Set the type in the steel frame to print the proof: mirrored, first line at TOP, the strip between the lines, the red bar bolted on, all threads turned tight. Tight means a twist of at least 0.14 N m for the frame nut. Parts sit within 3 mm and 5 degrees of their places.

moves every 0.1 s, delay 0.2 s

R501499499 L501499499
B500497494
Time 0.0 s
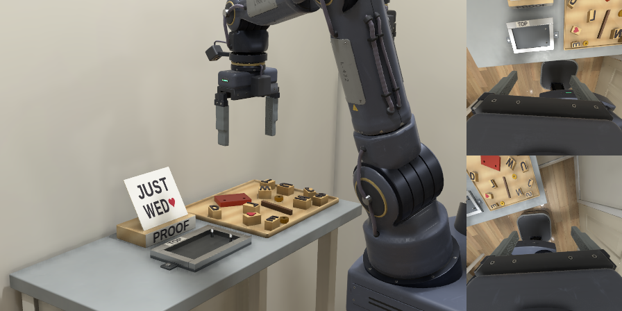C515 R576561659500600500575500566110e648506628 L506583589500600500575500566110e538506520

B501490480
R502500501 B502482463
B502475449
B502471442
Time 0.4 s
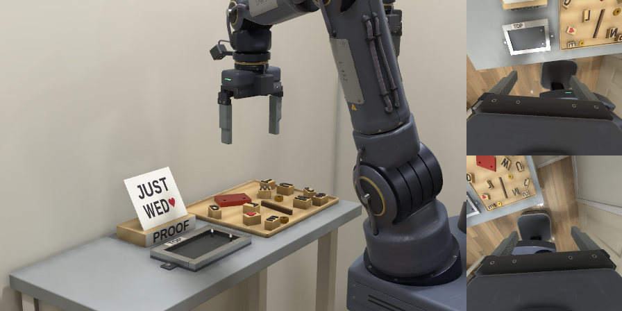C515 R585561664500600500579500561110e655506628 L511583598500600500579500562110e539506528

B502470440
B502474446
B502481460
B501489477
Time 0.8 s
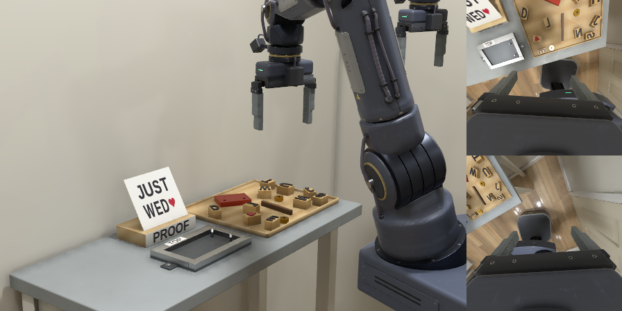C515 R614561676500600500588500547110e676506628 L530583624500600500588500547110e545506549

hold
hold
L499500499
hold
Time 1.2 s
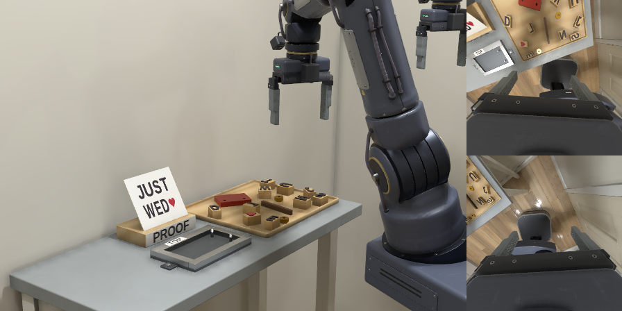C515 R621561678500600500590500543110e681506628 L534583629500600500590500544110e546506554

hold
hold
hold
L499504506500499500460
L497511514500497500460
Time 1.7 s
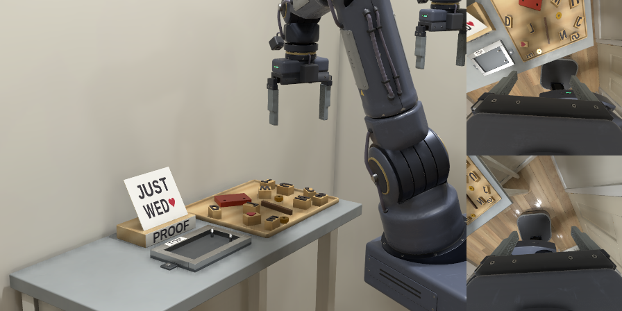C515 R621561678500600500590500543110e681506628 L534583629500600500590500544110e546506554

L494522527500494500460
L492530538500492500460
L491536546500491500460
L490539550501490500469
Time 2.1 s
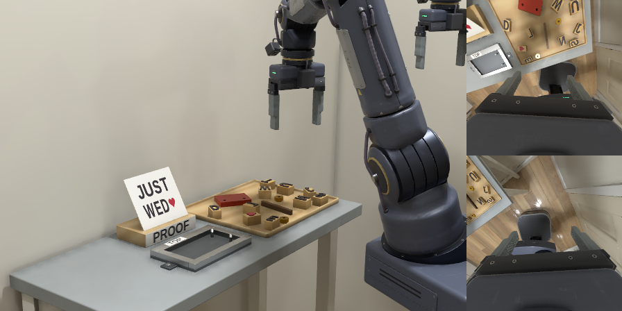C515 R621561678500600500590500543110e681506628 L532590638500600500587500549080e543508568

L489540551501490501500
L489540552501490501500
L489540552501489500500
L489541552501489500500
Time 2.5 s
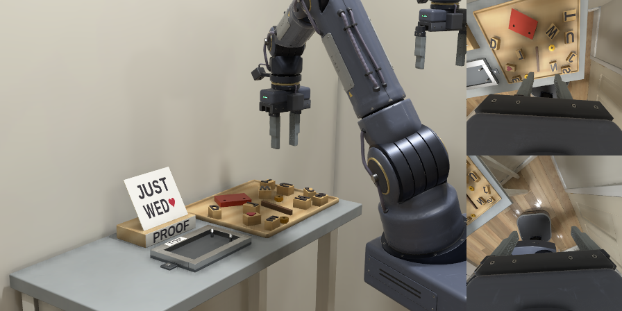C515 R621561678500600500590500543110e681506628 L528607660500600499579500561042e539517593

L490537548501491501500
L491533543501492501500
L494524531501493500500
L496513518501496500500
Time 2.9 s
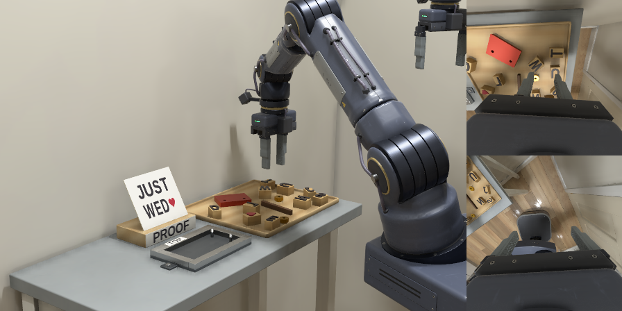C515 R621561678500600500590500543110e681506628 L524624682500600499569501572042e538535615

L498505508
hold
hold
hold
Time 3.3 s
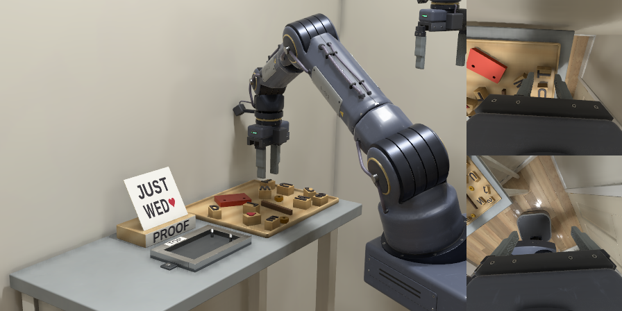C515 R621561678500600500590500543110e681506628 L522630690500600500565500576042e538540619

hold
hold
L501498499
hold
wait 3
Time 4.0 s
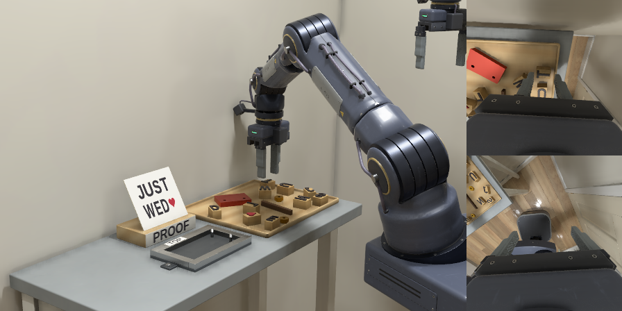C515 R621561678500600500590500543110e681506628 L523630690500600500565500576042e538540619

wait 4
L499502498500499500500
L499505497
L499510498
L500512499
L500510499
L500506499
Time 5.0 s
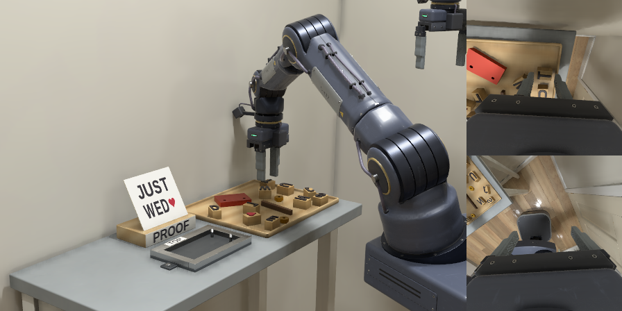C515 R621561678500600500590500543110e681506628 L522633689500600500565500576042e538541620

hold
L501500499
hold
hold
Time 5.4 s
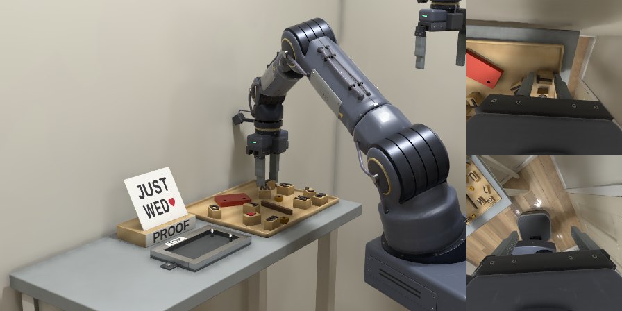C515 R621561678500600500590500543110e681506628 L522636689500600500565500576042e538542621

L500499500500500500460
L500499500500500500460
L500500499500500500460
hold
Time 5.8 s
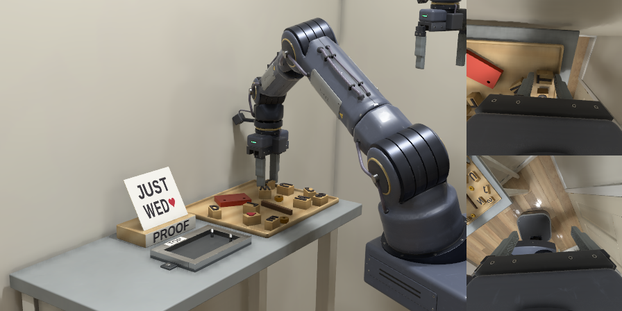C515 R621561678500600500590500543110e681506628 L522636689500600500565500576042e538542621

L500499499501500500467
hold
L501498499500500500500
L501494499
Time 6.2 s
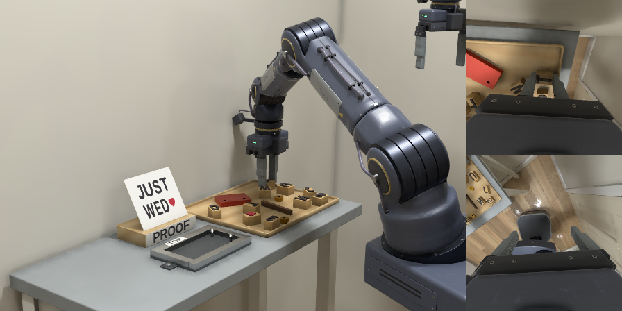C515 R621561678500600500590500543110e681506628 L522636689500600500565500576033e538542620

L500487499
L500479499
L500476496500501500500
L495482487500505500500
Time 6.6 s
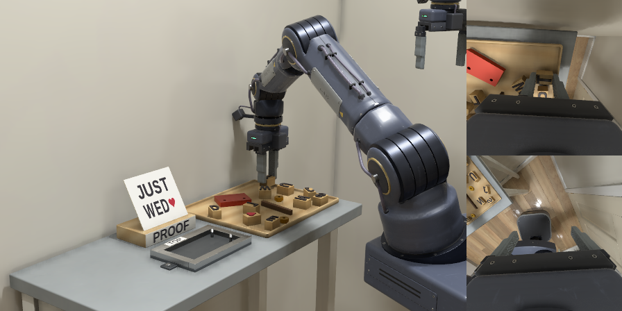C515 R621561678500600500590500543110e681506628 L522631689500600500565500576033e538540619

L490491476500510500500
L482496461500515500500
L477498448500520500500
L473499439500524500500
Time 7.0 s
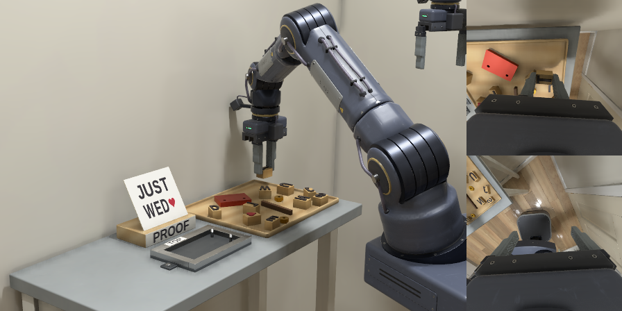C515 R621561678500600500590500543110e681506628 L518626679500600500575500566033e535532610

L473500439499525500500
L473500437499525500500
L474499438500525500500
L473499439500525500500
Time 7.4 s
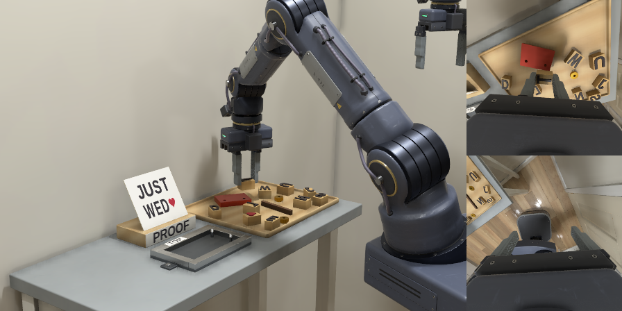C515 R621561678500600500590500543110e681506628 L505626653500600500594500534033e527524591

L472499438499525500500
L474499439499525500500
L473499438500525500500
L473499437500526500500
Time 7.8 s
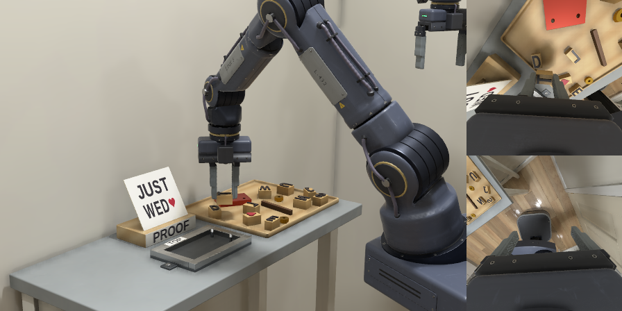C515 R621561678500600500590500543110e681506628 L493626626500600500600500497033e524519573

L473500437500526500500
L473500439500525500500
L475499442499524501500
L479502451499520501500
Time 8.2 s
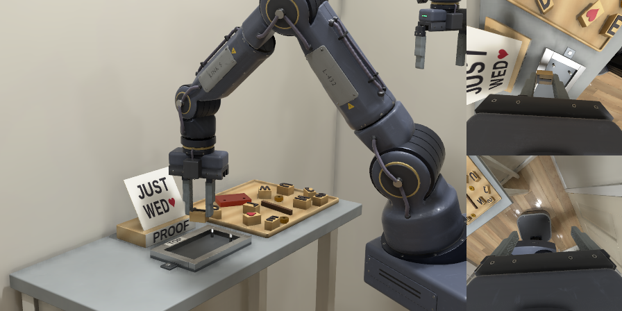C515 R621561678500600500590500543110e681506628 L480626599501600501592500460033e525517558

L484505462500516500500
L491506479500509500500
L497505491500504501500
L500503497
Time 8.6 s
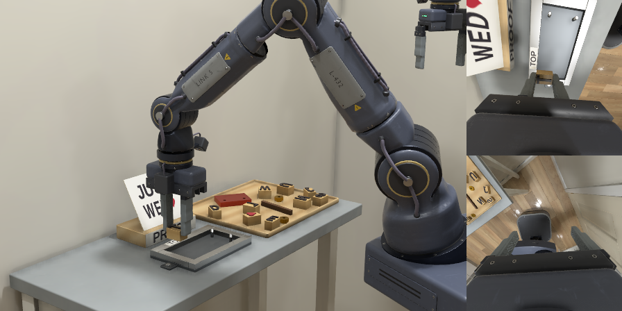C515 R620561678500600500590500543110e681506628 L472628583500600500580500440033e524518553

hold
hold
L501499500
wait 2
L501499500
hold
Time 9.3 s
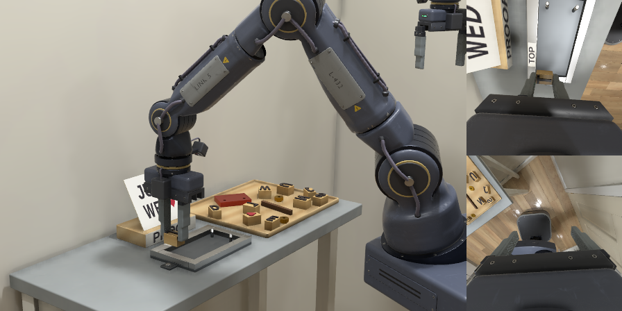C515 R621561678500600500590500543110e681506628 L472629583500600500579500439033e523518553

L501499500
hold
L501499500
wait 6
L502500501
L503502502
L502506502
L501510501
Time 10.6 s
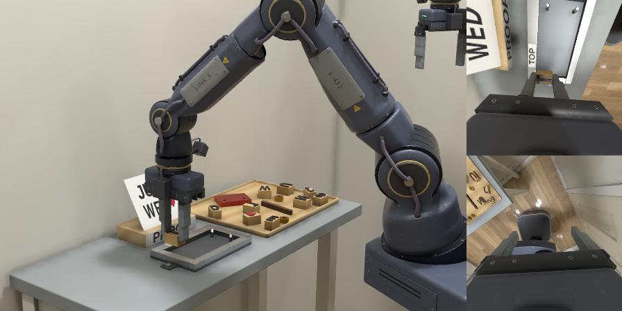C515 R621561678500600500590500543110e681506628 L472630583500600500579500439033e523519553

L501511500
L501510499
L500507499500500500500
L499504499
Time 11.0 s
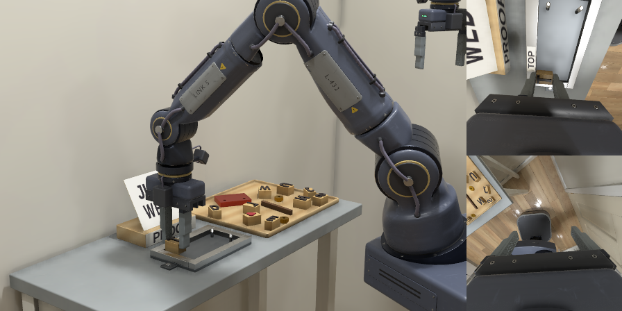C515 R620561678500600500590500543110e681506628 L472634583500600500579500439033e520521554

L498501499
hold
hold
L500499499
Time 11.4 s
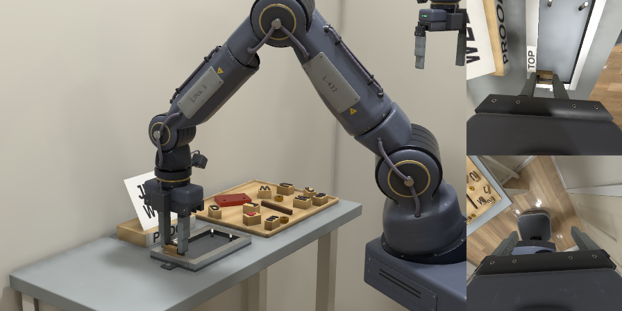C515 R621561678500600500590500543110e681506628 L472635583500600500579500439033e519522555

hold
hold
L500500499500500500510
L500500499500500500507
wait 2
L501499499
hold
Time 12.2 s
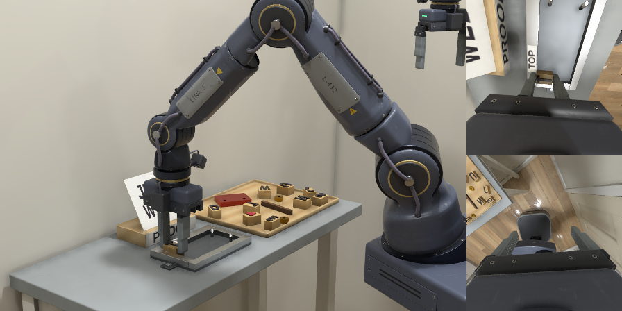C515 R621561678500600500590500543110e681506628 L471636583500600500579500439043e519522554

L501498500
L501493500
L501486500
L504481502500499500500
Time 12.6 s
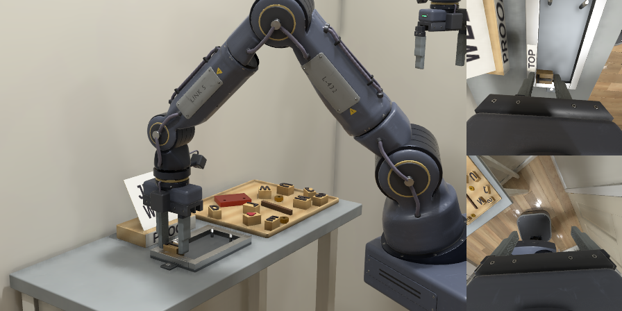C515 R620561678500600500590500543110e681506628 L471635583500600500579500439040e520521554

L508480506500496500500
L518487516500490500500
L528495526500485500500
L538499537500479500500
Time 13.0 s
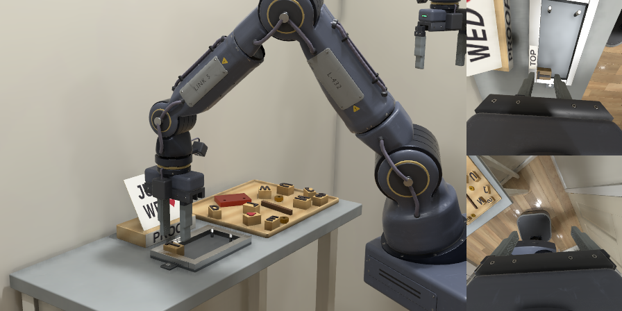C515 R621561678500600500590500543110e681506628 L474628585500600500582500443040e525517554

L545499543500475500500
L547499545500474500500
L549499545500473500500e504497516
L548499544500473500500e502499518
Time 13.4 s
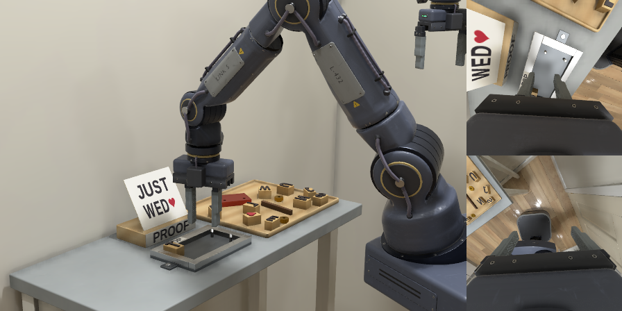C515 R621561678500600500590500543110e681506628 L491627602500600500596500472040e529514560

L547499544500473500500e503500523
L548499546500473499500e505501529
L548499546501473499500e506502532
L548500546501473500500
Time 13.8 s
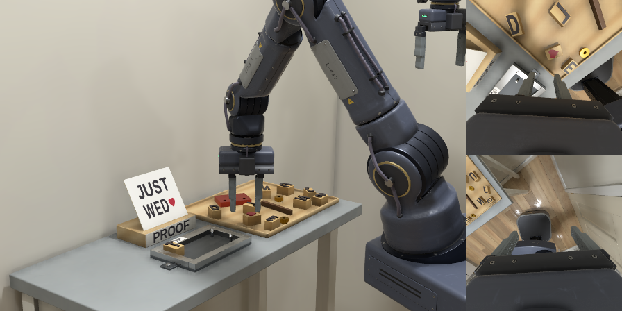C515 R621561678500600500590500543110e681506628 L512627621499600499599501512040e531514570

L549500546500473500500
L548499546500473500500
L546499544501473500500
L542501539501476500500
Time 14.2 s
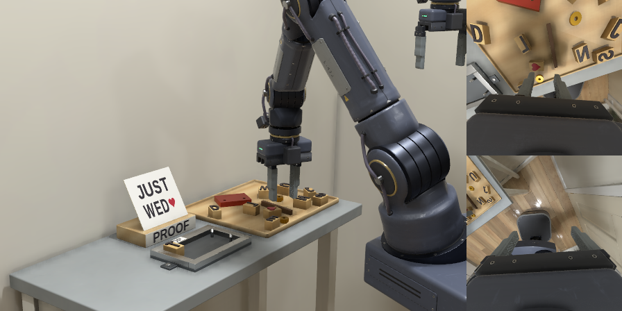C515 R621561678500600500590500543110e681506628 L533627641500600499587501550040e536515587

L537503534501479499500
L525505523501486499500
L513505512500492500500
L505503504
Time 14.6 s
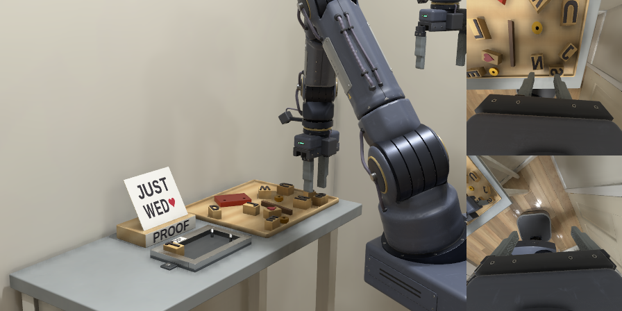C515 R621561678500600500590500543110e681506628 L551628658500600500565500576040e544518600

L501501501
hold
hold
hold
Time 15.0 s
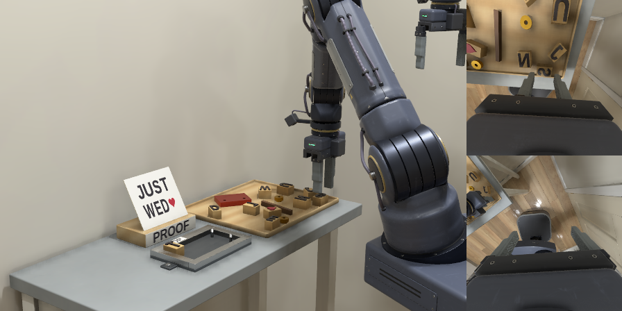C515 R621561678500600500590500543110e681506628 L553630660500600500562500579040e546519602

hold
L500499498
hold
L500500498
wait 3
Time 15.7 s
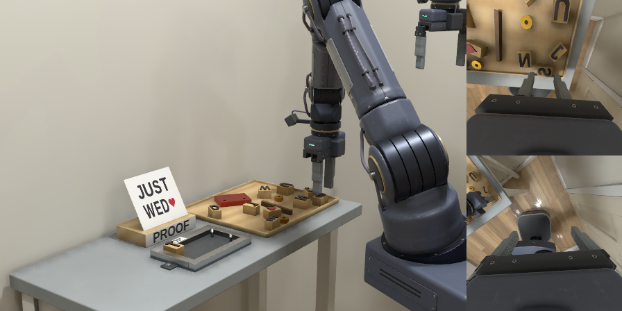C515 R621561678500600500590500543110e681506628 L553630659500600500562500579040e545519602

L500502499
L500505499
L500509499
L500511500
L500510499
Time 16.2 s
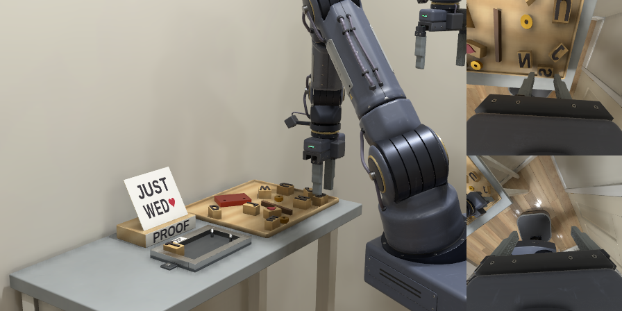C515 R621561678500600500590500543110e681506628 L553632659500600500562500579040e545520603

L500507499
hold
hold
hold
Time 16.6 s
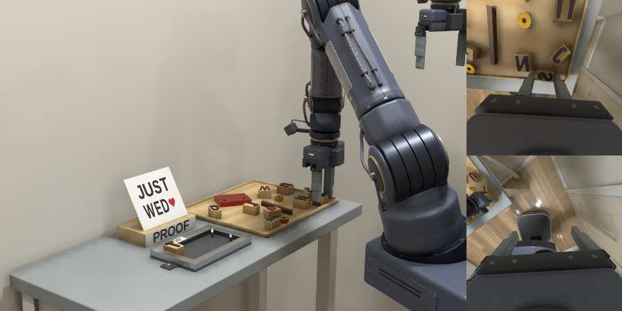C515 R621561678500600500590500543110e681506628 L552636659500600500562500579040e545521605

L501499499501500500460
hold
hold
hold
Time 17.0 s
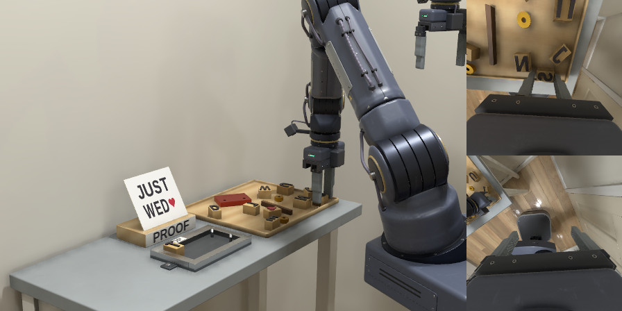C515 R621561678500600500590500543110e681506628 L553636659500600500562500579040e545521604

hold
hold
L500497500
L500492500
L500485499
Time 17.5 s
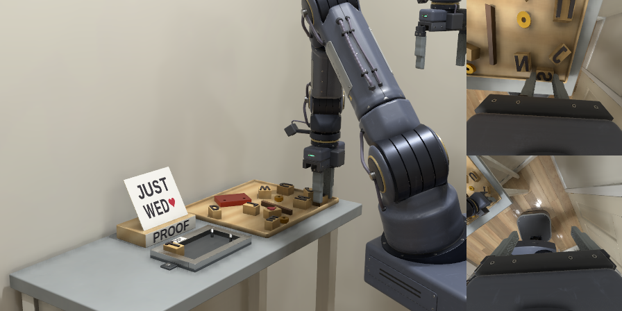C515 R621561678500600500590500543110e681506628 L553635659500600500562500579033e545521604

L500478499
L497478496500502500500
L491485490500505500500
L480493480500511500500
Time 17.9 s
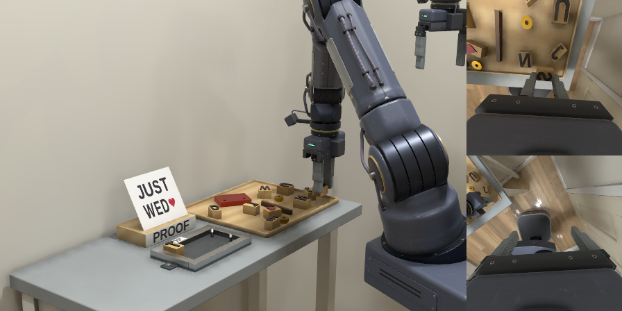C515 R621561678500600500590500543110e681506628 L552627659500600501563500578033e545518599

L469497469500518500500
L461499461499523500500
L457500457499525500500
L455500455500526500500
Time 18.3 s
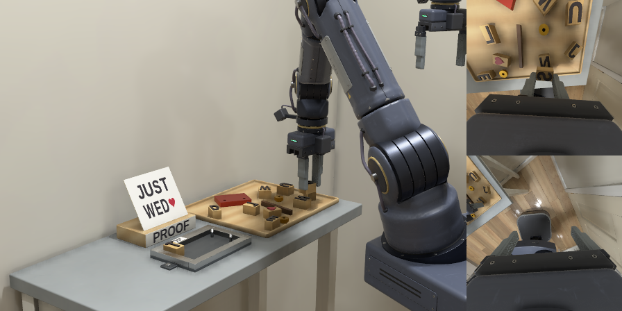C515 R621561678500600500590500543110e681506628 L539626647500600500580500560033e539515588

L454499454500527500500
L455499455500527500500
L455500455500528500500
L456500456499527501500
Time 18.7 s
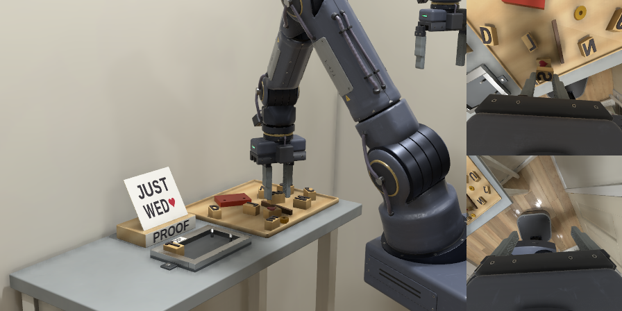C515 R621561678500600500590500543110e681506628 L519626628501600501597499524033e532513572

L456499456499527501500
L455499455500528501500
L456499456500527500500
L456499456500527500500
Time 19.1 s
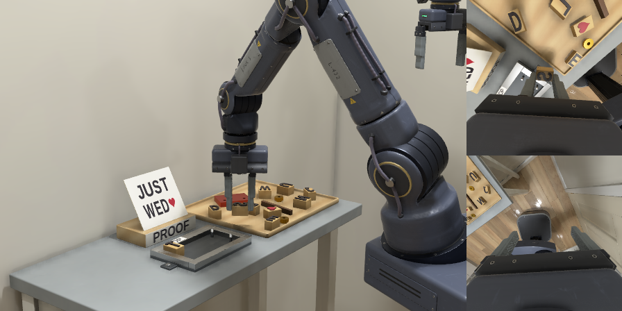C515 R621561678500600500590500543110e681506628 L499626609500600500599500483033e530513561

L456500457500526501500
L462502462500523501500
L472505471500518501500
L484506483500511501500
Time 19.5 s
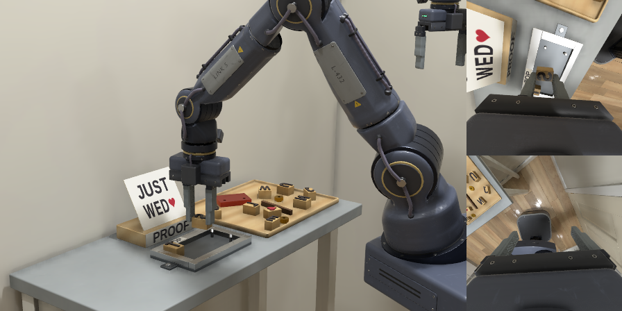C515 R621561678500600500590500543110e681506628 L480626591501600500585500448033e526516555

L493505492500505500500
L498503498500502500500
hold
hold
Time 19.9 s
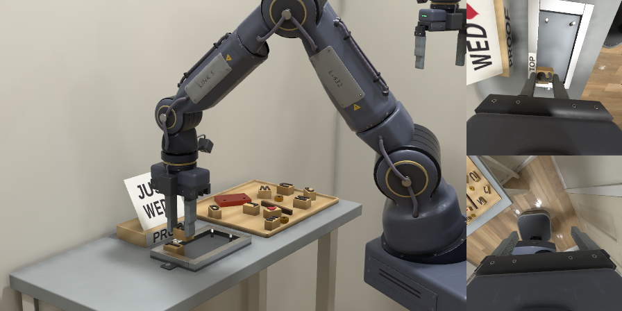C515 R620561678500600500590500543110e681506628 L475629586500600500579500439033e524518554

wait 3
L502499500
hold
hold
L501499500
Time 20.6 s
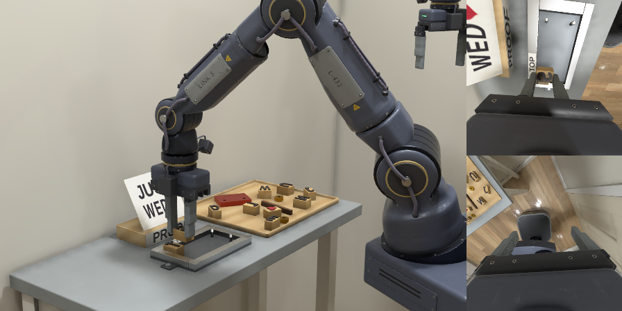C515 R621561678500600500590500543110e681506628 L475629587500600500579500439033e524518554

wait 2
L501501499
L501503499
L500506499
L500509499
L501511499
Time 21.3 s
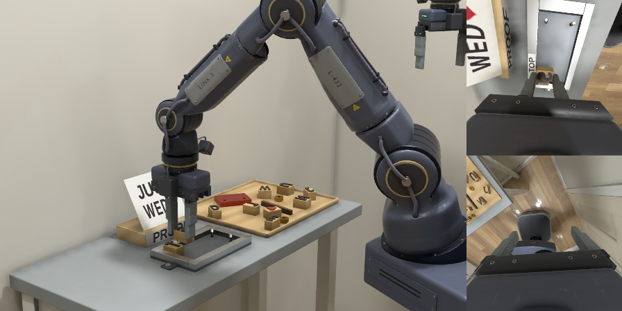C515 R621561678500600500590500543110e681506628 L475630587500600500579500439033e523519555

L501510499
L500509499e494506499
L499510499e493507499
L498510498e493507500
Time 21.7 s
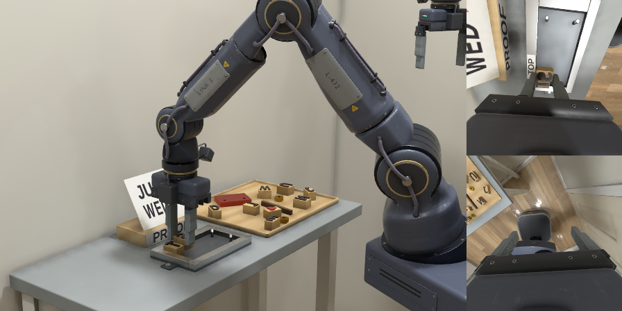C515 R621561678500600500590500543110e681506628 L475633587499600501579501439033e521520555

L497510498
hold
hold
hold
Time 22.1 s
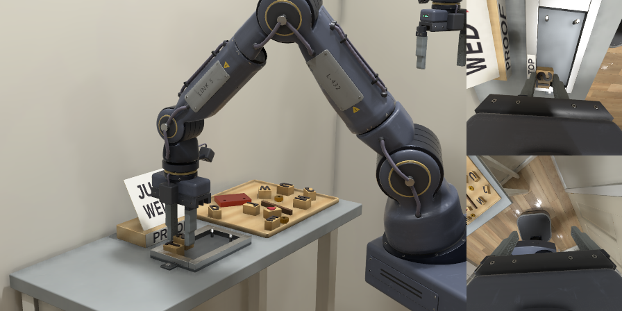C515 R621561678500600500590500543110e681506628 L475633587499600501579501439033e521520555

L498508498
L499505499
L500501499
L501498500
L503498501
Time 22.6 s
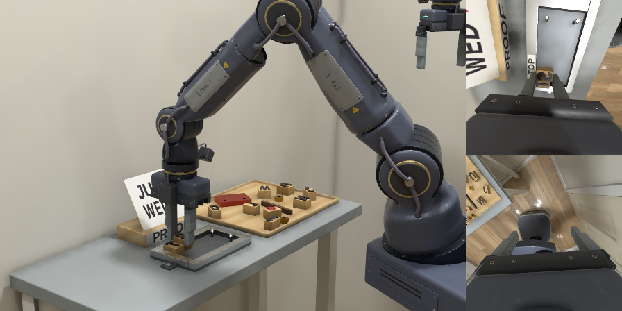C515 R621561678500600500590500543110e681507628 L475633586500600500579500439033e522520554

L504498502
L503500502
L502502501
L501506500
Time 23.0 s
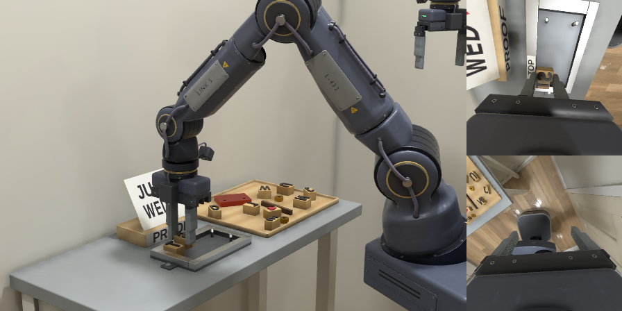C515 R620561678500600500590500543110e681506628 L475632587500600500579500439033e522520555

L500507500
L500505500
L499502501
hold
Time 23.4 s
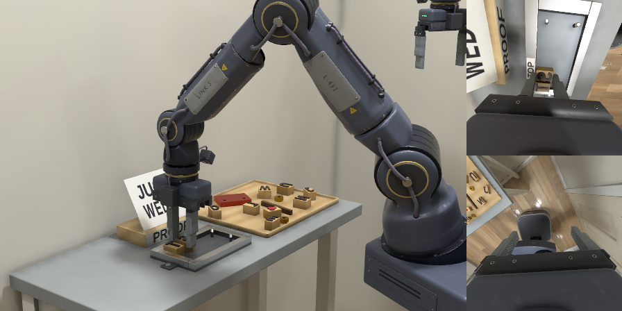C515 R620561678500600500590500543110e681506628 L475635588500600500579500439033e520521555

hold
hold
L501500500500500500510
L501500500500500500509
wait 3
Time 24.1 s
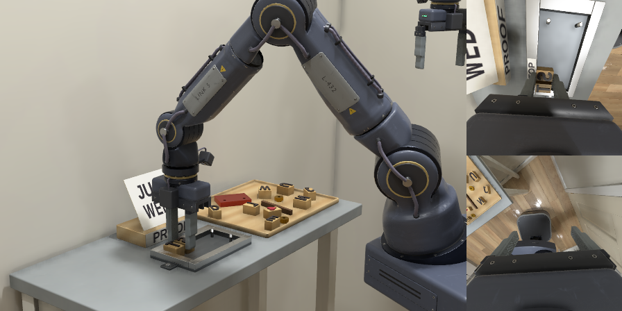C515 R621561678500600500590500543110e681506628 L475635588500600500579500439033e520521556

hold
L501495499
L501489499
L502484501
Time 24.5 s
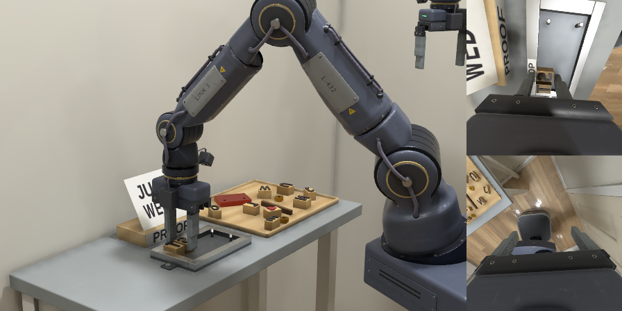C515 R620561678500600500590500543110e681506628 L475635588500600500579500439042e520521555

L503480504
L508483512
L516492524
L524497538
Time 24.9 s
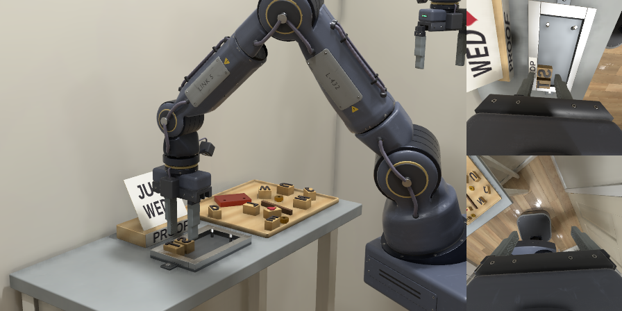C515 R621561678500600500590500543110e681506628 L476628589500600500579500439042e524518555

L530499548
L533500552
L534500555
L534499556
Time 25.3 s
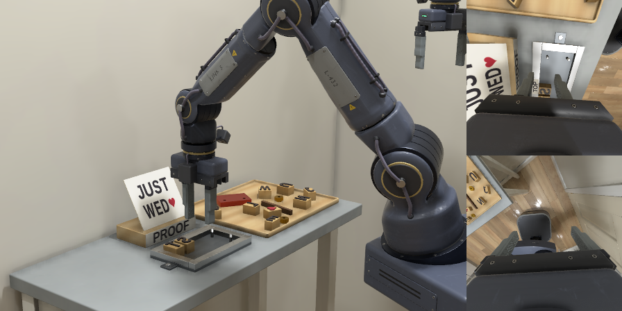C515 R621561678500600500590500543110e681506628 L487627607500600500579500439042e524518562

L533499555
L534499555
L535499555
L534499555
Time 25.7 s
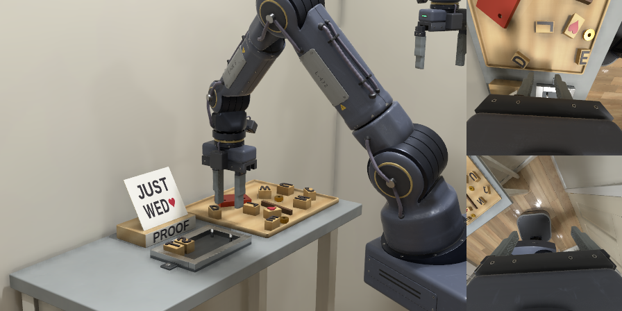C515 R621561678500600500590500543110e681506628 L502627631500600500579500439042e523521575

L533499554
L534500556
L533500554
L532500551
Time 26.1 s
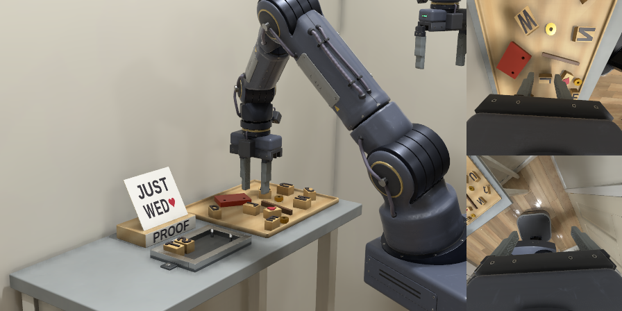C515 R621561678500600500590500543110e681506628 L517627655500600500579500439042e526526593

L528501545
L521504534
L514506521
L506505509
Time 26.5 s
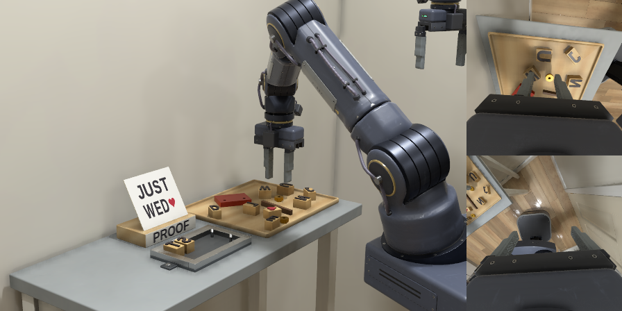C515 R621561678500600500590500543110e681506628 L530628677500600500579500439042e531533609

hold
L500500500
hold
hold
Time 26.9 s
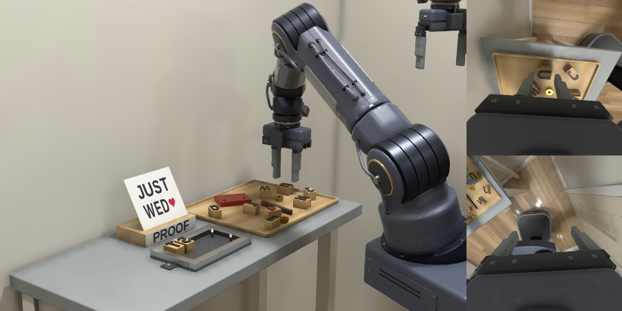C515 R621561678500600500590500543110e681506628 L533630681500600500579500439042e532535611

hold
hold
L500499498
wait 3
L500502499
L500505499
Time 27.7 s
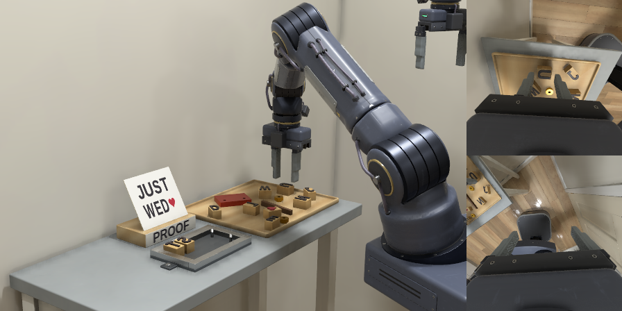C515 R621561678500600500590500543110e681506628 L533630681500600500579500439042e532535611

L500509499
L500512499
L500511499
L500507499
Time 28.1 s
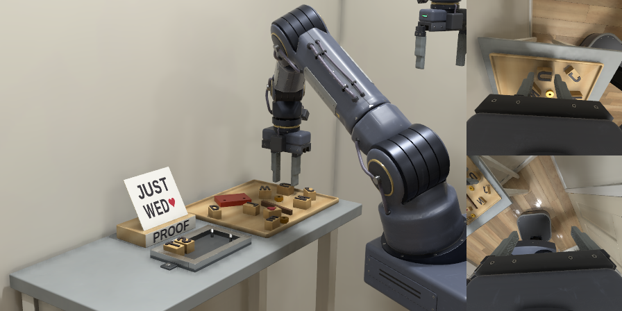C515 R621561678500600500590500543110e681506628 L533634681500600500579500439042e532537612

hold
hold
L501499499
hold
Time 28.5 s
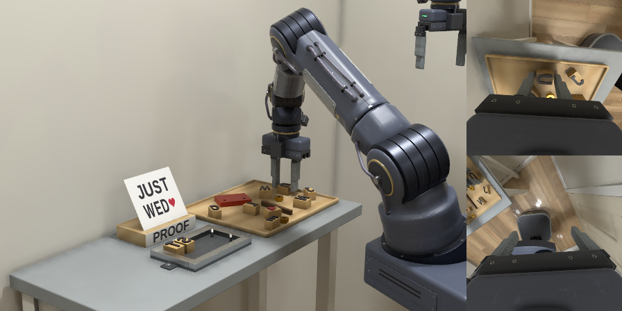C515 R621561678500600500590500543110e681506628 L533636681500600500579500439042e532537613

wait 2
L500499499500500501460
L500499499500500501460
L500499499500500500460
hold
L501499500500500500467
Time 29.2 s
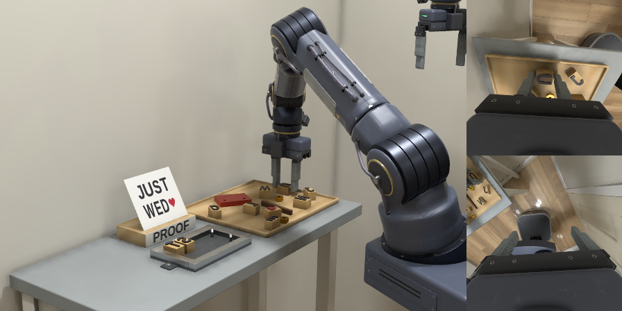C515 R621561678500600500590500543110e681506628 L533636681500600500579500439038e532537613

hold
L500497499
L500492499
L500485499
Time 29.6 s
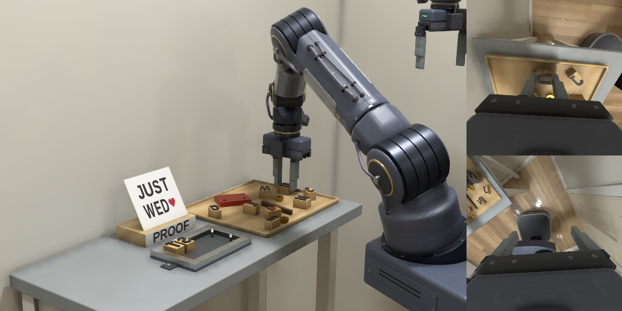C515 R621561678500600500590500543110e681506628 L533636681500600500579500439033e532537613

L501478499
L499478495500496500500
L495485490500490500500
L488493480500480500500
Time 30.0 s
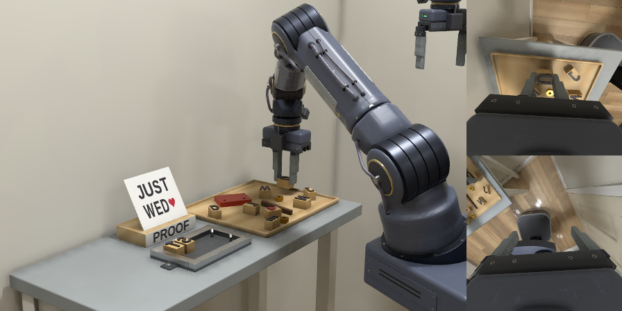C515 R621561678500600500590500543110e681506628 L533628680500600500580500440033e533533610

L482496469500469500500e494486478
L477498459500459500500e494482473
L474499454500454500500
L474499453500453500500
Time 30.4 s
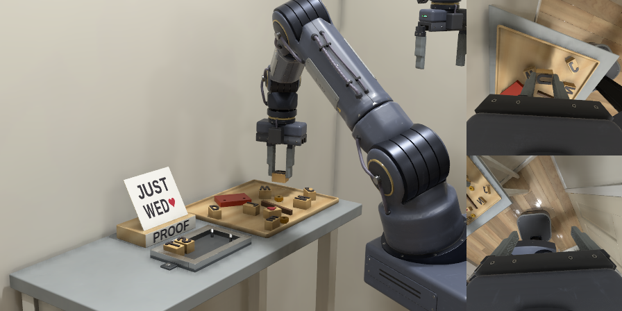C515 R621561678500600500590500543110e681506628 L526626670500600500596501473033e531527600

L474500453500453500500
L474499452500451500500
L474499453499452499500
L473499452499451499500
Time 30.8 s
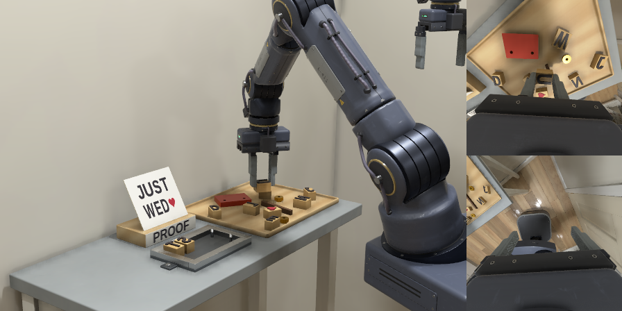C515 R621561678500600500590500543110e681506628 L514626650499600500591500542033e532519588

L473499453500451500500
L474499453500452501500
L474499453500452500500
L474499454500453500500
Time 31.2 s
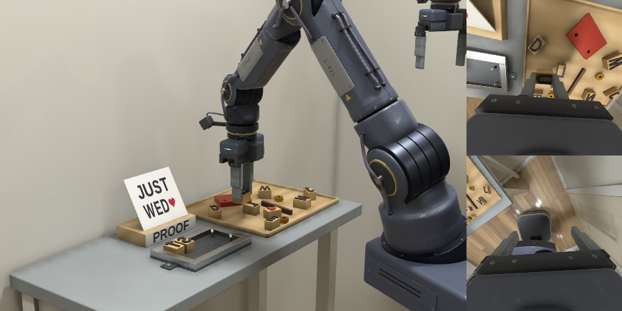C515 R621561678500600500590500543110e681506628 L502626630500600500538500593033e533514578

L474500453499453500500
L475500453499453500500
L475499456500455500500
L479501463500461501500
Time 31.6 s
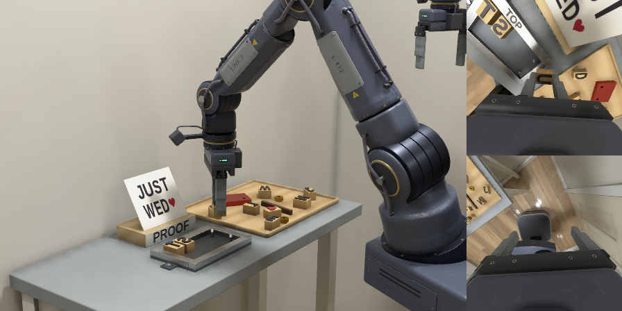C515 R621561678500600500590500543110e681506628 L490626610500600500466500594033e533513572

L485505472499471501500
L491507481499482500500
L496506492500493500500
L499503498
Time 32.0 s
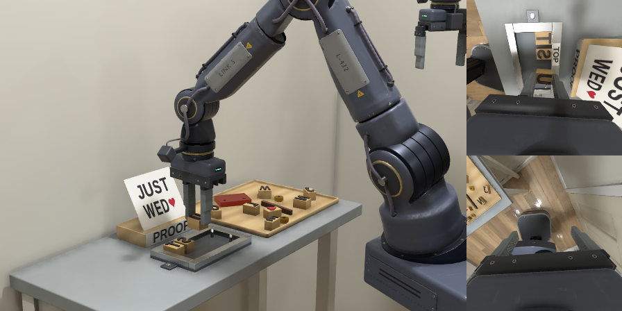C515 R621561678500600500590500543110e681506628 L481627595500600500423500564033e531514572

L501501499500500501500
hold
L501499500
hold
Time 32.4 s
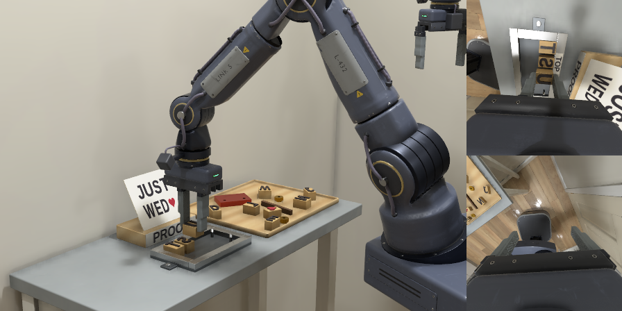C515 R621561678500600500590500543110e681506628 L481629594500600500421500561033e531514572

hold
hold
L501499500
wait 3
L501501500
L501503500
L502507500
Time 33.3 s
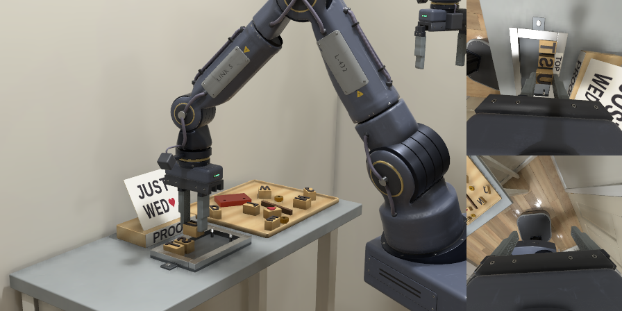C515 R621561678500600500590500543110e681506628 L481629594499600500421500561033e531514572

L502510500
L501510499
L500509499501500500500
L499507498
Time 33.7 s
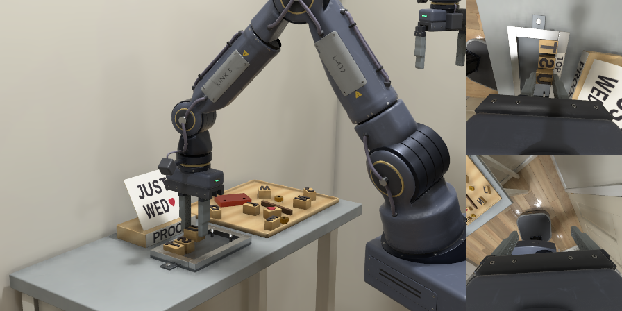C515 R621561678500600500590500543110e681506628 L481633594500600500421500561033e529516574

L498504497
L497501497500500500500
L496500496
L497500497
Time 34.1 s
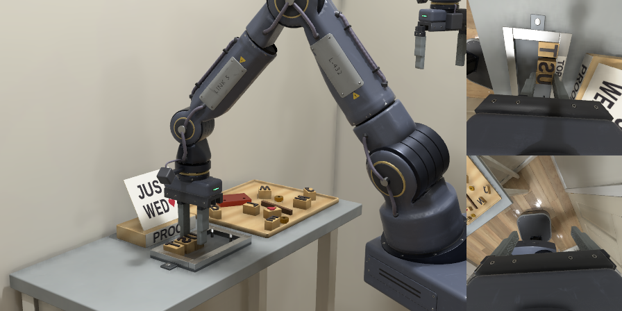C515 R621561678500600500590500543110e681506628 L480635594500600500421500561033e527517575

L498500497
hold
hold
hold
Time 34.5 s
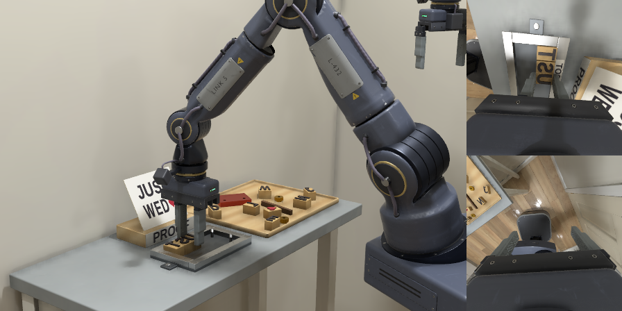C515 R621561678500600500590500543110e681506628 L479635593500600500421500561033e527518574

L500500500500500500510
L500500500500500500509
hold
hold
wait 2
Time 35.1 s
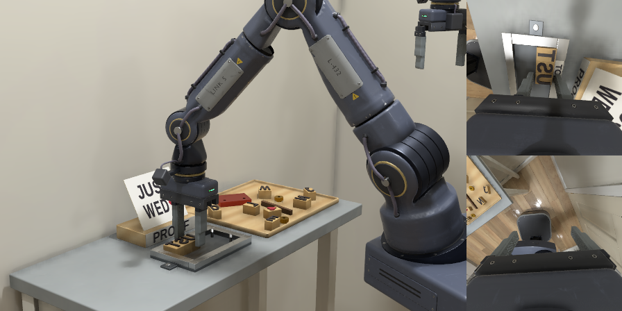C515 R621561678500600500590500543110e681506628 L479636593500600500421500561043e527518574

L501496499
L501490499
L502484500
L503480503
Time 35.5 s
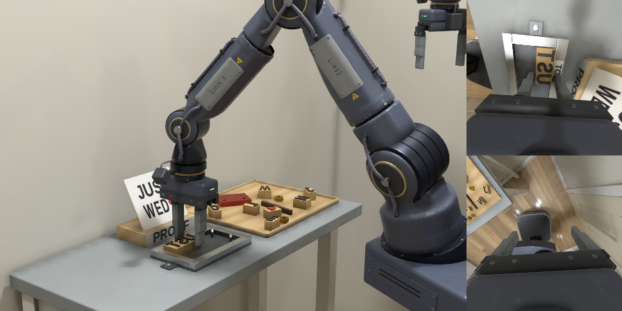C515 R620561678500600500590500543110e681506628 L479634593500600500421500561042e527517574

L509482509500502500500
L517490519500505500500
L526497530500508500500
L534499540500510500500
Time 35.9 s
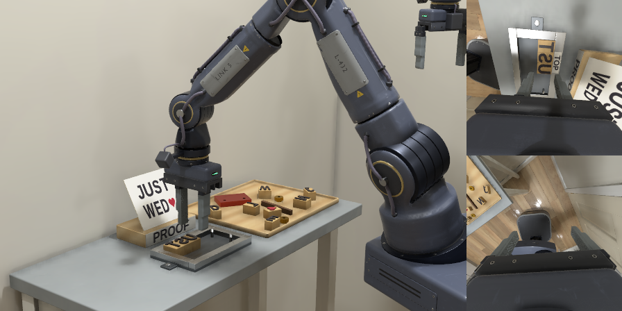C515 R621561678500600500590500543110e681506628 L483627597500600500423500564042e532513572

L540499546500511500500
L541499547500512500500
L541499548500512500500
L541500548500512500500
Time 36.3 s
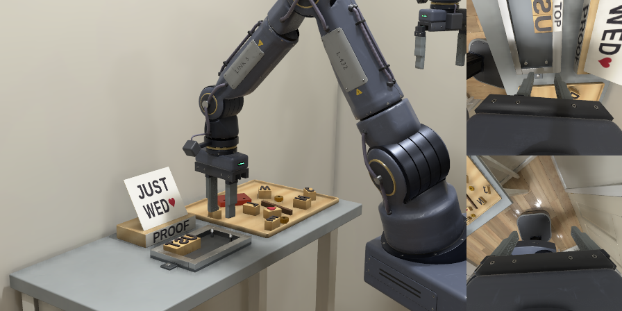C515 R621561678500600500590500543110e681506628 L499627616500600500435500576042e537512578

L541500548500512500500
L540499547501511500500
L541499547501511500500e510506524
L541499547500512500500
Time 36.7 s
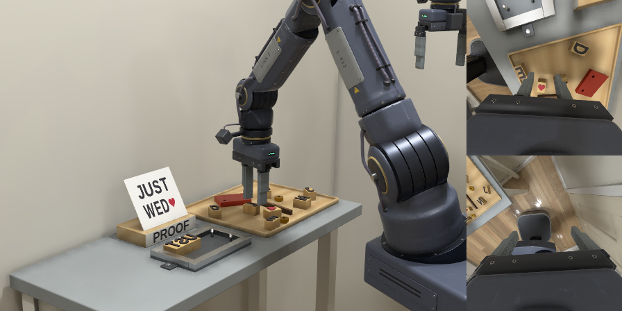C515 R621561678500600500590500543110e681506628 L517627637500600500449500586042e543513588

L540499548500512500500
L540499548501512499500
L537501543501511499500
L532502537500509500500
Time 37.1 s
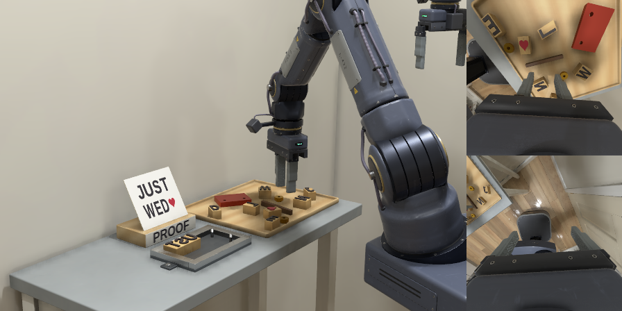C515 R621561678500600500590500543110e681506628 L535627658500600500466500594042e549517601

L524504528500507500500
L515506517501504500500
L507505507501502500500
hold
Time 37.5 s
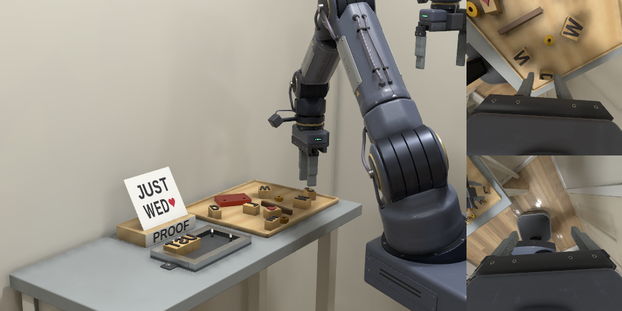C515 R621561678500600500590500543110e681506628 L546629671500600499476500597042e554522610

L500499500
hold
hold
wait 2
L499499498
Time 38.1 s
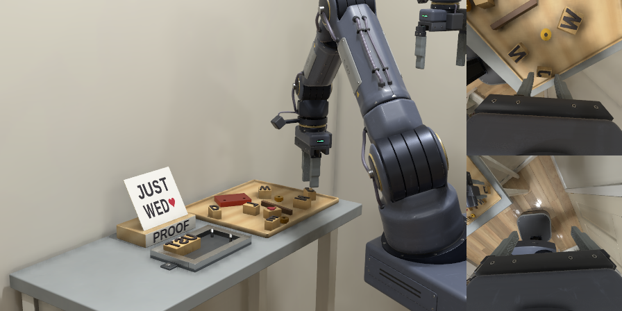C515 R621561678500600500590500543110e681506628 L547630672500600500477500597042e554522610

hold
hold
hold
L500502499
L500505499
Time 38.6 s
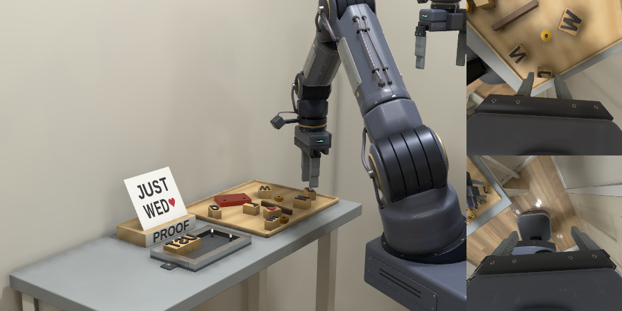C515 R621561678500600500590500543110e681506628 L546630671500600500477500597042e554522610

L500509499
L500512499
L500511499
L500507499
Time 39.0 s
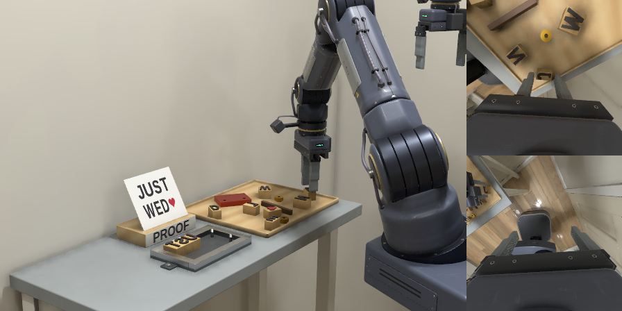C515 R621561678500600500590500543110e681506628 L546634671500600500477500597042e554524612

hold
L500500499
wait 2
L500499499500500500460
L500499499500500500460
L500499499500500500460
hold
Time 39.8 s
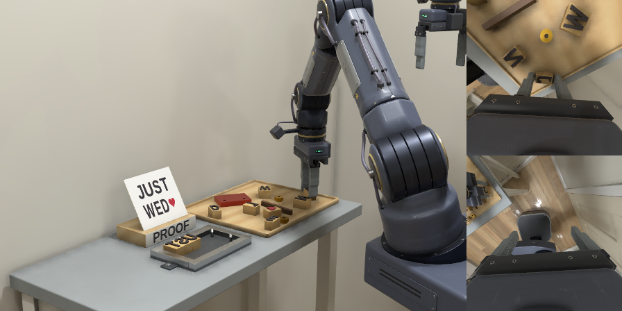C515 R621561678500600500590500543110e681506628 L546636671500600500477500597042e554525613

L500500499500500500467
hold
L500497499
L500492499
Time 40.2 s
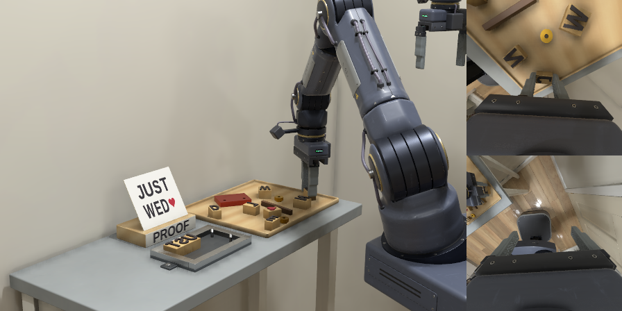C515 R621561678500600500590500543110e681506628 L546636671500600500477500597033e554525613

L500484499
L500477499
L497478495500499500500
L491486488500497500500
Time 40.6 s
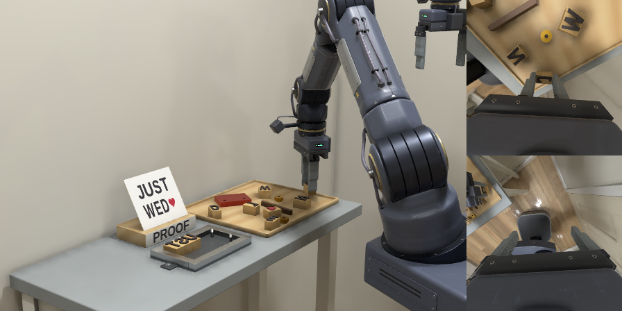C515 R621561678500600500590500543110e681506628 L546629671500600500477500597033e554522610

L482493476500494500500
L472497465500491500500
L464499456500489500500
L461500451500488500500
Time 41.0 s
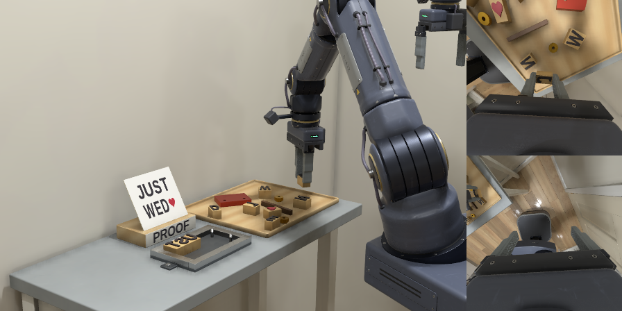C515 R621561678500600500590500543110e681506628 L538626662500600500468500595033e551517602

L458499448500487500500
L460499450500487500500
L460500450499487500500
L460500450499488500500
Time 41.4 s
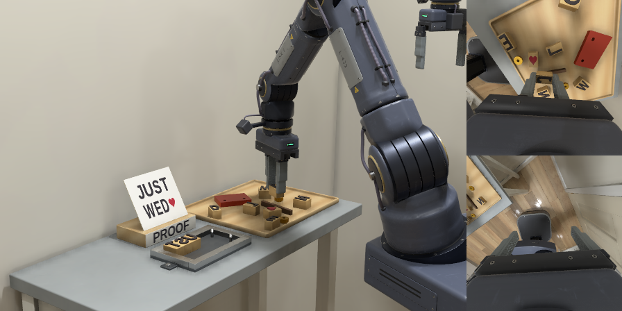C515 R621561678500600500590500543110e681506628 L520626640500600501450500587033e544513589

L460499450500487500500
L459499449500487501500
L460499450500487501500
L459499450500487500500
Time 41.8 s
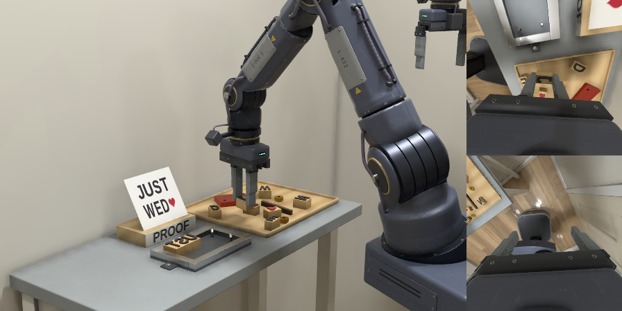C515 R621561678500600500590500543110e681506628 L502626619500600500435500576033e539511578

L464501456499489500500
L472504464499491500500
L482506476500494501500
L490506487500497501500
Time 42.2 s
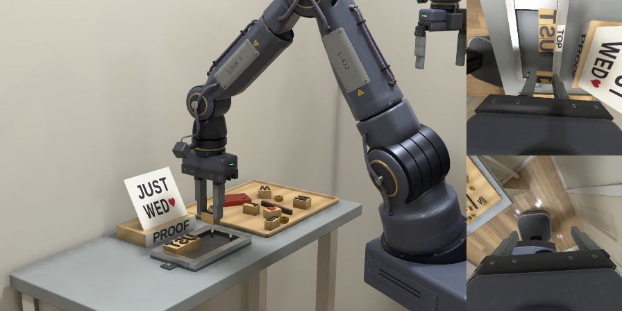C515 R621561678500600500590500543110e681506628 L486627600501600500423501564033e534513573

L497504496500499500500
hold
hold
hold
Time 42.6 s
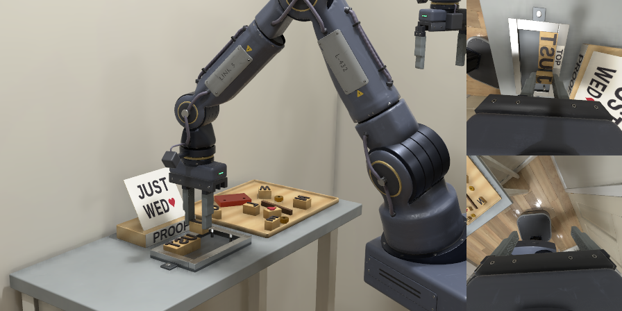C515 R621561678500600500590500543110e681506628 L483629597500600500421500561033e532514573

L501499499
hold
L502499499
L502499500
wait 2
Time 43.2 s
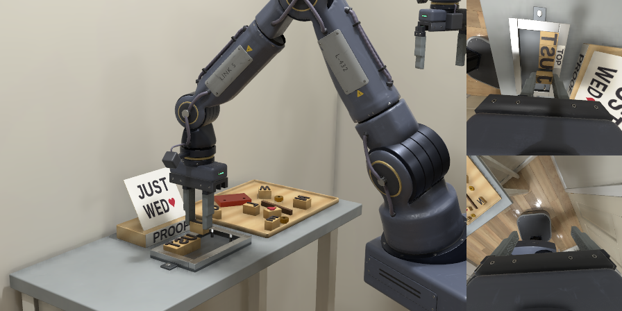C515 R621561678500600500590500543110e681506628 L483629597500600500421500561033e532514573

hold
L501501499
L500503499
L500507499
L500509499
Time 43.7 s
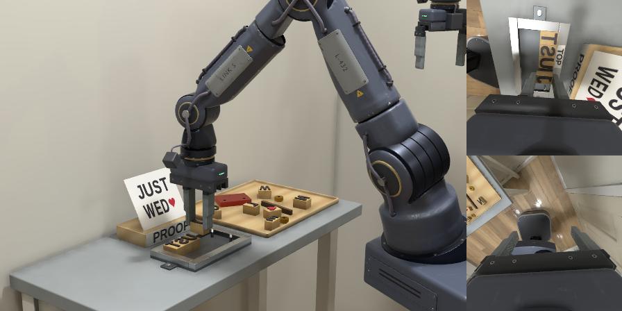C515 R621561678500600500590500543110e681506628 L483629597500600500421500561033e532514573

L501510499
L501510499
L500508499
L499504499
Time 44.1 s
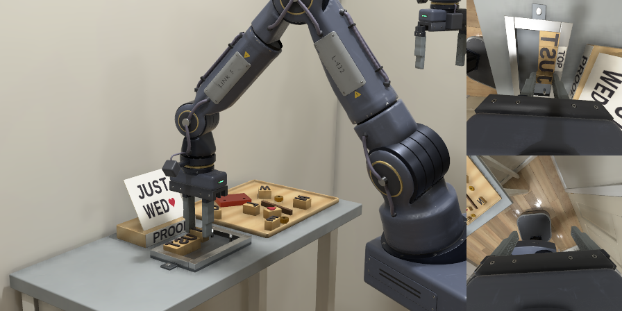C515 R621561678500600500590500543110e681506628 L483634597500600500421500561033e529516576

L498501499
L498499499
hold
hold
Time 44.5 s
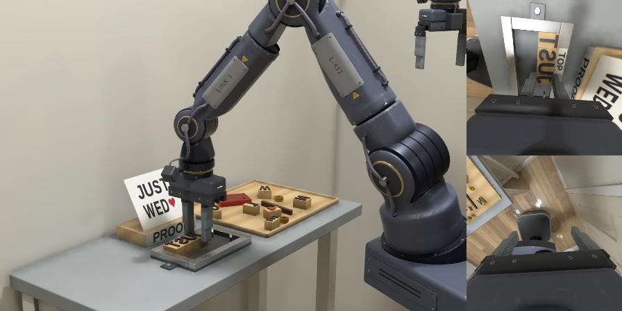C515 R621561678500600500590500543110e681506628 L482635597501600500421500562033e528517576

L499500499500500501540
L500500499500500501540
L500499499500500501540
L500499499500500500540
L500499500500500500540
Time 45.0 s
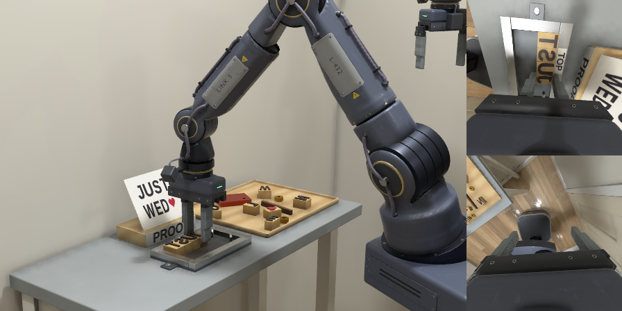C515 R621561678500600500590500543110e681506628 L482635597500600500421500562047e529517576

L500499500500500500532
hold
hold
L501498499
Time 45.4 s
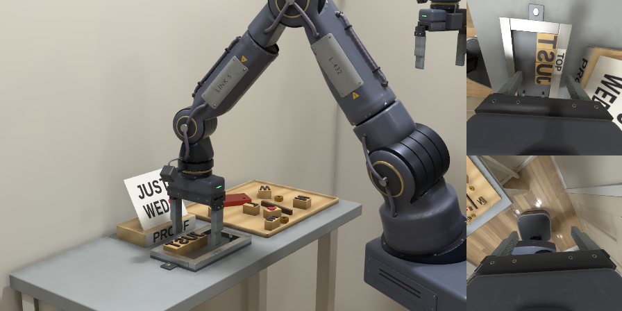C515 R621561678500600500590500543110e681506628 L482635597500600500421500562100e528517576

L501493499
L502486500
L504481503e509492490
L508481508
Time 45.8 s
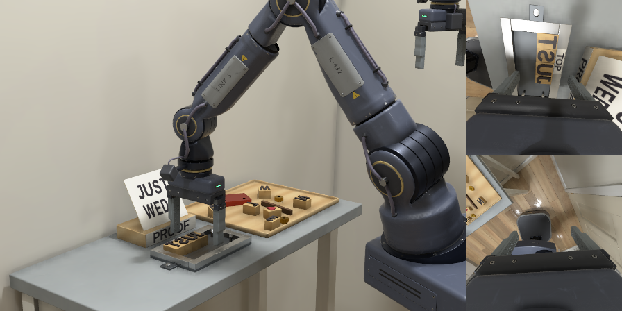C515 R621561678500600500590500543110e681506628 L482633597500600500421500562100e530516575

L517489519500502500500
L526496532500503500500
L534499542500504500500
L540499548500505500500
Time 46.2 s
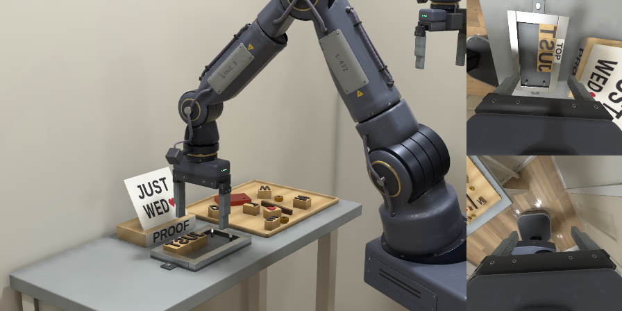C515 R621561678500600500590500543110e681506628 L487627603500600500422500563100e534513574

L542499551500505500500
L542499551500504500500
L541499551500504500500
L541499550500505500500
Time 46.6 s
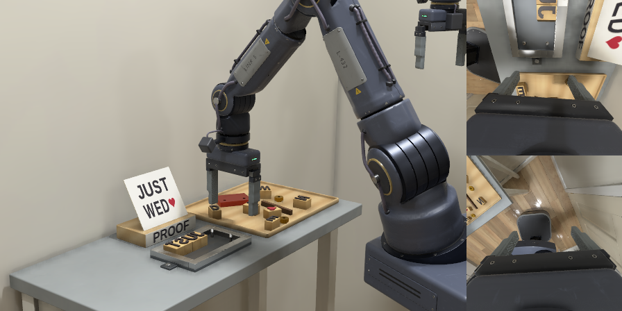C515 R621561678500600500590500543110e681506628 L505627624500600500427500568100e541512584

L538501545501505500500
L533503539501504500500
L521505526
L512506514
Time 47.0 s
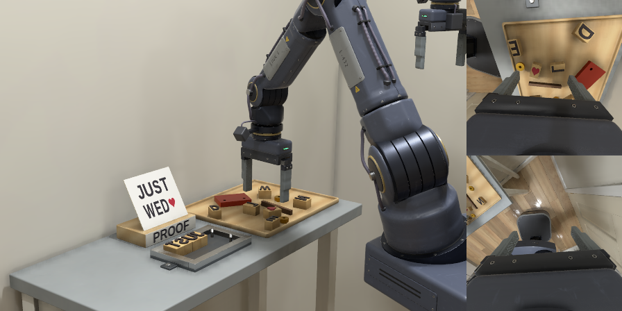C515 R621561678500600500590500543110e681506628 L522628645500600500432500573100e547515596

L505503505
hold
L500499499500501500500
hold
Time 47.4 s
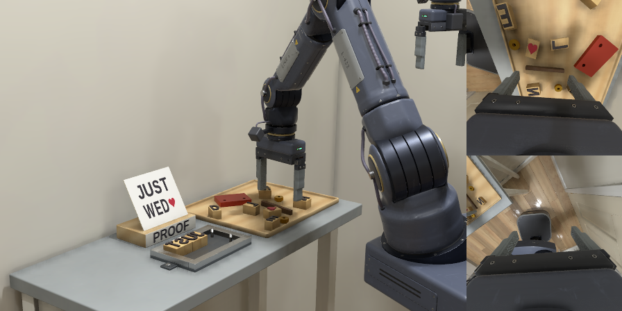C515 R621561678500600500590500543110e681506628 L527630651500600500432500574100e549516599

L500500499
L500502500
L500506500
L500511499
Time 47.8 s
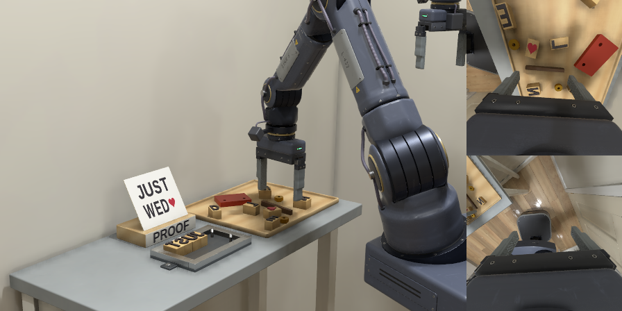C515 R621561678500600500590500543110e681506628 L527630651500600500433500574100e549516600

L500513499
L500511499
L501507499
L501504499
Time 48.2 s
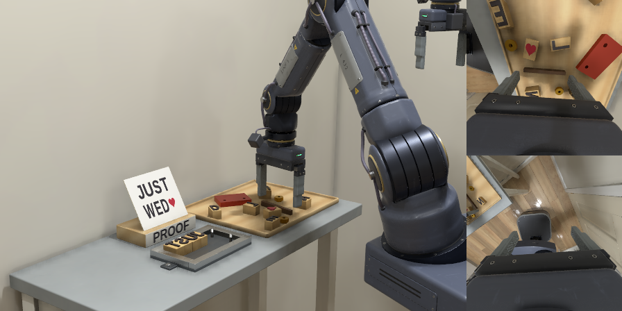C515 R621561678500600500590500543110e681506628 L527635651500600500433500574100e548519603

hold
hold
hold
L500499499501500500460
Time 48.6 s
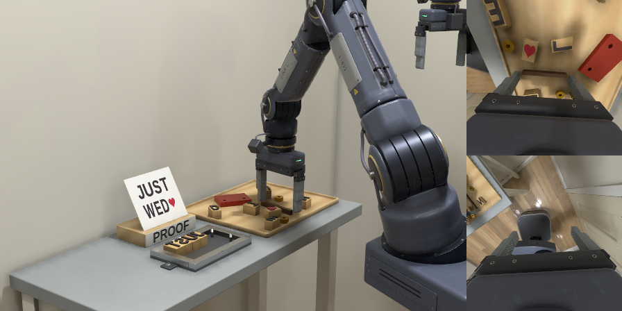C515 R621561678500600500590500543110e681506628 L527637651500600500433500574100e548519603

L500499499501500500460
L501499499500500500460
hold
hold
L500499499500500500490
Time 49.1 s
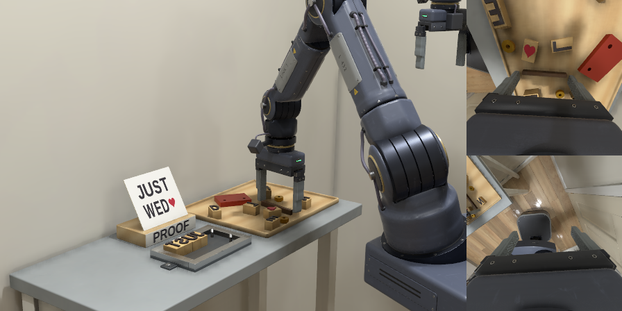C515 R621561678500600500590500543110e681506628 L527636651500600500433500574092e548519603

L500497499500500500490
L500492500500500500490
L500485500
L500478499
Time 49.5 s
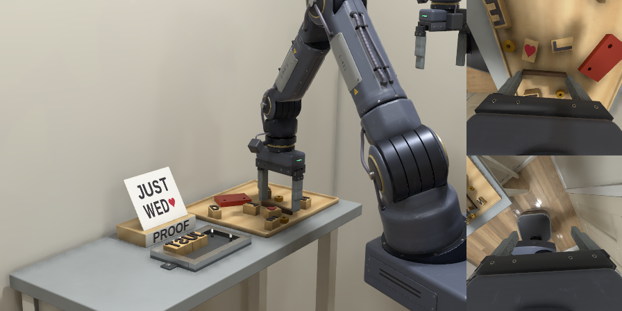C515 R621561678500600500590500543110e681506628 L527636651500600500433500574091e548518602

L498478494500502500500
L493485487500507500500
L485493476500514500500
L476497463500522500500
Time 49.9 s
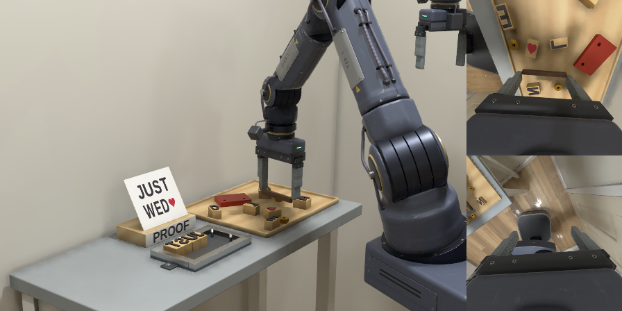C515 R621561678500600500590500543110e681506628 L526627650500600500435500576091e548515596

L471499453500528500500
L468500447500531500500
L467500446499532500500
L466499445499533500500
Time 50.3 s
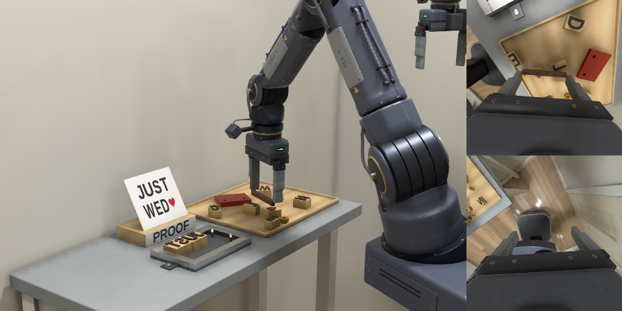C515 R621561678500600500590500543110e681506628 L515626633500600501465499594091e540512582

L466499444500533500500
L466499446500533500500
L467500447499532500500
L468500448499532500500
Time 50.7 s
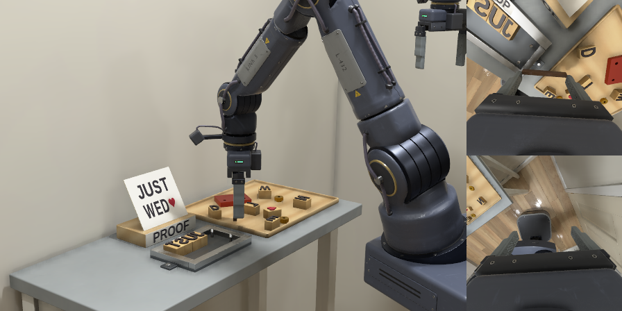C515 R621561678500600500590500543110e681506628 L499626609500600501514499599091e535511567

L473502456500527501500
L479504467500520501500
L487506479500513500500
L495506491500506500500
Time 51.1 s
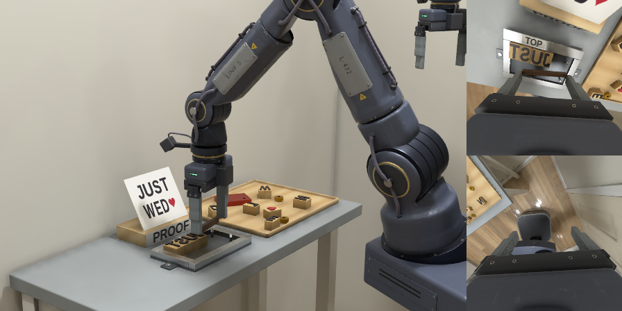C515 R621561678500600500590500543110e681506628 L486627589500600500554500584091e532512561

L499504497
hold
hold
hold
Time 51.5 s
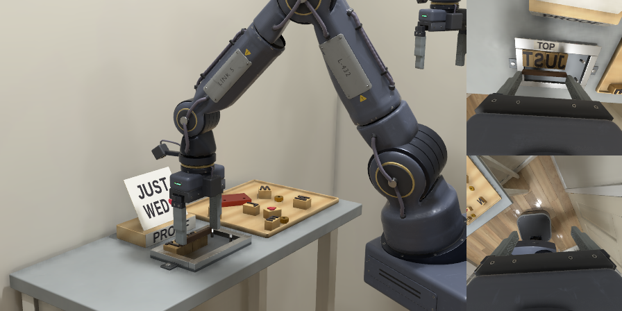C515 R621561678500600500590500543110e681506628 L483630585500600500561500579091e530513561

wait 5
L501501500500501501500
L501503500
L500506500
L500508499
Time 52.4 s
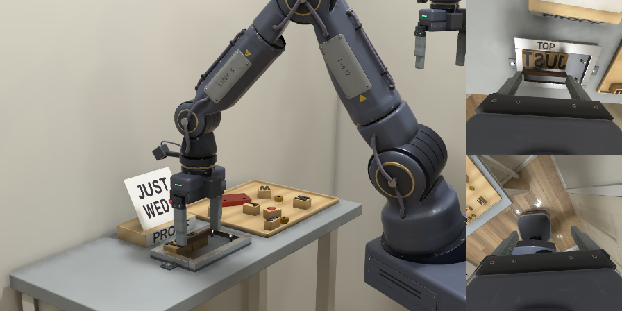C515 R621561678500600500590500543110e681506628 L483630586500600500562500579091e530514561

L501509499
L501509500500500500500
L500507500
L498503500
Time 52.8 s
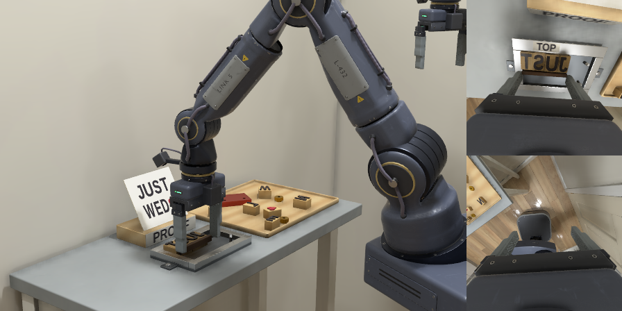C515 R621561678500600500590500543110e681506628 L483635586500600500562500579091e528515563

L498501500
L499500500
hold
hold
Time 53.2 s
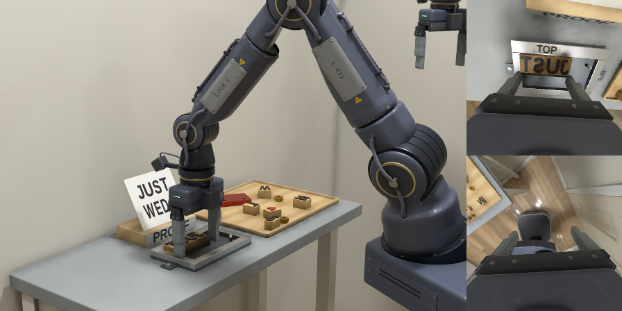C515 R621561678500600500590500543110e681506628 L482636586500600500562500579091e526516564

L500500500500500500510
L500500500500500500505
hold
hold
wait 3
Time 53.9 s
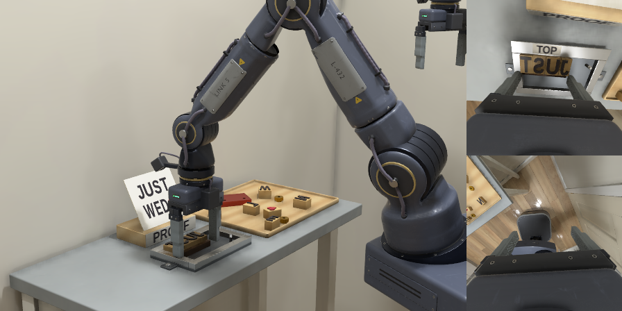C515 R621561678500600500590500543110e681506628 L482636586500600500562500579101e526516564

hold
L501495499
L501488499
L501486499
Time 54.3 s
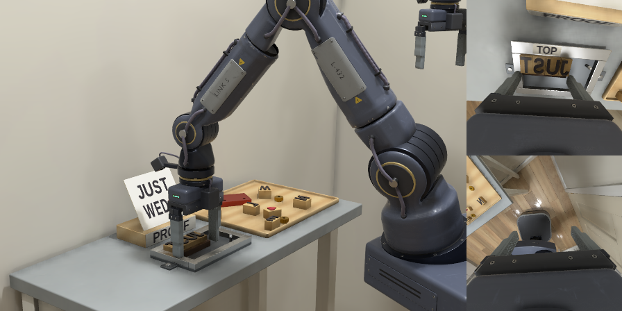C515 R621561678500600500590500543110e681506628 L482636586500600500562500579096e527516563

hold
L501498500
hold
hold
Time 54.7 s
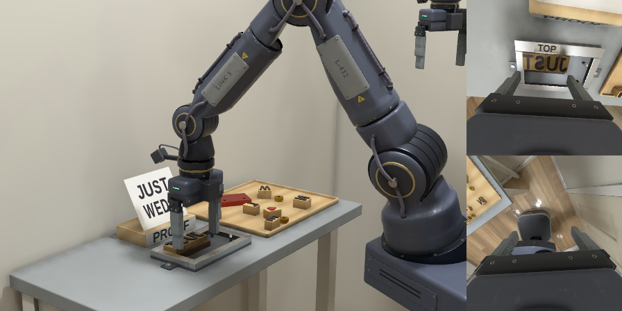C515 R621561678500600500590500543110e681506628 L482632586500600500562500579096e529514562

L503491502500498500460
L506485507500495500460
L514488517500488500460
L523495528500481500500
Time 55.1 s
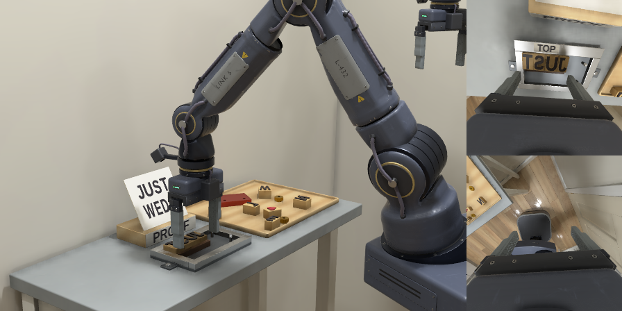C515 R620561678500600500590500543110e681506628 L483629587500600500560500580096e531513561

L530499539500474500500
L536499546500469500460
L539499549500467500460
L539499549501467500470
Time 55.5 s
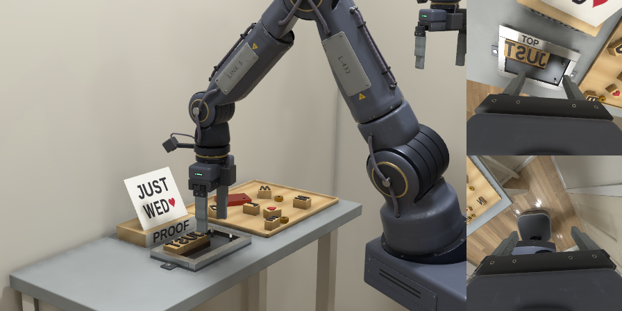C515 R621561678500600500590500543110e681506628 L494628601500600500531500595063e535511567

L539500550501466500500
L538500547500467500500
L535501544500470500500e511503529
L529503537501475500500e510504526
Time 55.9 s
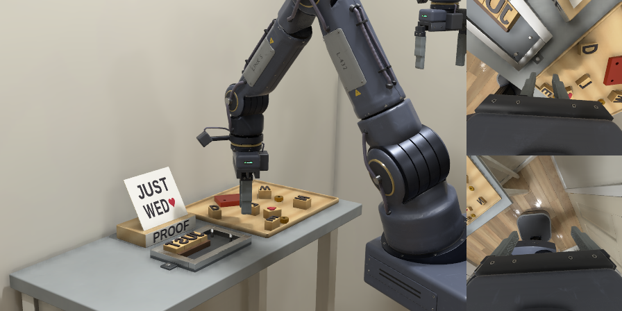C515 R621561678500600500590500543110e681506628 L511628622500600500482500598026e540511579

L519505523501483500500
L510505513501491500500
L504503505501496500500
hold
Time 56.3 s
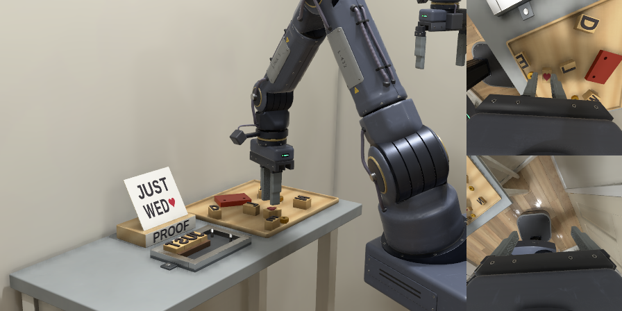C515 R621561678500600500590500543110e681506628 L522629636500600500452500588026e544513588

hold
hold
hold
hold
hold
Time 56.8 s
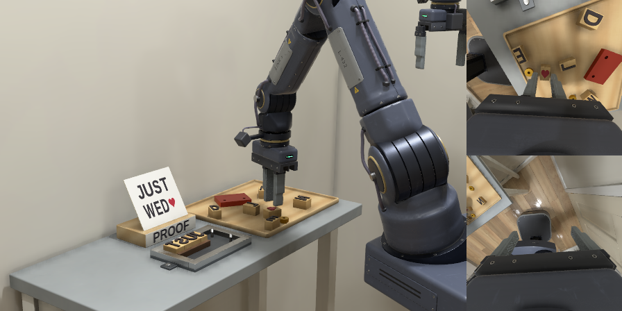C515 R621561678500600500590500543110e681506628 L522630637500600500450500586026e544513589

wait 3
L500502500500500500503
L499505500
L500509500500499500500
L500512500
L500511499
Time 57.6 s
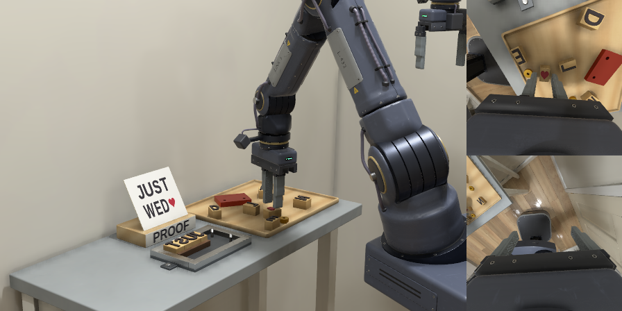C515 R621561678500600500590500543110e681506628 L522632637500600500449500586029e543514591

L500506499
L501502499
hold
hold
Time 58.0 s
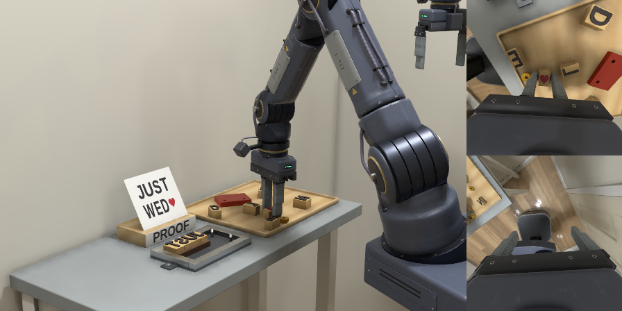C515 R621561678500600500590500543110e681506628 L522636637500600500449500586029e543515593

hold
L500499500500500500471
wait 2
L501500499
hold
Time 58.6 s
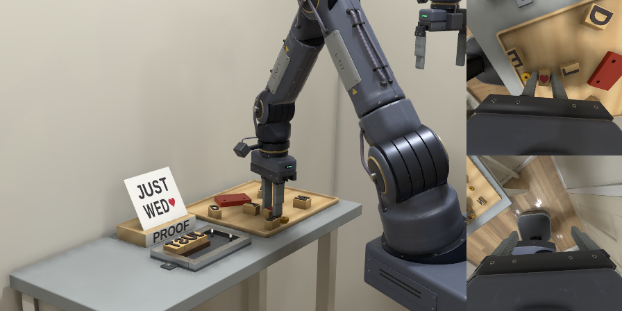C515 R621561678500600500590500543110e681506628 L522636637500600500449500586022e543515593

hold
L501497499
L501492499
L500484499
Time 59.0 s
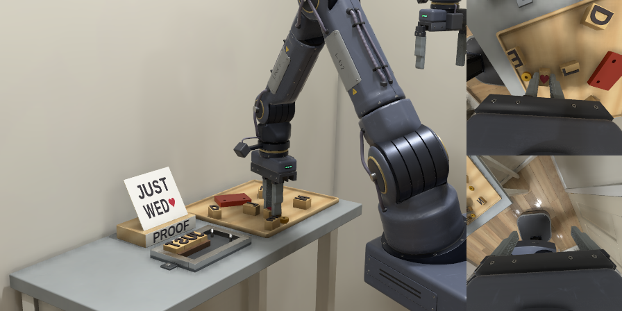C515 R621561678500600500590500543110e681506628 L522635637500600500449500586021e543515593

L500477499
L497478495500503500500
L492486487499507499500
L483494475499514498500
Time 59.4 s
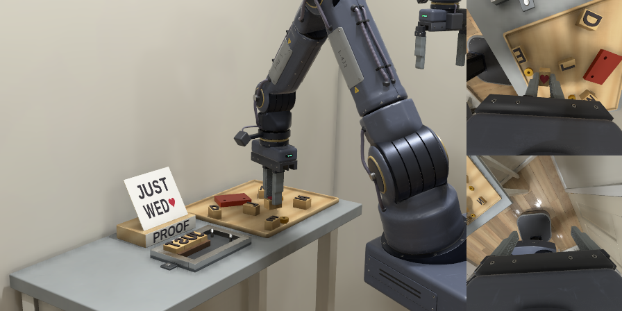C515 R621561678500600500590500543110e681506628 L522627636500600500451500587021e544512587

L474497462499521498500
L469499451499526497500
L467499448499529497500
L464499445499531497500
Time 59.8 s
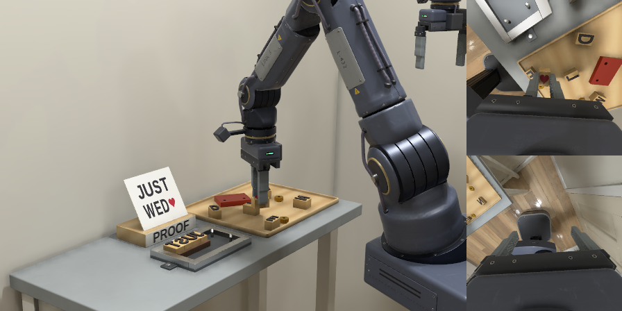C515 R621561678500600500590500543110e681506628 L511626621503600498477502597021e539511576

L464500446499531497500
L464500446499531497500
L465499447500530497500
L468500450500528496500
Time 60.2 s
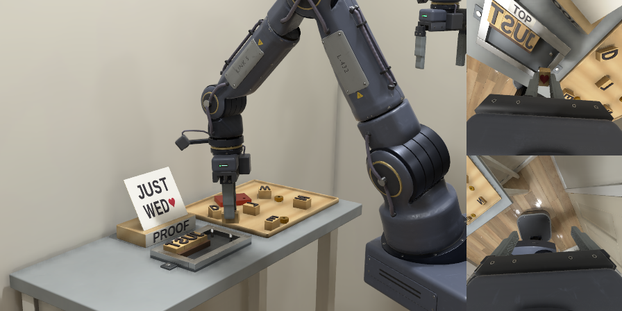C515 R621561678500600500590500543110e681506628 L495626598507600495524503597021e534512565

L472502456500525497500
L479504468500519498500
L488506480500512499500
L495505490500506500500
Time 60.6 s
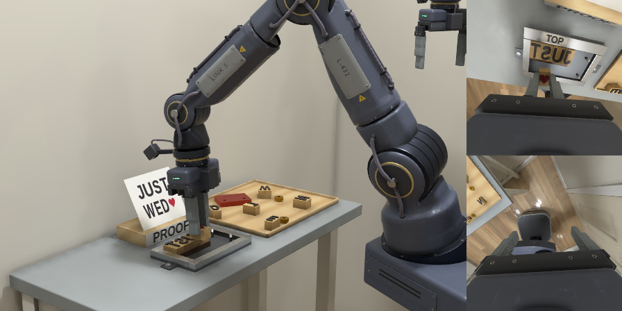C515 R620561678500600500590500543110e681506628 L482627579510599493557500582021e529514562

L499502497
hold
hold
hold
hold
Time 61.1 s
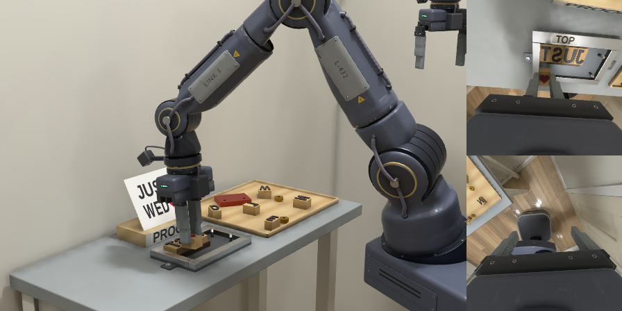C515 R621561678500600500590500543110e681506628 L480628577509599492561500579021e527515562

L501501500
L501504500
L501508499
L501509499
L500507500
L500504501
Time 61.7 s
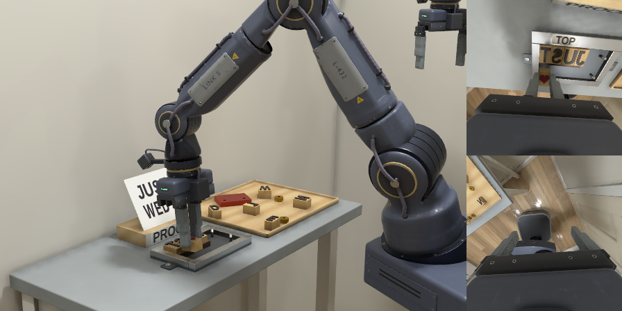C515 R621561678500600500590500543110e681506628 L480631577509599492561500579021e526517563

hold
L500500500
L500501500501500501500
L500503499503500503500
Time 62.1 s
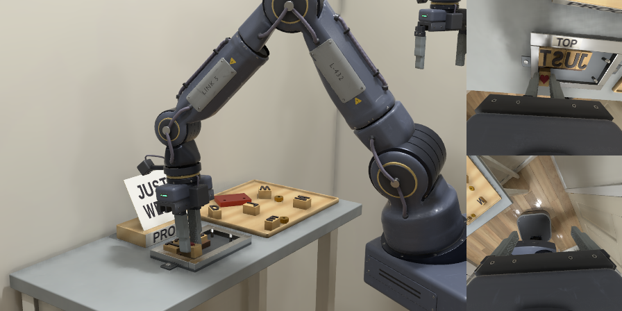C515 R620561678500600500590500543110e681506628 L480633577509599492561500579021e525517563

L501504498505500506500
L501504498505500507500
L501503498503500505500
L500501498502500503500
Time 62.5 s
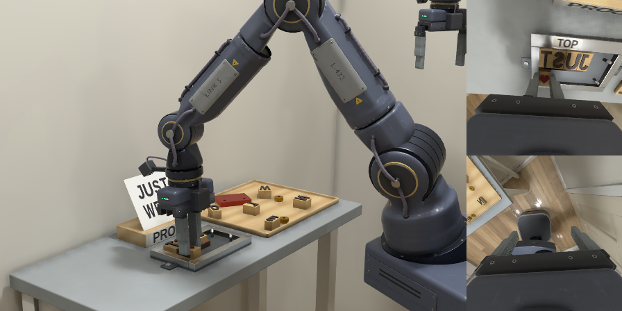C515 R621561678500600500590500543110e681506628 L480635577504600497561500579021e526516561

hold
hold
L500500499500500500510
L500500499500500500505
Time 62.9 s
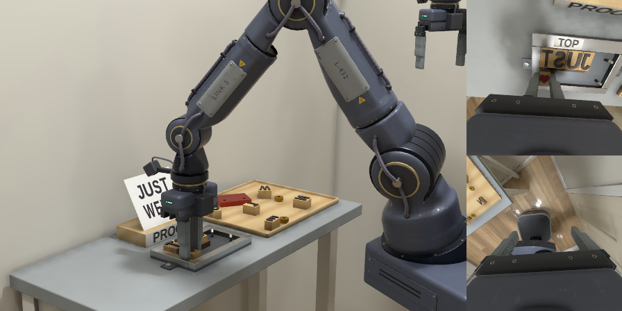C515 R621561678500600500590500543110e681506628 L480635577500600500561500579021e526516560

hold
hold
L501498499
L501493499
L501487500
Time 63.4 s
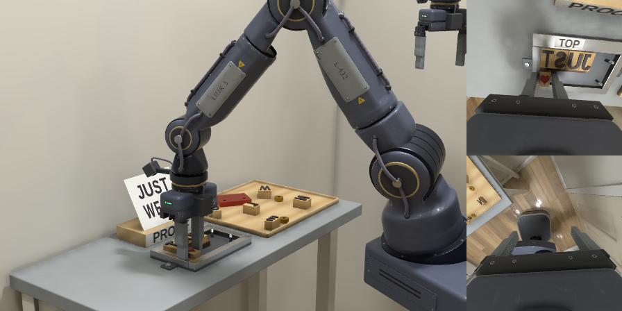C515 R620561678500600500590500543110e681506628 L479635576500600500561500579026e526516560

L501482503500501500500
L502480507500502500500
L504487518500505500500
L506494532500509500500
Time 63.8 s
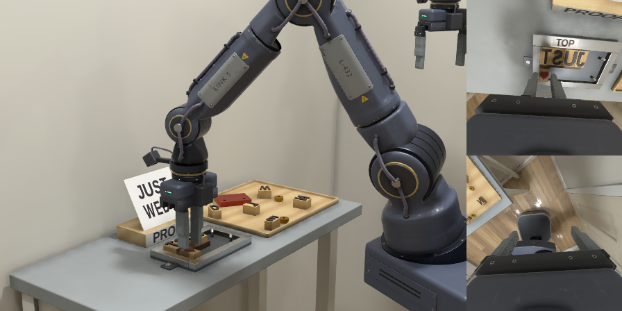C515 R621561678500600500590500543110e681506628 L480629578500600500563500578026e530513558

L508499546500513500500
L510499556500516500500
L511500560500517500500
L510499561500517500500
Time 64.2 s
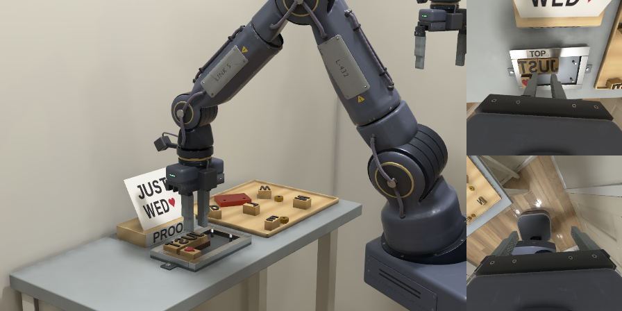C515 R620561678500600500590500543110e681506628 L483627597500600500576500565026e529514564

L510499561500517500500
L511500561501517500500
L510501554501515500500
L508503544500512500500
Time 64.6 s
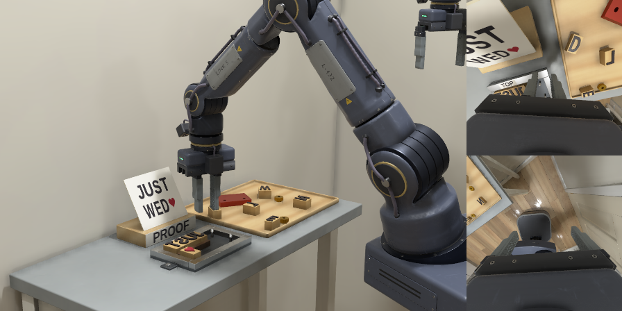C515 R621561678500600500590500543110e681506628 L488627624500600500590500543026e526519577

L506505530500509500500
L503505515501505500500
L501503505
hold
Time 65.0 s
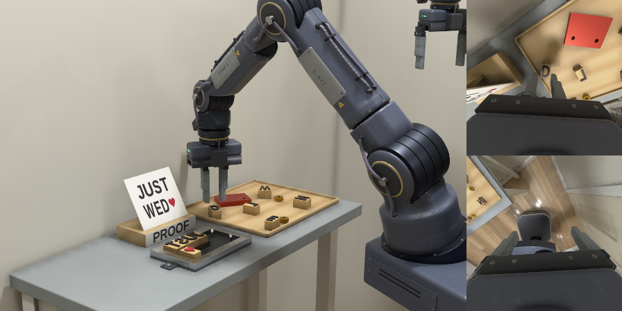C515 R621561678500600500590500543110e681506628 L490630638501600499595500531026e524523586

hold
L501501500500500501504
L501503501
L501506500
L500509499
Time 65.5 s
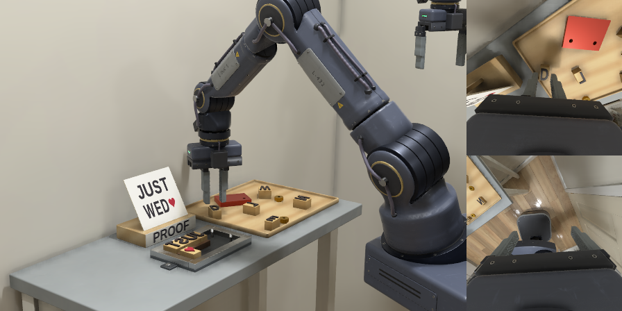C515 R621561678500600500590500543110e681506628 L490630638500600500595500530026e524524586

L501511499
L501510499
L501507499
L500504499
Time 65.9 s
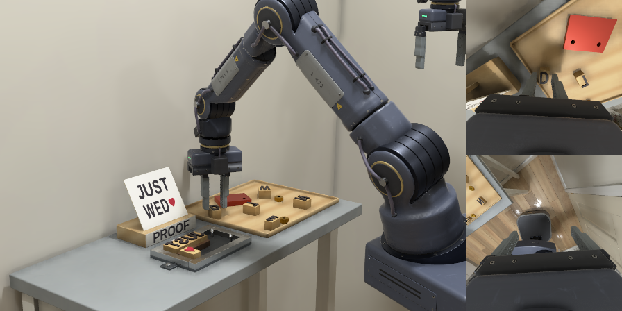C515 R621561678500600500590500543110e681506628 L490635639500600500595500530030e523526588

hold
L501500500
hold
hold
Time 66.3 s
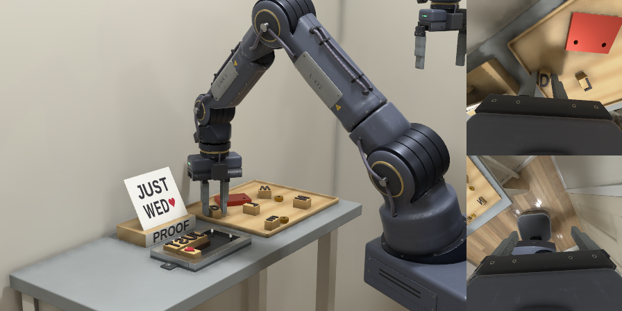C515 R621561678500600500590500543110e681506628 L490637638500600500595500530030e522526589

L501499499500500500470
hold
hold
hold
hold
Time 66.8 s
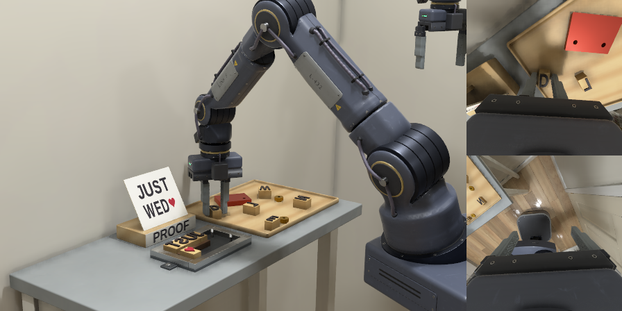C515 R621561678500600500590500543110e681506628 L490637638500600500595500530020e523526589

hold
L500498500
L500494500
L501488499
L501480499
L501477499500499500500
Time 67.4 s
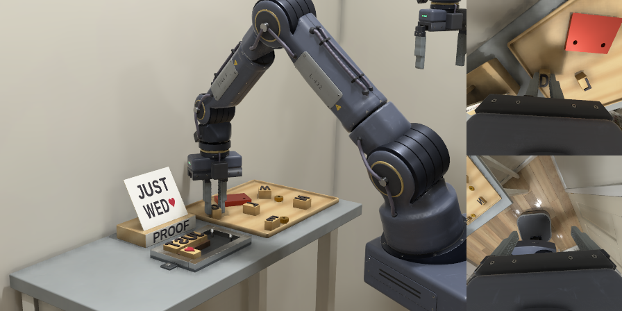C515 R621561678500600500590500543110e681506628 L490635638500600500595500530020e523525588

L500482496500493500500
L500489491500484499500
L500495485499472499500
L499498480499462499500
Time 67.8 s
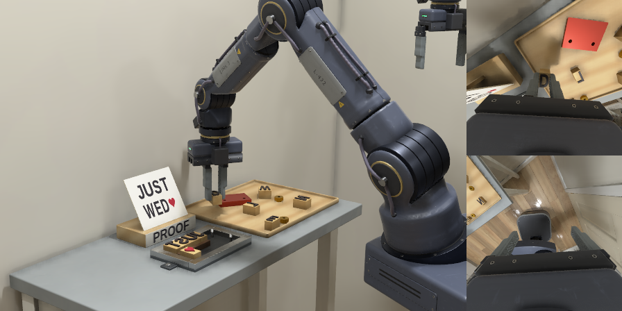C515 R621561678500600500590500543110e681506628 L490627637500600500593500538020e526522584

L499499477499456499500
L499500475498452499500
L498499475498452500500
L499499473497451500500
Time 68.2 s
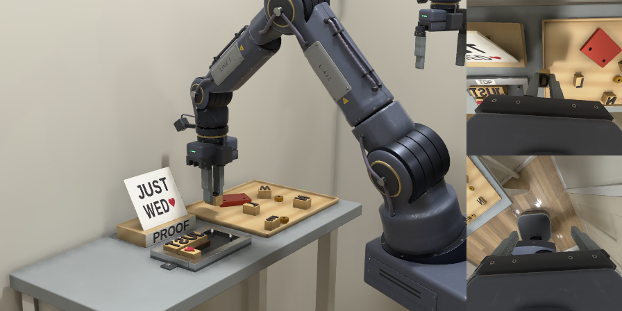C515 R621561678500600500590500543110e681506628 L490627629502600499556500583020e529519582

L499499474497452500500
L499499474497450500500
L499499475497452500500
L499500474497451501500
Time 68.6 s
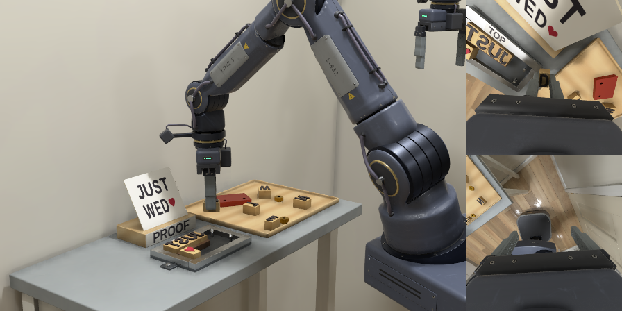C515 R621561678500600500590500543110e681506628 L488626617504600497484504599020e532516581

L499499474496450501500
L498499474496451501500
L498499475496452501500
L499499474496451502500
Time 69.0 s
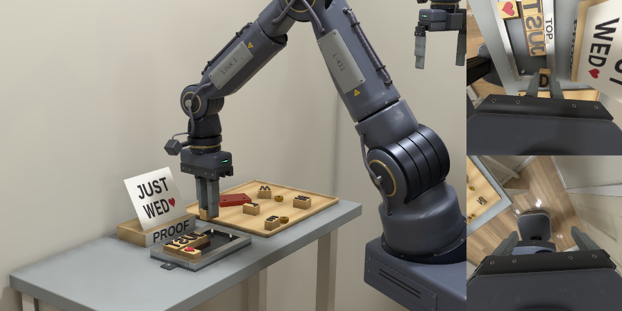C515 R621561678500600500590500543110e681506628 L487626606506600495421507561020e535515581

L499499475495451502500
L499500475495452502500
L499500475495452502500e501501503
L499499475495452502500e500501504
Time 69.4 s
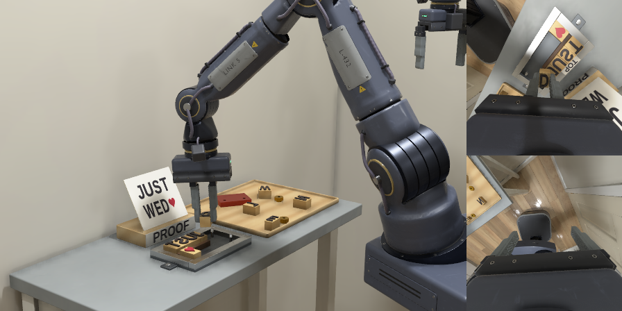C515 R621561678500600500590500543110e681506628 L486626595507600494401507491020e536514583

L499501478496459502500
L500504482496467502500
L500506489497480501500
L500505494499489500500
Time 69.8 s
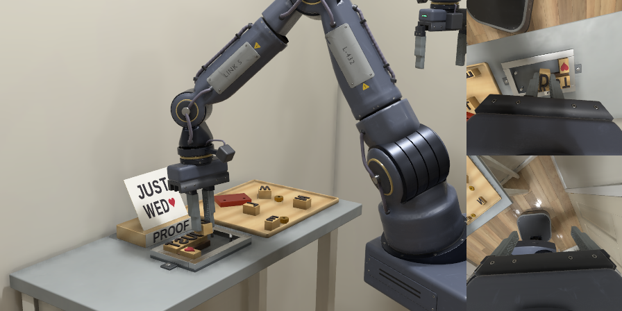C515 R621561678500600500590500543110e681506628 L485627585509599493427502431020e536515585

L500503497
hold
hold
hold
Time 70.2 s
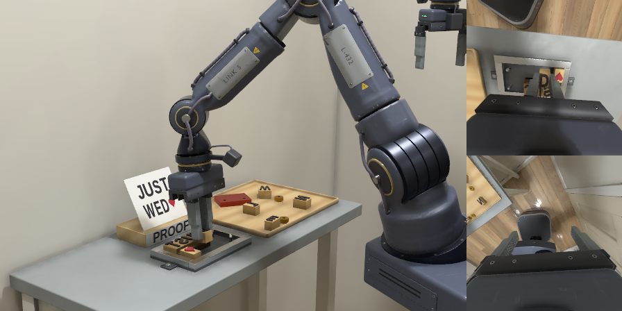C515 R621561678500600500590500543110e681506628 L485629583510599493439500421020e535516586

L501502500
L501505499
L501508499
L501510500
L500507500
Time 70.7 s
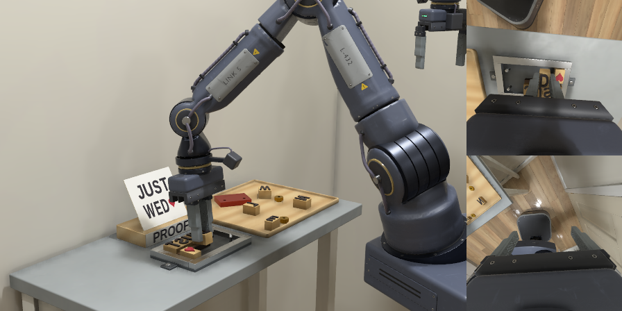C515 R621561678500600500590500543110e681506628 L485631583510599493438500421020e534517587

L499503500
L499501501500500501500
L500501501501500502500
L501502500502500503500
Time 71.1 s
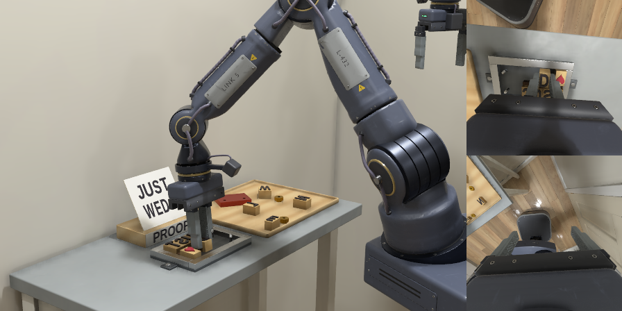C515 R621561678500600500590500543110e681506628 L485634583510599492438500421020e533518588

L501504500503500504500
L501505500505500506500
L500504499505500507500
L500502499503500504500
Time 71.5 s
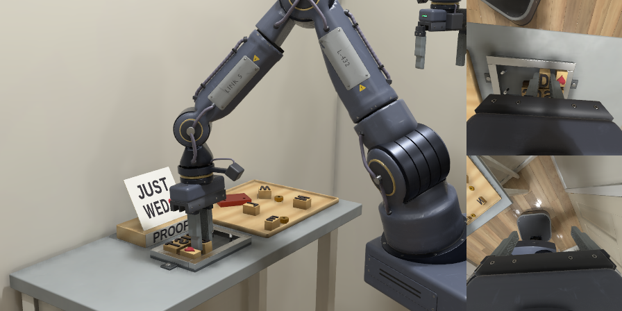C515 R621561678500600500590500543110e681506628 L485635583505600496438500421020e533517586

hold
hold
L500499500500500500510
L500500500500500500505
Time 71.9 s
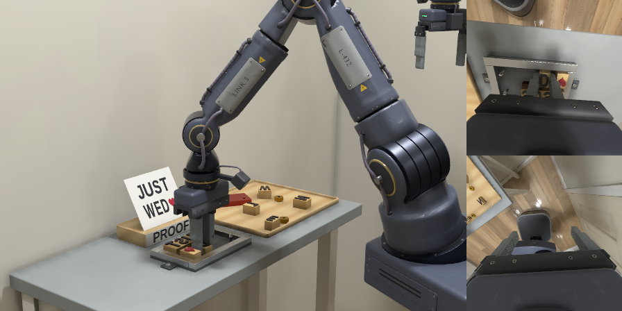C515 R621561678500600500590500543110e681506628 L485636583500600500438500421020e533516584

hold
hold
L501498498
L501494498
L501489499
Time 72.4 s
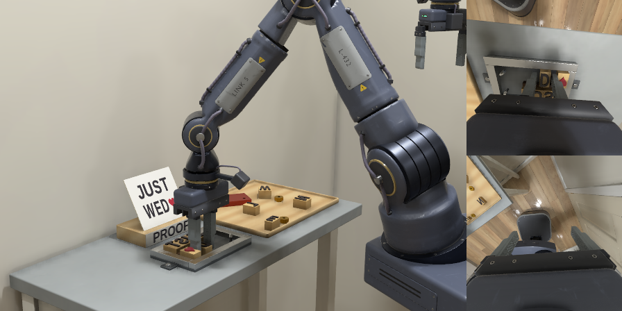C515 R621561678500600500590500543110e681506628 L485636584500600500438500421025e533516584

L501482500
L503479502500502500500
L508483507500509500500
L515491514500517500500
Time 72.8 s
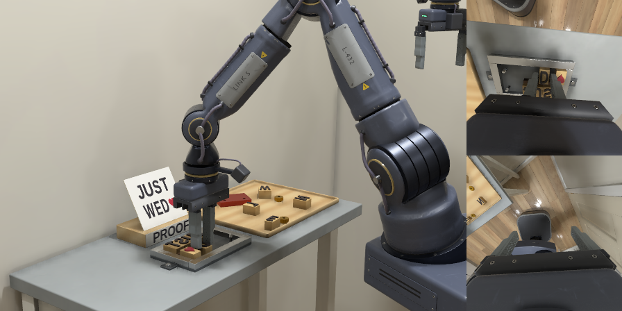C515 R621561678500600500590500543110e681506628 L485631584500600500438500422025e538513581

L524496525500528500500
L531499533500538500500
L536499537500543500500
L538499540500545500500
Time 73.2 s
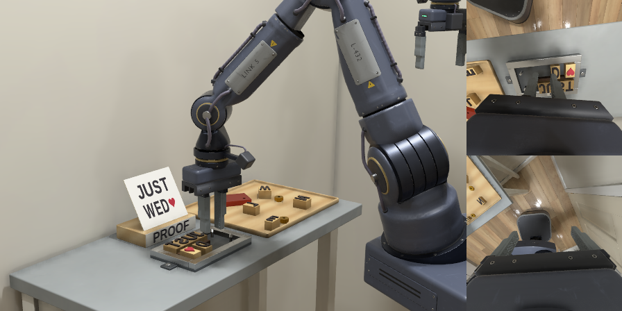C515 R621561678500600500590500543110e681506628 L493627592500600500416500446025e544509578

L538500540500545500500
L539500539500545499500
L534501534501540499500
L528503529501534499500
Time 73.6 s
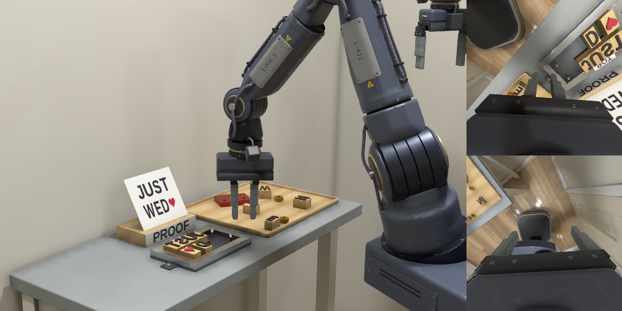C515 R621561678500600500590500543110e681506628 L510627609499600499401500512025e549508579

L519505519500522500500
L510505510500511500500
L505503504501505500500
hold
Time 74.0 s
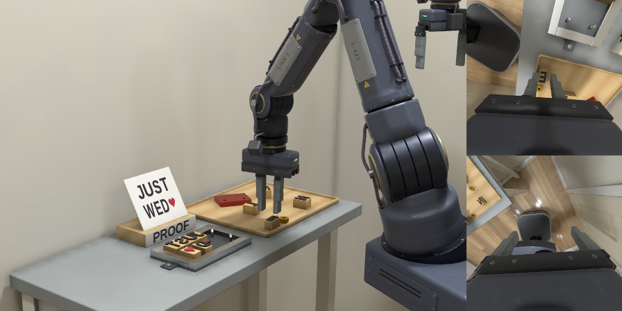C515 R621561678500600500590500543110e681506628 L520629620500600499415500553025e550508583

hold
hold
hold
hold
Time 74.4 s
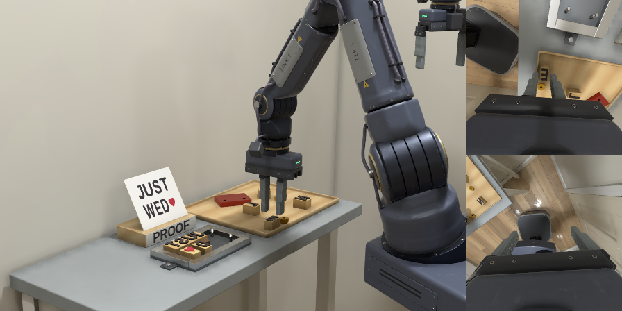C515 R621561678500600500590500543110e681506628 L521630621500600500416500555025e550508583

L499500500
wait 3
L501501499500500500503
L501503499
L500506499
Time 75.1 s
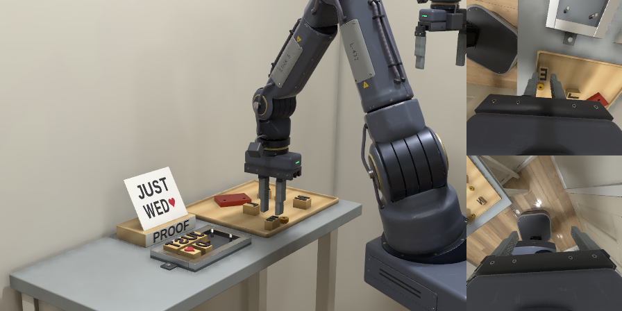C515 R621561678500600500590500543110e681506628 L521630621500600500416500555025e549509583

L500509499
L500511499
L501510499
L501507499
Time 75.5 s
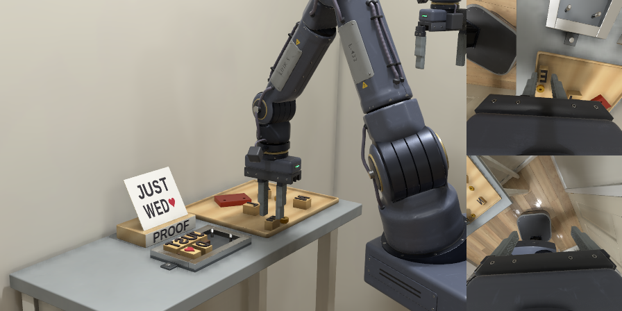C515 R621561678500600500590500543110e681506628 L521633621500600500416500555028e548510587

L500504500
hold
hold
hold
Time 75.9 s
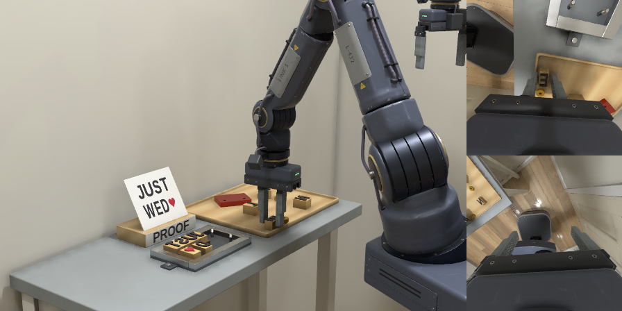C515 R621561678500600500590500543110e681506628 L521636621500600500416500555028e547511589

L501500499500499500472
hold
hold
L500499499
hold
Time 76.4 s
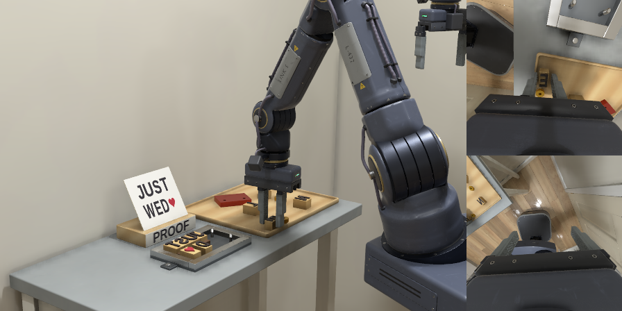C515 R621561678500600500590500543110e681506628 L521637621500600500416500554028e547511589

hold
L501496499
L501491499
L500485499
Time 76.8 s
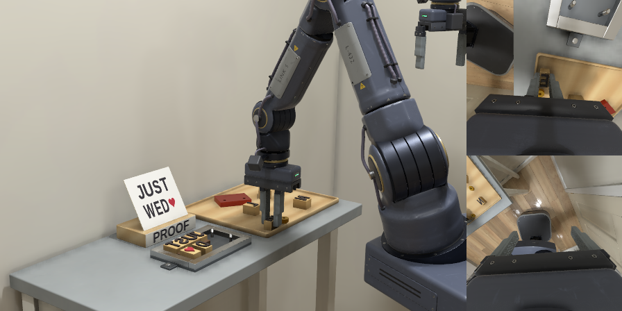C515 R621561678500600500590500543110e681506628 L521636621500600500416500554018e547511588

L500478500500501500500
L497479496500506499500
L493487491499513499500
L485495484499523499500
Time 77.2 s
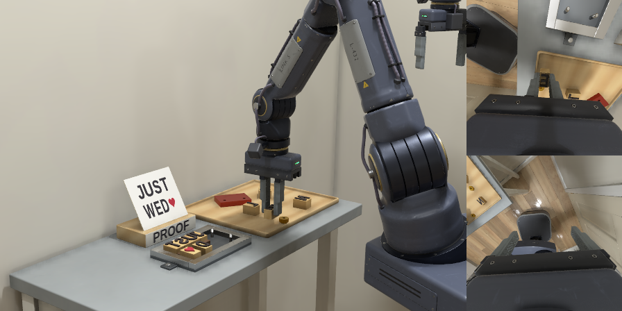C515 R621561678500600500590500543110e681506628 L520628620500600500418500557018e549508581

L478498476499535497500
L472499469499544496500
L471499468500547496500
L470499467500549496500
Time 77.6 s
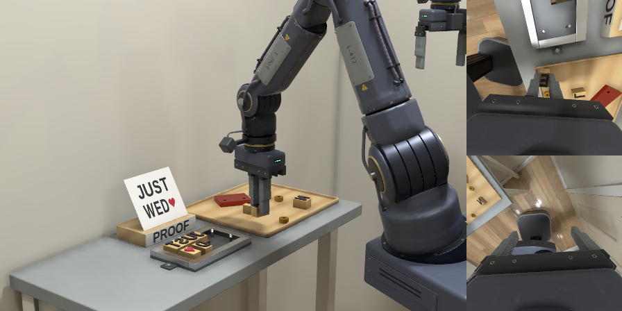C515 R621561678500600500590500543110e681506628 L511627611504600498455504589018e543509574

L469499467500550496500
L471500468501548495500
L474501470501543495500
L478503476501535496500
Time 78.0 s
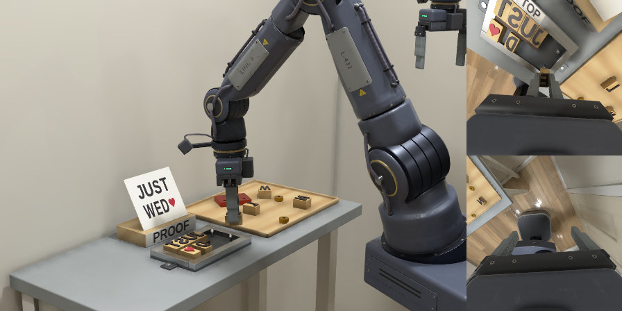C515 R621561678500600500590500543110e681506628 L497627597508600494526503597018e535511568

L486506484501524498500
L493505491501514499500
hold
L500500499500501500500
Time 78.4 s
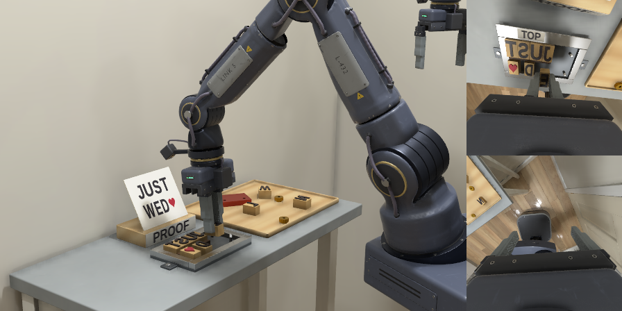C515 R621561678500600500590500543110e681506628 L490629590510599492561500580018e531514567

L501499500
hold
L501500500
L501503499
L502507499
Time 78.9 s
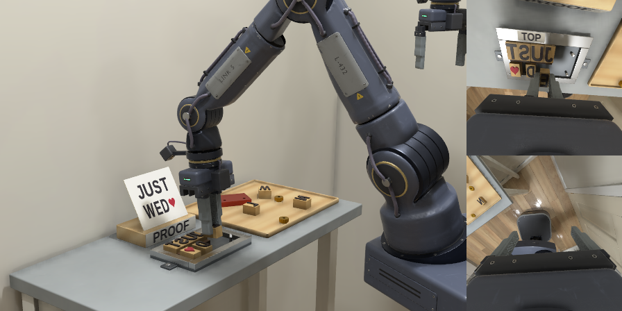C515 R621561678500600500590500543110e681506628 L490629590510599492561500579018e531514567

L501510499
L500509500
L500505501
L500502501
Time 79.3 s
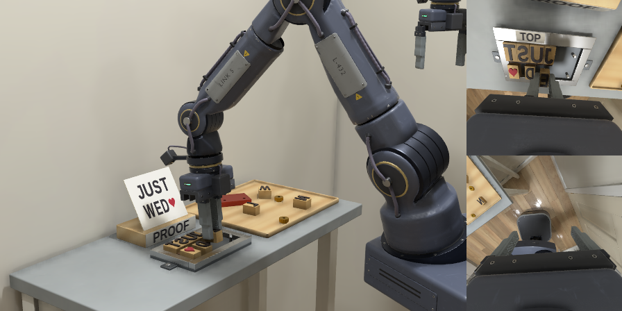C515 R621561678500600500590500543110e681506628 L490633589510599492561500579018e529515569

L500500500
L500501499501500502500
L501503499503500504500
L501505499504500505500
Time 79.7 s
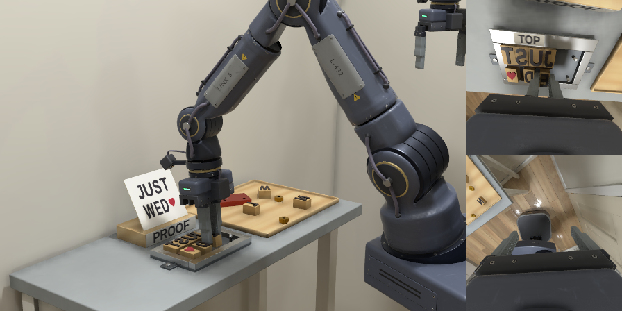C515 R621561678500600500590500543110e681506628 L490634590509599492561500579018e528515569

L500504498505500506500
L499503497504500506500
L497501495502500503500
L497500494
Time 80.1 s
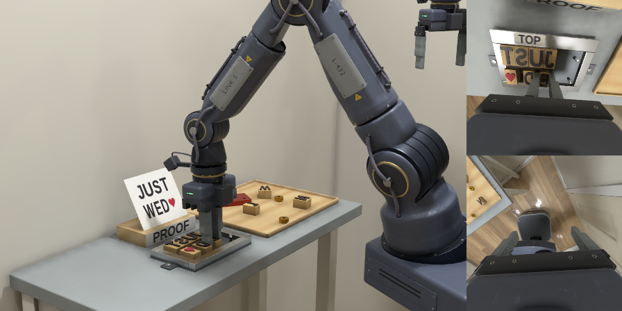C515 R621561678500600500590500543110e681506628 L489636589501600499561500579018e529514567

L498499495
hold
L500499499
hold
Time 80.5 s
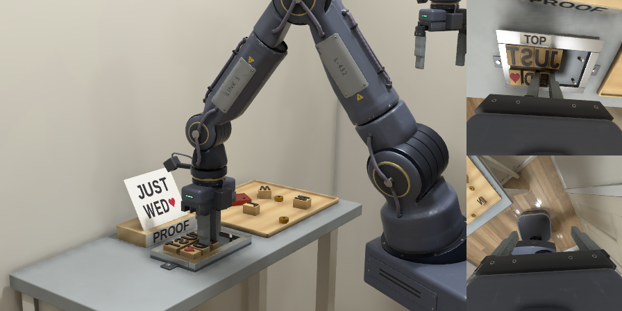C515 R621561678500600500590500543110e681506628 L488636587500600500561500579018e529514566

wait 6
L502499500500500500510
L502499500500500500505
hold
hold
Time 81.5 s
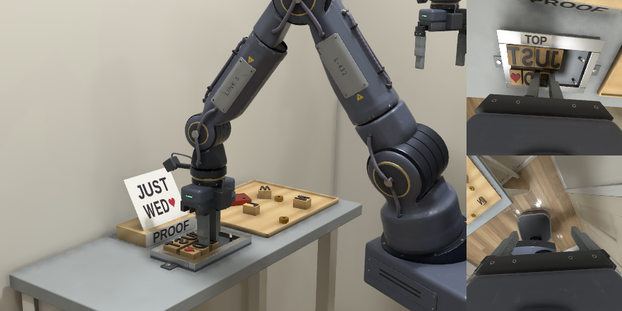C515 R621561678500600500590500543110e681506628 L488636588500600499561500579018e529514566

hold
L500500499
hold
hold
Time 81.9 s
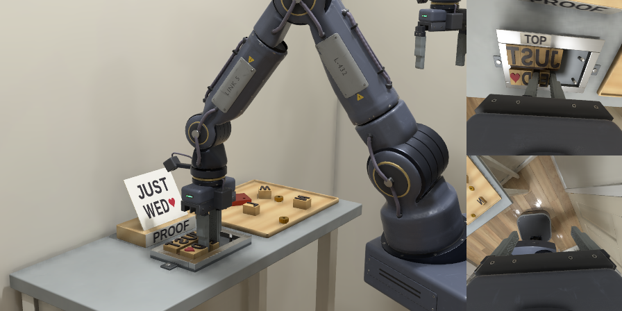C515 R621561678500600500590500543110e681506628 L488636587500600499561500579023e529514566

L501494500
L501485499
L501484499
hold
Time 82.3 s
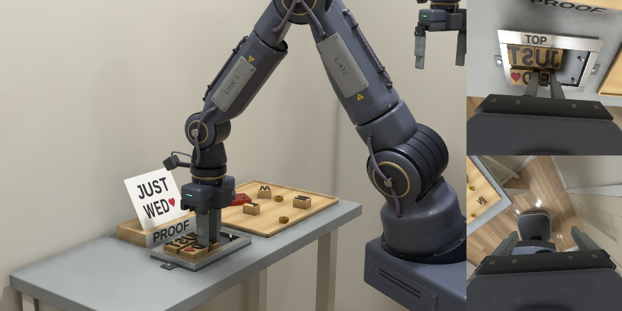C515 R620561678500600500590500543110e681506628 L488634588500600500561500579023e531513565

hold
hold
hold
L502491503500498500515
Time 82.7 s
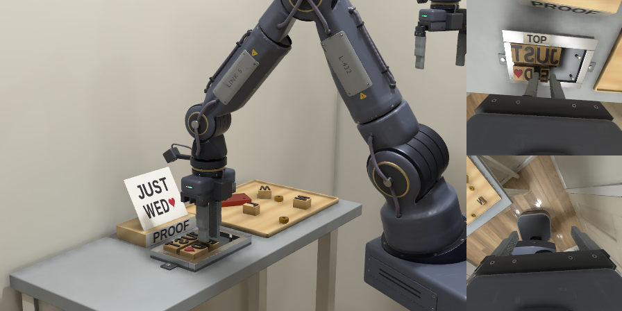C515 R621561678500600500590500543110e681506628 L488632587500600500561500579023e532513564

L504484509500494500500
L508487521501485501500
L512495533500475500500
L517499546500466500500
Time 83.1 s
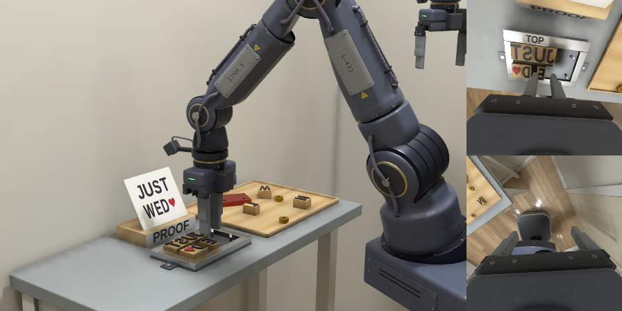C515 R621561678500600500590500543110e681506628 L490627592500600500552500586038e535511564

L520500555500460500500
L521500557500457500500
L521499558500456500500
L521499558501457500500
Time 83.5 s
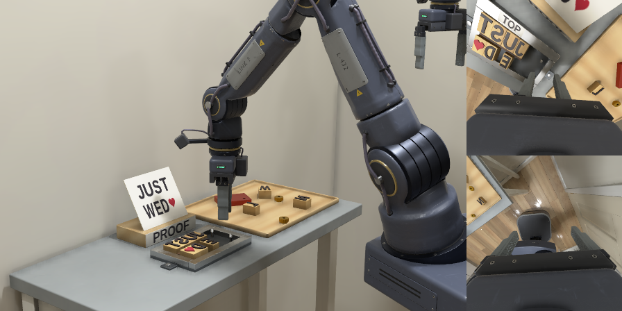C515 R621561678500600500590500543110e681506628 L498628615500600499496501600038e537512577

L521499559501456501500
L521499558500456501500
L521500558500457500500
L522500560501456500500
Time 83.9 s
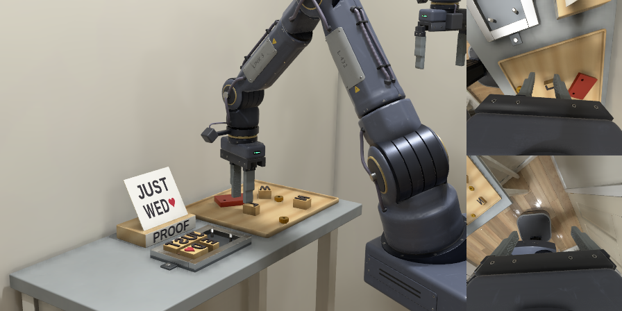C515 R621561678500600500590500543110e681506628 L508627641500600499436500577038e545516596

L520500557501457500500
L519501552501461500500
L515503543500468500500
L510505528500478500500
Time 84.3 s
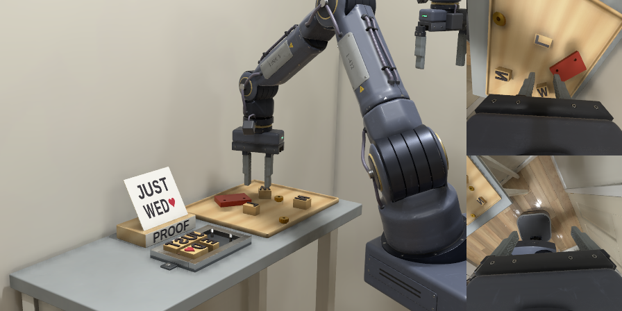C515 R621561678500600500590500543110e681506628 L517628666500600500403500524038e556525614

L506506514501488500500
L502503505501495501500
L500500501
hold
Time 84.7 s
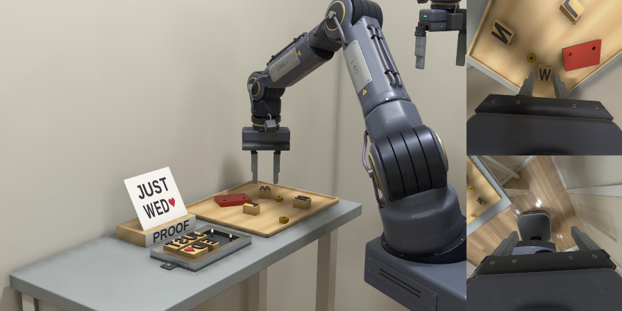C515 R621561678500600500590500543110e681506628 L520630674500600499400500501038e560530620

hold
hold
hold
L499499498
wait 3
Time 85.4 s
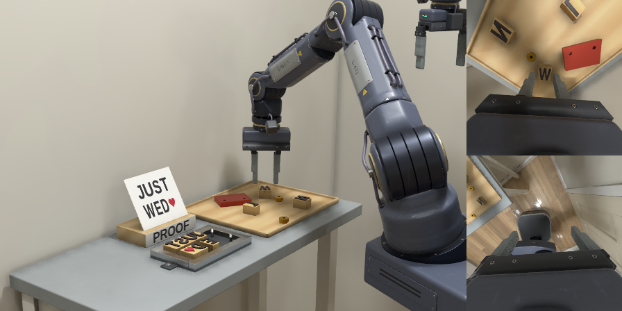C515 R621561678500600500590500543110e681506628 L520630674500600500400500502038e559530620

L500501499
L500503499500499500500
L500506499
L500509499
L500511499
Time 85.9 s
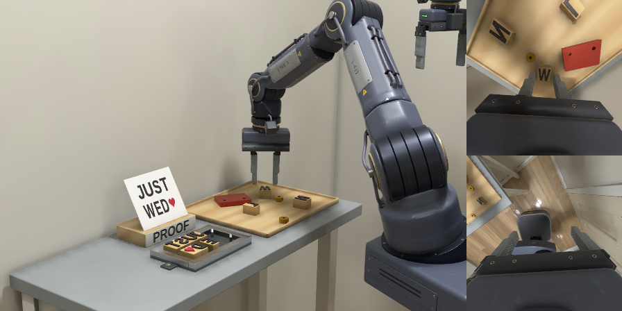C515 R621561678500600500590500543110e681506628 L520631674500600500400500501038e559531621

L500510499
L500507499
L500504499
L501502499
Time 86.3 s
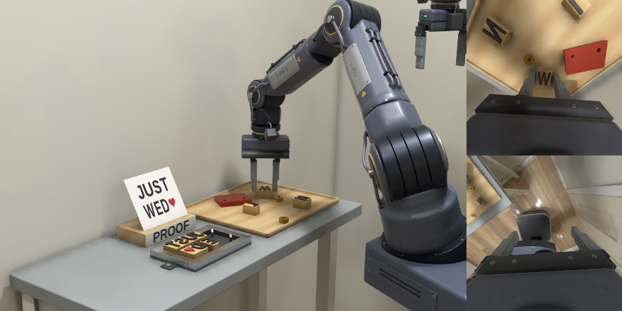C515 R621561678500600500590500543110e681506628 L520636674500600500400500501038e559533622

hold
hold
L500499499
L500499499500500500462
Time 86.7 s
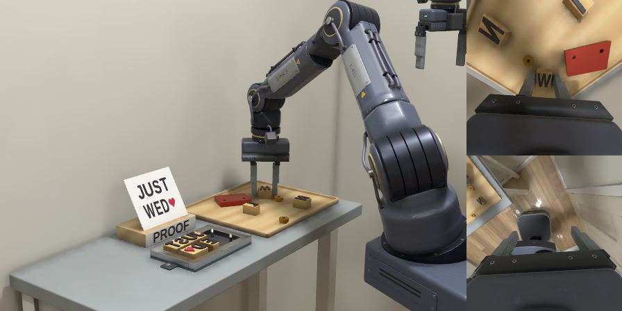C515 R621561678500600500590500543110e681506628 L520637674500600500400500501038e559533623

hold
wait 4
L500498499
L500494499
L500489499
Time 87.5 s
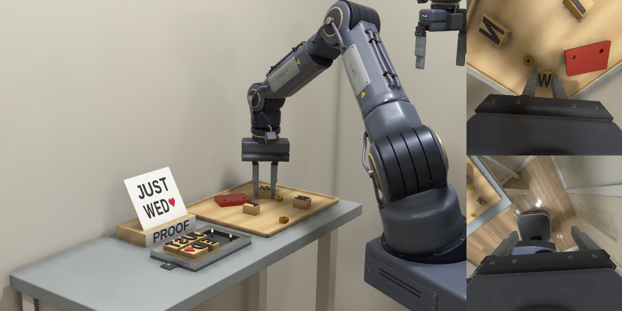C515 R621561678500600500590500543110e681506628 L520636674500600499400500501029e559533623

L500481499
L500476498501501500500
L498481490500507499500
L494489480499515499500
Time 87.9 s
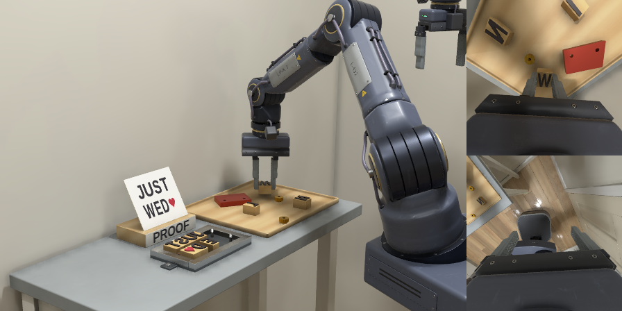C515 R621561678500600500590500543110e681506628 L520631674500600500400500501029e559529620

L489495465499527498500
L486498452499537498500
L483499443500544497500
L482499440500547497500
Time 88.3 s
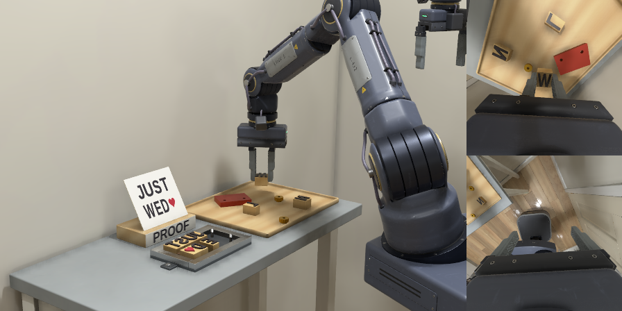C515 R621561678500600500590500543110e681506628 L516626663501600499405502532029e553522610

L481500438500549497500
L482500439500549496500
L482499438500549496500
L482499438501549496500
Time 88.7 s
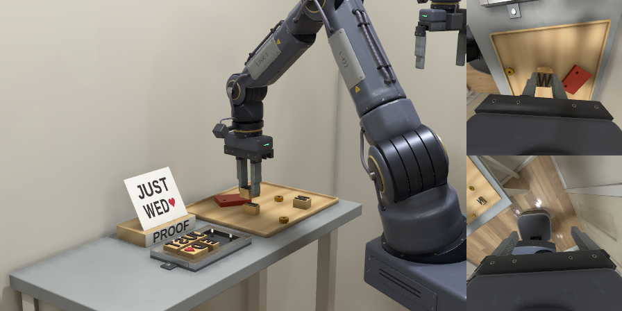C515 R621561678500600500590500543110e681506628 L508627637504600497449505586029e541515592

L482499439501549495500
L483499440501547495500
L485501448502541496500
L488504457502535496500
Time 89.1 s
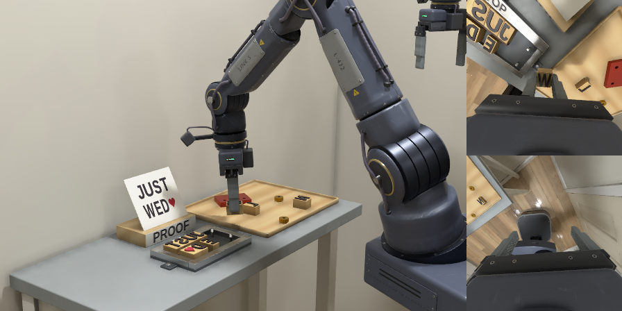C515 R621561678500600500590500543110e681506628 L499627611508600494520504598029e534513574

L492505473501523498500
L496505485500512499500
L499503494
L501501498500501500500
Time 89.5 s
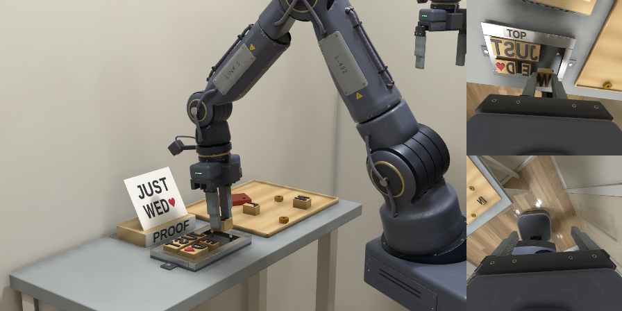C515 R621561678500600500590500543110e681506628 L494628595510599493560500580029e532513568

hold
L501499500
hold
hold
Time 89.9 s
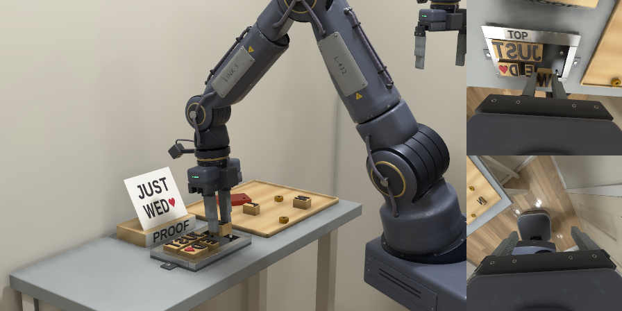C515 R621561678500600500590500543110e681506628 L494629594510599492561500579029e531513568

L501499500
L501499501
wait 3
L501502499
L501505499
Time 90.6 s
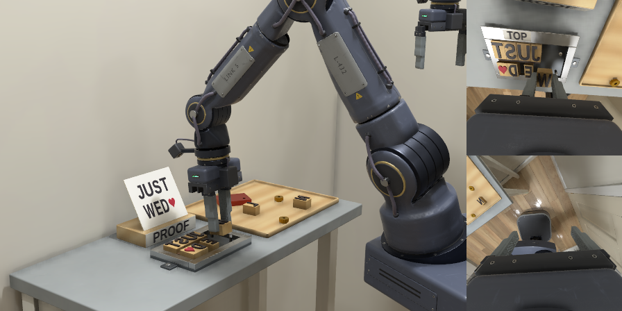C515 R621561678500600500590500543110e681506628 L494629595510599492561500579029e531513568

L501509499
L501510499
L500507500
L499503501
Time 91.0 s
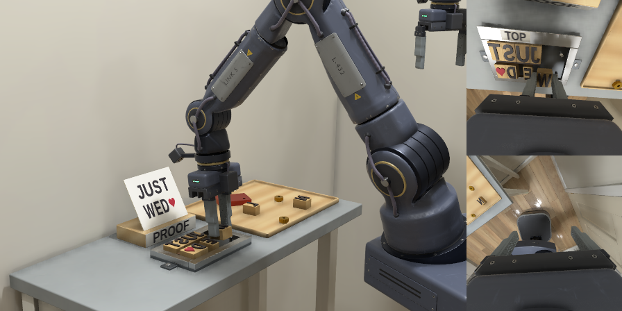C515 R621561678500600500590500543110e681506628 L494633594510599492561500579029e530515570

L500501501
L500501500501500501500
L501502499502500503500
L501504499503500505500
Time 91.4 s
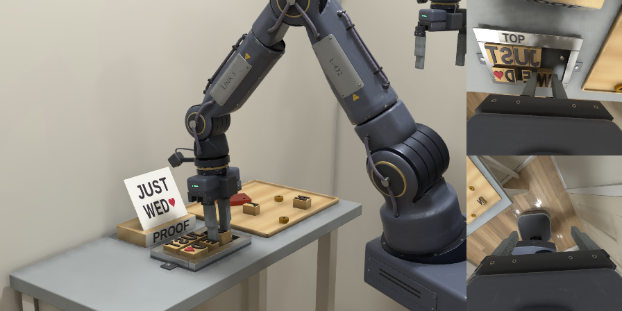C515 R621561678500600500590500543110e681506628 L493634595510599493561500579029e529515571

L500504499504500506500
L499504497505500506500
L498502495504500504500
L497500494
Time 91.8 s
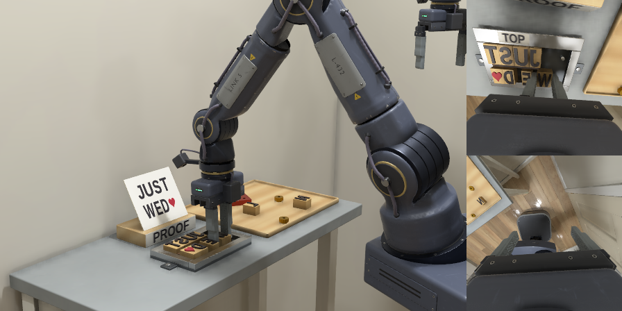C515 R621561678500600500590500543110e681506628 L493636594501600499561500579029e530514569

L497500495
L498500497
hold
hold
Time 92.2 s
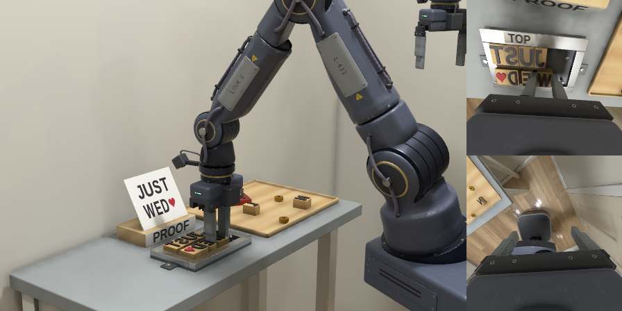C515 R621561678500600500590500543110e681506628 L492636593500600500561500579029e530514567

hold
L500500499500500500510
L500500499500500500505
hold
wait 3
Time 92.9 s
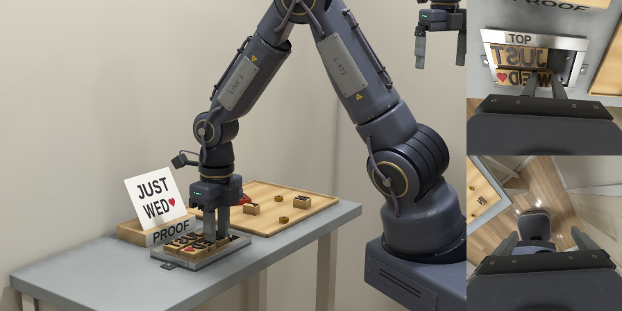C515 R621561678500600500590500543110e681506628 L492636593500600500561499579039e530514567

L501496499
L501490499
L502487500
L502488502
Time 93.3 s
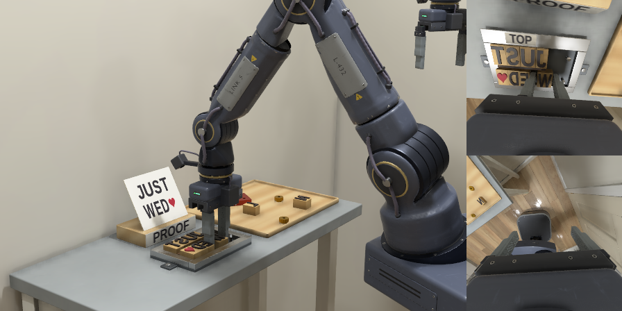C515 R621561678500600500590500543110e681506628 L492635592501600500561500579034e531513566

L504491508
L507496517
L510499521
L510499520
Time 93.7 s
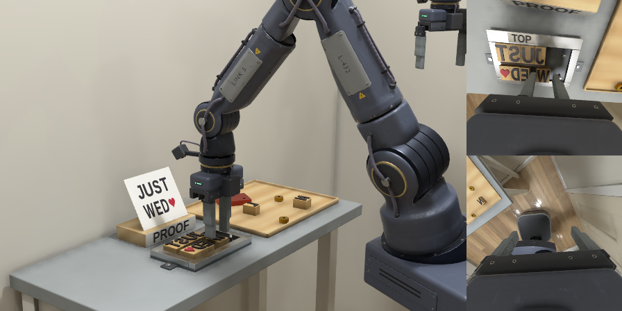C515 R621561678500600500590500543110e681506628 L493631595500600500561500579034e533512566

L508502515
L505508508
L502510502
L500508499
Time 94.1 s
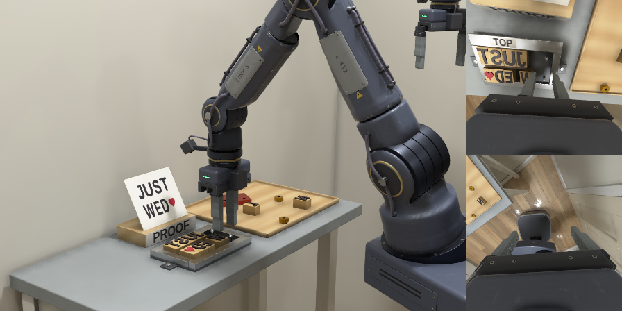C515 R621561678500600500590500543110e681506628 L496632603500600500561500579034e533513570

L499505497
L497502495
L496500494
L496499493
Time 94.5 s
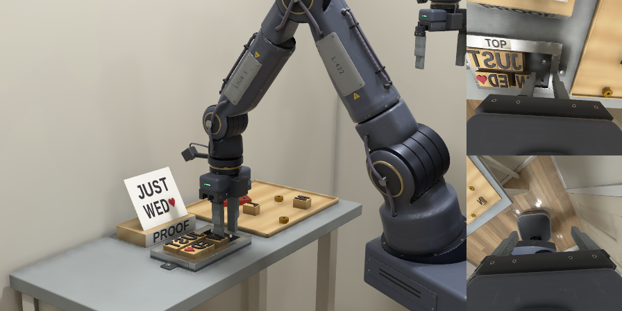C515 R621561678500600500590500543110e681506628 L496636602501600500561500579034e531514571

L496499494
L497499495
L500498498
L502497501
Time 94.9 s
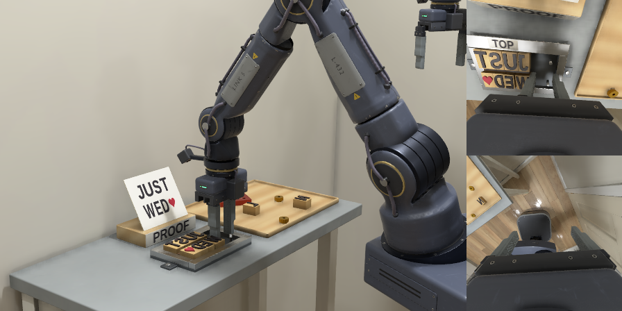C515 R621561678500600500590500543110e681506628 L494636600500600500561499579034e530514570

L503493502
L502487501
L501486500
L501492500
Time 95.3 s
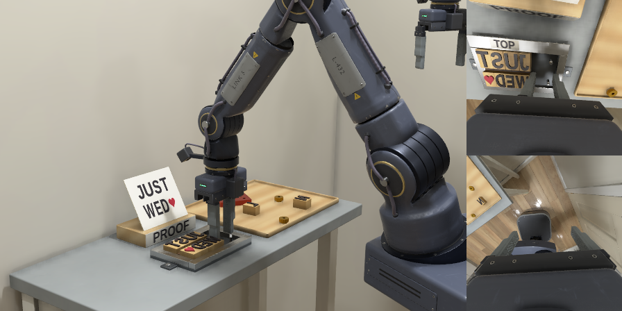C515 R621561678500600500590500543110e681506628 L494633600500600500562499579034e532513569

hold
hold
hold
L501493506500502500540
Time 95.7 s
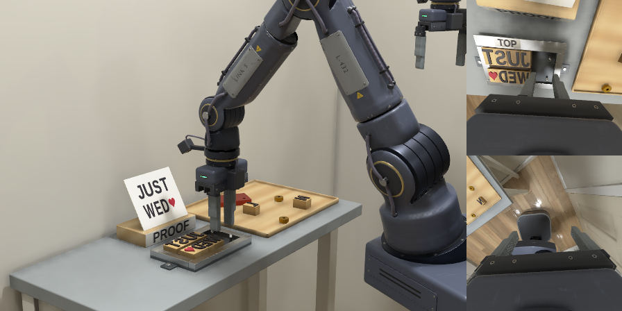C515 R621561678500600500590500543110e681506628 L495631601500600500561500579034e533512568

L502488516500505500540
L504491533500510501540
L506497549500514500540
L506499560500517500540
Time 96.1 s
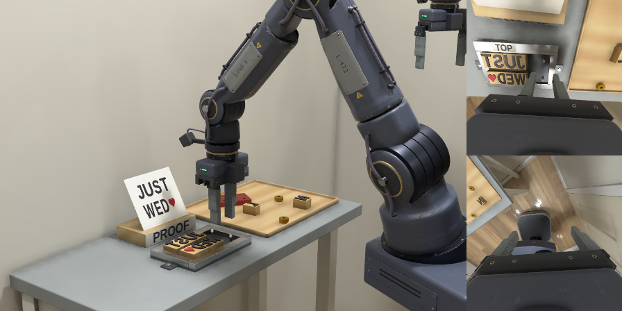C515 R621561678500600500590500543110e681506628 L495627608500600500568500574041e534512570

L507499564500518500529
L508499566500519500500
L508500566500519500500
L507501560501518500500
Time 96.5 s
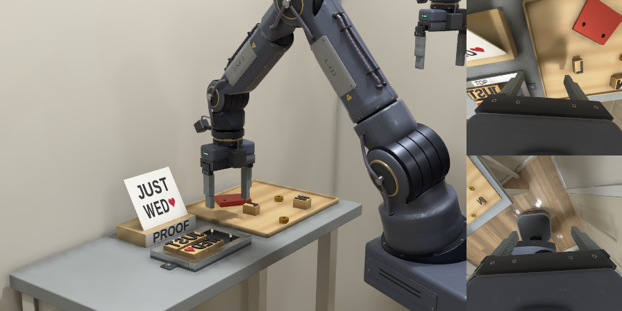C515 R621561678500600500590500543110e681506628 L499627636500600499585500553084e531518586

L506502552501515500500
L504504535501510501500
L502506519501506501500
L501504507
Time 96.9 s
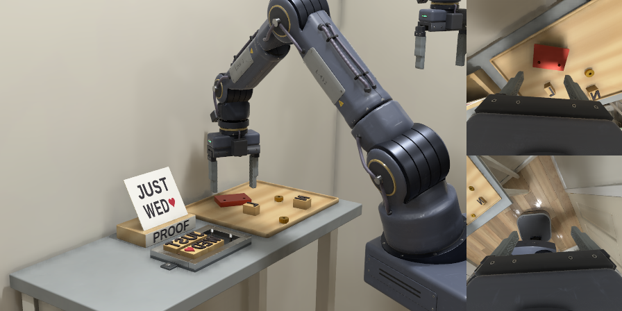C515 R621561678500600500590500543110e681506628 L501629658500600499595500533084e530527600

hold
hold
L500499500500500500500
hold
L501501499
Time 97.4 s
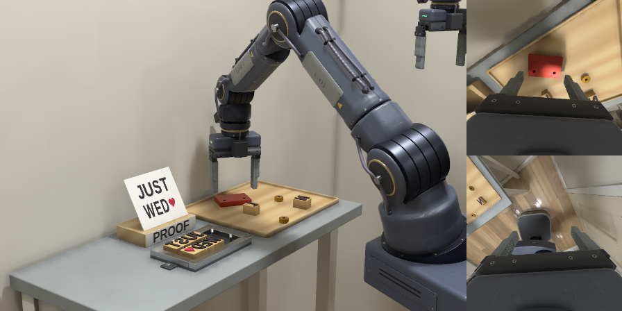C515 R621561678500600500590500543110e681506628 L502630661500600500595500531084e530528601

L501504499
L500508499
L500512499
L501513499
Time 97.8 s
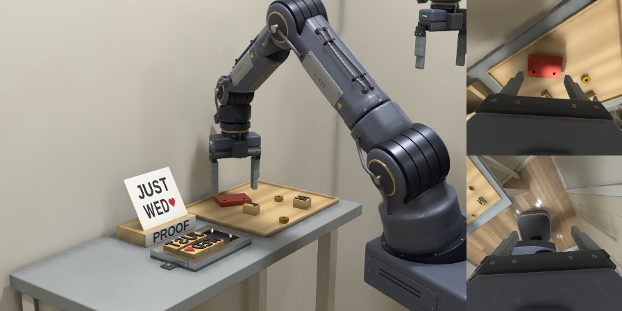C515 R621561678500600500590500543110e681506628 L502631661500600500595500530084e529529602

L501509499
L500505499
hold
hold
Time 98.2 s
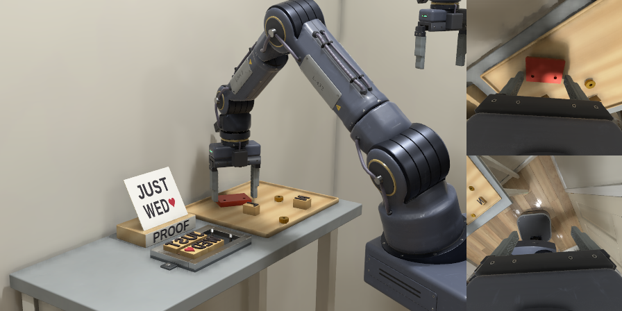C515 R621561678500600500590500543110e681506628 L502636661500600500595500530084e528531603

L501499500
hold
L501499500500500500460
L500499499500500500460
L500499499500500500460
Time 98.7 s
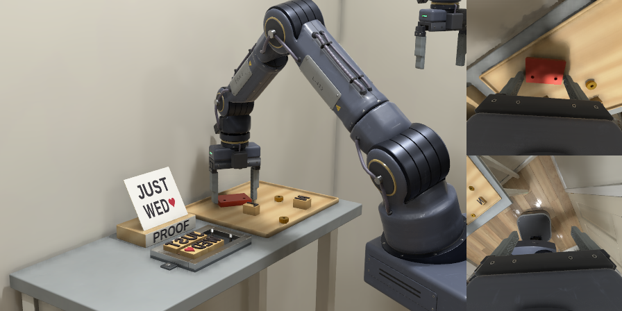C515 R621561678500600500590500543110e681506628 L501637661500600500595500530084e528531604

L501499499500500500460
L501499499500500500490
L501499499500500500490
L500496500500500500490
L500491500
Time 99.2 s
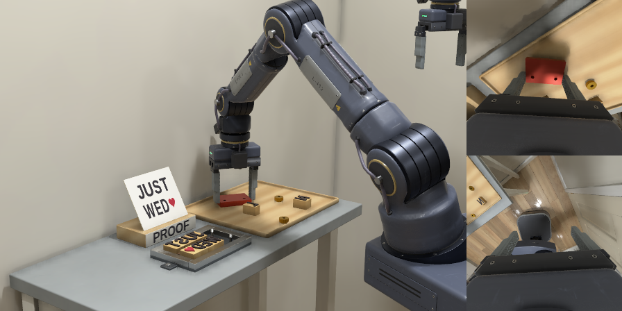C515 R621561678500600500590500543110e681506628 L501637661500600500595500530075e528531604

L501484499
L501477499
L500477495500495500500
L499485489500488500500
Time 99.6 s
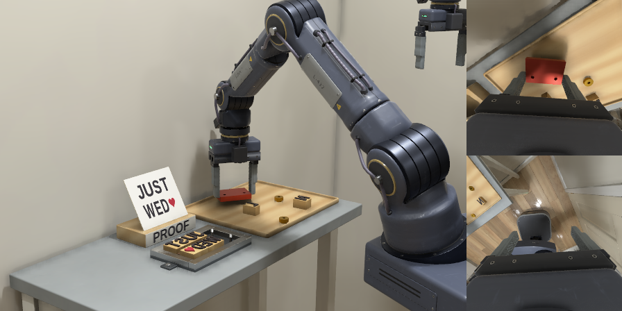C515 R621561678500600500590500543110e681506628 L501630661500600500595500530075e530528601

L498492478501477500500
L497497467501466500500
L496498460501458499500
L495499456500452499500
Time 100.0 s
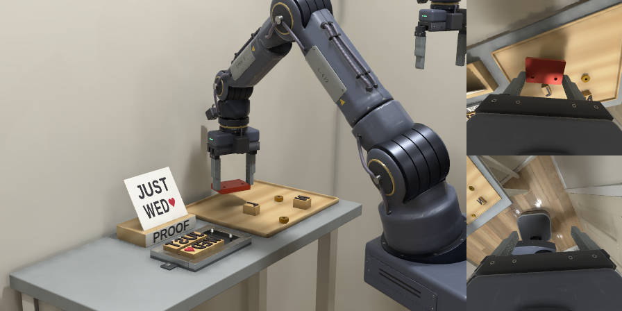C515 R621561678500600500590500543110e681506628 L500627652500600501580500560075e532523595

L495499455500451499500
L496499454500450498500
L496499453500450498500
L495499453500451498500
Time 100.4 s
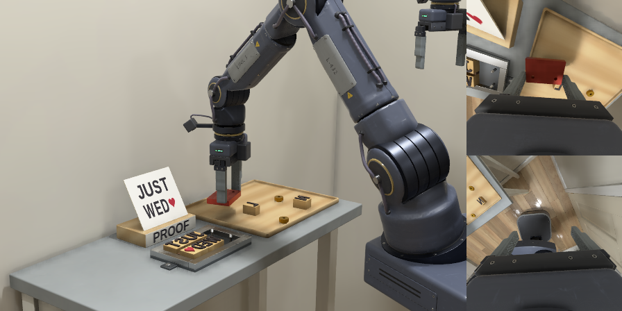C515 R621561678500600500590500543110e681506628 L498627633501600502518498598075e535516586

L495499456500452499500
L496499457499453498500
L497500461499458498500
L497504470499468499500
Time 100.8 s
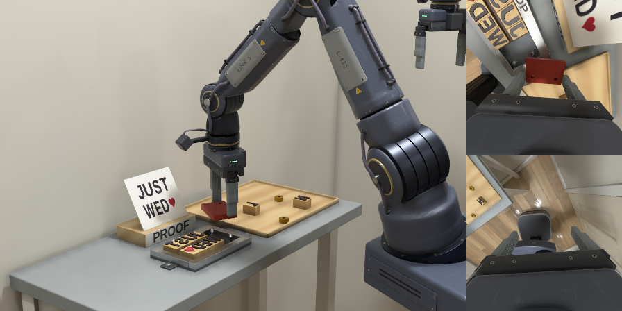C515 R621561678500600500590500543110e681506628 L495627613503600503447499585075e538512578

L499506481499480500500
L500506491499491500500
L500504497500497500500
hold
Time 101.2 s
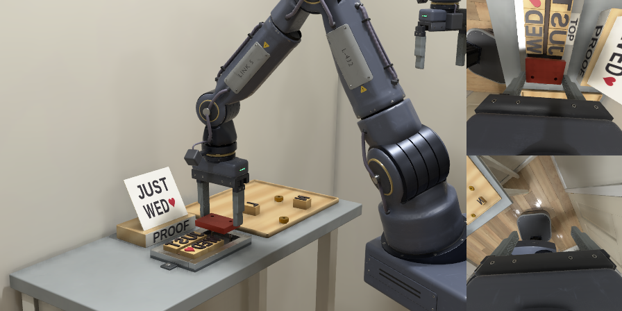C515 R621561678500600500590500543110e681506628 L494629604503600503421500562075e538512577

hold
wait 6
L501500499
hold
L501502499
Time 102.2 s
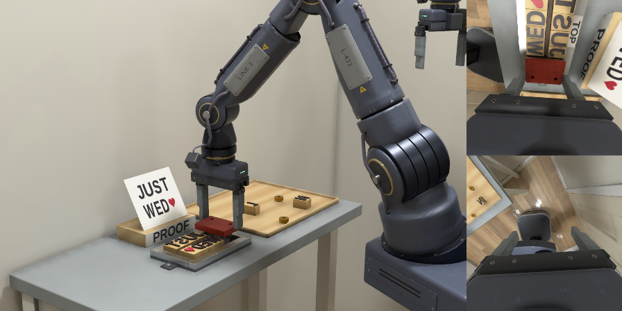C515 R621561678500600500590500543110e681506628 L494630604503600503421500561075e538512577

L501503499
L501503499
L501503500
L501503500
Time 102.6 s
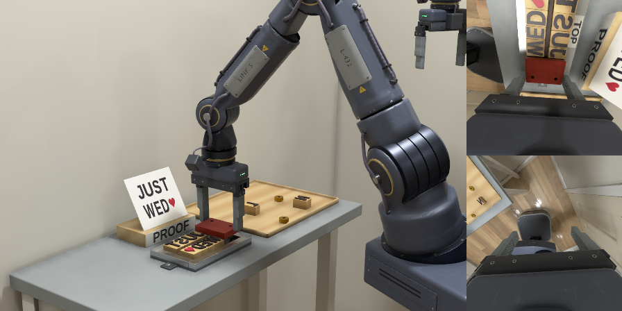C515 R621561678500600500590500543110e681506628 L494631604503600503421500561075e537512578

L501503500
L501503500
L501502500
L501501499
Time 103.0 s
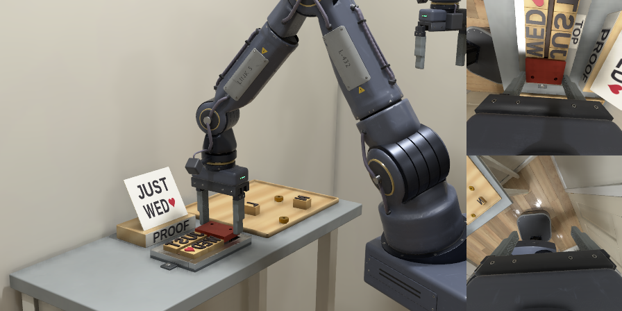C515 R621561678500600500590500543110e681506628 L494633604503600503421500561075e536513579

L500501498
L500502498499500500500
L500504498498500501500
L500505499498500502500
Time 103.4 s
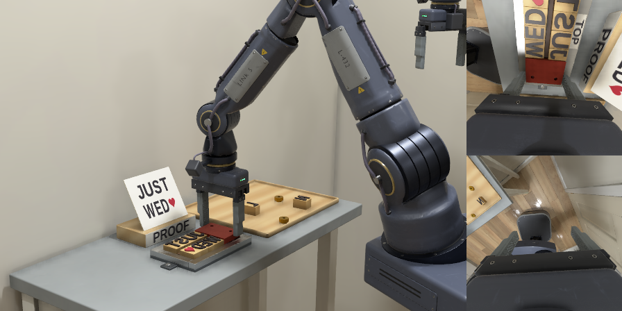C515 R621561678500600500590500543110e681506628 L494633604502600503421500562075e536513580

L501504500498500502500
hold
hold
hold
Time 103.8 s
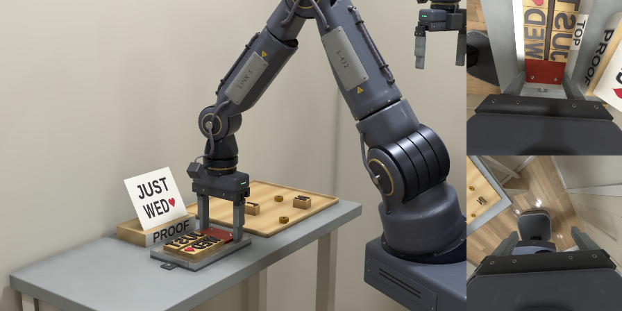C515 R621561678500600500590500543110e681506628 L494636604500600500421500562075e536514583

hold
L501500499500500500510
L501500499500500500505
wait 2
L500498499
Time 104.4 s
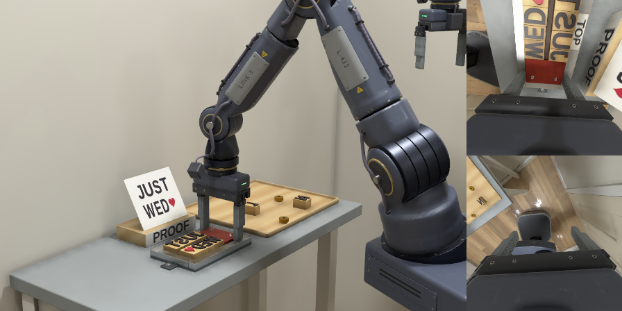C515 R621561678500600500590500543110e681506628 L494636603500600500421500562080e536514583

L500492499
L500486500
L501488500
hold
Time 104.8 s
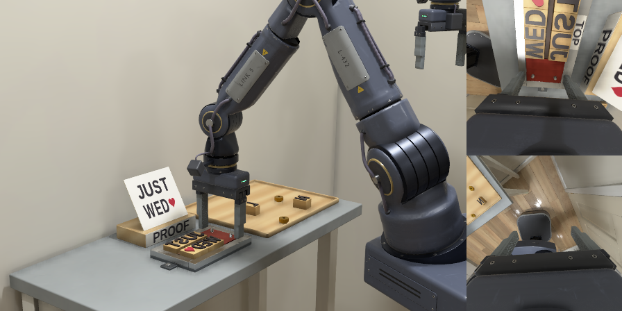C515 R621561678500600500590500543110e681506628 L494633603500600500421500562080e537513581

hold
hold
L504492502500504500460
L508486505500510500460
L517489512500521500460
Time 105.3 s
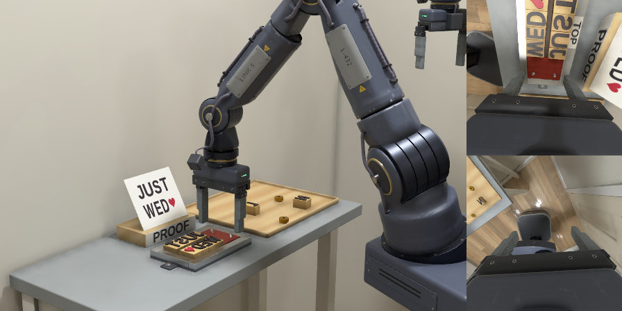C515 R621561678500600500590500543110e681506628 L494631604500600500422500562080e539512579

L525496519500532500500
L532499525500542500460
L535499528500547500473
L537499530500550500500
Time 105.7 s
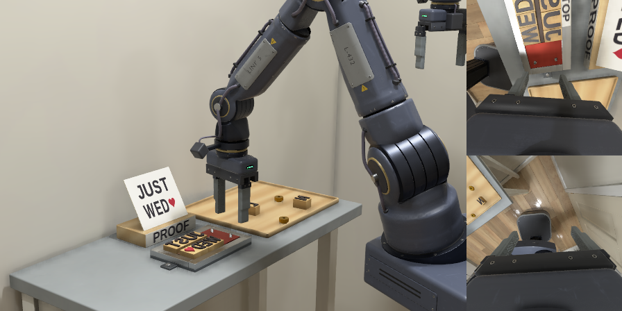C515 R621561678500600500590500543110e681506628 L502628610500600500451500587049e542510577

L538500529500549500500
L536500527500546500500
L532501524500541499500
L522504517500529499500
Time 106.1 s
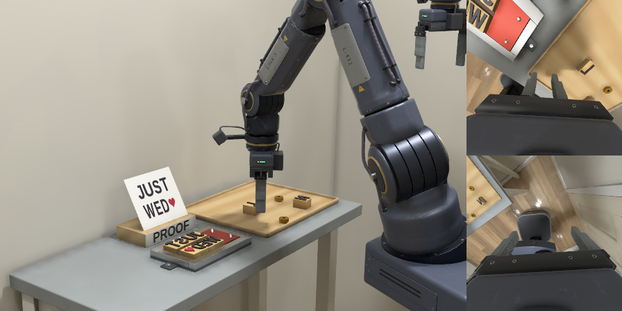C515 R621561678500600500590500543110e681506628 L519628623499600500523500597029e544509579

L514506511501519500500
L507504505501509500500
hold
hold
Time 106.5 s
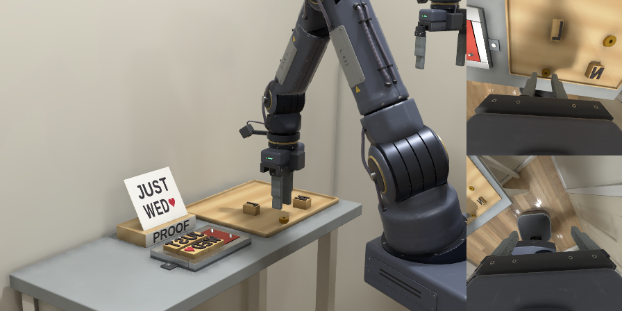C515 R621561678500600500590500543110e681506628 L527630630500600500559500581029e544510583

hold
hold
L500499498
hold
hold
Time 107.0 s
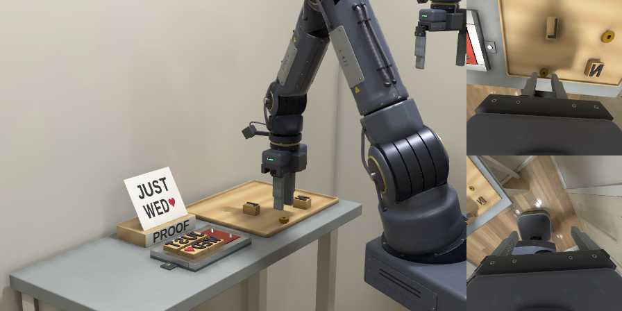C515 R621561678500600500590500543110e681506628 L527630630500600500559500581029e544510583

hold
L500502499
L500504499
L500508499
L501511499
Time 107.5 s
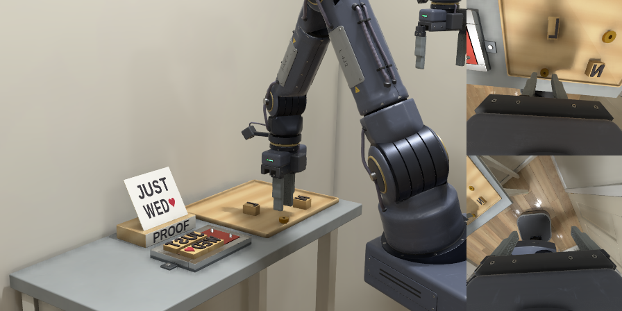C515 R621561678500600500590500543110e681506628 L527631629500600500559500581029e543511583

L501513499
L500512500
L500509500
L500505499
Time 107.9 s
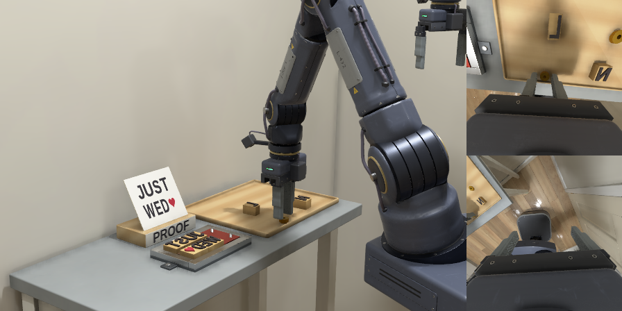C515 R621561678500600500590500543110e681506628 L527636629500600500559500581029e542513588

L501502499
hold
hold
hold
L500499499500500500471
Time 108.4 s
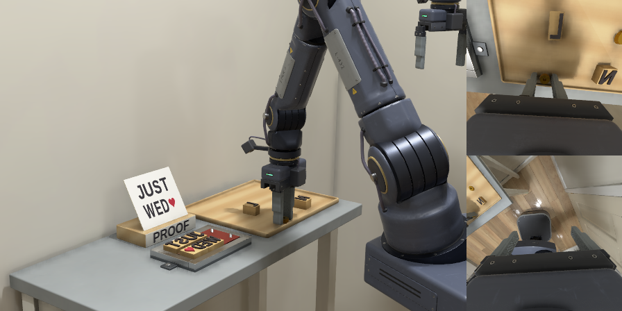C515 R621561678500600500590500543110e681506628 L527638629500600500559500581029e542514589

hold
hold
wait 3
L500497500
L501492500
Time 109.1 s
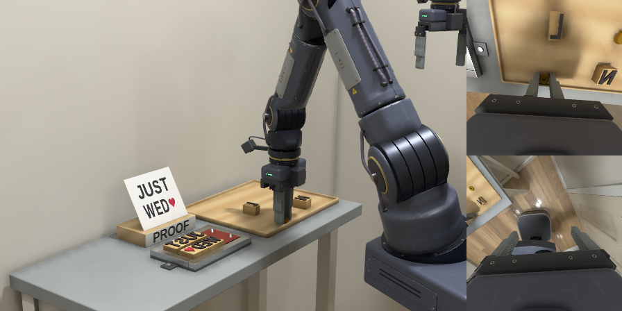C515 R621561678500600500590500543110e681506628 L527638629500600500559500581020e542514589

L501484499
L500478498500499500500
L498479498500495500500
L496486497500487500500
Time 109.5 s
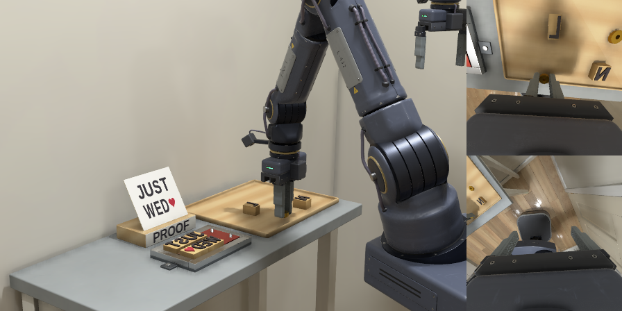C515 R621561678500600500590500543110e681506628 L527632629500600500559500581020e543511584

L492494494500476500500
L487498491500464500500
L484499489500456500500
L483499489500452500500
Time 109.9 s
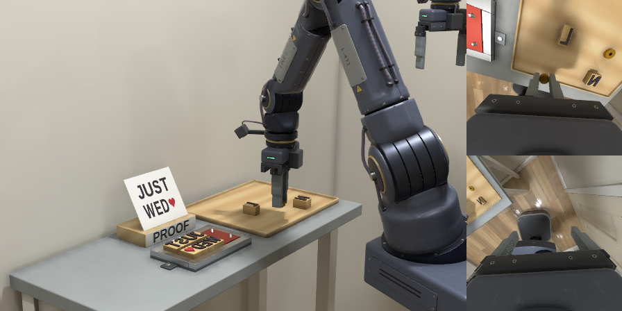C515 R621561678500600500590500543110e681506628 L524628627500600500527500596020e545510581

L483500489500452500500
L483500488500451500500
L483499488500451501500
L483499488500451501500
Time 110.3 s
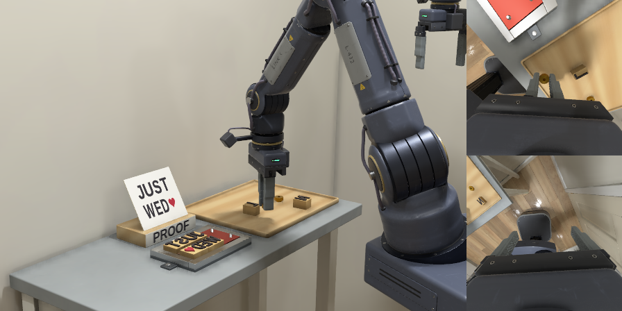C515 R621561678500600500590500543110e681506628 L516628623500600500456500590020e546509583

L483500489500451500500
L483500489500451500500
L483499488500451500500
L483499488500451500500
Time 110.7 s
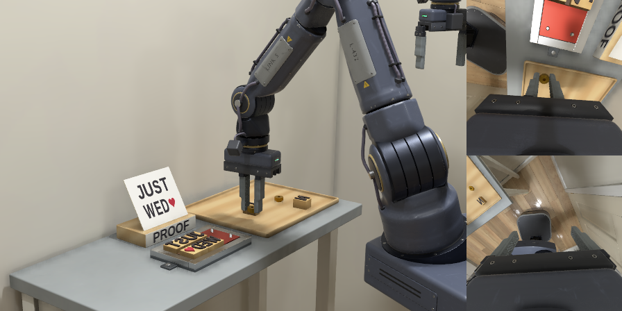C515 R621561678500600500590500543110e681506628 L508628618500600500406500535020e548510587

L483499489500452500500
L483499489500452501500
L483499488500451501500
L483499488500451500500
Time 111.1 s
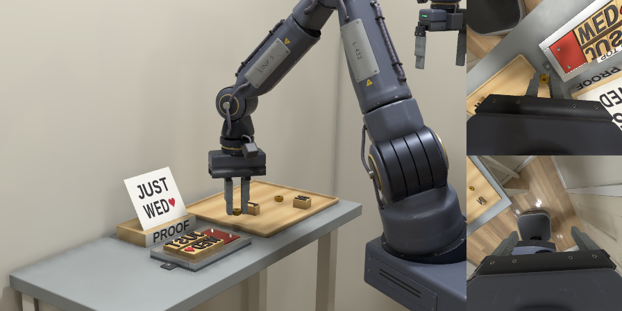C515 R621561678500600500590500543110e681506628 L500628613500600500408500461020e550512593

L483500489500452500500
L484501489499455500500e504518531
L487502491500463500500e506523537
L491505494500473500500e504522531
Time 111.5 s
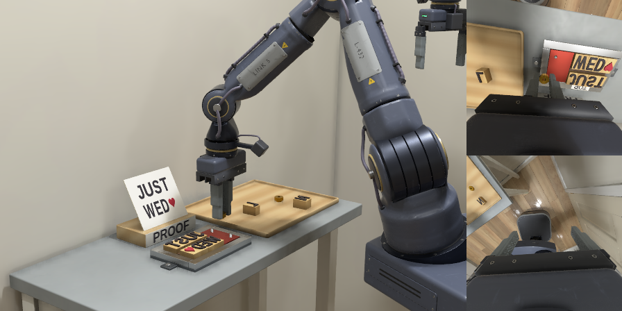C515 R621561678500600500590500543110e681506628 L492628609500600500457500410020e551518603

L495507496500485500500e500517521
L498507497500494500500e500512514
L500504499e500507508
L501501499
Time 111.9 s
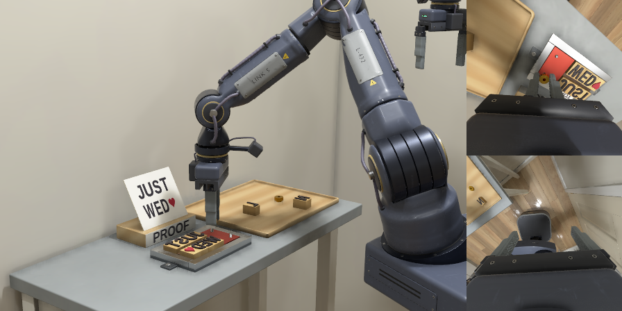C515 R621561678500600500590500543110e681506628 L490631607500600500483500402020e552525613

L501500499
hold
hold
hold
hold
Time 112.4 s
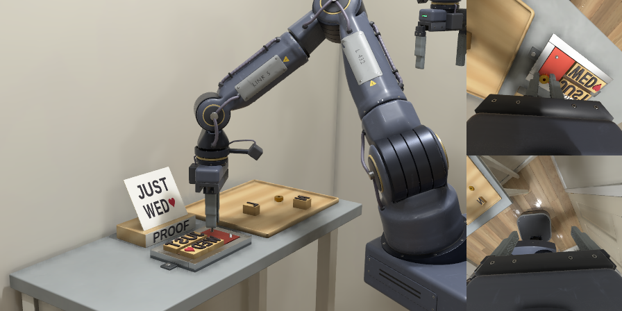C515 R621561678500600500590500543110e681506628 L490632607500600500482500402020e552526613

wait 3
L501500499
hold
L501501499
L501501500
L501502500
L500502500
L500503499
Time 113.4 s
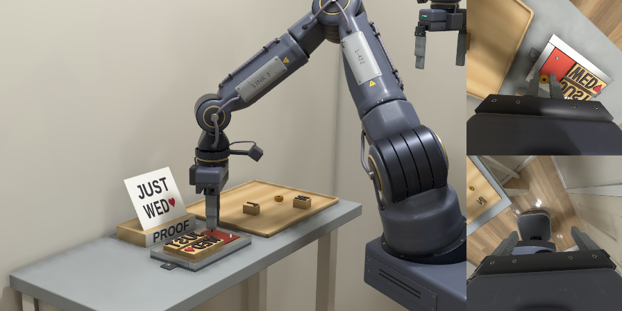C515 R621561678500600500590500543110e681506628 L490633607500600500482500402020e551526614

L501503499
hold
hold
L501501499500499500500
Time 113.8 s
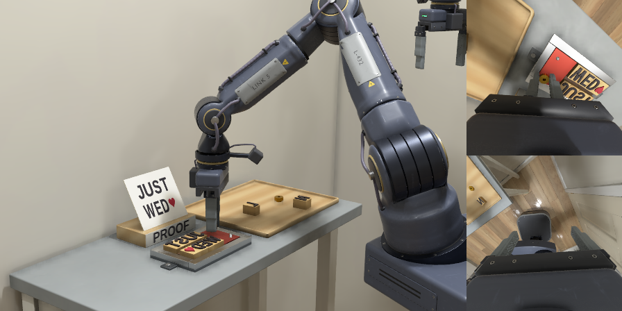C515 R621561678500600500590500543110e681506628 L490634607500600500482500402020e551527614

hold
hold
L500501498500525500500
L500501498500549500500
L500501498500558500500
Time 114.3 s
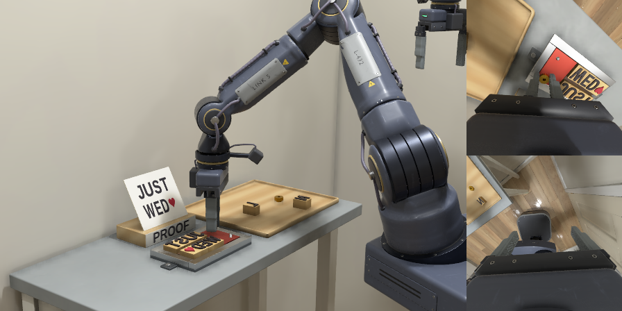C515 R621561678500600500590500543110e681506628 L490634607500600500479500402020e550526612

L500501498500560500500
L500501498500559500500
L500501498500558500500
L500501498500559500500
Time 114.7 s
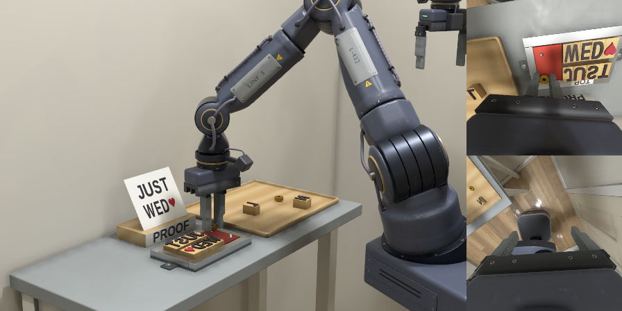C515 R621561678500600500590500543110e681506628 L490634607500600500412500453020e545520602

L500501499500560500500
L500501499500560499500
L500501499500559499500
L500501499500558500500
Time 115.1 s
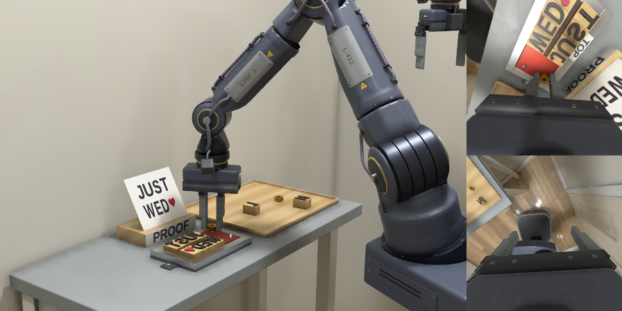C515 R621561678500600500590500543110e681506628 L489634607500600500408500539020e539517592

L500501499500559500500
L500501499500558500500
L500501500500559500500
L501501500500558500500
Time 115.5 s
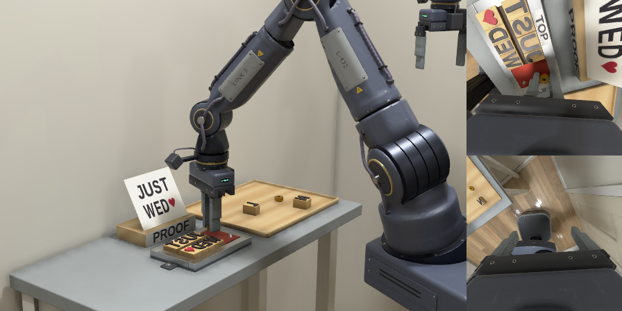C515 R621561678500600500590500543110e681506628 L489634607500600500473500596020e534516583

L501501500500558500500
L501501499500560500500
L501501499500558500500
L501501499500559500500
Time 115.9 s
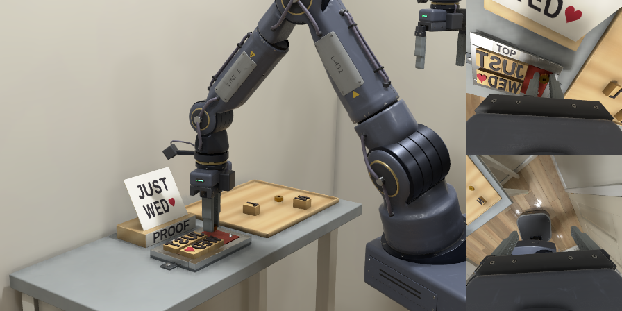C515 R621561678500600500590500543110e681506628 L489634607500600500557500582020e530516577

L501501499500559500500
L501501499500560500500
L501501499500558500500
L501501499500559500500
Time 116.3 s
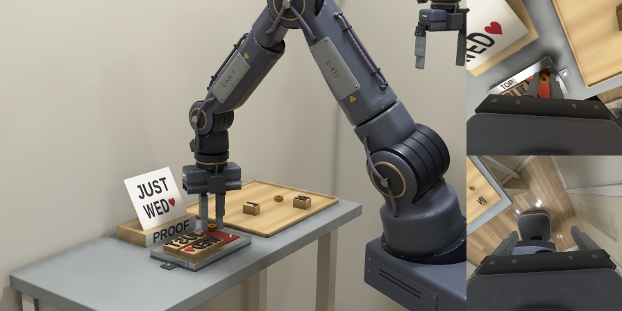C515 R621561678500600500590500543110e681506628 L489634608500600500600500508020e527517571

L501501498500560500500
L501501498500558500500
L501501498500559500500
L501501498500559500500
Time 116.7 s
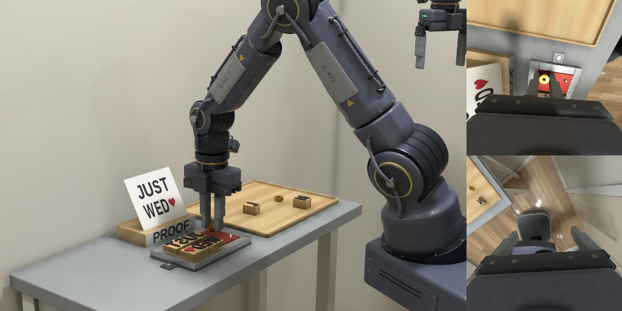C515 R621561678500600500590500543110e681506628 L490634608500600500569500427020e524518567

L501501498500560500500
L501501498500559500500
L500501498500554500500
L500501498500533500500
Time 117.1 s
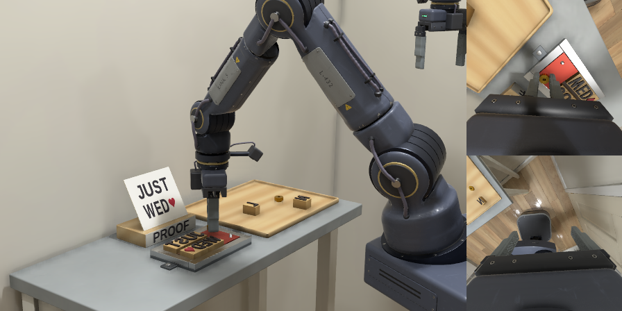C515 R621561678500600500590500543110e681506628 L490634607500600500487500401020e522519563

L501501498500513500500
hold
hold
L501501499500500500510
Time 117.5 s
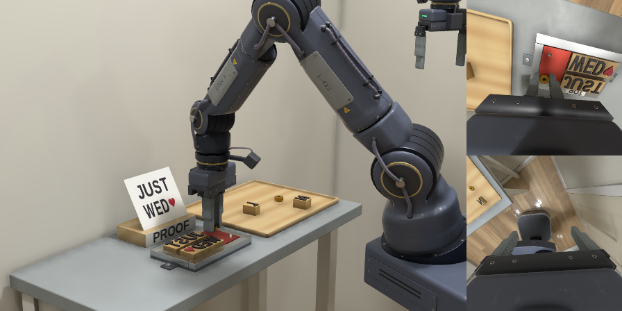C515 R621561678500600500590500543110e681506628 L490634607500600500448500414020e521520561

L501501499500500500507
hold
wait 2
L500499499
L500499499500487500500
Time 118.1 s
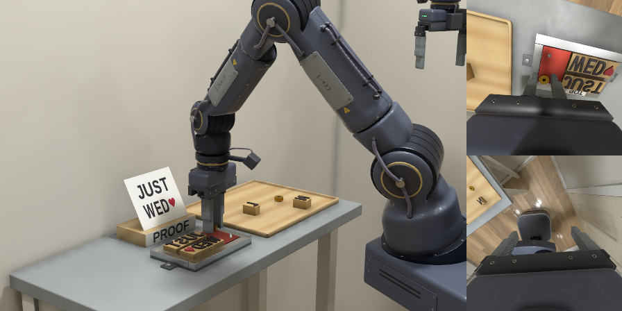C515 R621561678500600500590500543110e681506628 L490635607500600500448500414027e521520561

L500499499500463500500
L501499500500447500500
L501499500500443500500
L501499500500442501500
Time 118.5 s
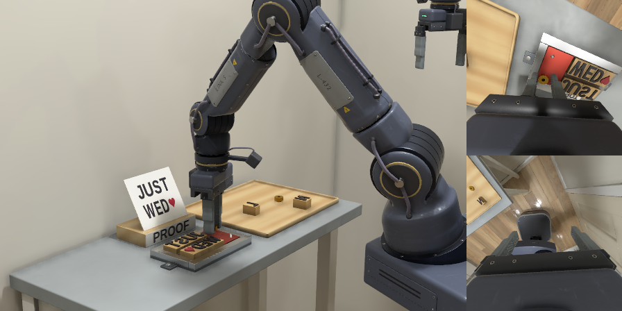C515 R621561678500600500590500543110e681506628 L490635607500600500483500401027e522519563

L500499500500441501500
L501499499500442500500
L501499499500441500500
L501499500500442500500e507497514
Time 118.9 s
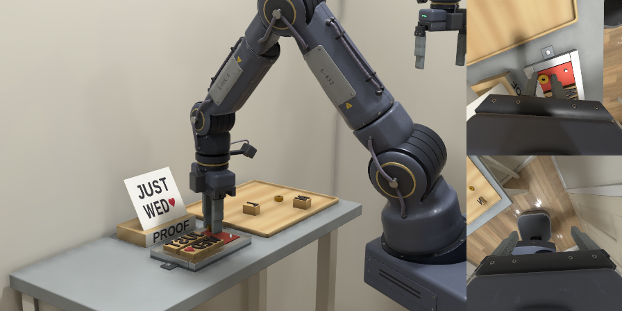C515 R621561678500600500590500543110e681506628 L490634607500600500565500424027e525518567

L501499500500442500500
L500499500500442500500
L500500499500442500500
L501500499500442500500
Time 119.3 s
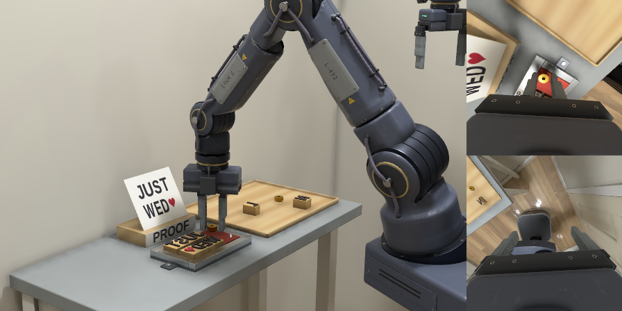C515 R621561678500600500590500543110e681506628 L490634607500600500600500502027e528516572

L501499499500442500500
L501499500500441500500
L500499500500441500500
L500499500500442500500
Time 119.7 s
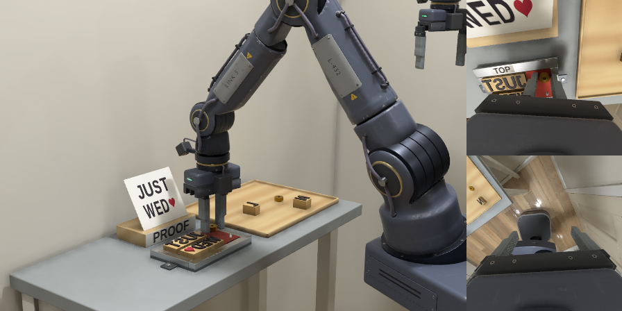C515 R621561678500600500590500543110e681506628 L490634607500600500561500579027e531516578

L501499499500442500500
L501499499500443500500
L501500499500442500500
L500500500500442500500
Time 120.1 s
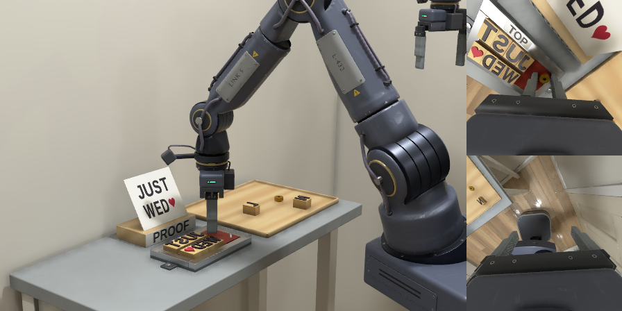C515 R621561678500600500590500543110e681506628 L489634607500600500477500597027e535516584

L501499500500441500500
L501499500500443501500
L501499499500442500500e513506525
L501500499500441500500
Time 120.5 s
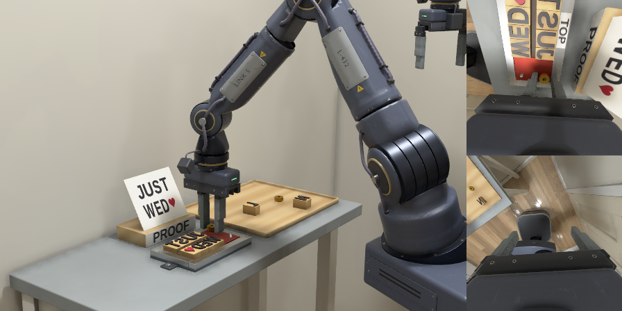C515 R621561678500600500590500543110e681506628 L489634607500600500410500544027e539517593

L500500500500442500500
L500499499500442500500
L500499499500441500500
L501499500500441500500
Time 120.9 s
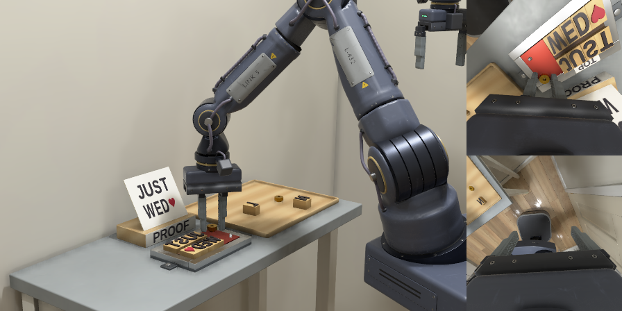C515 R621561678500600500590500543110e681506628 L489634607500600500409500459027e545521604

L501500500500442500500
L500500499500455500500
L500500499500479500500
L500499499500494500500
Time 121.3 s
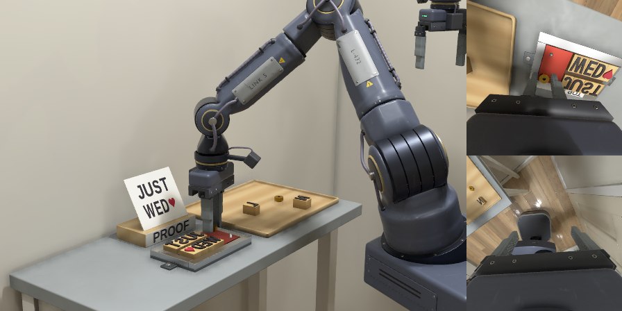C515 R621561678500600500590500543110e681506628 L489634607500600500472500404027e550526613

L501499499
hold
L501500499500501500473
hold
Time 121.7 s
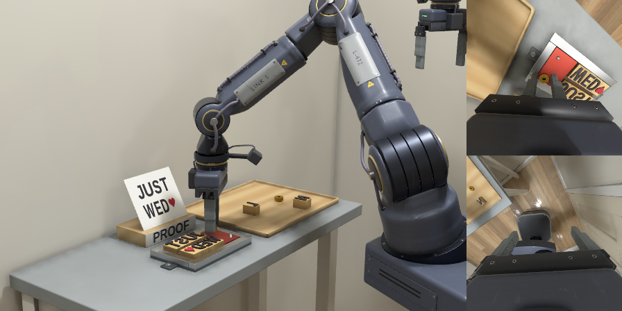C515 R621561678500600500590500543110e681506628 L489634607500600500483500401027e550527614

L500499499
hold
hold
hold
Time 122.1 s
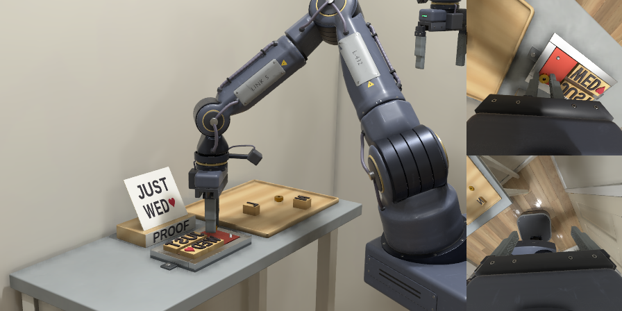C515 R621561678500600500590500543110e681506628 L489634607500600500483500402020e550527614

L500499499500513501500
L500499499500536501500
L500499499500553500500
L500499499500558500500
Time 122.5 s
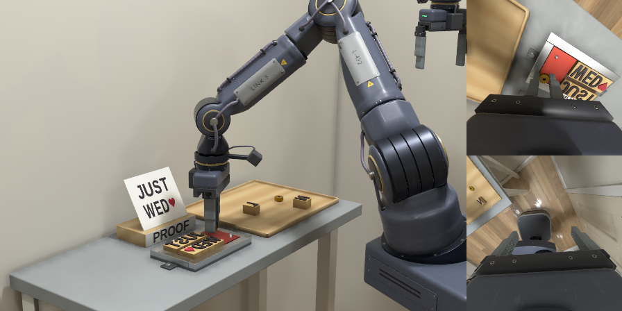C515 R621561678500600500590500543110e681506628 L489634607500600500459500409019e549525611

L500499499500557500500
L501499499500558500500
L501499499500558500500
L501499499500559500500
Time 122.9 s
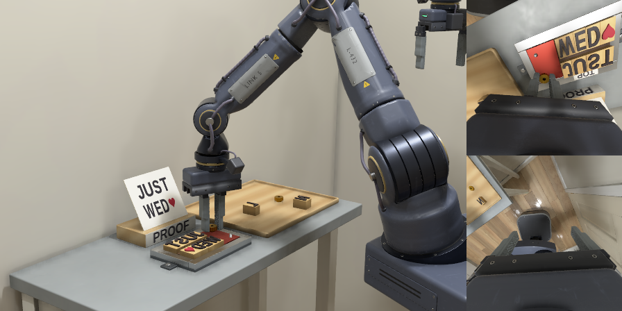C515 R621561678500600500590500543110e681506628 L489634607500600500404500474019e544519601

L501499499501559500500
L501499499501559500500
L501499499500558500500
L501499499500558500500
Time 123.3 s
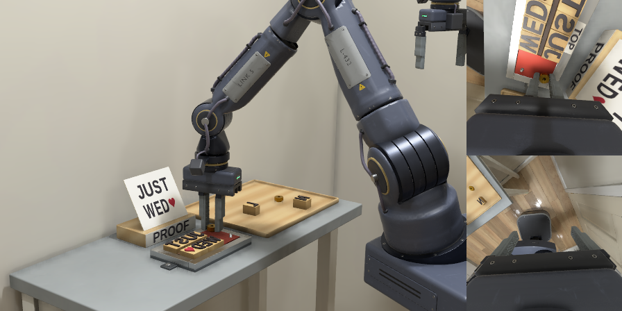C515 R621561678500600500590500543110e681506628 L489634607500600500419499559019e538516591

L501499499500559500500
L501499499500559500500
L501499499500559500500
L501499499500558500500
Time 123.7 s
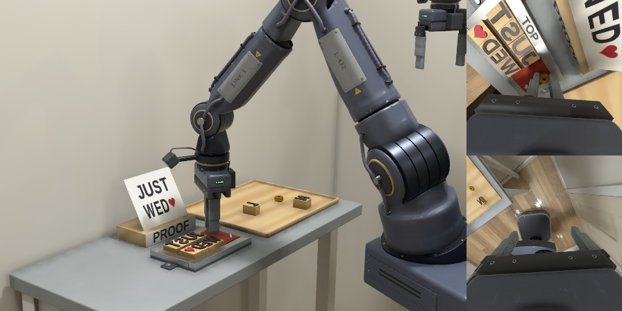C515 R621561678500600500590500543110e681506628 L489634607500600500494500600019e534516582

L501499499500558500500
L501499499499559500500
L501499499499559500500
L501499499500557500500
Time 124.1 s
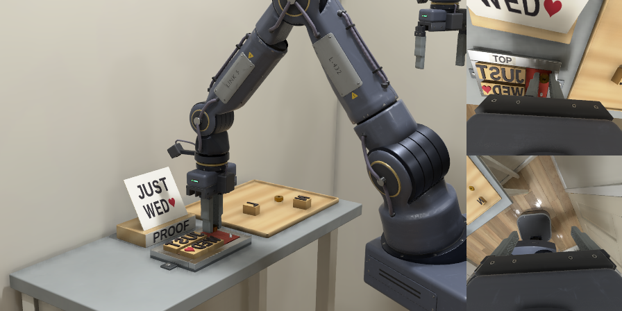C515 R621561678500600500590500543110e681506628 L489635607500600500575500567019e530516576

L501499499500557500500
L501499498500558500500
L501499498500559500500
L501499499500558500500
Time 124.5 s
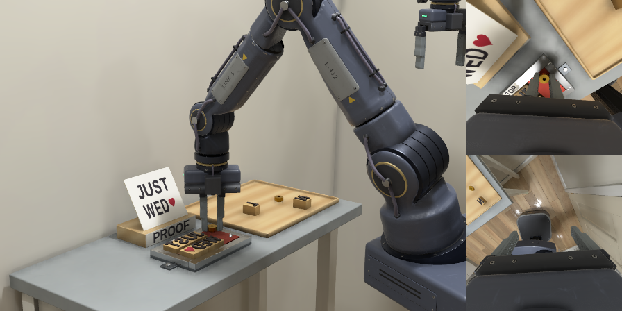C515 R621561678500600500590500543110e681506628 L489635607500600500599500485019e527517571

L501499499500558500500
L501499499500558500500
L500499499500558500500
L500499499500559500500
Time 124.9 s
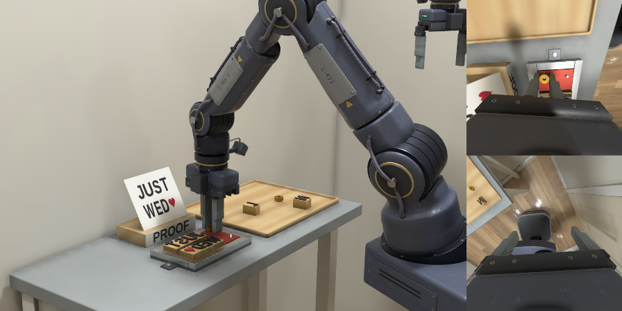C515 R621561678500600500590500543110e681506628 L489635607500600500552500414019e524518566

L500499499500558500500
L500499499500558500500
L500499499500545500500
L500499499500522500500
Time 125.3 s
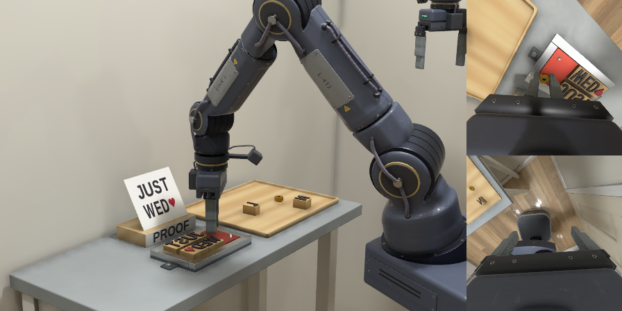C515 R621561678500600500590500543110e681506628 L489635607500600500466500406019e521520562

L500499499500506500500
hold
hold
L500499499500499501510
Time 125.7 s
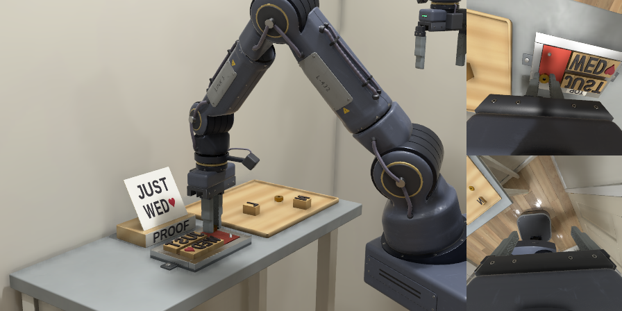C515 R621561678500600500590500543110e681506628 L489635607500600500448500415019e521521561

L500499499500499501507
hold
L500499499500499500500
hold
hold
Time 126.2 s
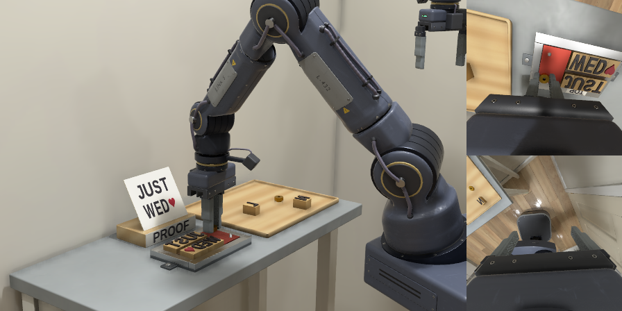C515 R621561678500600500590500543110e681506628 L489635607500600500448500415026e521520561

L502499500500487500500
L502500500500465500500
L501500499500450500500
L501499499500446500500
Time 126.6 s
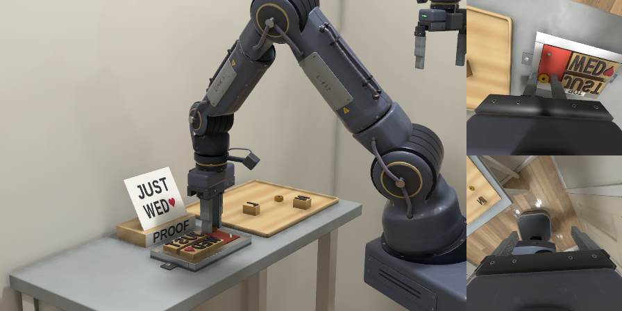C515 R621561678500600500590500543110e681506628 L489635607500600500462500408026e521520562

L500498500500445500500
L500499500500445500500
L501499499500445500500
L501499499500444500500
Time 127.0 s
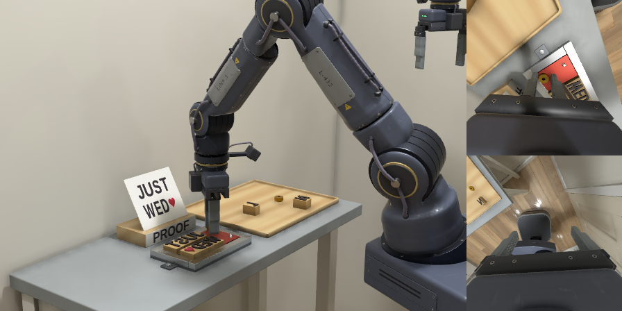C515 R621561678500600500590500543110e681506628 L489635607500600500541500409026e524519566

L501499500500445500500
L501500500500446500500
L501500499500444500500
L501499499499445500500e507497515
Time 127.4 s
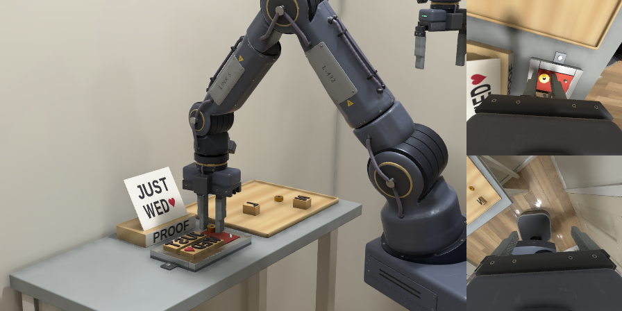C515 R621561678500600500590500543110e681506628 L489635607500600500596500470026e526517570

L501499500499445500500
L500499500500445500500
L500499499500444500500
L501499499500446500500
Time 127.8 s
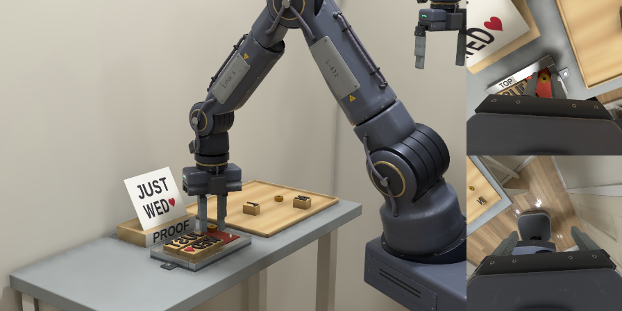C515 R621561678500600500590500543110e681506628 L489635607500600500586500551026e529516576

L501499500500444500500
L501500500500445500500
L501499499500445501500
L501499499500445500500
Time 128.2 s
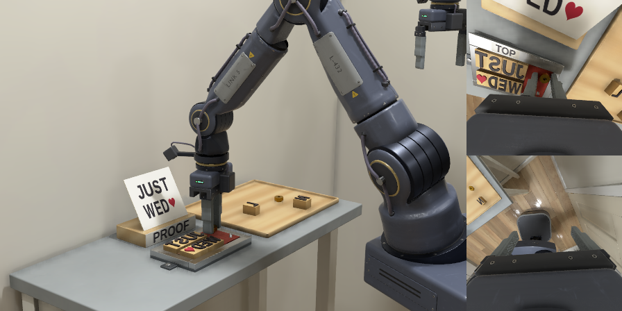C515 R621561678500600500590500543110e681506628 L489635607500600500519500598026e532516581

L501499499500445500500
L500500500500445500500
L501500500500446500500
L501499499500444500500
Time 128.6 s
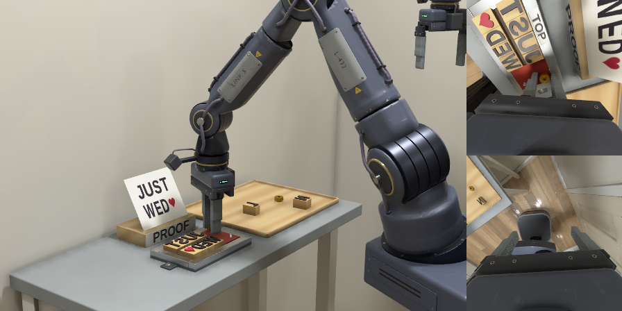C515 R621561678500600500590500543110e681506628 L489635607500600500440500580026e536516588

L501499499500445500500
L501499499500445500500
L500499500500446501500e513509525
L500500499500446501500
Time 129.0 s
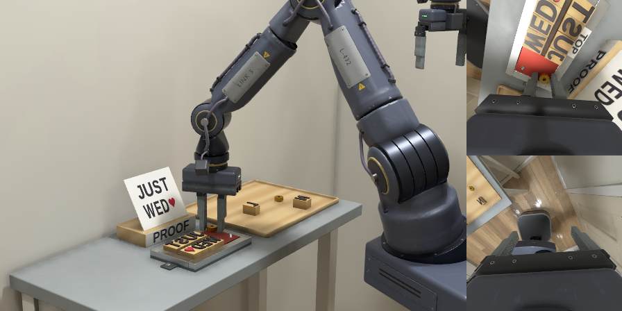C515 R621561678500600500590500543110e681506628 L489635607500600500400500508026e541518597

L501500499500446500500
L501499499500445500500
L500499500500445500500
L501500500500445500500
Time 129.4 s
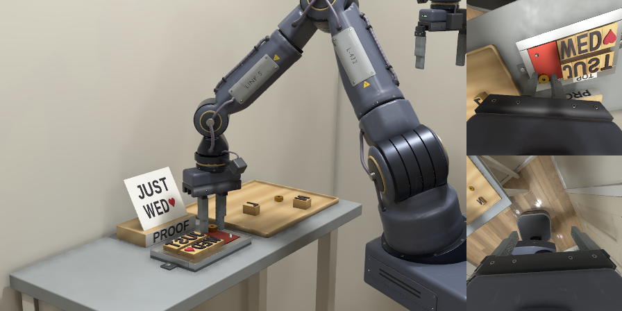C515 R621561678500600500590500543110e681506628 L489635607500600500427500431026e547523607

L500500499500457500500e510516522
L500499499500481500500
hold
hold
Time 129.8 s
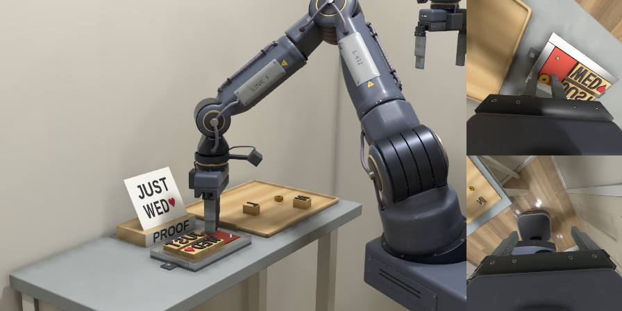C515 R621561678500600500590500543110e681506628 L489635607500600500488500401026e551528615

L501500499
hold
hold
L501500499
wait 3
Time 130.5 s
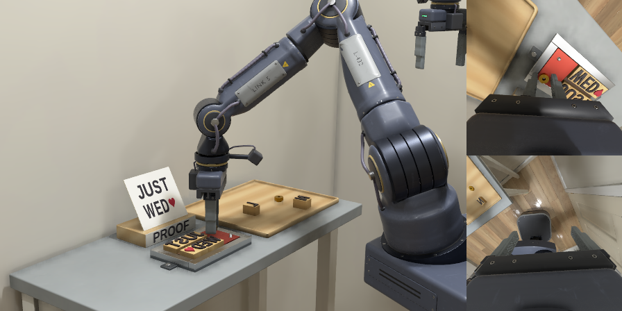C515 R621561678500600500590500543110e681506628 L489635607500600500488500401026e551528615

L501499500500500500474
hold
hold
hold
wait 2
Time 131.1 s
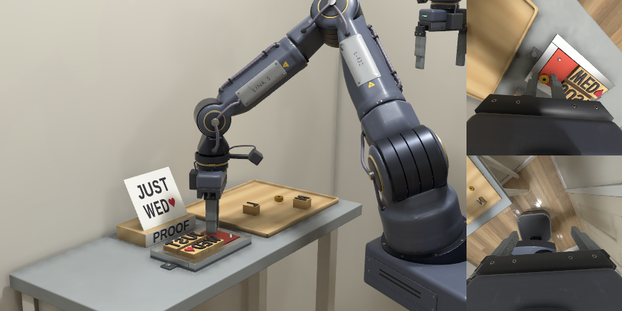C515 R621561678500600500590500543110e681506628 L490635607500600500488500401020e551528615

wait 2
L501500499500524500500
L501500499500549500500
L501500499500559500500
L501500499500558500500
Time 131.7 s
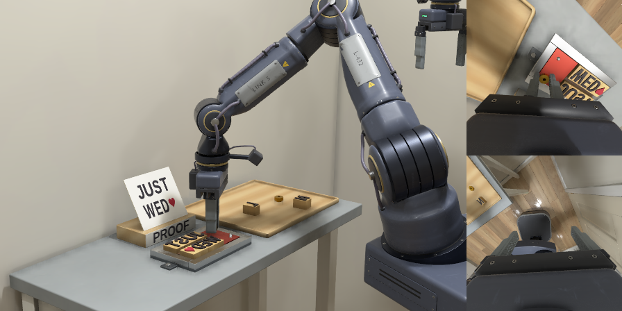C515 R621561678500600500590500543110e681506628 L490635607500600500464500407019e549525611

L501500499500559500500
L501500499500558499500
L501500499500558499500
L501500499501559499500
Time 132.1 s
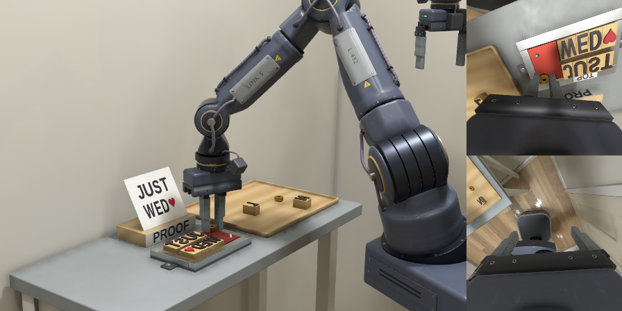C515 R621561678500600500590500543110e681506628 L489635607499600500405499468019e544520601

L501500499501558499500
L502500499500559499500
L502500499500559500500
L502500499500559500500
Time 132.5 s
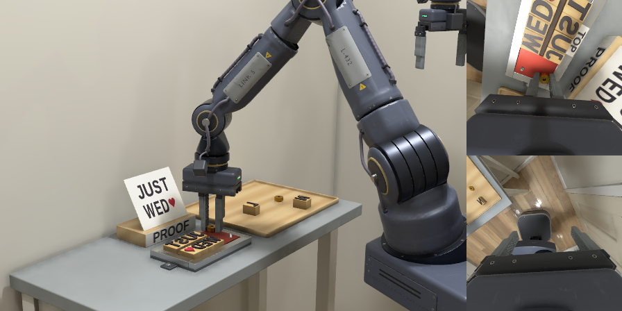C515 R621561678500600500590500543110e681506628 L489635607500600500416500554019e538517591

L502500499500558499500
L502500499500559499500
L502500499500557499500
L502500499500558500500
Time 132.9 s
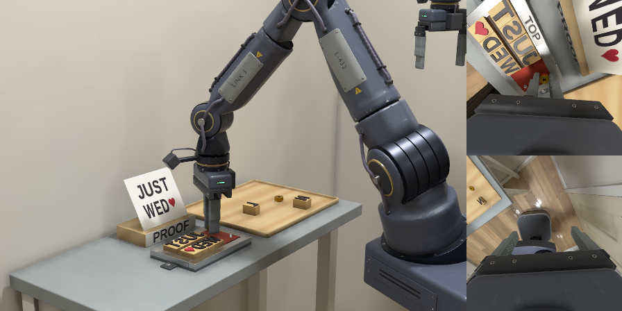C515 R621561678500600500590500543110e681506628 L489635607499600500489500599019e534516583

L502500499500559500500
L502500498499558500500
L502500498499559500500
L502500498499558500500
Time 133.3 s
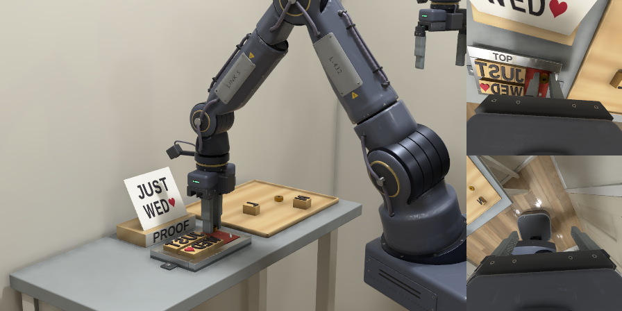C515 R621561678500600500590500543110e681506628 L489635607499600501570500571019e530516576

L502500498499558500500
L502500498499558500500
L501500498500559500500
L501500498500559500500
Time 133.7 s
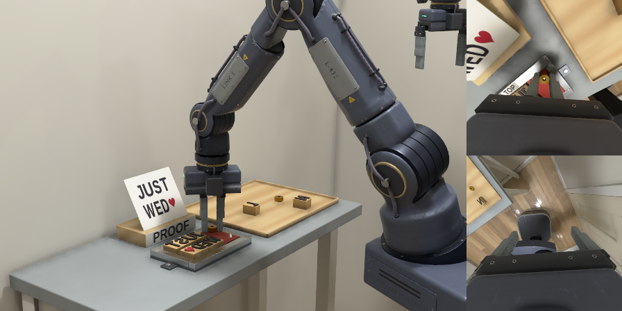C515 R621561678500600500590500543110e681506628 L489635607499600500600501491019e527517571

L501500498499557500500
L501500498499558500500
L501500498500558500500
L501500498500558500500
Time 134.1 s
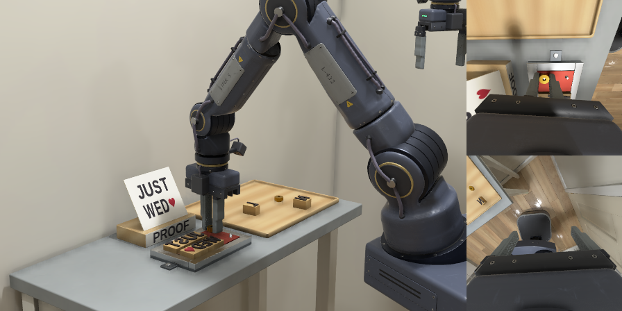C515 R621561678500600500590500543110e681506628 L490635607500600500555500417019e524519566

L501500499500560500500
L501500499499555500500
L501500499500534500500
L501500499500512500500
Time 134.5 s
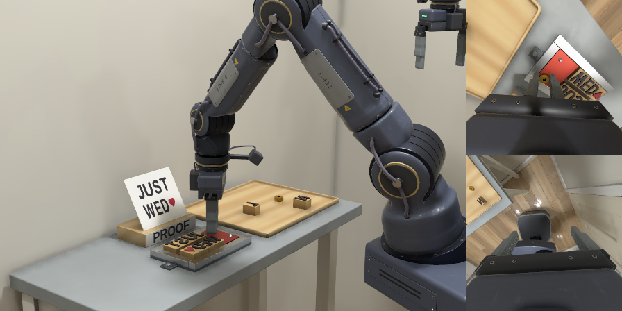C515 R621561678500600500590500543110e681506628 L490635607500600500472500404020e521520562

L501499499500503500500
hold
hold
L501499499500501500510
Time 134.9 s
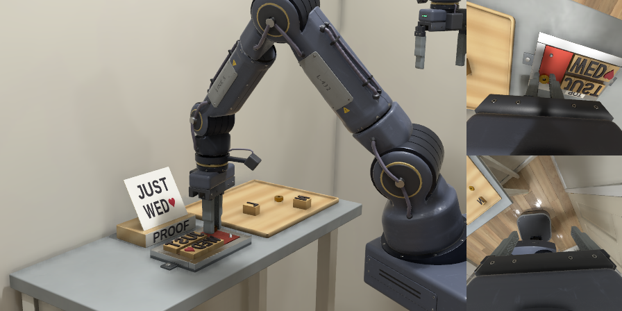C515 R621561678500600500590500543110e681506628 L490635607500600500453500411020e521520562

hold
hold
L500499499500500500500
L500498500
L501493500
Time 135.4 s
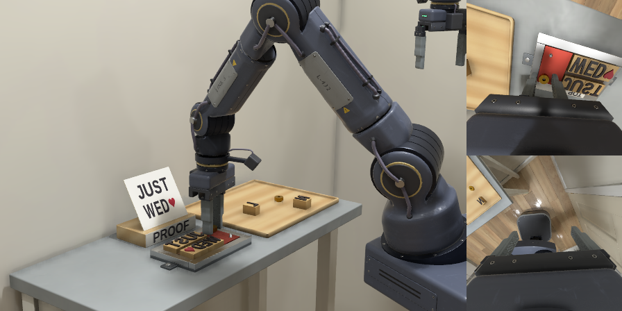C515 R621561678500600500590500543110e681506628 L490635607500600500453500412030e521520562

L502486500
L503482502500496500500
L504483506500490500500
L509489513500478500500
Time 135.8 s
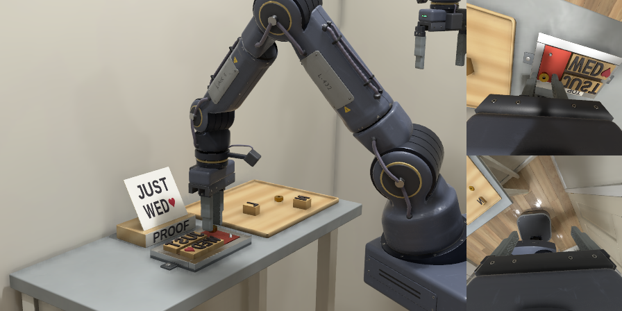C515 R621561678500600500590500543110e681506628 L490631607500600500454500411030e523518560

L514496520500467500500
L518499526500458500500
L519500529500452500500
L519499529500451500500
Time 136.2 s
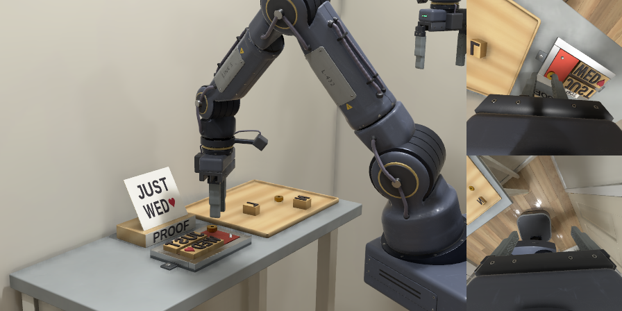C515 R621561678500600500590500543110e681506628 L494628614500600500491500400030e525517565

L519499529500451500500e507499526
L520499530500450500500
L520500530500450500500
L520500530500449500500
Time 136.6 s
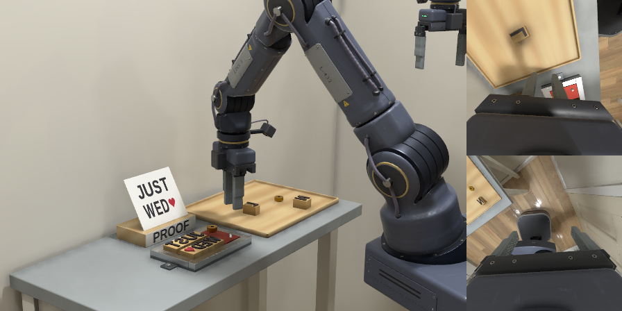C515 R621561678500600500590500543110e681506628 L502627627500600500560500420030e528517576

L519499530500450500500
L519499529500451500500
L520499529501450500500
L520499530501449500500
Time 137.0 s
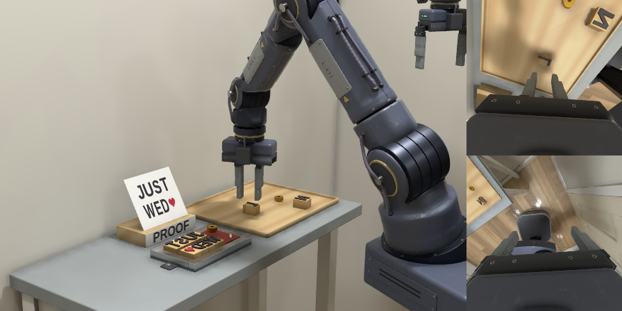C515 R621561678500600500590500543110e681506628 L511628640500600500599500483030e534517587

L520499530500450500500
L520499531500450500500
L518500529500452500500
L517501526500456500500
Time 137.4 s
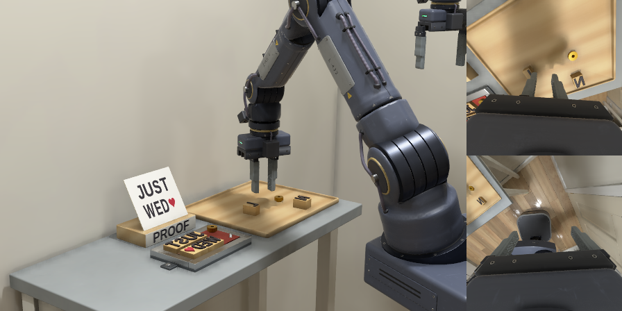C515 R621561678500600500590500543110e681506628 L520628654500600500583500556030e542519599

L515502522500462500500
L510504514501474500500
L506506508501485500500
L502504503500494500500
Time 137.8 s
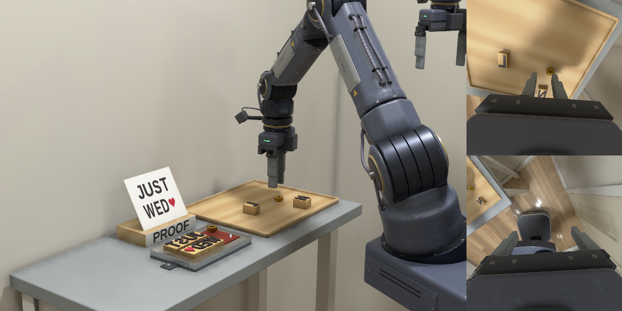C515 R621561678500600500590500543110e681506628 L527628665500600500535500594030e550522608

hold
hold
hold
hold
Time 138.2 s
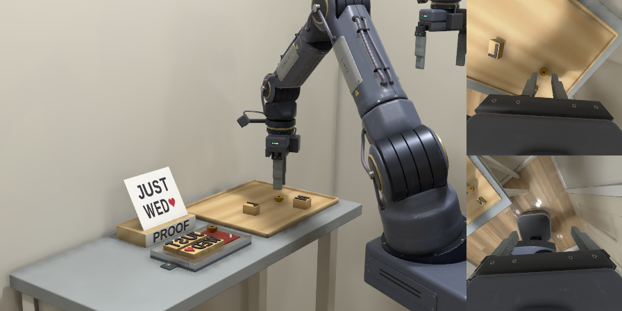C515 R621561678500600500590500543110e681506628 L528630666500600500526500597030e551522609

L500502499
L500504499
L501508499
L501511499
L500513499
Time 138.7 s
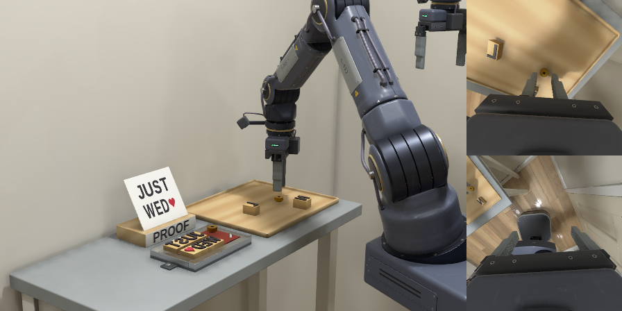C515 R621561678500600500590500543110e681506628 L528632666500600500526500596030e551523610

L500512499
L500509499
L500505499
L500502499
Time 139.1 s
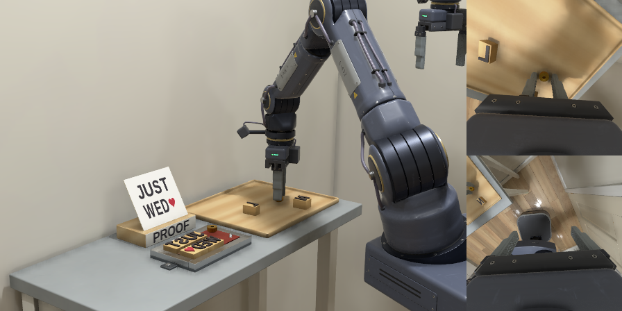C515 R621561678500600500590500543110e681506628 L528637666500600500526500596030e550526613

hold
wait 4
L500498499
hold
hold
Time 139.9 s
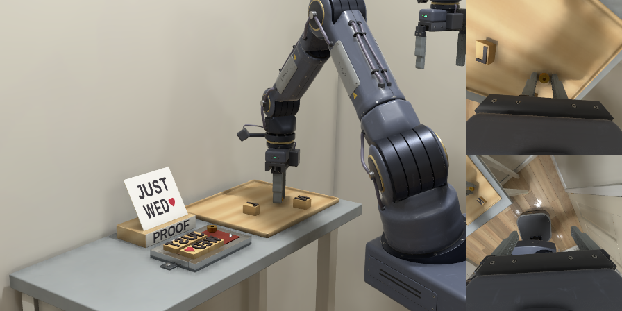C515 R621561678500600500590500543110e681506628 L528638666500600500526500596030e550526613

hold
L500500499500500500470
hold
L500499500
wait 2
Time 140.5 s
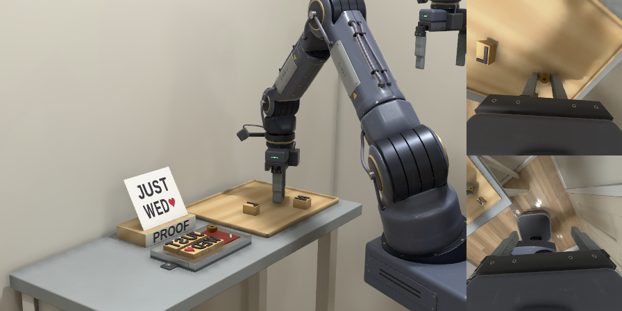C515 R621561678500600500590500543110e681506628 L528638666500600500526500596020e550526613

hold
L500496499
L500491499
L500484499
L500477498
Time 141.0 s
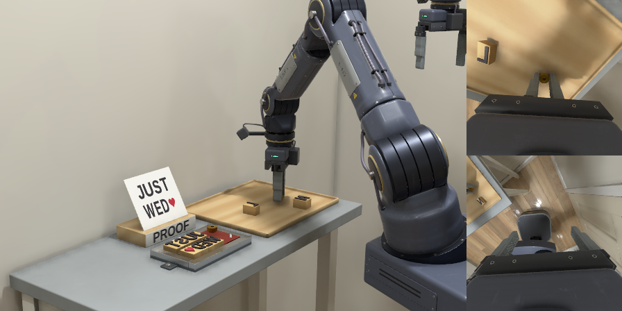C515 R621561678500600500590500543110e681506628 L528636666500600500526500596019e550525612

L499478495500495500500
L497486490500486500500
L493494482500474500500
L489497473500462500500
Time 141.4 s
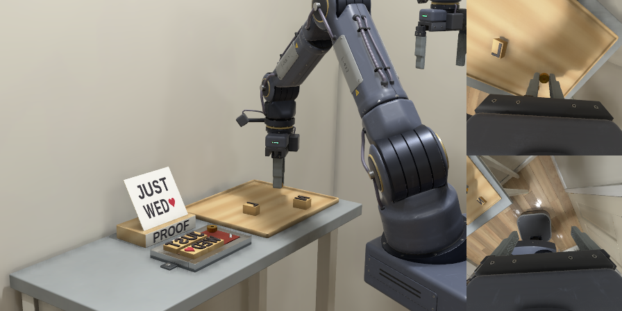C515 R621561678500600500590500543110e681506628 L527628664500600500517500599019e551521608

L487499467500455500500
L486499464500450500500
L486499464500450501500
L486500463499449501500
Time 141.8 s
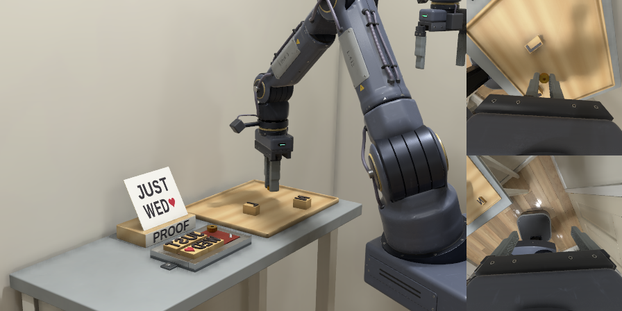C515 R621561678500600500590500543110e681506628 L521628651500600500453500588019e554517603

L486500464500448500500
L485499464500448500500
L485499463500449500500
L486499464500449500500
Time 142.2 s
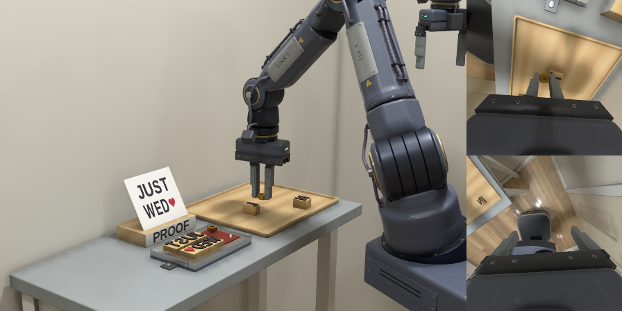C515 R621561678500600500590500543110e681506628 L514628635500600500404500529019e557514599

L486500464500448500500
L486500464499450500500
L485499464499450500500
L486499464500449500500
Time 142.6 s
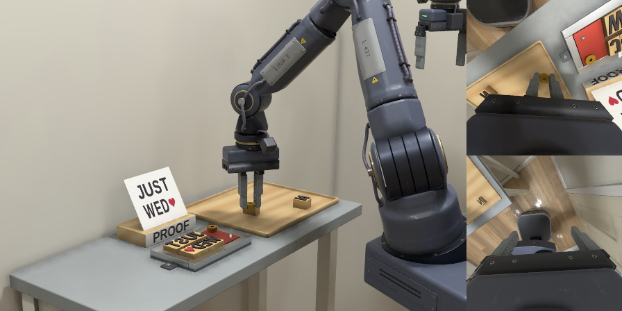C515 R621561678500600500590500543110e681506628 L508628620500600500412500453019e558513599

L486500465500450500500e502508514
L487501466499453500500e505518528
L490502473499462500500e504523534
L493506482500475501500e500522529
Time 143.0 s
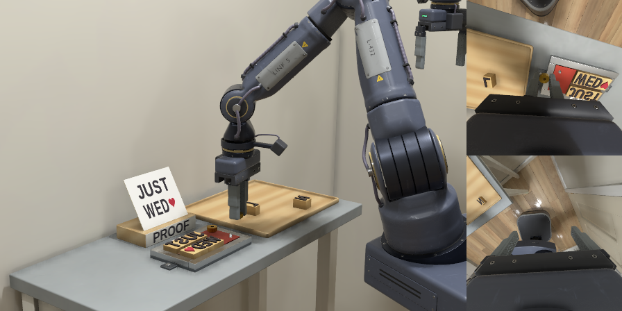C515 R621561678500600500590500543110e681506628 L501628605500600500468500405019e559517606

L496508489500486501500e497516519
L498507495500494500500
L500504498
hold
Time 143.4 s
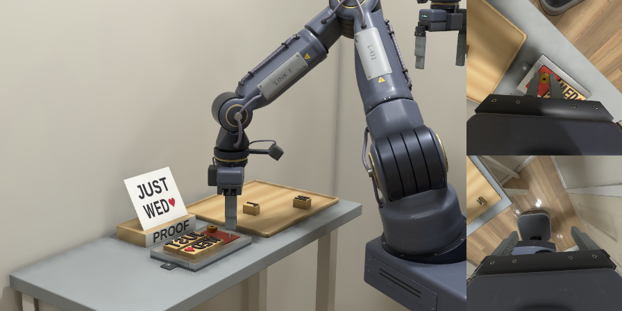C515 R621561678500600500590500543110e681506628 L499631600500600500494500400019e559524614

hold
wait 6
L501500500
L500501500
L500501500
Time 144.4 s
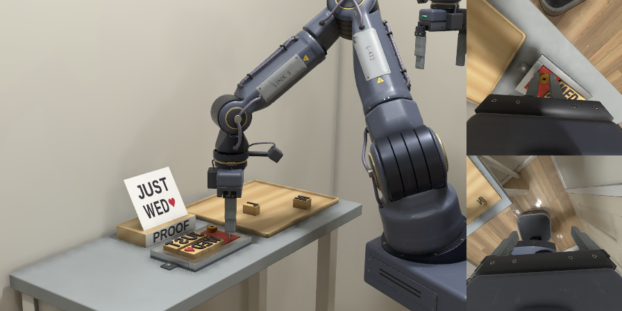C515 R621561678500600500590500543110e681506628 L499632600500600500493500400019e558524614

L500501500
L501502500
L501502499
L500503499
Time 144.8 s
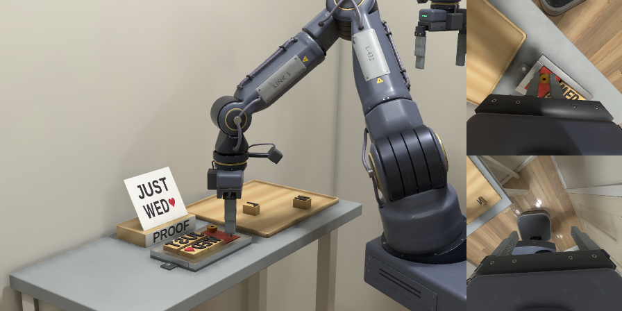C515 R621561678500600500590500543110e681506628 L499633600500600500493500400019e558525615

L500503499
hold
L500500499
hold
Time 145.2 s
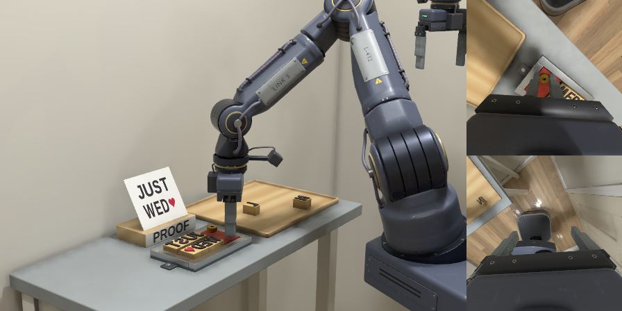C515 R621561678500600500590500543110e681506628 L499634600500600500493500400019e557525615

L500500500
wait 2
L500500500500524500500
L500500500500549500500
L500500500500558500500
L500500500501558500500
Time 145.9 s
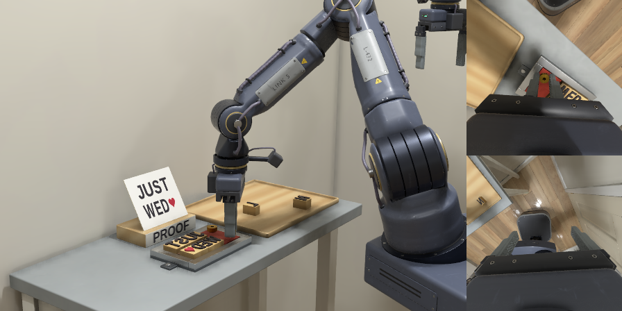C515 R621561678500600500590500543110e681506628 L499634600500600500469500405019e555522611

L501500500501560500500
L501500500501559500500
L501500500501558500500
L501500500500558500500
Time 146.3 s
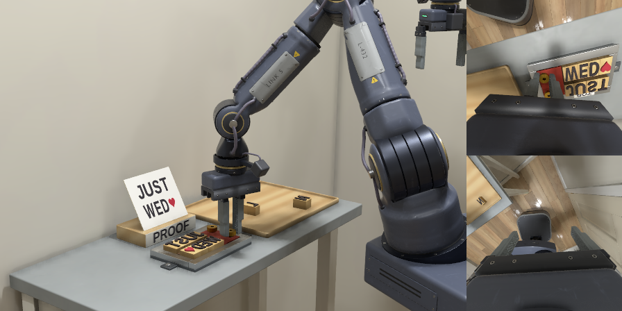C515 R621561678500600500590500543110e681506628 L499634600500600500407500464019e550516599

L501500500500559500500
L501500500501559499500
L501500500501559499500
L501500500500559500500
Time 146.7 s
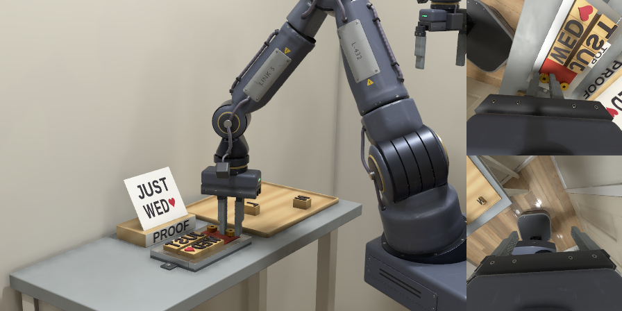C515 R621561678500600500590500543110e681506628 L499634600499600500413500549019e544512588

L501500499500558500500
L501500499500558499500
L501500499500558500500
L501500499500559500500
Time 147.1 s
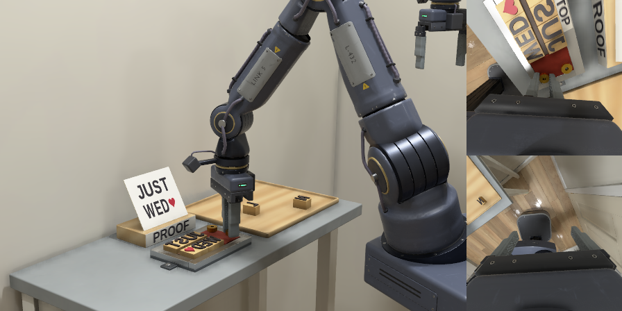C515 R621561678500600500590500543110e681506628 L499634600500600500483500599019e539511579

L501500499500557500500
L501500499500557500500
L501500499500558499500
L501500499500558500500
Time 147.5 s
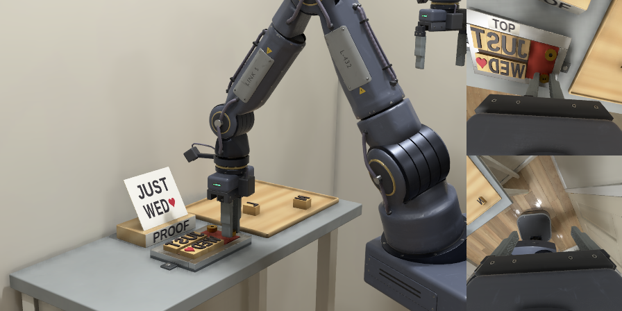C515 R621561678500600500590500543110e681506628 L499634600499600500566500575019e536512572

L501500499500558500500
L501500499500558500500
L501500499500558500500
L500500499500558500500
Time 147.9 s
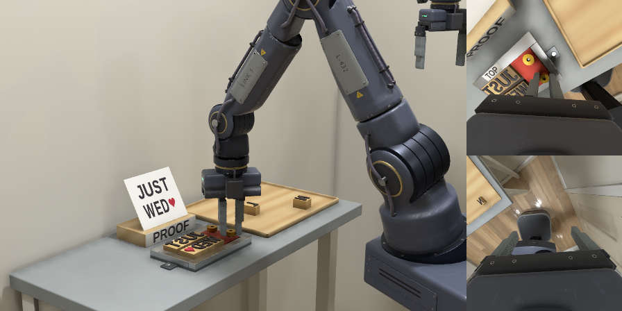C515 R621561678500600500590500543110e681506628 L499634600500600500600500495019e533512567

L500500499500559500500
L500500499500557500500
L500500499500558500500
L500500500500558500500
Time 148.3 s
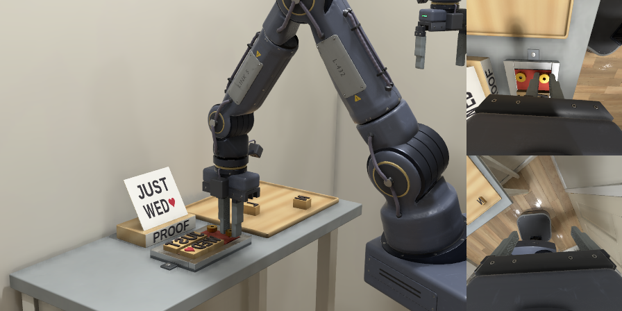C515 R621561678500600500590500543110e681506628 L499634600500600500560500420019e530514563

L500500500500558500500
L500500500500555500500
L500500500501533501500
L500500500501512500500
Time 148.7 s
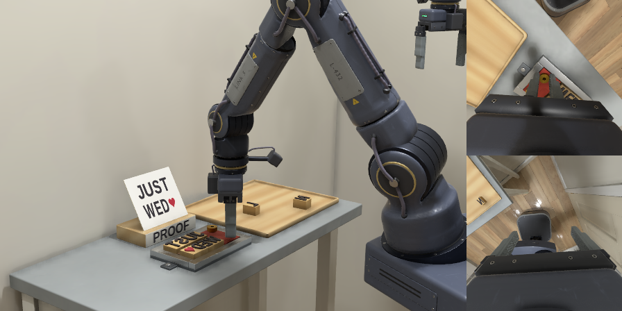C515 R621561678500600500590500543110e681506628 L499634600500600500476500403019e528515560

L500500500500502500500
hold
hold
L500500499500499500510
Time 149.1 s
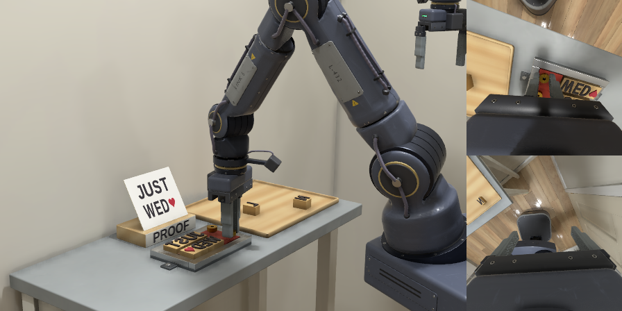C515 R621561678500600500590500543110e681506628 L499634600500600500457500410019e528515560

L500500499500499500507
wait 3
L501499500
L501499500500496501500
L501499500500476501500
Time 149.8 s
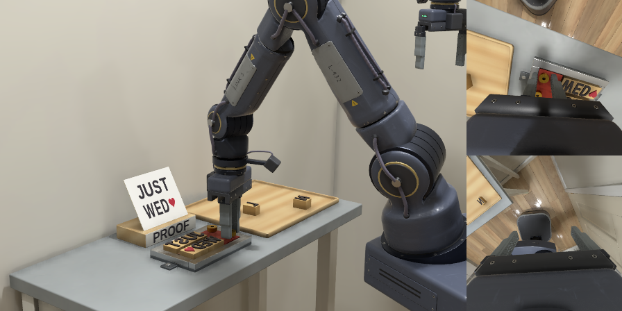C515 R621561678500600500590500543110e681506628 L499634600500600500458500409026e528515560

L501499499500453500500
L501499500501443500500e506497510
L501499500500442500500
L501499499500442500500
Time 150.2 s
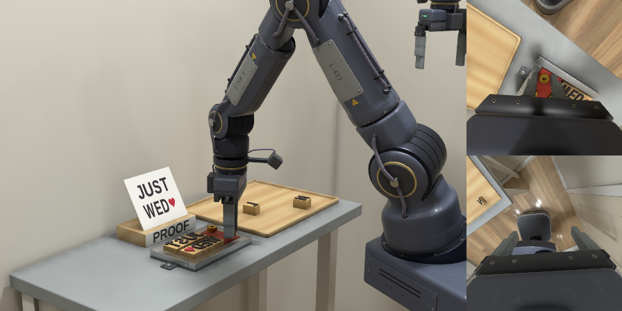C515 R621561678500600500590500543110e681506628 L499634600500600500504500400026e529514562

L501500499500441500500
L501500499500442500500
L501499500500442500500
L501499500500442500500
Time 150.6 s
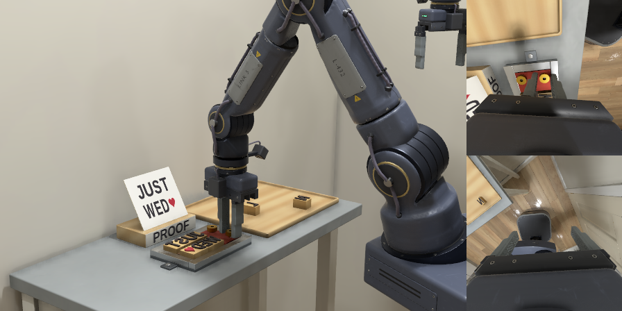C515 R621561678500600500590500543110e681506628 L499634600500600500580500440026e532513566

L501499499500442500500
L501499499500442500500
L501500499500441500500
L500500499500441500500
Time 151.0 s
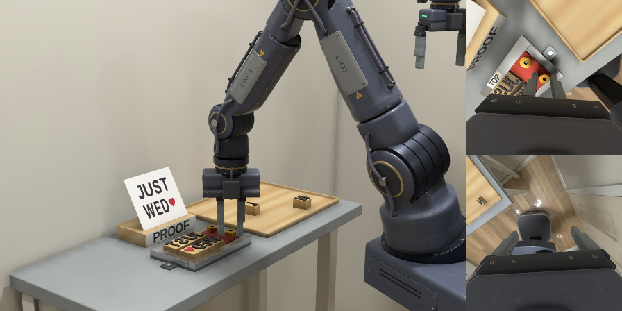C515 R621561678500600500590500543110e681506628 L499634600500600500597500523026e534512570

L500499499500441500500
L501499500500442500500e509499517
L501499500500442500500
L501499500500441500500
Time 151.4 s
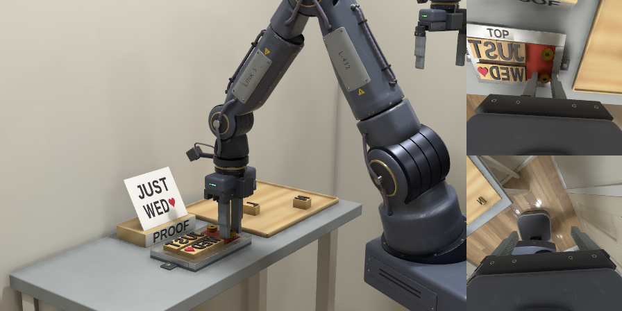C515 R621561678500600500590500543110e681506628 L499634600500600500543500590026e537512576

L500499499500443500500
L500500499500442500500
L501500500500441500500
L501499500500443500500
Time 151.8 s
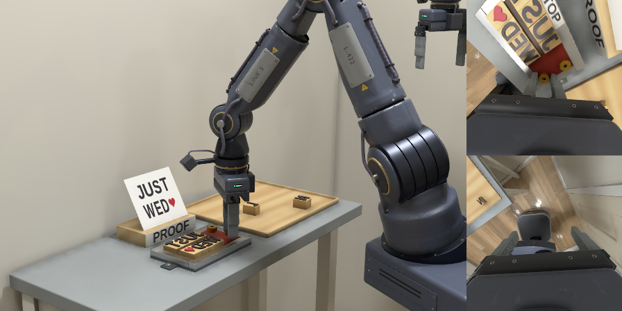C515 R621561678500600500590500543110e681506628 L499634600500600500456500590026e541512584

L501499499500442500500
L501499499500441501500
L501500499500443501500
L501500499500443500500
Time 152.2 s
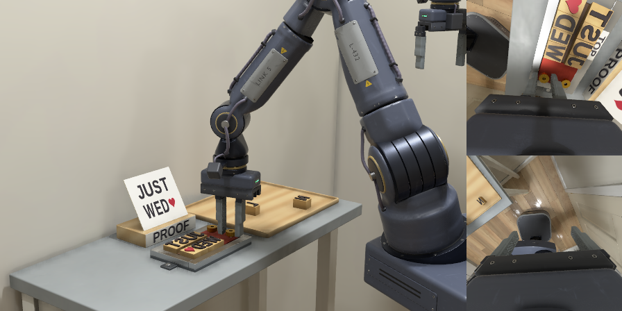C515 R621561678500600500590500543110e681506628 L499634600500600500403500522026e547514593

L500500499500443500500
L500499499500443500500
L501499500500442500500
L501500500500443500500
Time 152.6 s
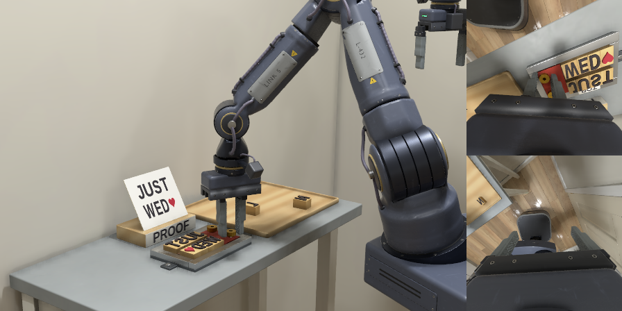C515 R621561678500600500590500543110e681506628 L499634600500600500421500439026e552519605

L501500499500445500500
L500499499500466500500
L500499499500489500500
hold
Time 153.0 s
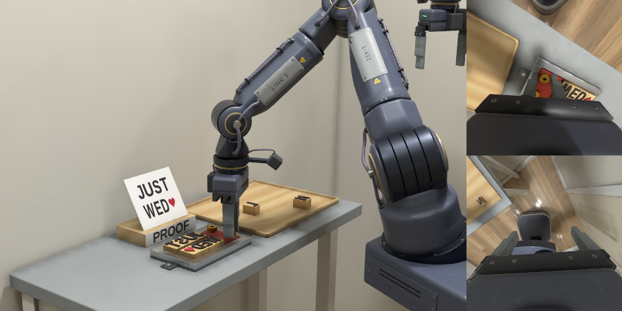C515 R621561678500600500590500543110e681506628 L499634600500600500490500400026e557525615

L501500499
hold
hold
L500499499500500500474
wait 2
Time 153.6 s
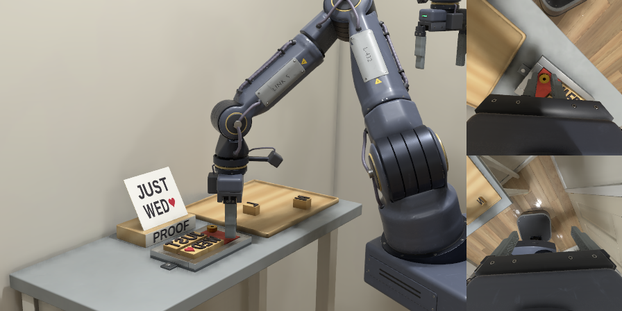C515 R621561678500600500590500543110e681506628 L499634600500600500494500400026e557525615

hold
hold
hold
L501500499500514500500
L501500499500537500500
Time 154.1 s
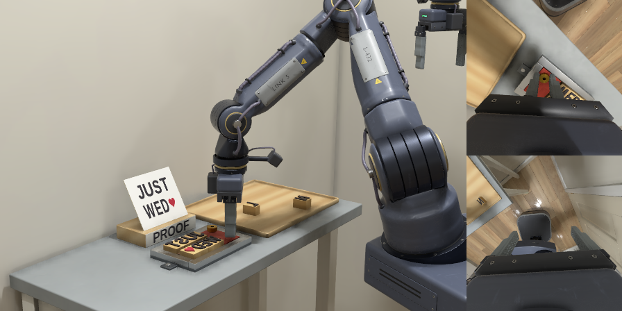C515 R621561678500600500590500543110e681506628 L499634600500600500494500400020e557525615

L501500499500552500500
L501500499501559500500
L501500499501559500500
L501500499500558500500
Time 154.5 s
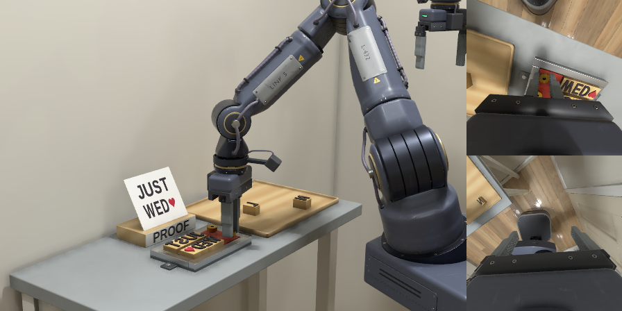C515 R621561678500600500590500543110e681506628 L499634600500600500440500420020e553519606

L501500499500559500500
L501500499500559500500
L501500499500559499500
L501500499500557499500
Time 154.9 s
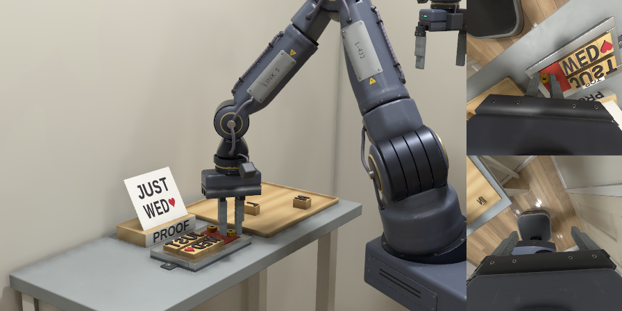C515 R621561678500600500590500543110e681506628 L499634600499600500400499497020e547514594

L501500499500558499500
L501500499500559499500
L501500499500559499500
L500500499500557500500
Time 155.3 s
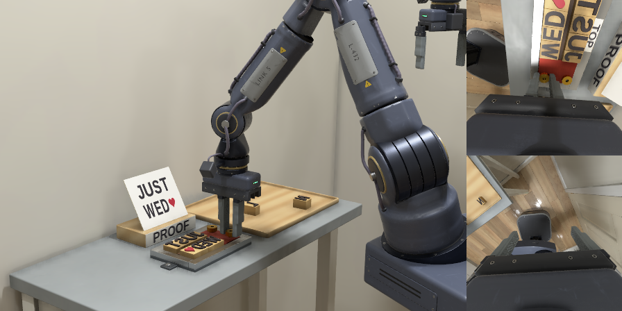C515 R621561678500600500590500543110e681506628 L499634600500600500435500576020e542512584

L500500499500557500500
L500500499500559500500
L500500499500559500500
L500500499500558500500
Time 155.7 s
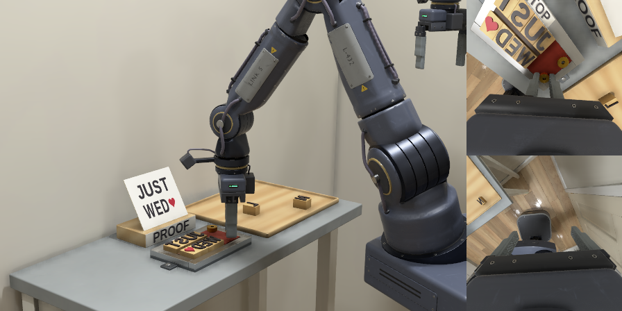C515 R621561678500600500590500543110e681506628 L499634600500600500517500599020e537512576

L500500500500558500500
L501500500500558500500
L501500500500559500500
L501500500500558500500
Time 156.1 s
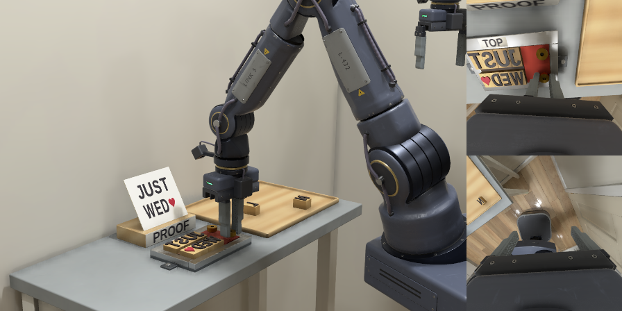C515 R621561678500600500590500543110e681506628 L499634600500600500587500549020e534512570

L501500500500559500500
L501500500500558500500
L501500500500557500500
L501500500500558500500
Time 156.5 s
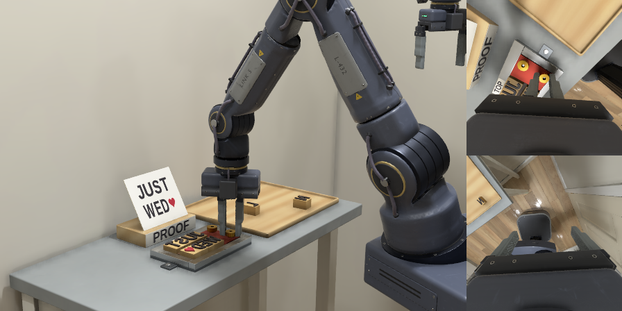C515 R621561678500600500590500543110e681506628 L499634600500600500593500463020e532513566

L501500500500558500500
L501500499500558500500
L501500499500559500500
L501500499500558500500
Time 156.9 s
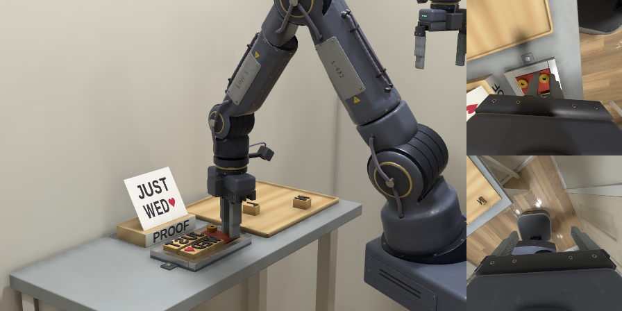C515 R621561678500600500590500543110e681506628 L499634600500600500530500405020e529514562

L501500499500544500500
L501500499500521500500
L501500499500506500500
hold
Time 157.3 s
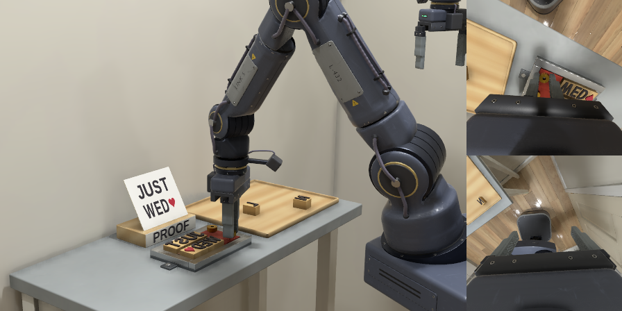C515 R621561678500600500590500543110e681506628 L499634600500600500459500409020e528515560

hold
L501500499500500500510
L501500499500500500507
hold
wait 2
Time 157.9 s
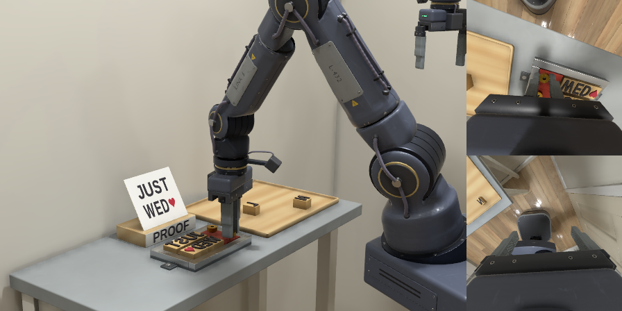C515 R621561678500600500590500543110e681506628 L499634600500600500457500410021e528515560

hold
L500499500500487500500
L501499500500465500500
L501499500500450500500e505497510
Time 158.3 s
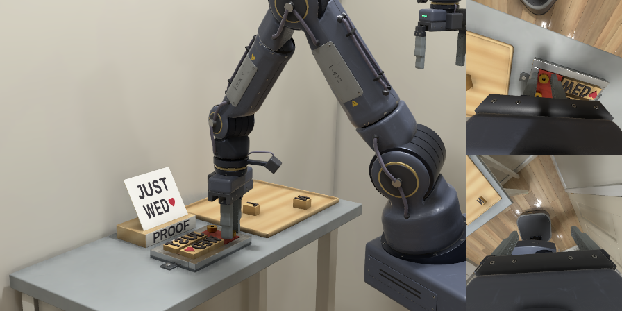C515 R621561678500600500590500543110e681506628 L499635600500600500460500409027e528515560

L501499500500445500500
L501499500500444500500
L501499499500444500500
L501499499500444500500
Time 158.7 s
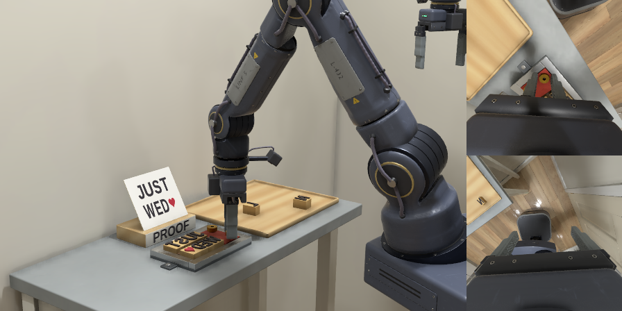C515 R621561678500600500590500543110e681506628 L499634600500600500532500405027e530514563

L500500499500444500500
L500500500500446500500
L501499500500446500500
L501499499500445500500
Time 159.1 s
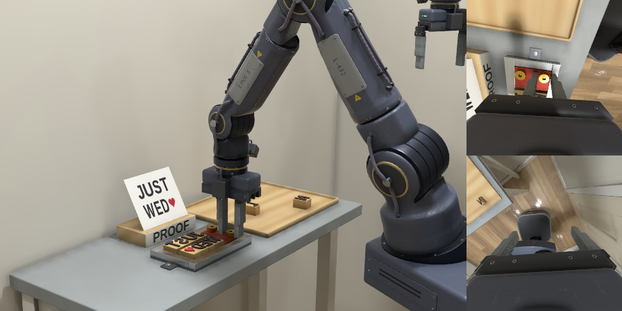C515 R621561678500600500590500543110e681506628 L499635600500600500592500462027e532513567

L501499499500445500500
L501500499500445500500
L501500500500444500500
L500499500500445500500
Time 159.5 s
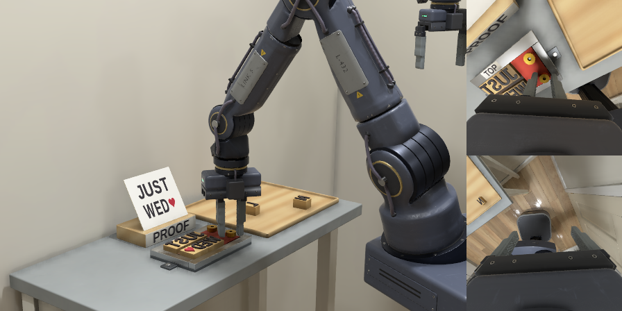C515 R621561678500600500590500543110e681506628 L499634600500600500590500543027e534512571

L500499499500445500500e508499516
L501499499500444500500
L501499500500445500500
L501500499500445500500
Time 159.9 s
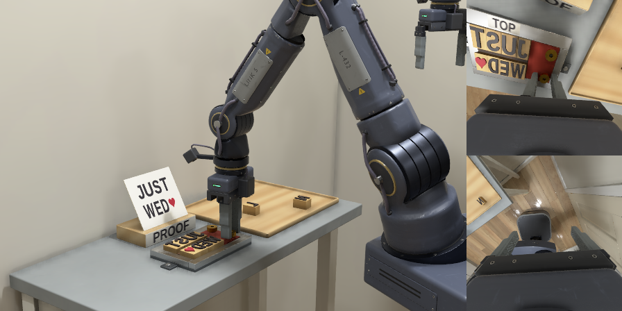C515 R621561678500600500590500543110e681506628 L499634600500600500528500596027e538512577

L501500499500445500500
L501499500500444500500
L500499500500445500500
L500499499500445500500
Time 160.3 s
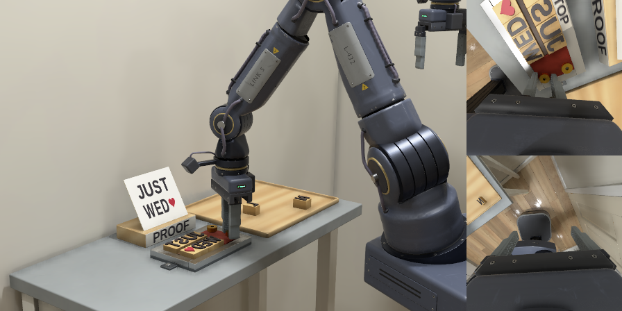C515 R621561678500600500590500543110e681506628 L499635600500600500447500585027e542512585

L501500499500445500500
L501500499500445501500
L501499499500444501500
L501499499500445500500
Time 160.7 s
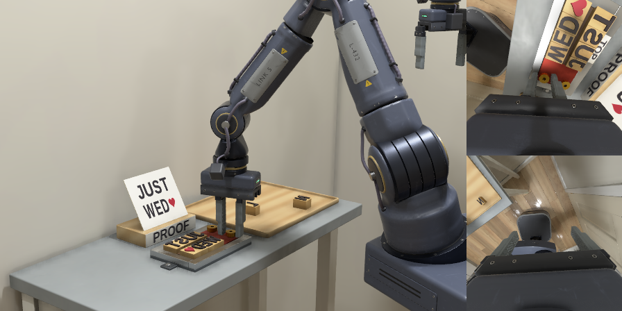C515 R621561678500600500590500543110e681506628 L499635600500600500402500517027e547514594

L500500500500445500500
L500500500500446500500
L501499499500446500500
L501499499500446500500
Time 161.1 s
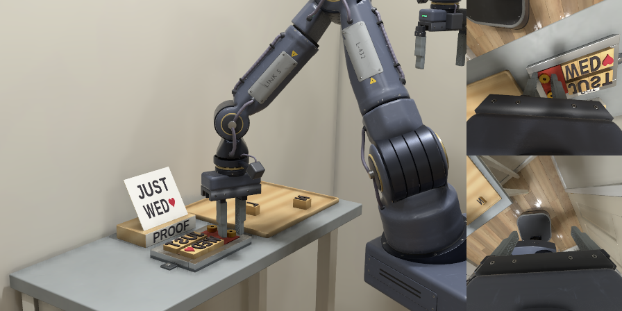C515 R621561678500600500590500543110e681506628 L499635600500600500422500438027e552519605

L500500499500445500500
L500500499500457500500
L501500500500480500500
L501499499
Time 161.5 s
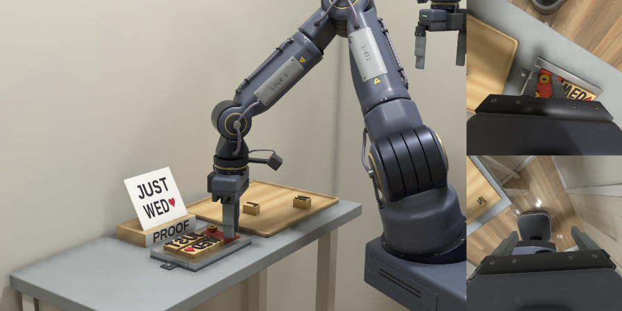C515 R621561678500600500590500543110e681506628 L499634600500600500491500400027e557525615

hold
hold
L500500500500500500473
hold
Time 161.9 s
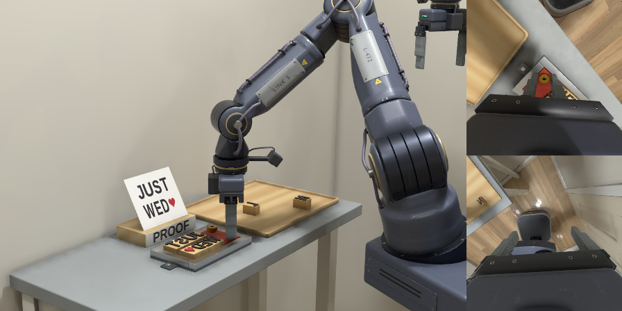C515 R621561678500600500590500543110e681506628 L499634600500600500501500400027e557526615

hold
hold
hold
hold
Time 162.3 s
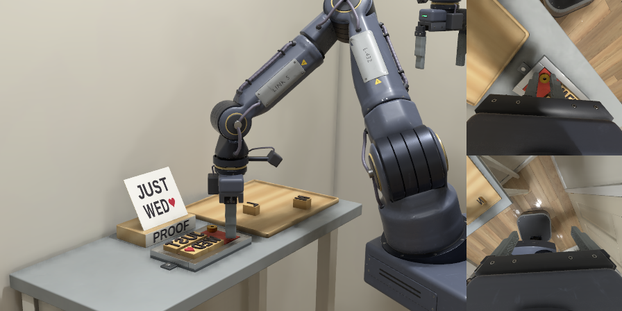C515 R621561678500600500590500543110e681506628 L499634600500600500501500400020e557526616

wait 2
L501499499500525500500
L501499499500550500500
L501499499501559500500
L501499499501559500500
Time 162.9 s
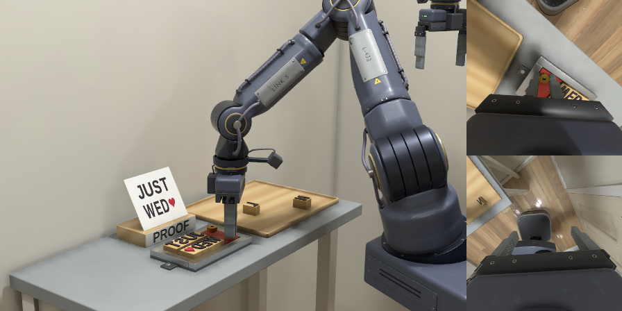C515 R621561678500600500590500543110e681506628 L499634600500600499466500406020e555523611

L501499499500558500500
L501500499500558500500
L501500499500558500500
L501500499500559499500
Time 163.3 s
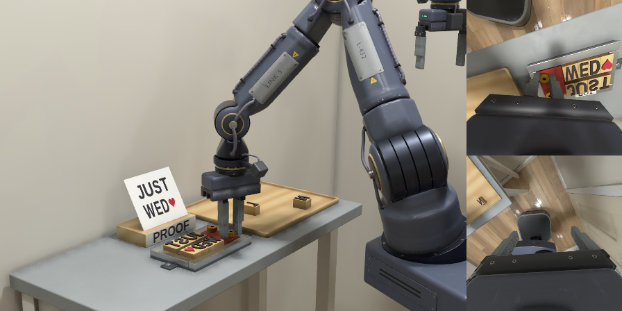C515 R621561678500600500590500543110e681506628 L499635600500600500405499467020e550516600

L501500499500558499500
L501500499501557499500
L501500499501559499500
L501500499500559500500
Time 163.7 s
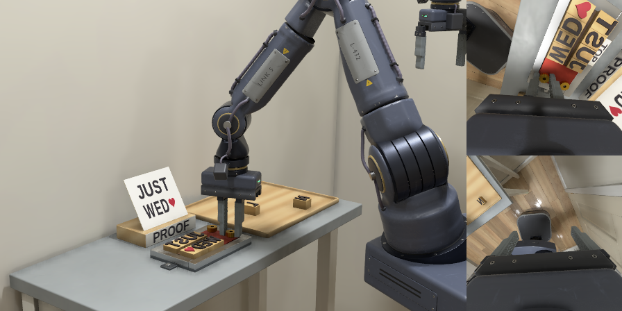C515 R621561678500600500590500543110e681506628 L499635600500600500415500553020e544513588

L501500499500558500500
L501500499500558500500
L500500499500557500500
L500500499500557500500
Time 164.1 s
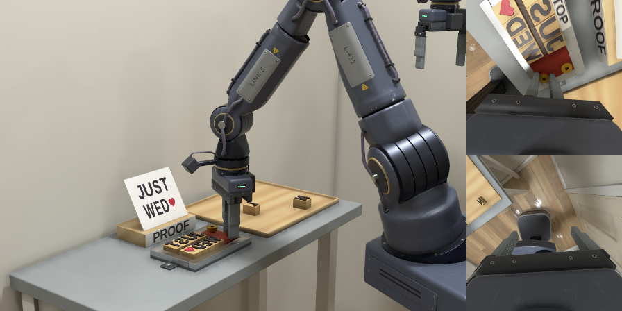C515 R621561678500600500590500543110e681506628 L499635600499600500489500599020e539512579

L500500499500558500500
L501499499500559500500
L501499499500559500500
L501499500500559500500
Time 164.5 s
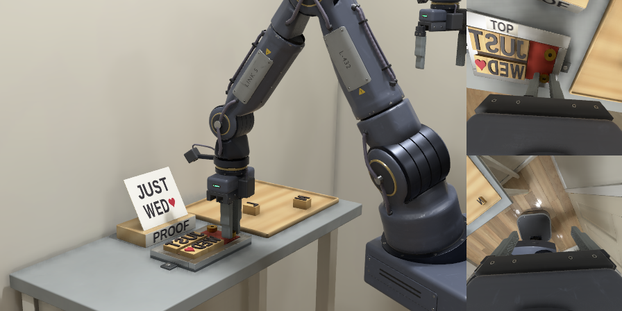C515 R621561678500600500590500543110e681506628 L499635600500600500569500573020e535512572

L501500500500558500500
L501500500500559500500
L501499500500558500500
L501499499500558500500
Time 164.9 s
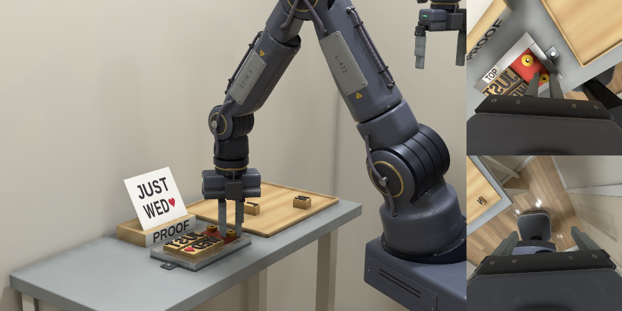C515 R621561678500600500590500543110e681506628 L499635600500600500600500492020e532513567

L501499499500558500500
L501499499500558500500
L501500500500559500500
L501500500500558500500
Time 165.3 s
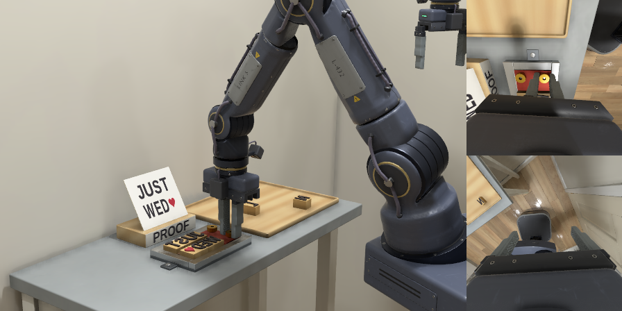C515 R621561678500600500590500543110e681506628 L499635600500600500557500418020e530514563

L501500499500559500500
L500499499500555500500
L500499499500536500500
L501499499501514500500
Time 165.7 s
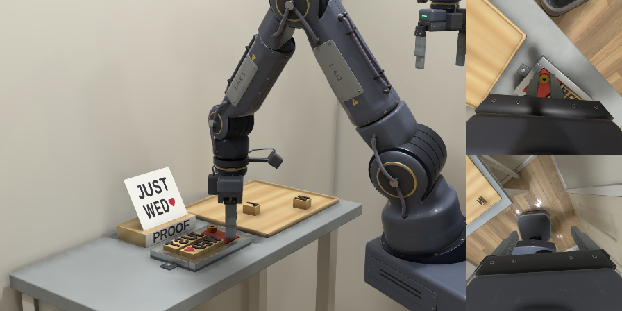C515 R621561678500600500590500543110e681506628 L499635600500600500476500403021e528515560

hold
hold
L501500499500505500500
L501500499500510500500
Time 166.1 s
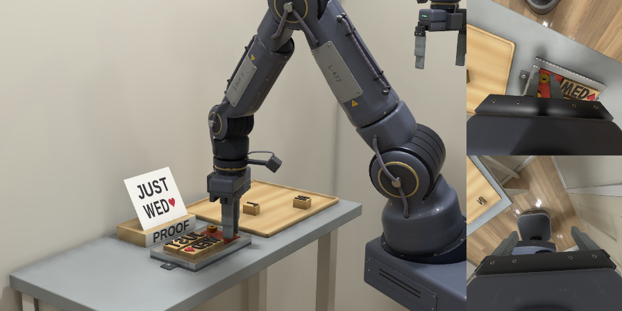C515 R621561678500600500590500543110e681506628 L499635600500600500464500407020e528515560

L501500499500508500500
hold
hold
L501499499500506500500
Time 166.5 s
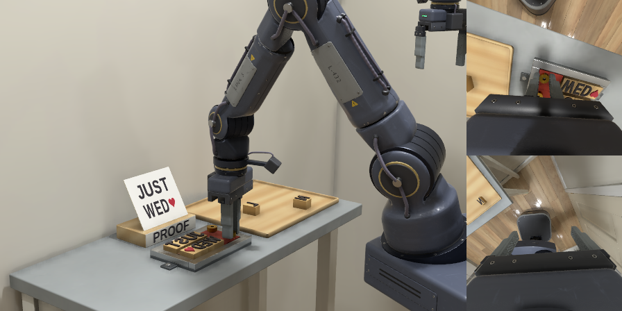C515 R621561678500600500590500543110e681506628 L499635600500600500455500410019e527515559

L501499499500511500500
L500499499500509500500
hold
hold
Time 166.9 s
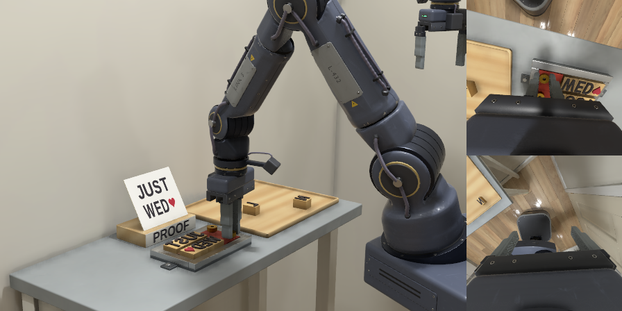C515 R621561678500600500590500543110e681506628 L499635600500600500447500415020e527515559

L500499500500501501520
hold
hold
hold
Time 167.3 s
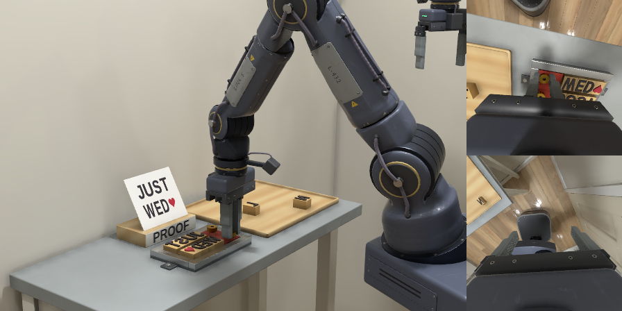C515 R621561678500600500590500543110e681506628 L499635600500600500446500416019e527515559

hold
L501500499500500500500
hold
hold
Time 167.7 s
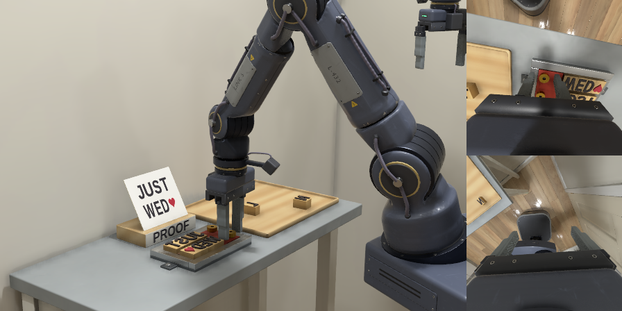C515 R621561678500600500590500543110e681506628 L499635600500600500446500416040e527515559

Le495504492
Le492507486
Le491507485
Le491508486
Le491508486
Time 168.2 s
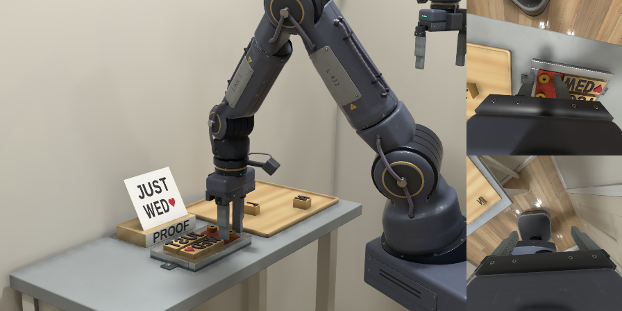C515 R621561678500600500590500543110e681506628 L499635600500600500446500416040e525517554

Le490510485
Le490510484
Le489512484
Le489514483
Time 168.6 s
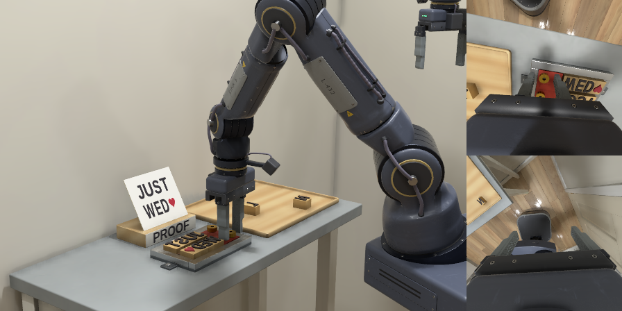C515 R621561678500600500590500543110e681506628 L499635600500600500446500416040e520521548

Le488516482
Le487518481
Le487521481
Le486524481
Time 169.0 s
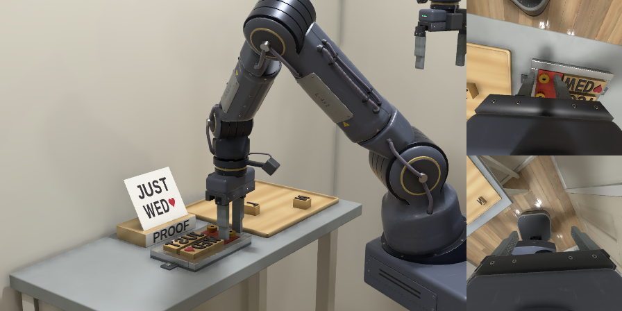C515 R621561678500600500590500543110e681506628 L499635600500600500446500416040e515528540

Le485527480
Le485530480
Le485534481
Le485538482
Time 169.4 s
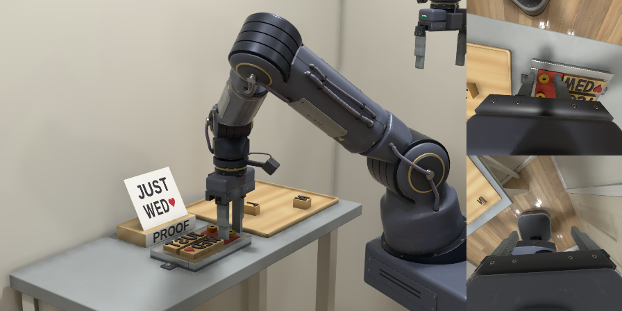C515 R621561678500600500590500543110e681506628 L499635600500600500446500416040e509539531

L501498500e488535485
L501491500e495518492
L501483499e503498496
L501472496e510486495
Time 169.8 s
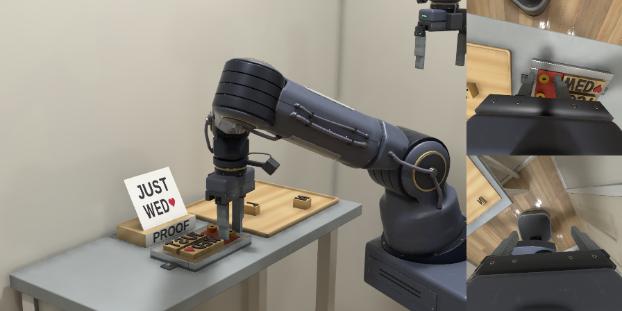C515 R620561678500600500590500543110e681506628 L499634600500600500446500416040e504552525

L499464492
L497460485
L495459478
L494458475e520492478
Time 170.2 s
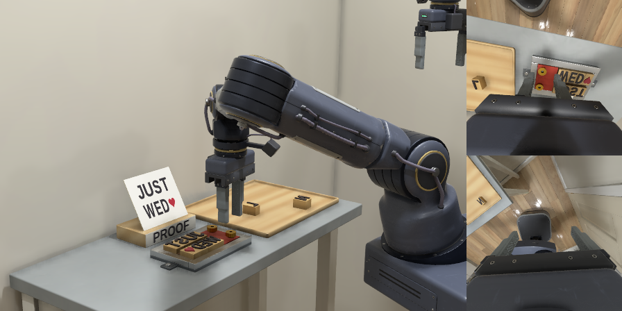C515 R621561678500600500590500543110e681506628 L498621597500600500446500416040e511545520

L494460476e516499480
L496471482
L498483489
L500492495
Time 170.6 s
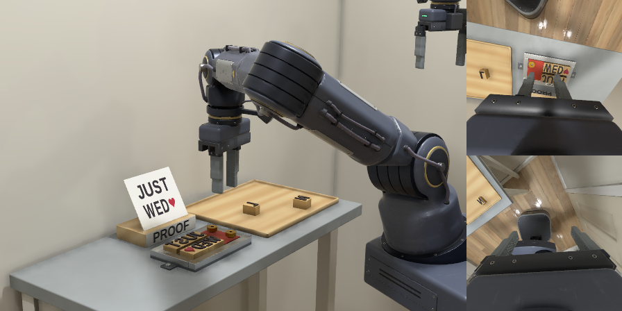C515 R621561678500600500590500543110e681506628 L495604588500600501446500416040e519542512

hold
hold
hold
hold
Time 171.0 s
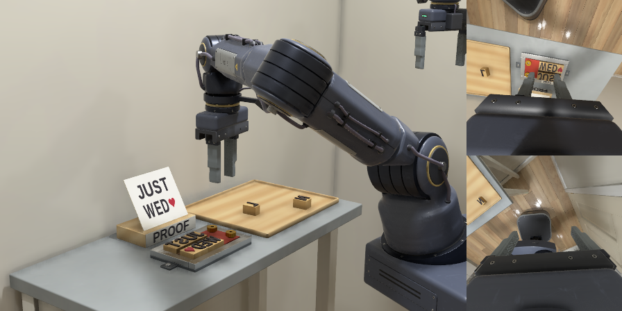C515 R620561678500600500590500543110e681506628 L495601586500600500446500416040e520541511

hold
hold
hold
hold
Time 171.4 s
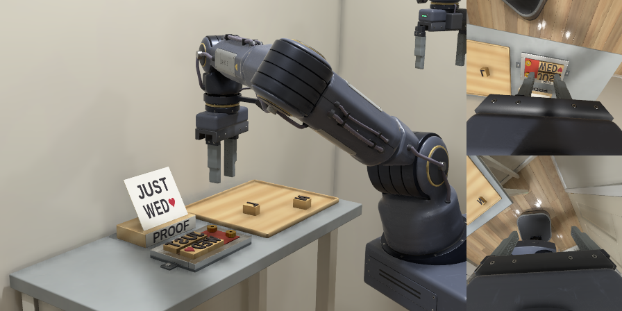C515 R620561678500600500590500543110e681506628 L495601586500600500446500416040e520541512

hold
hold
hold
hold
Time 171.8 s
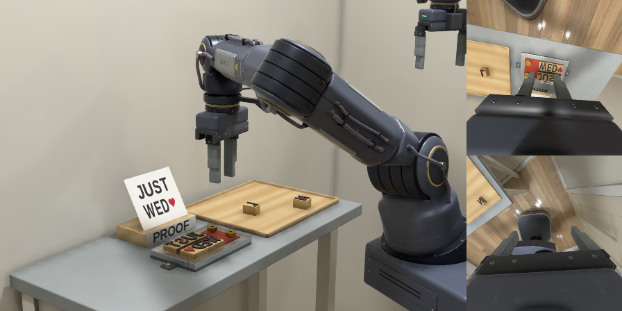C515 R620561678500600500590500543110e681506628 L495601586500600500446500416040e520541512

done
